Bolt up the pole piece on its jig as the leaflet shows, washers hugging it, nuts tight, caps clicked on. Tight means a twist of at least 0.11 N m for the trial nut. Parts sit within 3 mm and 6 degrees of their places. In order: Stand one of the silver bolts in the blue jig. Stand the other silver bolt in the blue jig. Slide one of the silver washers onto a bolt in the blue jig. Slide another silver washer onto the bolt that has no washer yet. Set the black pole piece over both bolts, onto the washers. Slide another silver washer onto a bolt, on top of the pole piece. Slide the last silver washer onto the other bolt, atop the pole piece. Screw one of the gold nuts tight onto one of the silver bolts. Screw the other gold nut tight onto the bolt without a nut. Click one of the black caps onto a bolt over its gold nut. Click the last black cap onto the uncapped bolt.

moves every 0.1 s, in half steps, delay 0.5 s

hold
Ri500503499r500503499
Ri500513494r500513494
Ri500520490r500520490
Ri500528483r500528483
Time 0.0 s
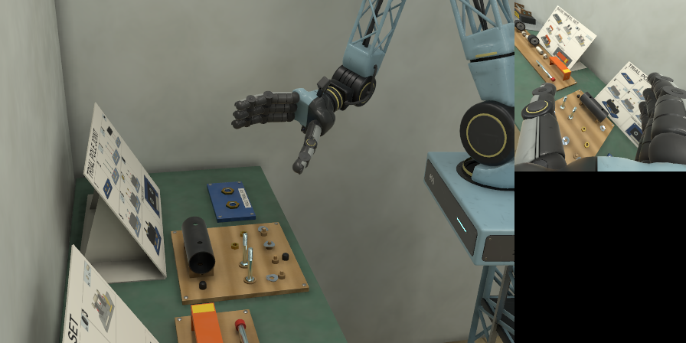C525 R505633571428523434431460561152t500408676i530590678m500590678r470590678e592509601

Ri500521485r500521485
Ri500511491r500511491
Ri500505496r500505496
hold
Ri500507494r500507494
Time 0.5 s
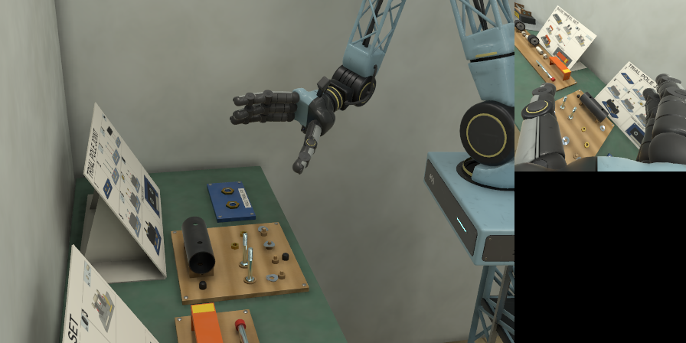C525 R505633571428523434431460561152t500408676i530606671m500590678r470606671e592509601

R496502495499498490500t500504500m500497500
R487506487498496474500t500507500m500493500
R483510479497496464500t500510500m500490500
R481510478497498462500t500510500m500490500
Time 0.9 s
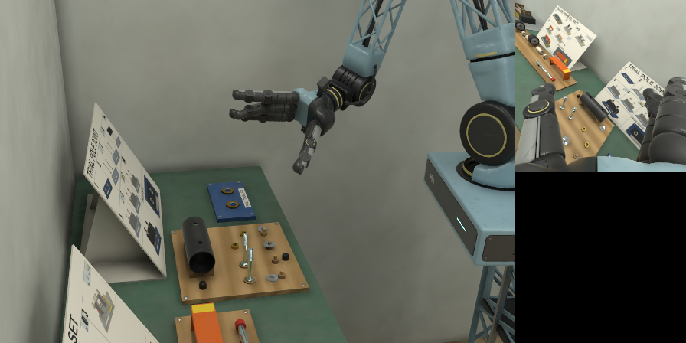C525 R505633571428523434432460561152t500407676i530619662m500590678r470619662e592509601

R483512482497500462500t500510499m500490499
R483512482496504463500t500508499m500490499
R485514480496506463500t500507500m500490500
R483516482497508462500t500506500m500490500
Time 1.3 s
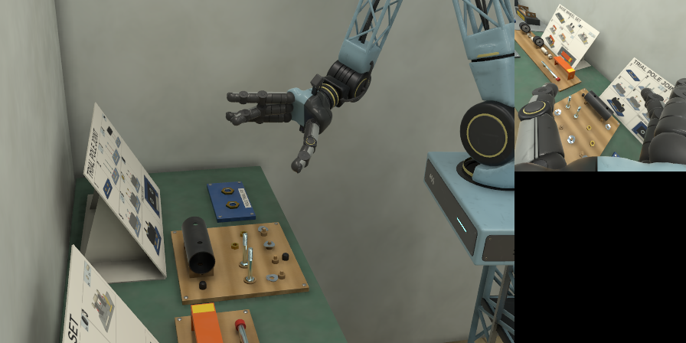C525 R504635569433530433426470560149t500413676i530624657m500585679r470624657e592508598

R486518481499508463500t500507500m500489500
R485518483499512463500t500508500m500488500
R487520484500514464500t500508499m500488500
R487520484501516467500t500508500m500489500
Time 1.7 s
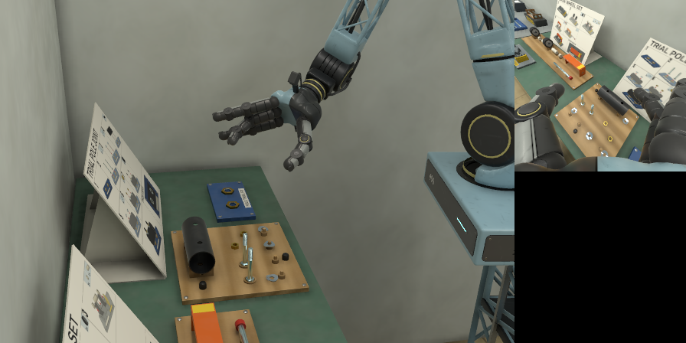C525 R500638564442545432422494562124t500424676i530625657m500571678r470625657e593506592

R488522485501518467500t500508500m500489497
R489524488502518468500t500509500m500489492
R491526489504520469500t500509500m500489488
R492526487506522470500t500510500m500490486
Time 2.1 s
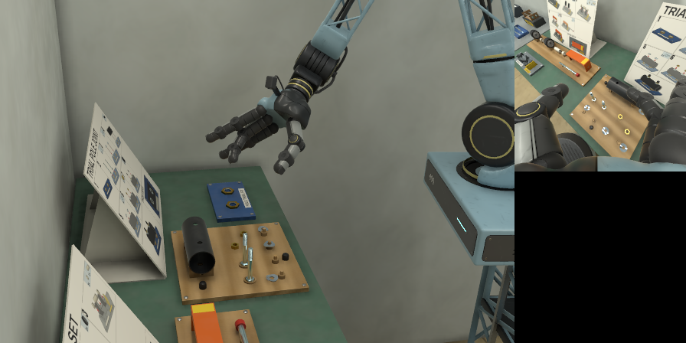C525 R497642560452558434428517567103t500432676i530625657m500558678r470625657e592505587

R493526488507526471500t500509499m500490490
R492526490509526472500t500510495m500490494
R494526491511528476500t500510490m500490498
R494528491513528477500t500511486m500490500
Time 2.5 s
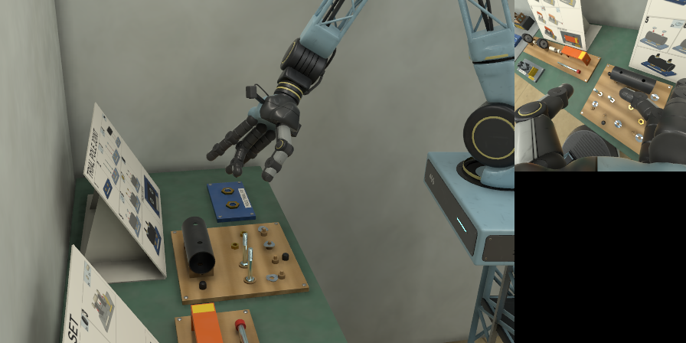C525 R495647557459569440443532576078t500441676i530625657m500542673r470625657e589505584

R497528491516530480500t500510486m500495500
R496528492517530482500t500510491m500495500
R497526493516528487500t500508496
R499522494516524491500t500507499e491500470
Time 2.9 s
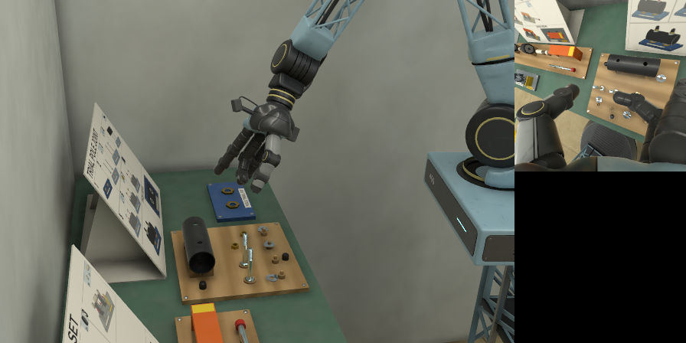C525 R493653555465579451466538586054t500453674i530625657m500530660r470625657e586505580

R501520496514522493500t500506500e492500468
R499516497515518496500t500506501e493500464
R499516497515516496500t500505500e493502464
R499514497514516497500t500505500e493502464
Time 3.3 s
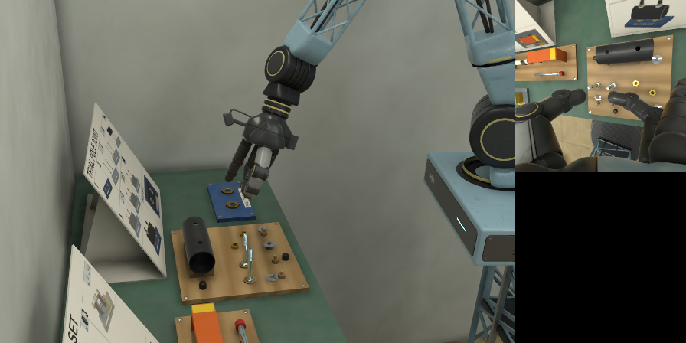C525 R492659554467588466491533594032t500466658i530625657m500522660r470625657e584505574

R499514497513516499500t500501499i500499500m500498499r500499500e491502460
R499514497511514498500t500501500i500500499m500501500r500500499e491504456
R499514497510512499500t500501500i500501499m500501500r500501499e492504454
R501512498512512501500e495504453
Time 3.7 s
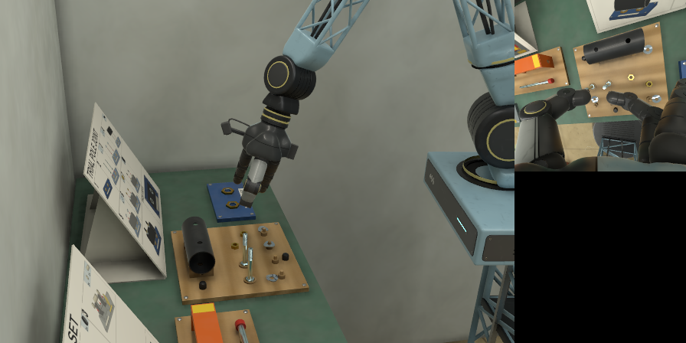C525 R492663553468593480507523597024t500473658i530625657m500520660r470625657e582505567

R501510498512510501500e495504451
R501510498509510501500i500499501r500499501
R498512499509510501500
R500516500512510501500
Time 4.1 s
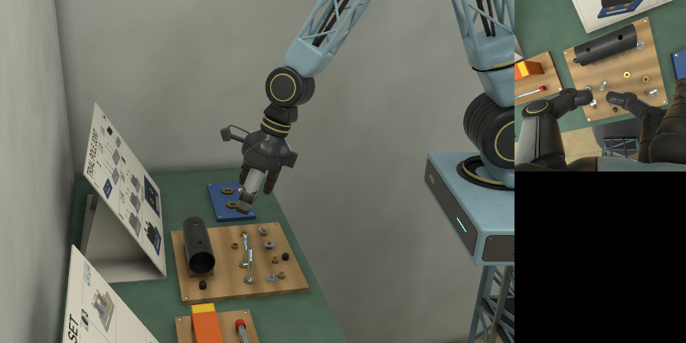C525 R492666553468594491518515597021t500476658i530624657m500520660r470624657e580506559

R499522497514508500500e486516428
R499524497514508500500
R500516500510506499500
hold
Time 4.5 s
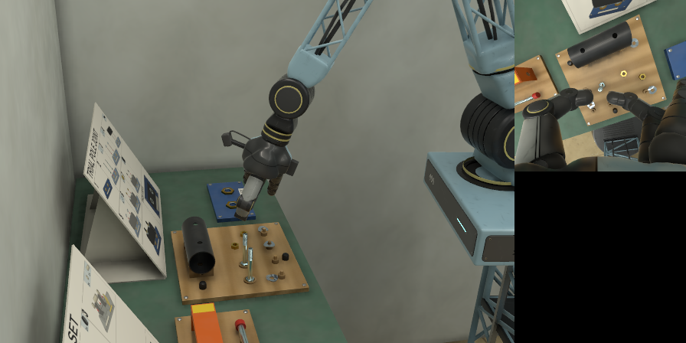C525 R492669552467594500526509596021t500477658i530625657m500521660r470625657e579507550

hold
hold
R499510497
R499520497499500502500
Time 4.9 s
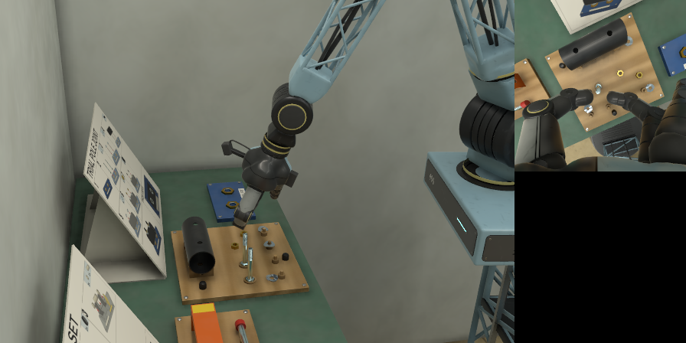C525 R492673552467594510531501595021t500477658i530625657m500521660r470625657e576510537

R499530497
R499536497
R501538498
R500536500
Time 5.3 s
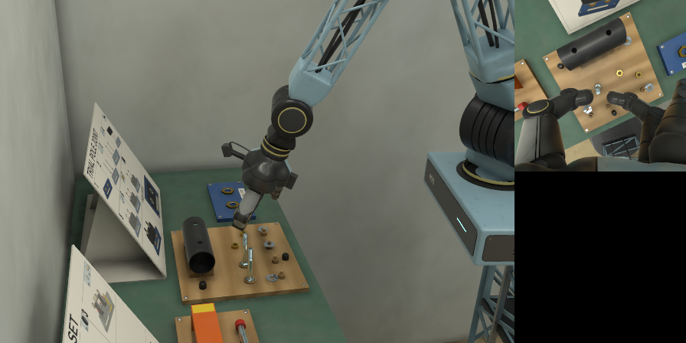C525 R492673552467594511532500595021t500477658i530625657m500521660r470625657e576511534

R502530501
R500522500t500502500m500498500
R500516500t500505500m500495500
R500510500
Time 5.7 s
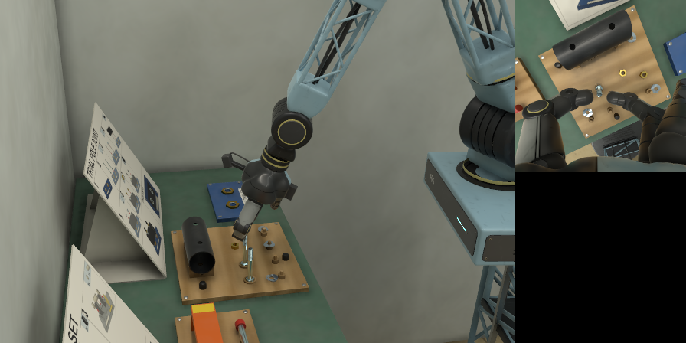C525 R491680551467594511532500595021t500477658i530625657m500521660r470625657e571514533

Rt500504500m500495500
Rt500503500m500495500
Rt500503500m500495500
Rt500504500m500495500
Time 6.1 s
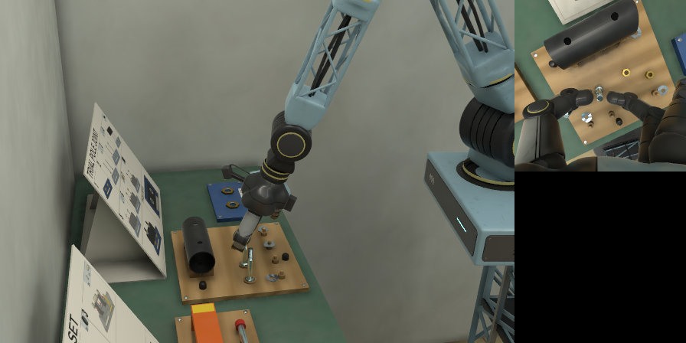C525 R492686552467594511532500595019t500478658i530625657m500520660r470625657e565517534

Rt500500499m500499499
Rt500501499i500497503m500497498r500497503
R500498500t500501498i500493506m500495497r500493506
R499482502t500503498i500493506r500493506
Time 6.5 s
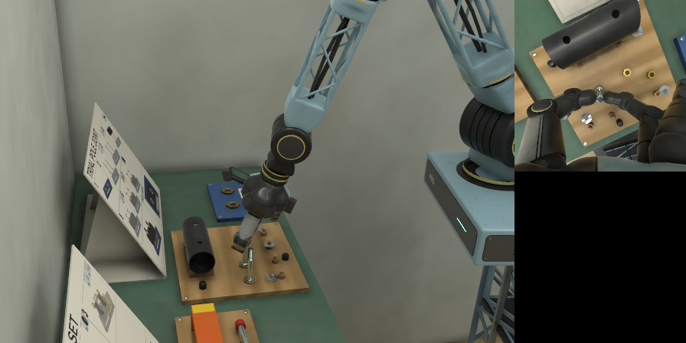C525 R492687552466594511532500595010t500482658i530625657m500515660r470625657e563518534

R499466509i500492506r500492506
R496464538503502499500i500492506r500492506
R490472568507502497500i500492506r500492506
R486480589512504493500i500492505r500492505
R486486599516504491500
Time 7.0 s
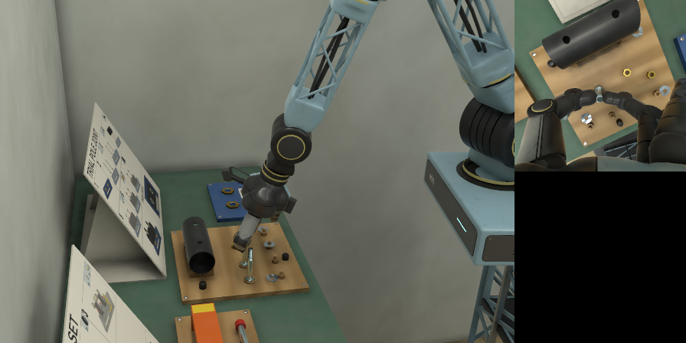C525 R492687552467594511532500595007t500483658i530624658m500513660r470624658e563518534

R485490601516504491500i500495503m500495498r500495503
R484494603514504493500i500494503r500494503e472516503
R486496604512506493500e468516519
R484498603509504497500
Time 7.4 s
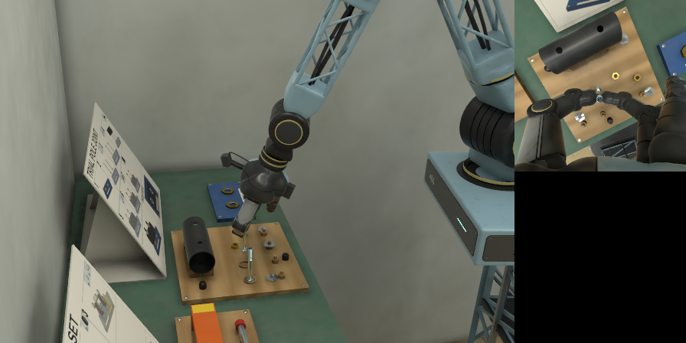C525 R490680559467594513533498595006t500483657i530612667m500512660r470612667e568515536

R484500603507502497500i500497501r500497501
R486502604507502497500
R486502604504504498500e468516548
R487502598e472514556
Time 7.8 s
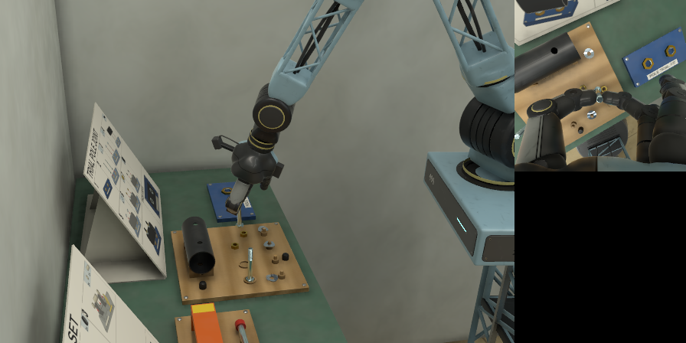C525 R487678581473594523535487593006t500483657i530605671m500512660r470605671e564517537

R490504580496500502500e486506568
R494504556492498504500e500498575
R494502544491498506500e508494578
R495502543490500508500e511494580
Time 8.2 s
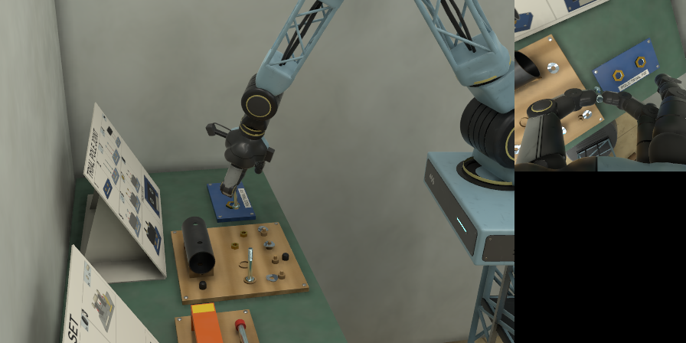C525 R484678603477593529536481591006t500483657i530600673m500512660r470600673e557520547

R495504543488500507500e515498582
R496504541488498507500e516500583
R496504541490498508500e519502583
R496506541490498508500e519504583
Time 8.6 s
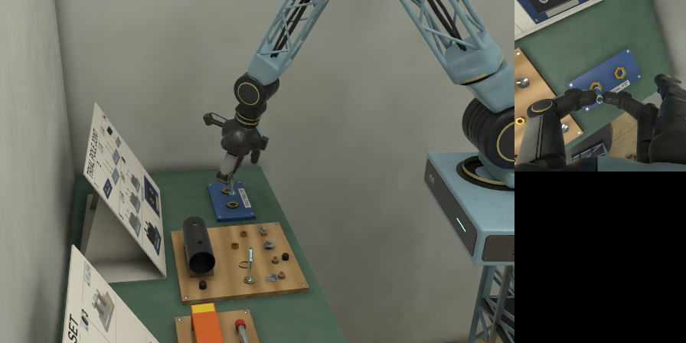C525 R482679620476593527537483591006t500483657i530599673m500512660r470599673e553521561

R495508540490498508500e518506580
R495512535491498506500e512510571
R497516529e507514558
R498512518e504510537
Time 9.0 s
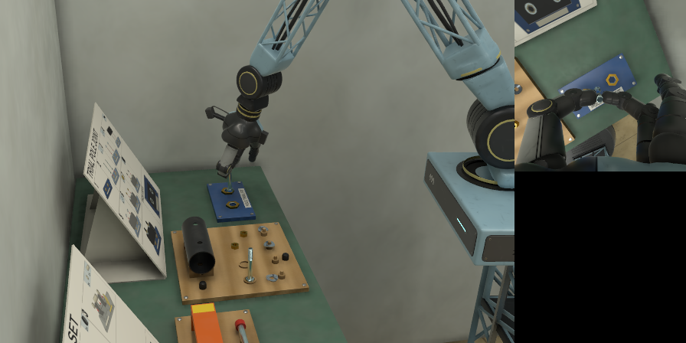C525 R481680629472594520537491593006t500483657i530599673m500512660r470599673e555521577

Re504504515
R500498500499500502500
hold
R502500501
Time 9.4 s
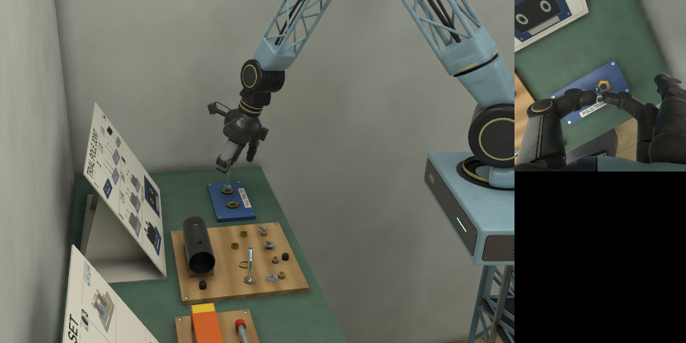C525 R480682638468594514536499593006t500483657i530599673m500512660r470599673e558523592

hold
hold
R500502500504498498500
R501504503507498497500
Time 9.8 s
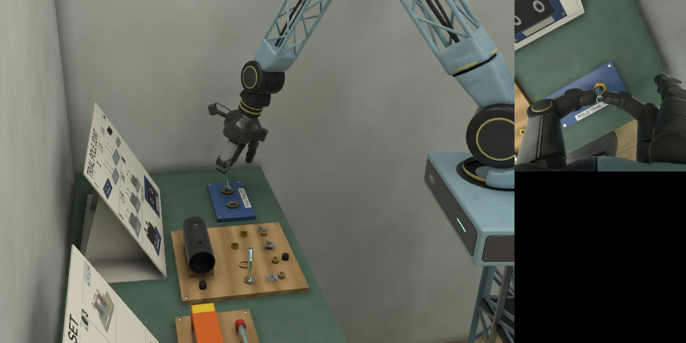C525 R479683640467594513536500593006t500483657i530599673m500512660r470599673e559524597

R499506502509498497500
R502506504507498497500
R500508500504498498500
R500508500
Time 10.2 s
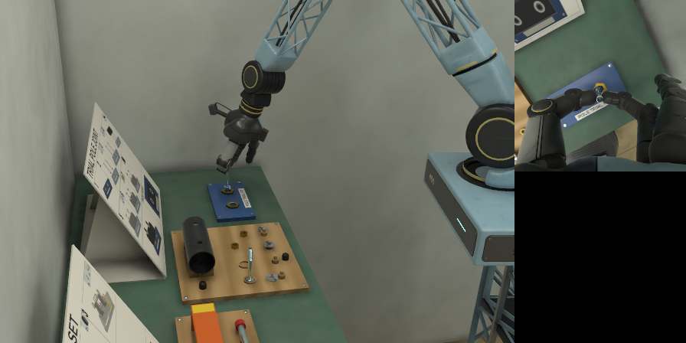C525 R479683640467593512536500593006t500483657i530599673m500512660r470599673e559524597

R498506499
R500506500
R502506501
R501506498
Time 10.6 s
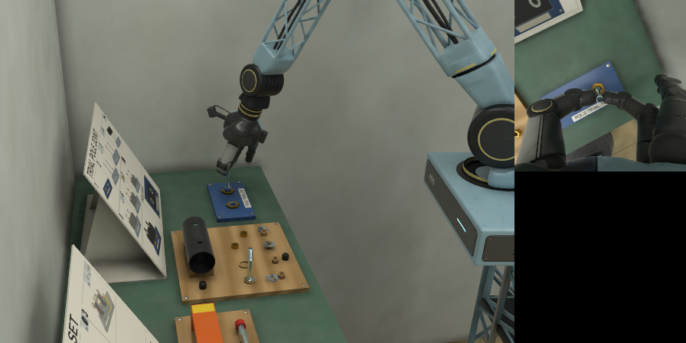C525 R479685641468593516534495594006t500483657i530599673m500512660r470599673e556525593

hold
R500502500
hold
hold
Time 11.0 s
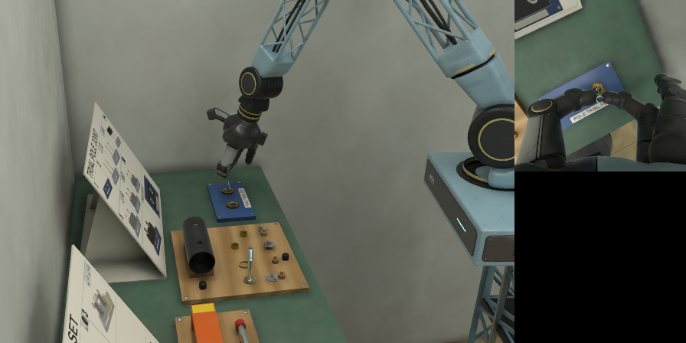C525 R479686641469593517534494594006t500483657i530599673m500512660r470599673e555526593

Rt500502500
Rt500501500m500498499
Rt500499500m500501500
hold
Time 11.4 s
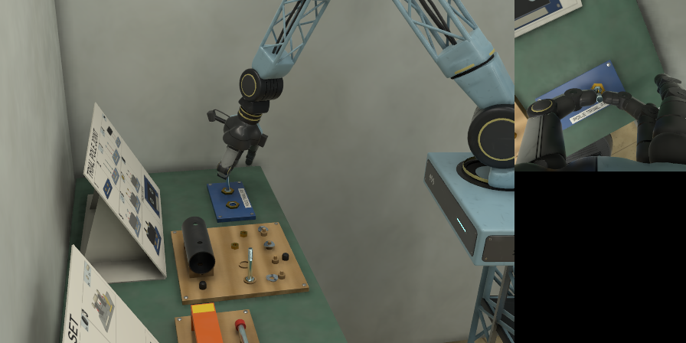C525 R479687641469593517534494594005t500483657i530599673m500512660r470599673e554526594

Rt500499500m500501500
Rt500499500m500501500
Rt500497500m500502500
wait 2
Rt500500499i500511494m500502500r500511494
R500496500t500501500i500515491m500502500r500515491
R500478500t500498500i500515491m500505500r500515490
R501456496i500512492r500512492
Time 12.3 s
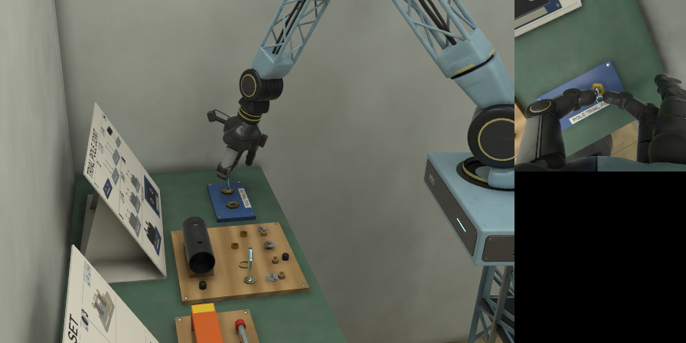C525 R479687641469593517534494594011t500480658i530599673m500514660r470599673e554526594

R505444472i500510493r500509494
R509446443i500508494r500507495
R511462416499500502500r500505496
R515480399497498505500i500502498
R517492393496498507500
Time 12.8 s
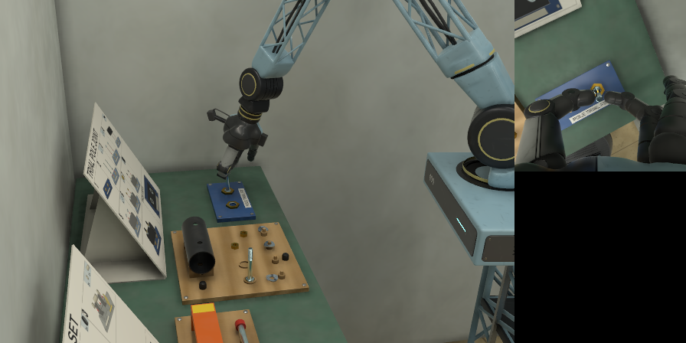C525 R479686641469593517534494594014t500480657i530613666m500517660r470612666e555525593

R517494393494498506500
R516496390493498503500i500503497
R517498393492498502500
R515500392491498499500
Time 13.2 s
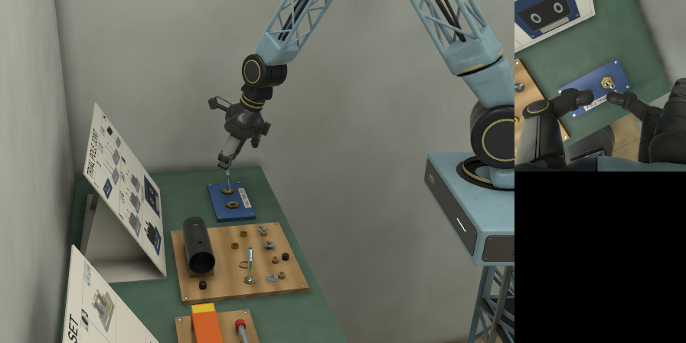C525 R481675630468593517534495594019t500478657i530624658m500520660r470623659e561518581

R515500392491498499500
R516502390491498499500
R517504393491498499500
R514504396493498500500
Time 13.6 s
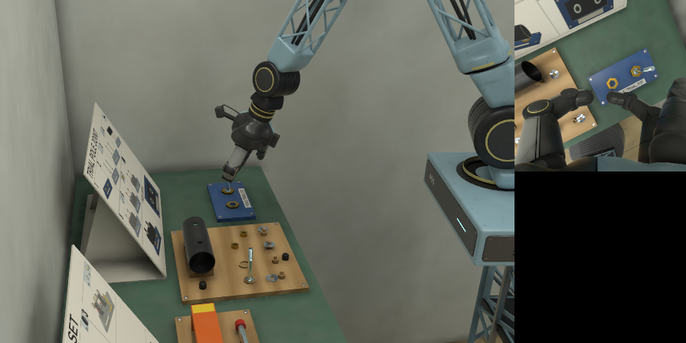C525 R484674607464592513533500595019t500478657i530622659m500520660r470625657e568513573

R514504401494498498500
R512504419
R510504439501500498500
R506504451504500498500e503504442
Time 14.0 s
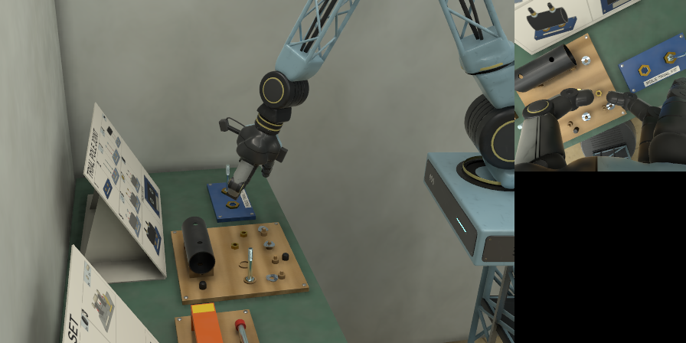C525 R487674586464593508532504595019t500477657i530622659m500520660r470625657e571510564

R505504453504500498500e503504442
R507504454506500499500e506506441
R507506454506502499500e506508437
R507508454506502499500e507512432
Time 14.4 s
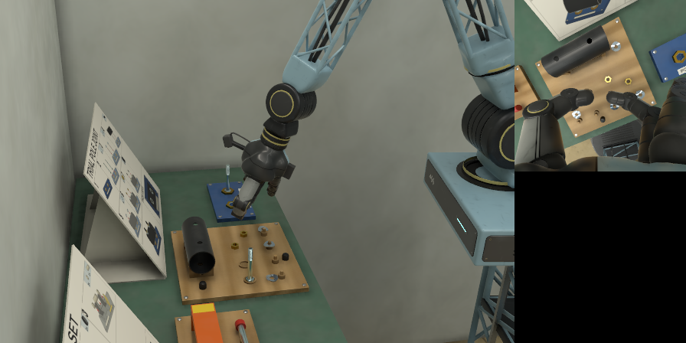C525 R491675563464593503531509595019t500477657i530622659m500520660r470625657e573510553

R505510453506500499500e508514431
R507510454506500499500e510514432
R507516457506502499500e505516438
R505522460e497518450
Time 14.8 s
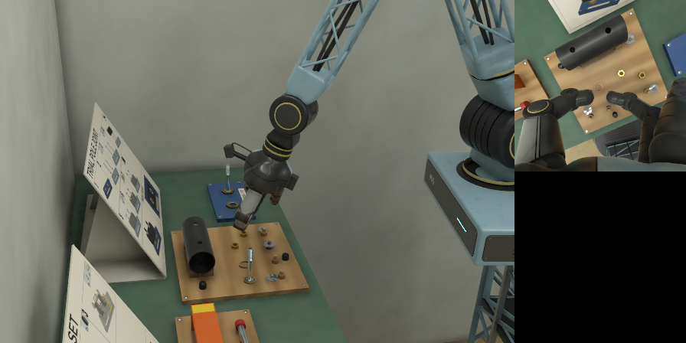C525 R492676553465594506531506595019t500477657i530622659m500520660r470625657e574511541

R502516475502500501500
hold
hold
hold
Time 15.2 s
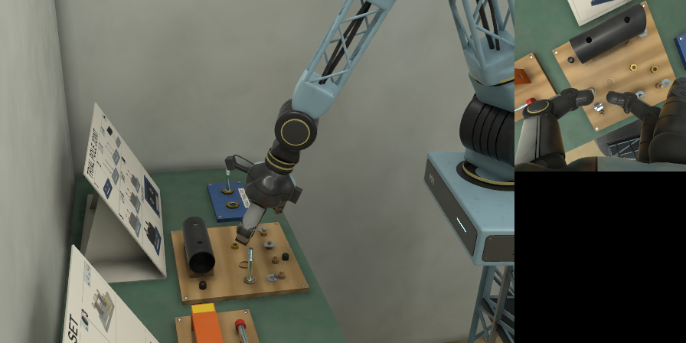C525 R494678543466594509532502595019t500477657i530622659m500520660r470625657e575513527

R501512498
R501524498
R498528499
R498524499t500502501i500502498m500498500
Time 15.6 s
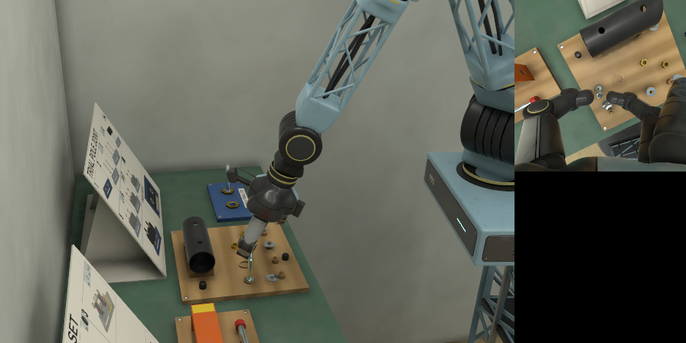C525 R494681537466593511532500595019t500477657i530622659m500520660r470625657e575516520

R501516498t500505501m500495500
R502512501m500495500
Rt500505500i500503497m500495500
Rt500504500m500495500
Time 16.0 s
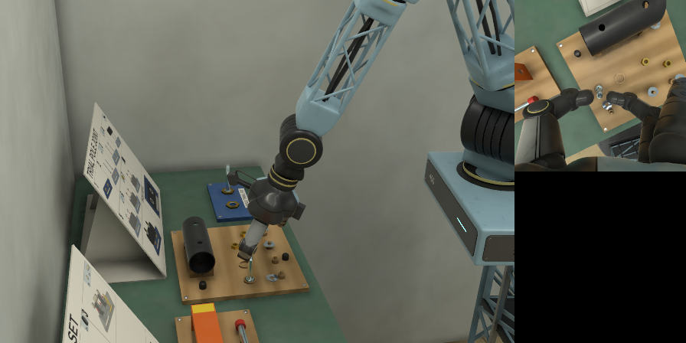C525 R495683537466593511532500595019t500477657i530622659m500520660r470625657e573517520

Rt500504500m500495500
Rt500499499m500499499
Rt500501498i500502498m500497497r500498501
Ri500498502m500495497r500494505
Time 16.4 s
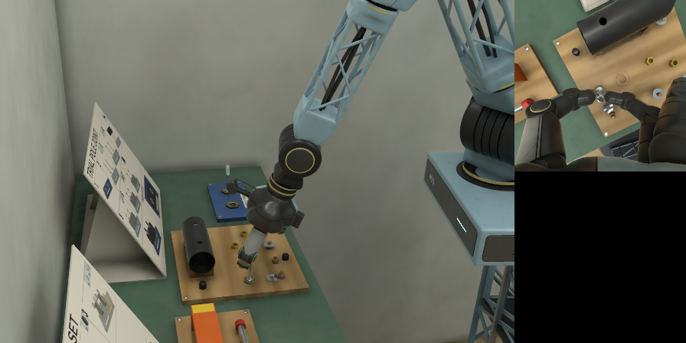C525 R494687536466593511532500595012t500481658i530621660m500516660r470625657e569519520

R499496502t500502498i500495504r500493506
R498480503t500503498i500494504r500492506
R499462512t500503499i500494504r500492506
R495456543503498499500i500493505r500492506
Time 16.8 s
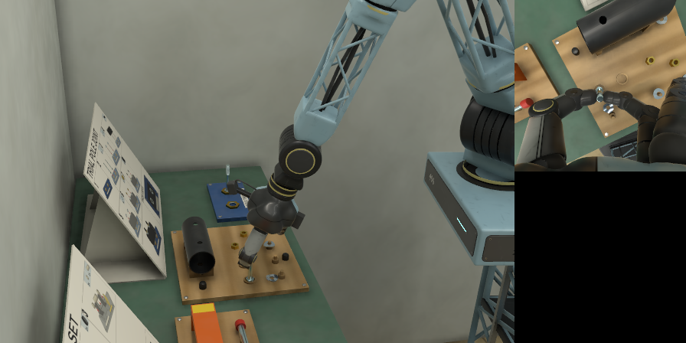C525 R495687537466593511532500595007t500483658i530621660m500513661r470625657e569519520

R490462580507500497500i500492505r500492505
R483474604512502493500i500492505r500492505
R484480610516502491500
R483486611514500493500i500495502m500495498r500494503
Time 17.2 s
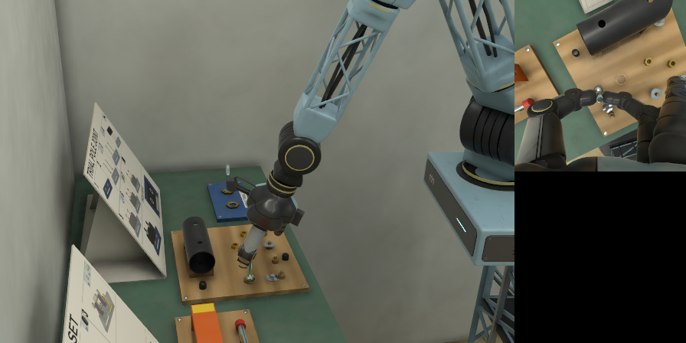C525 R494685537466593511532501595006t500483657i530614665m500512660r470616664e570518520

R483490614512500493500
R484494617511500495500i500496502r500495502
R484496613509500497500
R486498611508500496500
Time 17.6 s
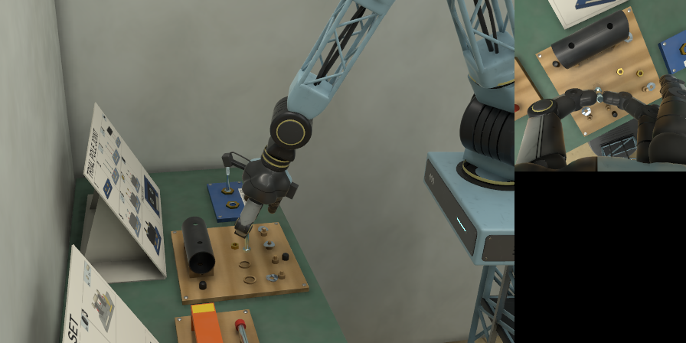C525 R492677554469594516532494594006t500483658i530606671m500512660r470606670e573515525

R485500608505500496500
R490502583500498500500e476502561
R494500556495498504500e491496564
R496500541492498504500e499494567
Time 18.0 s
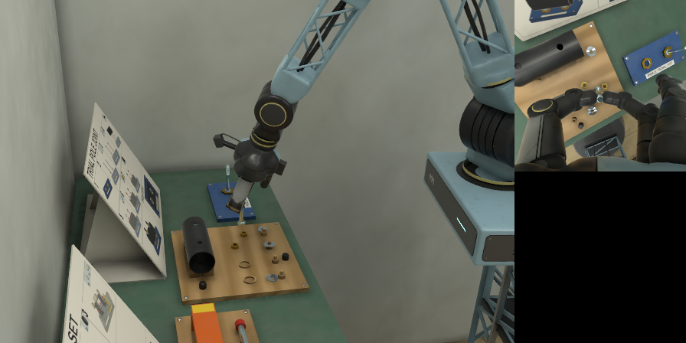C525 R489675579473593524531485594006t500483658i530601673m500512660r470600673e568516532

R496502538492498504500e502494569
R496502538492498504500e504494573
R496502538491498506500e506496574
R496504538491498506500
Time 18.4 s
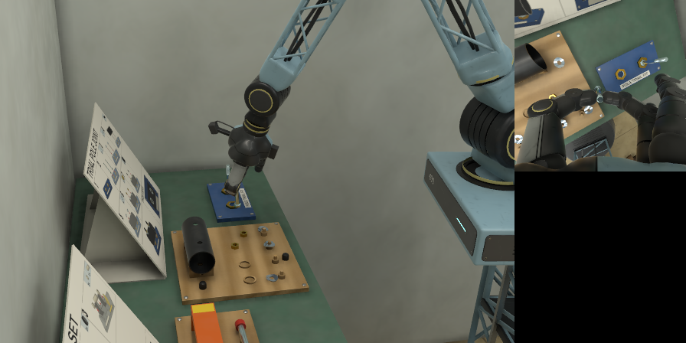C525 R486676599474593525530483594006t500483658i530600674m500512660r470599674e561517544

R496506538491498503500
R494506537491498503500
R495508535491498506500e507504572
R497510537491498506500e508506570
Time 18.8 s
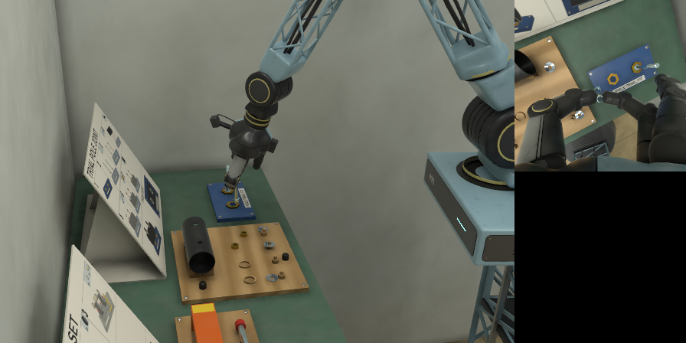C525 R485676607471594520529489595005t500483658i530600674m500512660r470599674e561516558

R497516529e504510565
R498528518496498502500e494516556
R499530504e490516537
Re495508518
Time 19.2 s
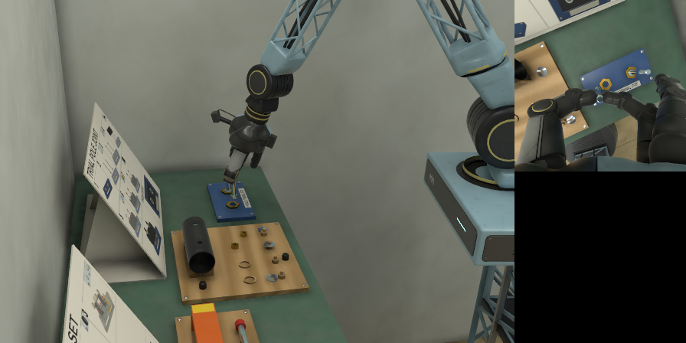C525 R484678615468594514528496596005t500483658i530600674m500512660r470599674e561516573

hold
hold
hold
R500504500503502499500
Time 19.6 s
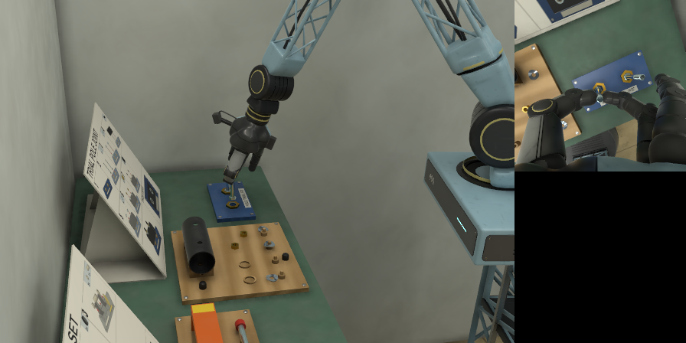C525 R483682621466594510527500596006t500483658i530600674m500512660r470599674e561519586

R502506501507506497500
R500508500508506498500
R500506500508504498500
R501506503
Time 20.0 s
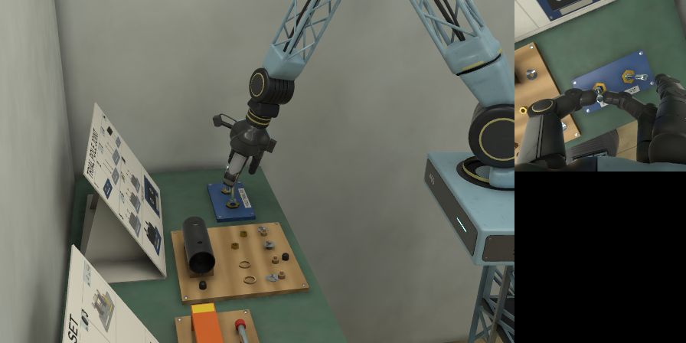C525 R483683621466594510527500596006t500483658i530600674m500512660r470599674e561520588

R498506499
R500508500
R502508501
R500508500
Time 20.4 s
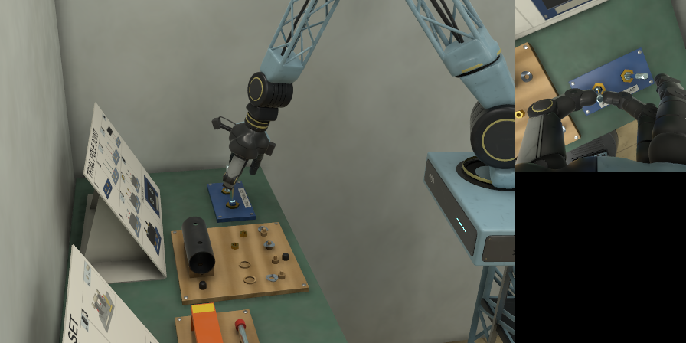C525 R483685621467593515530496595006t500483658i530600674m500512660r470599674e558520583

R500506500
hold
hold
hold
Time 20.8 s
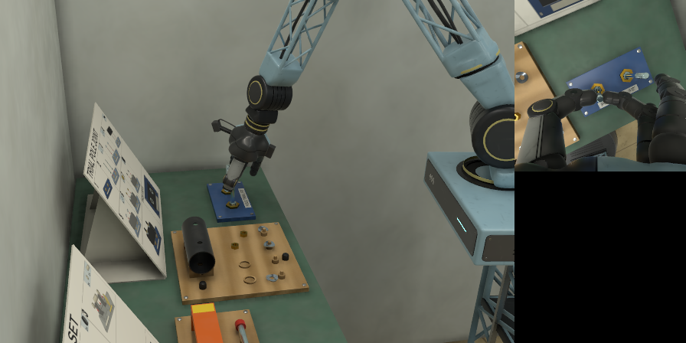C525 R483686621468593516531494595006t500483658i530600674m500512660r470599674e556521581

Rt500502499m500496498
Rt500501500m500499500
Rt500499500m500501500
hold
R500502500t500499500m500501500
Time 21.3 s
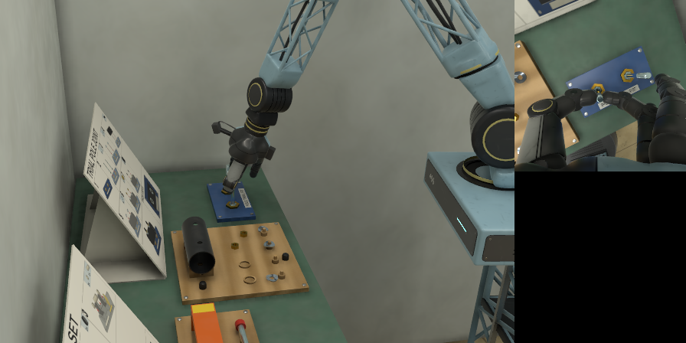C525 R483687621468593516531494595005t500483658i530600674m500512660r470599674e555522582

Rt500498500m500501500
R500500500t500497500m500503500
hold
Ri500503498r500503498
Rt500501500i500514492r500513493
R500496500t500501500i500516490m500502500r500518489
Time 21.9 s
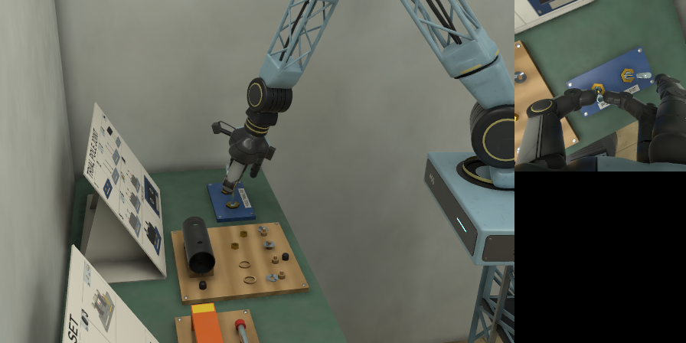C525 R483688621468593516531494595008t500482658i530600674m500514661r470599674e555522582

R500476500t500497500i500516489m500505500r500517489
R502456494t500495500i500512491m500506500r500512491
R509448472501494498500i500509493r500508494
R514452447502488497500r500505496
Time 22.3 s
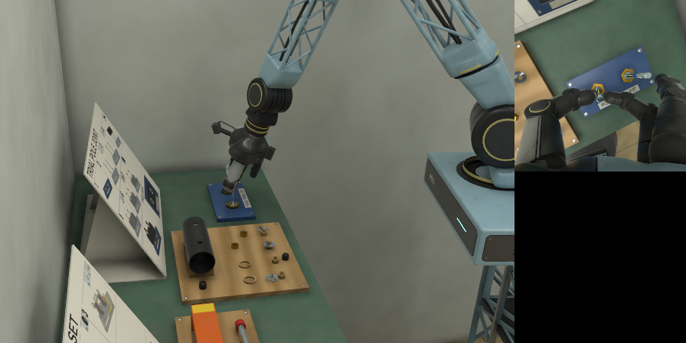C525 R483687621468593516531494595013t500480658i530601673m500516661r470601673e555522582

R522470421502480497500i500502498
R528490405501474498500
R531504400502470501500
R531508400502466501500
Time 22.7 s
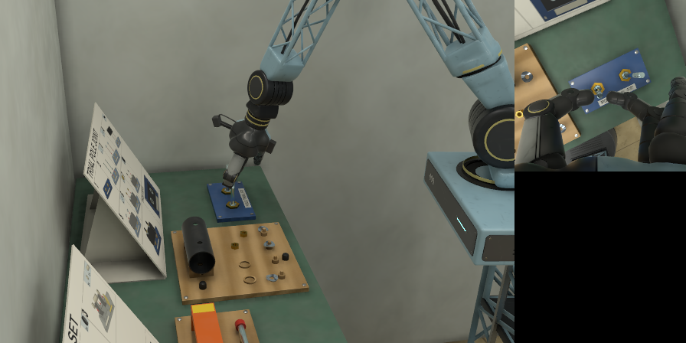C525 R484681620468593516530494595021t500477658i530621660m500521661r470621660e558520579

R530510398503464499500
R529512399504464498500
R529516399505464496500
R528518398505462496500
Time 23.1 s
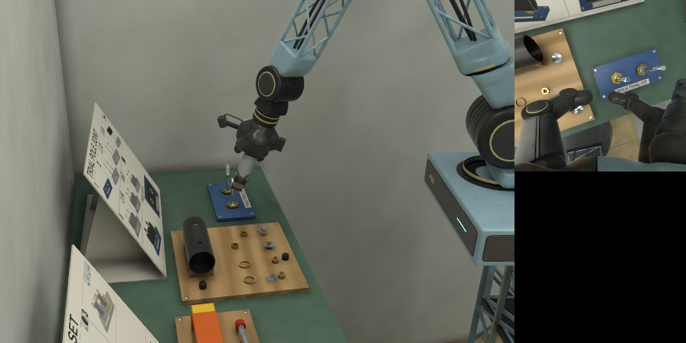C525 R489676603466593512515492599024t500476658i530624657m500523661r470624657e566513569

R529522399503462495500
R528522405502466494500
R520520427501476491500
R512514450501484488500
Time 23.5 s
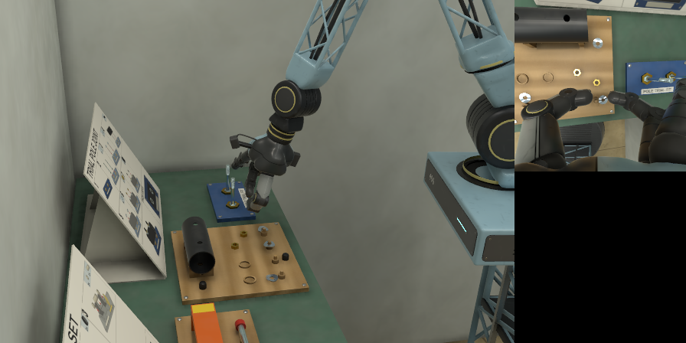C525 R494678584464593507492489599024t500476658i530624657m500523661r470624657e570511568

R507512464502488487500
R508512467503488485500e490510450
R509512465503488485500e489510456
R511520459502486479500e478518451
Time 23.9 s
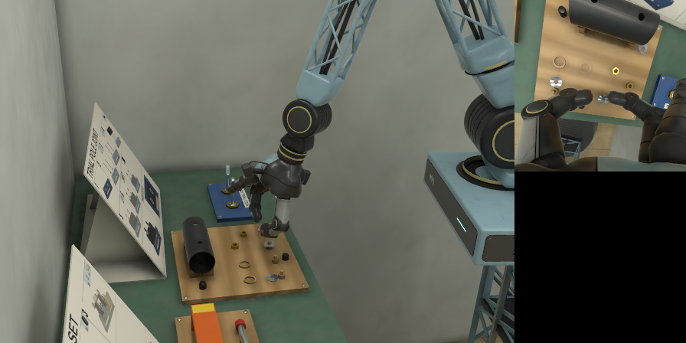C525 R501683560467594501463486592024t500476658i530624657m500523661r470624657e569511562

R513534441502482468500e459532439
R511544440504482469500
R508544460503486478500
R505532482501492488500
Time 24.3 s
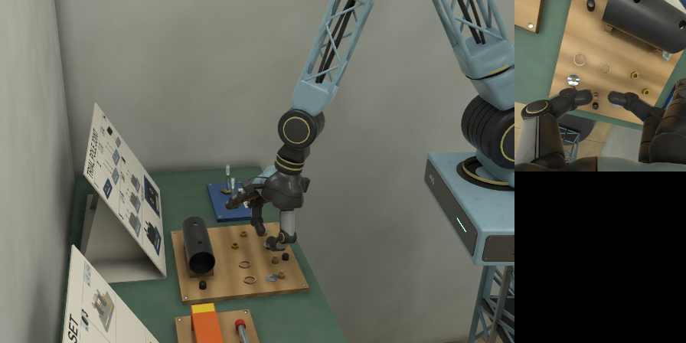C525 R503686552477597500453489588024t500476658i530624657m500523661r470624657e567513551

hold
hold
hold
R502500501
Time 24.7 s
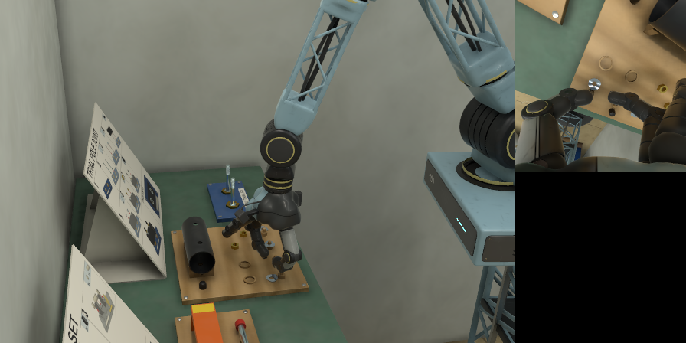C525 R506694540496600500442497581024t500476658i530624657m500523661r470624657e560519540

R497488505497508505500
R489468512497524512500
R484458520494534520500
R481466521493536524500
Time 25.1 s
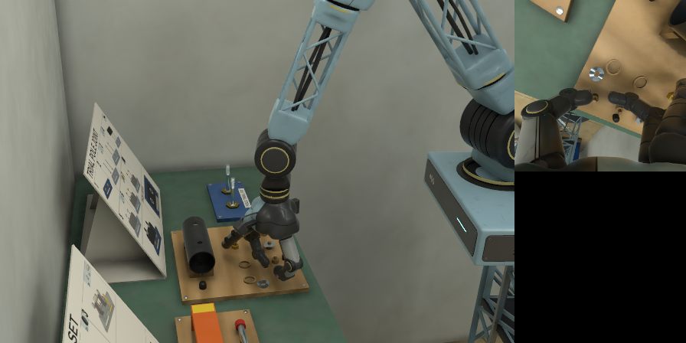C525 R507697539499600500440499580024t500476658i530625657m500523661r470624657e555522537

R480476525492536526500
R479478527492536526500
R474478531489542524500
R470480533487548520500
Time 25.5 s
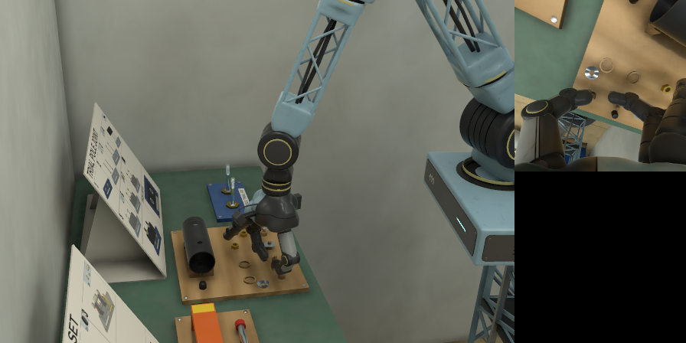C525 R505692541493600499449498586024t500476658i530625657m500523661r470624657e558520539

R467480535484552516500
R460480541482560509500
R453480548478570504500
R449484550474576502500
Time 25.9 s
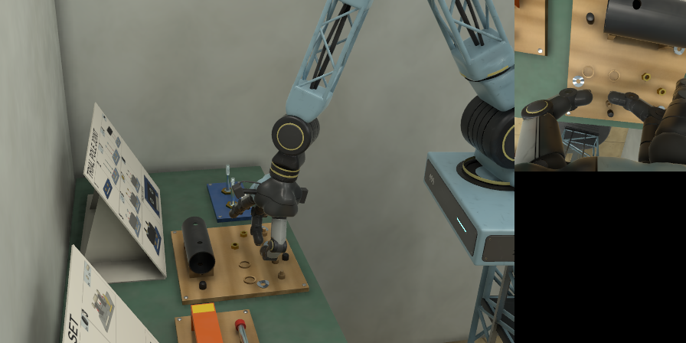C525 R500687546474597497475496597024t500476658i530625657m500523661r470624657e564515548

R448484552474576502500
R447486554476576500500e485510473
R449490550478572497500e479514452
R461496536484552494500e478518437
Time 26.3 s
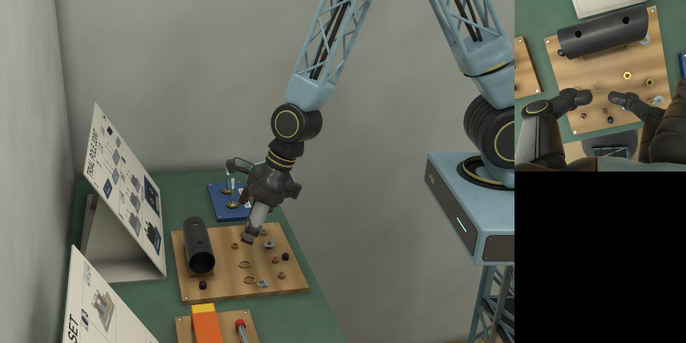C525 R492682555465594499518508598024t500476658i530625657m500523661r470624657e566513559

R475498522492530490500e479520435
R483498515496520488500e480520443
R484498516497518486500
R483498518496518488500
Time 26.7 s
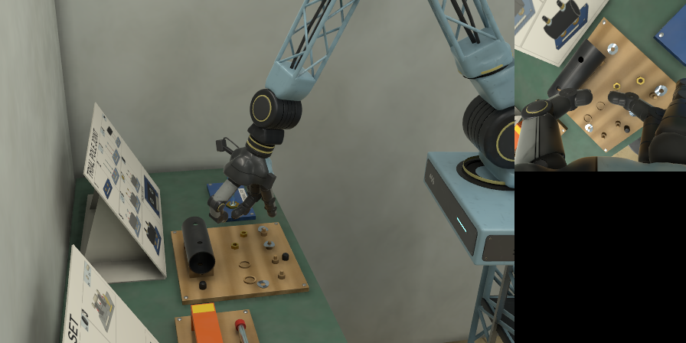C525 R481679566464593501567525570024t500476658i530625657m500523661r470624657e564514557

R484500516496518488500
R480502518496522485500
R468506529494532477500
R457510539492540468500e425570471
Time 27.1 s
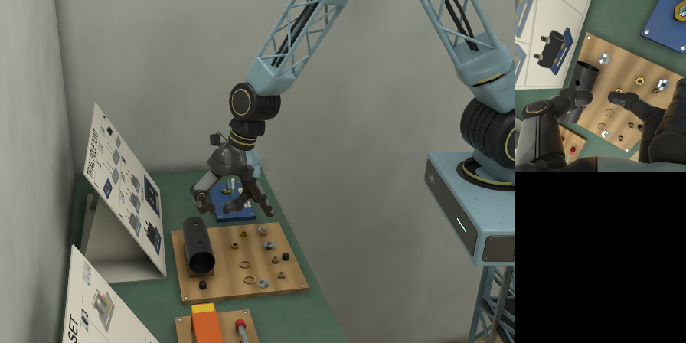C525 R476679571472596501583524550024t500476658i530625657m500523661r470624657e559518545

R461530536494538469500e421570500
R479564524497524483500
R493582510
R500572500500502500500
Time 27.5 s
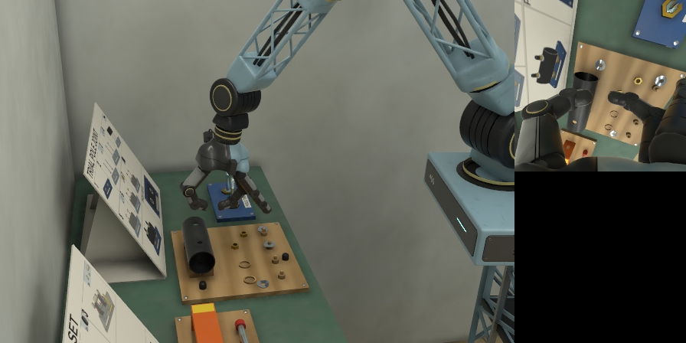C525 R472679575483598501592516535024t500476658i530625657m500523661r470624657e553524537

R500546500
R502520501
hold
hold
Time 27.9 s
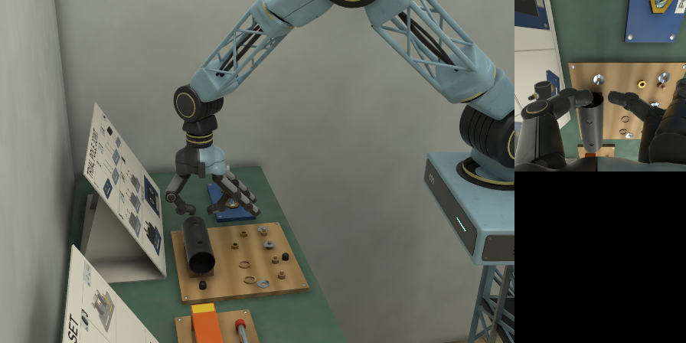C525 R466688581500600499599500513024t500476658i530625657m500523661r470624658e538538535

hold
R499510497
R498520496501500503500
R498524496
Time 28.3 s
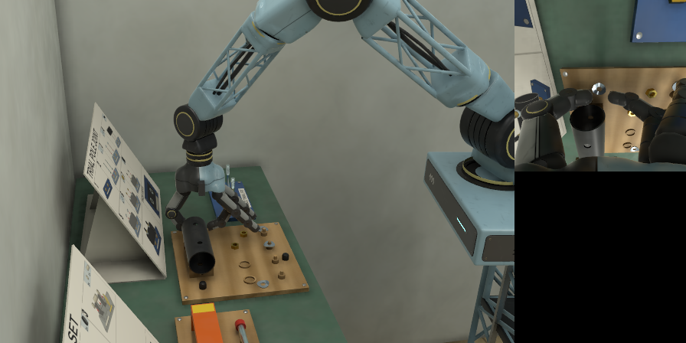C525 R466697581500600500599500513024t500476658i530625657m500523661r470624658e532544536

R498520499
R500514500
R500508500
hold
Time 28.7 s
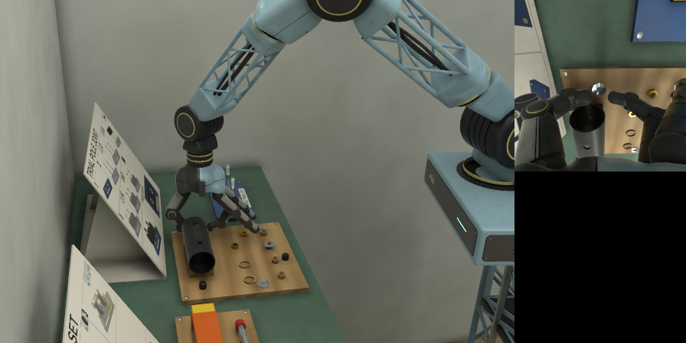C525 R466698580499600500599501513024t500476658i530625657m500523661r470624658e532544536

Rt500502500m500498500
Rt500505500m500495500
hold
Rt500499500m500499500
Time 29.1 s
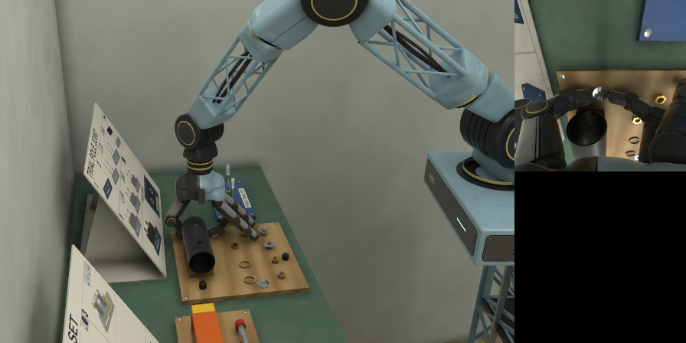C525 R466702580499600500599501513024t500476658i530625657m500522660r470624658e530547536

Rt500500499i500498502m500498499r500499500
Rt500501499i500493506m500497498r500496504
Ri500493506m500497499r500494505
Ri500492506r500494504
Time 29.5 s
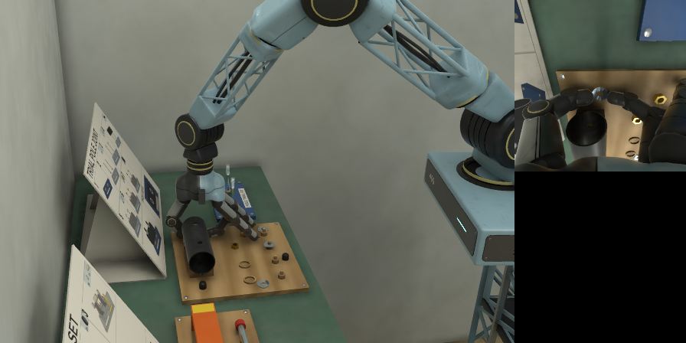C525 R465702580498600500599502513019t500478658i530625657m500520660r470624658e530547536

Ri500492506r500494505
Rt500502499i500492506r500492506
Ri500492506r500492506
R500500500t500503499r500495504
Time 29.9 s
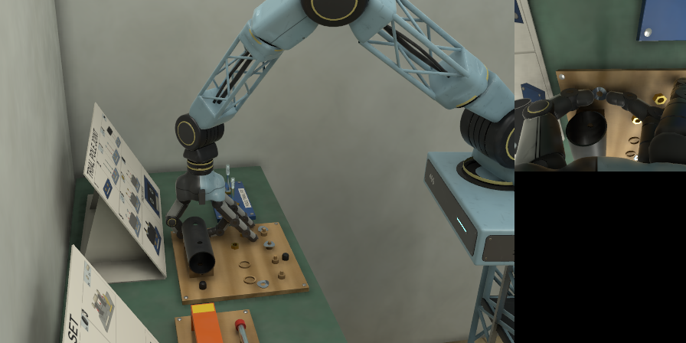C525 R466702580498600500599502513018t500478657i530621660m500519659r470621660e530547536

R497484501i500492506r500494504
R498464503500500507500
R506438516503498524500i500495503m500497499r500498501e550440500
R514424533506496538500r500496502e572420505
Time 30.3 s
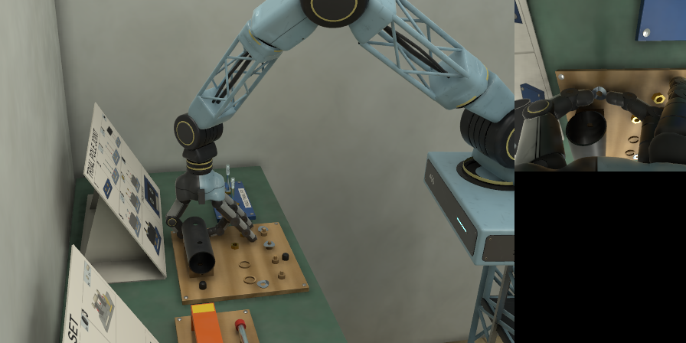C525 R466702580500600500599500513018t500478657i530617663m500519659r470618663e530547536

R518436541508498539500r500495503e568424529
R515460542507498529500i500497501r500495503
R513472542508498524500e543450565
R512470539509498523500e543454572
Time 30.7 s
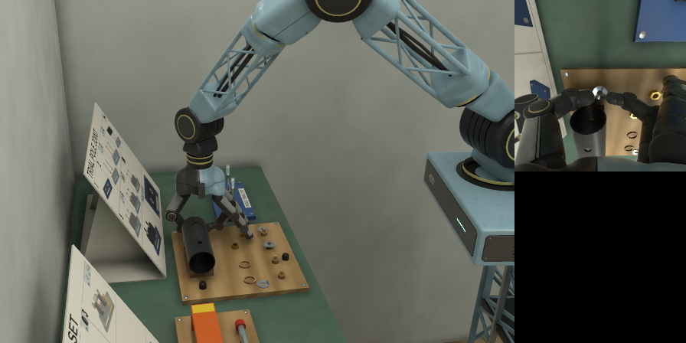C525 R465697581496600500599504513017t500479657i530610669m500519659r470611668e532545536

R518466556509498516500e537462563
R521464579508496506500e527476542
R524468596508494498500e514488529
R524472603509494497500e507494529
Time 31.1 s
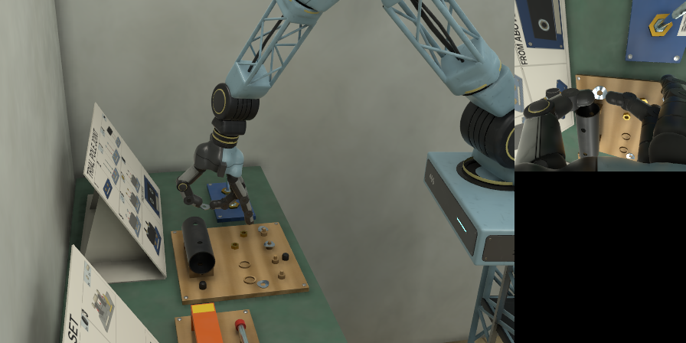C525 R468685590472596505595527516017t500479658i530606670m500519659r470607670e545530541

R523482602504496491500e485510512
R521490598498496477500e456534490
R515500589494496467500e437552494
R514510587487496458500e428562528
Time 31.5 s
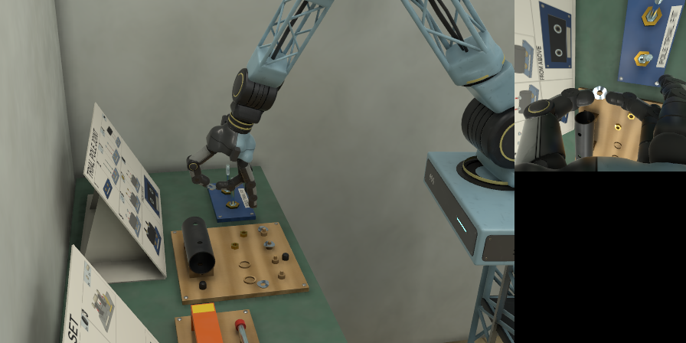C525 R472677604463592510592534520017t500479658i530605671m500519659r470606671e553522554

R515520582483496457500e424570552
R511528558487498469500e440560546
R505530528494498484500e461542529
R502518508
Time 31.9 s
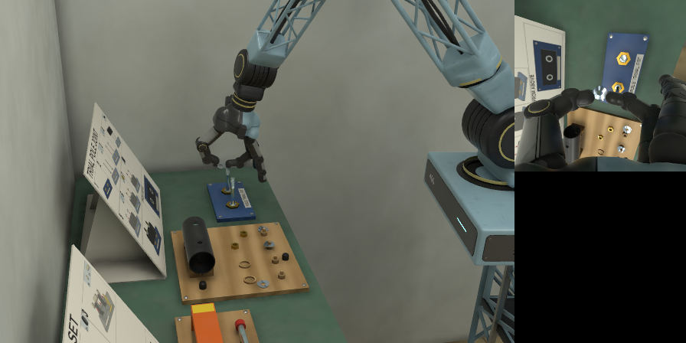C525 R477674625473596510594524525017t500479658i530605671m500519659r470606671e550524557

R501506503
R502500501500500500500
R500500500
hold
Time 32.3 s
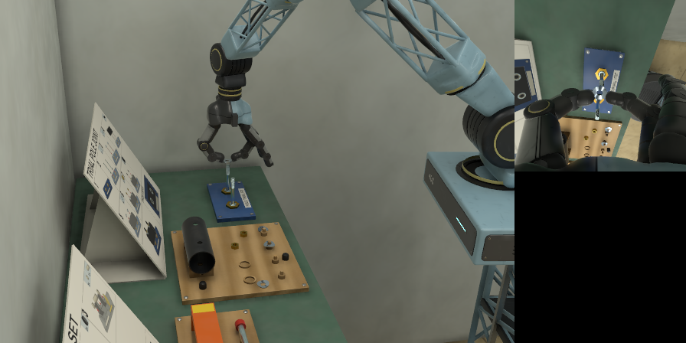C525 R480679639498600501597502526017t500479658i530605671m500519659r470606671e536537565

R500500500
hold
hold
R500498500
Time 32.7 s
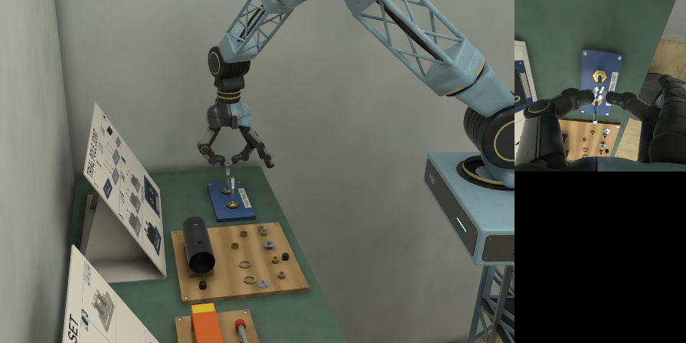C525 R480680640499600500596501526017t500479658i530605671m500519659r470606671e534539566

hold
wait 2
R501502498500496500500
R501504498500492500500
R501506498500490500500
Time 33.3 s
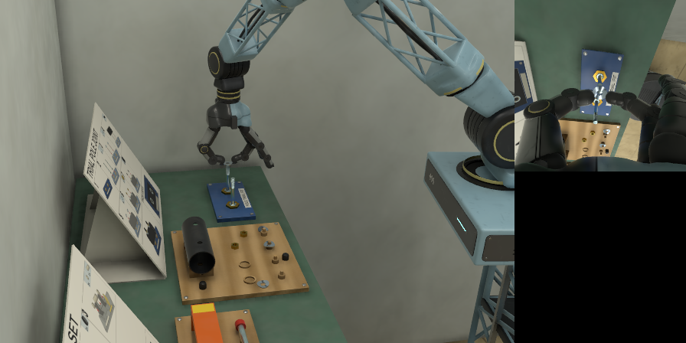C525 R480680640499600500596501526017t500479658i530605671m500519659r470606671e534539566

R502508501500492500500
R500508500
R500510500
R498516499
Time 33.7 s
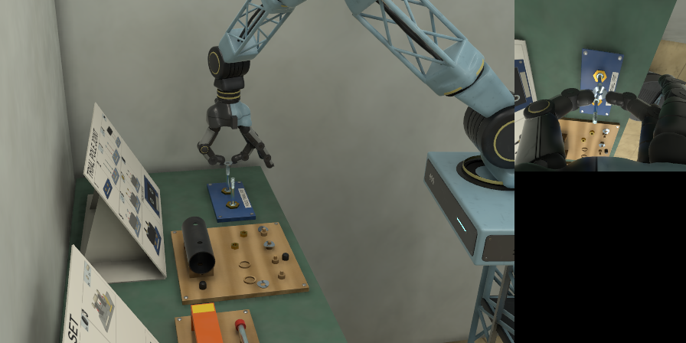C525 R480680639499600500596501528017t500479658i530605671m500519659r470606671e534539566

R500522500
R500532500
R500540500
R500546500
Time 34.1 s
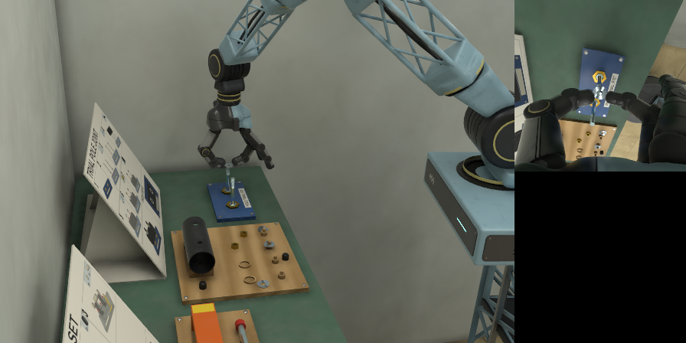C525 R480682640499600500595501532017t500479658i530605671m500519659r470606671e534539567

R500546500
R501540498
R500532500500500500500
R500522500
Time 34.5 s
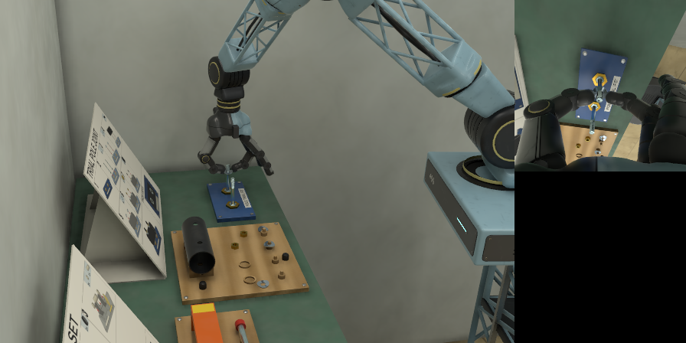C525 R480688639499600500595501532017t500479658i530605671m500519659r470606671e532542568

R500514500
hold
hold
R502500501
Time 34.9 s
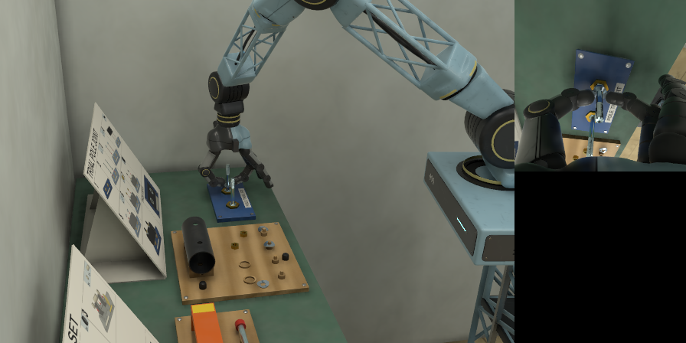C525 R480697639499600500595501532017t500479658i530605671m500519659r470606671e528547571

hold
hold
hold
Rt500501500m500498500
Rt500500499m500499500
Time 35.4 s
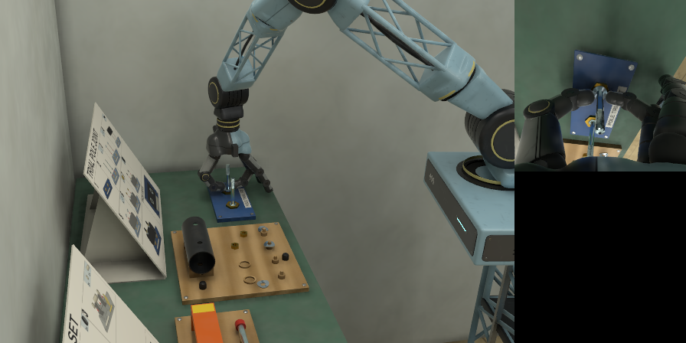C525 R480699639499600500595501532017t500479658i530605671m500519659r470606671e526549572

Rt500499500m500501500
hold
Rt500498500m500502500
Rm500502500
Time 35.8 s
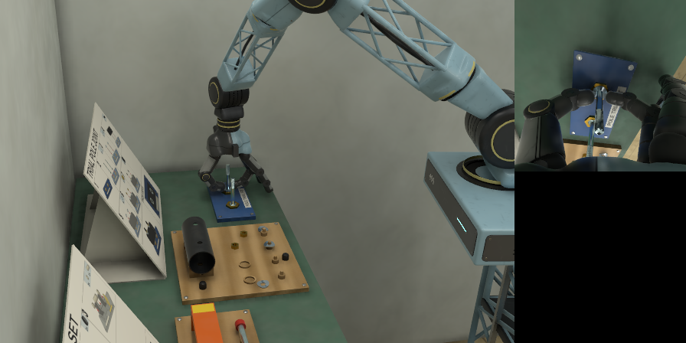C525 R480700640499600500595501532017t500479658i530605671m500519659r470606671e526549572

Rt500498500i500507496m500502500r500507496
Ri500512493r500513491
R500486500i500513492m500502500r500514490
R500462500i500511491r500511491
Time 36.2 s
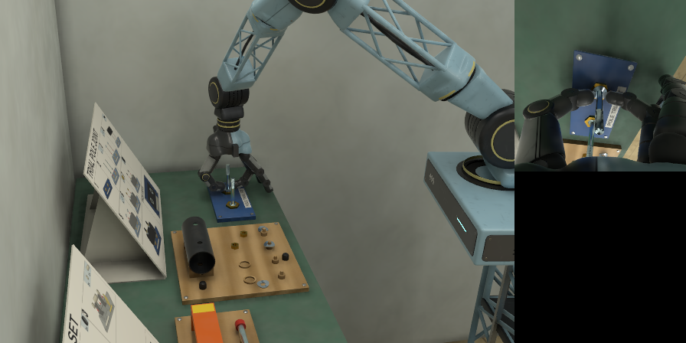C525 R480700640499600500595501532018t500478657i530605671m500519660r470606671e526549572

R501434496i500507494r500507494
R502412489500498500500i500505496
R508416467504494508500r500502498
R517440432509490518500
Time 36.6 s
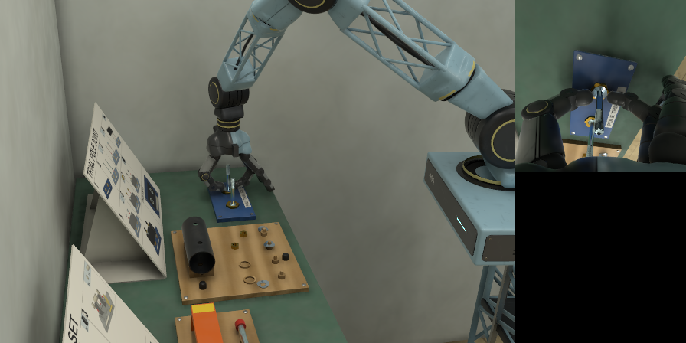C525 R480700640499600500595501532022t500476657i530611667m500521660r470612667e526549572

R522466406514486526500r500501499e585418449
R523482402515484532500e587424467
R522492406515484532500e592428504
R523494412511486527500e585440528
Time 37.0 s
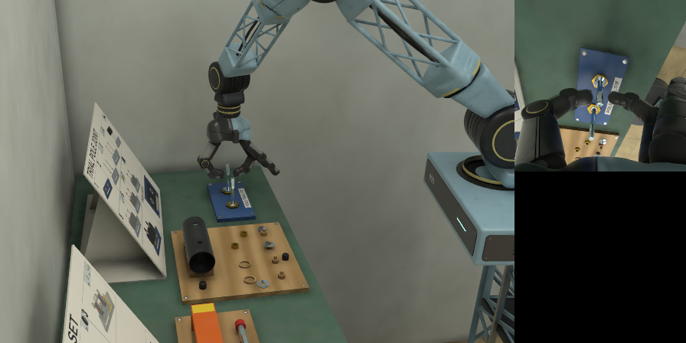C525 R480687639499600500594501533024t500476657i530620661m500523660r470623658e532541568

R522496414507484519500e571456538
R522500406503482509500e556468538
R522502399501480503500e541476518
R524504393500478500500e528484497
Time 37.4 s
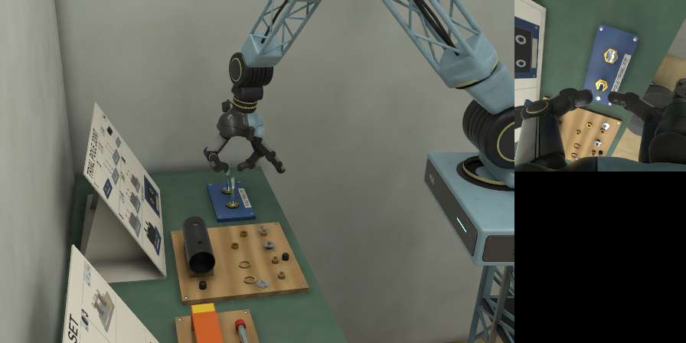C525 R484678622480598508589515542024t500476657i530624657m500523660r470624657e549524560

R522508389499476497500e518490491
R522510392499476497500e512492493
R522512392498476499500e507496500
R520514402497480498500e502500494
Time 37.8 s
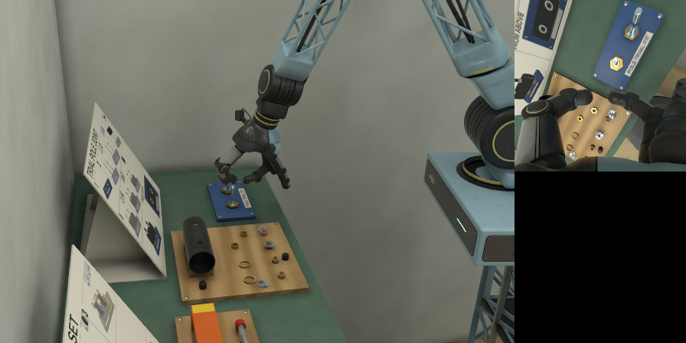C525 R488677603465593511581524554024t500476657i530624657m500523660r470624657e565514566

R514510432498486496500e496502471
R509508455499490494500
R506506463497492493500
R506508466497492493500
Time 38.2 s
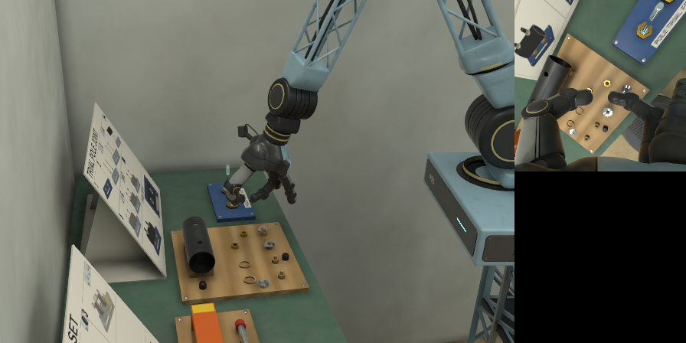C525 R493679580465593506571523567024t500476657i530624657m500523660r470624657e569511565

R507506464499492494500e496504459
R506508466500494493500e495506453
R504508469499494490500
R506510470501494488500
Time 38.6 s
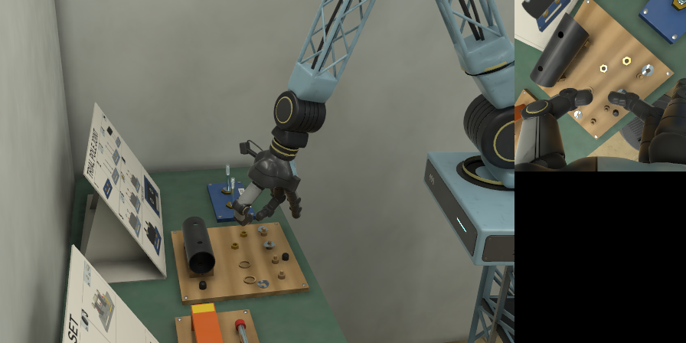C525 R496681563467594502564521574024t500476657i530624657m500523660r470624657e569511559

R505510472501496488500
R505508472501496488500e492512454
R505508472501494488500e492512466
R505508472501494488500e492512468
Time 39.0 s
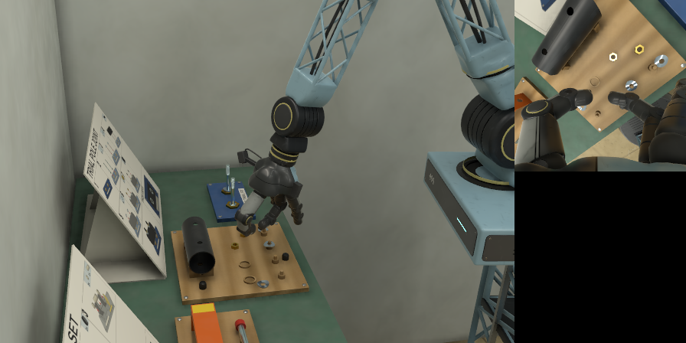C525 R498683556471596499560519577024t500476657i530624657m500523660r470624657e568512550

R505514465502494487500e488518461
R509530443503490478500
R510544432502488475500
R508550445502490482500
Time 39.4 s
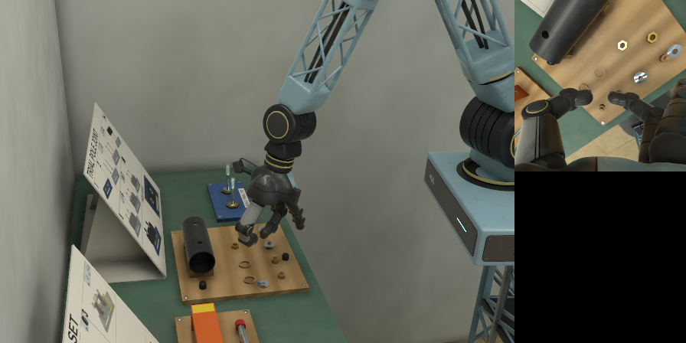C525 R499685549479598498559514580024t500476657i530624657m500523660r470624657e566515538

R506540473501494491500
R503520492
R499506497
hold
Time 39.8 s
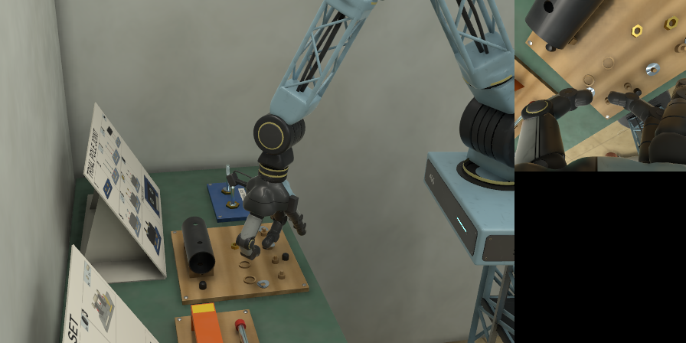C525 R501688541491600498556507583024t500476657i530625657m500523660r470624657e563519528

hold
hold
R500508500
R500518500
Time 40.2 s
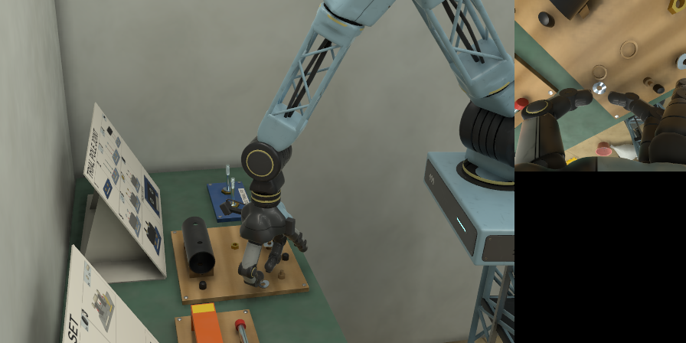C525 R502697533500600500551501586024t500476657i530625657m500523660r470624657e557526520

R500522500
R500520500
R503516499
R502510501
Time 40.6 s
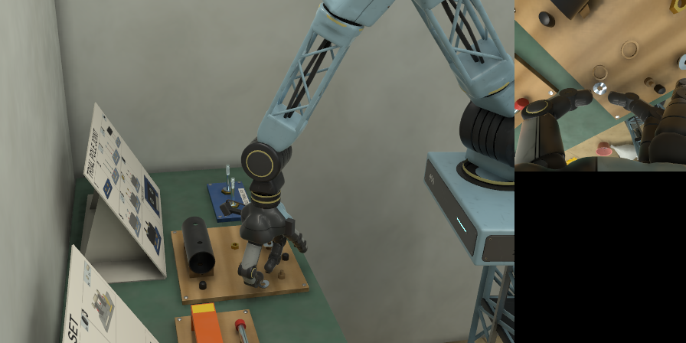C525 R502697533499600499552501586024t500476657i530625657m500523660r470624657e557526521

R500504500502500501500
R500500500m500500501
Rt500499501
Rt500501501m500499501
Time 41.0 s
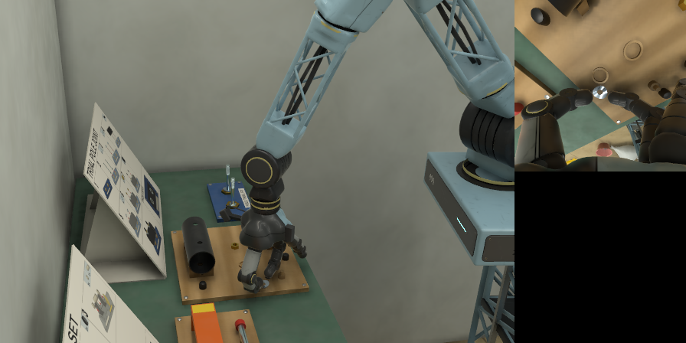C525 R502701533499600499551501586024t500476657i530625657m500523660r470624657e554529521

Rt500504500m500496500
Rt500505500m500495500
Rm500495500
Rt500499500m500499500
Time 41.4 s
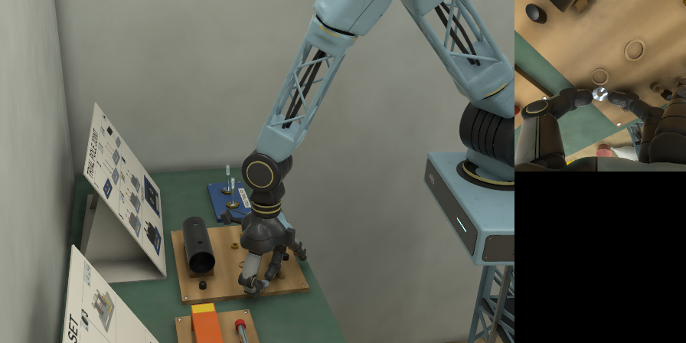C525 R502702533499600500551500586024t500476657i530625657m500523660r470624657e553530520

Rt500501499i500497503m500496498r500496504
Ri500493506r500494505
Rt500502499i500493506r500493506
Ri500494505r500492506
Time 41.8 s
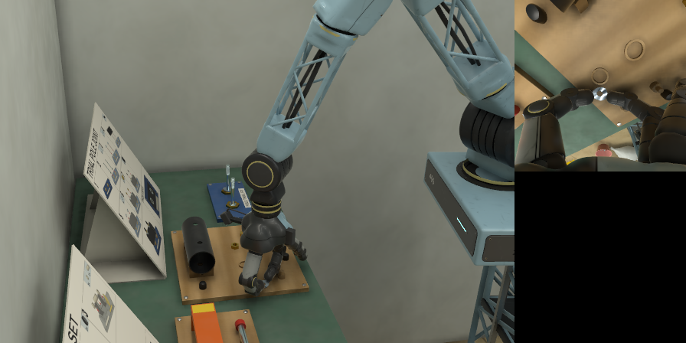C525 R502702533499600500551500586019t500478658i530625657m500520660r470624657e553529520

Ri500494505r500492506
Rr500492506
R498498499r500492505
R498484499
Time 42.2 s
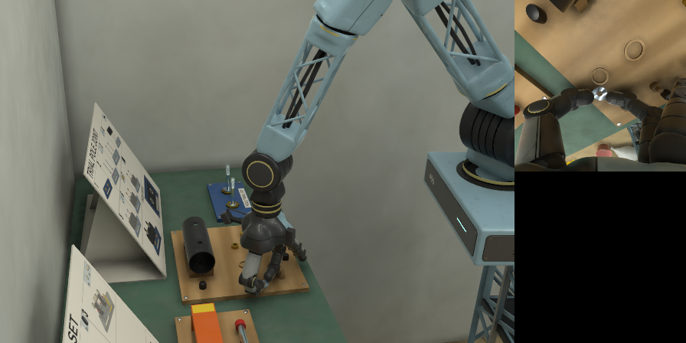C525 R502702533499600500551501586018t500478658i530622660m500519660r470622660e553529520

R498464503498500503500
R497448529497500512500t500503498r500494504
R493442553495502521500
R493458550495502521500
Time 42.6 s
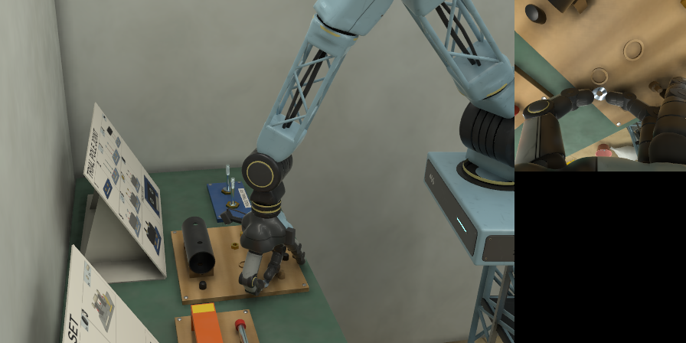C525 R502702533499600501552500586018t500478658i530618663m500519659r470615665e554530519

R495480533497502515500
R495492521501502510500
R497492519501502510500
R498490521499502512500
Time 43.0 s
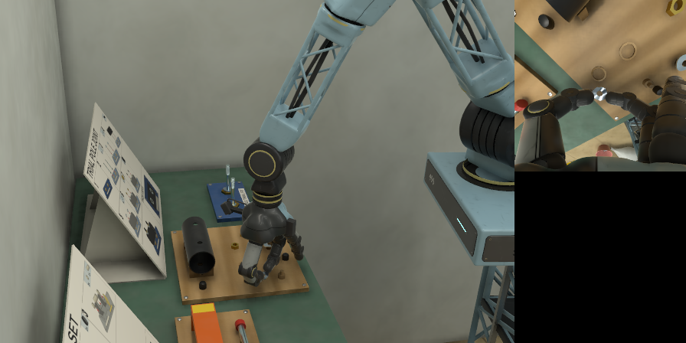C525 R502695535496600500552502586017t500478658i530614666m500519659r470608669e559524523

R499492523499502512500
R497492522501502510500
R497492522499502509500
R497490522498500511500
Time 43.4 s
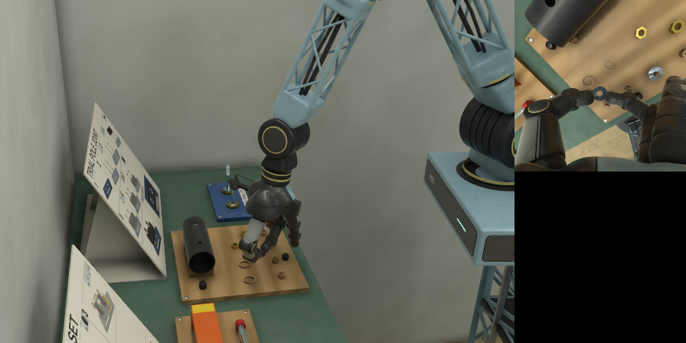C525 R500689543484599498552510585017t500479657i530614666m500519660r470605671e563518535

R493488536499502512500
R491484549502504511500
R489484555503504509500
R488484564502504508500
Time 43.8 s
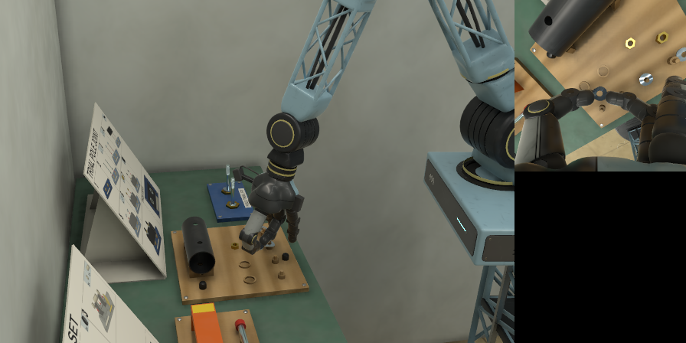C525 R499687548476597499552514584017t500479657i530614666m500519660r470605671e564515544

R483482583504506505500
R480480598503508502500
R478482601504510501500
R477486605506510499500
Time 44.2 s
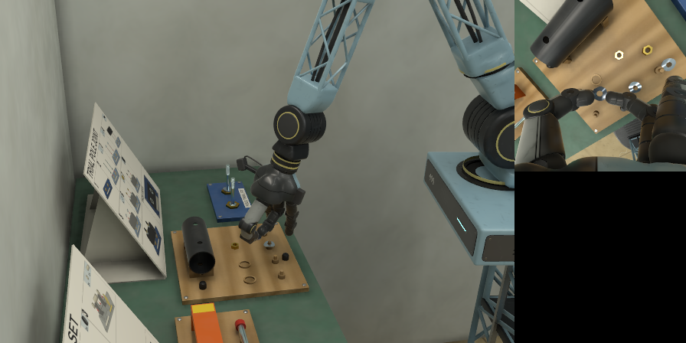C525 R498685556468595499553518583017t500479657i530614666m500519660r470605671e566513558

R476488604505508496500
R477490598502508489500e477512492
R478494589499506480500e463520483
R481496579495504472500e452528485
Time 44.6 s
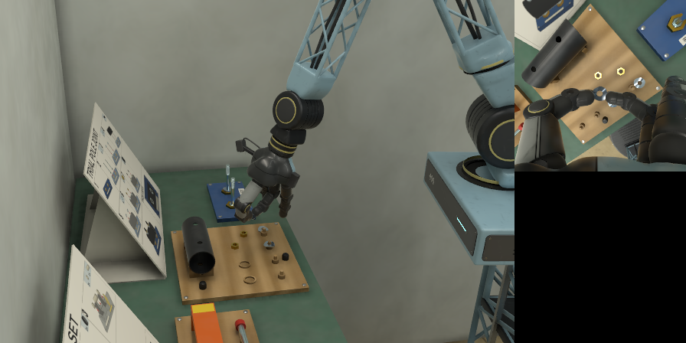C525 R494681572465593503555518581017t500479657i530614666m500519660r470605671e569512568

R480498576494504467500e442536500
R477502584492506466500e431546516
R480508580491504470500e433550525
R485514558493502481500e450542524
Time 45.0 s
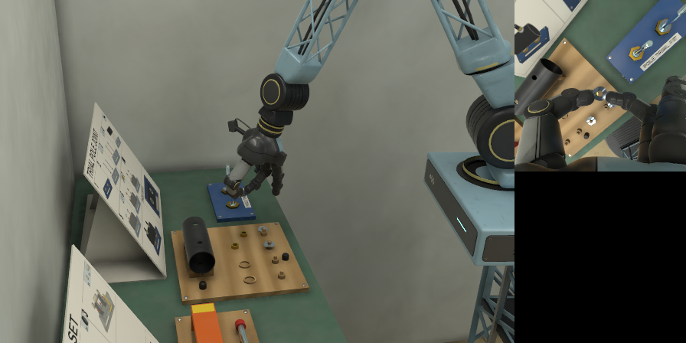C525 R489678595468595507561515578017t500479657i530614666m500519660r470605671e566513569

R493514532498502492500e472524517
R497508512
R499502502
hold
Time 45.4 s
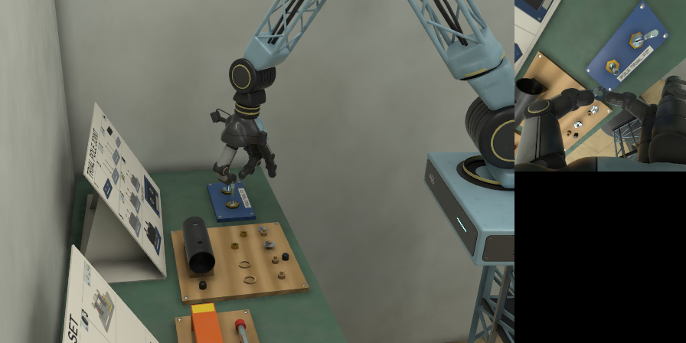C525 R486678612490599503565504575017t500479657i530614666m500519660r470605671e555520569

hold
R500502500505494503500
R501504498513488506500
R502504497514488507500
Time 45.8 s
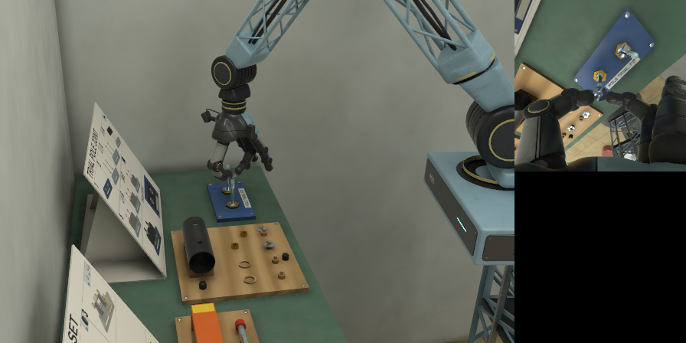C525 R484680620499600500567501574017t500479657i530614666m500519660r470605671e547526573

R502506497511490505500
R500510500508494503500
R500512500
R500516500
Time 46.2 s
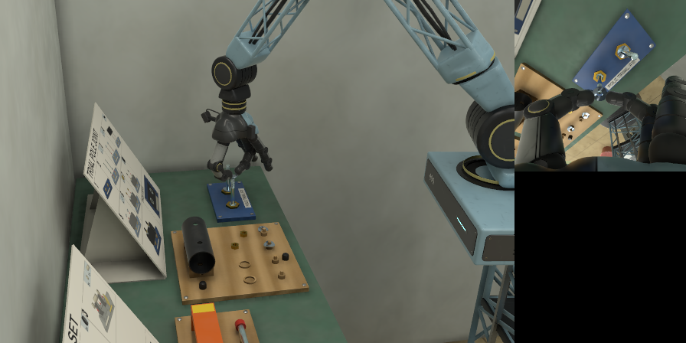C525 R484680620498600501566500576017t500479657i530614666m500519660r470605671e548526573

R501522503
R500532500
R498540499
R500546500
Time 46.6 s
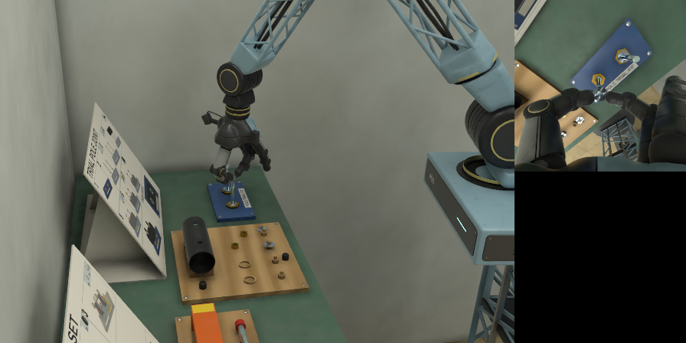C525 R484682620494599509560496580017t500479657i530614666m500519660r470605671e548525569

R500548500
R500540500
R500530500
R500520500499500502500
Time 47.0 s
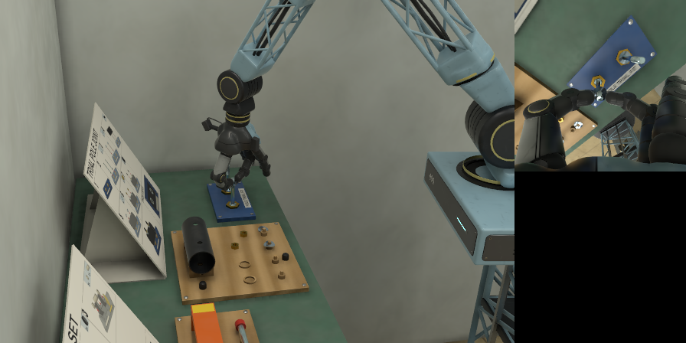C525 R484687620494599510560496580017t500479657i530614666m500519660r470605671e546528570

R501514498
hold
hold
hold
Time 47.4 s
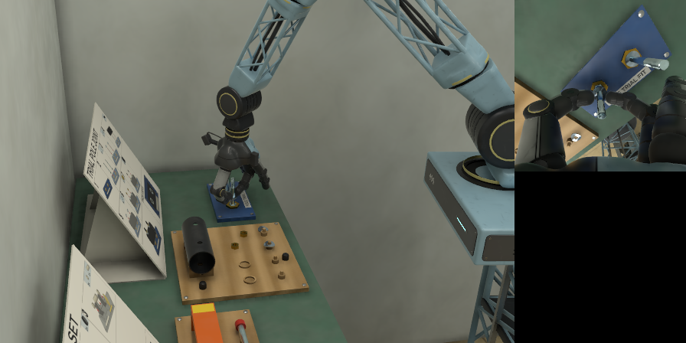C525 R484696620494599510560495580017t500479657i530614666m500519660r470605671e540533573

Rt500501500
Rm500499499
Rt500499500m500501500
hold
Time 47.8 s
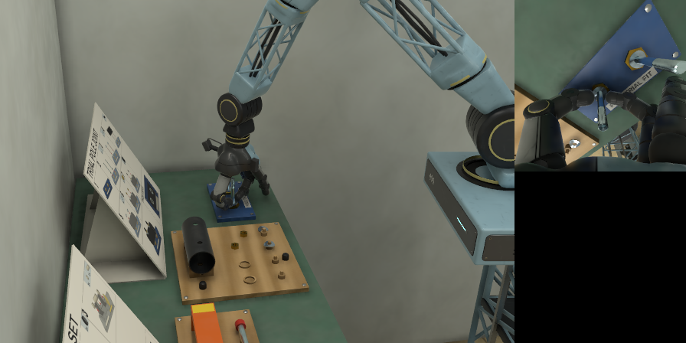C525 R484700620494599509560496580017t500479657i530614666m500519660r470605671e538535574

hold
Rt500498500m500502500
Ri500504497m500502500r500507495
Ri500507494m500502500r500513491
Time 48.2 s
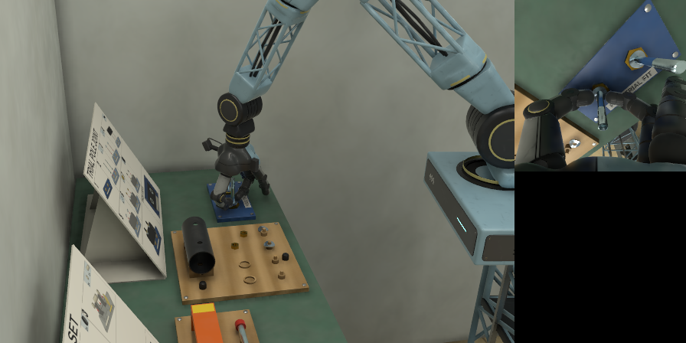C525 R484700620494599509560496580017t500479657i530614666m500519660r470605671e539535574

Ri500506495r500514490
R500482500t500498501i500505496m500503501r500511492
R500456500i500505496r500508494
R500426500i500505496m500502500r500505496
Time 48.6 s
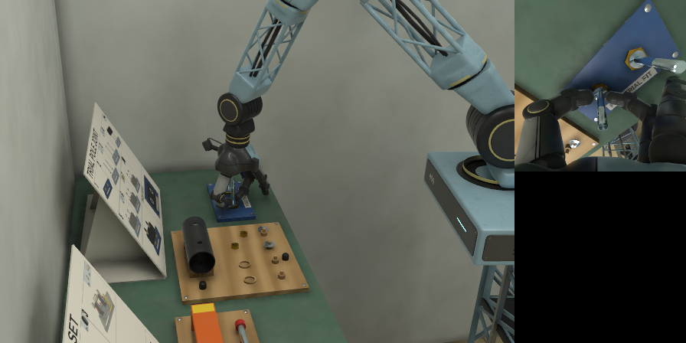C525 R484700620494599509560496580019t500478657i530614666m500520660r470605671e539535574

R501408496499504504500i500505496
R495410472499510519500t500499500
R489424444500516536500r500502498
R483442421498522542500i500502498
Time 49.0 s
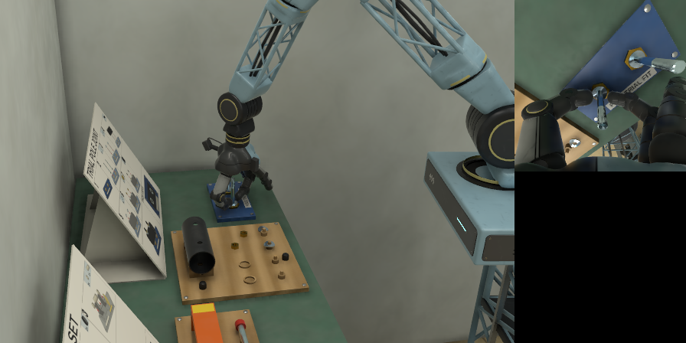C525 R484698620494599509560496580022t500476657i530618663m500522660r470619661e539534574

R482456408493526539500r500504496
R477468402487530527500
R475478401483530515500
R473486397481530507500
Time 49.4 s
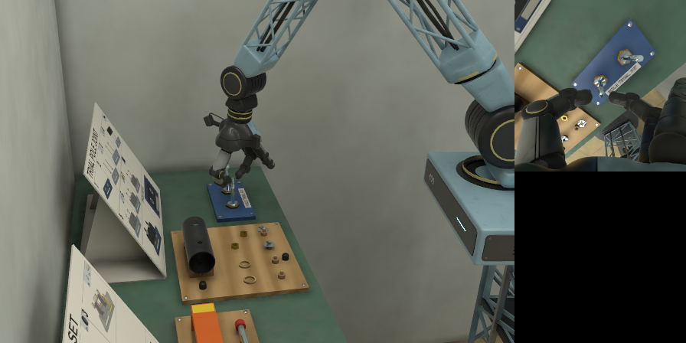C525 R483681618488599509563500578026t500475658i530623658m500524660r470622659e551523569

R471492396481530504500
R471496396477530502500r500504496
R471502396475528498500
R471512401475524498500
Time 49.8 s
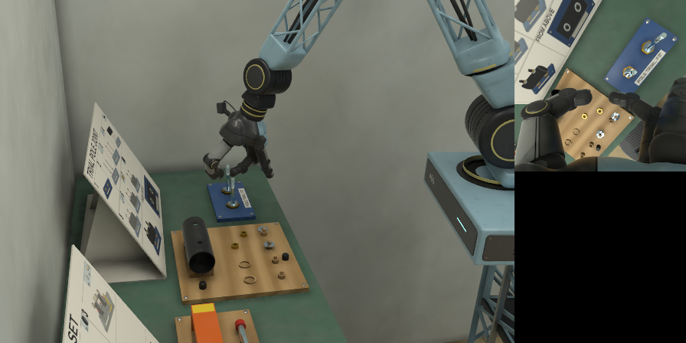C525 R479670600464593510574522564026t500475658i530623659m500524660r470622659e566513566

R473522407477520499500r500503497
R480532429481516499500
R487534458486510503500
R496526481493506503500r500503497
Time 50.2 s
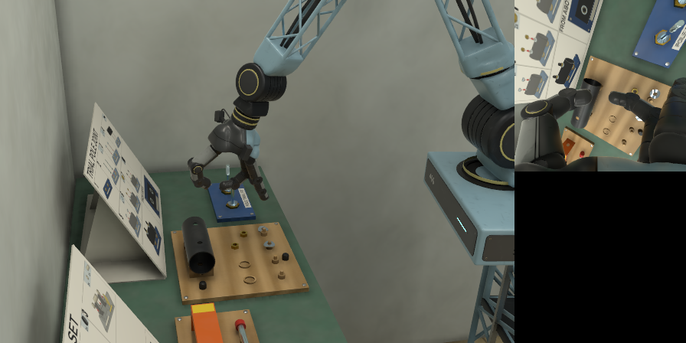C525 R473668577462592504585533541026t500475658i530623659m500524660r470622659e566513553

R499512497496502502500
hold
hold
Rr500503497
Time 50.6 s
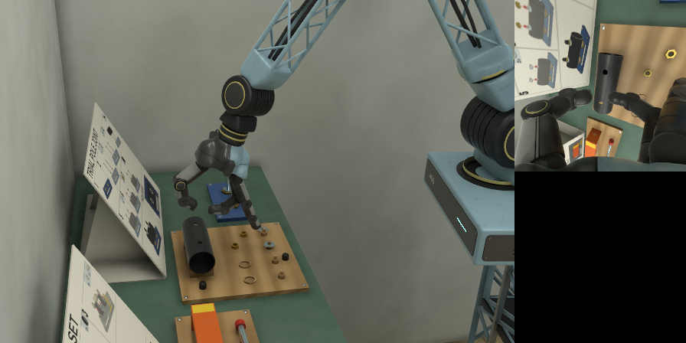C525 R468673558464593495591536521026t500475658i530623659m500524660r470622660e561516547

hold
hold
Rr500503497
R500502500
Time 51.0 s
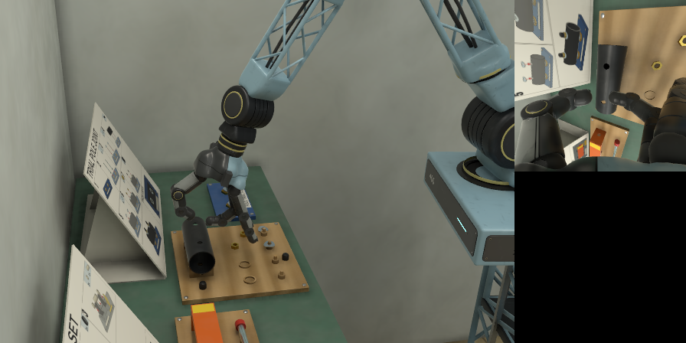C525 R467676555462592493591538517026t500475658i530623659m500524660r470621661e559518551

Rr500503497
Rr500503497
Rr500503497
Rt500499501m500500501r500503497
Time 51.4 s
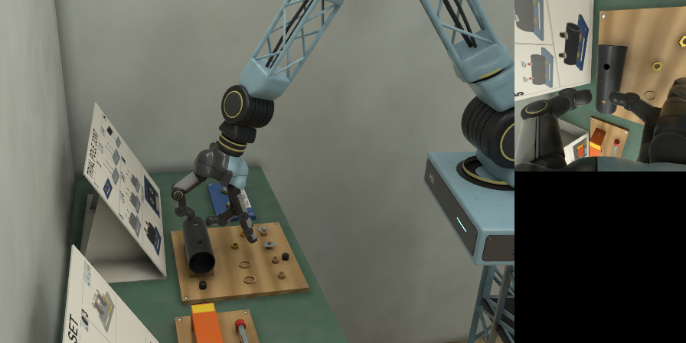C525 R467676555462592493591539518026t500475658i530623659m500524660r470619662e559518551

Rt500491509i500497502m500509508r500501499
Rt500470520i500487510m500531519r500490507
Rt500450519i500476515m500547518r500481511
Rt500446509i500481511m500550509r500483509
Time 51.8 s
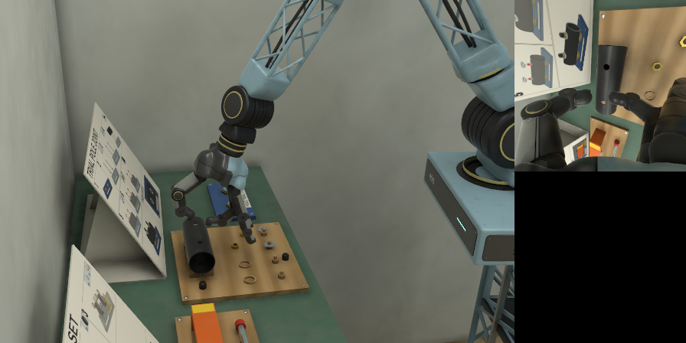C525 R467677555462592493591539518026t500475658i530623659m500524660r470617664e558518551

Rt500460500i500489505r500491504
Ri500499500r500500499
Rt500490497m500510498r500503497
Ri500504498r500503498
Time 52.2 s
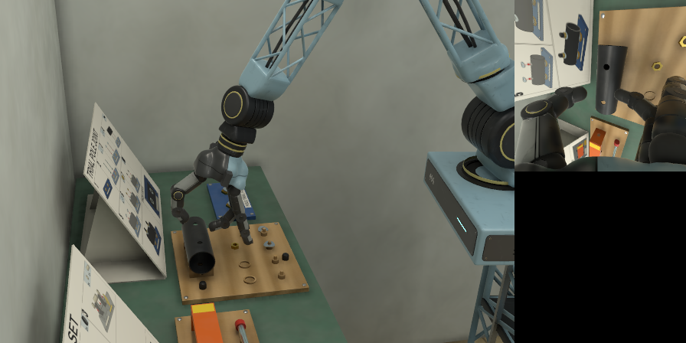C525 R467677555462592493591539518063t500458673i530611668m500544675r470608670e558518551

Rt500500499i500499498m500500499r500500497
R500502500t500504500i500495498m500493500r500497497
R500506500t500508500i500491498m500489500r500494497
R500510500t500510500i500492498m500489500r500493498
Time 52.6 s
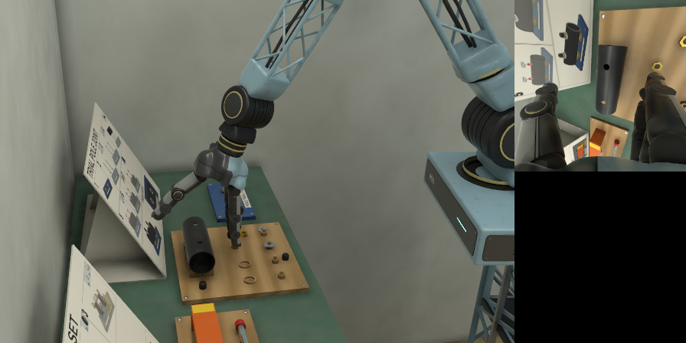C525 R467677555462592493591539518151t500410677i530590680m500584679r470589681e558518551

R500514500t500510500i500493499m500490500r500492499
R501516498t500509499i500492499m500490499r500491499
R500516500t500507499i500491499m500490499r500490499
R500516500t500507500i500490500m500489500r500490500
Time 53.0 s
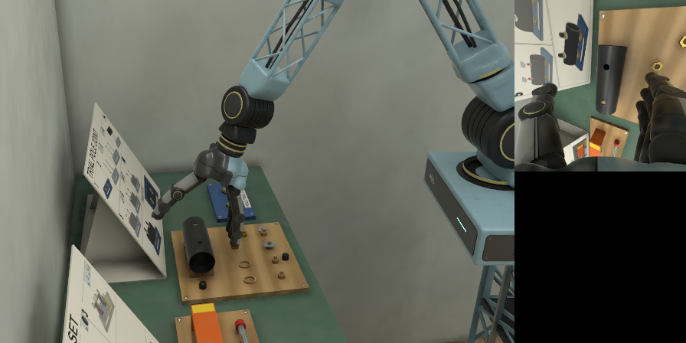C525 R467677555462592493591539518149t500411676i530585680m500584679r470584680e558518552

R500518500t500507500i500489500m500489500r500490500
R500518500t500508500i500489500m500489500r500489500
R500518500t500508500i500489500m500489500r500489500
R500518500t500509500i500489500m500489500r500489500
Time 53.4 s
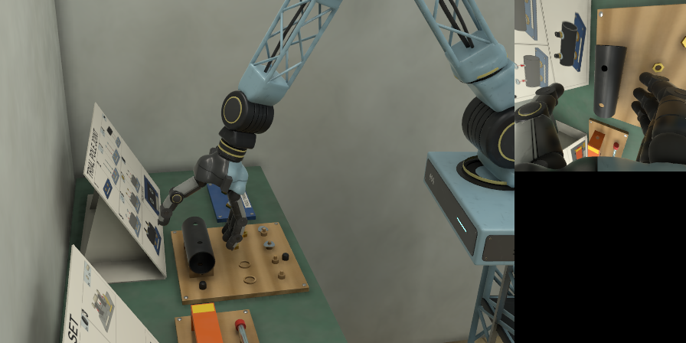C525 R467680555462592493591538518123t500423676i530574678m500570678r470573678e556519553

R500518500t500509500i500489500m500495500r500489500
R500514500t500510500i500495500m500496500r500495500
R500512500t500510500i500495500r500495500
R502512501t500510500
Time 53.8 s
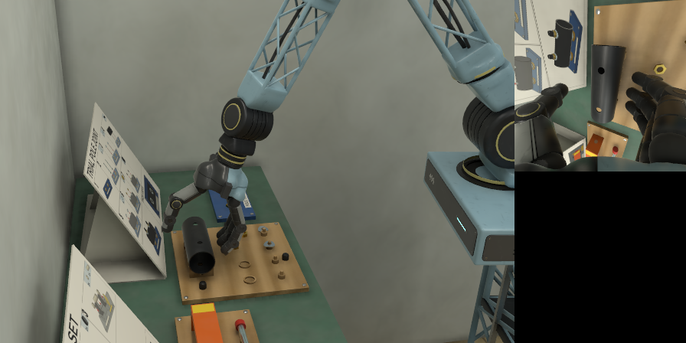C525 R467684555462592493591538518102t500431676i530561678m500557678r470560678e553521557

R500510500t500499500i500498500m500498500r500498500
R500506500t500504500i500495500m500496500r500496500
R501504498t500502500i500499500m500499500r500499500
Rt500504500m500501500
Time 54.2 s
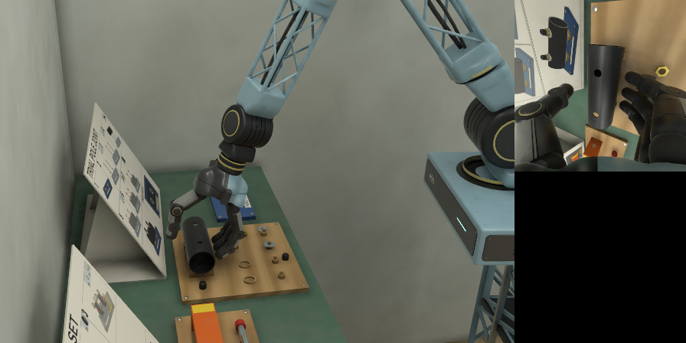C525 R467687555462592493591538518085t500441676i530550678m500549678r470550678e551523560

Rt500501500i500501500m500501500
Rt500506499i500498500m500498500r500498500
Rt500501500i500498500m500498500
Rt500504500i500495500m500495500r500495500
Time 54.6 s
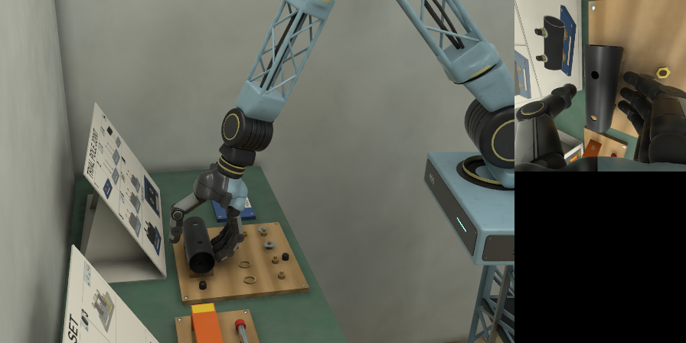C525 R467689555462592493591538518077t500446676i530547678m500546678r470547678e549524563

Rt500505500i500495500m500495500r500495500
Ri500495500m500495500r500495500
Rt500505500i500495500m500495500r500495500
Rt500505500i500495500m500495500r500495500
Rt500505500i500495500m500495500r500495500
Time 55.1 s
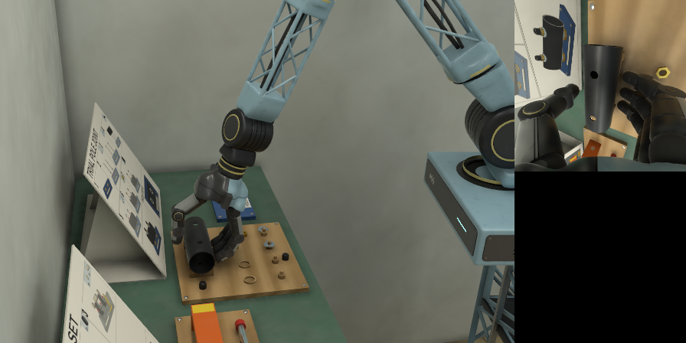C525 R467689555462592493591538518072t500450676i530546678m500546678r470545678e549524564

Rt500505500i500495500m500495500r500495500
Rt500505500i500500499m500500499r500499500
Rt500505500i500501500m500501500r500501500
Rt500503499i500497499m500498499r500497499
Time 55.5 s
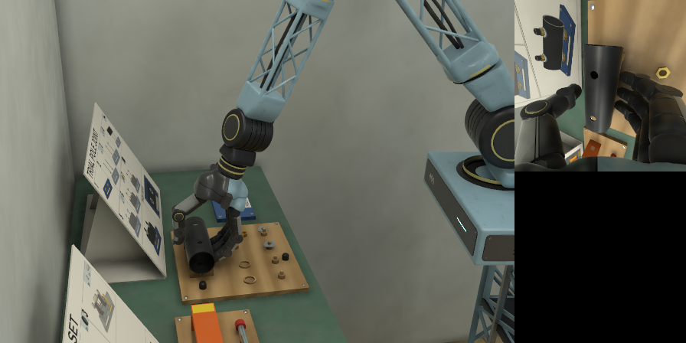C525 R467689555462592493591538518063t500455676i530540678m500540678r470540678e549524564

Rt500507498i500493499m500493499r500493498
Rt500512497i500490498m500490498r500490498
Rt500513497m500491499
hold
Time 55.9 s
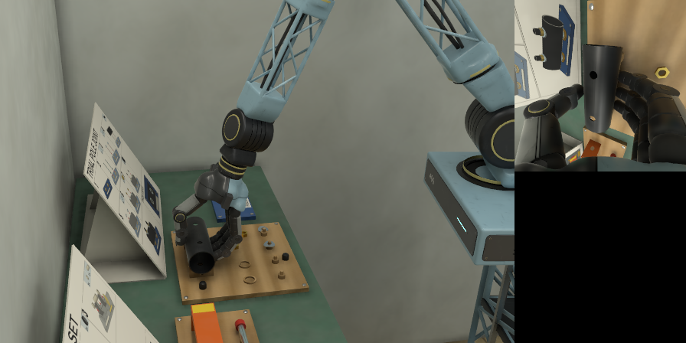C525 R467689555462592493591538518054t500459676i530537678m500537678r470537678e549524564

hold
R499480502
R499460504
R507444526504500501500
R515440553507502500500
R518446577512502501500
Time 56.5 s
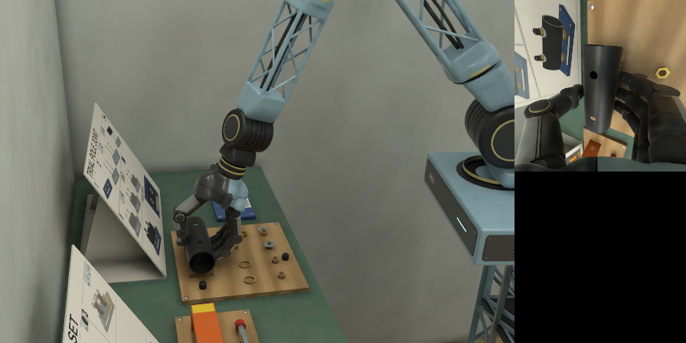C525 R467690555462592493591538518052t500461676i530536678m500536678r470536678e549524564

R521456591517502500500
R522468599516504498500
R523474602513504499500
R522478607510502499500
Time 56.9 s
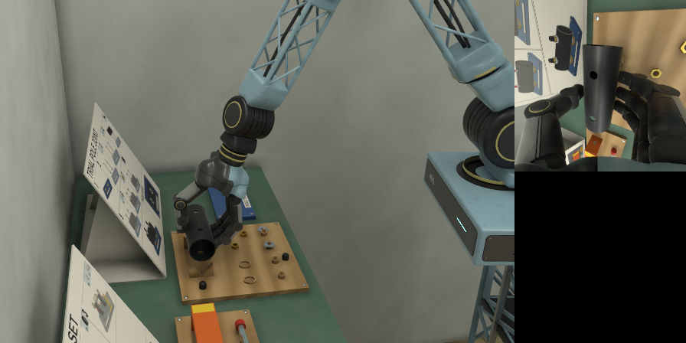C525 R468681559462592494590538518052t500461676i530536678m500536678r470536678e554520557

R522480604508502498500
R523484602507502497500
R522488599506502499500
R522490597498500499500
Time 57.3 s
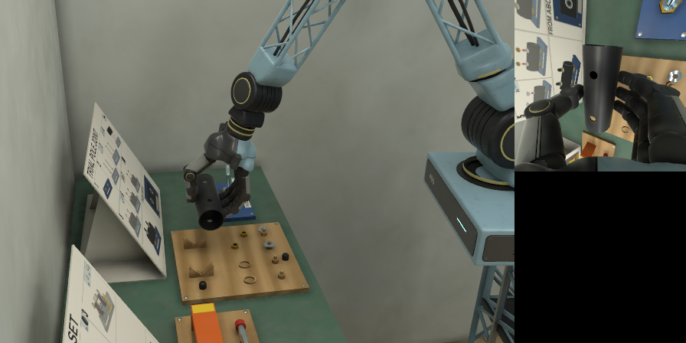C525 R472673578462592504591536520052t500461676i530536678m500536678r470536678e562515553

R520494588491498499500e497504551
R518496584484498499500e485512543
R518502584479498503500e473522544
R517506579481496504500e472524549
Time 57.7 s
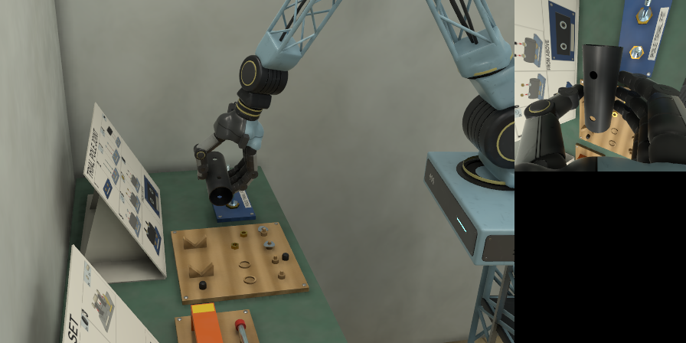C525 R476669598463593509591535521052t500461676i530536678m500536678r470536678e564514559

R511512558488498504500
R507512529494500501500
R503506509
R502500504500500500500
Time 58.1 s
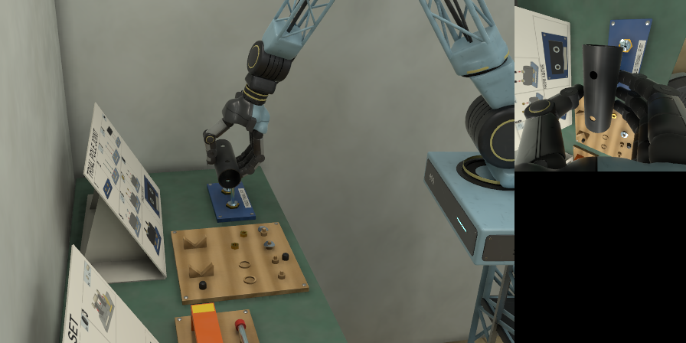C525 R480668619464593501591535520052t500461676i530536678m500536678r470536678e563515570

hold
hold
R501500498
R501502498
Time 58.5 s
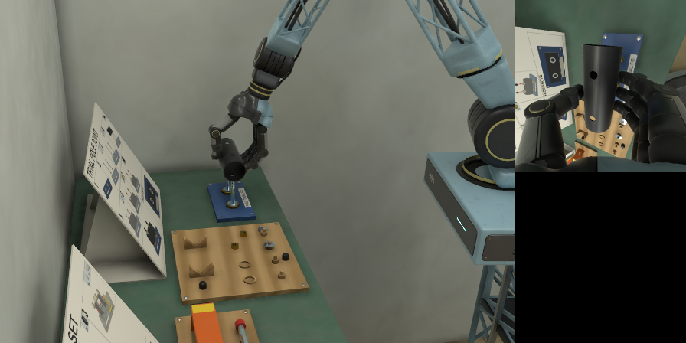C525 R482671630462592493591538518052t500461676i530536678m500536678r470536678e559519578

R503504499
R502504501
R502506501
R500508500
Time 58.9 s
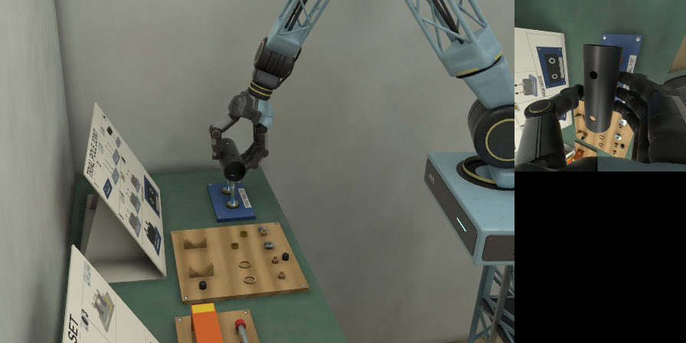C525 R483671630462592493591538518052t500461676i530536678m500536678r470536678e558519579

R501514498
R501518498
R500524500
R502530501
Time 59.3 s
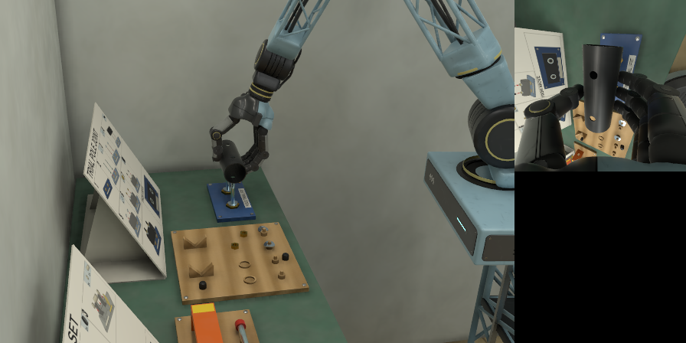C525 R483673630462592493591538518052t500461676i530536678m500536678r470536678e558519579

R502532501
R501532498
R501530498
R500526500
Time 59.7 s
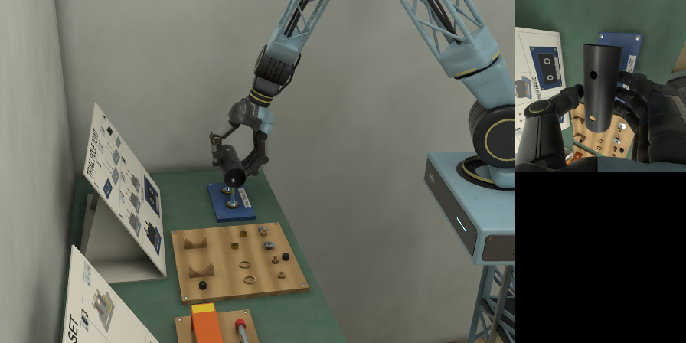C525 R483676630462592493591538518052t500461676i530536678m500536678r470536678e556521581

R502522501
R502520501
R501516498
R501510498
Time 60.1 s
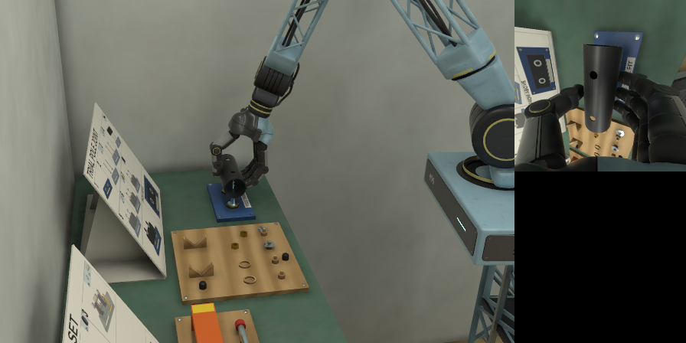C525 R483684630462592493591538518052t500461676i530536678m500536678r470536678e552524584

R502508501
R502506501
R500502500
hold
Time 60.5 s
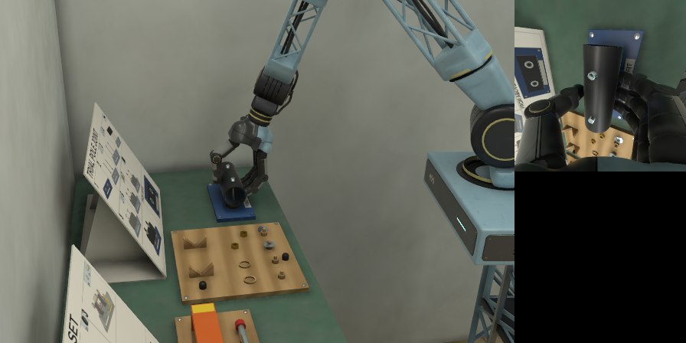C525 R483689630462592493591538518052t500461676i530536678m500536678r470536678e550527588

hold
hold
R500500500t500507499i500496500m500496500r500496500
Rt500499500i500499500m500499500r500499500
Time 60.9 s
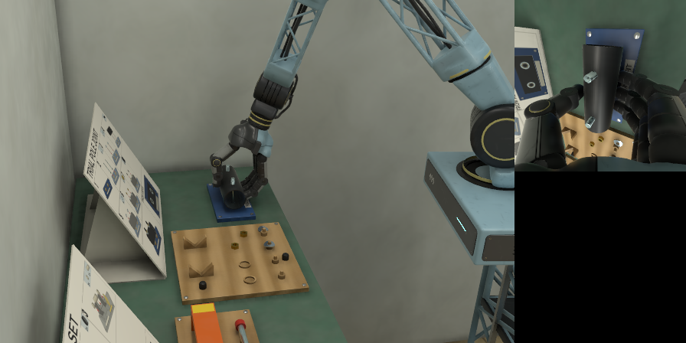C525 R483691630462592493591538518052t500461676i530536678m500536678r470536678e548529589

Ri500501500m500501500r500501500
hold
Rt500499500i500501500m500501500r500501500
Ri500501500m500501500r500501500
Rt500498500i500503500m500503500r500503500
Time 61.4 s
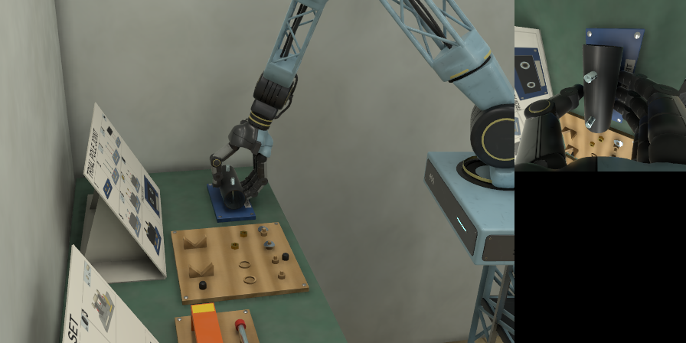C525 R483691630462592493591538518052t500461676i530537678m500536678r470536678e548529589

Rt500498500i500502500m500502500r500502500
hold
Rt500499500i500501500m500501500r500501500
R504494501t500497500i500503500m500504500r500504500
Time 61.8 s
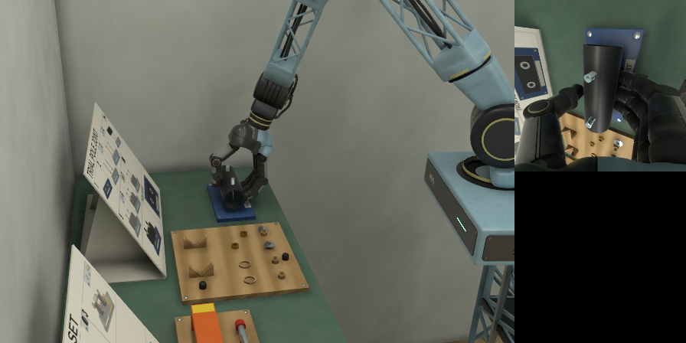C525 R483691630462592493591538518056t500459676i530538678m500537678r470537678e548529589

R509480501t500494500i500507500m500507500r500507500
R514462500t500491500i500510500m500510500r500510500
R519446496t500489500i500511500m500511500r500511500
R523436487t500490500i500510500m500510500r500510500
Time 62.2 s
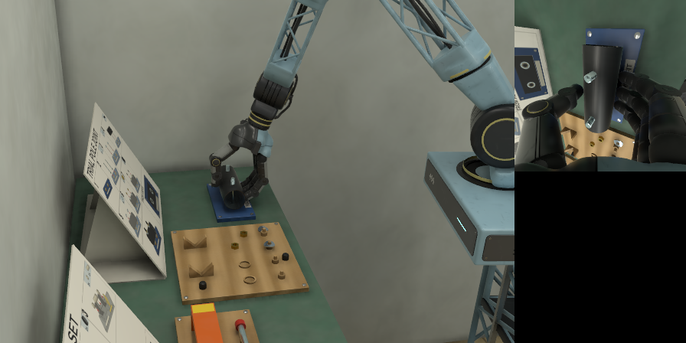C525 R483691630462592493591538518059t500457676i530539678m500539678r470539678e548529589

R527428475
R525434464t500496500
R520450453
R511472459
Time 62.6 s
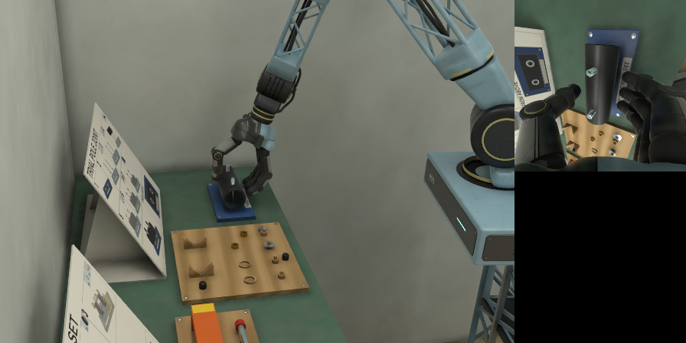C525 R485686630462592494591538518073t500451676i530547678m500547678r470547678e551526587

hold
hold
hold
hold
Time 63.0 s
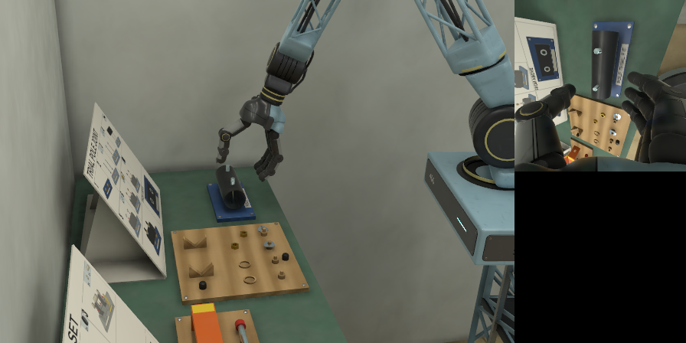C525 R490672624462592494590539518088t500443676i530555678m500555678r470555678e563516580

Rt500497500i500504501m500502500r500505500
Rt500490503i500516500m500511502r500516500
Rt500479503i500542495m500523502r500542495
Rt500471501i500555485m500528500r500555486
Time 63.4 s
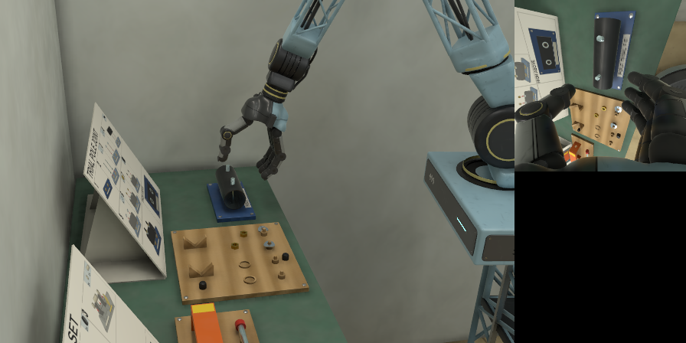C525 R491669620462592493591538518089t500443676i530555678m500555678r470555678e567513576

Rt500476498i500545483m500522498r500546483
Rt500487498i500528484m500514498r500527484
Rt500492498i500513491r500514489
Rt500495498i500507494r500507494
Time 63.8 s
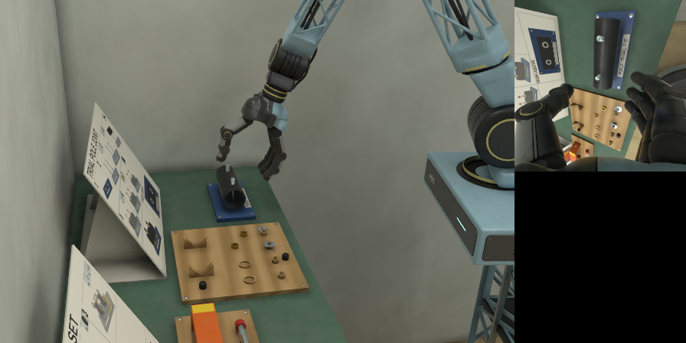C525 R491669620462592493591538518102t500437677i530565679m500562680r470565679e567513576

Ri500504497
R502496497501500498500t500502499m500496500
R503490495t500506500m500493500
R505486486502500497500t500509500m500490500
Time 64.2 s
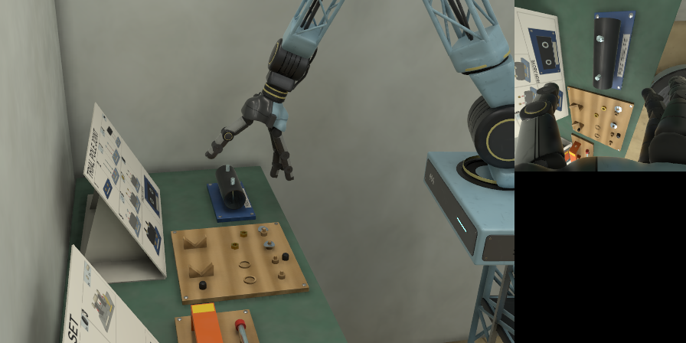C525 R491669620462592493591538518152t500412677i530619661m500590678r470619662e567513576

R507492478506502494500t500510499m500490499
R511500469511504495500t500510499m500490499
R513504463512506496500t500508499m500490499
R515508460512506496500t500507500m500490500
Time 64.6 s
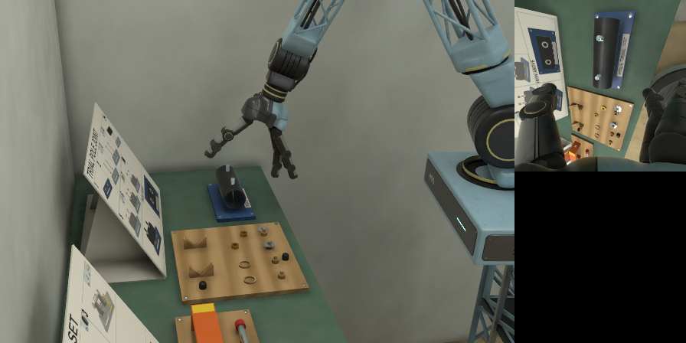C525 R491669620463593494591538518152t500410676i530625656m500588679r470624657e567513575

R515516460512506496500t500506500m500490500
R516522458509506497500t500507500m500489500
R517524461502504497500t500508500m500489500
R516526462498504496500t500508500m500489500
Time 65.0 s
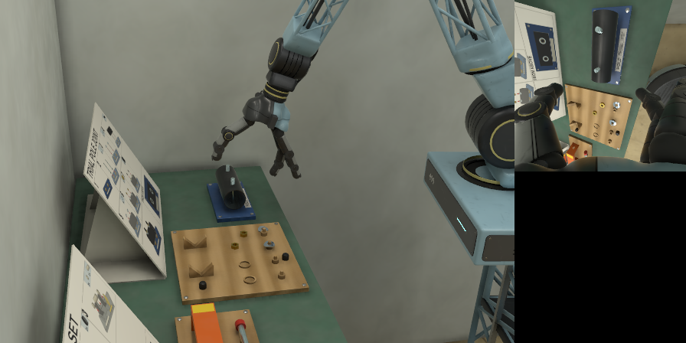C525 R493668615465594499592534518129t500422676i530625657m500574678r470624657e569511570

R515528464498504496500t500508500m500489500
R514530461498504496500t500508500m500488498
R513532466498504496500t500509500m500488493
R513534470496504495500t500509500m500488488
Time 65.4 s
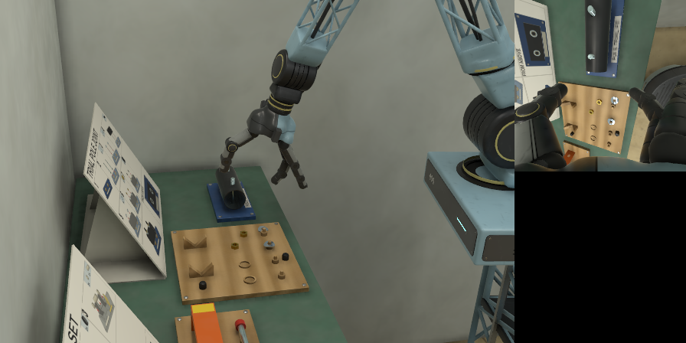C525 R497671606468594507594531516109t500430676i530625657m500562678r470624657e571510563

R512536472497504493500t500509500m500490485
R509538472495504489500t500509500m500490489
R507540476493504481500t500510496m500491494
R505540482492502476500t500511490m500490498
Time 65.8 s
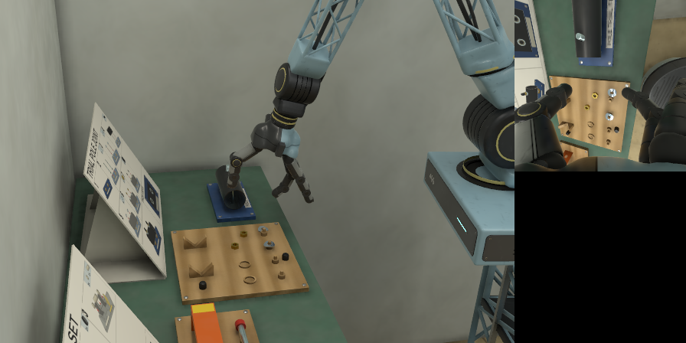C525 R500677599470595507595529513086t500438676i530625657m500547677r470624657e569511561

R502538487493502474500t500511486m500495500
R502532494494502477500t500510485m500495500
R501528496498502482500t500510490m500496500
R499524497499502487500t500508495
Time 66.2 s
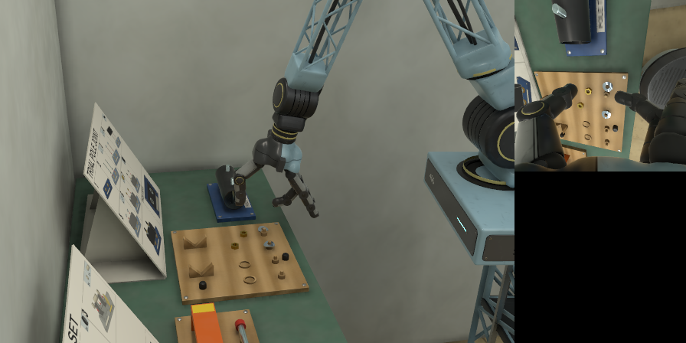C525 R502685592477597504597523509061t500448676i530625657m500533661r470624657e563515559

R499518497t500507499
R502512501499500497500t500506501
R502504501t500506501
Rt500502500i500499500m500498499r500499501
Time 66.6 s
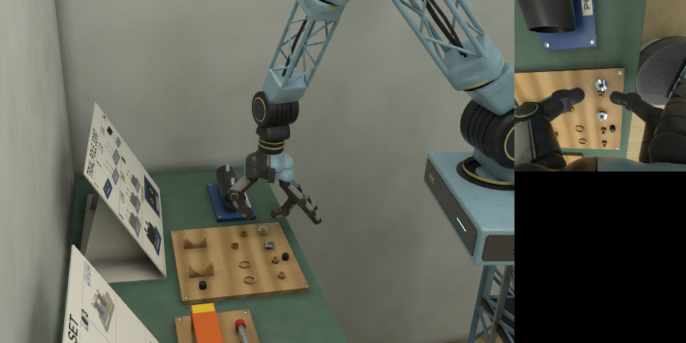C525 R503693590494600500600506507039t500463660i530625657m500525660r470624657e550525546

Rt500503499i500497503m500495498r500495504
Rt500502500i500500499m500501500r500501500
R500506500t500501500i500501500m500499500r500501499
R500514500t500501500i500501499m500503501r500503497
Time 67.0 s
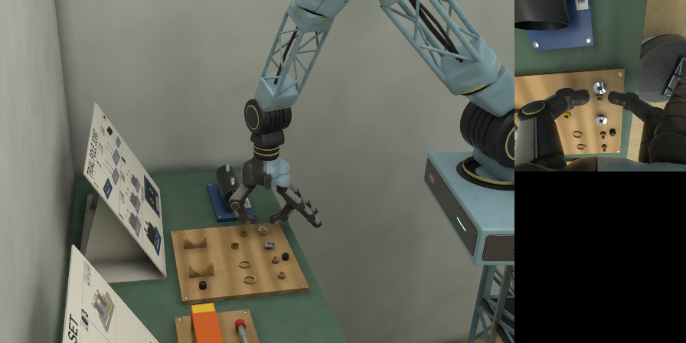C525 R503697590499600500600501506028t500472658i530625657m500523660r470624657e544530542

R499520502
R499522502
R500518500500502500500
R500512500
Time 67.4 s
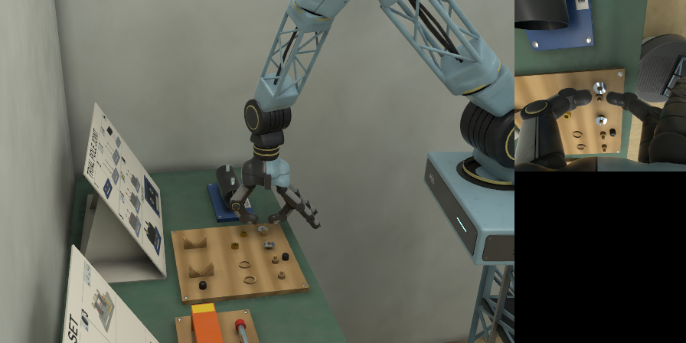C525 R503697589499600500600501506023t500475658i530623659m500521659r470622659e544530542

R500506500500500500500
hold
Rt500502501m500499501
Rt500505501m500496501
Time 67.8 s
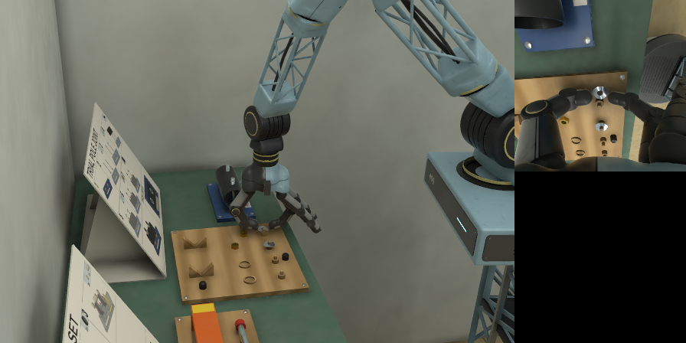C525 R503701590499600500600501506024t500475658i530624657m500522660r470624657e542532544

hold
Rt500504500m500495500
Rt500503500m500495500
Rt500500499i500499501m500497499r500499502
Rt500501498i500495504m500496497r500496504
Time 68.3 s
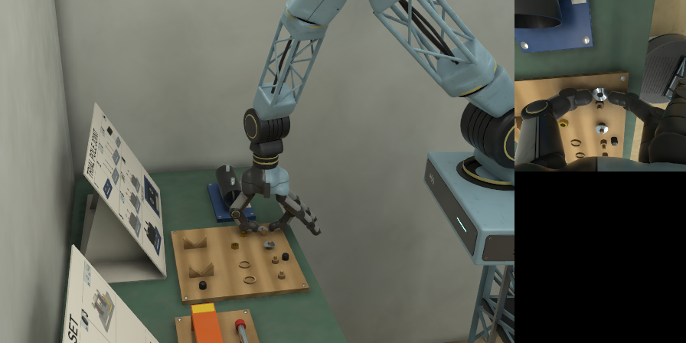C525 R503702590499600500600501506023t500476658i530625657m500522660r470624657e540533544

Ri500493506r500493506
Rt500503499i500493506m500495498r500493506
Ri500492506r500492506
Rr500492506
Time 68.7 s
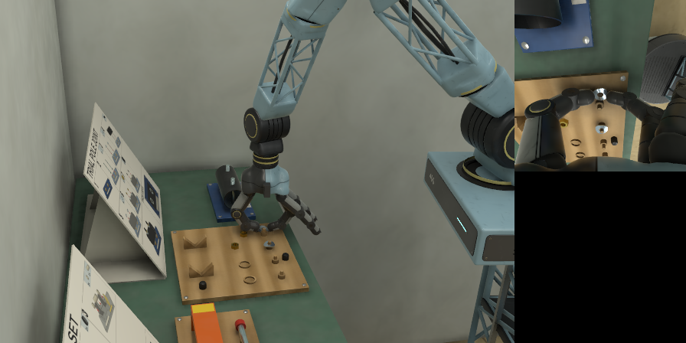C525 R503702590499600500600501506017t500479659i530625657m500519661r470625657e541533544

R500498500i500495503r500492505
R500484500i500495503r500493504
R501464503503502502500i500494504r500494503
R494442516515504513500i500494503r500496502
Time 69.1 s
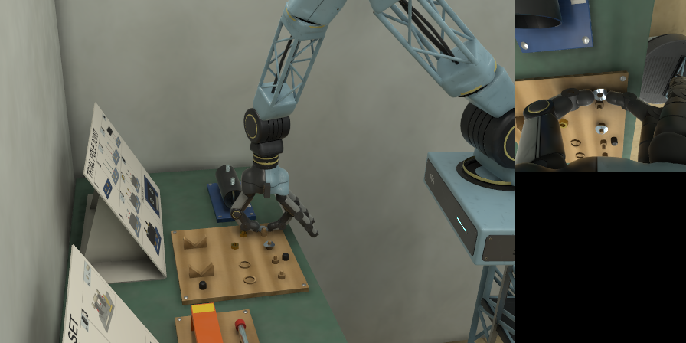C525 R503702590499600500600501506018t500478658i530618663m500519660r470618663e541533544

R486430532529506525500i500496502
R478432550536510529500
R470442569537512527500
R462452581527514518500
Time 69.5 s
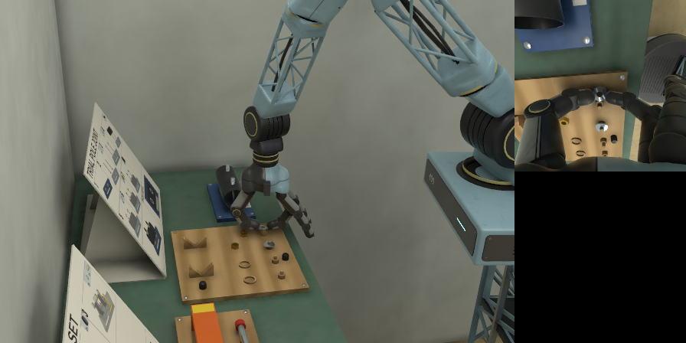C525 R503700590499600500600501505016t500479658i530610668m500518660r470608669e541532544

R459460586514514507500
R457468592506514502500
R456474591502514501500
R459480586487512494500e451532537
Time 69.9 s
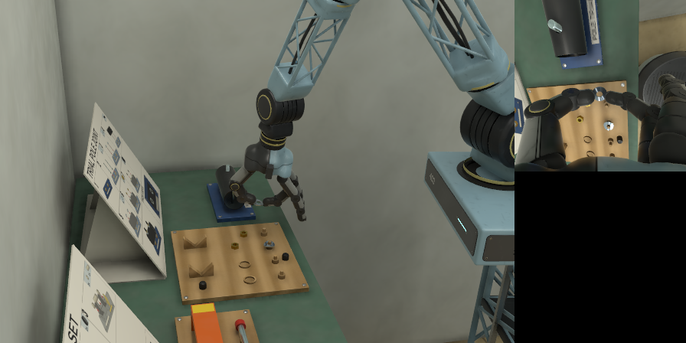C525 R499686598483596520598517502016t500479658i530605671m500518660r470605670e553523538

R464484579472508484500e442538565
R466492576466508479500e433548578
R469502571465508481500e429560584
R470512562467506485500e434562588
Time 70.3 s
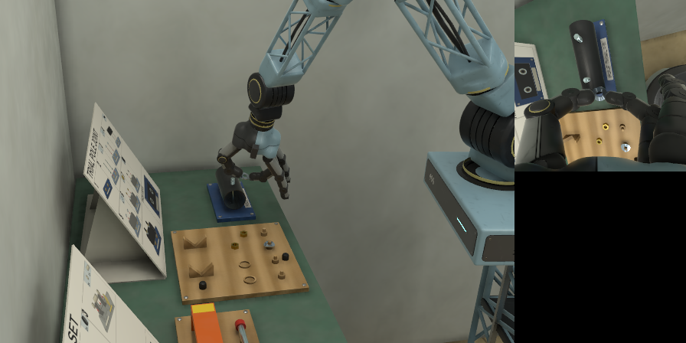C525 R490677617480593530597523493016t500479658i530605671m500518660r470605670e552526535

R482524541478502490500e454548568
R493532517
R498524499
hold
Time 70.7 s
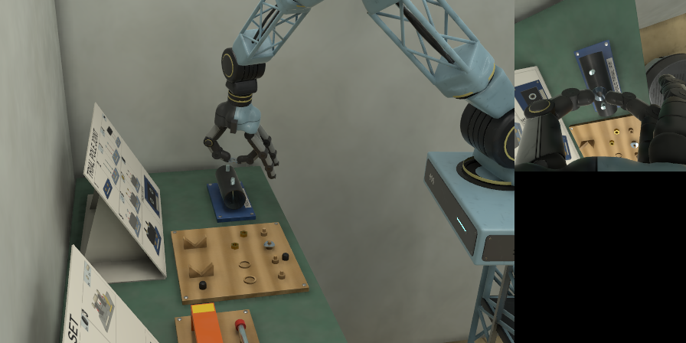C525 R483675633493599513598509484016t500479658i530605671m500518660r470605670e540534545

hold
hold
hold
hold
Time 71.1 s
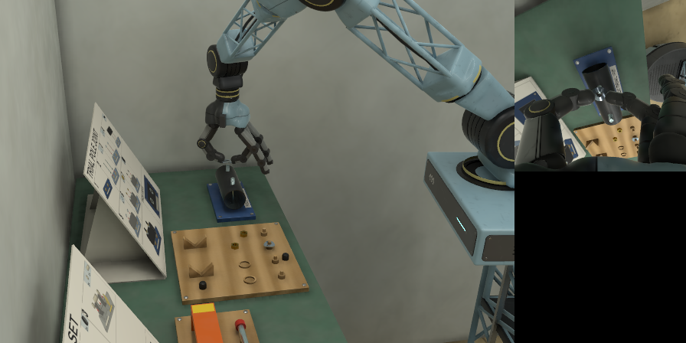C525 R480680640500600500598500481016t500479658i530605671m500518660r470605670e529544558

R501502498499496502500
R501504498499490502500
R503506499500488500500
R501506498500490500500
R501508498500494500500
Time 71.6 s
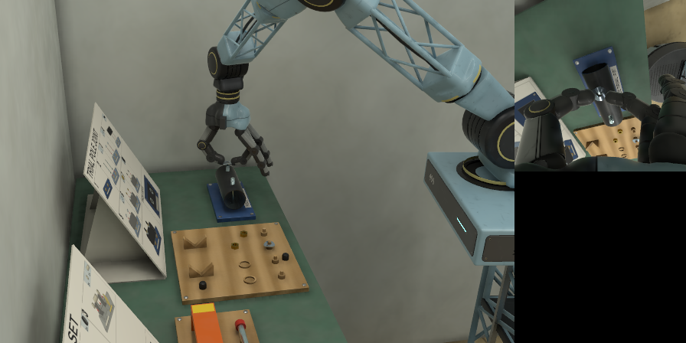C525 R480681640499600500598501481016t500479658i530605671m500518660r470605670e529545559

R500510500
R500514500
R500514500
R500512500
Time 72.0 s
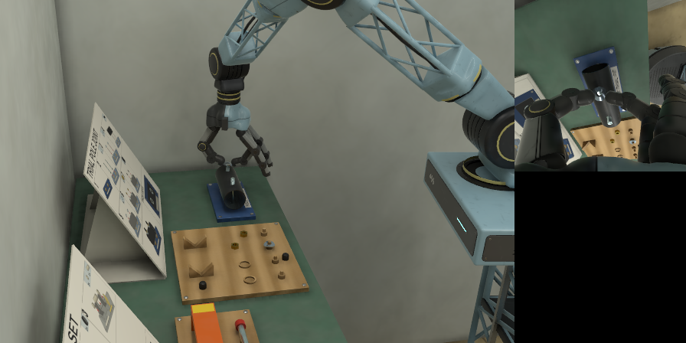C525 R480681640499600500599501487016t500479658i530605671m500518660r470605670e529544560

R500508500
R500504500
hold
hold
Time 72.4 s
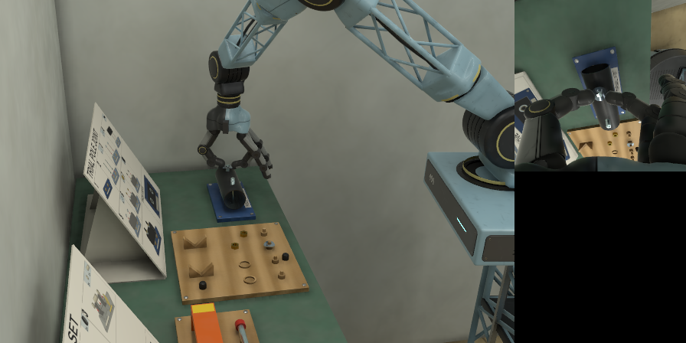C525 R480684639499600500599501490016t500479658i530605671m500518660r470605670e529545561

Rt500501499m500498499
Rt500500501m500499500
Rt500499500m500501500
hold
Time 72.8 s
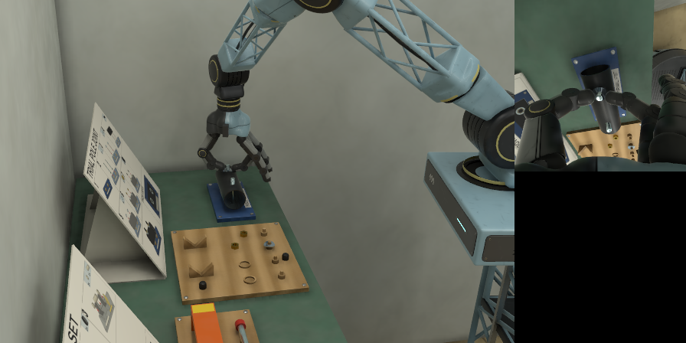C525 R480686639499600500599501490016t500479658i530605671m500518660r470605670e528546561

R500502500t500498500m500502500
Rt500498500m500502500
Rt500496500m500503500
Rm500502500
hold
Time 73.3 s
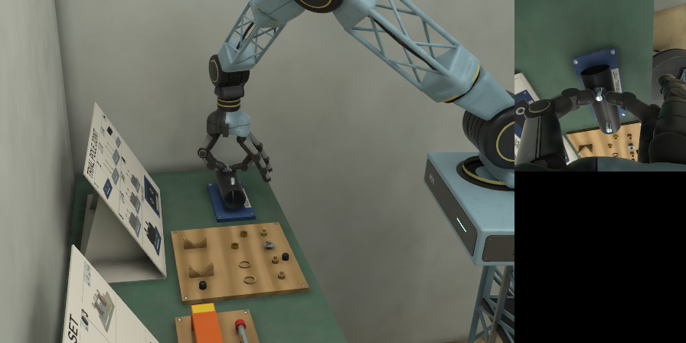C525 R480686639499600500599501490016t500479658i530605671m500518660r470605670e528546561

Rt500499500i500508495r500508495
R502488497i500512492m500501500r500512493
R505468489502500501500i500513491r500512492
R511460469511500505500t500501500i500510492r500511492e538454461
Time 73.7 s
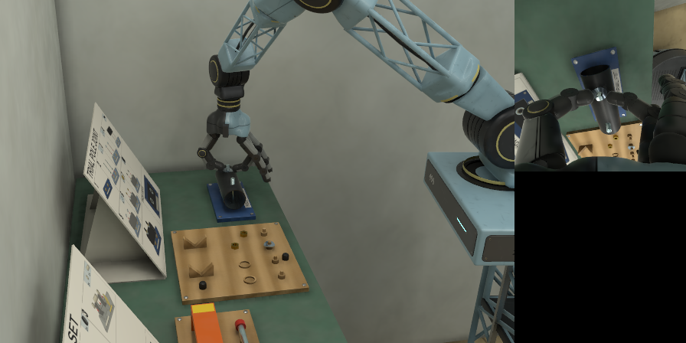C525 R480686639499600500599501490020t500477658i530605671m500520660r470605670e528546561

R522474442525498512500i500508494r500508494e565430443
R528488422534498518500e581420437
R535494413534498521500i500504497r500502498e580432428
R537500406533496520500e574446427
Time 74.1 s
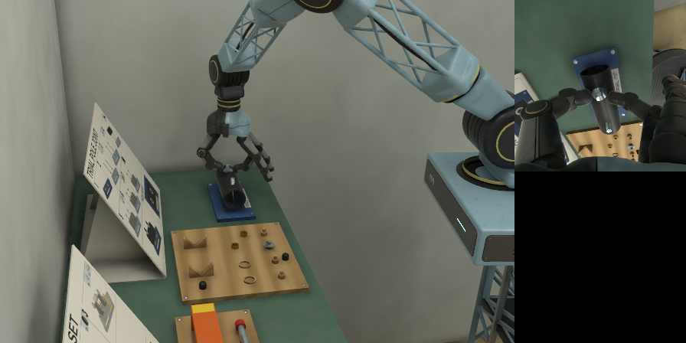C525 R480685639499600500599501490024t500475658i530611667m500522660r470612667e528545561

R539506399525496517500r500503497e563460432
R542508395510496509500e552472444
R543514394499496504500e543478457
R540518394494494501500
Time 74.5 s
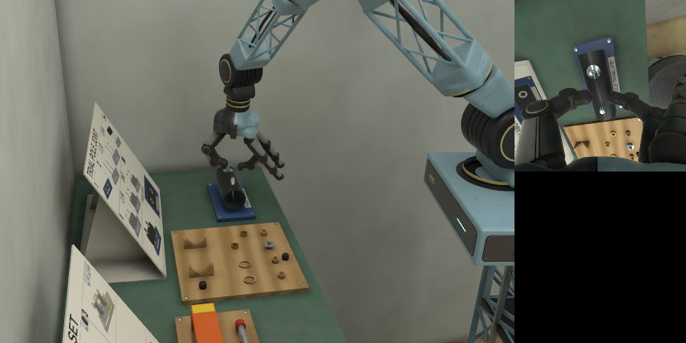C525 R484679629490598515599511491024t500475658i530623658m500522660r470623658e541532551

R539520396489494495500
R539522399481494489500
R536530404471496478500
R530538412464496468500
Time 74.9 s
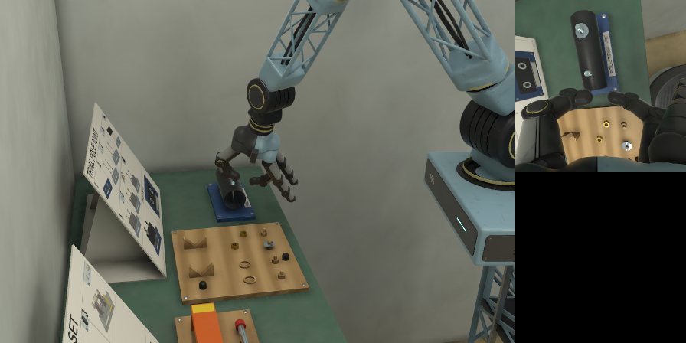C525 R492680609478593530597524497024t500475658i530625657m500522660r470622659e555523538

R522542428468496469500
R516542455478498478500
R509532480
R503516492
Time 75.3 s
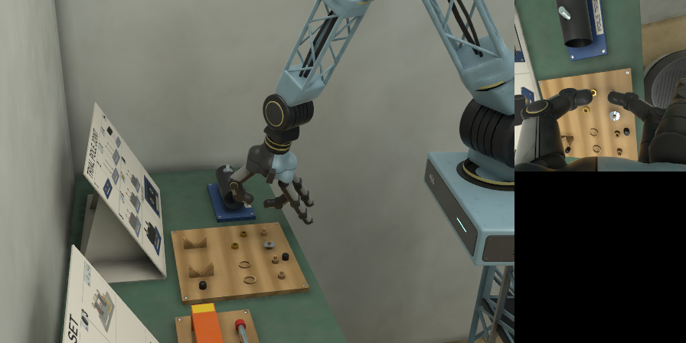C525 R500684586479595522598522499024t500475658i530625657m500522660r470622659e561519533

hold
hold
R498510499498500499500
R497520501497498498500
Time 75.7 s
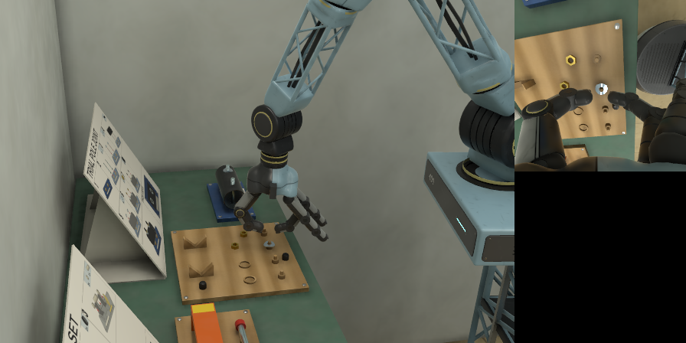C525 R506693570497600502600503498024t500475658i530625657m500522660r470622659e555524532

R499522502
R501518503499500502500
R501514498
R500510500
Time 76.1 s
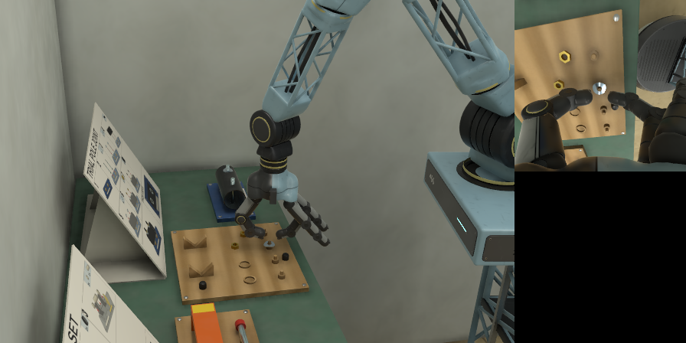C525 R506695569499600501600502498024t500475658i530625657m500522660r470622659e553526533

hold
hold
hold
Rt500503500m500496500r500502498
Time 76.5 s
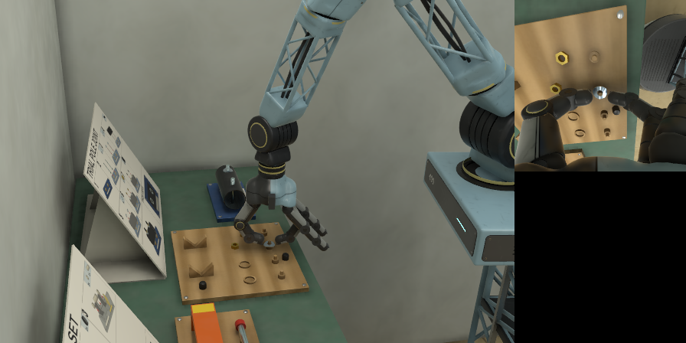C525 R506699569499600499600501499024t500475658i530625657m500522660r470622659e549528535

Rt500505500m500495500
Rm500495500
Rt500504500m500495500r500503497
Rt500500499i500499501m500497499r500503497
Rt500501498i500493506m500496497r500499501
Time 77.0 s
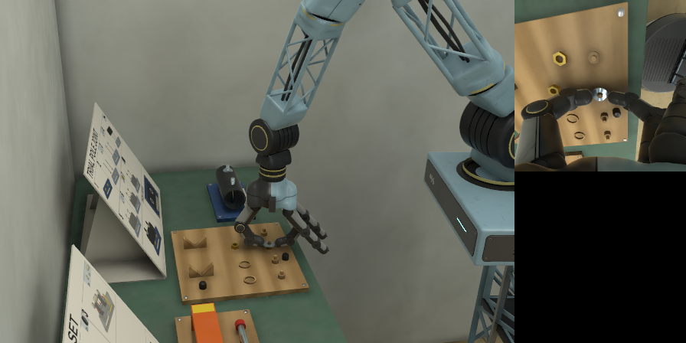C525 R506700569499600499600501499024t500475658i530625657m500522660r470622659e548529535

Rr500497503
Rt500503498i500492506m500495498r500496503
Ri500492506r500496503
Ri500492506m500496499r500496503
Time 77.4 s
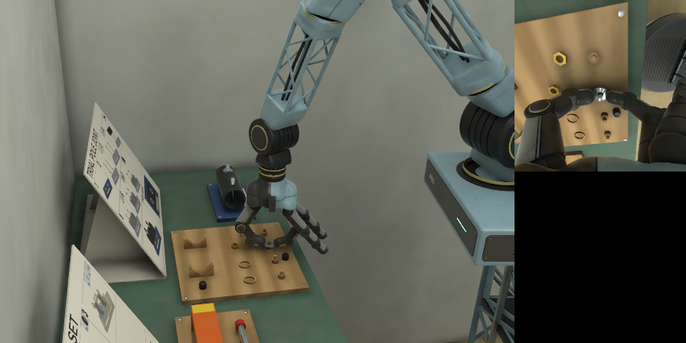C525 R506700569499600499600501499018t500478658i530625657m500519661r470621660e548528535

Ri500492505r500495503
R500490500
R499470502i500496502r500496503
R497452512506498509500i500498501r500494503
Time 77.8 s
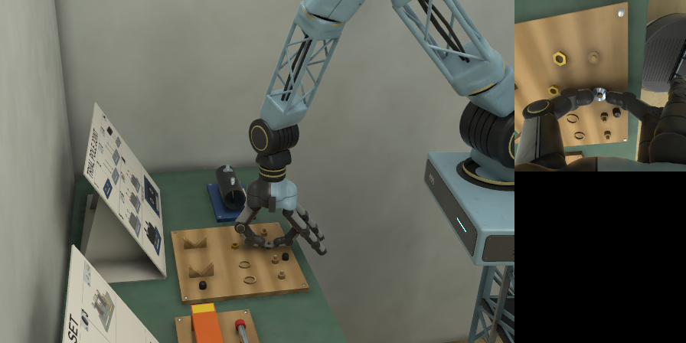C525 R506700569499600499600501499018t500477658i530618663m500518660r470617663e548529535

R489444531515496527500
R484444545520494535500
R484456552519494529500
R481470550515494520500
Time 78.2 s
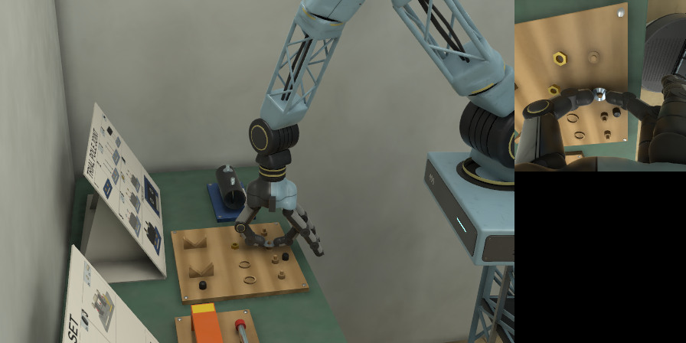C525 R506700569499600499600501499018t500477658i530608669m500518660r470611667e549528535

R480478547514494514500
R478478555514494512500
R468476573513492506500
R457476592509490497500
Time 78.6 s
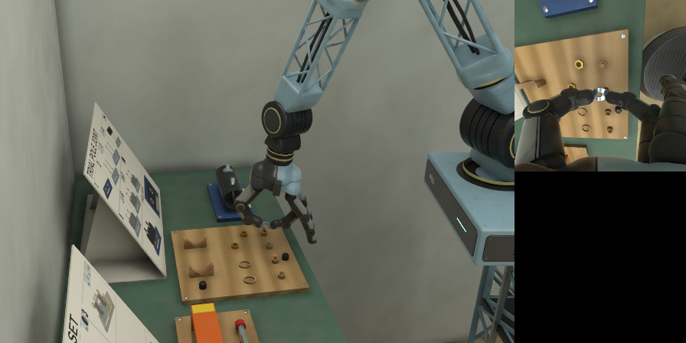C525 R504688575483598507599517502018t500478658i530606670m500518660r470605670e560518540

R453480598503490488500
R453486594496490481500
R460494581485492473500e436542520
R467500570476494467500e434544552
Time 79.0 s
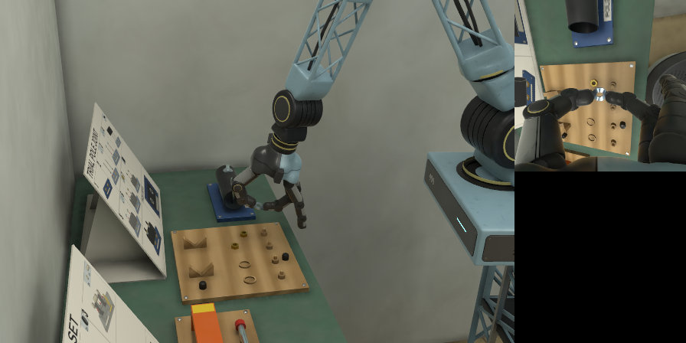C525 R499683586471594517596528509018t500478658i530606670m500518660r470605670e565514551

R476504561478496468500e434548559
R480512547483496479500e444544547
R487516527489496488500e462534532
R494510513
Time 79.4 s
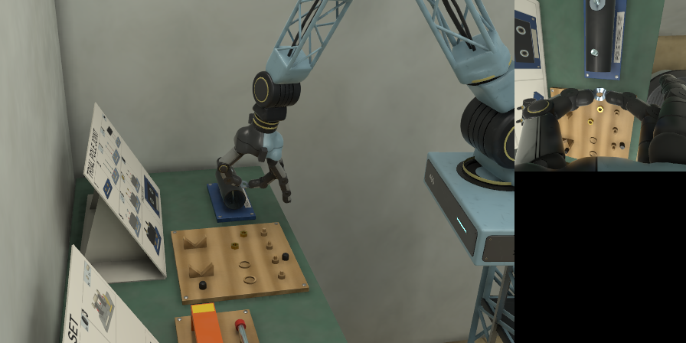C525 R490678606477596517596520517018t500478658i530606670m500518660r470605670e557519549

hold
hold
hold
R500502500499502502500
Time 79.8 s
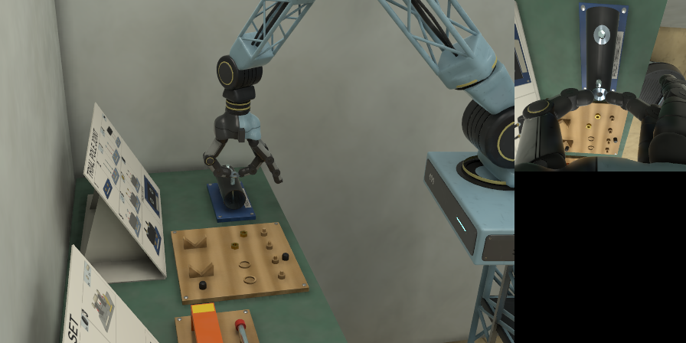C525 R485679618496600503598503519018t500478658i530606670m500518660r470605670e544528559

R500504500502504501500
R500506500
R501508498500502500500
R500508500
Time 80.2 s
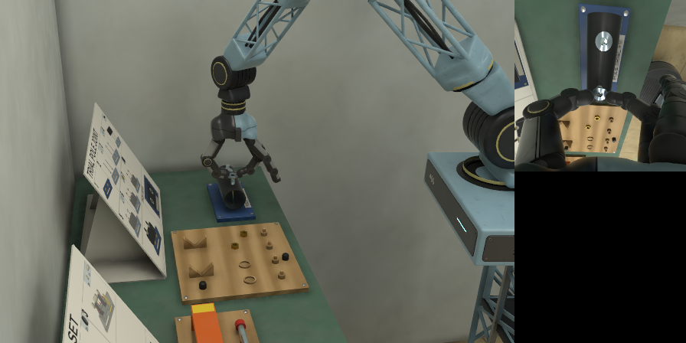C525 R484681620499600500598501521018t500478658i530606670m500518660r470605670e542531561

R500510500
R498512499
R500514500
R500512500
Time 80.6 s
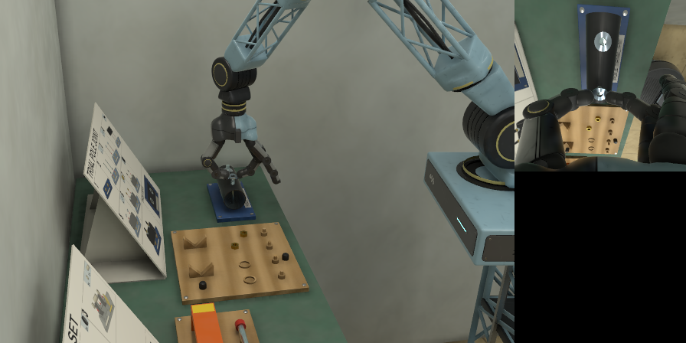C525 R484681620499600500598501519018t500478658i530606670m500518660r470605670e541531561

R501510498
R501506498
hold
hold
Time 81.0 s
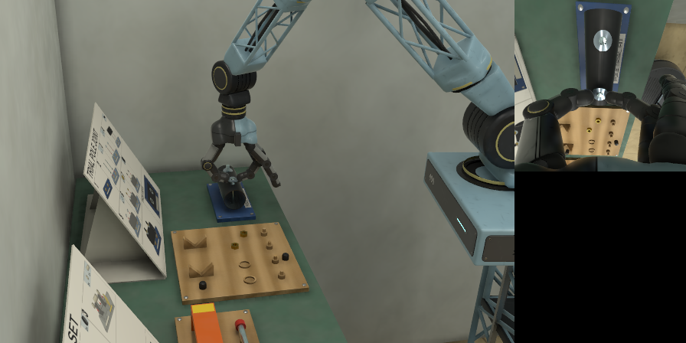C525 R484684620499600500598501518018t500478658i530606670m500518660r470605670e540532561

Rt500502499m500497499
Rt500501500m500499500
Rt500499500m500501500
hold
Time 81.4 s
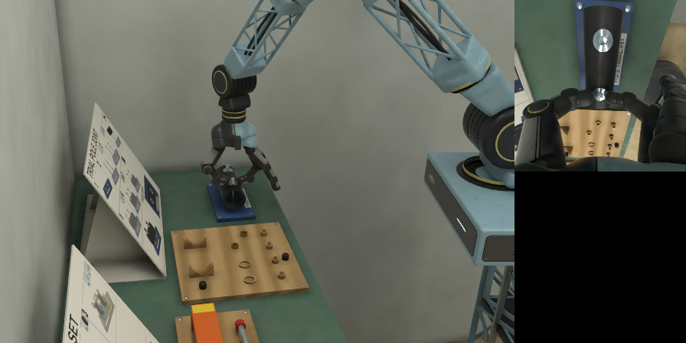C525 R484686620499600500598501518018t500478658i530606670m500518660r470605670e539533562

Rt500498500m500502500
Rt500498500i500502499m500503500r500502499
Rt500499500i500510494r500510494
Ri500513491r500512492
R500496500t500501500i500515488m500499500r500516488
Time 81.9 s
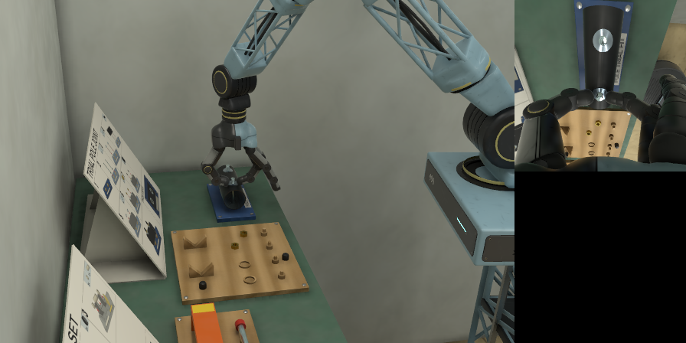C525 R484686620499600500598501518018t500478658i530606670m500518660r470605670e539533562

R501478496501494503500t500502500r500510492
R503460485503486507500r500507495
R506464466511472519500r500503498
R506480448516458533500
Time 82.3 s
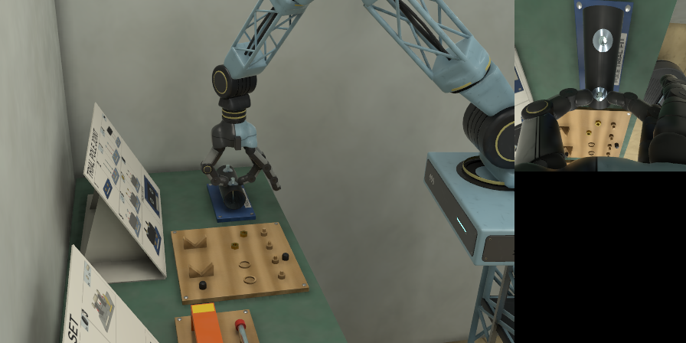C525 R484686620499600500598501518022t500476658i530609669m500521660r470608669e539533562

R508490452518460531500
R507494468514470522500
R503500473512476515500
R502500475510478514500
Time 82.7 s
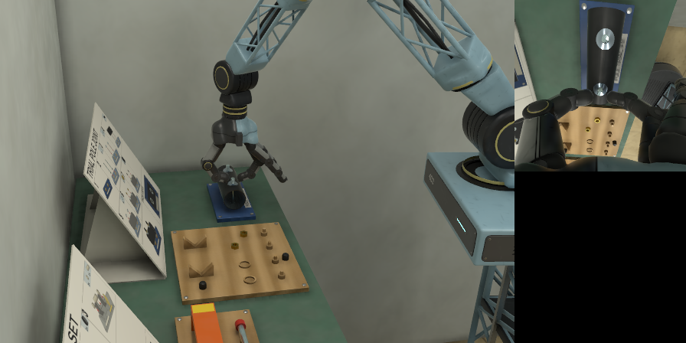C525 R484682619497600501597503523020t500477658i530624657m500520660r470624658e543529561

R504500476509478511500e526484532
R504500476509476511500e525488538
R501502462513460506500e523490535
R505502446520440499500e517492521
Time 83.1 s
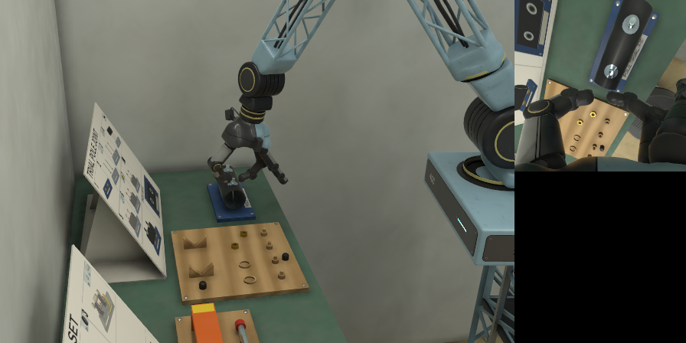C525 R485679610476597508585517549019t500478658i530624657m500520660r470625657e557519564

R504506433522428496500e508496506
R502510429523422494500e501498496
R505514428524418492500e495502487
R504516430521424490500e489504481
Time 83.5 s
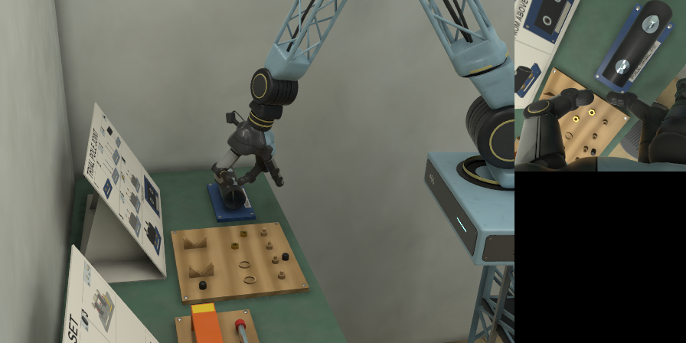C525 R485679604466593511574519564019t500478658i530624657m500520660r470625657e563515571

R500516442514438486500e484508467
R499514456508450477500e476512457
R499514463505460472500e471516457
R497520464504458466500e460526463
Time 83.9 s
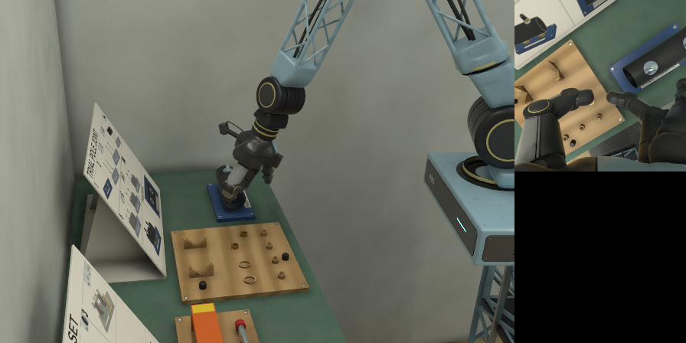C525 R486680592463593509536505593019t500478658i530624657m500520660r470625657e565514572

R497536457502450458500
R497546462501456462500
R497548479500474478500
R499536494499490494500
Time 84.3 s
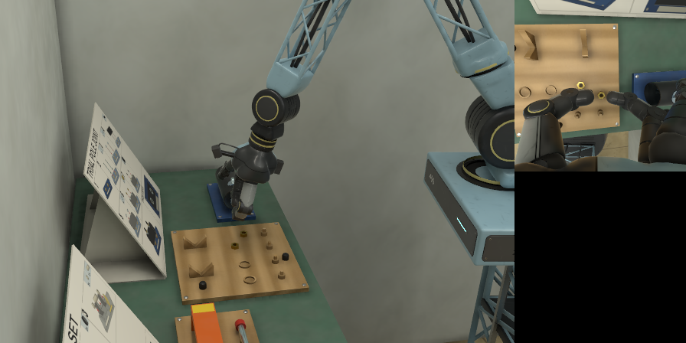C525 R486683579471596504488492599019t500478658i530624657m500520660r470625657e561516565

hold
R500504500
hold
hold
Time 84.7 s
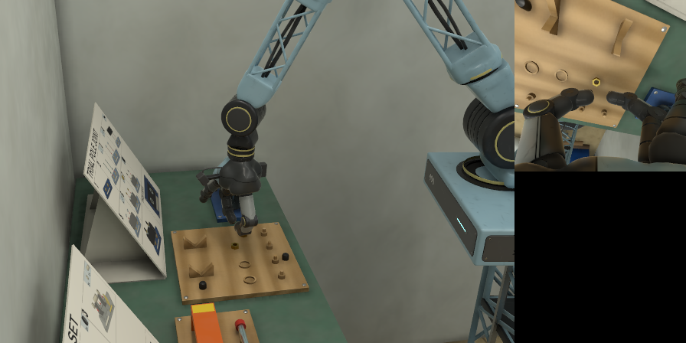C525 R486691571496600500455498589019t500478658i530624657m500520660r470625657e550524559

R500510500
R501518498
R500522500
R500520500t500501500m500498500
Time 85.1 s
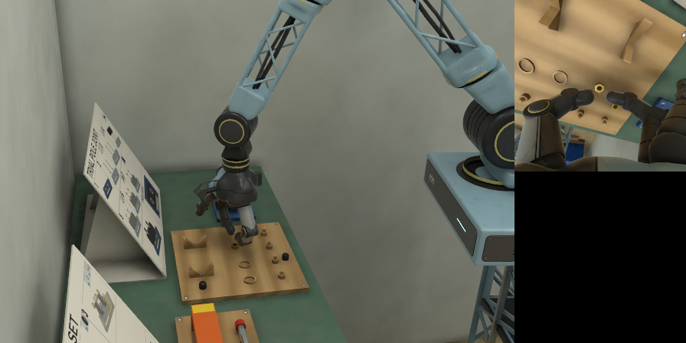C525 R486695570499600500451499587019t500478658i530624657m500520660r470625657e546527559

R500516500t500504500m500495500
R500510500m500495500
Rt500504500m500495500
Rt500504500m500495500
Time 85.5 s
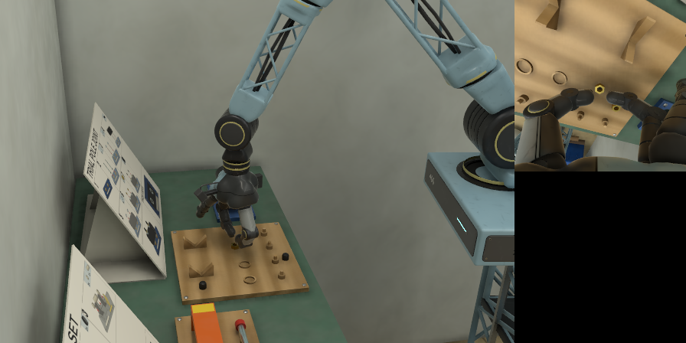C525 R486697570499600500451499587019t500478658i530624657m500520660r470625657e545528559

R501500498t500501500m500495500
Rt500500499i500499501m500497498r500499501
Rt500501498i500497503m500496497r500496504
R500502500i500495505r500493506
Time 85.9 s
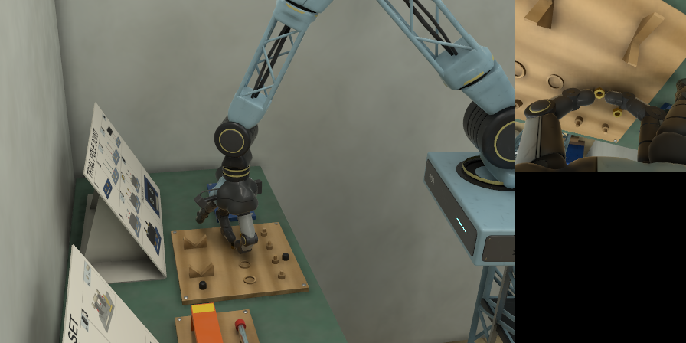C525 R486701570499600500451499587013t500480658i530624657m500517660r470625657e542530559

R500498500500498500500t500504498i500493506m500496498r500493506
R499482504502484504500i500492506m500496499r500494505
R501466510508468510500i500492506r500496503
R504456519517452521500t500503499i500492506r500497502
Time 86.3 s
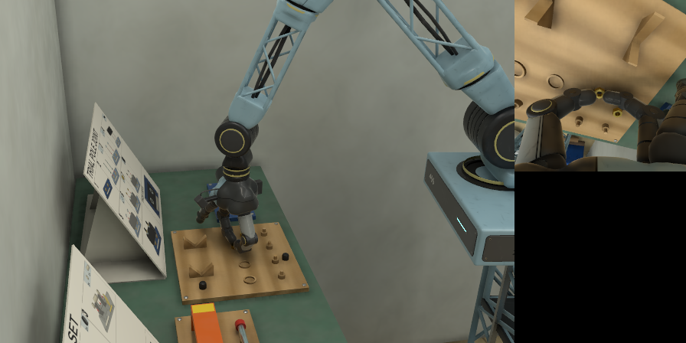C525 R486701570498600500451499587010t500481658i530624657m500514661r470624657e542530559

R505456528524442528500i500492505
R504460534529438529500i500493504r500497502
R500464539530436523500r500496503
R499470540531434511500
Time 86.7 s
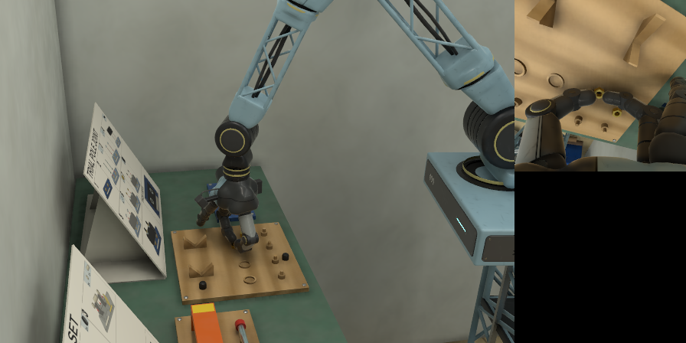C525 R486700570498600500447498585010t500481658i530617663m500514660r470617664e543529560

R499472545532432500500
R498476547530432491500
R498478547529432486500
R496480548527432485500
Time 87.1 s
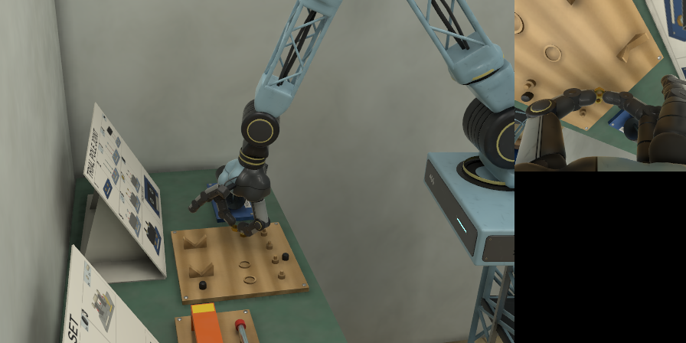C525 R486690576477597511421475556009t500481658i530607670m500514661r470614666e554521556

R496482548527432485500
R498484549526432483500
R496484548526434483500
R496486545521442483500
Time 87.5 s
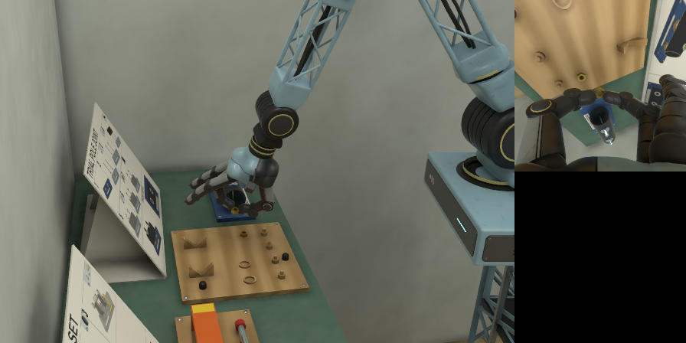C525 R486684585467593518406466504009t500481658i530606670m500514661r470610669e559518553

R497488537514452483500e512496561
R496490534511458483500e510498557
R498494528506466484500e510502557
R498498521500474486500e509504559
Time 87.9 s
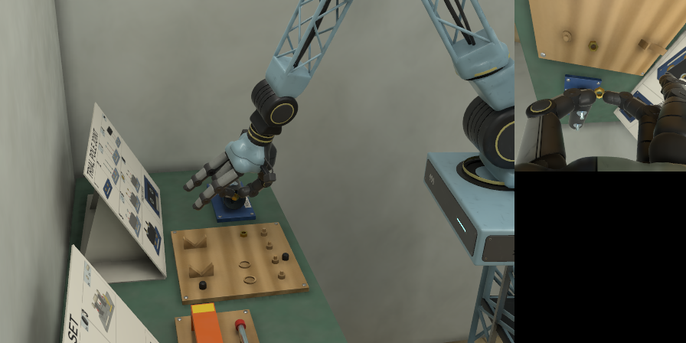C525 R485680595469593520415482451009t500481658i530606670m500514661r470610669e561516561

R498498518496480488500e508506556
R498498518496480488500e504506551
R498496518497480486500e503508546
R497496519496480485500e502510540
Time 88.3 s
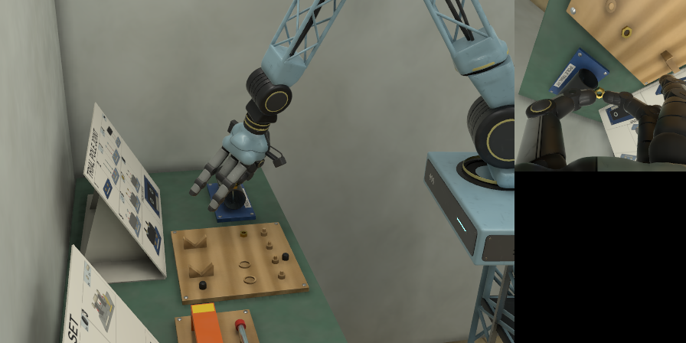C525 R485678604472594521439500421009t500481658i530606670m500514661r470610669e564515573

R498498525492474483500e498516547
R496500531489468481500e494520556
R495500535486464478500e491526567
R495506535487464479500e490532568
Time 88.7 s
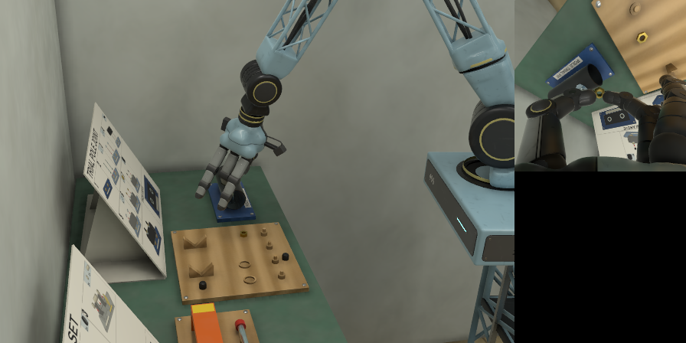C525 R484677608478596516454505411009t500481658i530606670m500514661r470610669e565516585

R496514534490466486500
R498516525494476491500
R499508512498488496500
hold
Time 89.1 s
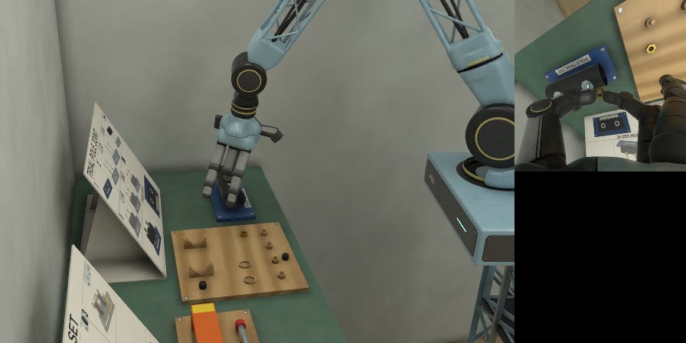C525 R484677613488599509473505404009t500481658i530606670m500514661r470610669e565519594

hold
hold
R498502499
hold
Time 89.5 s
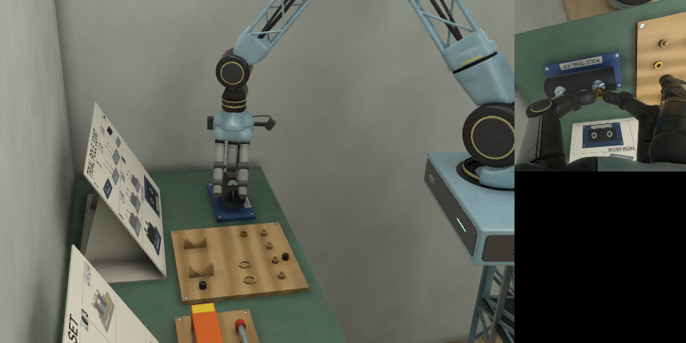C525 R484679620499600500497500400009t500481658i530606670m500514661r470610669e563525607

R499504497
R501506498
R500506500
R500506500
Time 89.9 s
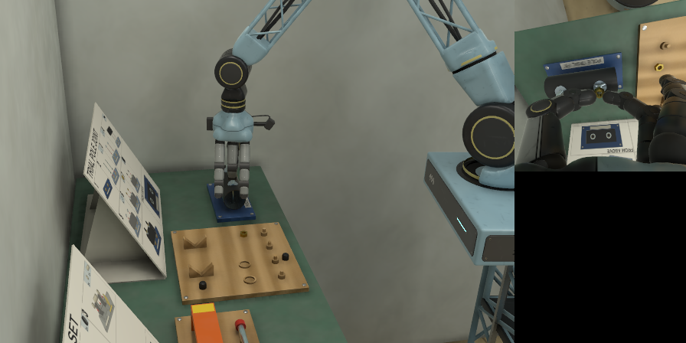C525 R484679620499600500498500400009t500481658i530606670m500514661r470610669e562526607

R500506500
R500506500
hold
R500502500
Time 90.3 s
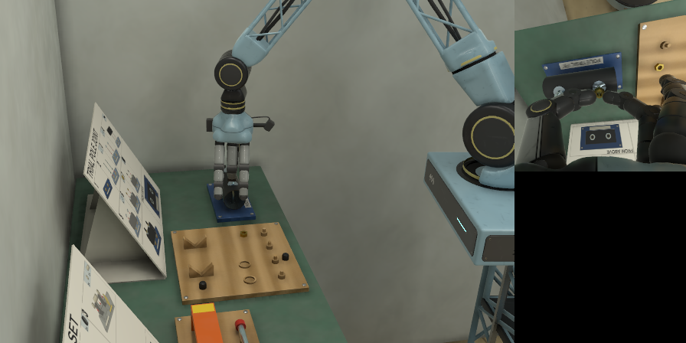C525 R483680620499600500498500400009t500481658i530606670m500514661r470610669e562526607

hold
hold
R500502500500542500500r500501499
R501502503500584500500t500502499i500501500
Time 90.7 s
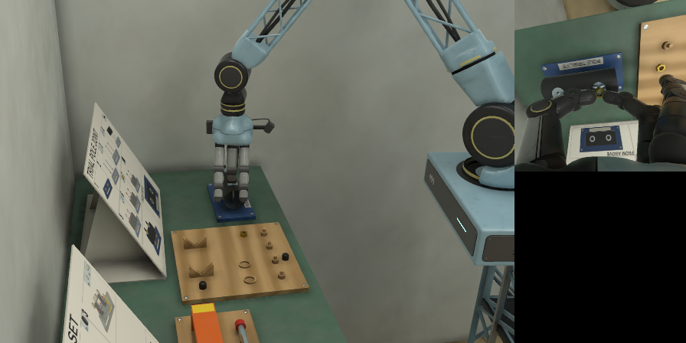C525 R483681620499600500498500400009t500481658i530606670m500514661r470610669e561527607

R500502500500600500500i500502499
R502502501500602500500i500502499
R502500501500604500500i500502499
R502500501500604500500i500502498
R500500500500606500500i500502499m500497499
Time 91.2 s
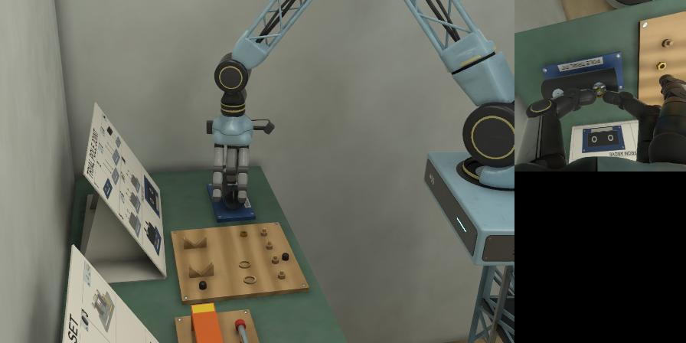C525 R483682620499600500495500400009t500481658i530606670m500514661r470610669e560526606

R499500502500606500500i500502499
R500502500500606500500i500502499
R502502501500606500500
R503500499501606498500
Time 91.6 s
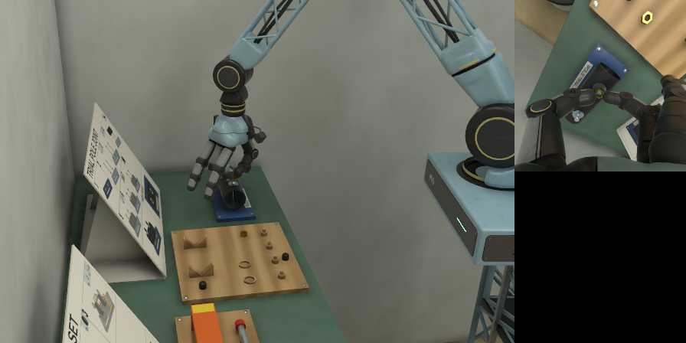C525 R484682620499600500422499437010t500481658i530608669m500514660r470611668e557525597

R501502498501604498500
R500502500500602500500
R502502501500600500500
R503502499500600500500
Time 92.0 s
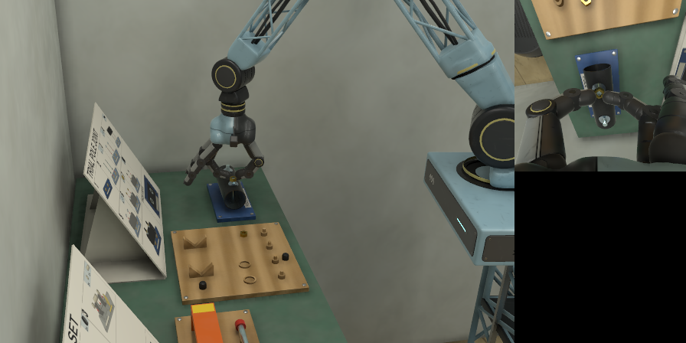C525 R483682620499600500401499511010t500481658i530611668m500514660r470611668e553525588

R499502497500602500500
R501500498500602500500
R501502498501600498500
R501502498501600498500
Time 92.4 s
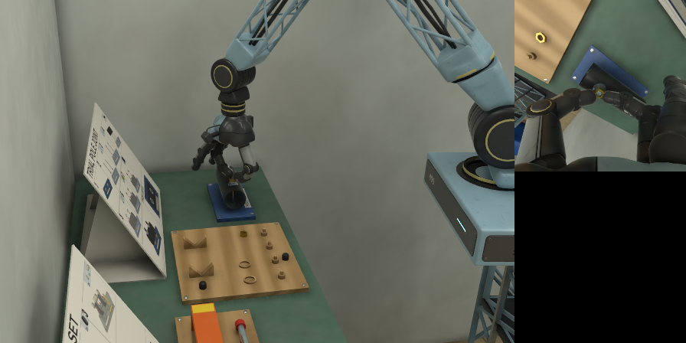C525 R484682620499600500437499578010t500481658i530611667m500514660r470611668e549526578

R498502499500602500500
R500502500500602500500
R501502498500600500500
R499502497500598500500
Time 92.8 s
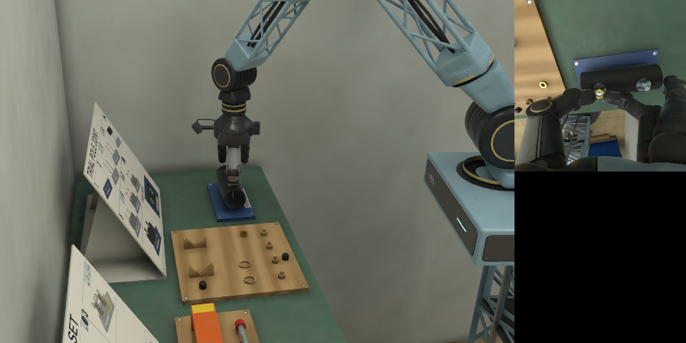C525 R484682620499600500508500600010t500481658i530611667m500514660r470611668e545528569

R498502499501598498500
R498502499501596498500
R498502499500596500500
R500502500500596500500
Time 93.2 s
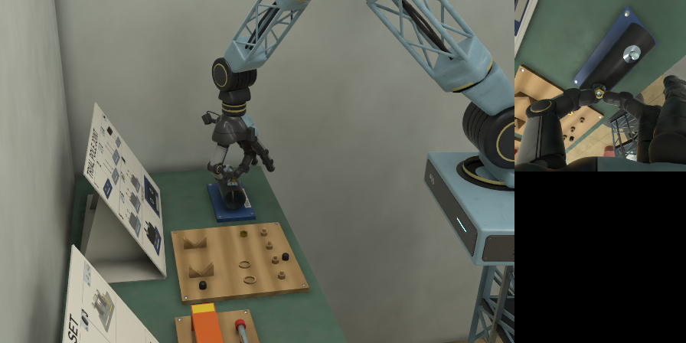C525 R484682620499600500575501567010t500481658i530611667m500514660r470611668e540532559

R500502500500594500500e476536453
R498502499500584500500t500501499m500498499
R500502500500560500500t500501500m500499500
R501502503500520500500t500499500m500501500
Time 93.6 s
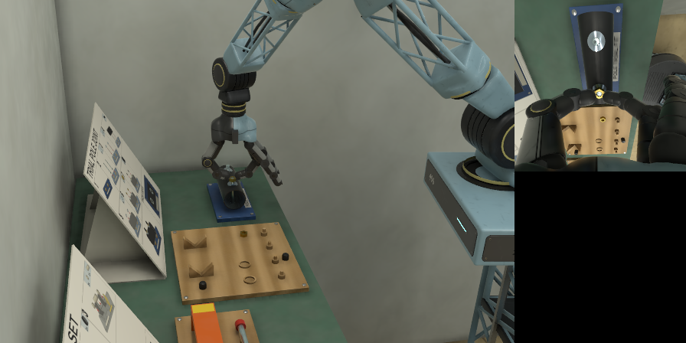C525 R484682620499600500600501500010t500481658i530611667m500514660r470611668e536537549

R502502501500464500500
R502502501500422500500t500498500m500502500
R502500501500406500500t500498500m500502500
R500500500500406500500t500495500m500505500
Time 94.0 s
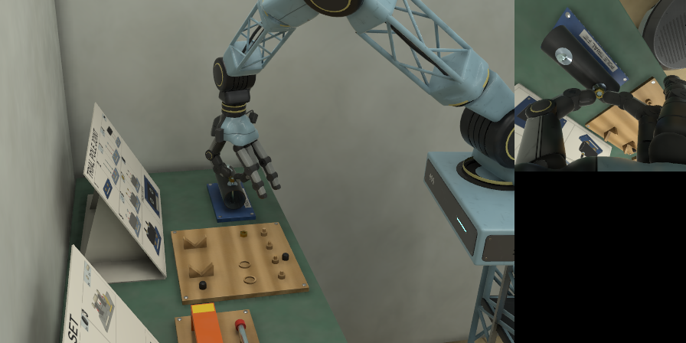C525 R483682619498600500577501436010t500481658i530611667m500514660r470611668e532544540

R500498500500406500500t500495500
R502498501500404500500t500498500m500503500
R502498501500402500500t500501500i500506496m500502500r500506496
R500500500500402500500i500509493m500501500r500510493
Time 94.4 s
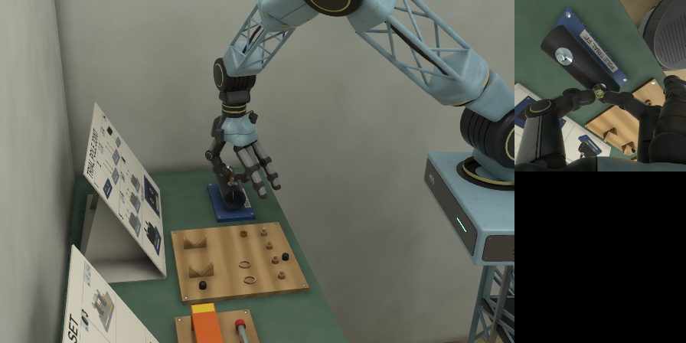C525 R484682620498600500582501443011t500480658i530611667m500515660r470611668e533542542

R499500502500404500500i500510492r500510492
R501498503500402500500i500508494
R502498501500400500500i500505496r500505496
R500498500499400502500r500505496
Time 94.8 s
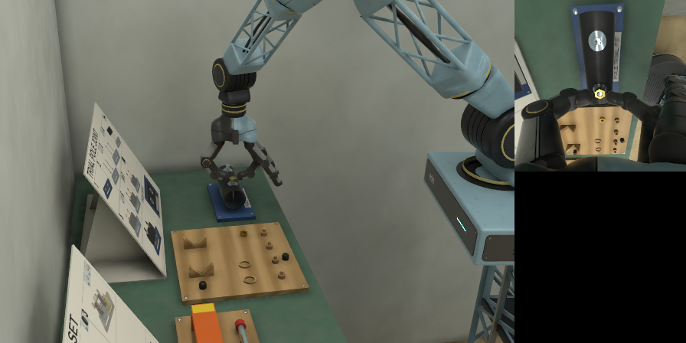C525 R484682620499600500598501519021t500476658i530611667m500520660r470611668e537536551

R500500500500400500500i500501499r500504496
R499500502500398500500
R500500500500398500500r500503497
R500500500500400500500
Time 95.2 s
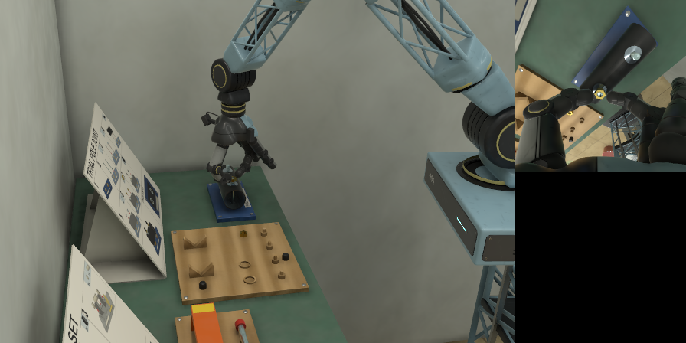C525 R484682620500600500560500580020t500477658i530622659m500521661r470620662e541531561

R500498500500400500500
R500498500498398499500
R500500500498398499500
R499500502497396501500
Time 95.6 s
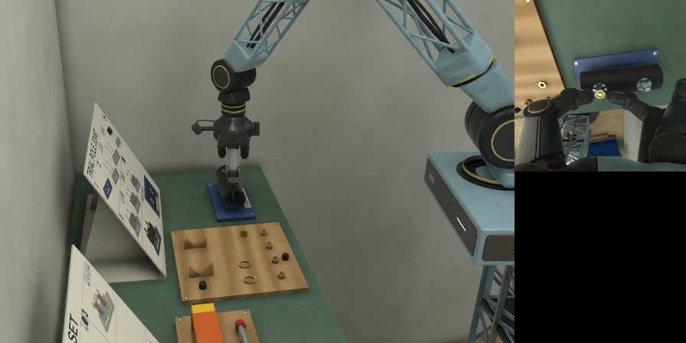C525 R484682620499600501489499599020t500477658i530624657m500521661r470622660e545528571

R500500500499394502500
R500500500500394500500
R498500499500394500500e516500537
R498500499500396500500
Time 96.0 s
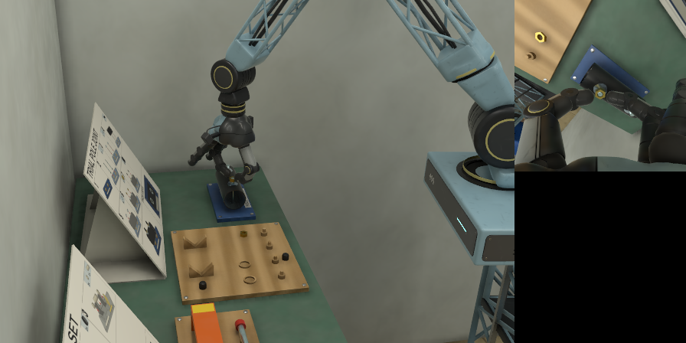C525 R484682620499600501423499564020t500477658i530624657m500521661r470623659e549526580

R500500500500396500500
R500500500500396500500
R500500500500396500500
R501500498498412499500t500503500m500496500r500502498
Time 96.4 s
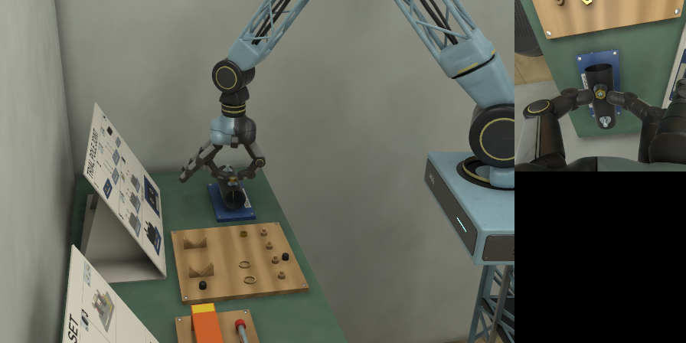C525 R484682620499600501400499491020t500477658i530624657m500521661r470623659e554525590

R501500498498440499500t500505500m500494500
R500500500500466500500
Rt500504500m500494500
R500500500499498502500t500504500m500494500
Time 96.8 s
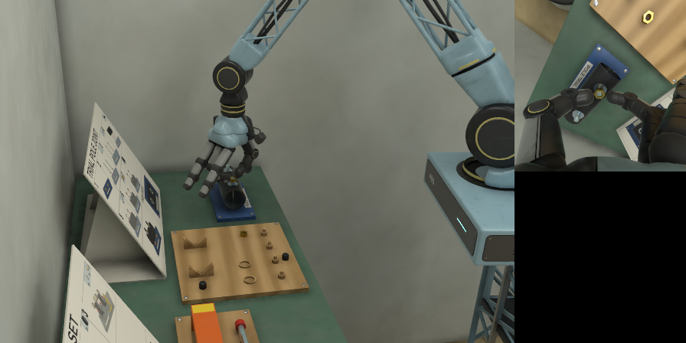C525 R483682620499600501436500423020t500477658i530624657m500521661r470623659e557526599

R500500500t500500499m500498499
Ri500495504m500497497r500500499
R500502500500520500500i500493506r500498501
R500502500500562500500t500501498i500492506m500498498r500498501
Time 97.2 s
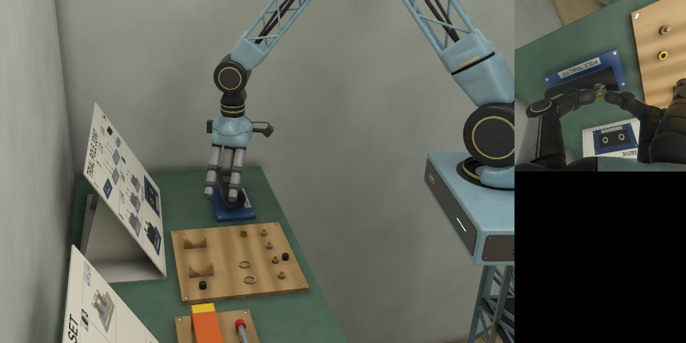C525 R483682620499600501480500402012t500481658i530624657m500516661r470622660e560526605

R500500500498594499500t500502499i500493505
R500500500498604499500i500495504m500498500r500502498
R501500503501604498500
R502500501501604498500
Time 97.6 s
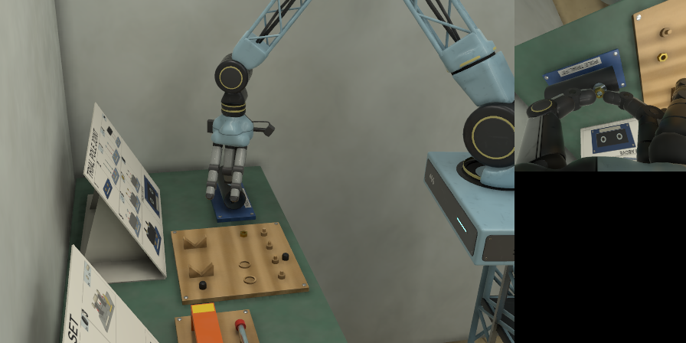C525 R483682620498600500481500402010t500481659i530624658m500514661r470621660e560526606

R500500500500606500500i500498501
R502500501500606500500
R502500501501606498500
R500500500501604498500
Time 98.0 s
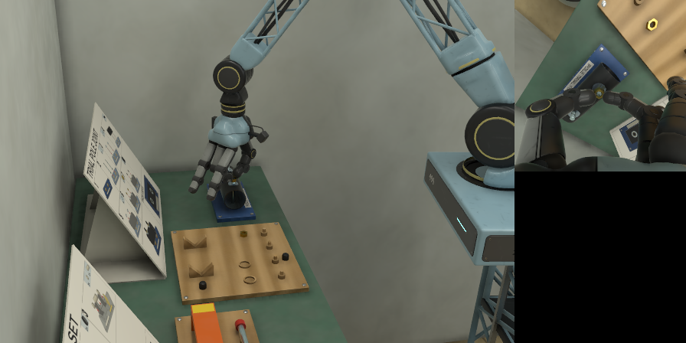C525 R483682620499600500430499429010t500481658i530615665m500514660r470613666e557526599

R500500500500604500500
R503500499500602500500
R501502498501602498500
R501502498501600498500
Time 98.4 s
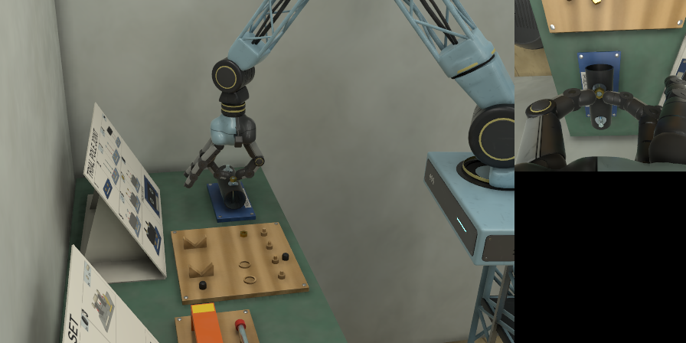C525 R484682621499600500400499500010t500481658i530612667m500514660r470612667e553525589

R500502500500600500500
R501500498500602500500
R501500498501602498500
R501502498501602498500
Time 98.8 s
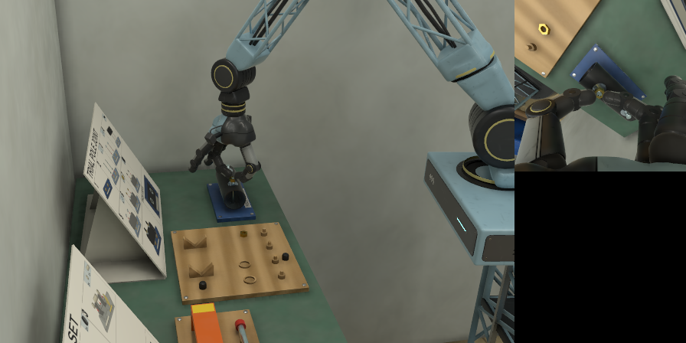C525 R484682621499600500429500570010t500481658i530612666m500514660r470612667e549526580

R500502500502600501500
R500502500500598500500
R499502497501598498500
R498502499501598498500
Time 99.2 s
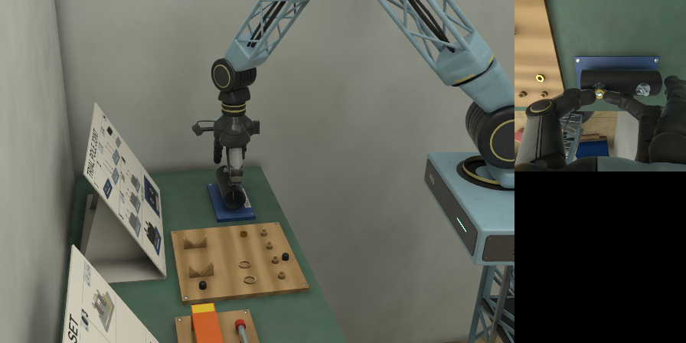C525 R484682620499600499496501600010t500481658i530612666m500514660r470612667e545528570

R498502499500598500500
R500502500500596500500
R500502500501594498500
R499502497501594498500e478532451
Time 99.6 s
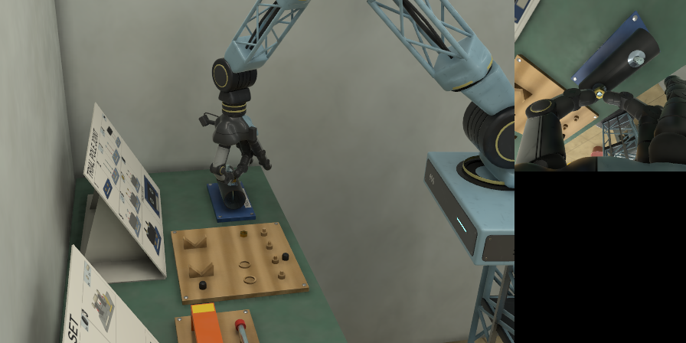C525 R484682620499600499565501576010t500481658i530612666m500514660r470612667e541532561

R498502499500594500500
R500502500500592500500
R500502500500580500500t500501499m500498499r500503498
R500502500500556500500t500500499m500499500r500501500
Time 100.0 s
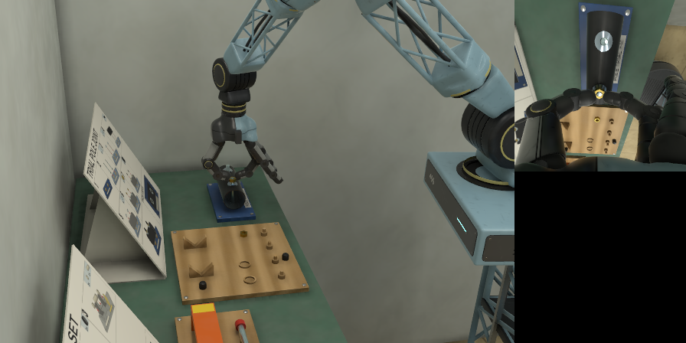C525 R484682620499600499599501513010t500481658i530612666m500514660r470612667e536536551

R500500500500510500500t500499500m500501500
R500500500500454500500t500499500e504490515
R502500501500416500500t500498500m500502500
R502500501500404500500t500498500m500502500
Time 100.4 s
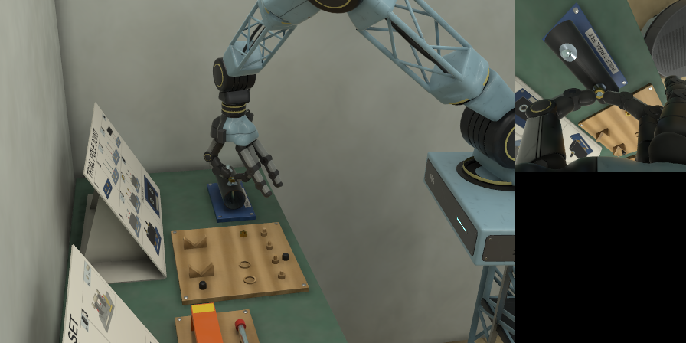C525 R484682620499600500588501453010t500481658i530612666m500514660r470612667e532543542

R501500503500404500500t500496500m500504500
R499500502500406500500t500498500m500504500
R500500500500404500500
R502498501500402500500i500506496m500502500r500506496
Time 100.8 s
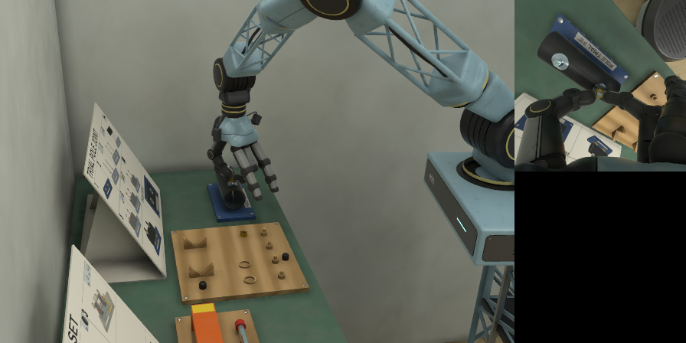C525 R483682619498600500579501438011t500481658i530612666m500515660r470612667e531544540

R502498501500402500500i500509493r500509493
R500498500499404502500i500509493r500509492
R500498500499402502500i500507495r500507494
R502500501500400500500
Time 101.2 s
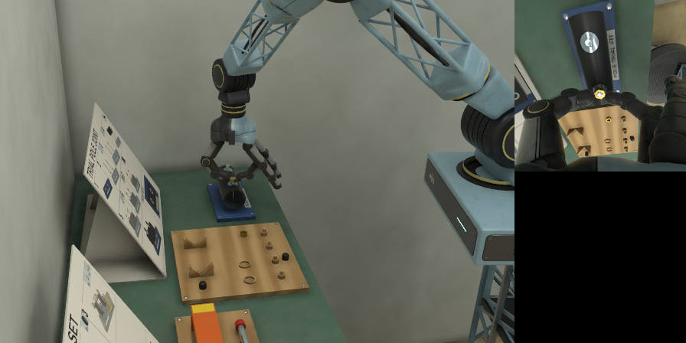C525 R484683620499600500600501504018t500478658i530612666m500518660r470612667e535538549

R499500502500400500500i500502498
R499500502500400500500i500501499r500501499
R502498501499398502500
R502498501499398502500
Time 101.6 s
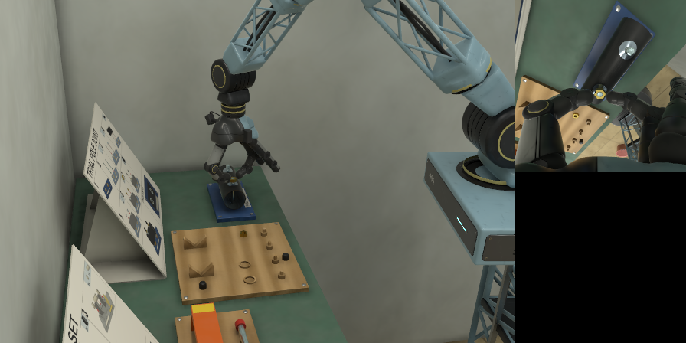C525 R484682620499600500572501570020t500477658i530620661m500520660r470620661e540532559

R500500500500400500500
R498500499500400500500
R498500499500398500500
R502498501498398499500
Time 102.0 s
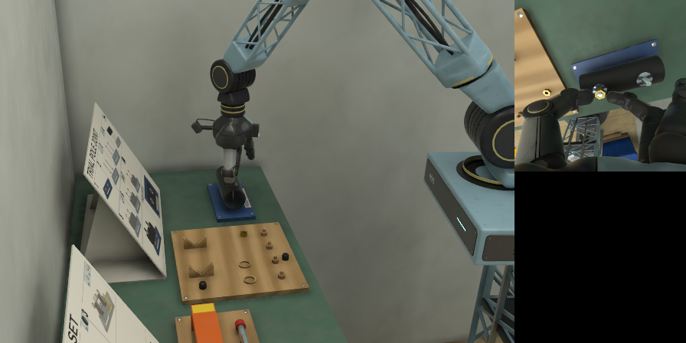C525 R484682620500600500505500600020t500477658i530624658m500520660r470624657e544529568

R500500500498396499500
R500500500499394502500
R500500500499394502500
R500500500500394500500
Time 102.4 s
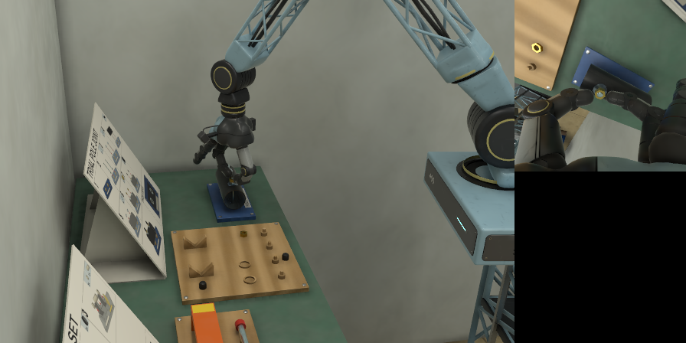C525 R483682620499600501434499576020t500477658i530625657m500520660r470625657e548526578

R498500499500394500500
R498500499500396500500
R500500500500398500500
R500500500498398499500m500499500
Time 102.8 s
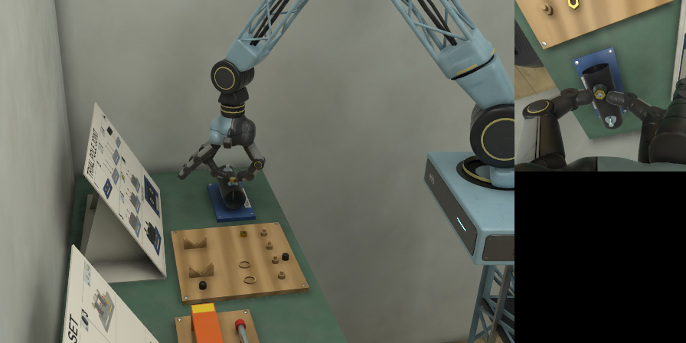C525 R484682620499600500400499507020t500477658i530625657m500520660r470625657e552525588

R501500498498416499500t500504500m500496500e514506533
R502500501499444502500t500505500m500495500
R501500498499472502500m500495500
R502500501500490500500t500504500m500495500
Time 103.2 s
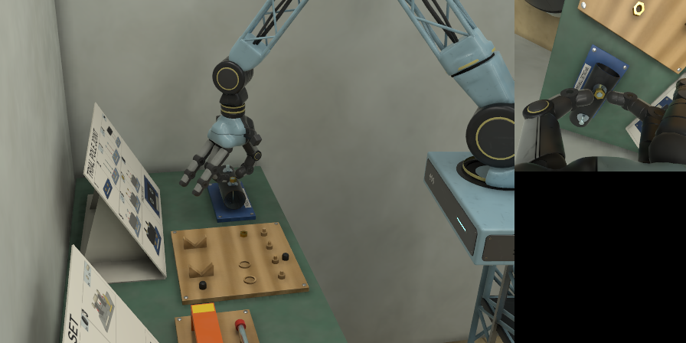C525 R483682620499600501419500442020t500477658i530625657m500520660r470625657e556525598

R500500500t500503500m500495500
Rt500499500m500498499
Rt500500499i500495504m500497498r500495504
R500502500500528500500i500493506r500493506
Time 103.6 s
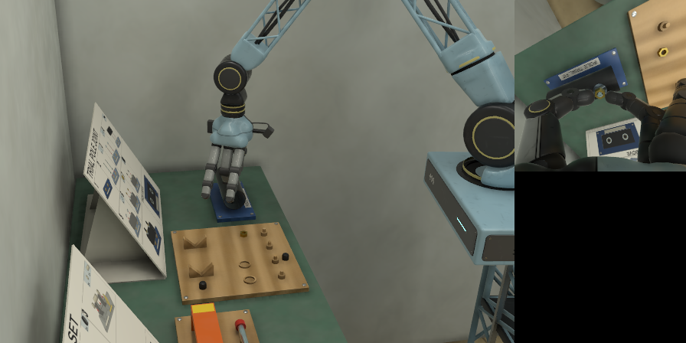C525 R483682620499600500477500403014t500480658i530625657m500517660r470625657e559527605

R498500499500568500500t500503499i500493506m500496499r500493506
R500500500500596500500i500493505m500497499r500493506
R499500502500604500500i500494504
R499500502500606500500r500497502
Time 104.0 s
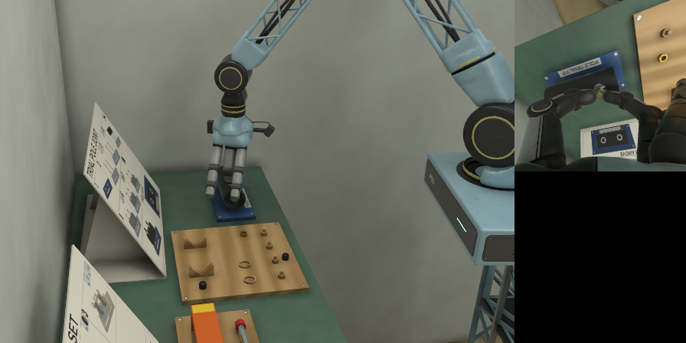C525 R484682620499600500481500402010t500482659i530625657m500515661r470625657e560526605

R499500502501606498500i500498502r500500499
R502500501501606498500r500500499
R502500501500606500500r500498501
R502500501500606500500
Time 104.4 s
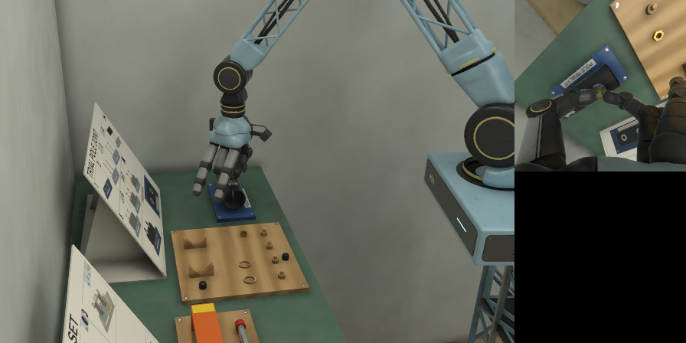C525 R483682620499600500442499418010t500481658i530617663m500514660r470617663e558526600

R500502500500606500500
R501502498501604498500
R503500499501602498500
R502502501500600500500
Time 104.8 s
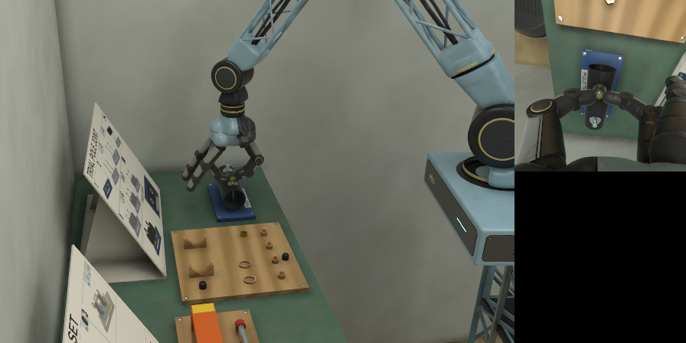C525 R483682620499600500401499484010t500481658i530613666m500514660r470614665e553525591

R500502500500600500500
R501500498501602498500
R499502497501602498500
R501502498502600501500
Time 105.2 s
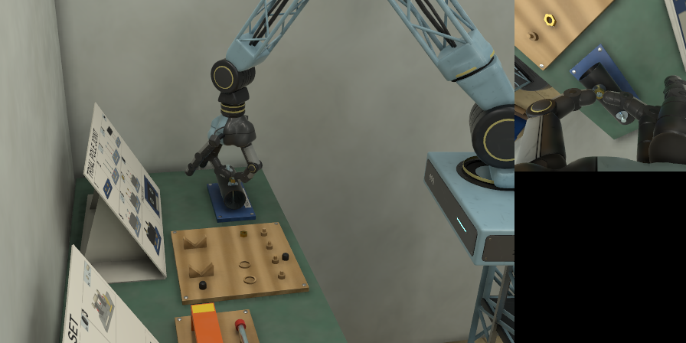C525 R483682620499600500419499559010t500481658i530612667m500514660r470612666e549526581

R500502500502600501500
R501502498500600500500
R499502497501600498500
R500502500501598498500
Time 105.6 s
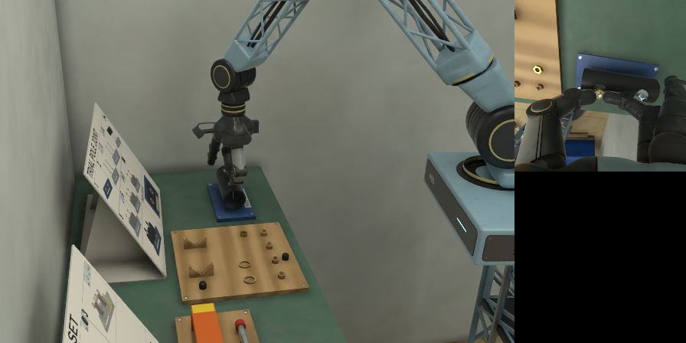C525 R484682620500600500482500598010t500482658i530612667m500514660r470612667e545528572

R498502499500598500500
R500502500500598500500
R501502498500596500500
R499502497501594498500e476532450
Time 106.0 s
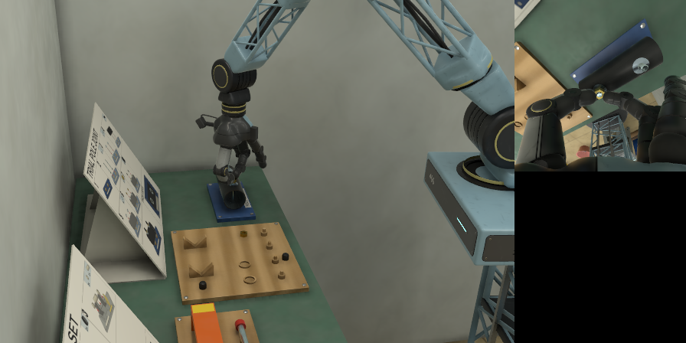C525 R484682620499600500546501589010t500482658i530612667m500514660r470612667e541531562

R498502499501592498500
R498502499500592500500
R500502500500592500500t500502498m500497499
R500502500500576500500t500501499m500499500
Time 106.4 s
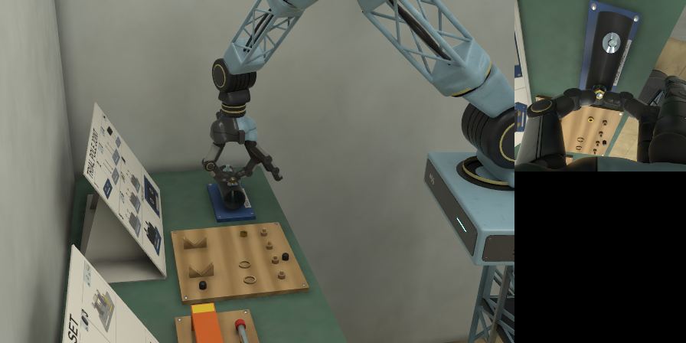C525 R484682620499600500597501526010t500482658i530612667m500514660r470612667e537536553

R500502500500550500500t500499500m500501500
R500500500500498500500
R502502501500444500500t500499500
R502500501500412500500t500498500m500502500e514476533
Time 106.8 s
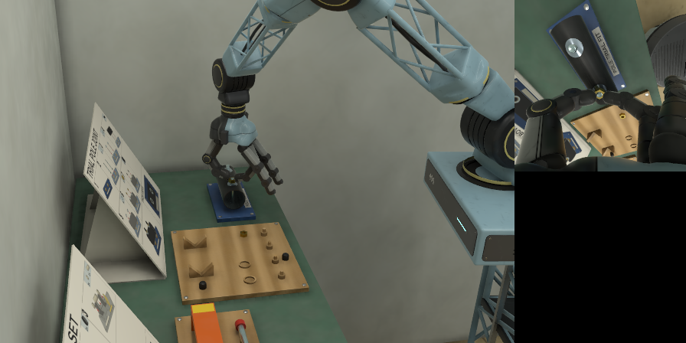C525 R483682620499600500591501458010t500482658i530612667m500514660r470612667e533542543

R501498503500406500500t500497500m500503500
R500500500500406500500t500495500m500505500
R502500501500404500500t500497500
R502500501500402500500t500499500i500503498r500503498
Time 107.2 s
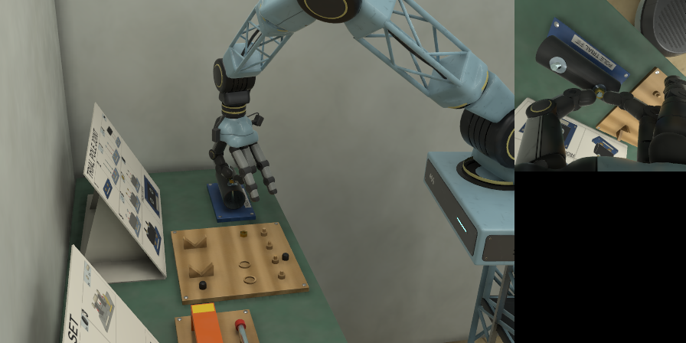C525 R483683620499600500571501430011t500481658i530612667m500515660r470612667e531545539

R500498500500402500500i500507494r500508495
R500498500500404500500i500509493r500510493
R501498503500404500500i500508493r500507494
R499498502500402500500i500506495r500504496
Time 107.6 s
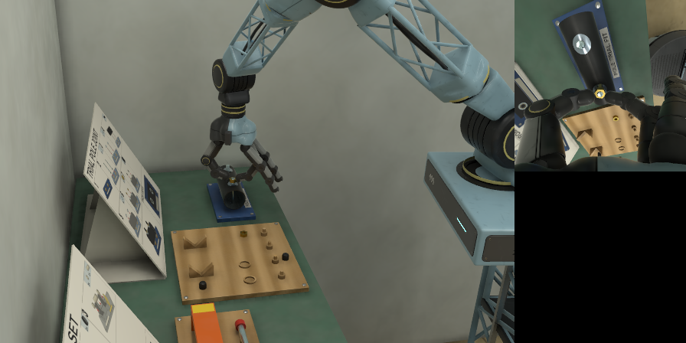C525 R483683620499600500599501489017t500478658i530612667m500518660r470612667e534539547

R500500500499400502500m500499500r500504497
R500500500499398502500
R502498501500398500500
R499498502500398500500
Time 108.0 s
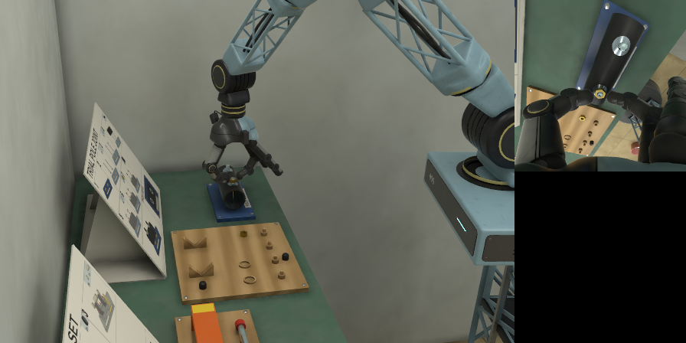C525 R484683620500600500581500558020t500477658i530618662m500521661r470620661e538534556

R500500500498400499500
R500500500498400499500
R500500500500398500500
R500498500499398502500
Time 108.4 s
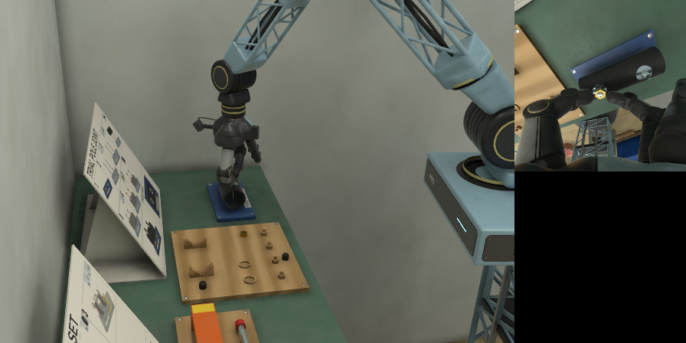C525 R484683620499600500520500598020t500477658i530624657m500520661r470623659e543530566

R500500500499398502500
R499500502500396500500
R500500500500394500500
R500500500498394499500
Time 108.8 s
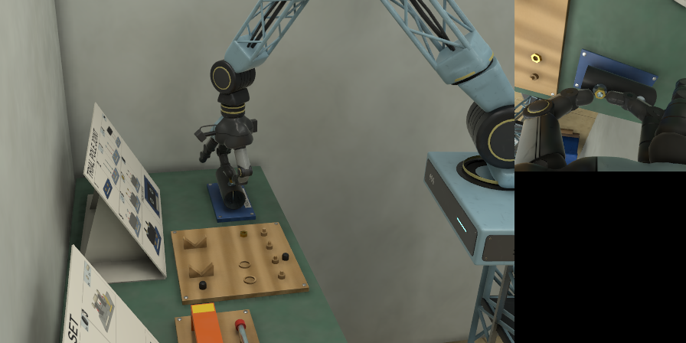C525 R484683620500600500447499585019t500477658i530624657m500520660r470625657e547527576

R500500500498396499500
R498500499500396500500
R501500498499394502500
R501500498499394502500
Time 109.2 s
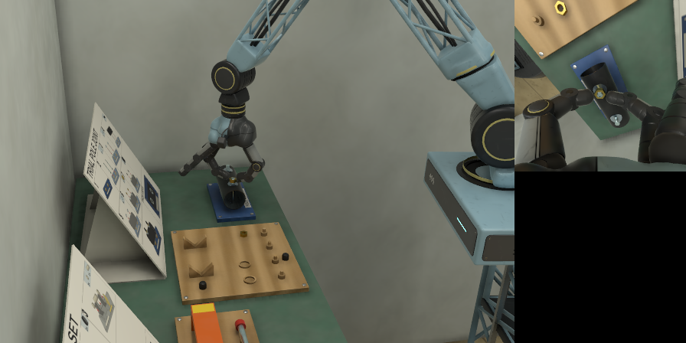C525 R483683620499600501403499523019t500477658i530624657m500520660r470625657e551526586

R500500500500398500500t500502500m500498500
R500500500500422500500t500505500m500495500
R500500500498452499500m500494500
R500500500498478499500t500505500m500494500
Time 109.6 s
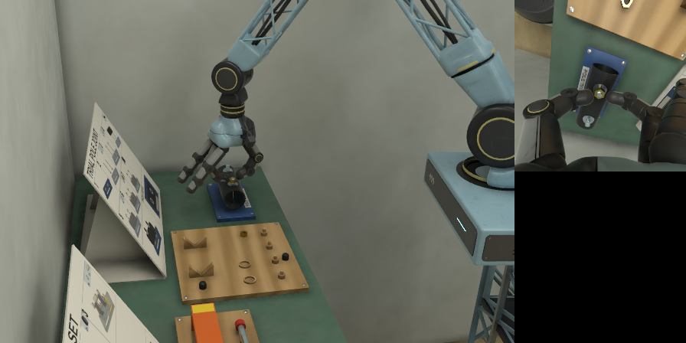C525 R483683620499600501415500447019t500477658i530624657m500520660r470625657e555526595

R500500500500494500500t500504500m500494500
Rt500499499m500498499
Rt500500498i500496503m500497497r500496504
R500502500500506500500i500494505r500493506
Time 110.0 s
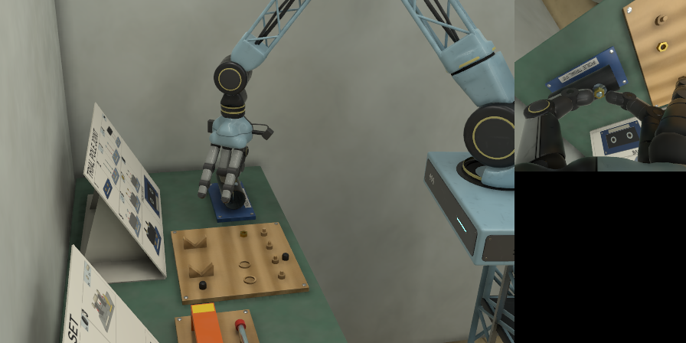C525 R483683620499600500471500404016t500479658i530624657m500518661r470625657e559526605

R500500500500538500500i500493506r500493506
R500500500500578500500i500493505m500498499
R500500500500600500500i500494504r500495503
R500500500500604500500i500496503r500496503
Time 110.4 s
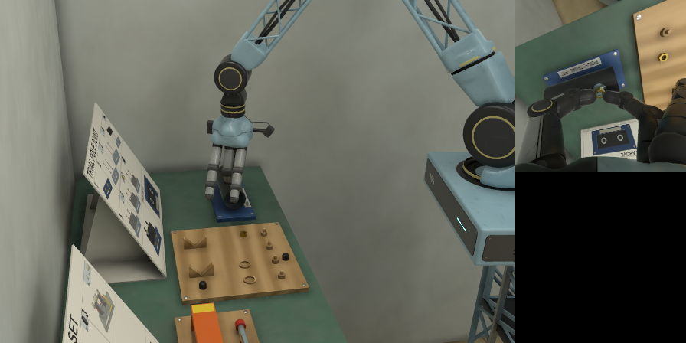C525 R484682620499600500480500402010t500481659i530624657m500514661r470625657e560527606

R502500501500606500500t500502500i500498502r500495503
R502500501500606500500e478498447
R500500500501606498500
R500500500501606498500
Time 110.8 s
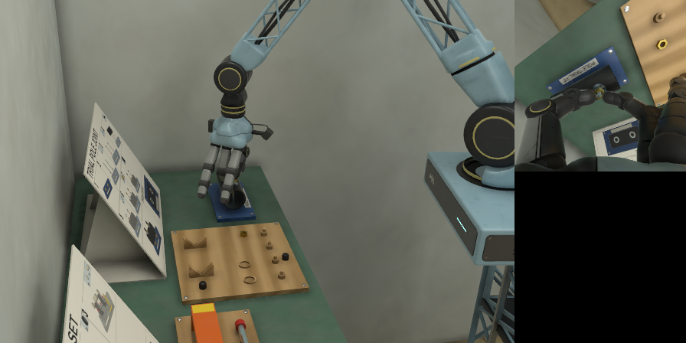C525 R483683620499600500454500411010t500481658i530617663m500514659r470618662e558526603

R500500500500606500500
R502500501500606500500
R502500501501606498500
R500500500501604498500
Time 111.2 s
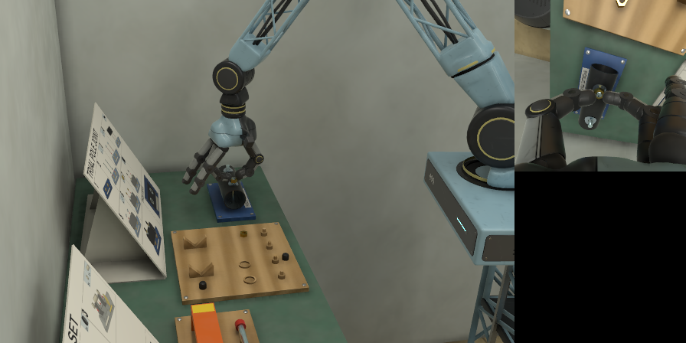C525 R484683620499600500404499471010t500481658i530613666m500514660r470612666e554525593

R501500498502602501500
R501500498502600501500
R501500498500600500500
R500500500500602500500
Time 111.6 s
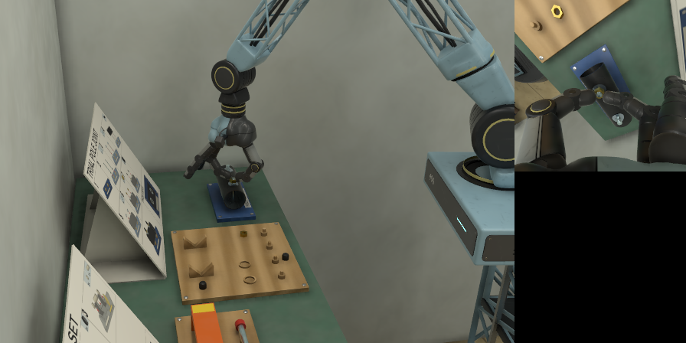C525 R484683621499600500412499548010t500481658i530612667m500514660r470612667e550526582

R500500500501602498500
R501500498501602498500
R500502500500600500500
R501502498500600500500
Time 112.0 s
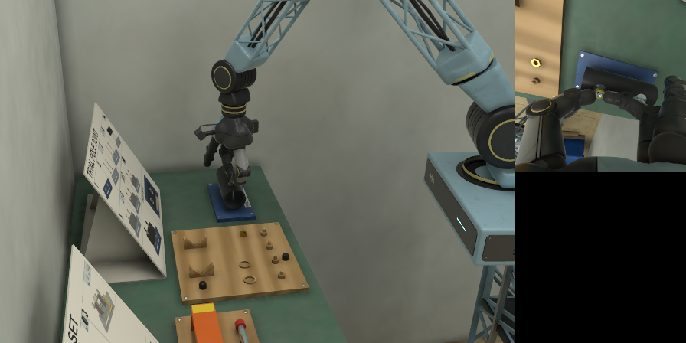C525 R484683620499600500470499595010t500481658i530612667m500514660r470612667e546528573

R498502499500600500500
R499502497501598498500
R500500500501598498500
R500500500500596500500
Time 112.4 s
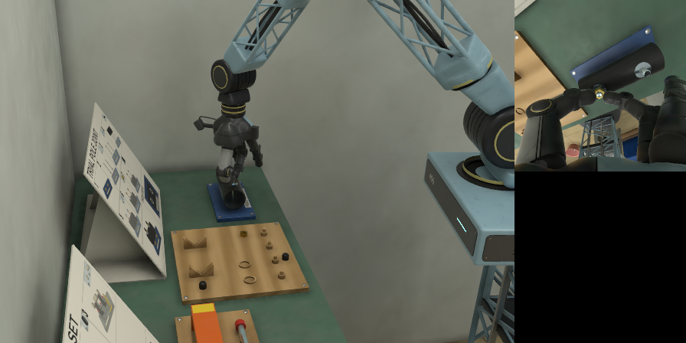C525 R484683620499600500544500590010t500481658i530612667m500514660r470612667e541531563

R498500499500594500500
R500502500500592500500
R498502499500592500500
R500500500501586498500t500501499m500498500
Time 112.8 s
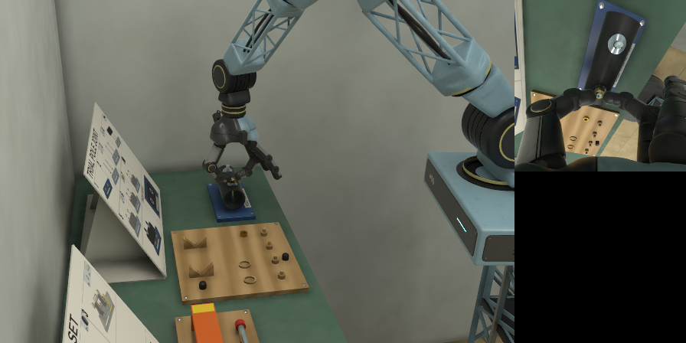C525 R484683620499600500593501536010t500481658i530612667m500514660r470612667e537536553

R500500500501564498500t500501500m500499500
R500500500500526500500t500499500m500501500e491516484
R500502500500470500500
R502502501500426500500t500498500m500502500
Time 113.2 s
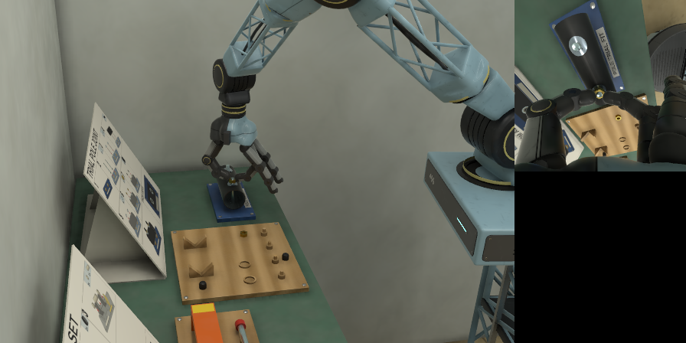C525 R484683620499600500594501466010t500481658i530612667m500514660r470612667e533541544

R502500501500406500500t500498500m500502500
R502498501500404500500t500496500m500504500
R500498500500406500500
R500498500500404500500t500498500i500503497m500503500r500504498
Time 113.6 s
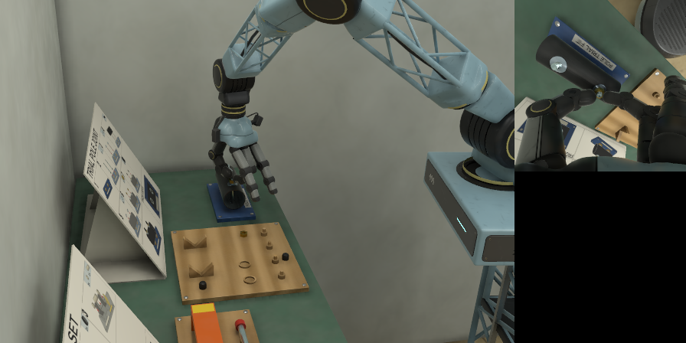C525 R483683620499600500570501428010t500481658i530612667m500515660r470612667e530546538

R501500503500402500500i500508494r500508494
R500500500500402500500t500501500i500510493r500509493
R500498500499404502500i500508494r500508494
R502498501499402502500i500504496
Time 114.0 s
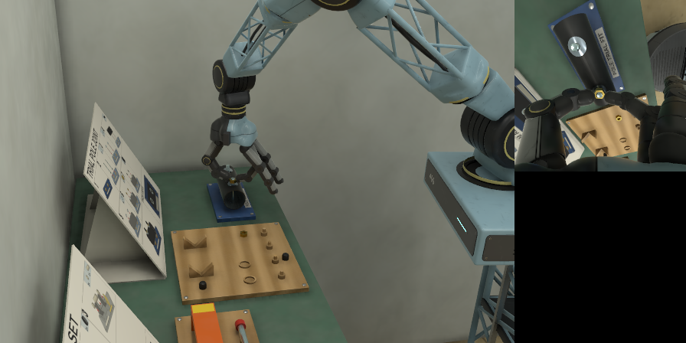C525 R484683620499600500598501482015t500479658i530612667m500517660r470612667e533540545

R501498503500400500500r500503498
R500500500500400500500i500502498r500501499
R498500499498400499500
R500500500500398500500r500501499
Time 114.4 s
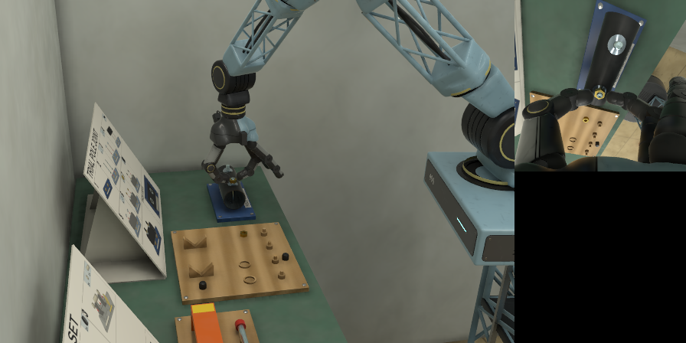C525 R484683620500600501586500552020t500477658i530620661m500520660r470619662e538535555

R499500502500398500500
R502498501500400500500r500503497
R500500500498400499500
R500500500498398499500
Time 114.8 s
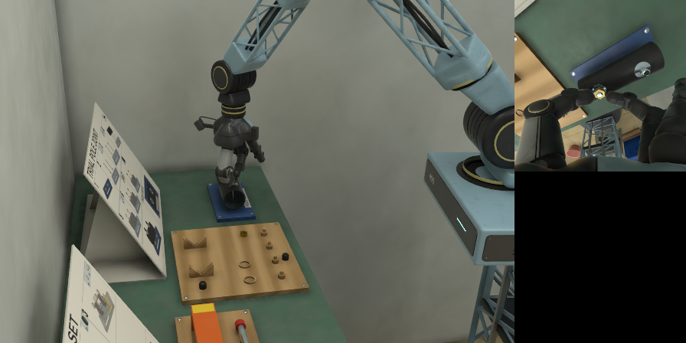C525 R484683620499600501528500596019t500478658i530624658m500520660r470624658e542530565

R500498500499398502500
R500498500499398502500
R500500500500396500500
R498500499500394500500e516500540
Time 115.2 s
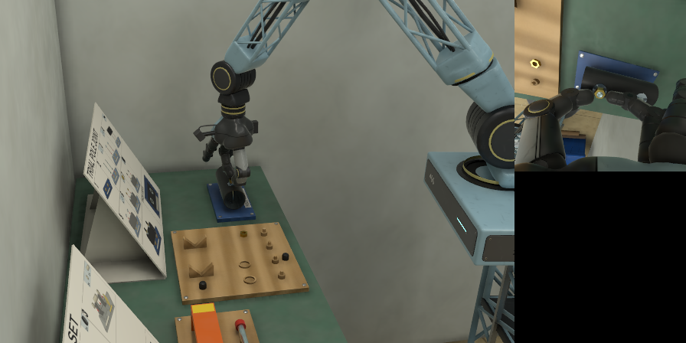C525 R484683620499600501454499589019t500478658i530625657m500520660r470623659e546527575

R500500500498394499500
R500500500498394499500
R500500500500394500500
R500500500499394502500
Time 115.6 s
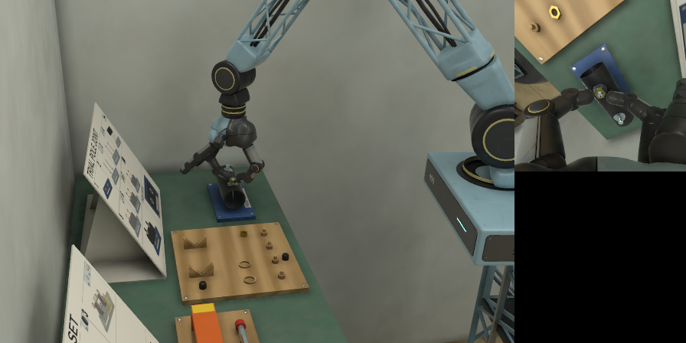C525 R484683620499600501405499532019t500478658i530625657m500520660r470622659e551526585

R501500498499394502500
R500500500500408500500t500503500m500497500r500503498
R500500500500438500500t500505500m500495500
R500500500500466500500m500495500
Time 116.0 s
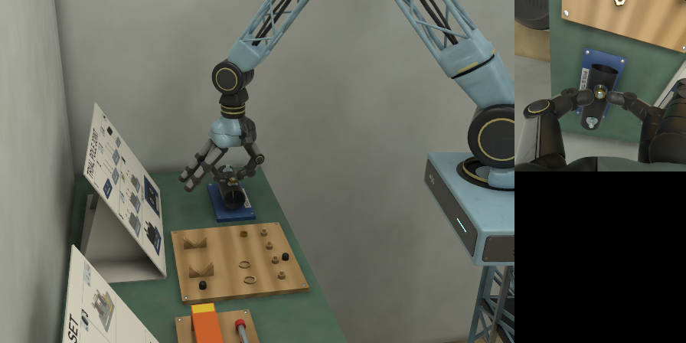C525 R483683620499600500411500455019t500478658i530625657m500520660r470622659e554526594

Rt500504500m500495500
Rt500504500m500495500
Rt500499499m500499499
Rt500500498i500496504m500497498r500496504
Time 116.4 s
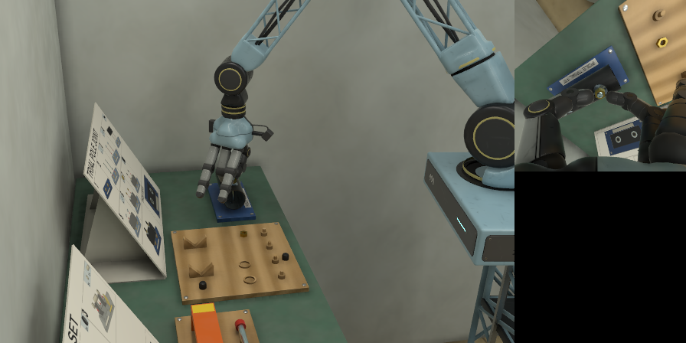C525 R484683620499600500466500406018t500478658i530625657m500519660r470623659e559526603

R500502500498520499500i500493506r500494505
R500500500498562499500t500502499m500496499r500493506
R500500500500594500500m500497499
R498500499500606500500i500496503r500495504
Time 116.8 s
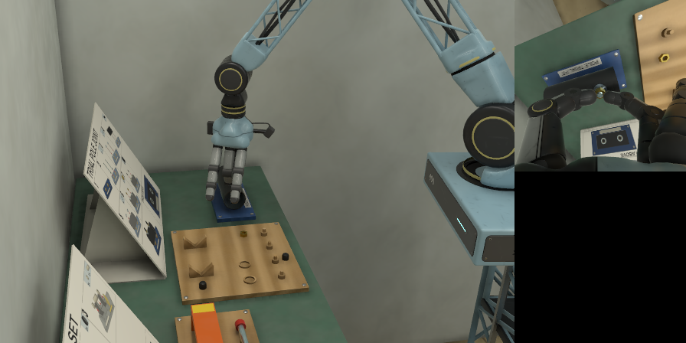C525 R484683620499600500481500402010t500482659i530625657m500515661r470624657e560527605

R500500500500606500500i500496503
R501500503501606498500i500496503
R502500501501606498500
R500500500501606498500
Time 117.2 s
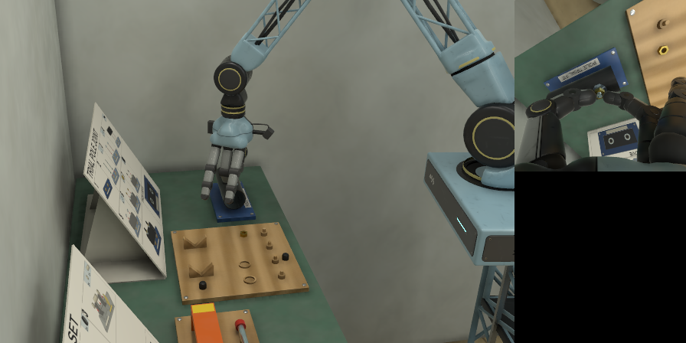C525 R484683620499600499462499408010t500481658i530619662m500514660r470619662e558527603

R500500500500606500500i500498501r500499501
R500500500502606501500
R503500499501604498500
R501500498501602498500r500502498
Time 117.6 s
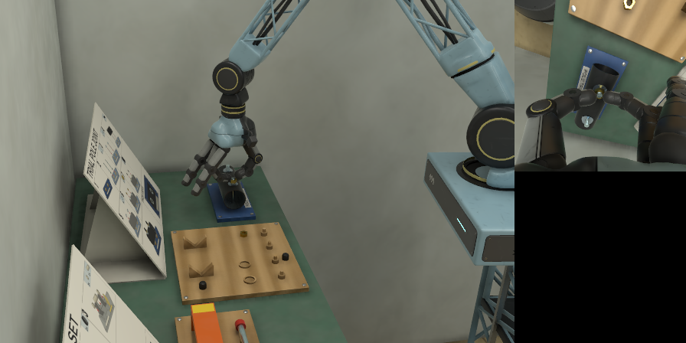C525 R484683620499600500407499462010t500482658i530615665m500514660r470615665e554526594

R500502500500600500500
R502500501500602500500
R503500499500602500500r500498502
R501502498501602498500
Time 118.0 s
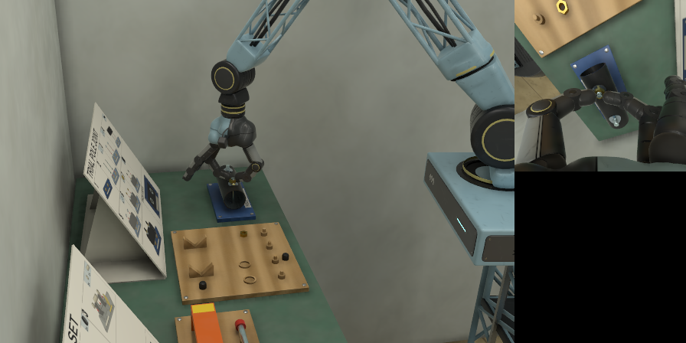C525 R483683621499600500408499540010t500482658i530612667m500514660r470614666e550526584

R501502498501600498500
R498502499501600498500r500503498e476518446
R500500500500600500500
R501502498500600500500
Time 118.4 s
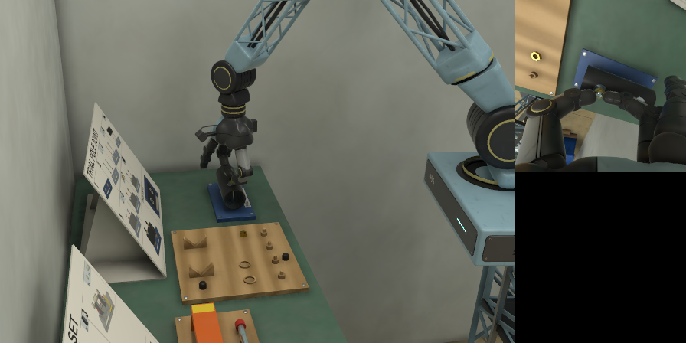C525 R484683621499600500461500592010t500482658i530612667m500514660r470616664e546528575

R501502498501598498500
R499502497501598498500
R498502499501598498500
R500502500500596500500
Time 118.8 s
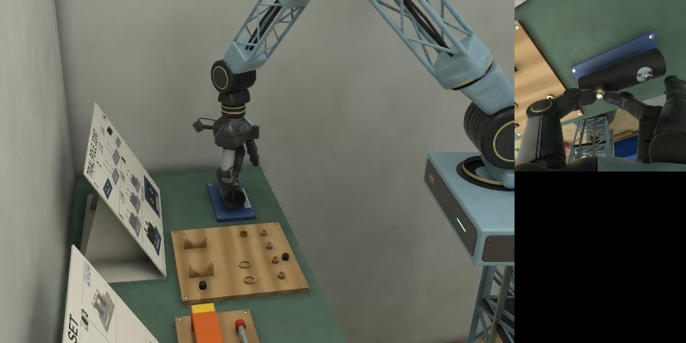C525 R484683620500600500535500594010t500482658i530612667m500514660r470614666e542531564

R500502500500594500500
R500502500501594498500
R498500499501594498500
R498502499500592500500
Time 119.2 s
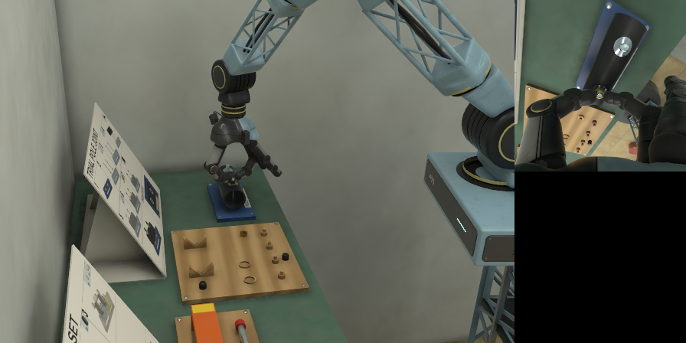C525 R484683620499600499589501545010t500482658i530612667m500514660r470616665e537535554

R500502500500578500500t500501499m500499499r500501499
R500502500500552500500t500499500m500500501r500501500e486524471
R500500500500504500500m500501500
R502500501500448500500t500499500r500501499
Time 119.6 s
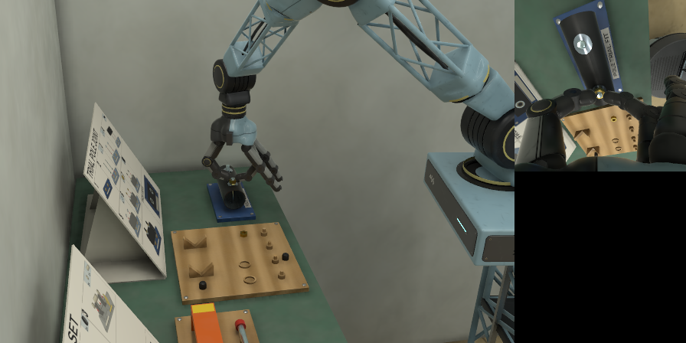C525 R484683620499600499597501476010t500482658i530612667m500514660r470616665e533541545

R502500504500416500500t500498500m500502500
R502500501500406500500t500496500i500505497m500505500r500503497
R498500499500404500500t500496500m500505500r500503498
R500498500500404500500t500498500i500505497r500504497
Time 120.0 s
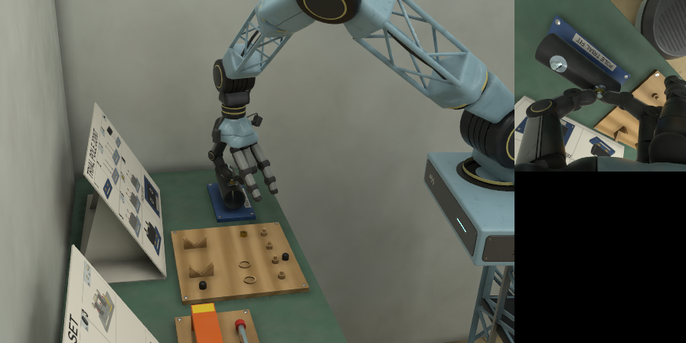C525 R483683620499600499569501428010t500481658i530612667m500515660r470615665e530547538

R502498501500404500500i500505496r500504497
R502498501499404502500i500505495r500504497
R502500501499402502500i500505496
R499500502500402500500i500505496r500503497
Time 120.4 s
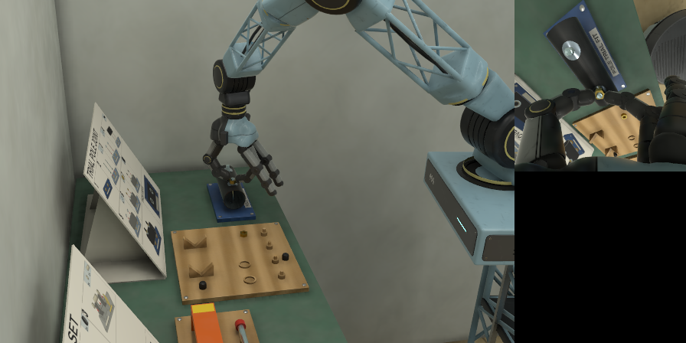C525 R484683620499600500596501470014t500479658i530614666m500517660r470616664e532542544

R500500500500402500500r500504497
R500498500500400500500r500504496
R502498501499400502500r500503497
R499498502499398502500
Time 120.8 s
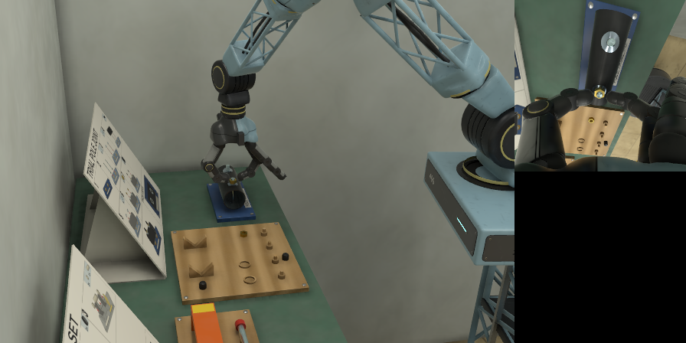C525 R484683620500600500591500541020t500477658i530620661m500520660r470621660e537536554

R499500502500398500500
R499500502500400500500
R501500498500400500500
R500500500499398502500
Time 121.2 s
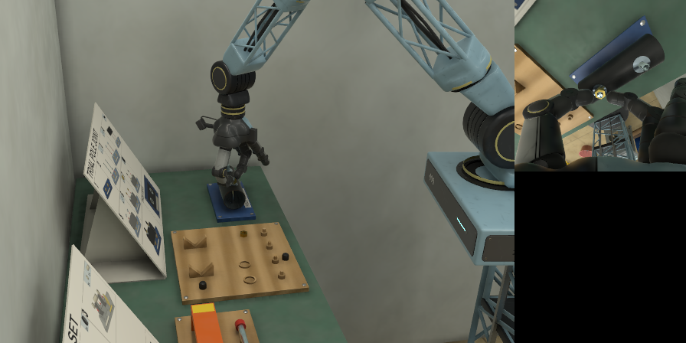C525 R484683620500600500540500592020t500477658i530624658m500521660r470623658e541531563

R500498500497398501500
R500498500498398499500
R500500500500396500500
R500500500500396500500
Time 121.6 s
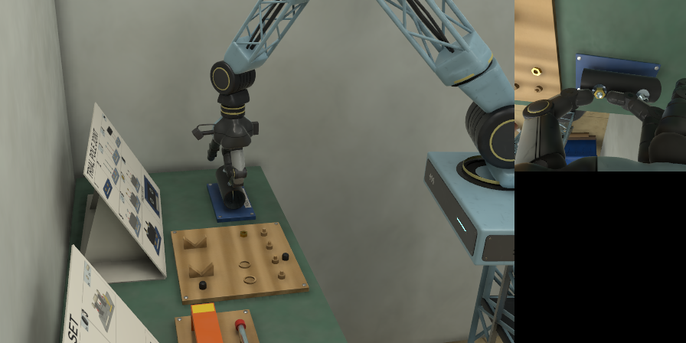C525 R484683620500600501465499594020t500477658i530624657m500521660r470625657e545528573

R500500500500396500500e516498540
R498500499499394502500
R499500497497394501500
R502500501498394499500
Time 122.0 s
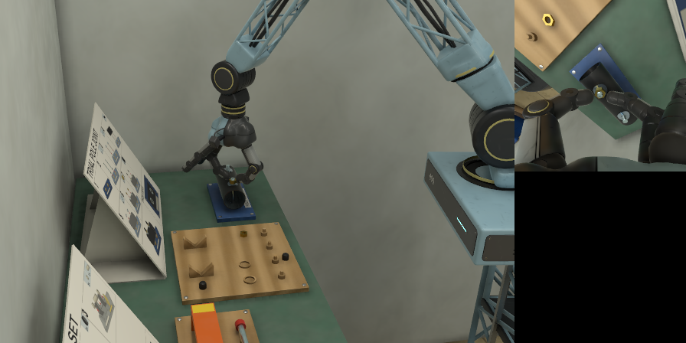C525 R484683620499600500410499544020t500477658i530624657m500521660r470625657e550526583

R500500500500394500500
R500500500500396500500t500501500m500499500
R502500501499420502500t500505500m500495500
R500500500499450502500
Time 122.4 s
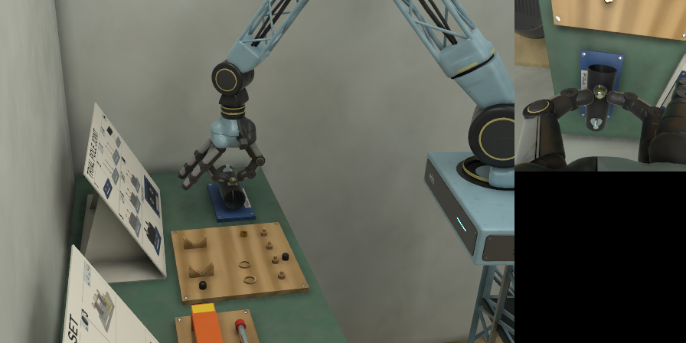C525 R483683620499600501406499467020t500477658i530624657m500521660r470625657e554526592

R499500497500476500500t500505500m500495500
Rt500504500m500495500
R500500500t500500499m500495500
Rm500498499r500499501
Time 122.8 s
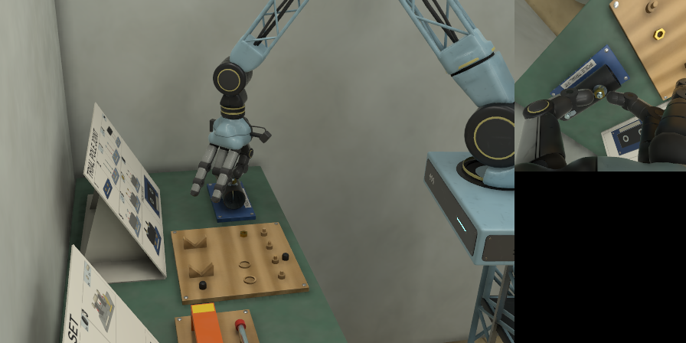C525 R484683620499600500458500409020t500477658i530624657m500520660r470625657e558526602

Rt500501498i500496503m500498498r500495504
Ri500495505r500493506
R500500500500512500500t500503499i500493506m500497499r500492506
R500500500500550500500i500493506r500493505
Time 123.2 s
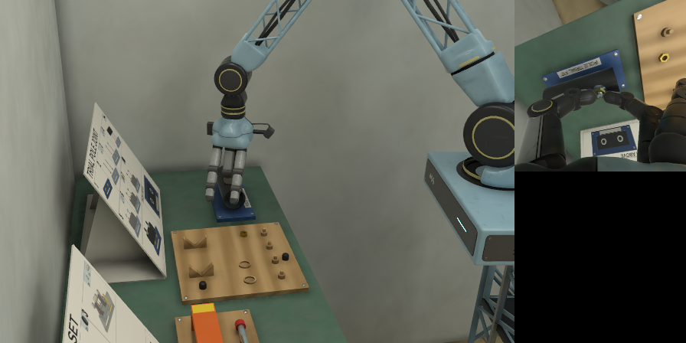C525 R484683620499600500481500402010t500482658i530624657m500515660r470625657e559527606

R499500502500586500500i500496503r500495504
R499500502500602500500t500502499r500497503
R501500503500604500500
R502500501500602500500i500498501r500498501
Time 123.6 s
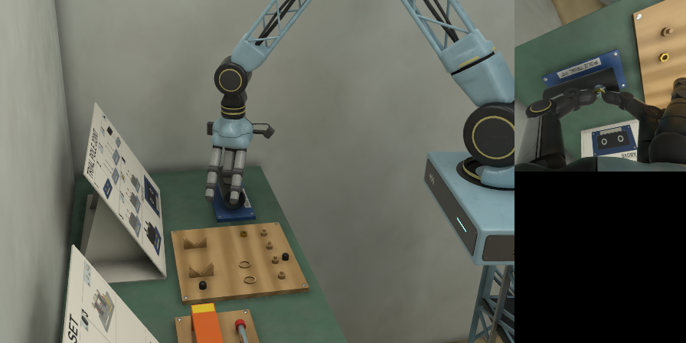C525 R484683620499600500480500402010t500481658i530621660m500515660r470621660e559527606

R502500501501602498500i500497502r500500499
R500500500501602498500
R500502500500602500500i500498501r500499500
R502502501500602500500
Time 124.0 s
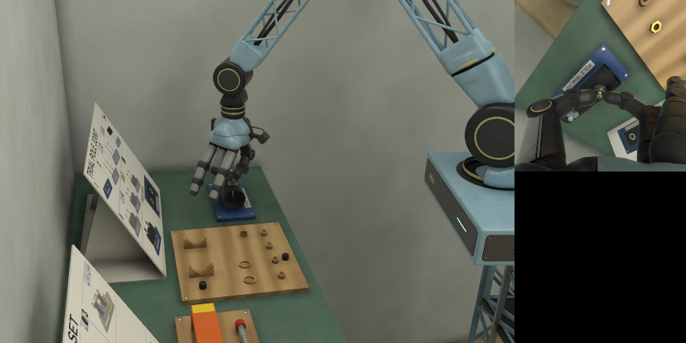C525 R483683620499600500433499426010t500482658i530615665m500515660r470614665e556526599

R502500501501602498500
R500502500501602498500
R501502498500602500500
R503500499500602500500e478510447
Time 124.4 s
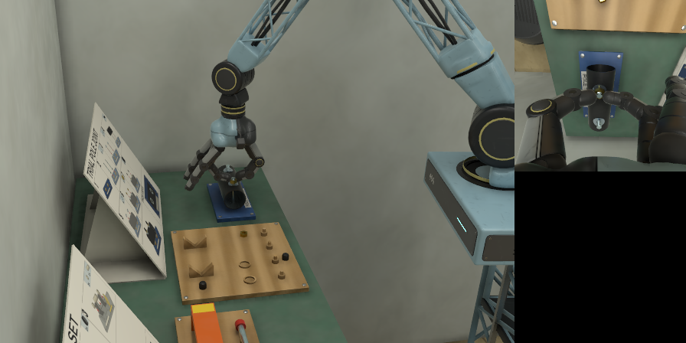C525 R484683621499600500401499484010t500482658i530613666m500514660r470612666e552526590

R501500498501602498500
R499502497501602498500
R500502500500602500500
R502502501502602501500
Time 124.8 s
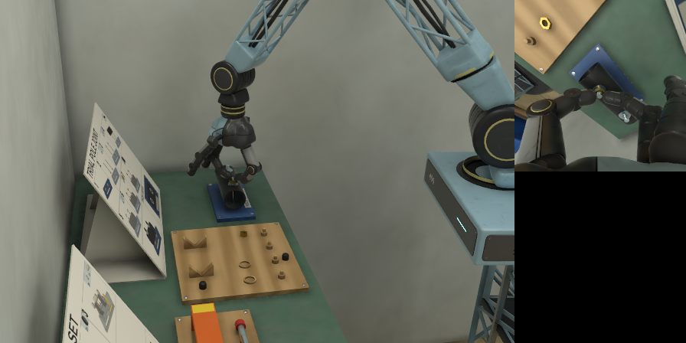C525 R483683621499600500423500564010t500482658i530612667m500514660r470611667e548527580

R501502498501600498500
R501502498501600498500
R500502500500598500500
R501502498500598500500
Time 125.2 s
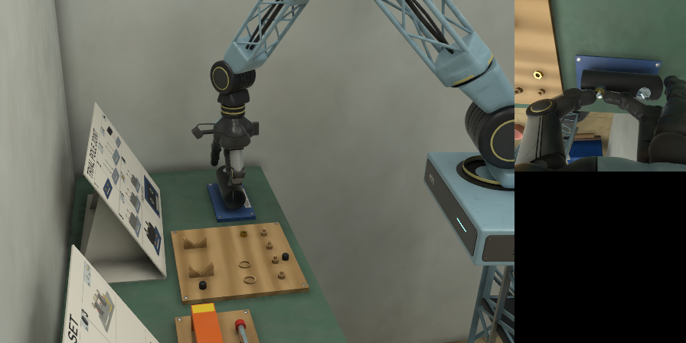C525 R484683620500600500489500599010t500482658i530612667m500514660r470611667e544529569

R501502498501594498500t500501500
R498502499501570498500m500499500
R498500499500536500500t500499500m500501500
R500502500500480500500
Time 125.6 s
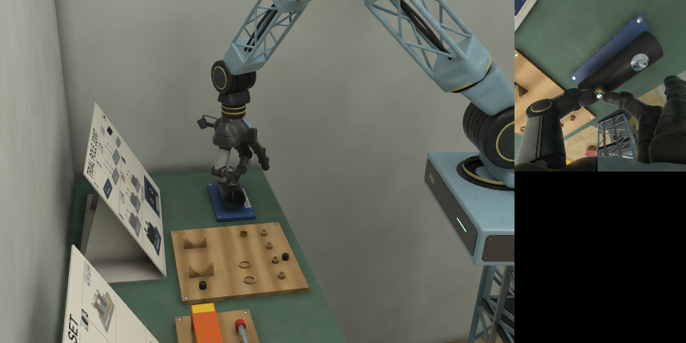C525 R484683620499600500561501579010t500482658i530612667m500514660r470611667e539533560

R502502501500430500500t500498500m500502500
R502500501500404500500
R501498503500398500500t500496500m500504500
R499500502500398500500t500496500
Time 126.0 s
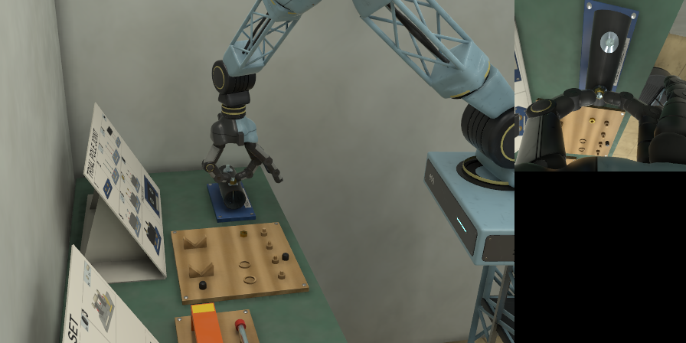C525 R484683620499600500597501526010t500481658i530612667m500514660r470611667e536537551

R500500500500400500500i500502498m500504500r500502499
R502500501499400502500t500499500i500507495m500502500r500508495
R500498500499398502500t500501500i500509494r500509494
R499498502500398500500i500509493r500509493
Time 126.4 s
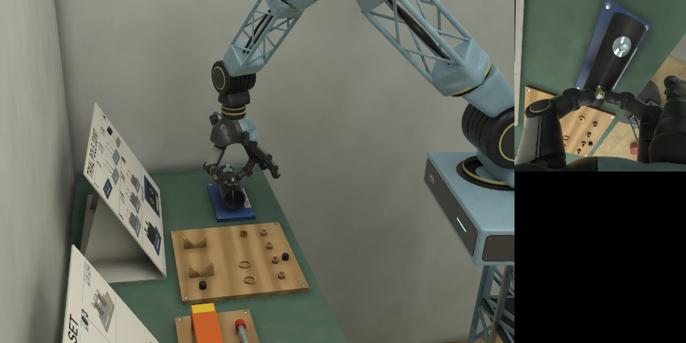C525 R484684620500600500580500560013t500480658i530612667m500516661r470611667e538534556

R498498499500398500500i500506495
R500500500498398499500r500504497
R502500501498396499500r500502498
R500500500500396500500i500501499
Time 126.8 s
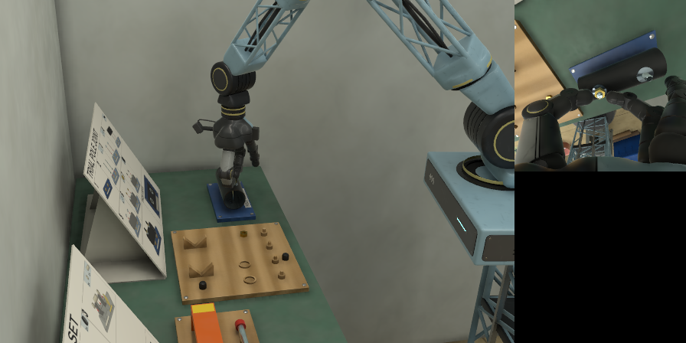C525 R484684620499600500517500599020t500477658i530614665m500520661r470615665e542530566

R500500500499396502500i500501499
R500500500497396501500
R499500502498394499500
R498500499500394500500
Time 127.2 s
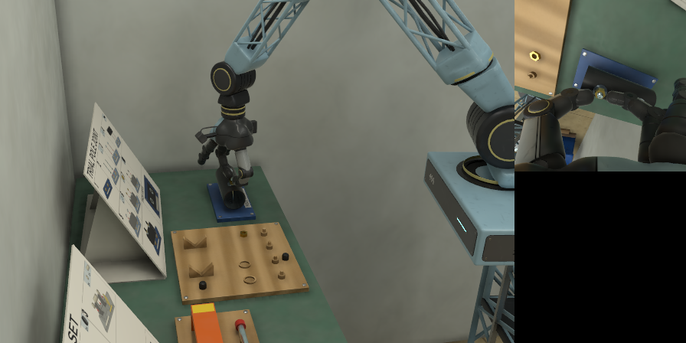C525 R484684620500600501444499583020t500478658i530623658m500520661r470623658e546528576

R499500497499396502500
R500500500499396502500
R502500501500396500500
R501500498500396500500e516504540
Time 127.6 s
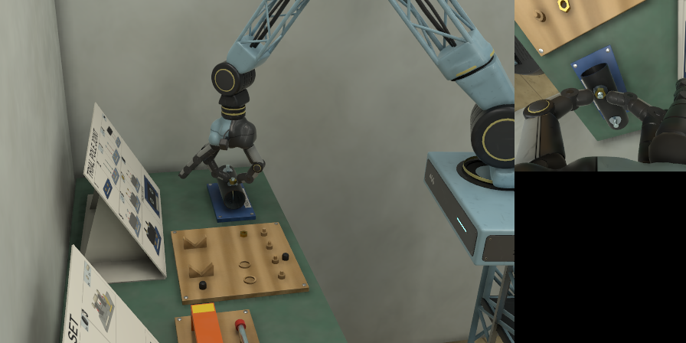C525 R484684620499600500402499519019t500478658i530624657m500520661r470624657e551526586

R501500498498396499500
R500500500498394499500
R499500502499394502500
R500500500499396502500
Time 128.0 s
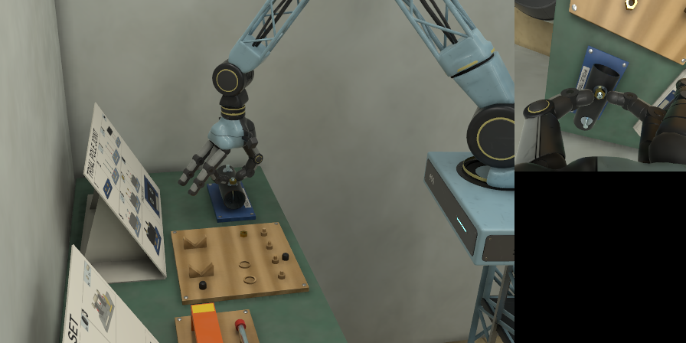C525 R483684620499600500418499443019t500478658i530624657m500520661r470624657e555526596

R503500499500398500500
R501502498500404500500t500502500m500498500
R500500500500428500500t500505500m500494500
R500500500500456500500
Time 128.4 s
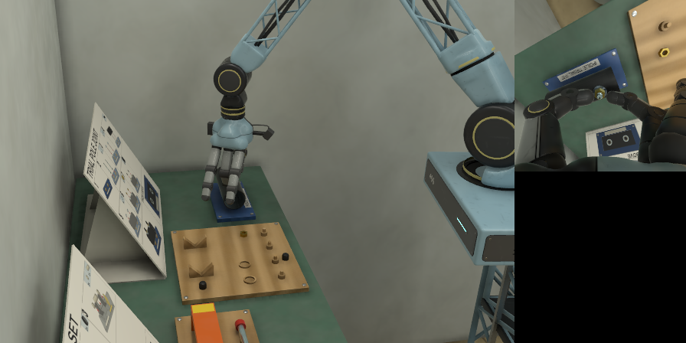C525 R484684620500600500482500402019t500478658i530624657m500520661r470624657e559527606

R500500500499480502500t500504500m500494500
Rt500504500m500494500
Rt500500499i500499501m500497498r500499501
Ri500496504r500495504
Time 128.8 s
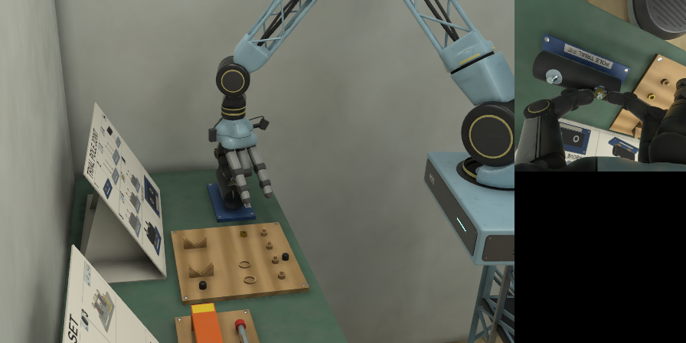C525 R484684620499600500555500417019t500478658i530624657m500520661r470624657e563530616

R500502500500506500500t500501498i500495505m500496497r500495505
R500502500500528500500t500502498i500493506m500496498r500494505
R500500500501550498500t500503498i500495504m500495498r500493505
R498500499501562498500i500498501r500497503
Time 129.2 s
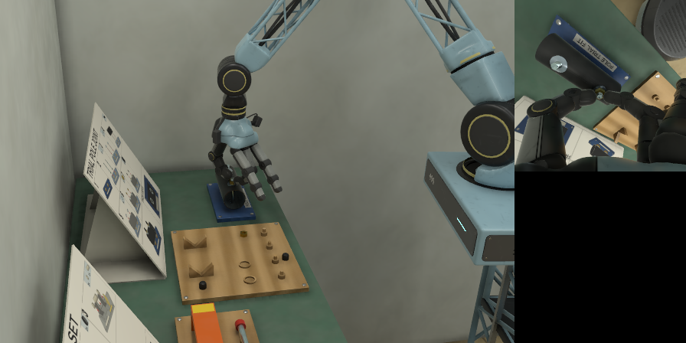C525 R484684620499600500571501430010t500482659i530624657m500515661r470624657e564530619

R500500500500564500500t500504499i500497502m500494498r500496503
R500500500500564500500t500504498i500495503m500493497r500495503
R500502500500564500500t500505498i500493505r500496503
R499502502500564500500t500506497i500493505m500491496r500495503
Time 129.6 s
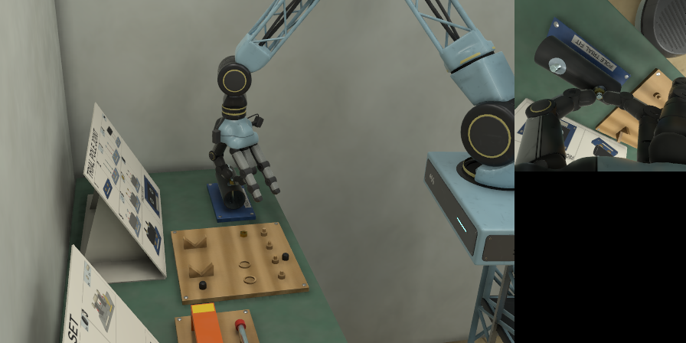C525 R484684620499600500565501424010t500481658i530620661m500514660r470620661e564530617

R499502502500564500500i500494504r500495503
R499502502500564500500t500507497i500495503m500490495r500495503
R500502500500564500500i500495503m500489495r500495503
R502502501500564500500t500507496i500495503m500488494r500495503
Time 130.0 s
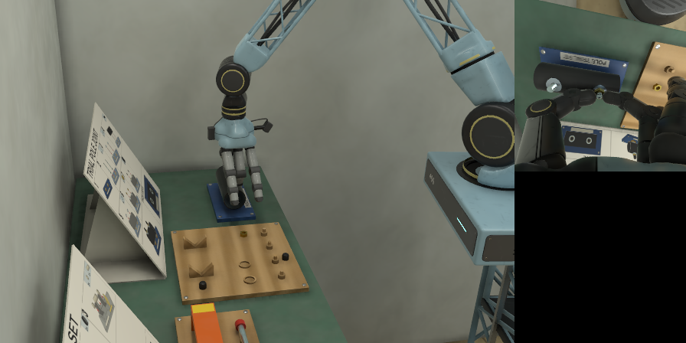C525 R484684620499600500524500403010t500481658i530615665m500514660r470613666e561528611

R499502502501562498500t500508496i500495503r500495503
R499502502501562498500i500495502m500487493r500495503
R500502500500564500500t500509495i500496502m500486492r500495502
R502502501500564500500i500496502m500485492r500495502
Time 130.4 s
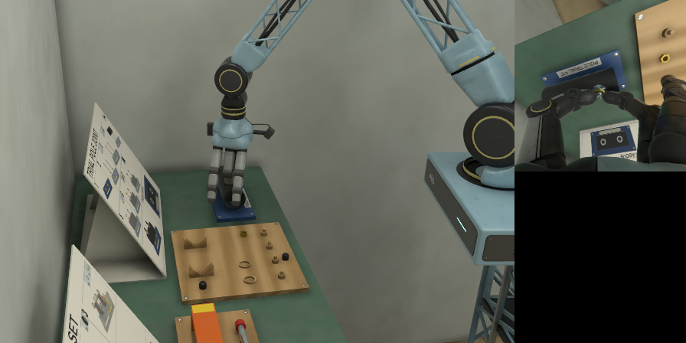C525 R484684620499600500476500403010t500482658i530607670m500514660r470608670e559527605

R502502501500562500500i500496502r500496502
R500502500500554500500
R502502501500546500500
R502502501500542500500i500498501r500498501
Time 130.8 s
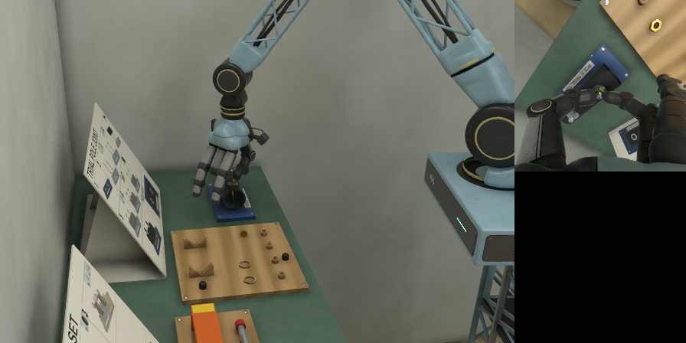C525 R483684620499600500434500425010t500482658i530601673m500514660r470602673e556526599

R500502500500542500500
R499502502500542500500
R500502500501542498500
R502502501501542498500
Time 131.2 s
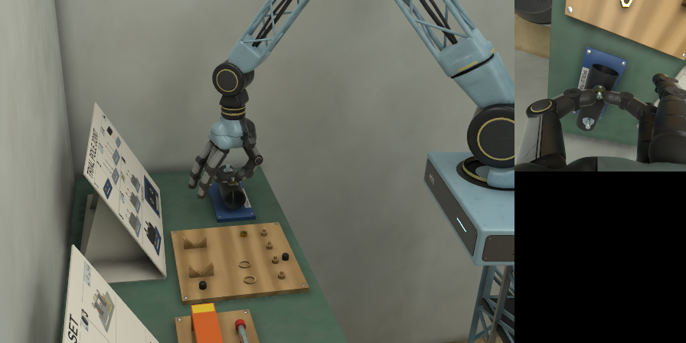C525 R483684620499600500408499461010t500482658i530597675m500514660r470597675e554526594

R502502501500540500500
R502502501500524500500
R502502501500508500500
hold
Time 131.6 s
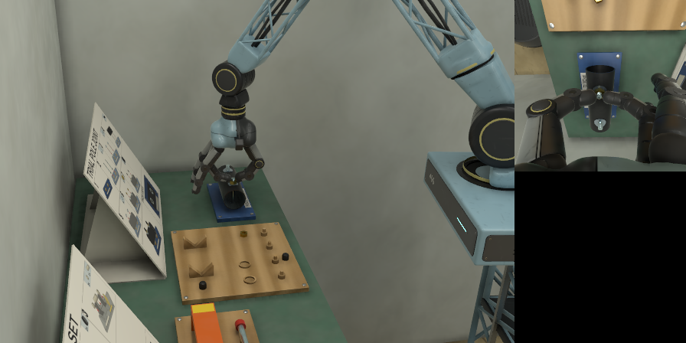C525 R483684620499600500400499491009t500482658i530595676m500514660r470595676e552526590

hold
Rt500505497m500492496
Rt500499500m500499500
Rm500501500
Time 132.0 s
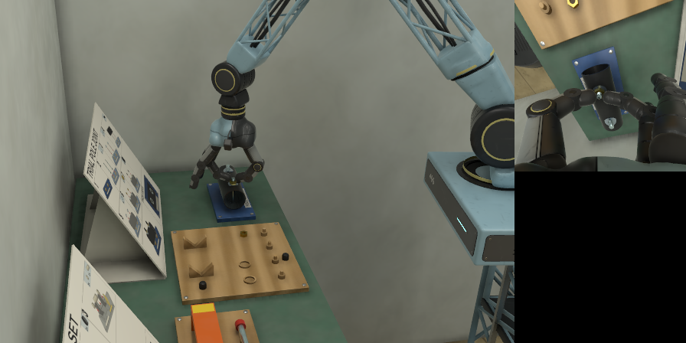C525 R484684620499600500402499518010t500482658i530595676m500514660r470595676e551526586

R500502500t500499500
Rt500498500m500502500
Rm500502500
Rt500497500m500503500
Rt500498500i500504498m500503500r500504498
R501490498500498500500t500498500i500508496m500503500r500508496
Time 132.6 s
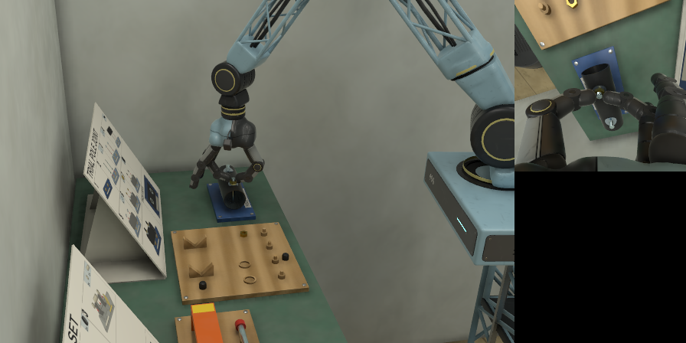C525 R484684620499600501402499518010t500481658i530595676m500514660r470595676e551526586

R502468494501494503500i500517491r500517491
R505462482505486513500i500519488r500516490
R511474462514474529500i500516489r500516489
R518490445519462537500i500513490r500512491
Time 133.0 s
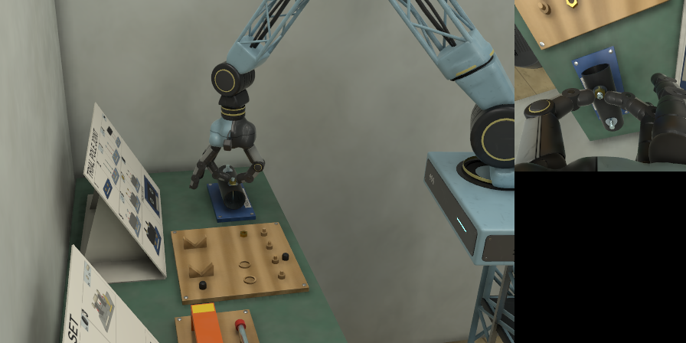C525 R484684620499600500402499518015t500479658i530595676m500517660r470595676e551526586

R519500433521450533500r500510492
R519508429522440525500i500505496
R517518425519434511500i500502498r500502498
R517524425518430498500i500501499r500504497
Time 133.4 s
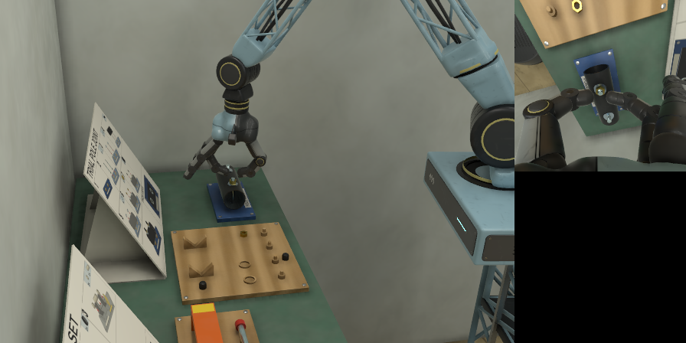C525 R484678618492600503401492510019t500478658i530613666m500520660r470612667e555522585

R514532430517430490500i500501499
R511538433511434481500r500502498
R508544442502442465500r500501499
R504546459497450454500e445546545
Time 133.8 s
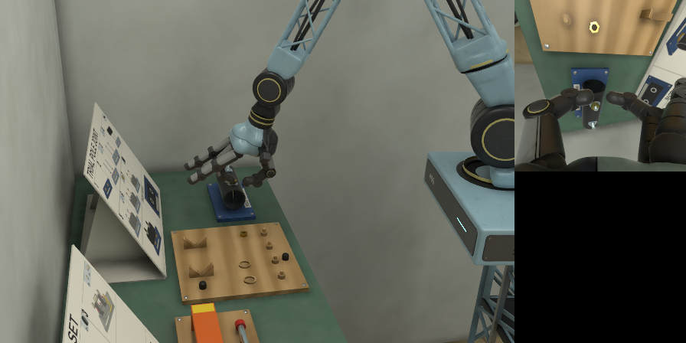C525 R487679604469594510409473470019t500477658i530624658m500520660r470622660e566515580

R500544476495462461500e443550541
R498538484496476473500e453542534
R501522496496488488500e474524521
Re492508509
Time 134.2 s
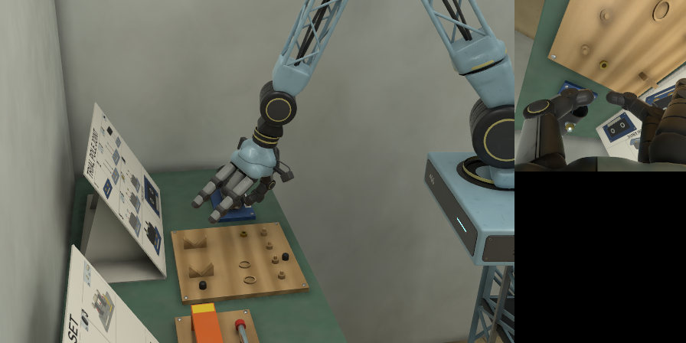C525 R490686589475597505433487427019t500477658i530624657m500520660r470625657e562516577

hold
R500500500500502500500
R500500500
hold
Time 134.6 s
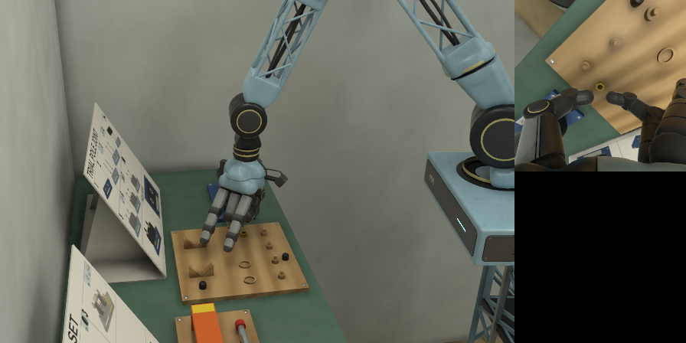C525 R491695583498600500452500412019t500477658i530624657m500520660r470625657e551525584

hold
R500502500
R498510499
R498518499
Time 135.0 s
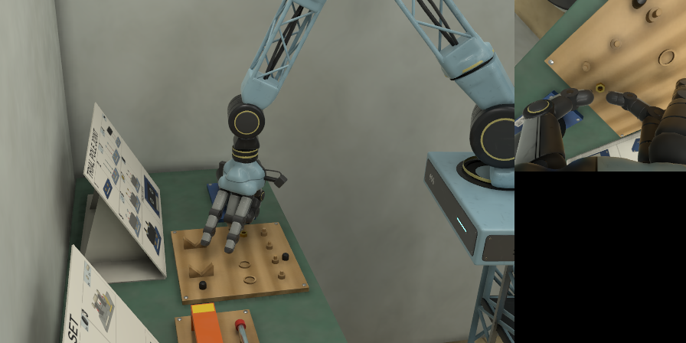C525 R491696583499600500452499412019t500477658i530624657m500520660r470625657e550526585

R498522499
R500520500t500502500m500498500
R502514501t500505500m500495500
R500510500t500505500m500495500
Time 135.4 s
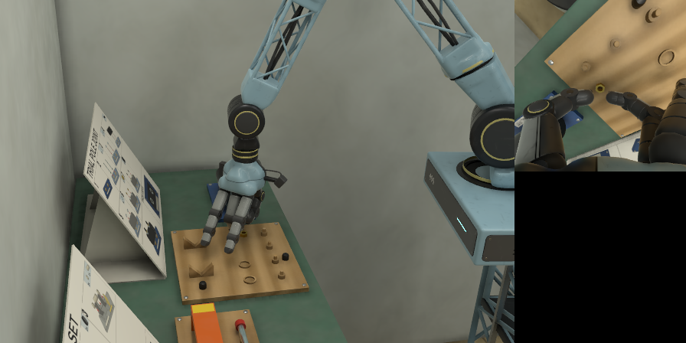C525 R491696583499600500452499412019t500477658i530624657m500520660r470625657e550526585

Rt500504500m500495500
Rt500504500m500495500
Rt500500499i500499500m500498499r500499501
Rt500501498i500495505m500496497r500494505
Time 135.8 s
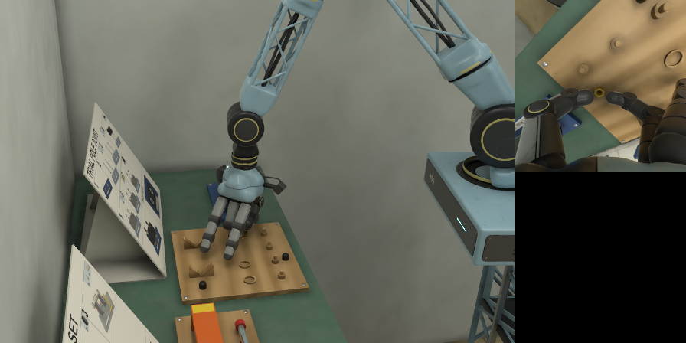C525 R491700583499600500452499412018t500478658i530624657m500519660r470625657e547529585

Ri500493506r500493506
Rt500503498i500492506m500496498r500492506
R502498501502498501500t500503499i500492506m500496499r500492506
R502482504502496504500i500492506r500492506
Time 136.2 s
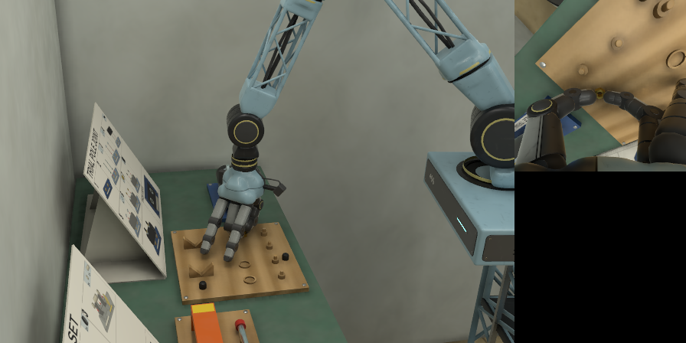C525 R491701583499600500452499412010t500482659i530624657m500515661r470625657e546530585

R501464510504492512500i500492505r500492505
R497446529509486530500i500493504r500493504
R496438548514480543500
R492436565518474541500
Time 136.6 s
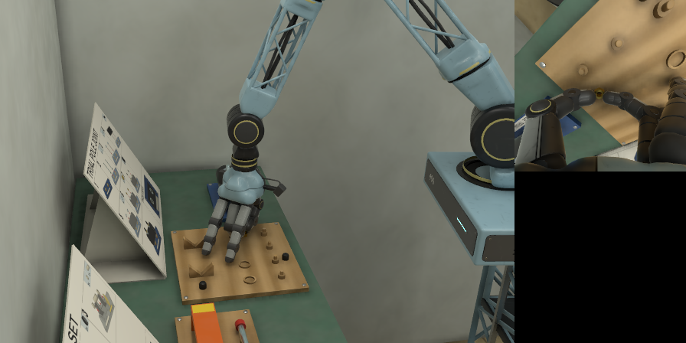C525 R491701583499600500452499412010t500481658i530616664m500514659r470617663e546530585

R488440579520470531500i500499501r500499501
R484450588520468516500
R485458591519468503500
R483466593518470495500e527496552
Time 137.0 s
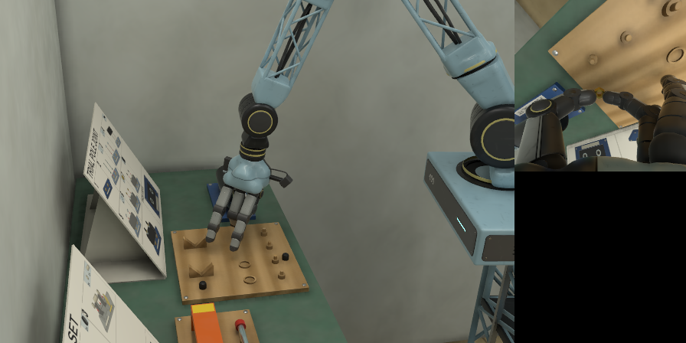C525 R490692588484599504460497408010t500481658i530607670m500514660r470607670e553523583

R480472590516472494500e521502551
R482480573509478490500e515508553
R488488554501486484500e509512559
R489492541496490481500e502516554
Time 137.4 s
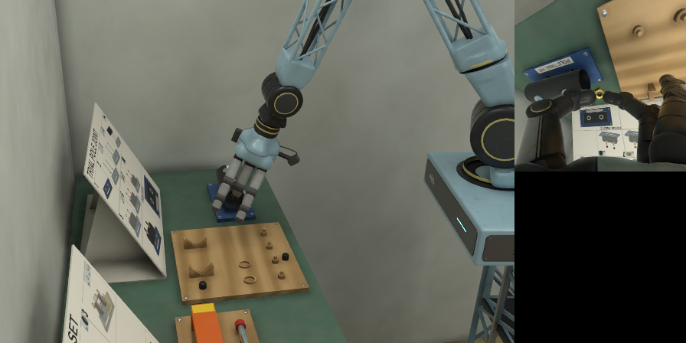C525 R487680605464593511481505402009t500481658i530606671m500514660r470606670e565515581

R489492534495492479500e496518545
R490494532495492479500e490520537
R489494538493490478500e482524534
R486504556490486472500
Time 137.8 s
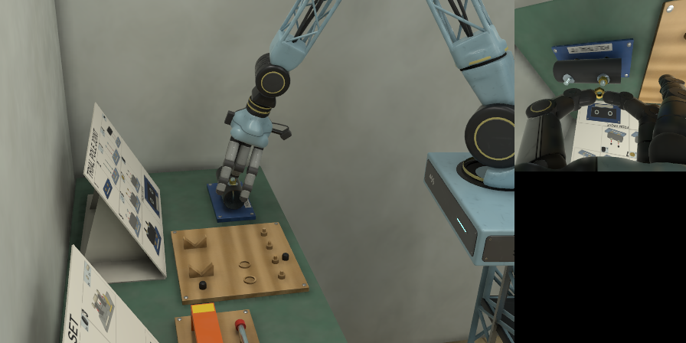C525 R484675622468594513501514401010t500481658i530606671m500514660r470606671e570516593

R483514568487484469500
R488528547490490479500
R495532518
R501520498
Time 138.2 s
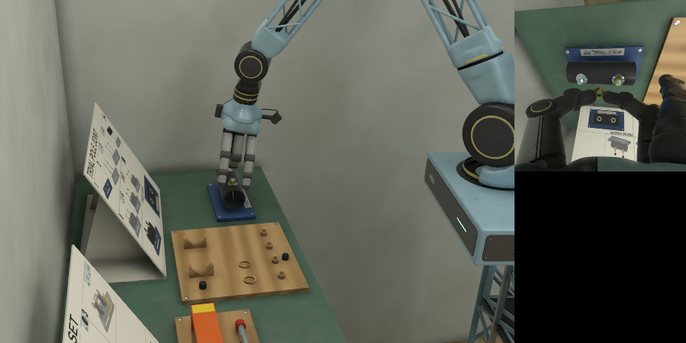C525 R482674629482598508510510401010t500481658i530606671m500514660r470606671e570519603

hold
hold
hold
hold
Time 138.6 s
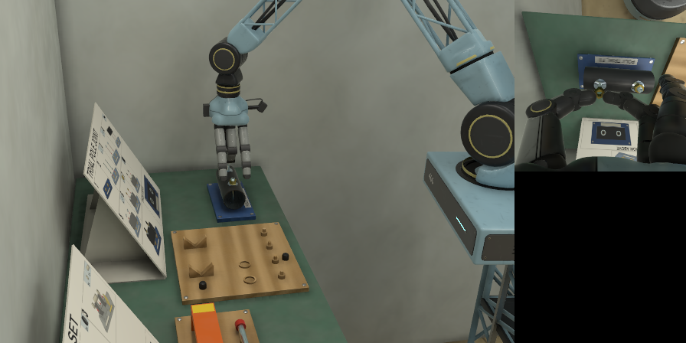C525 R480678640499600500519500402010t500481658i530606671m500514660r470606671e563529615

hold
R498500499
R498502499
R498504499
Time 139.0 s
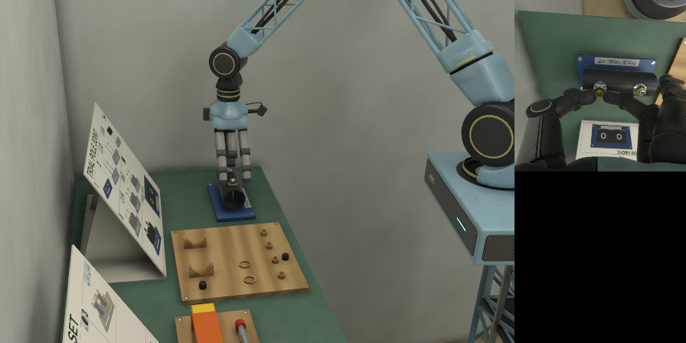C525 R480679640499600500519500402010t500481658i530606671m500514660r470606671e561531615

R500506500
R500506500
R500506500
R500506500
R500506500
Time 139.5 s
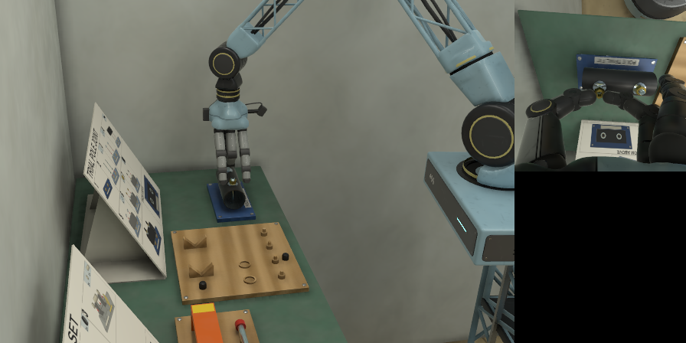C525 R480679640499600500519501402010t500481658i530606671m500514660r470606671e561531615

R500506500
hold
hold
R500502500500542500500
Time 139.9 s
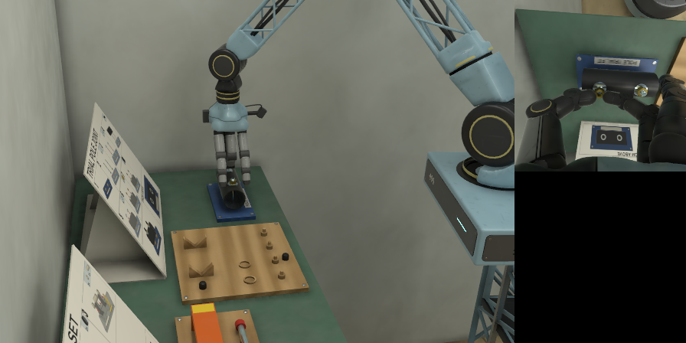C525 R480681640499600500519500402010t500481658i530606671m500514660r470606671e561531616

R500502500500584500500t500502499i500501500
R500500500500602500500i500502499r500501499
R501500503500604500500i500502498m500497498r500502498
R499500502500604500500i500502498r500503498
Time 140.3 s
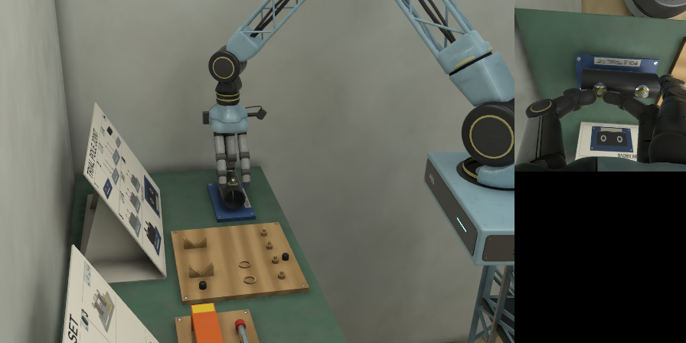C525 R480682640499600500519500402010t500481658i530606671m500514660r470606671e560532616

R500500500500604500500i500503498m500497499r500504498
R500500500500602500500
R502500501500602500500i500502499
R500500500501602498500i500501499r500501499
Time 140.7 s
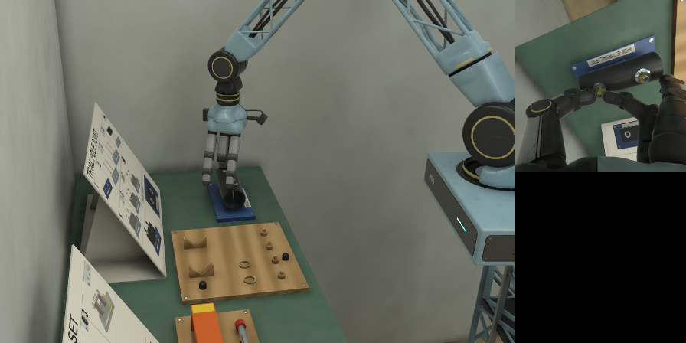C525 R480682640499600500471500404010t500481658i530607670m500514660r470606671e557531610

R500500500501602498500
R500502500500602500500i500501499
R502502501500604500500
R503502499500602500500
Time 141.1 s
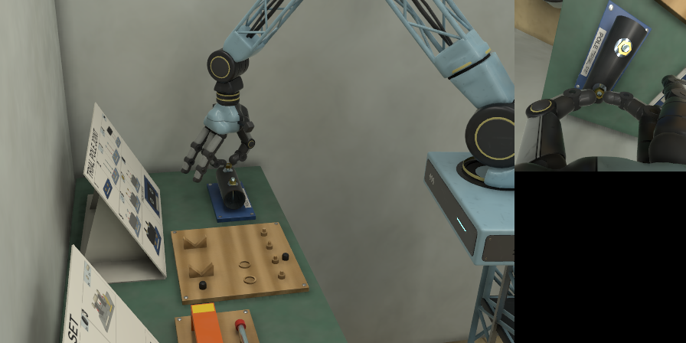C525 R480682640499600500412499452010t500481658i530610668m500514660r470610668e552530601

R501502498500602500500
R502500501500602500500
R500500500501602498500
R501502498501600498500
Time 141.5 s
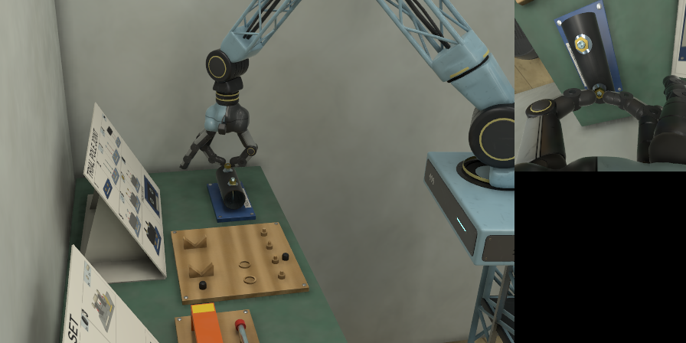C525 R479682640499600501404499526010t500481658i530611667m500514660r470611667e547531592

R501502498500600500500
R501502498500598500500e474520453
R500502500500598500500
R499502497501598498500
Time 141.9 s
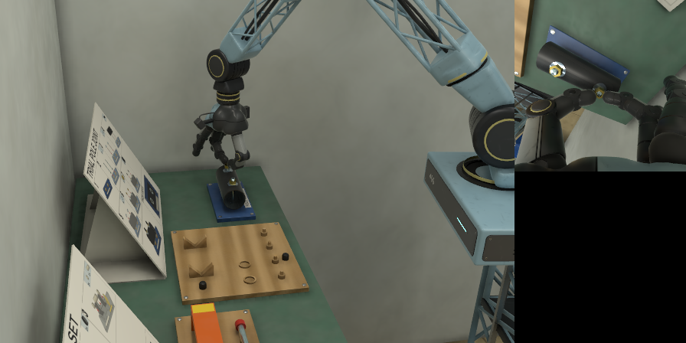C525 R480682640499600500449499586010t500481658i530611667m500514660r470611667e542533584

R501502498501598498500
R498502499500598500500
R498502499500596500500
R500502500500594500500
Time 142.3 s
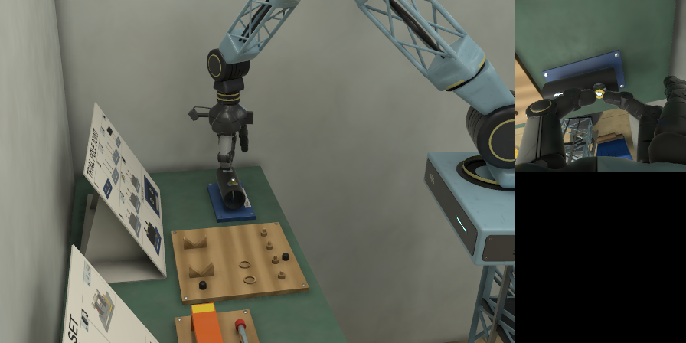C525 R480682640499600500521500598010t500481658i530611667m500514660r470611667e537536574

R501502498501594498500
R500502500501594498500
R498502499500594500500
R500502500500594500500e477534463
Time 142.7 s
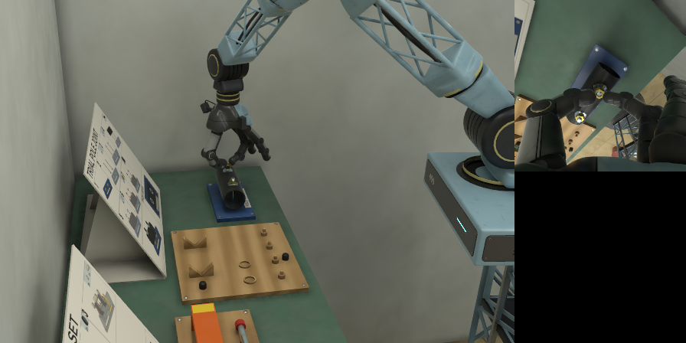C525 R480682640499600500581501558010t500481658i530611667m500514660r470611667e532541565

R500502500500592500500
R498502499500584500500t500501499m500498499
R500502500500564500500t500501500m500499500
R500502500500532500500t500499500m500501500
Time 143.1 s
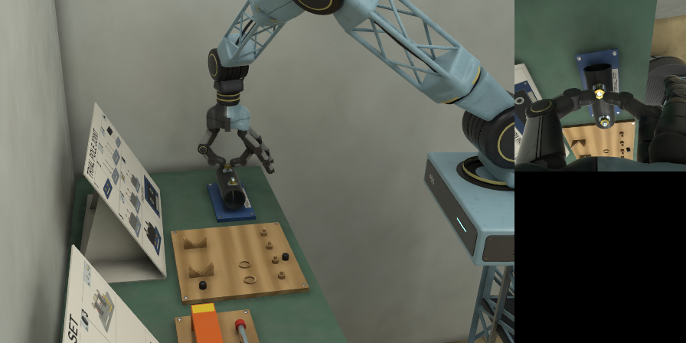C525 R480682639499600500600501491010t500481658i530611667m500514660r470611667e527547557

R502502501500478500500
R502500501500432500500t500498500m500502500
R501500503500410500500t500498500e514474529
R500500500500406500500t500496500m500504500
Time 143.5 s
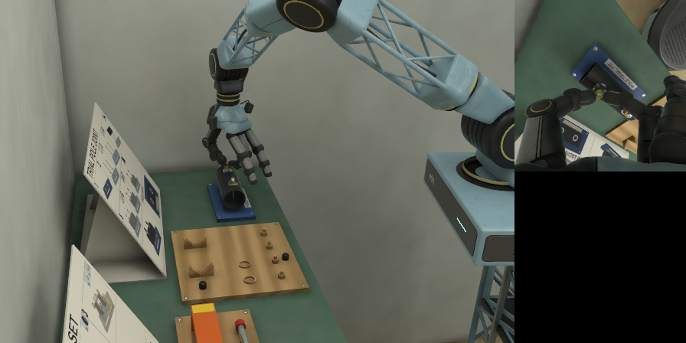C525 R479682639499600500572501431010t500481658i530611667m500514660r470611667e523553550

R500500500500406500500t500497500m500504500
R502498501500406500500m500504500
R502498501500406500500i500503498r500503498
R500500500500406500500t500501500i500508494m500501500r500508494
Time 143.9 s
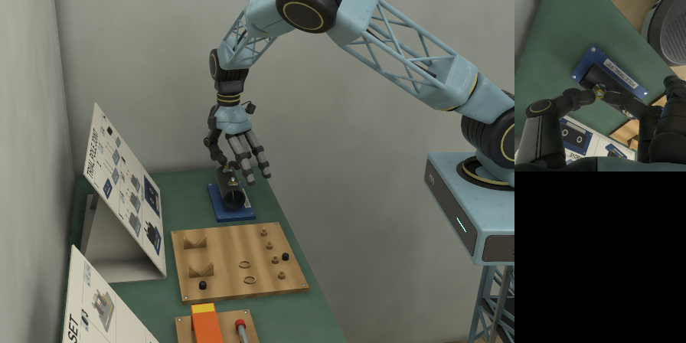C525 R480682639499600500578501438012t500480658i530611667m500515660r470611667e524552551

R500498500500404500500i500510493r500510493
R501498503500402500500i500508494r500509493
R500498500500402500500i500506495r500506495
R502500501500404500500
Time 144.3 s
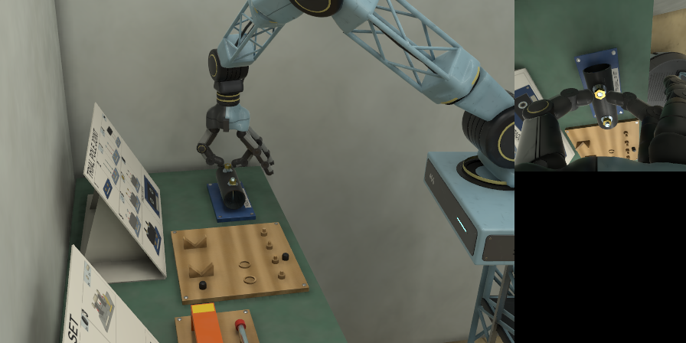C525 R480682640499600500600501503019t500477658i530611667m500520660r470611667e528546558

R500500500499404502500r500502498e521482536
R500500500499404502500
R500498500500402500500i500501499
R502498501500400500500
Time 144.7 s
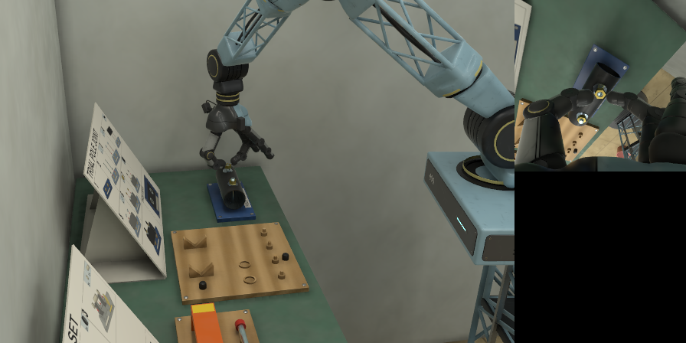C525 R480682640500600500573500568019t500478658i530621660m500520660r470621660e532540567

R500500500498400499500
R499500502498400499500
R498500499500398500500
R500500500499398502500
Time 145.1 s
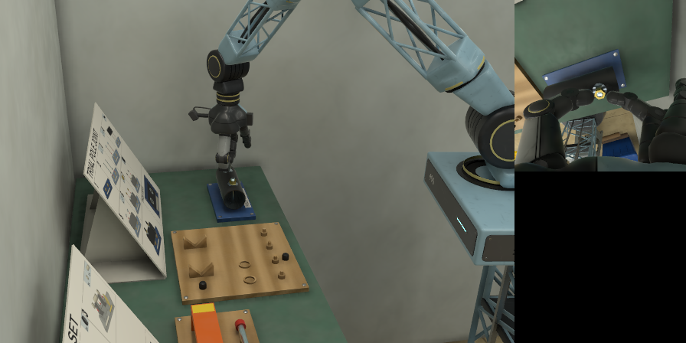C525 R480682640499600501509500600019t500478658i530624657m500520660r470624657e537536575

R500498500499400502500
R500498500500400500500
R501500498500398500500
R500500500498398499500
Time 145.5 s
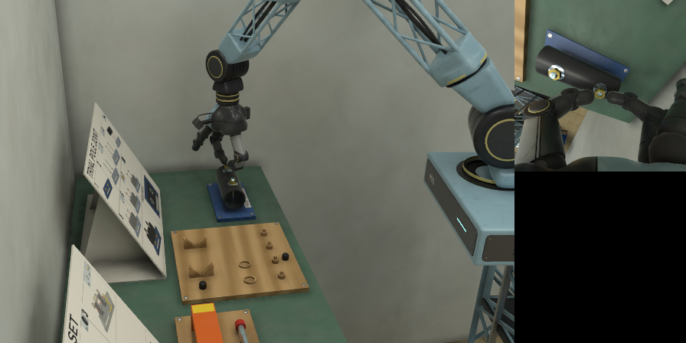C525 R480682640500600501439499579019t500478658i530625657m500520660r470624657e542533584

R499500502498400499500
R498500499500400500500
R501500498500398500500
R501500498499398502500
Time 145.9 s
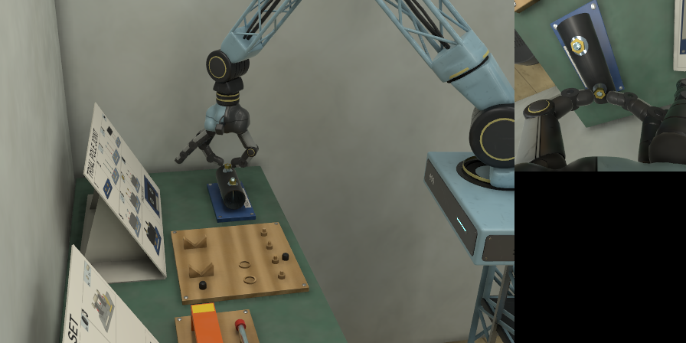C525 R480682640499600501401499515019t500478658i530625657m500520660r470624657e548531593

R500500500497414501500t500503500m500496500
R500500500500442500500t500505500m500495500
R500500500500470500500m500495500
R501500498t500504500m500495500
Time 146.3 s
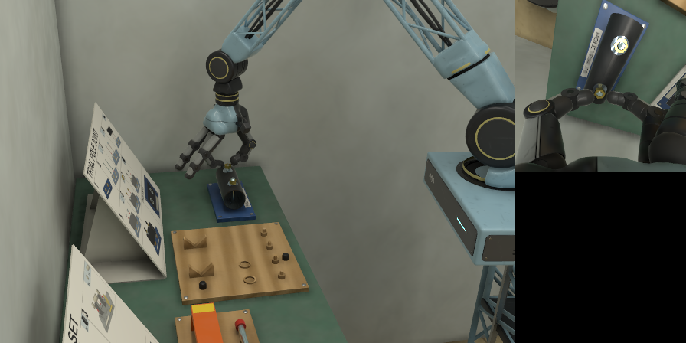C525 R479682640499600501418500443019t500478658i530625657m500520660r470624657e552531602

Rt500499500m500495500
R500500500500500500500t500499499i500500501m500498499
Rt500501498i500497503m500498498r500497503
Rt500503498i500494505m500498498r500495504
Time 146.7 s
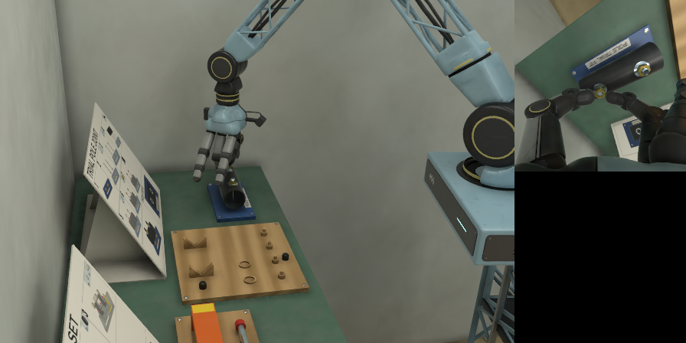C525 R480682640499600500467500406014t500480658i530625657m500518660r470624657e557531610

R500500500500524500500t500503499i500493506r500494505
R500500500500564500500i500492506m500497499r500493505
R500500500500592500500i500493505r500495504
R500500500500602500500i500495504r500495504e475498452
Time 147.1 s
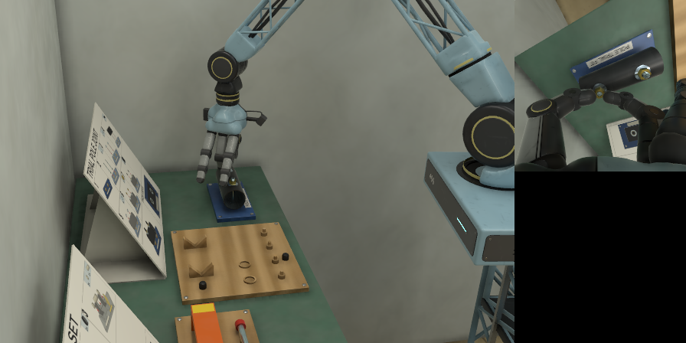C525 R480682640499600500471500404010t500481658i530625656m500514661r470624657e557531611

R502500501500602500500
R500500500500602500500i500498501r500497502
R500500500500602500500
R500500500501600498500
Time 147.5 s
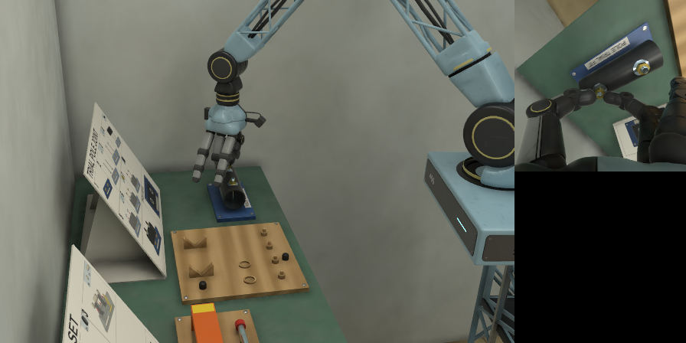C525 R480682640499600500452500412010t500482658i530618663m500515660r470618662e556531608

R500500500501600498500
R502502501500602500500
R502502501500602500500
R503500499501602498500
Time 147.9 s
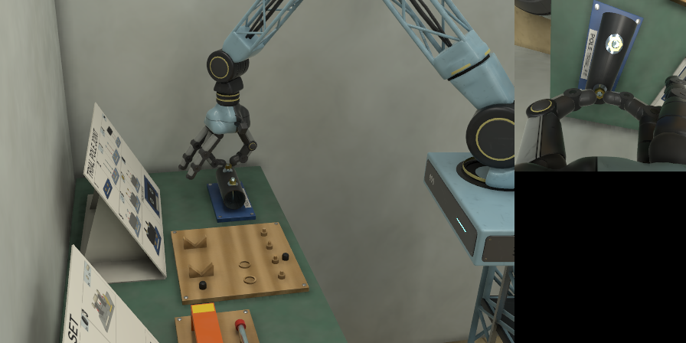C525 R480682640499600500405499470010t500482658i530613667m500515660r470613666e551531599

R501500498501600498500
R501502498500600500500
R500502500500602500500
R500502500501602498500
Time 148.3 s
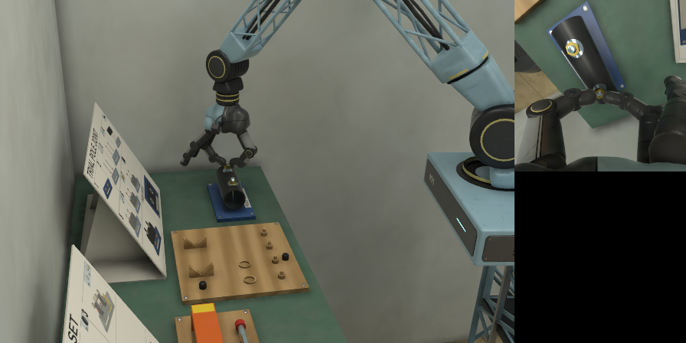C525 R480682640499600500410499544010t500482658i530612667m500515660r470612666e546532590

R501502498501600498500e471520449
R501502498502598501500
R501502498502598501500
R500502500500598500500
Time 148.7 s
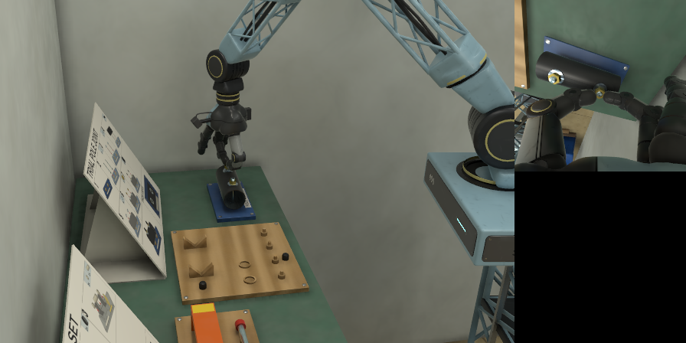C525 R480682640499600500465500594010t500482658i530612666m500515660r470612666e541534581

R498502499498598499500
R498502499501596498500
R500502500501594498500
R501502498500592500500
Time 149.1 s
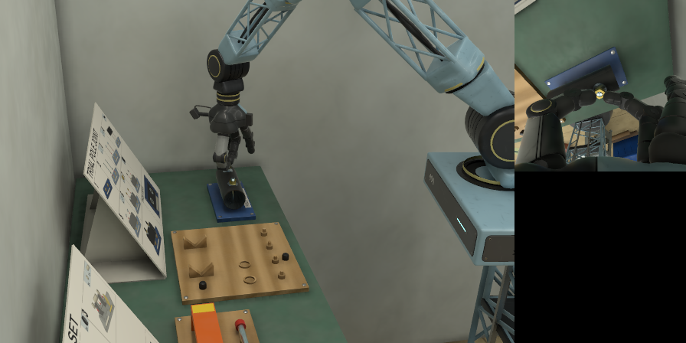C525 R480682640499600500538500592010t500482658i530612666m500515660r470612666e535538572

R500502500500592500500
R498502499500594500500
R498502499500594500500e475536462
R500502500500590500500
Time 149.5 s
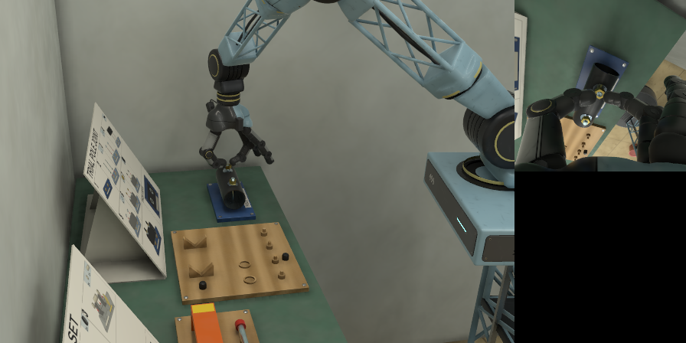C525 R480682640499600500590501543010t500482658i530612666m500515660r470612666e530543563

R500502500499586497500t500501499m500498499
R500502500498566499500t500501500m500499500
R498502499500536500500t500499500m500501500
R502500501500482500500
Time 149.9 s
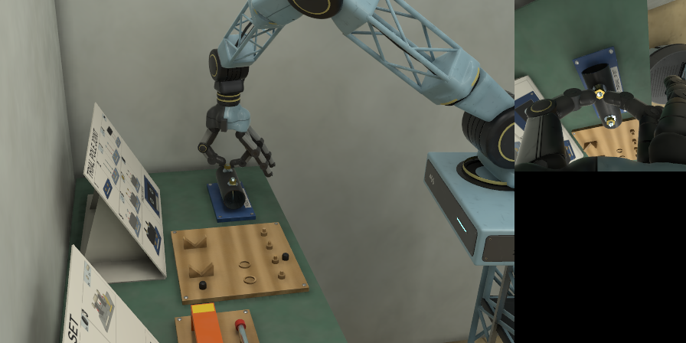C525 R480682640499600500597501475010t500482658i530612666m500515660r470612666e526548555

R502500501500434500500t500498500m500502500
R502500504500412500500e517472528
R500500500500406500500t500496500m500504500
R500500500500406500500t500497500
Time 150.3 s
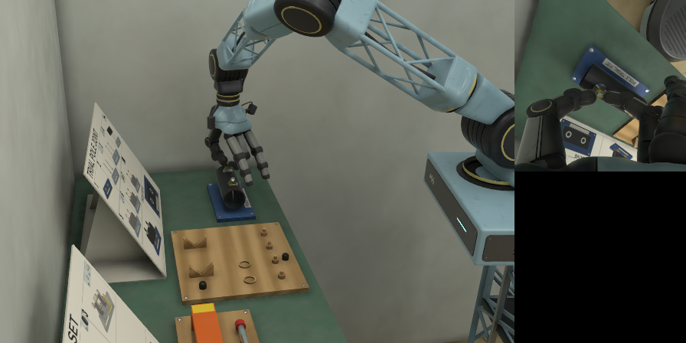C525 R479682639499600500565500424010t500482658i530612666m500515660r470612666e522555549

R500498500500406500500
R502498501500406500500i500504498r500503498
R501500498499406502500i500508494r500508495
R502500501499404502500i500509493r500509493e521474533
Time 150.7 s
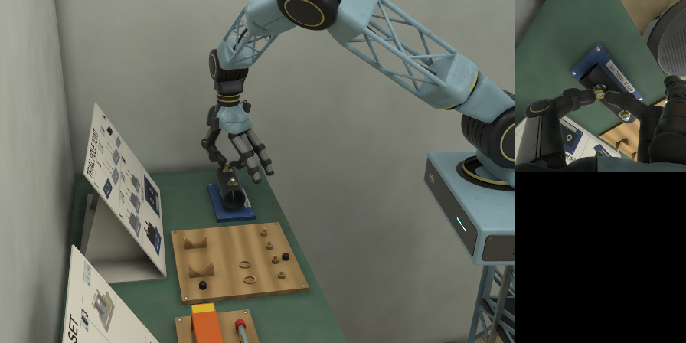C525 R480682640499600500587501451013t500480658i530612666m500516660r470612666e524552553

R501498503500404500500i500508494r500507494
R498498499500404500500r500504497
R500500500500402500500i500503498
R502500501500402500500
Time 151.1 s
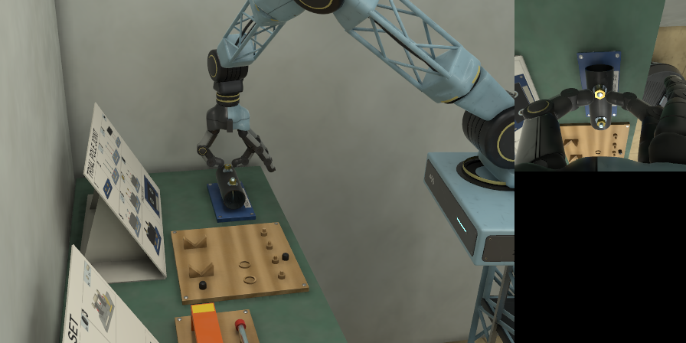C525 R480682640500600500598500519019t500478658i530613666m500520660r470613666e528545560

R500498500499404502500r500503497
R500498500499404502500
R501498503500400500500i500501499
R500500500500398500500
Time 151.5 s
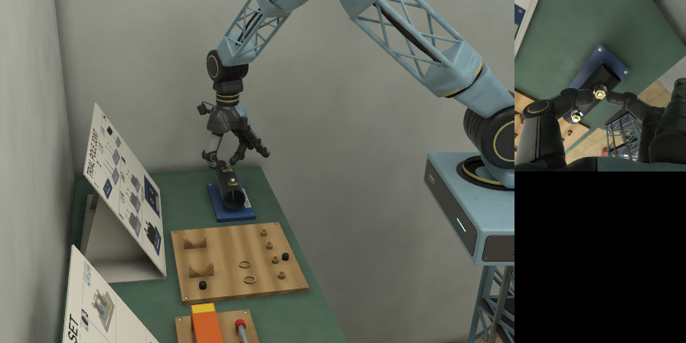C525 R480682640500600500561500579019t500477658i530624658m500520660r470619662e533540568

R500500500500400500500
R502500501500400500500i500502498
R500500500500398500500
R498498499498398499500
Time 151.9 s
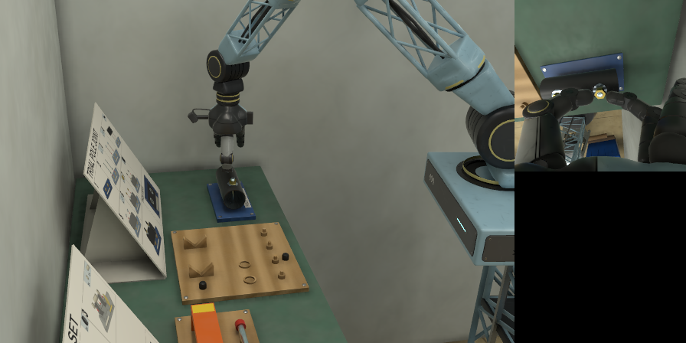C525 R480682640499600500493499600019t500477658i530623658m500520660r470624657e538535577

R500498500498400499500
R500500500499400502500i500503497
R500500500499398502500
R500500500500398500500t500501500
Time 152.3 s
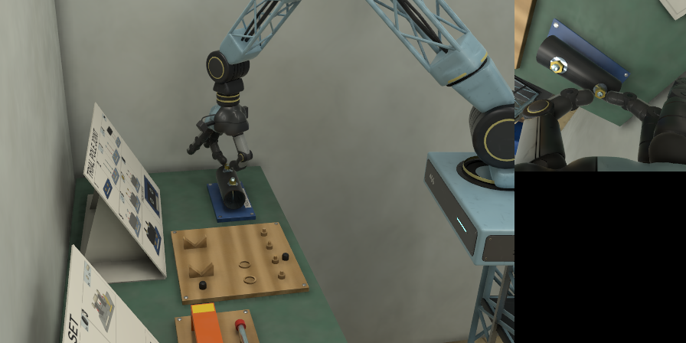C525 R480682640499600501426499567019t500477658i530623659m500520660r470625657e543533586

R498500499500400500500e519500537
R501500498498400499500
R501500498500398500500
R500500500500412500500t500503500i500502498m500497500
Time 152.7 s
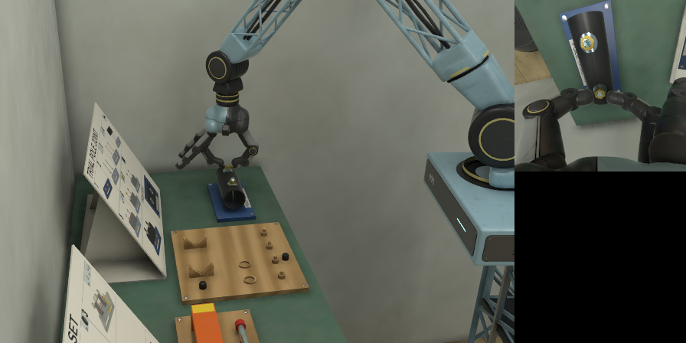C525 R480682640499600501400499498019t500477658i530623659m500520660r470625657e549531596

R500500500500440500500t500505500m500495500
R500500500500466500500m500495500
Rt500504500i500503497m500495500
Rt500504500m500495500
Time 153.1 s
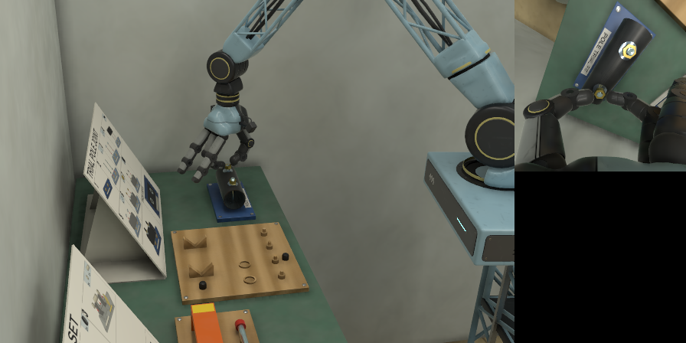C525 R480682640499600500429500430019t500478658i530622659m500520660r470625657e553531604

Rt500500499i500502498m500497498r500498502
Ri500500499r500494505
R500502500498518499500i500499501r500493506
R500500500497558501500i500499501m500498499r500492506
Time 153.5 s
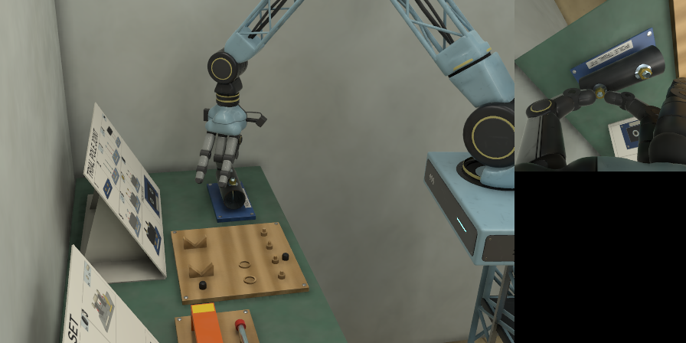C525 R480682640499600501471501404011t500482658i530621660m500516660r470625657e557531610

R500500500500590500500t500502499r500493505
R500500500500602500500r500495504
R500500500500604500500i500499500
R501500503500602500500r500498502
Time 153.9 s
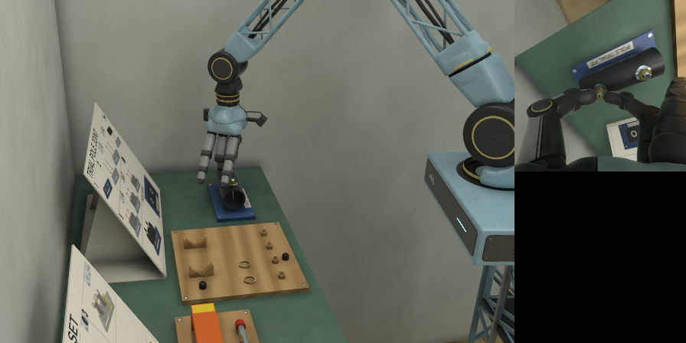C525 R480682640499600501471500404010t500481658i530619662m500515660r470623658e557531610

R500500500501602498500
R500500500501602498500i500495503
R500500500501602498500
R502500501500600500500
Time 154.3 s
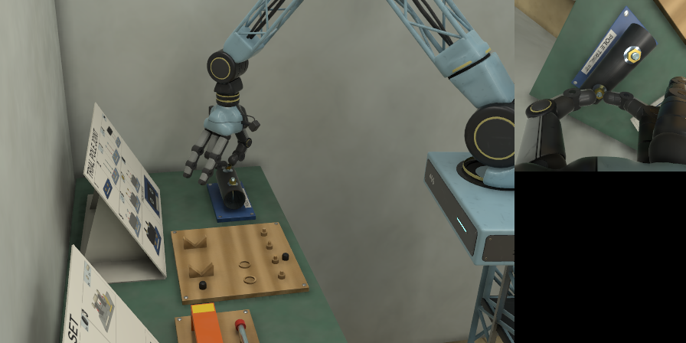C525 R480682640499600500424499435010t500481658i530618663m500514660r470614665e553531604

R502500501500600500500
R503500499500602500500e473510450
R501500498501602498500
R501500498501602498500
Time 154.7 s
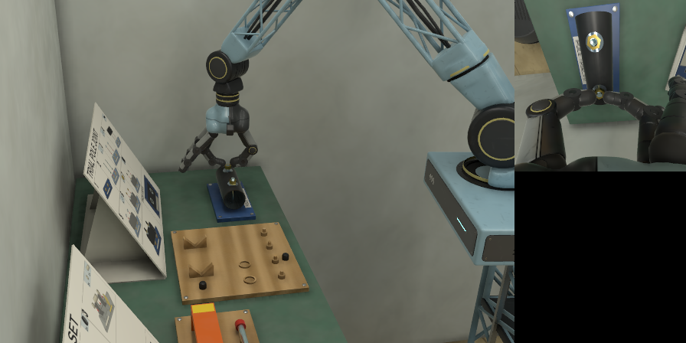C525 R479682640499600500400499506010t500481658i530616664m500515660r470613667e548531595

R500502500501600498500
R500502500500598500500
R501500498500598500500
R501500498500598500500
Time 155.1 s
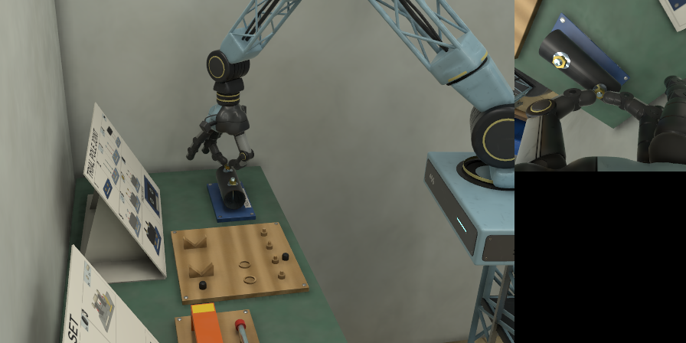C525 R480682640499600500431500573010t500482658i530612666m500515660r470612667e543533586

R500502500501596498500
R498502499501596498500
R500502500501598498500
R501500498500598500500
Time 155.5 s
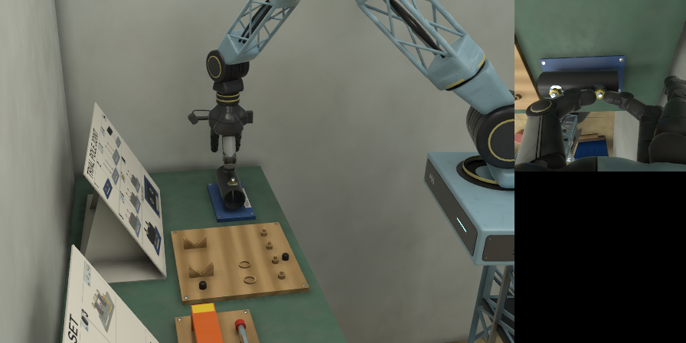C525 R480682640499600500499500600010t500482658i530612666m500515660r470612667e538536576

R501500498500594500500
R499500497500594500500
R498502499501594498500e475534459
R498502499501594498500
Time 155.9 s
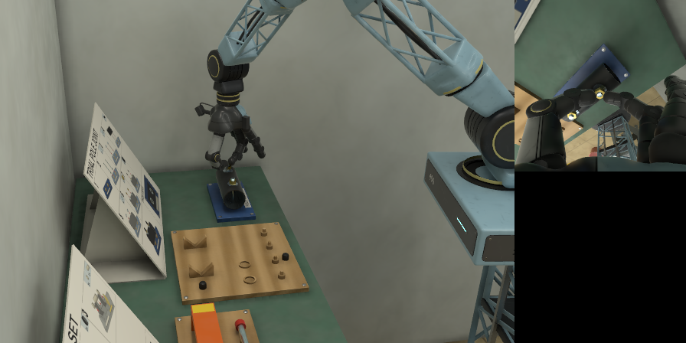C525 R480683640500600500566501575010t500482658i530612666m500515660r470612667e533540568

R500502500500592500500
R500502500500590500500
R500502500500588500500r500501499
R498500499500572500500t500501500m500499500r500500499e483532472
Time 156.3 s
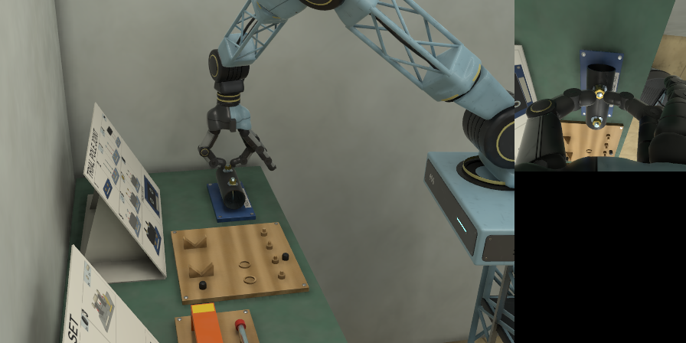C525 R480683640499600499599501513010t500482658i530612666m500515660r470612667e528545560

R500500500498546499500t500499500m500501500r500500501
R499500502500494500500
R502502501500442500500t500499500m500501500
R502500501500414500500t500498500m500502500
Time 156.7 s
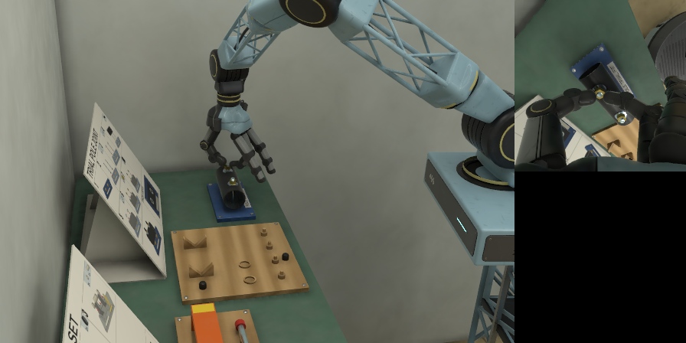C525 R480683639499600500585501447010t500482658i530612666m500515660r470612667e524552552

R502500501500408500500t500497500i500502499m500504500r500502498
R500498500500408500500t500496500m500504500
R502498501500408500500t500498500i500502498r500503498
R502500501502408501500i500506496r500507495e518472531
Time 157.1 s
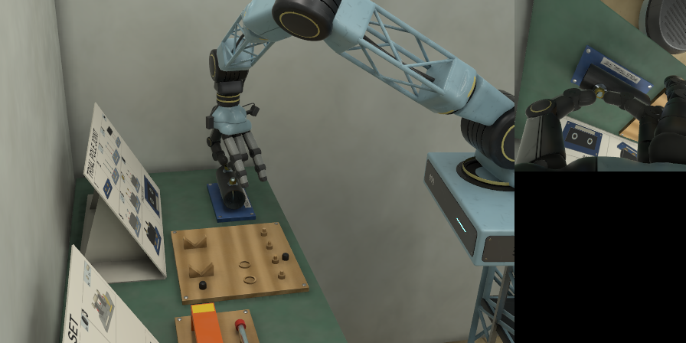C525 R479683639499600499565500424011t500481658i530612666m500515660r470612667e522556549

R500500500499406502500i500508494r500508494
R500500500499404502500i500508494r500507494
R501498503500404500500i500505496r500505496
R501498498500404500500r500503497
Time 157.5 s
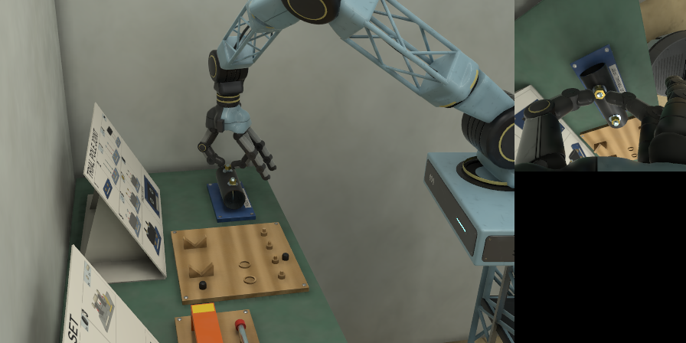C525 R480683639499600499598500479017t500478658i530614665m500519660r470613666e526549556

R498498499500404500500i500501499
R502500501499402502500i500500499r500501499e523480537
R501500503499402502500i500501499
R500500500500404500500
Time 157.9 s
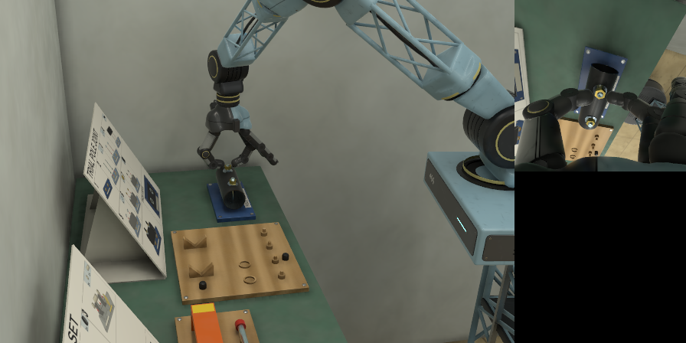C525 R480683640499600500588501547019t500477658i530621660m500520660r470621660e530543564

R498498499500402500500
R500498500500400500500
R500498500499398502500
R500500500499398502500
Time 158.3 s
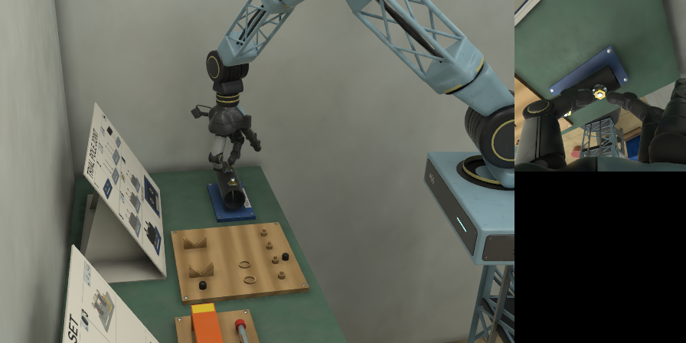C525 R480683640500600500534500594019t500477658i530623658m500520660r470624657e535538572

R500500500500400500500
R500500500500400500500
R500498500500398500500
R500500500498398499500
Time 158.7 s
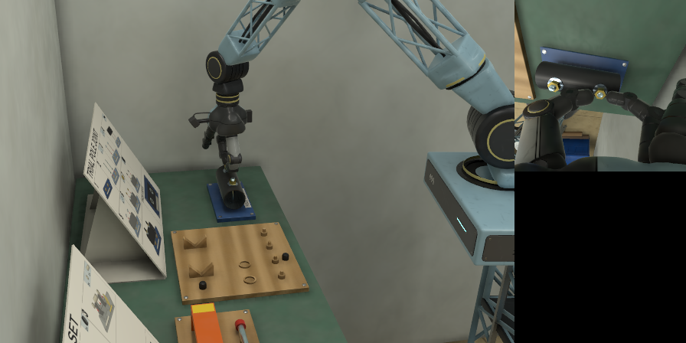C525 R480683640500600500471499596019t500477658i530625656m500520660r470625657e540534580

R498500499498400499500
R500500500499400502500
R501500498499400502500
R501500498500398500500
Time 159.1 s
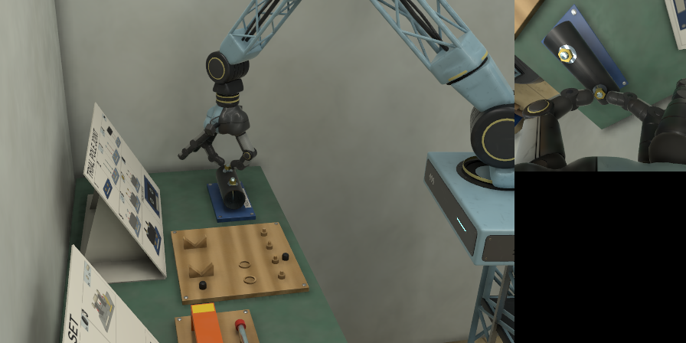C525 R480683640499600501409499541019t500477658i530625657m500520660r470625657e545532590

R500500500500398500500
R500500500499406502500t500502500m500498500e519502537
R502500501499432502500t500505500m500495500
R500500500500458500500
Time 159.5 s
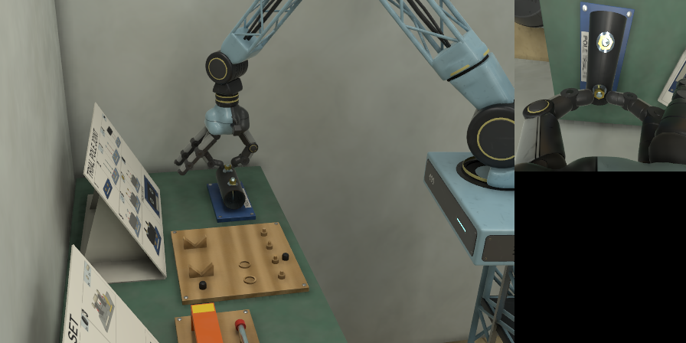C525 R479683640499600500406499467019t500477658i530625657m500520660r470625657e550531599

R500500500500482500500t500504500m500495500
Rt500504500m500495500
R501500498500500500500t500499500m500499500
Rt500500499i500497503m500497498r500497503
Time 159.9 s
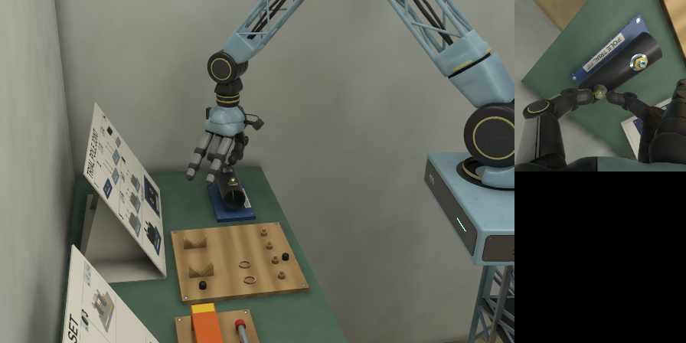C525 R480683640499600500453500412019t500478658i530625657m500520660r470625657e555531608

R500502500500510500500i500495505r500494505
R499500502500548500500t500502499m500497499r500494505
R498500499500584500500i500496503
R500500500501600498500i500497502r500495504
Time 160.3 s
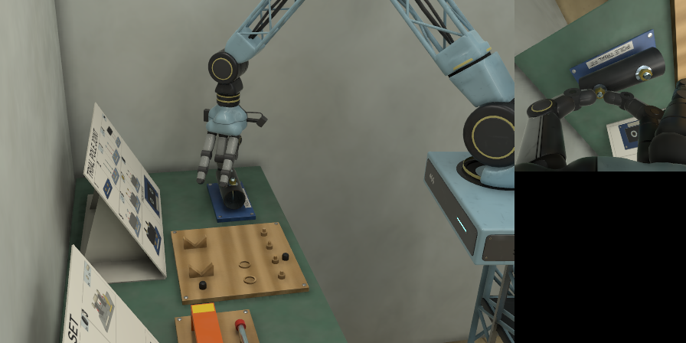C525 R480683640499600500471500404010t500482658i530625657m500515660r470625657e556531610

R500500500501602498500i500496503r500494504
R499500502500602500500i500494504
R502500501500602500500
R502500501500602500500
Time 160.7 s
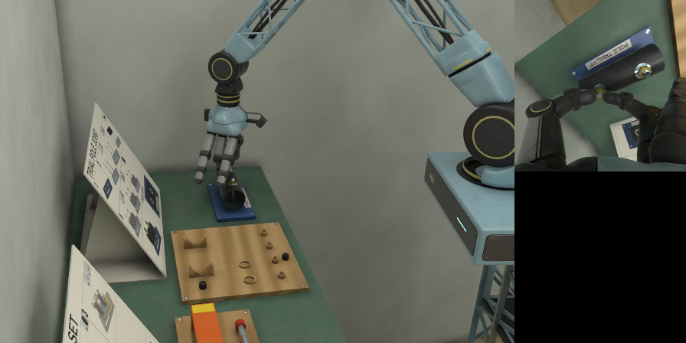C525 R480683640499600500458500409010t500481658i530621660m500514660r470619661e555531608

R500502500500602500500
R502502501501600498500i500499501r500499501
R502500501501600498500
R501502498500602500500
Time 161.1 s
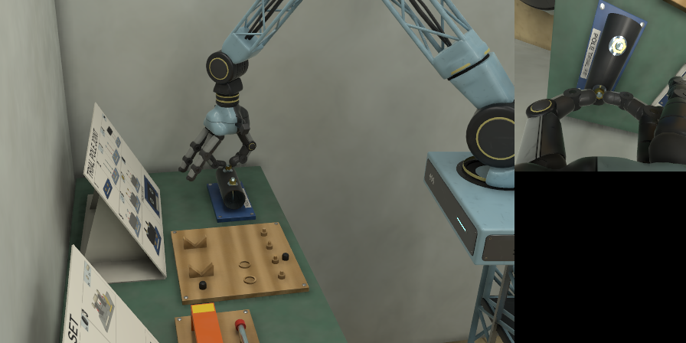C525 R479683640499600500407499463010t500481658i530616664m500514660r470613666e550531599

R501502498500602500500
R503500499500602500500
R500502500501600498500
R501502498501598498500
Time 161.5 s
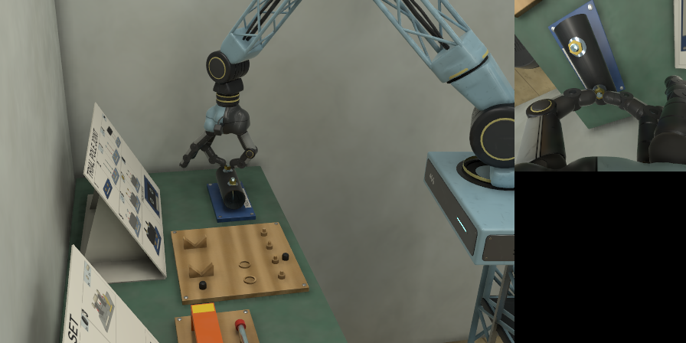C525 R480683640499600500407499537010t500481658i530613666m500514660r470613666e545532590

R500502500501598498500
R501502498500598500500e475522452
R501502498500598500500
R501502498501596498500
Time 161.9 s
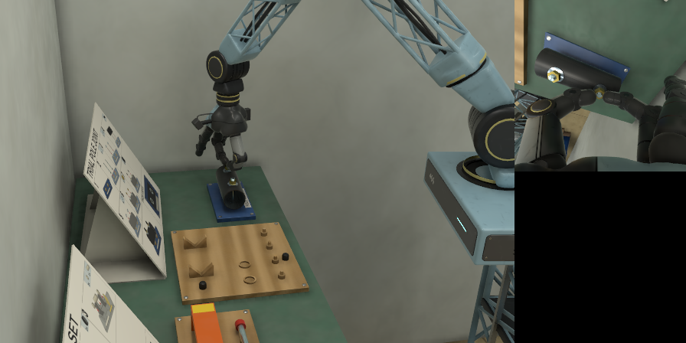C525 R480683640499600500459500591010t500481658i530612667m500514660r470612667e541534582

R500502500501596498500
R499502497500598500500
R501502498500596500500
R501502498501594498500
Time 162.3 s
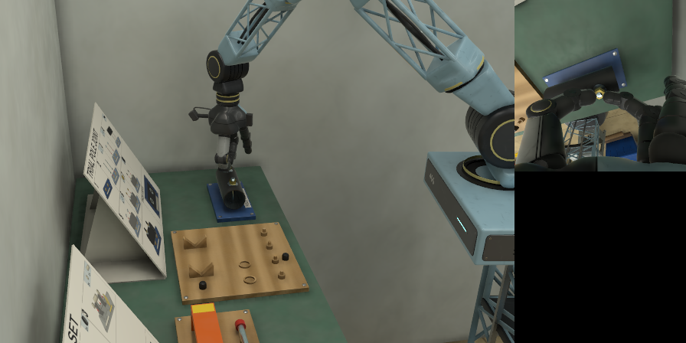C525 R480683640500600500531500595010t500481658i530612667m500514660r470612667e535538572

R498502499501594498500
R498502499500594500500
R500502500500592500500
R500502500500590500500e477536463
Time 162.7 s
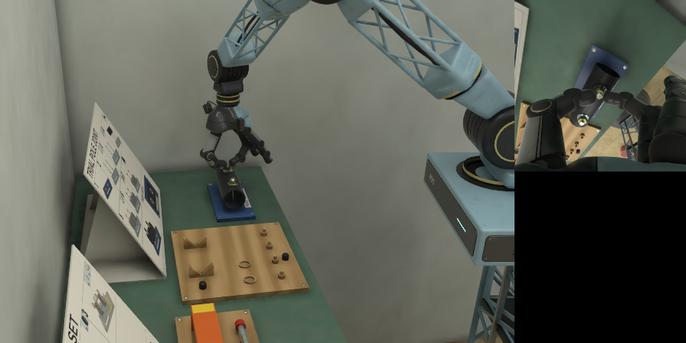C525 R480683640499600499586501551010t500481658i530612667m500514660r470612667e530543563

R500502500501590498500
R498502499501578498500t500501499m500499499
R498502499500554500500t500500501m500499500
R502502501500510500500t500499500m500501500
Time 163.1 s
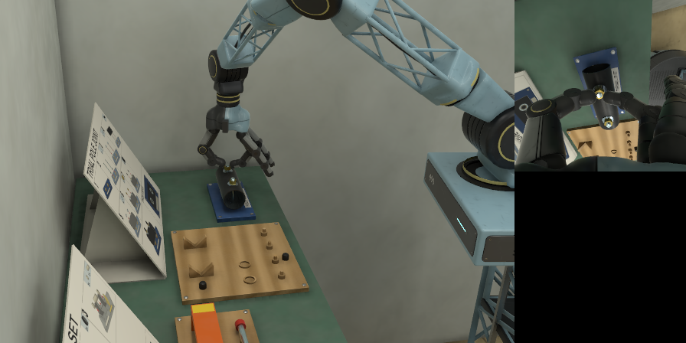C525 R480683639499600500598501483010t500481658i530612667m500514660r470612667e526549556

R502500501500456500500
R500500500500420500500t500498500m500502500
R502500501500410500500t500498500m500502500
R500500500500408500500t500496500m500505500
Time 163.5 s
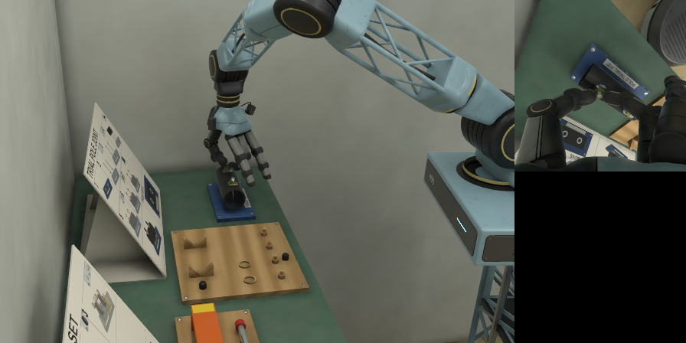C525 R480683639499600500568501427010t500481658i530612667m500514660r470612667e522556548

R502500501500408500500m500504500e518474531
R502498501500408500500t500498500i500502498r500502498
R500498500500408500500i500507495r500507495
R499498502499406502500i500510493r500510493
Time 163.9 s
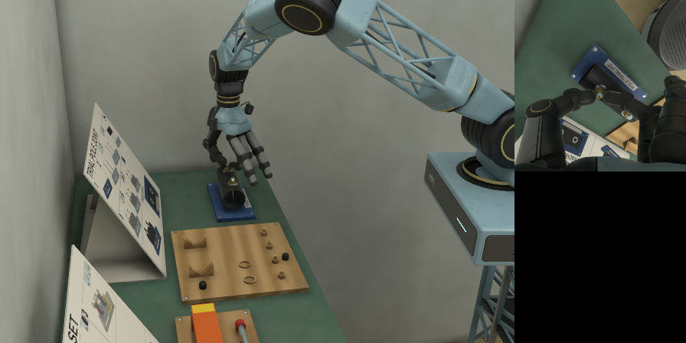C525 R480683639499600500582501443012t500480658i530612667m500516660r470612667e523553551

R502500501500406500500t500501500i500509493r500509493
R502500501500406500500i500505495r500505495
R500498500500406500500i500503497r500502498
R499498502500404500500r500505496
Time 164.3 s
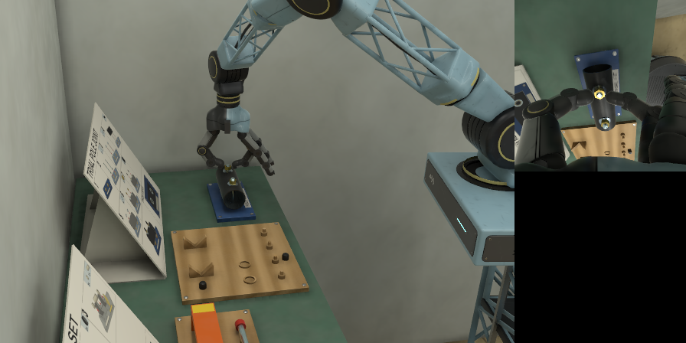C525 R480683640500600500600500508019t500477658i530612667m500520660r470612667e527547558

R500500500500402500500i500502499r500505496e520482538
R500500500498402499500r500504496
R500500500497402501500r500501499
R499498502499402502500r500502498
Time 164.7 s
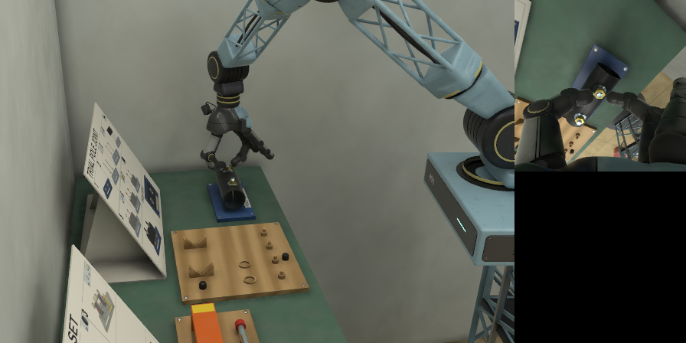C525 R480683640500600500571500570019t500477658i530622659m500520660r470621661e532541566

R502498501500400500500
R500498500500398500500
R500500500498398499500
R500500500498400499500
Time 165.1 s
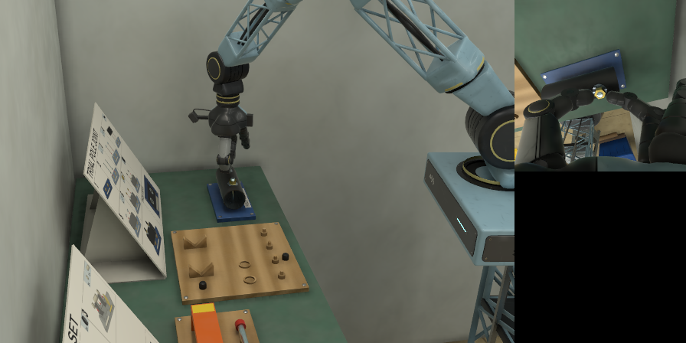C525 R480683640500600501506499600019t500478658i530625657m500520660r470624658e537537575

R498500499499400502500
R500500500499400502500e522492539
R500500500500398500500
R499500497500398500500
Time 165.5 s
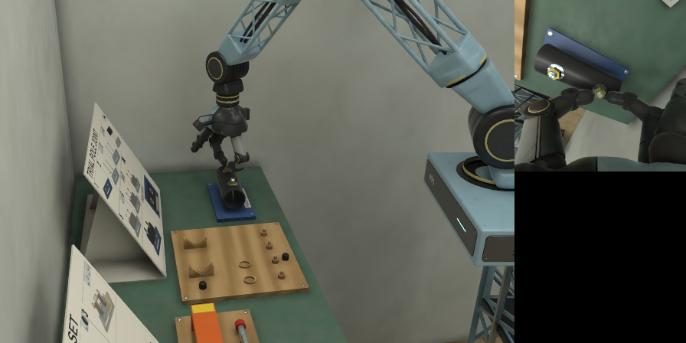C525 R480683640500600501436499577019t500478658i530625657m500520660r470623659e542533584

R501500498498400499500
R502500501497400501500
R500500500499398502500
R500500500500400500500t500501500m500499500r500502498
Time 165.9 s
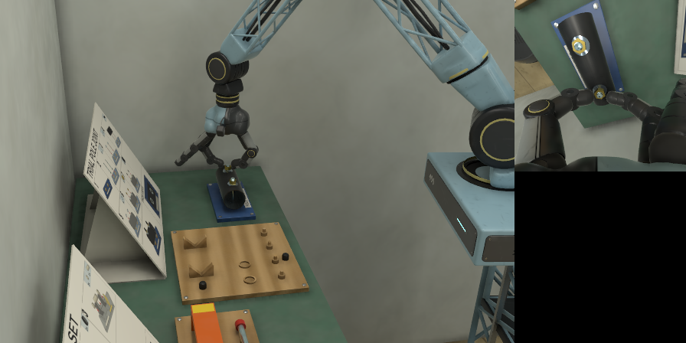C525 R480683640499600501401499512019t500478658i530625657m500520660r470623659e547532593

R500498500500420500500t500504500m500496500
R500500500500448500500t500505500m500495500
R501500498499474502500m500495500
Rt500504500m500495500
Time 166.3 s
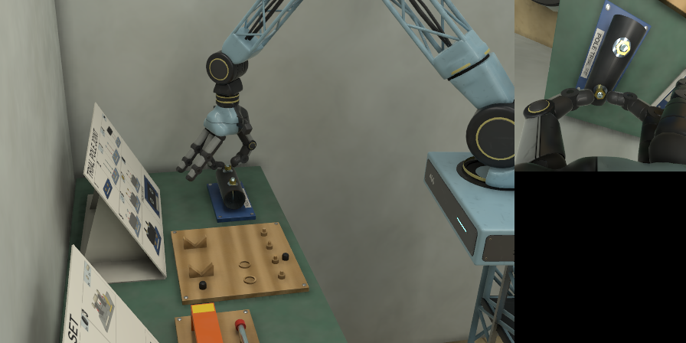C525 R480683640499600500420500441019t500478658i530625657m500520660r470623659e552531602

R500500500500498500500t500499500m500495500
Rt500500498i500499501m500497498r500502498
Rt500501498i500496503r500499501
R500502500500508500500i500495504m500499498r500498502
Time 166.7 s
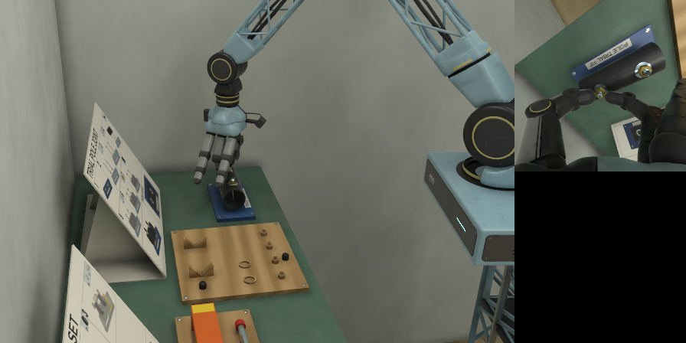C525 R480683640499600501463500407015t500480658i530625657m500518660r470622659e556531609

R500500500500544500500i500495504m500499499r500498502
R500500500500580500500i500493505r500498502
R499500502500598500500i500493505
R499500502500602500500i500494504m500498499r500498501
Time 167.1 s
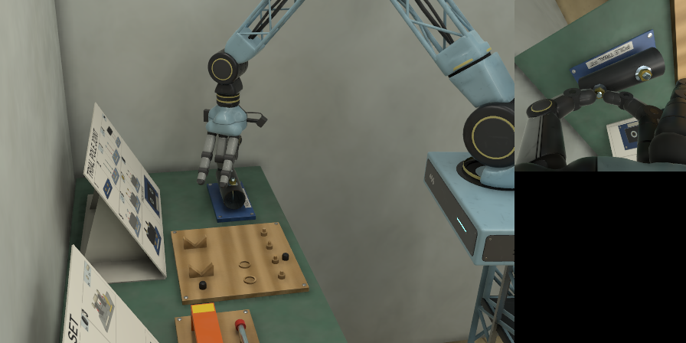C525 R480683640499600500471500404010t500481659i530625657m500514661r470622660e556531610

R500500500500602500500
R502500501501602498500r500498501
R502500501501602498500i500499501r500495503
R502500501500602500500e473506450
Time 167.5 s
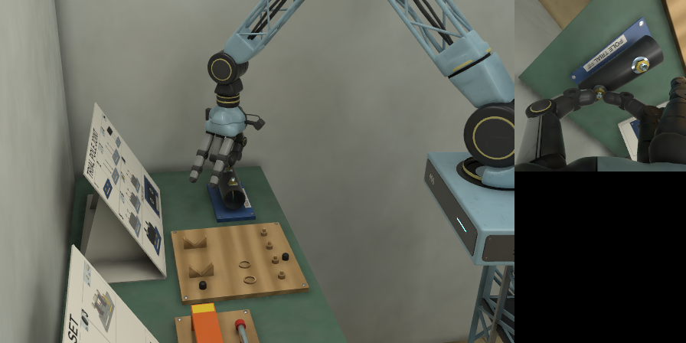C525 R480683640499600500443500418010t500481658i530618662m500515660r470619662e554531606

R502500501500602500500
R500500500500602500500
R500500500501600498500
R502500501501600498500
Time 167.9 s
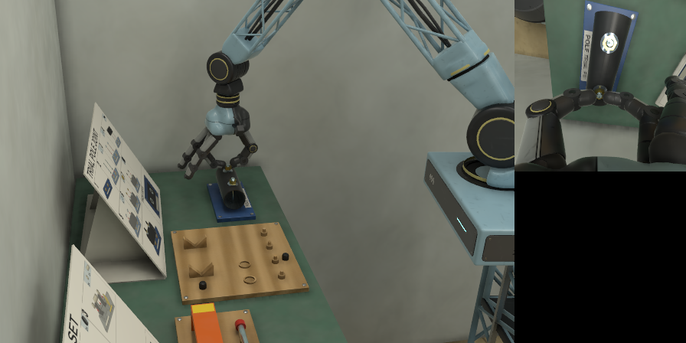C525 R480683640499600500402499479010t500481658i530613666m500515660r470617663e549531598

R501500498501602498500
R501500498500602500500
R501500498502598501500
R501500498502596501500
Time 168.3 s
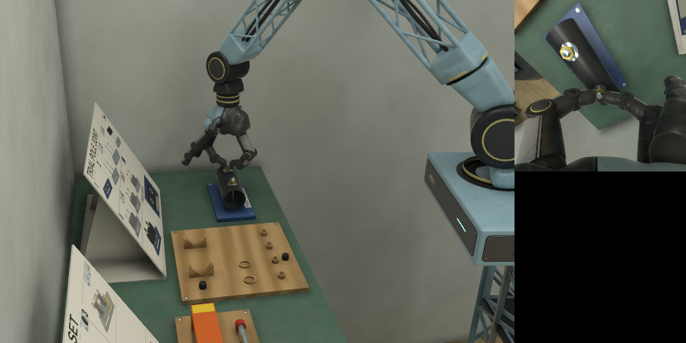C525 R480683640499600500415499553010t500481658i530612667m500515660r470612666e544533588

R501500498500598500500
R500502500501598498500
R500502500501596498500
R501500498500596500500
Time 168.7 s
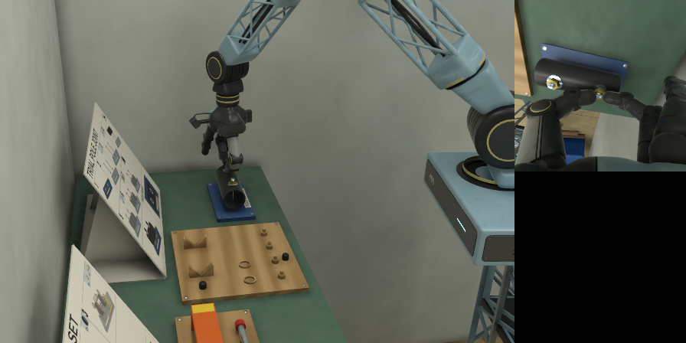C525 R480683640500600500475500597010t500481658i530612667m500515660r470612666e539535579

R501500498500598500500
R500500500500596500500
R498500499500594500500e473532458
R500502500500594500500
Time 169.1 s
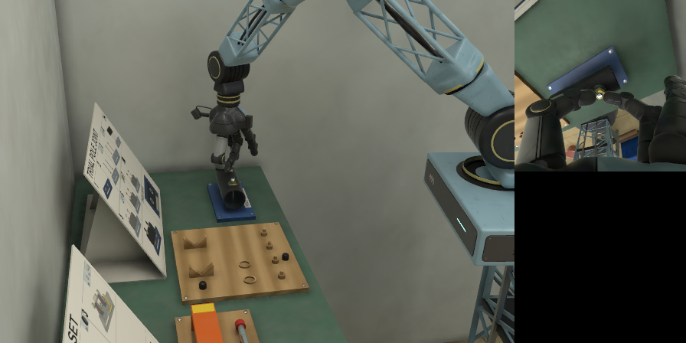C525 R480683640499600500546500589010t500481658i530612667m500515660r470612666e534539570

R498502499501594498500
R500500500501592498500
R498500499500590500500
R498500499500590500500
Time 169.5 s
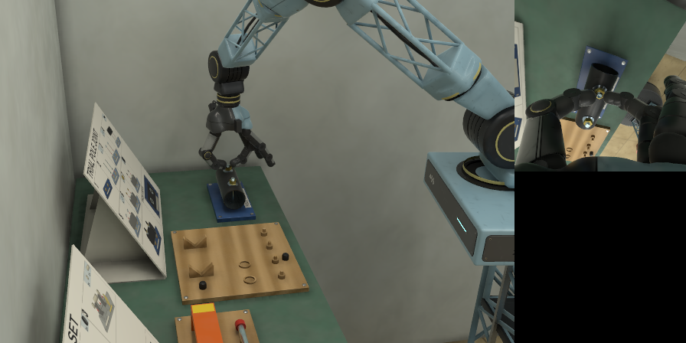C525 R480683640499600500593501536010t500481658i530612667m500515660r470612666e529544562

R500502500500580500500m500499500
R500500500500556500500t500501500m500499500
R502500501500516500500t500499500m500501500
R500500500500462500500e505492511
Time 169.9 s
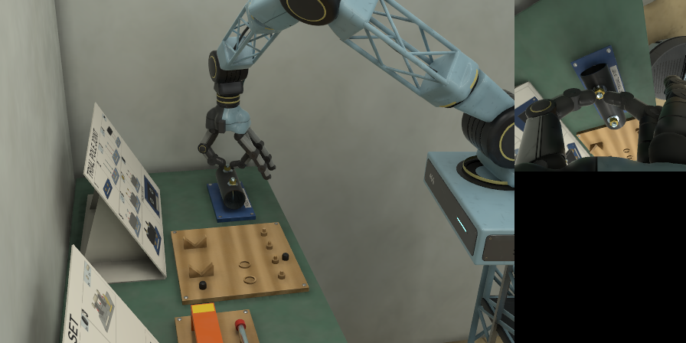C525 R480683640499600500595501468010t500481658i530612667m500515660r470612666e524551553

R500500500500424500500t500498500m500502500
R502500501500410500500t500497500i500504498m500504500r500503498
R502500501500408500500i500506496m500504500r500506496
R502500501500408500500i500507495r500508495
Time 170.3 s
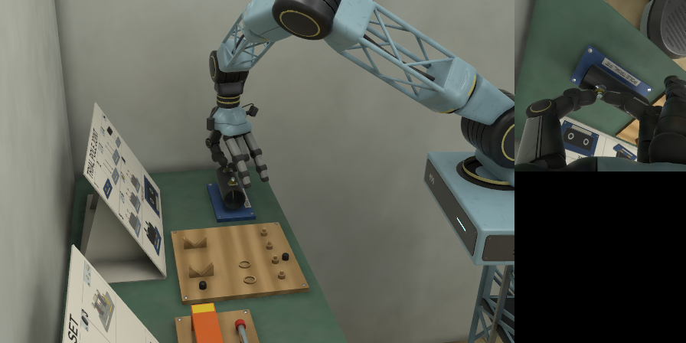C525 R480683639499600500563501422010t500481658i530612667m500515660r470612666e521556548

R500498500500408500500i500505496r500508494e519472532
R500498500500408500500i500508493r500505496
R500498500500406500500i500505496r500503497
R502500501500406500500i500504496r500505496
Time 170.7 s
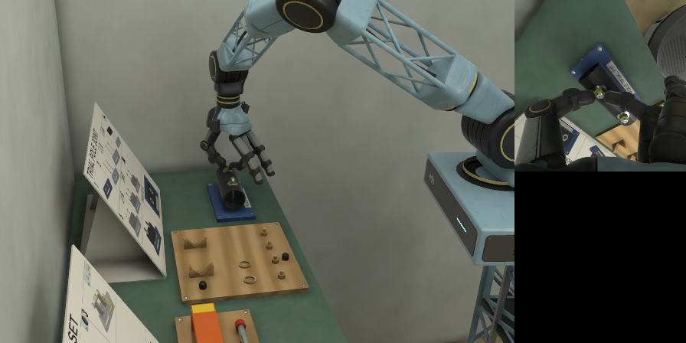C525 R480683639499600500590501456014t500480658i530613666m500517660r470613666e524552552

R502500501499406502500i500502498
R500500500497404501500r500503497
R500498500500402500500i500501499e520480535
R500498500500402500500
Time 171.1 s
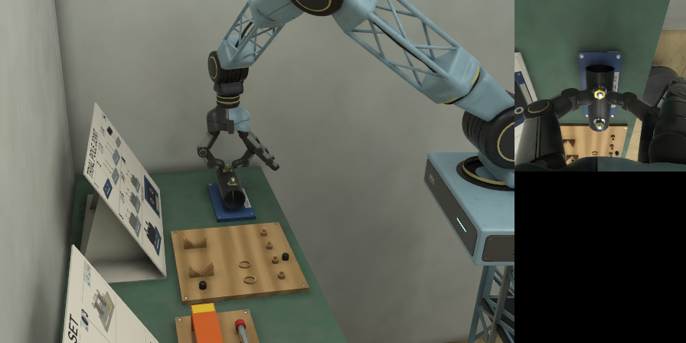C525 R480683640500600500597500523018t500478658i530621661m500520660r470621660e528546559

R498498499500402500500
R499500502500402500500
R499500502499400502500
R501500498497398501500
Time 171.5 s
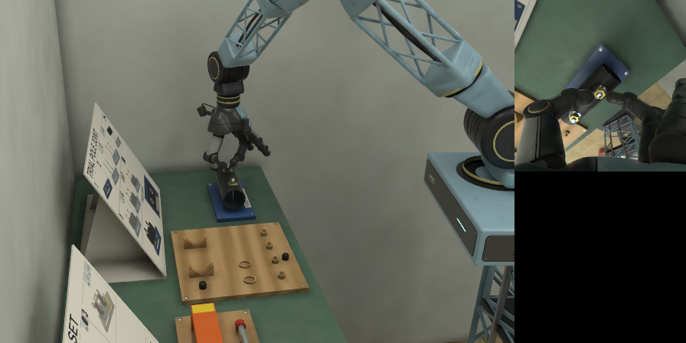C525 R480683640500600500558500581018t500478658i530624657m500520660r470625657e533540569

R502498501500398500500
R500498500500400500500
R498500499500400500500
R499500502500398500500
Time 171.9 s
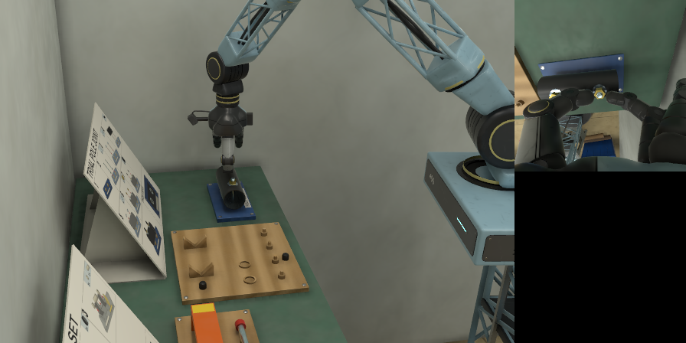C525 R480683640500600501489499599019t500478658i530625657m500520660r470625657e537536576

R500500500498398499500
R501498498497408501500t500502500m500498500
R500500500499434502500t500505500m500495500
R500500500500460500500e505498511
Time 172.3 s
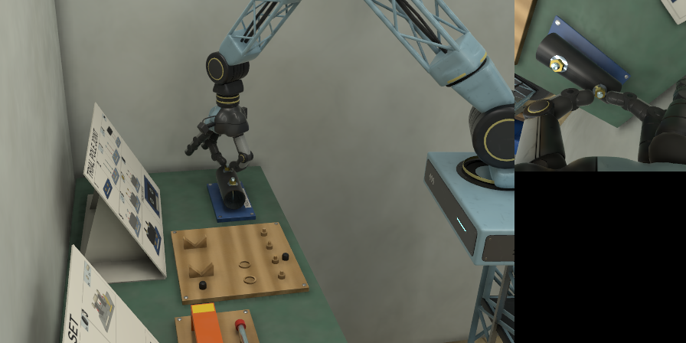C525 R480683640500600501423499564019t500478658i530625657m500520660r470625657e543533586

R498500499500482500500t500504500m500495500
R500500500t500503500m500495500
Rt500499500m500499500
Rt500500499i500496503m500498499r500496503
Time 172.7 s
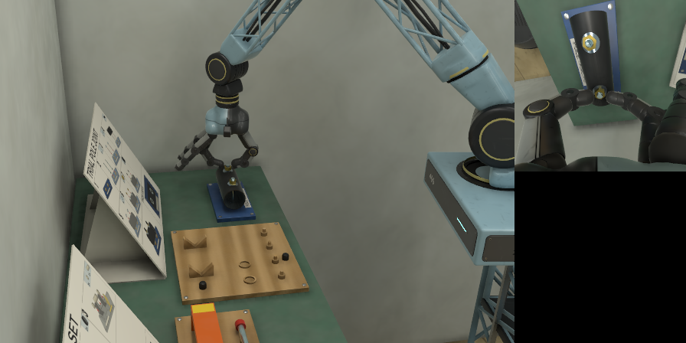C525 R480683640500600501400500496018t500478658i530625657m500519660r470625657e548532595

Ri500493506m500498498r500493506
R500502500500528500500t500502499i500493506m500497499r500493506
R500500500500568500500i500494505r500494505
R500500500500594500500i500494504r500494504
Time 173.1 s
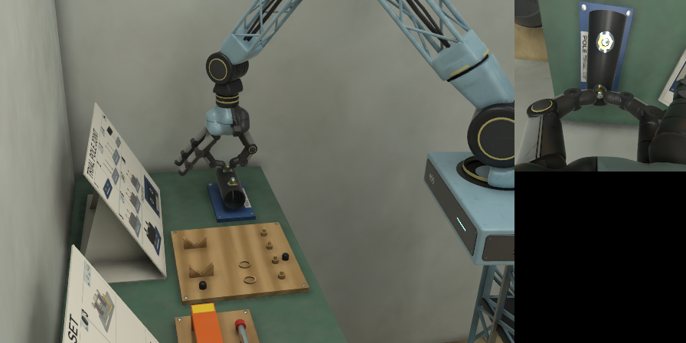C525 R480683640499600501403499477010t500482658i530625657m500515660r470625657e549531597

R500502500501602498500i500495503r500495503
R500502500501602498500i500497502r500497502
R501500498500602500500
R503500499500602500500
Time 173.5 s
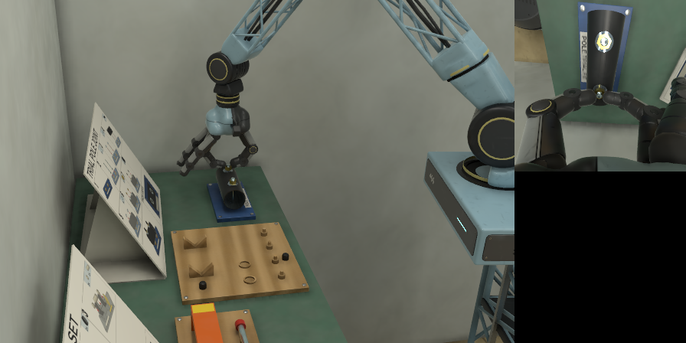C525 R480683640499600500401499485010t500481658i530619662m500514660r470619662e548531596

R503502499500602500500
R500502500500602500500
R501502498501602498500
R501502498501600498500e471522449
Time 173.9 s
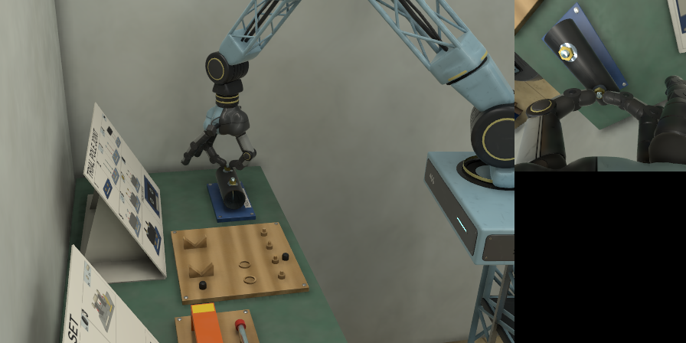C525 R479683640500600501416499554010t500481658i530613666m500514660r470613666e543533587

R499502497500598500500
R500502500500596500500
R500502500501598498500
R499502497501596498500
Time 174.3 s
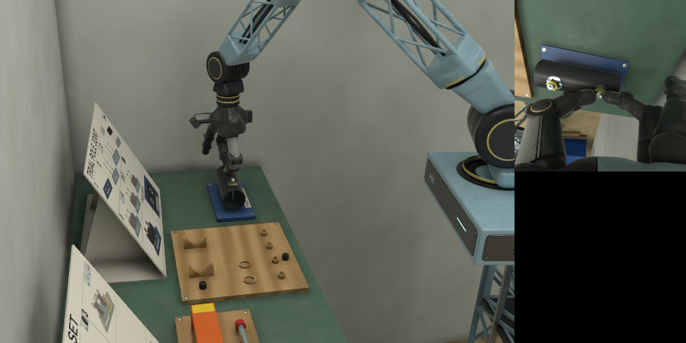C525 R480683640499600500477500597010t500481658i530613666m500514660r470613666e539535579

R499502497500594500500
R500502500500594500500
R500502500501594498500
R499502497501594498500e476534457
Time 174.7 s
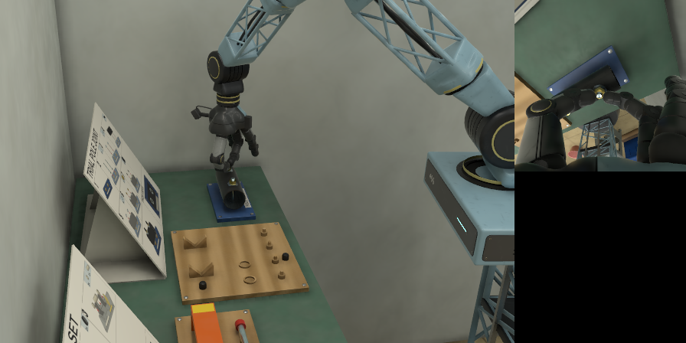C525 R480683640499600499549501587010t500481658i530612666m500514660r470613666e533540570

R498502499500594500500
R500502500500592500500
R500502500500586500500m500498499
R498502499500566500500t500501500m500499500
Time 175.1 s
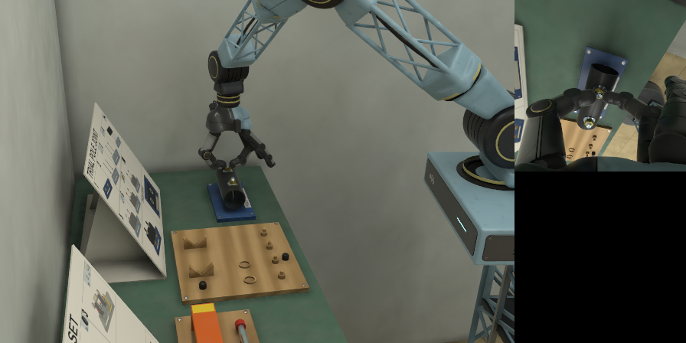C525 R480683640499600499594501534010t500481658i530612666m500514660r470613666e529545561

R500502500500536500500t500499500m500501500
R500500500500482500500e502498501
R502500501500434500500t500498500m500501500
R502500501500412500500t500498500m500502500
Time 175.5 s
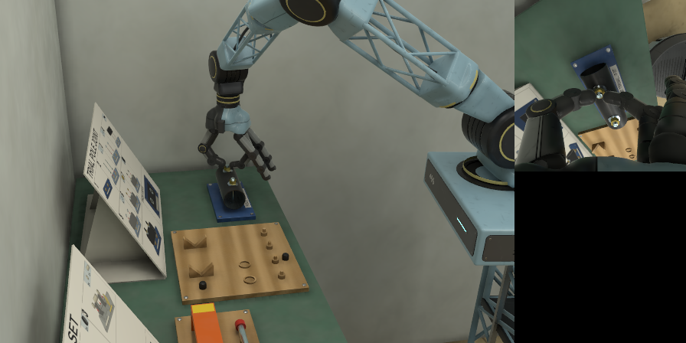C525 R480683640499600500594501465010t500481658i530612666m500514660r470613666e524551553

R501500503500406500500t500496500m500504500
R500500500500406500500t500497500m500505500
R500500500500406500500m500503500
R502498501500406500500i500504497m500502500r500504497e519474532
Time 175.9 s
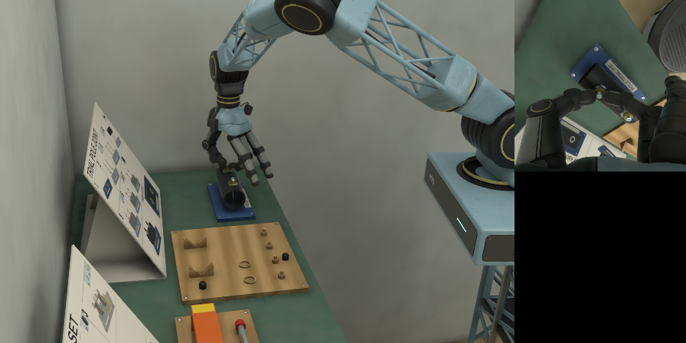C525 R480684639499600500583501444011t500481658i530612666m500515660r470613666e523554551

R502500501500404500500i500508494r500508494
R500500500500404500500i500509493r500509493
R500500500499404502500i500508494r500508494
R499498502499402502500t500501500i500505496r500505496
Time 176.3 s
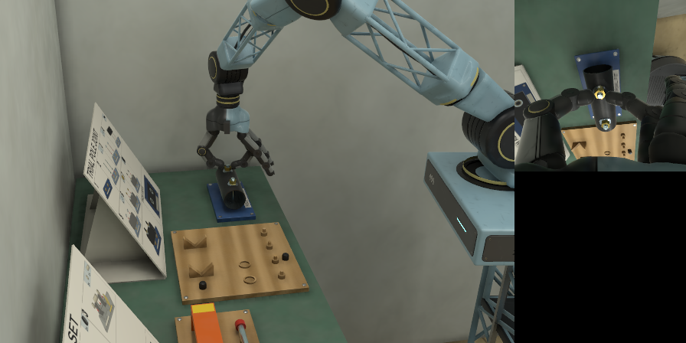C525 R480684640499600500600501499016t500478658i530612666m500518660r470613666e527548558

R502498501500402500500
R500498500500404500500
R500500500500404500500i500503497r500503498
R500500500500402500500
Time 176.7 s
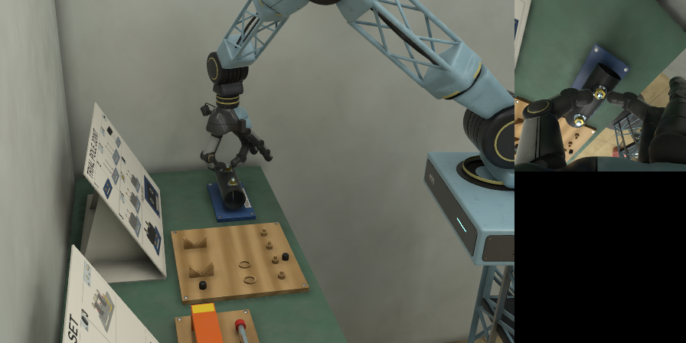C525 R480684640500600500570500571020t500477658i530619661m500520660r470619661e531542566

R500500500500400500500r500502498e520488538
R500500500498398499500
R498500499498398499500
R500500500499398502500
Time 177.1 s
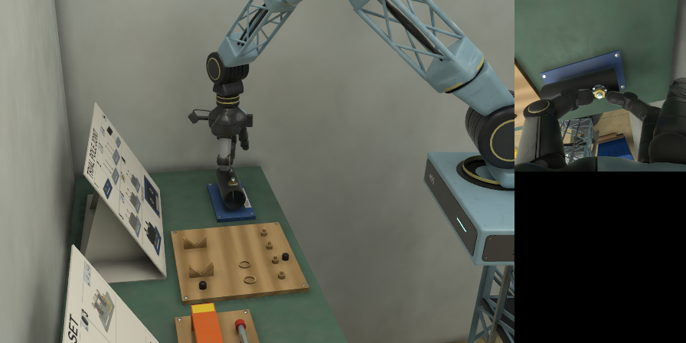C525 R480684640500600501505499600020t500478658i530622660m500520660r470622660e536537575

R500500500499398502500
R500498500498398499500
R498498499498400499500
R498500499500404500500t500502500i500502498m500498500
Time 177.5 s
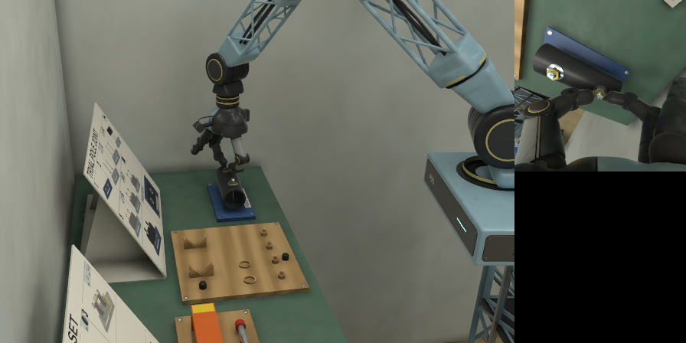C525 R480684640500600501435499576019t500478658i530622659m500521660r470625657e541534583

R500500500499428502500t500505500m500495500
R500500500499456502500m500495500
R500500500500480500500t500504500i500503497m500495500
R500500500500494500500t500499500m500495500
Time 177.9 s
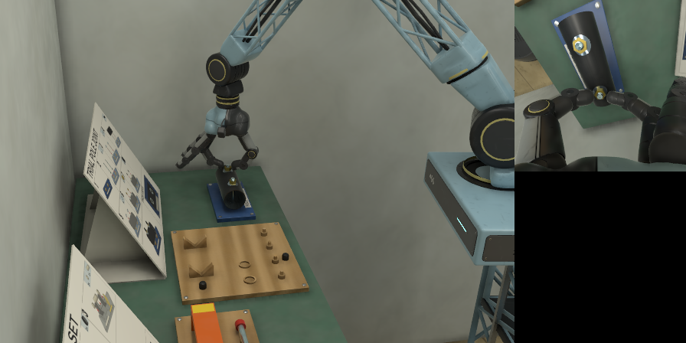C525 R480684640499600501402499520019t500478658i530622659m500521660r470625657e546532593

Rt500499499m500499499
Rt500501498i500501499m500498498r500496504
Ri500499500r500493506
R501500498500510500500t500504499i500499501m500495498r500494505
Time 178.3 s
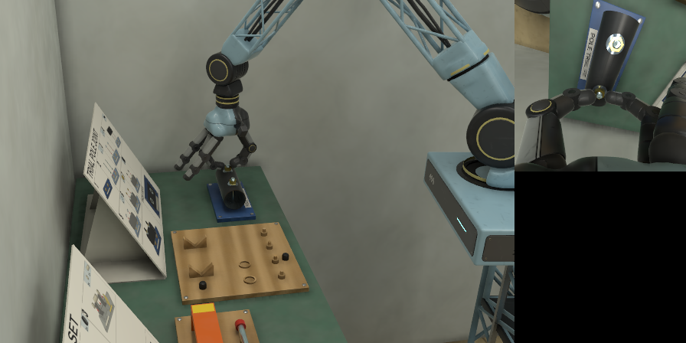C525 R479684640499600501410499457012t500481658i530621660m500517660r470625657e550531600

R501500498500534500500t500504499i500499500m500494498r500496503
R500500500500554500500i500500499m500493497r500495503
R500502500501562498500t500505498i500499501m500493497r500494504
R502502501501562498500i500492505m500492496r500493505
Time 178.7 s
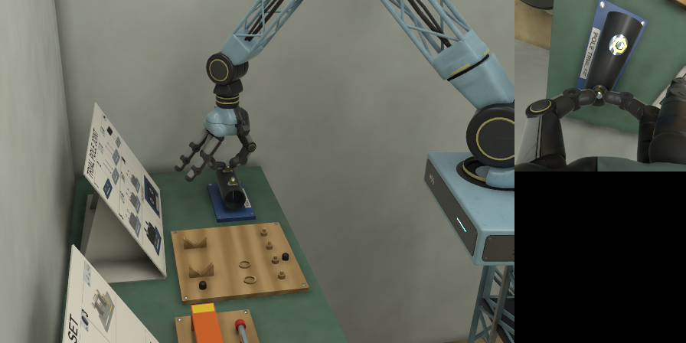C525 R479684640499600501411499454011t500481658i530621661m500515660r470624658e550531600

R502502501500562500500t500506497m500491496r500494504e482504469
R502502501500562500500i500495504m500490495r500493504
R500502500500562500500t500507497i500494504r500494504
R500502500500562500500t500507496m500489494r500495503
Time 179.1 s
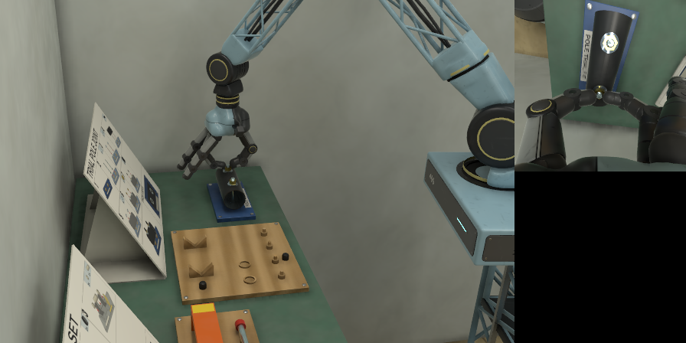C525 R479684640499600500403499475010t500481658i530617663m500514660r470617664e549531598

R501502498500560500500t500508496i500498501m500488494r500495503
R501502498500560500500i500497501m500487494r500495503
R503502499501562498500i500496502m500486493r500495503
R502502501501562498500t500509495i500494503r500495502
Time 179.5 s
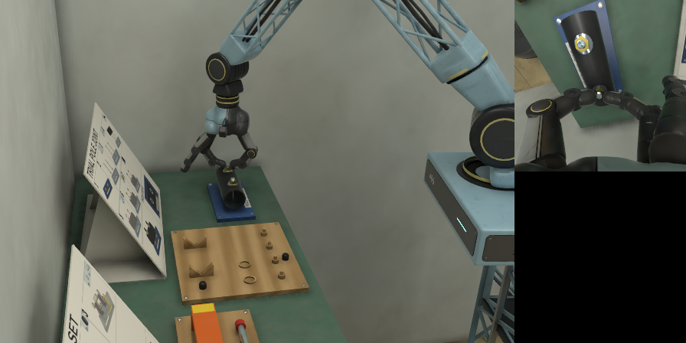C525 R480684640499600501402499521010t500482658i530610668m500514660r470608669e545532591

R500502500500562500500i500493503r500496502
R501502498500562500500i500494503r500496501
R501502498500562500500
R501502498502558501500i500497502r500498501
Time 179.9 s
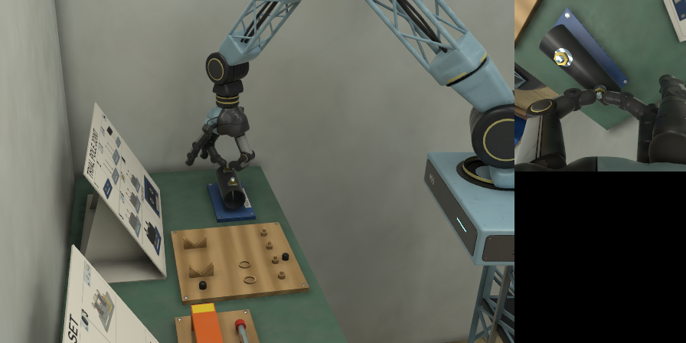C525 R480684640499600500422499562010t500482658i530606671m500514660r470602673e543533586

R501502498503552499500
R501502498501546498500
R500502500500542500500
R501502498500542500500
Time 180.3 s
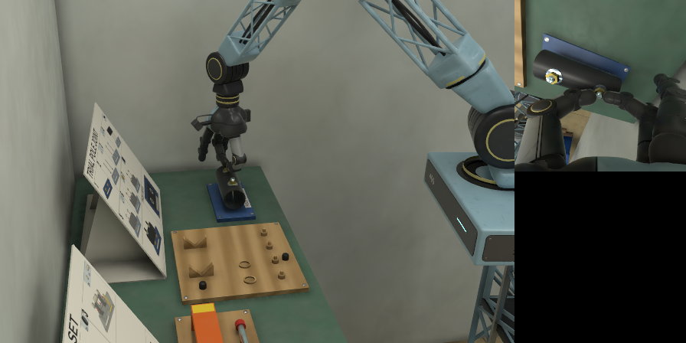C525 R480684640500600500458500591009t500482658i530598675m500514660r470597675e539535581

R501502498500542500500
R501502498500542500500
R501502498500542500500
R501502498500534500500
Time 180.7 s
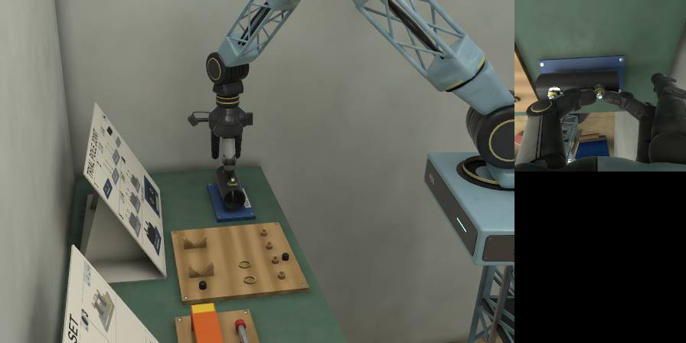C525 R480684640500600501496499600009t500482658i530595676m500515660r470595676e537537576

R500502500500518500500
R500502500500506500500
hold
hold
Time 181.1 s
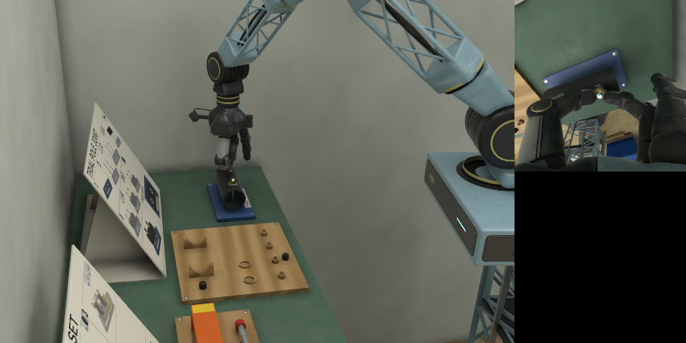C525 R480684640500600500523500597009t500482658i530595677m500515660r470595676e535538572

Rt500506497m500491496
Rt500501499m500498499
Rt500499500m500501500
hold
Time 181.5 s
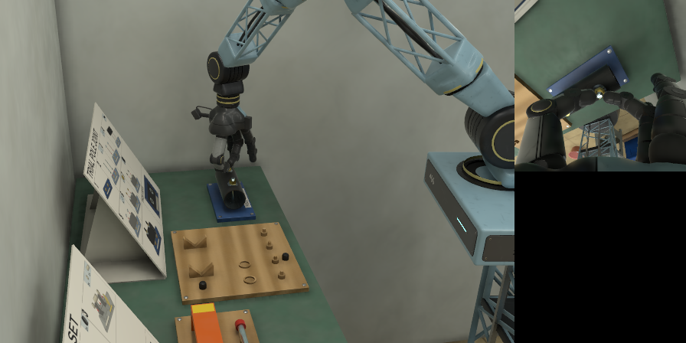C525 R480684640499600500542500591010t500482658i530595677m500515660r470595676e534539570

R501502498t500498500m500502500
Rt500498500
Rt500497500m500503500
hold
R501492498t500498500i500505497m500503500r500505497
R502474494t500498500i500517491m500503500r500516491
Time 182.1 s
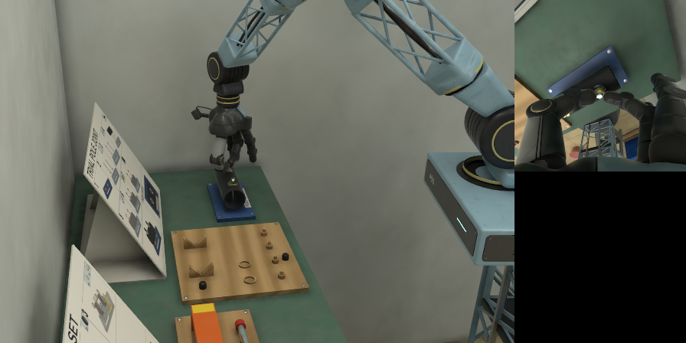C525 R480684640499600500542500591011t500481658i530595677m500515660r470595676e534539570

R510462478505498503500i500519489m500502500r500520488e527470467
R524470446515496513500t500499500i500517489r500519488e552444441
R536484418522494522500i500511491r500515490e571430430
R539494413527494528500i500510492e580430436
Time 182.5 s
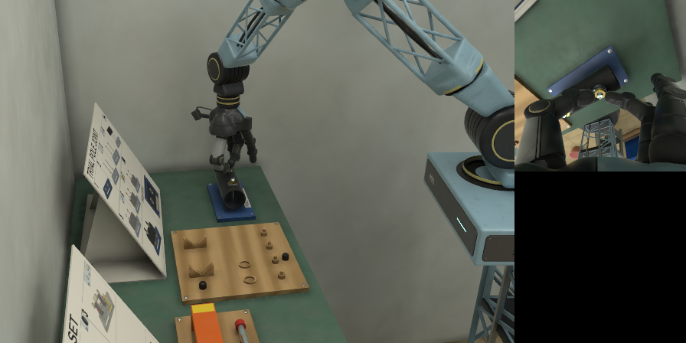C525 R480684640499600500542500591016t500479658i530595677m500518660r470595676e534539570

R539500418529494529500i500508494r500505495e576440445
R541502414520494523500r500502498
R545504408512492515500r500502498
R544508406504492508500i500501499
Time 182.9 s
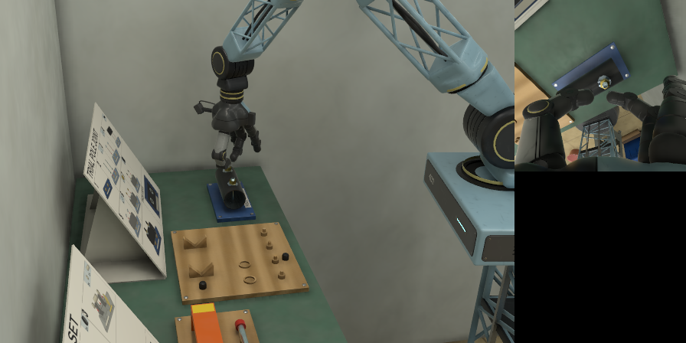C525 R481679637497600503541498591020t500477658i530611668m500520660r470611667e540533564

R542512405499490502500
R540514404497490498500
R541514407495490497500
R539516406493490496500
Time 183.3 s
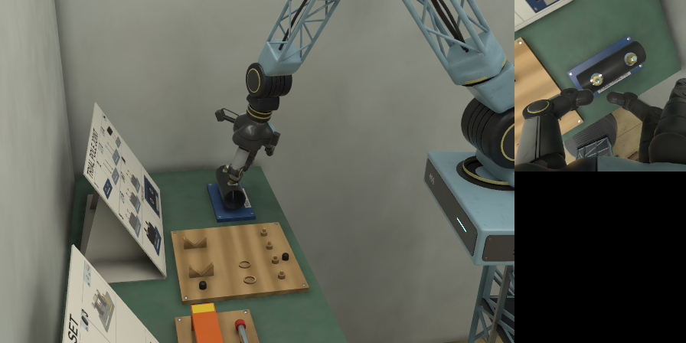C525 R490678616475595522538489592020t500477658i530624658m500521660r470623658e556519554

R540518409492490494500
R533518426488492489500
R524514444487494484500e495510461
R516514455487496479500e489514456
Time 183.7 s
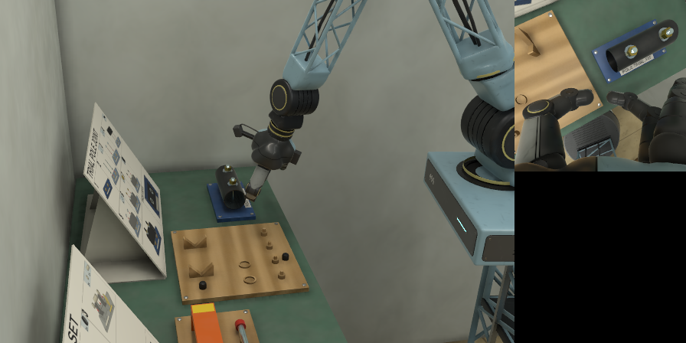C525 R499680597471593521532489594020t500477658i530623659m500521660r470624657e565513551

R516514458487496477500e485516466
R520520453487496477500e476520467
R525530442486494474500e465528462
R521538444490494479500e461530469
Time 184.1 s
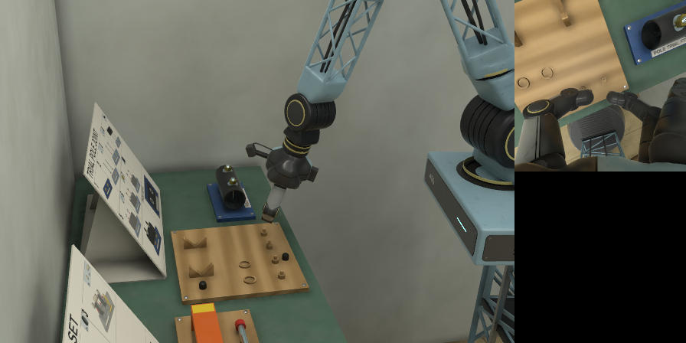C525 R507683578474595514525492596020t500477658i530623659m500521660r470624657e569512547

R513538463495496487500e464528485
R507526483
R503512495
hold
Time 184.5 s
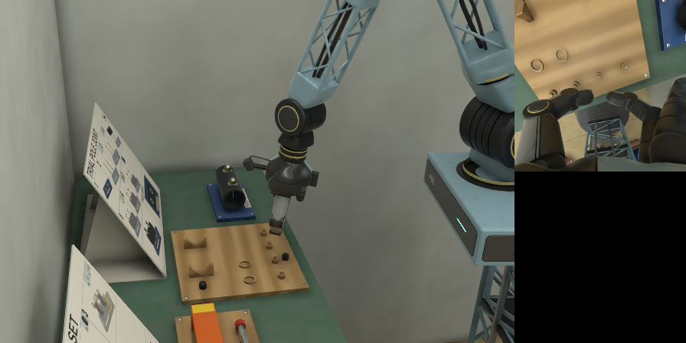C525 R512687567489599505522498598020t500477658i530623659m500521660r470624657e566515539

hold
hold
R498510499
R497518501
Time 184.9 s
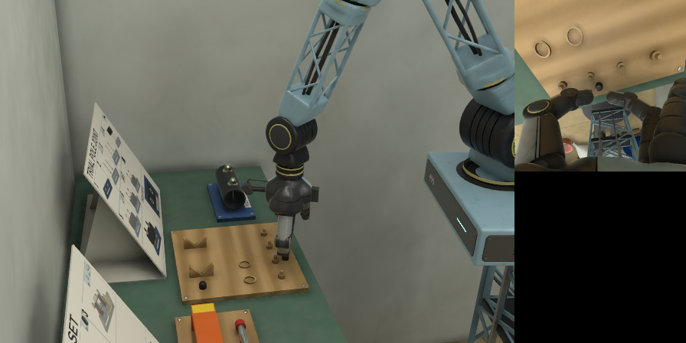C525 R515694559499600500519500598020t500477658i530623659m500521660r470624657e559521534

R499524502
R500520500t500502500m500498500
R501514498t500505500m500495500
R500508500m500495500
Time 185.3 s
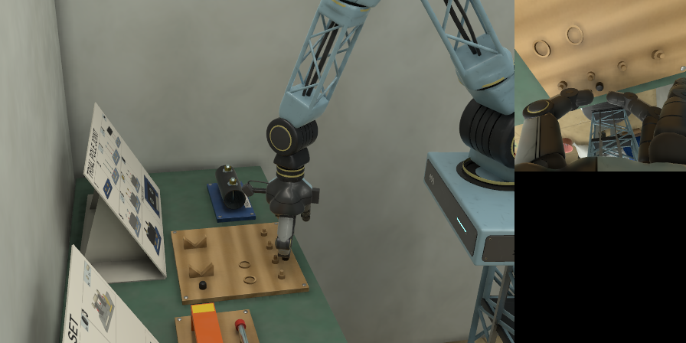C525 R515695558499600500519500598020t500477658i530623659m500521660r470624657e559521535

R502504501t500504500m500495500
Rt500504500m500495500
R500500500m500495500
Rt500499499m500499499
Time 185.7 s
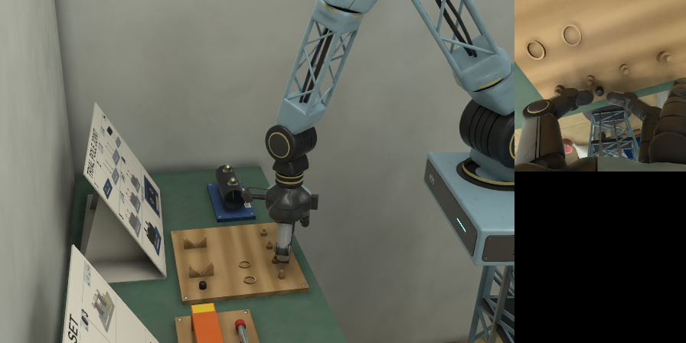C525 R515699558499600500519500598020t500477658i530623659m500520660r470624657e555523536

Rt500501498i500500499m500496497r500497502
Ri500497503r500493505
R499498502t500503499i500495504m500496498r500493506
R498482506i500496503r500495504
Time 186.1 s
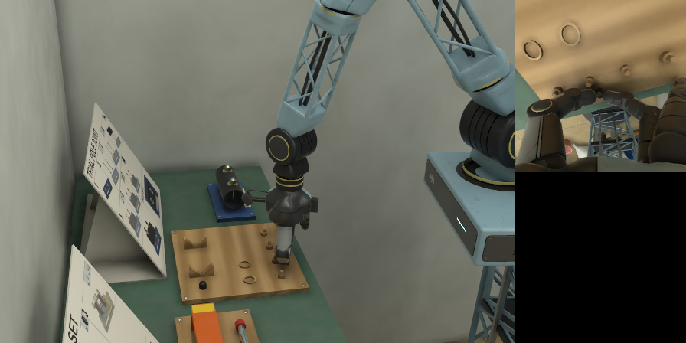C525 R515700559499600500519500598009t500482658i530623659m500514661r470624657e553524537

R494466516499502504500i500496503r500495504
R487454537500504514500i500494504r500493505
R480452554502504523500
R483466547501502520500i500495504r500494504e534468557
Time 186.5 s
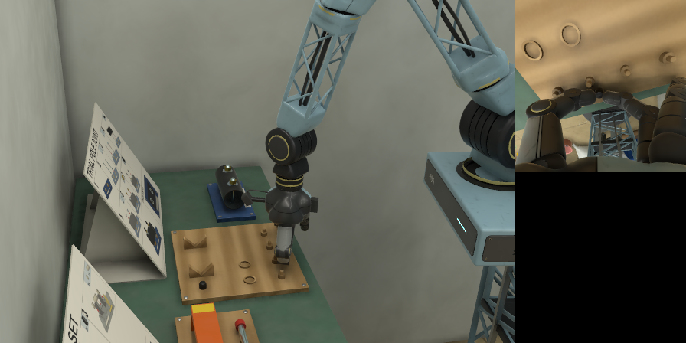C525 R515700559499600500519500598009t500482658i530619662m500513660r470620660e553524537

R490484525501502513500i500495503r500494504e519484537
R494494513502502508500e510492528
R495494514503502507500i500500499r500496502e509492530
R495494514502500508500i500498501r500498501e508492534
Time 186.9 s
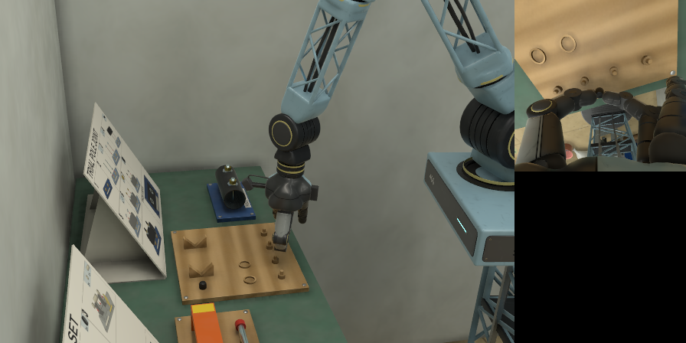C525 R513693564492600500520502598008t500482658i530613666m500514660r470613666e559519540

R494494513502500508500e509492537
R495494514502502508500
R495494514500502507500
R495494514500502507500
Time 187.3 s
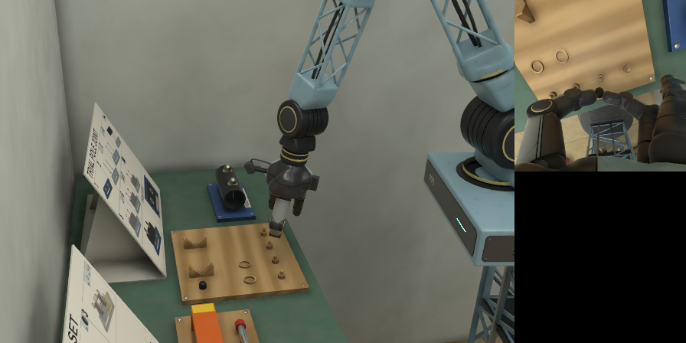C525 R511689570483599501522502598008t500482658i530607670m500514660r470607670e564515550

R495492514500500507500
R495494514501500506500
R495494514500502507500
R492494512502502508500
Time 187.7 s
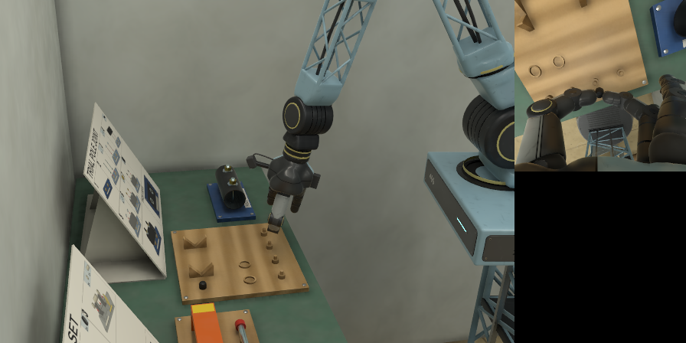C525 R509688573477597503522502597008t500482658i530606671m500514660r470605671e566513557

R483484539503504509500
R470474569503506509500
R461472587504506508500
R460476596504508505500
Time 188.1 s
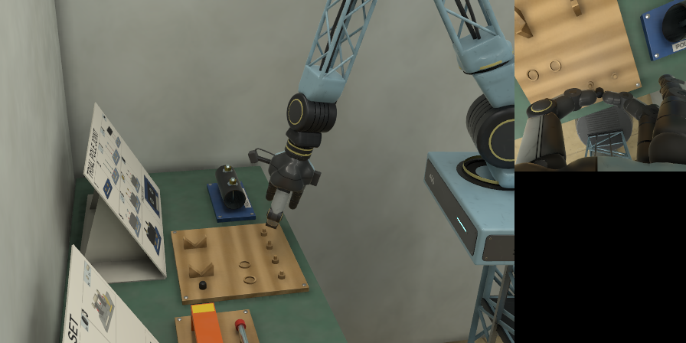C525 R508687576473596504523503597008t500482658i530606671m500514660r470605671e568512567

R458478595505510503500
R459480593503510502500
R460484589503508499500
R463488584503508495500e461518469
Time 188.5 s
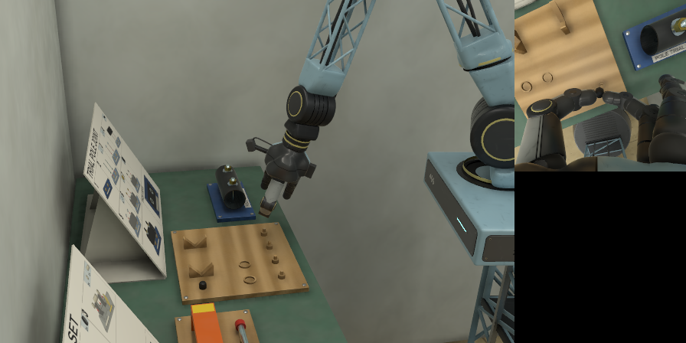C525 R504683586467594507526502597008t500482658i530606671m500514660r470605671e571511577

R464490575499506490500e451524465
R466492571495506482500e439534466
R465494570492504473500e431544480
R465498570488504468500e427552504
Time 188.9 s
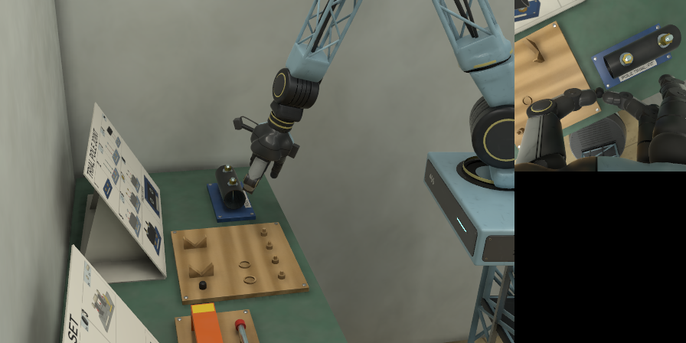C525 R495678607466593511532501595008t500482658i530606671m500514660r470605671e570512577

R465500577486504467500e421564521
R467506574489504471500e425566529
R475512555493502481500e447552529
R488514533497502493500e469530520
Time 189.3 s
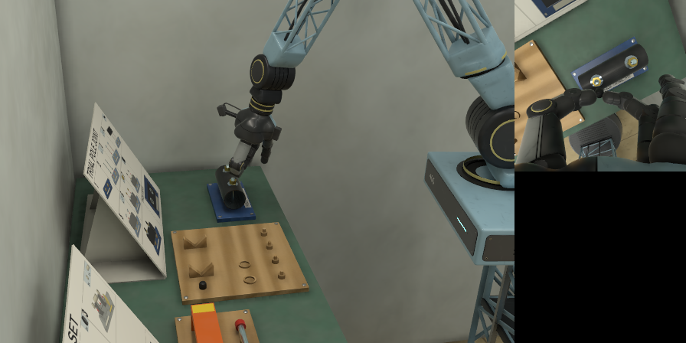C525 R488676622476597509536500593008t500482658i530606671m500514660r470605671e560517571

R497508512
hold
hold
hold
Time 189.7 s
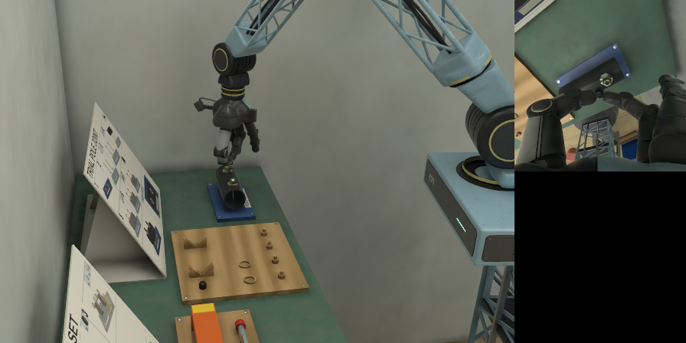C525 R481677637498600501538500593008t500482658i530606671m500514660r470605671e544529574

hold
R500502500
R500504500
R500506500
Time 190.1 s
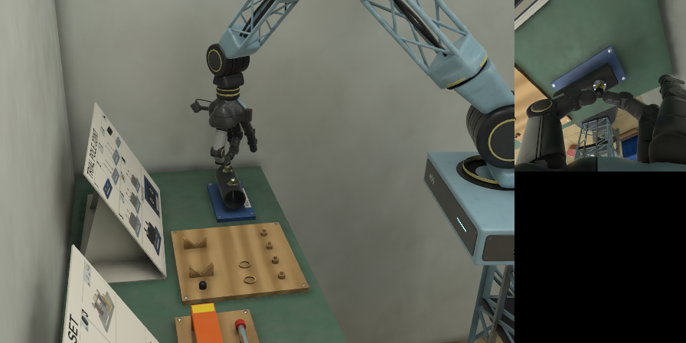C525 R480678640499600500539500592008t500482658i530606671m500514660r470605671e540533577

R500506500
R502506501
R502506501
R500506500
hold
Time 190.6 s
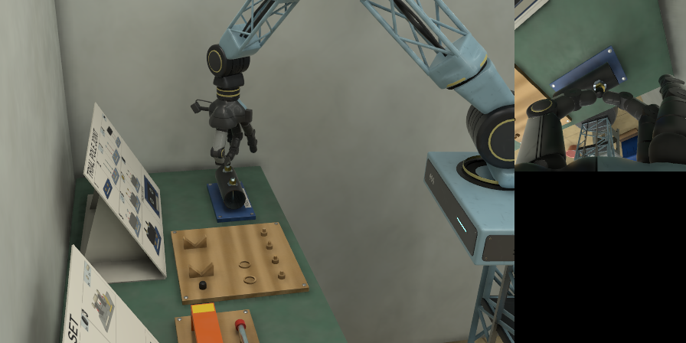C525 R480679640499600500539500592008t500482658i530606671m500514660r470605671e540533577

hold
Rm500497499
Rt500501500m500499500
Rt500499500m500501500
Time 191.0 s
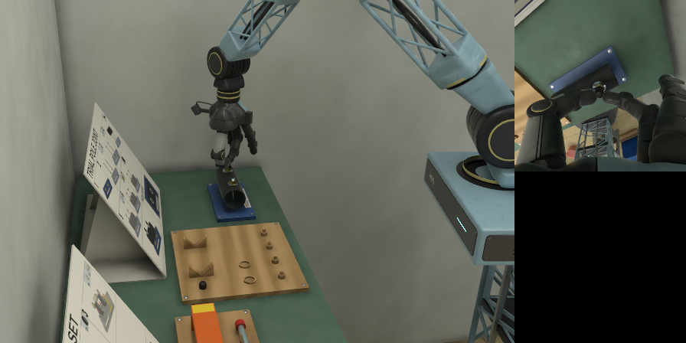C525 R480680640499600500539500592008t500482658i530606671m500514660r470605671e540534577

hold
Rt500498500m500501500
Rt500498500m500502500
Rt500497500m500503500
Rt500499500
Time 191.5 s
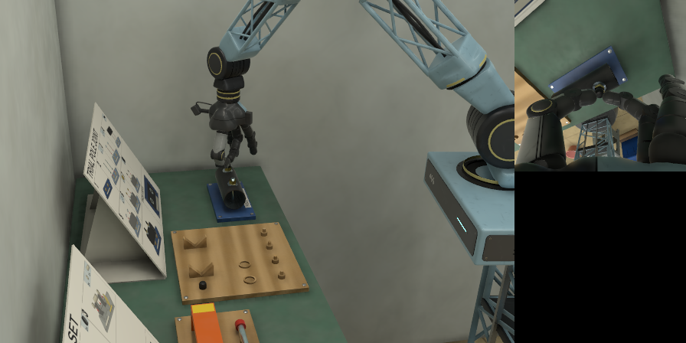C525 R480680640499600500539500592009t500482658i530606671m500514660r470605671e539534577

Ri500509494m500502500r500509495
Ri500514491r500513492
R500498500t500499500i500514490m500502500r500514490
R500488500t500497500i500510492m500504500r500510492
R502480501503500499500i500506495r500507494
R507478514514500493500i500504496
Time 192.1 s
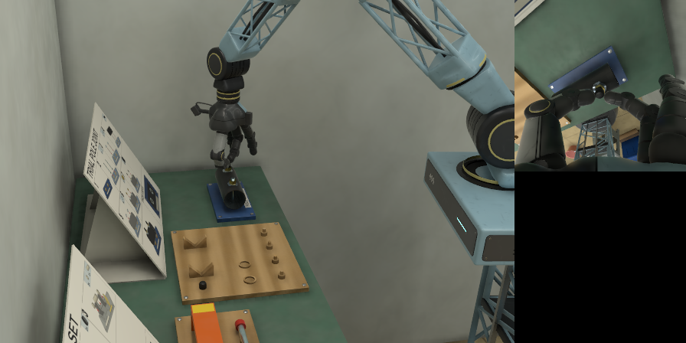C525 R480681640499600500539500592014t500479658i530606671m500517660r470605671e539534577

R513482528528500487500
R512486532534500485500i500501499
R515490532533500486500r500501499
R509500523523500491500
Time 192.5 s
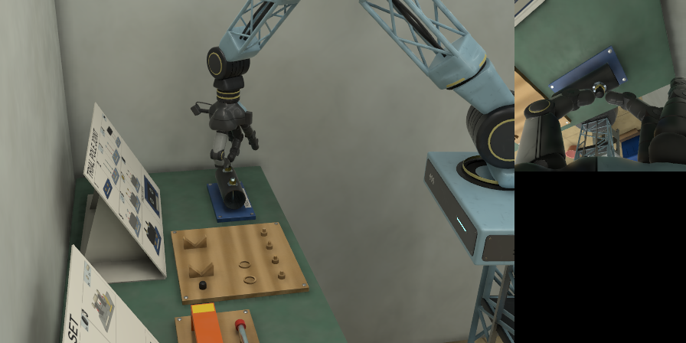C525 R480680640499600500539500592017t500479658i530620661m500519660r470620661e540534577

R503510509
R499514502
R500514500501500498500
R500512500
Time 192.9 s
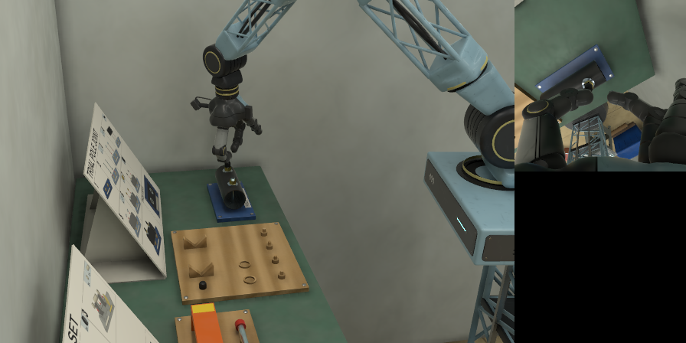C525 R482676645506599516538483591022t500477658i530624657m500522660r470624658e538535567

R502514501
R502514501t500498501
hold
Rt500497503
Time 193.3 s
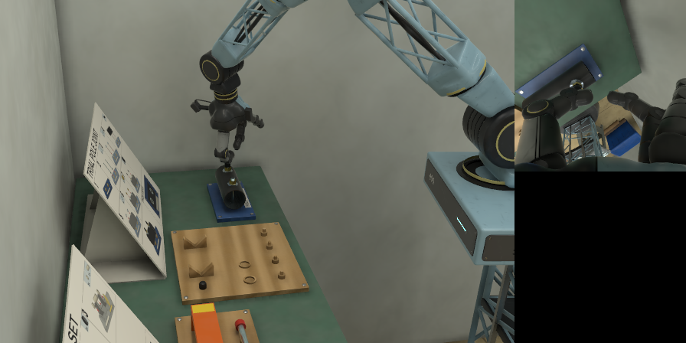C525 R483677648510596525537473589022t500476658i530625657m500522660r470624657e534538561

Rt500496504
R502508501t500497503m500499500
R501492496t500498503
R499474480502502501500t500498503
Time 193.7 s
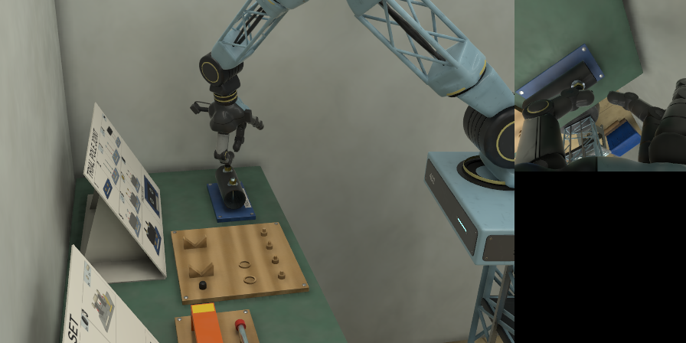C525 R483678648509596525537474589020t500478656i530625657m500522660r470624657e534538561

R496472445498502513500
R495480415495504528500t500501500
R495492400490504539500t500501499e578430492
R495498400488502547500e588428520
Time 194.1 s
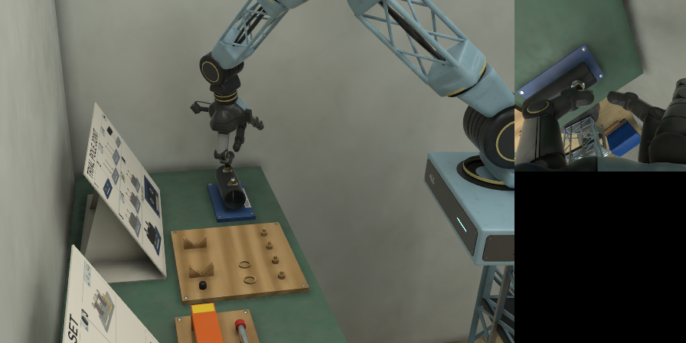C525 R483677648509597524537474589020t500478657i530625657m500521660r470624657e534538562

R495502407488504543500e582436543
R495502415488504535500e569452551
R492504415487504530500e554466549
R493504406487506520500e536478525
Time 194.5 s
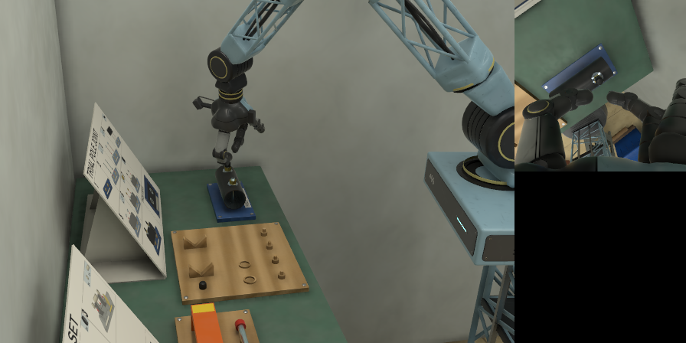C525 R482673635497597522543481589021t500476659i530625657m500521660r470625657e542531557

R490506397488510511500e519488501
R487510390487510505500e507496483
R487512390485510504500e499500473
R488512393486508503500e497502469
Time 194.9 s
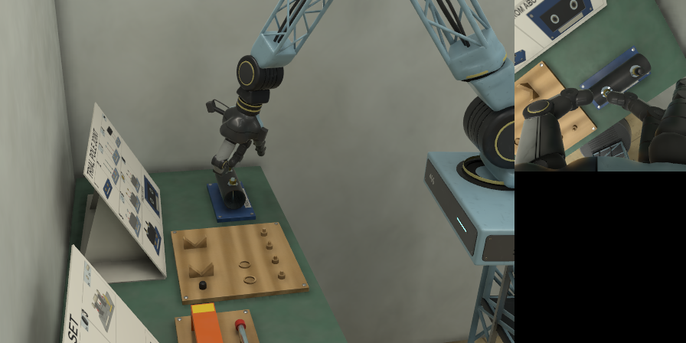C525 R480674615470594515547501588020t500477658i530624657m500521660r470625657e558518563

R487514390487508501500
R487516390487510501500
R489516398487510501500
R492514427491506496500
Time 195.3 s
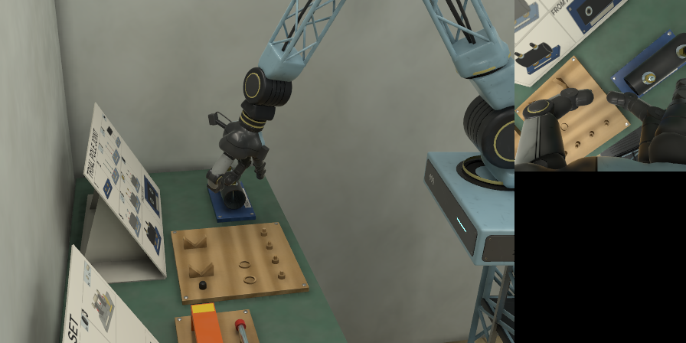C525 R478675593463593509553513584020t500477658i530624657m500521660r470625657e562515563

R492510451496502492500
R492506461497502491500e491514446
R495506465497504491500e493512457
R495508468498504492500e492514458
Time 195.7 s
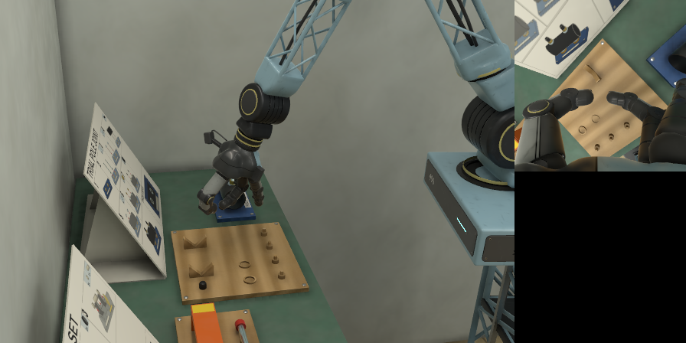C525 R475679569462593503559521578020t500477658i530624657m500521660r470625657e561516554

R495510458498504489500e491518453
R492514444498504482500e483528436
R489518437498506474500e476540428
R488524429500506471500e471548425
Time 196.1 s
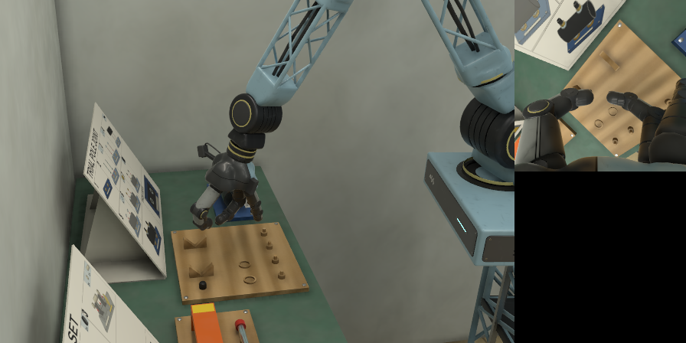C525 R474681558467595500562521575020t500477658i530624657m500521660r470625657e559519542

R488532422500506471500
R489540423501506474500
R492544444500506483500
R496536471
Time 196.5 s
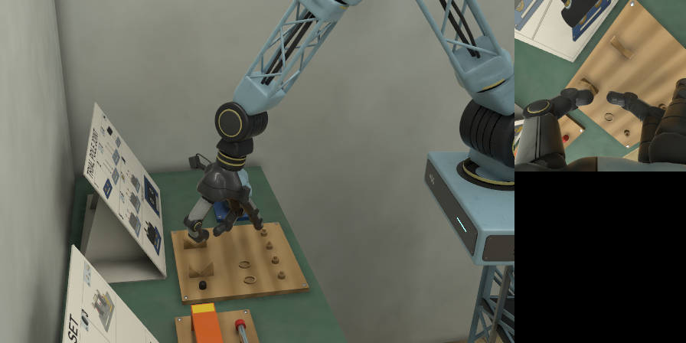C525 R473683548478598499567516573020t500477658i530624657m500521660r470625657e556523532

R497518491
R499506497498500499500
hold
R502500501
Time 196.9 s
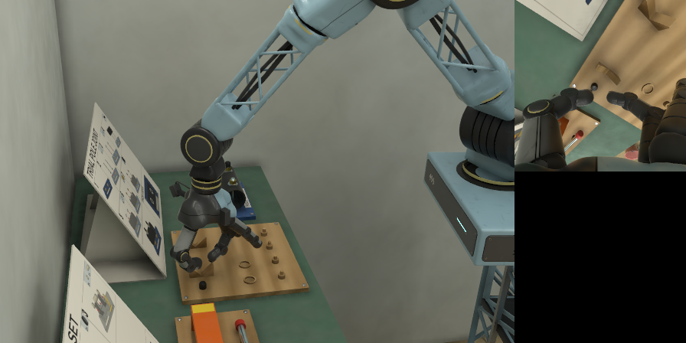C525 R471691532498600500572501569020t500477658i530624657m500521660r470625657e550535516

hold
hold
R500506500
R500516500
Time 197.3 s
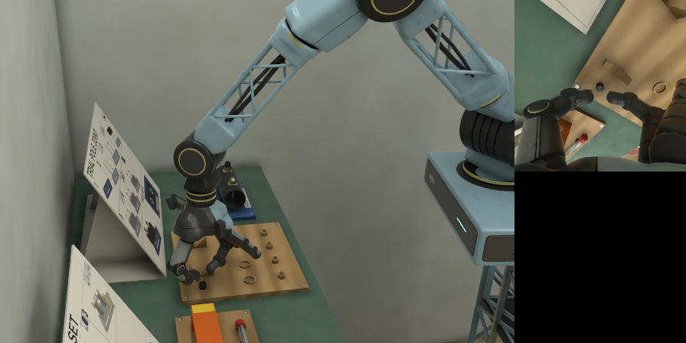C525 R471694529500600500573500568020t500477658i530624657m500521660r470625657e546539513

R500522500
R499522502m500499500
R499516502501500503500t500504500m500496500
R500510500t500505500m500495500
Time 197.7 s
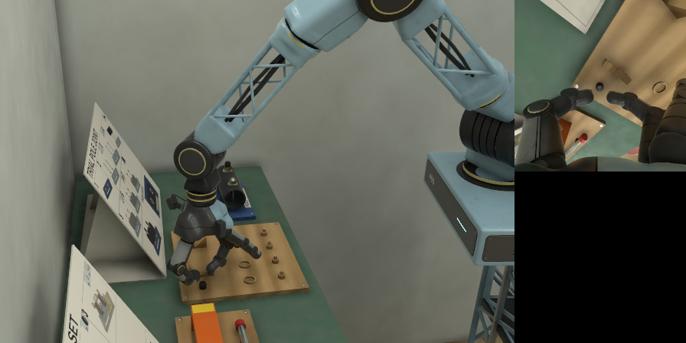C525 R471695529500600499573501569020t500477658i530624657m500521660r470625657e546539513

Rm500495500
R502502501t500504500m500495500
Rt500504500m500495500
Rm500495500
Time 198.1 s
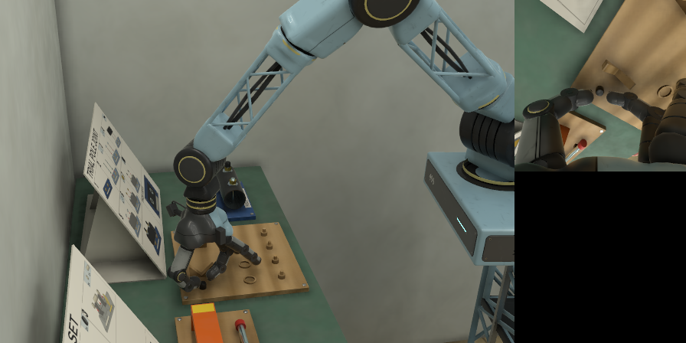C525 R471699529500600500573501569020t500477658i530624657m500520660r470625657e544542513

Rt500500499m500498499
R500500500t500501498i500494505m500496497r500494505
Ri500493506r500493506
R501486506t500503498i500492506m500495498r500492506
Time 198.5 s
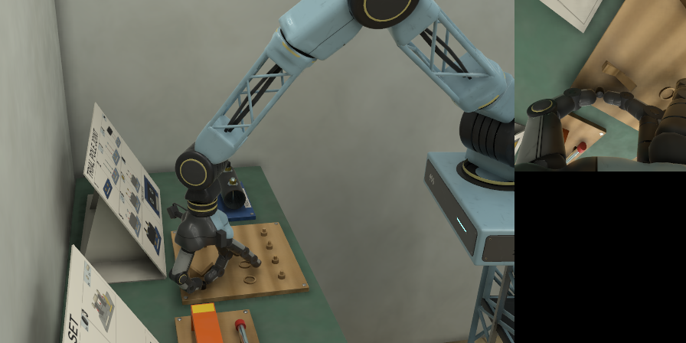C525 R471700529499600500573501569009t500482658i530624657m500514660r470625657e544542513

R503468514501500506500i500492506r500492506
R508450534503500517500i500492506r500492506
R513442559508500532500i500492505r500493505
R517444579511500541500i500493504r500493505
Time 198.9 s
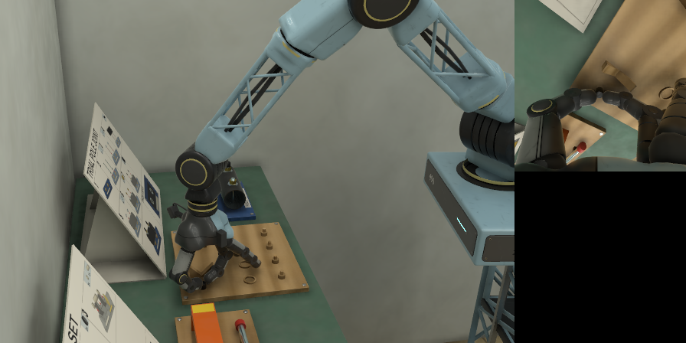C525 R471700529499600500573501569008t500482658i530622659m500513660r470622659e544542513

R519452590514500543500
R519458600515502532500
R519464604513502516500
R516468605509502504500i500499501
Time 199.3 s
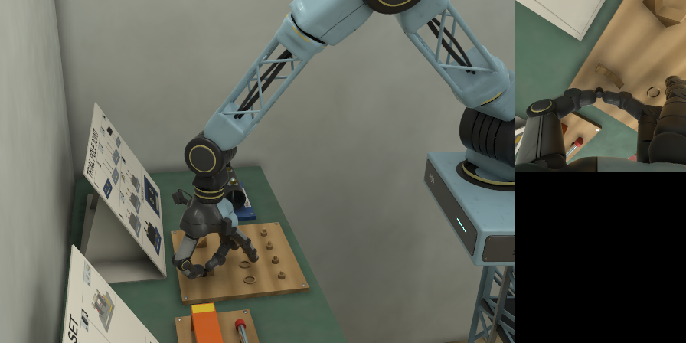C525 R471692535490600501572506569008t500482658i530612667m500513661r470612667e548536515

R517472608508502498500
R516474609508502496500
R516478609508502496500
R516482609506502492500
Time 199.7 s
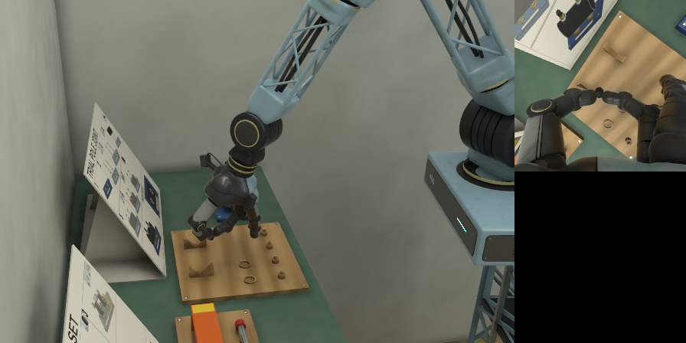C525 R475682555465593510569518570008t500482658i530606670m500513661r470607671e559522529

R516484612501502484500
R511486609491502474500e472512549
R509490608480502465500
R509494608477500463500
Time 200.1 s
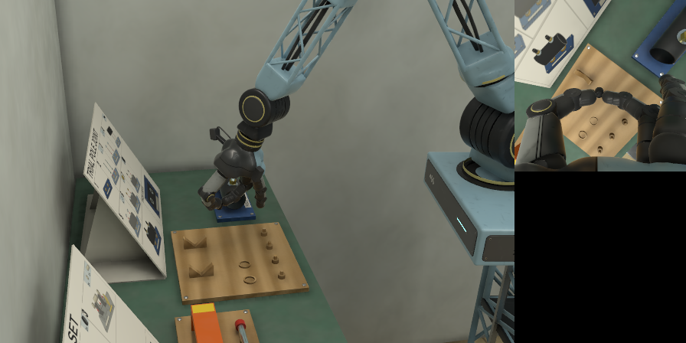C525 R478676578466593516570514570008t500482658i530606671m500513661r470606671e562517539

R511504602480500469500
R510516579485500480500
R505530542492500490500
R501532513498500496500
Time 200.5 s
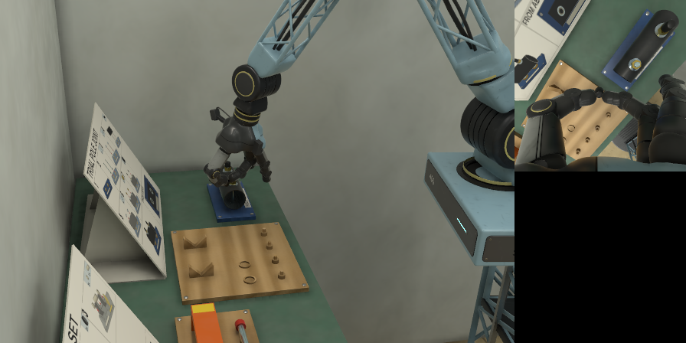C525 R481673598476596515572507569008t500482658i530605671m500513661r470606671e559518548

hold
hold
hold
hold
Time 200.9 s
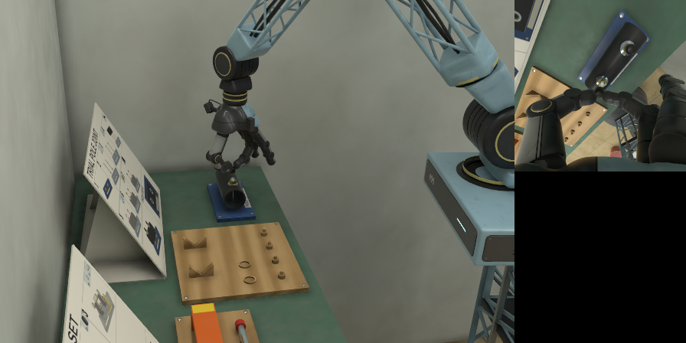C525 R484675620498600500573501569008t500482658i530605671m500513661r470606671e548525562

hold
R500502500
R498504499
R498506499
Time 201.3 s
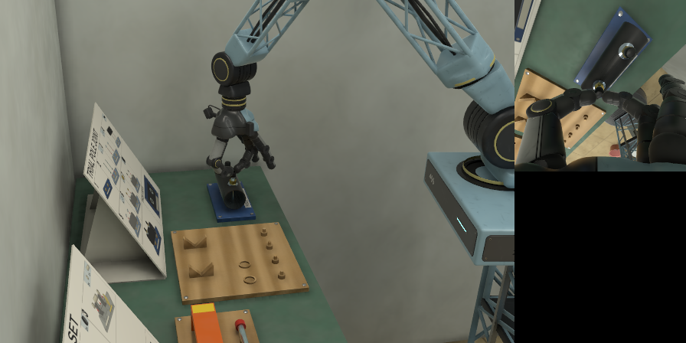C525 R484678620499600500573501569008t500482658i530605671m500513661r470606671e545528564

R500506500
R500506500
R500506500
R500506500
R500506500
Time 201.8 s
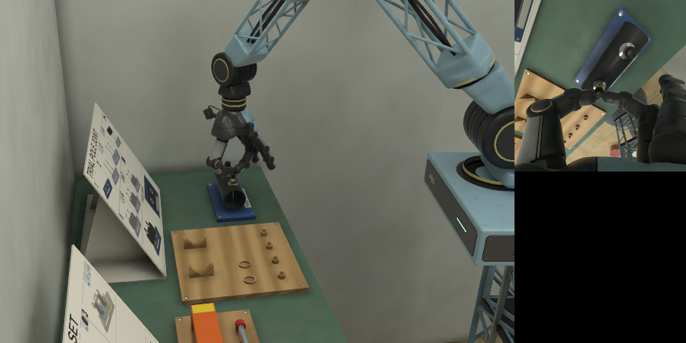C525 R484679620499600500573501569008t500482658i530605671m500513661r470606671e545528564

hold
hold
Rt500502500m500497499
Rt500500501m500499500
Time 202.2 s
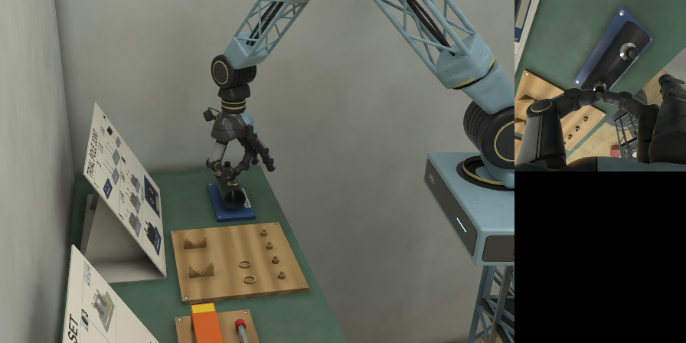C525 R484680620499600500573501569008t500482658i530605671m500513661r470606671e544529564

Rt500499500m500501500
hold
Rt500498500m500502500
Rt500498500m500502500
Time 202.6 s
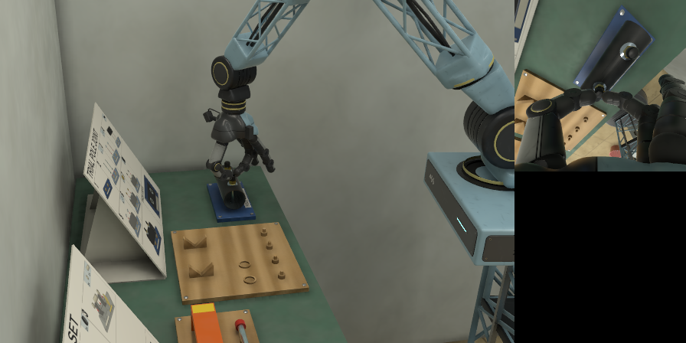C525 R484680620499600500573501569008t500482658i530605671m500513661r470606671e544529564

Rt500497500m500504500
Rm500503500
Rt500500499i500506496m500503500r500506496
Ri500512492r500512492
R500494500t500499500i500514490m500503500r500514490
R500484500t500497500i500512491m500503499r500511491
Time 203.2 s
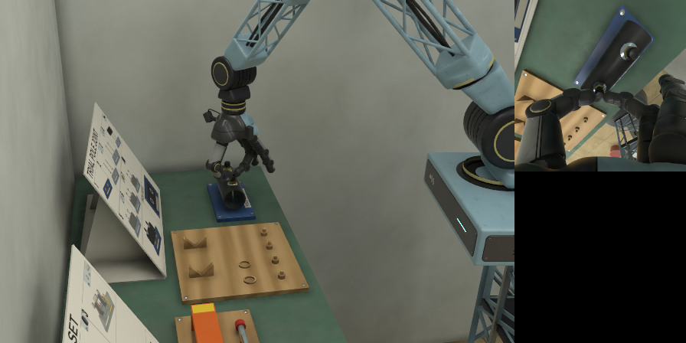C525 R484681620499600500573501569012t500480658i530605671m500515661r470606671e544529565

R494478494493500507500i500508494r500507494
R484478484479500520500t500498500i500505496r500505496
R477482480471500529500m500501500e533476558
R474486478469500532500e526486551
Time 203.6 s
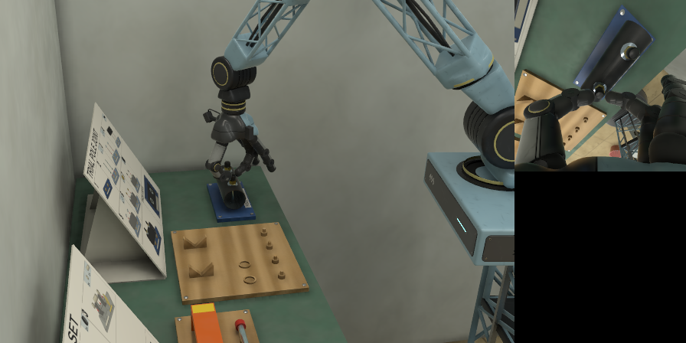C525 R484681620499600500573501569016t500479658i530611667m500518661r470612667e544529565

R477494477475500526500i500502498e518492546
R488502489487500515500
R497510498
R499516497
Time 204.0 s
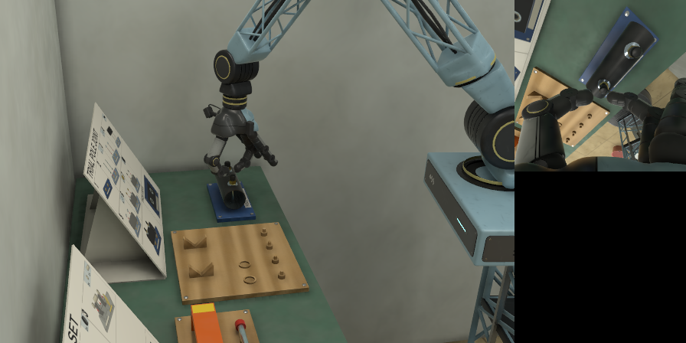C525 R482677618493600494572509568021t500476658i530624658m500521660r470622659e548526569

R500514500
R502512501
R500514500
Rm500503503
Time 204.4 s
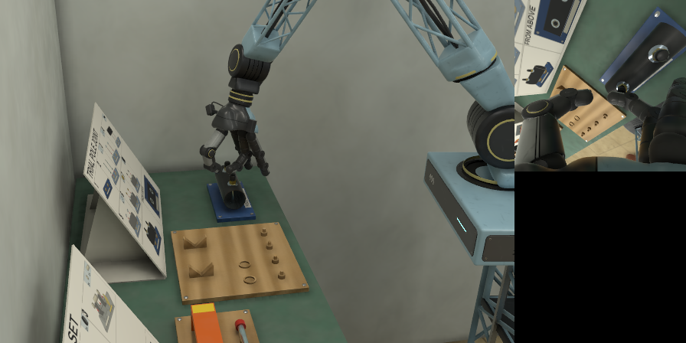C525 R477675615476595478569532565022t500476658i530622660m500521660r470625657e551524577

Rm500505504
Rm500506505
Rm500507506
R501500498t500497500m500511506
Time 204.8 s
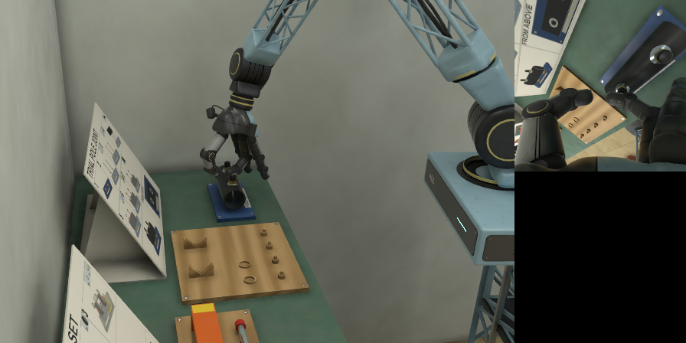C525 R477677614476595478569532565020t500476658i530622660m500519658r470625657e550525578

R506480499t500493500m500516506
R512454501501500503500t500491501m500519504
R524428504508502506500t500493500m500511500
R534420504520502506500t500496500m500500498
R539428502529504507500m500495498
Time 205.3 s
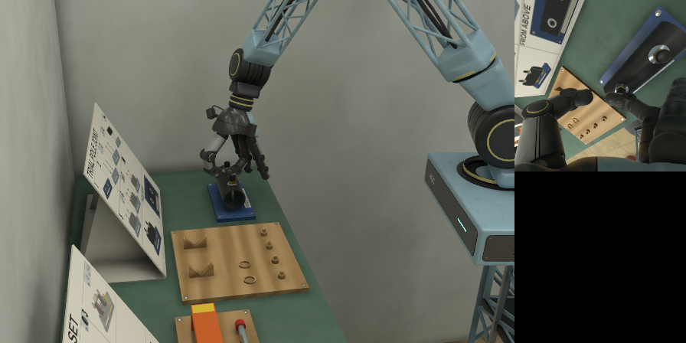C525 R477678615476595479569532565018t500476658i530622660m500518657r470625657e550525578

R538438501532506510500m500495498
R539444502533506508500
R535450502530504506500
R525458502523504506500
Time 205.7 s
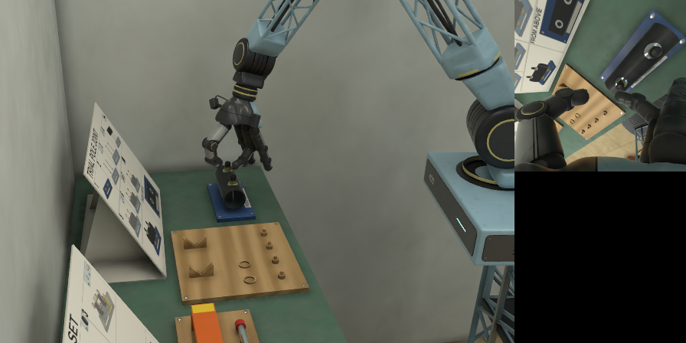C525 R480669615474595481569532566044t500469658i530622659m500536663r470625657e557519575

R517470504515502503500
R508486503
R503496499
hold
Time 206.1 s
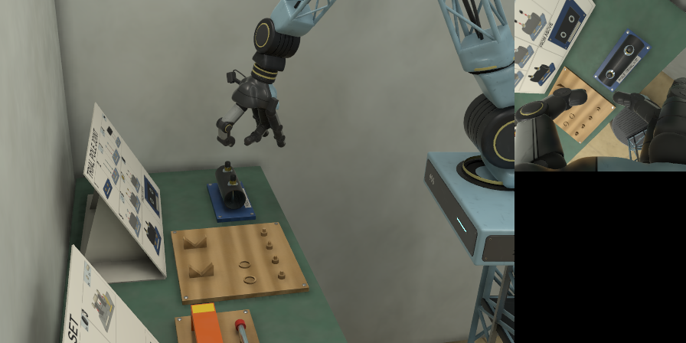C525 R488655616468595503569522569041t500467658i530622659m500531660r470625657e576508564

R500500500
hold
hold
hold
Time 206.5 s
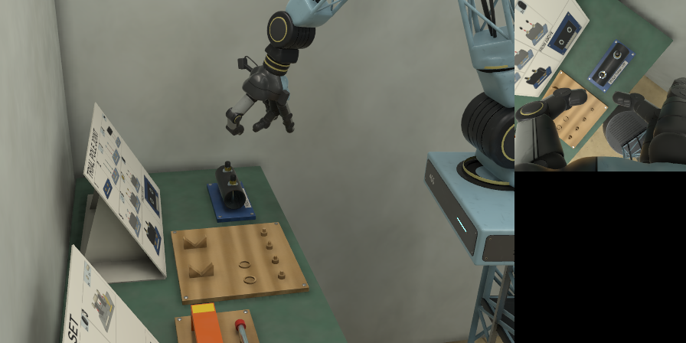C525 R492648617465593514570516570041t500467658i530622659m500531660r470625657e585504559

hold
hold
hold
hold
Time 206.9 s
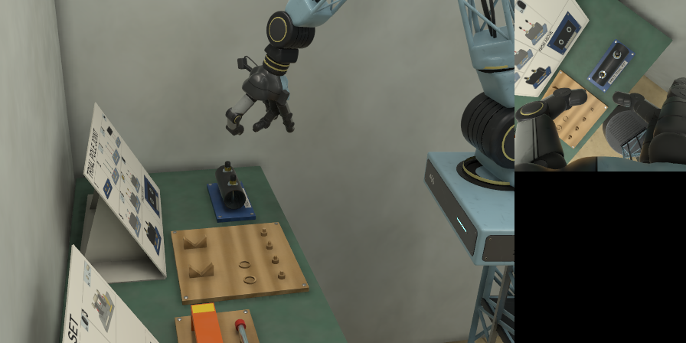C525 R492648617466593514570515570041t500467658i530622659m500531660r470625657e585504559

hold
hold
hold
hold
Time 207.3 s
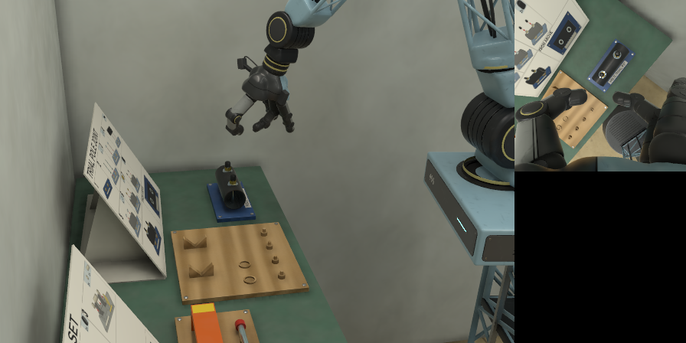C525 R492648617466593514570515570041t500467658i530622659m500531660r470625657e585504559

hold
hold
hold
hold
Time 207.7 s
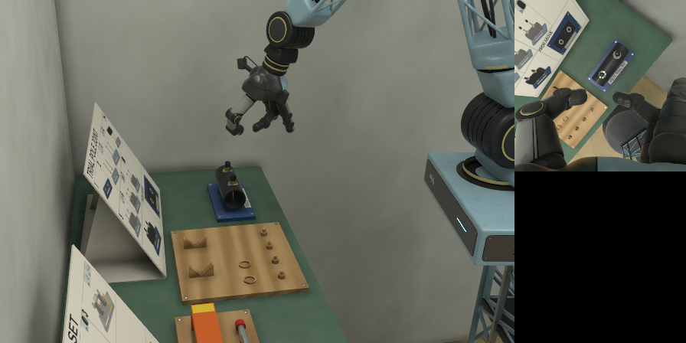C525 R492648617466593514570515570041t500467658i530622659m500531660r470625657e585504559

done
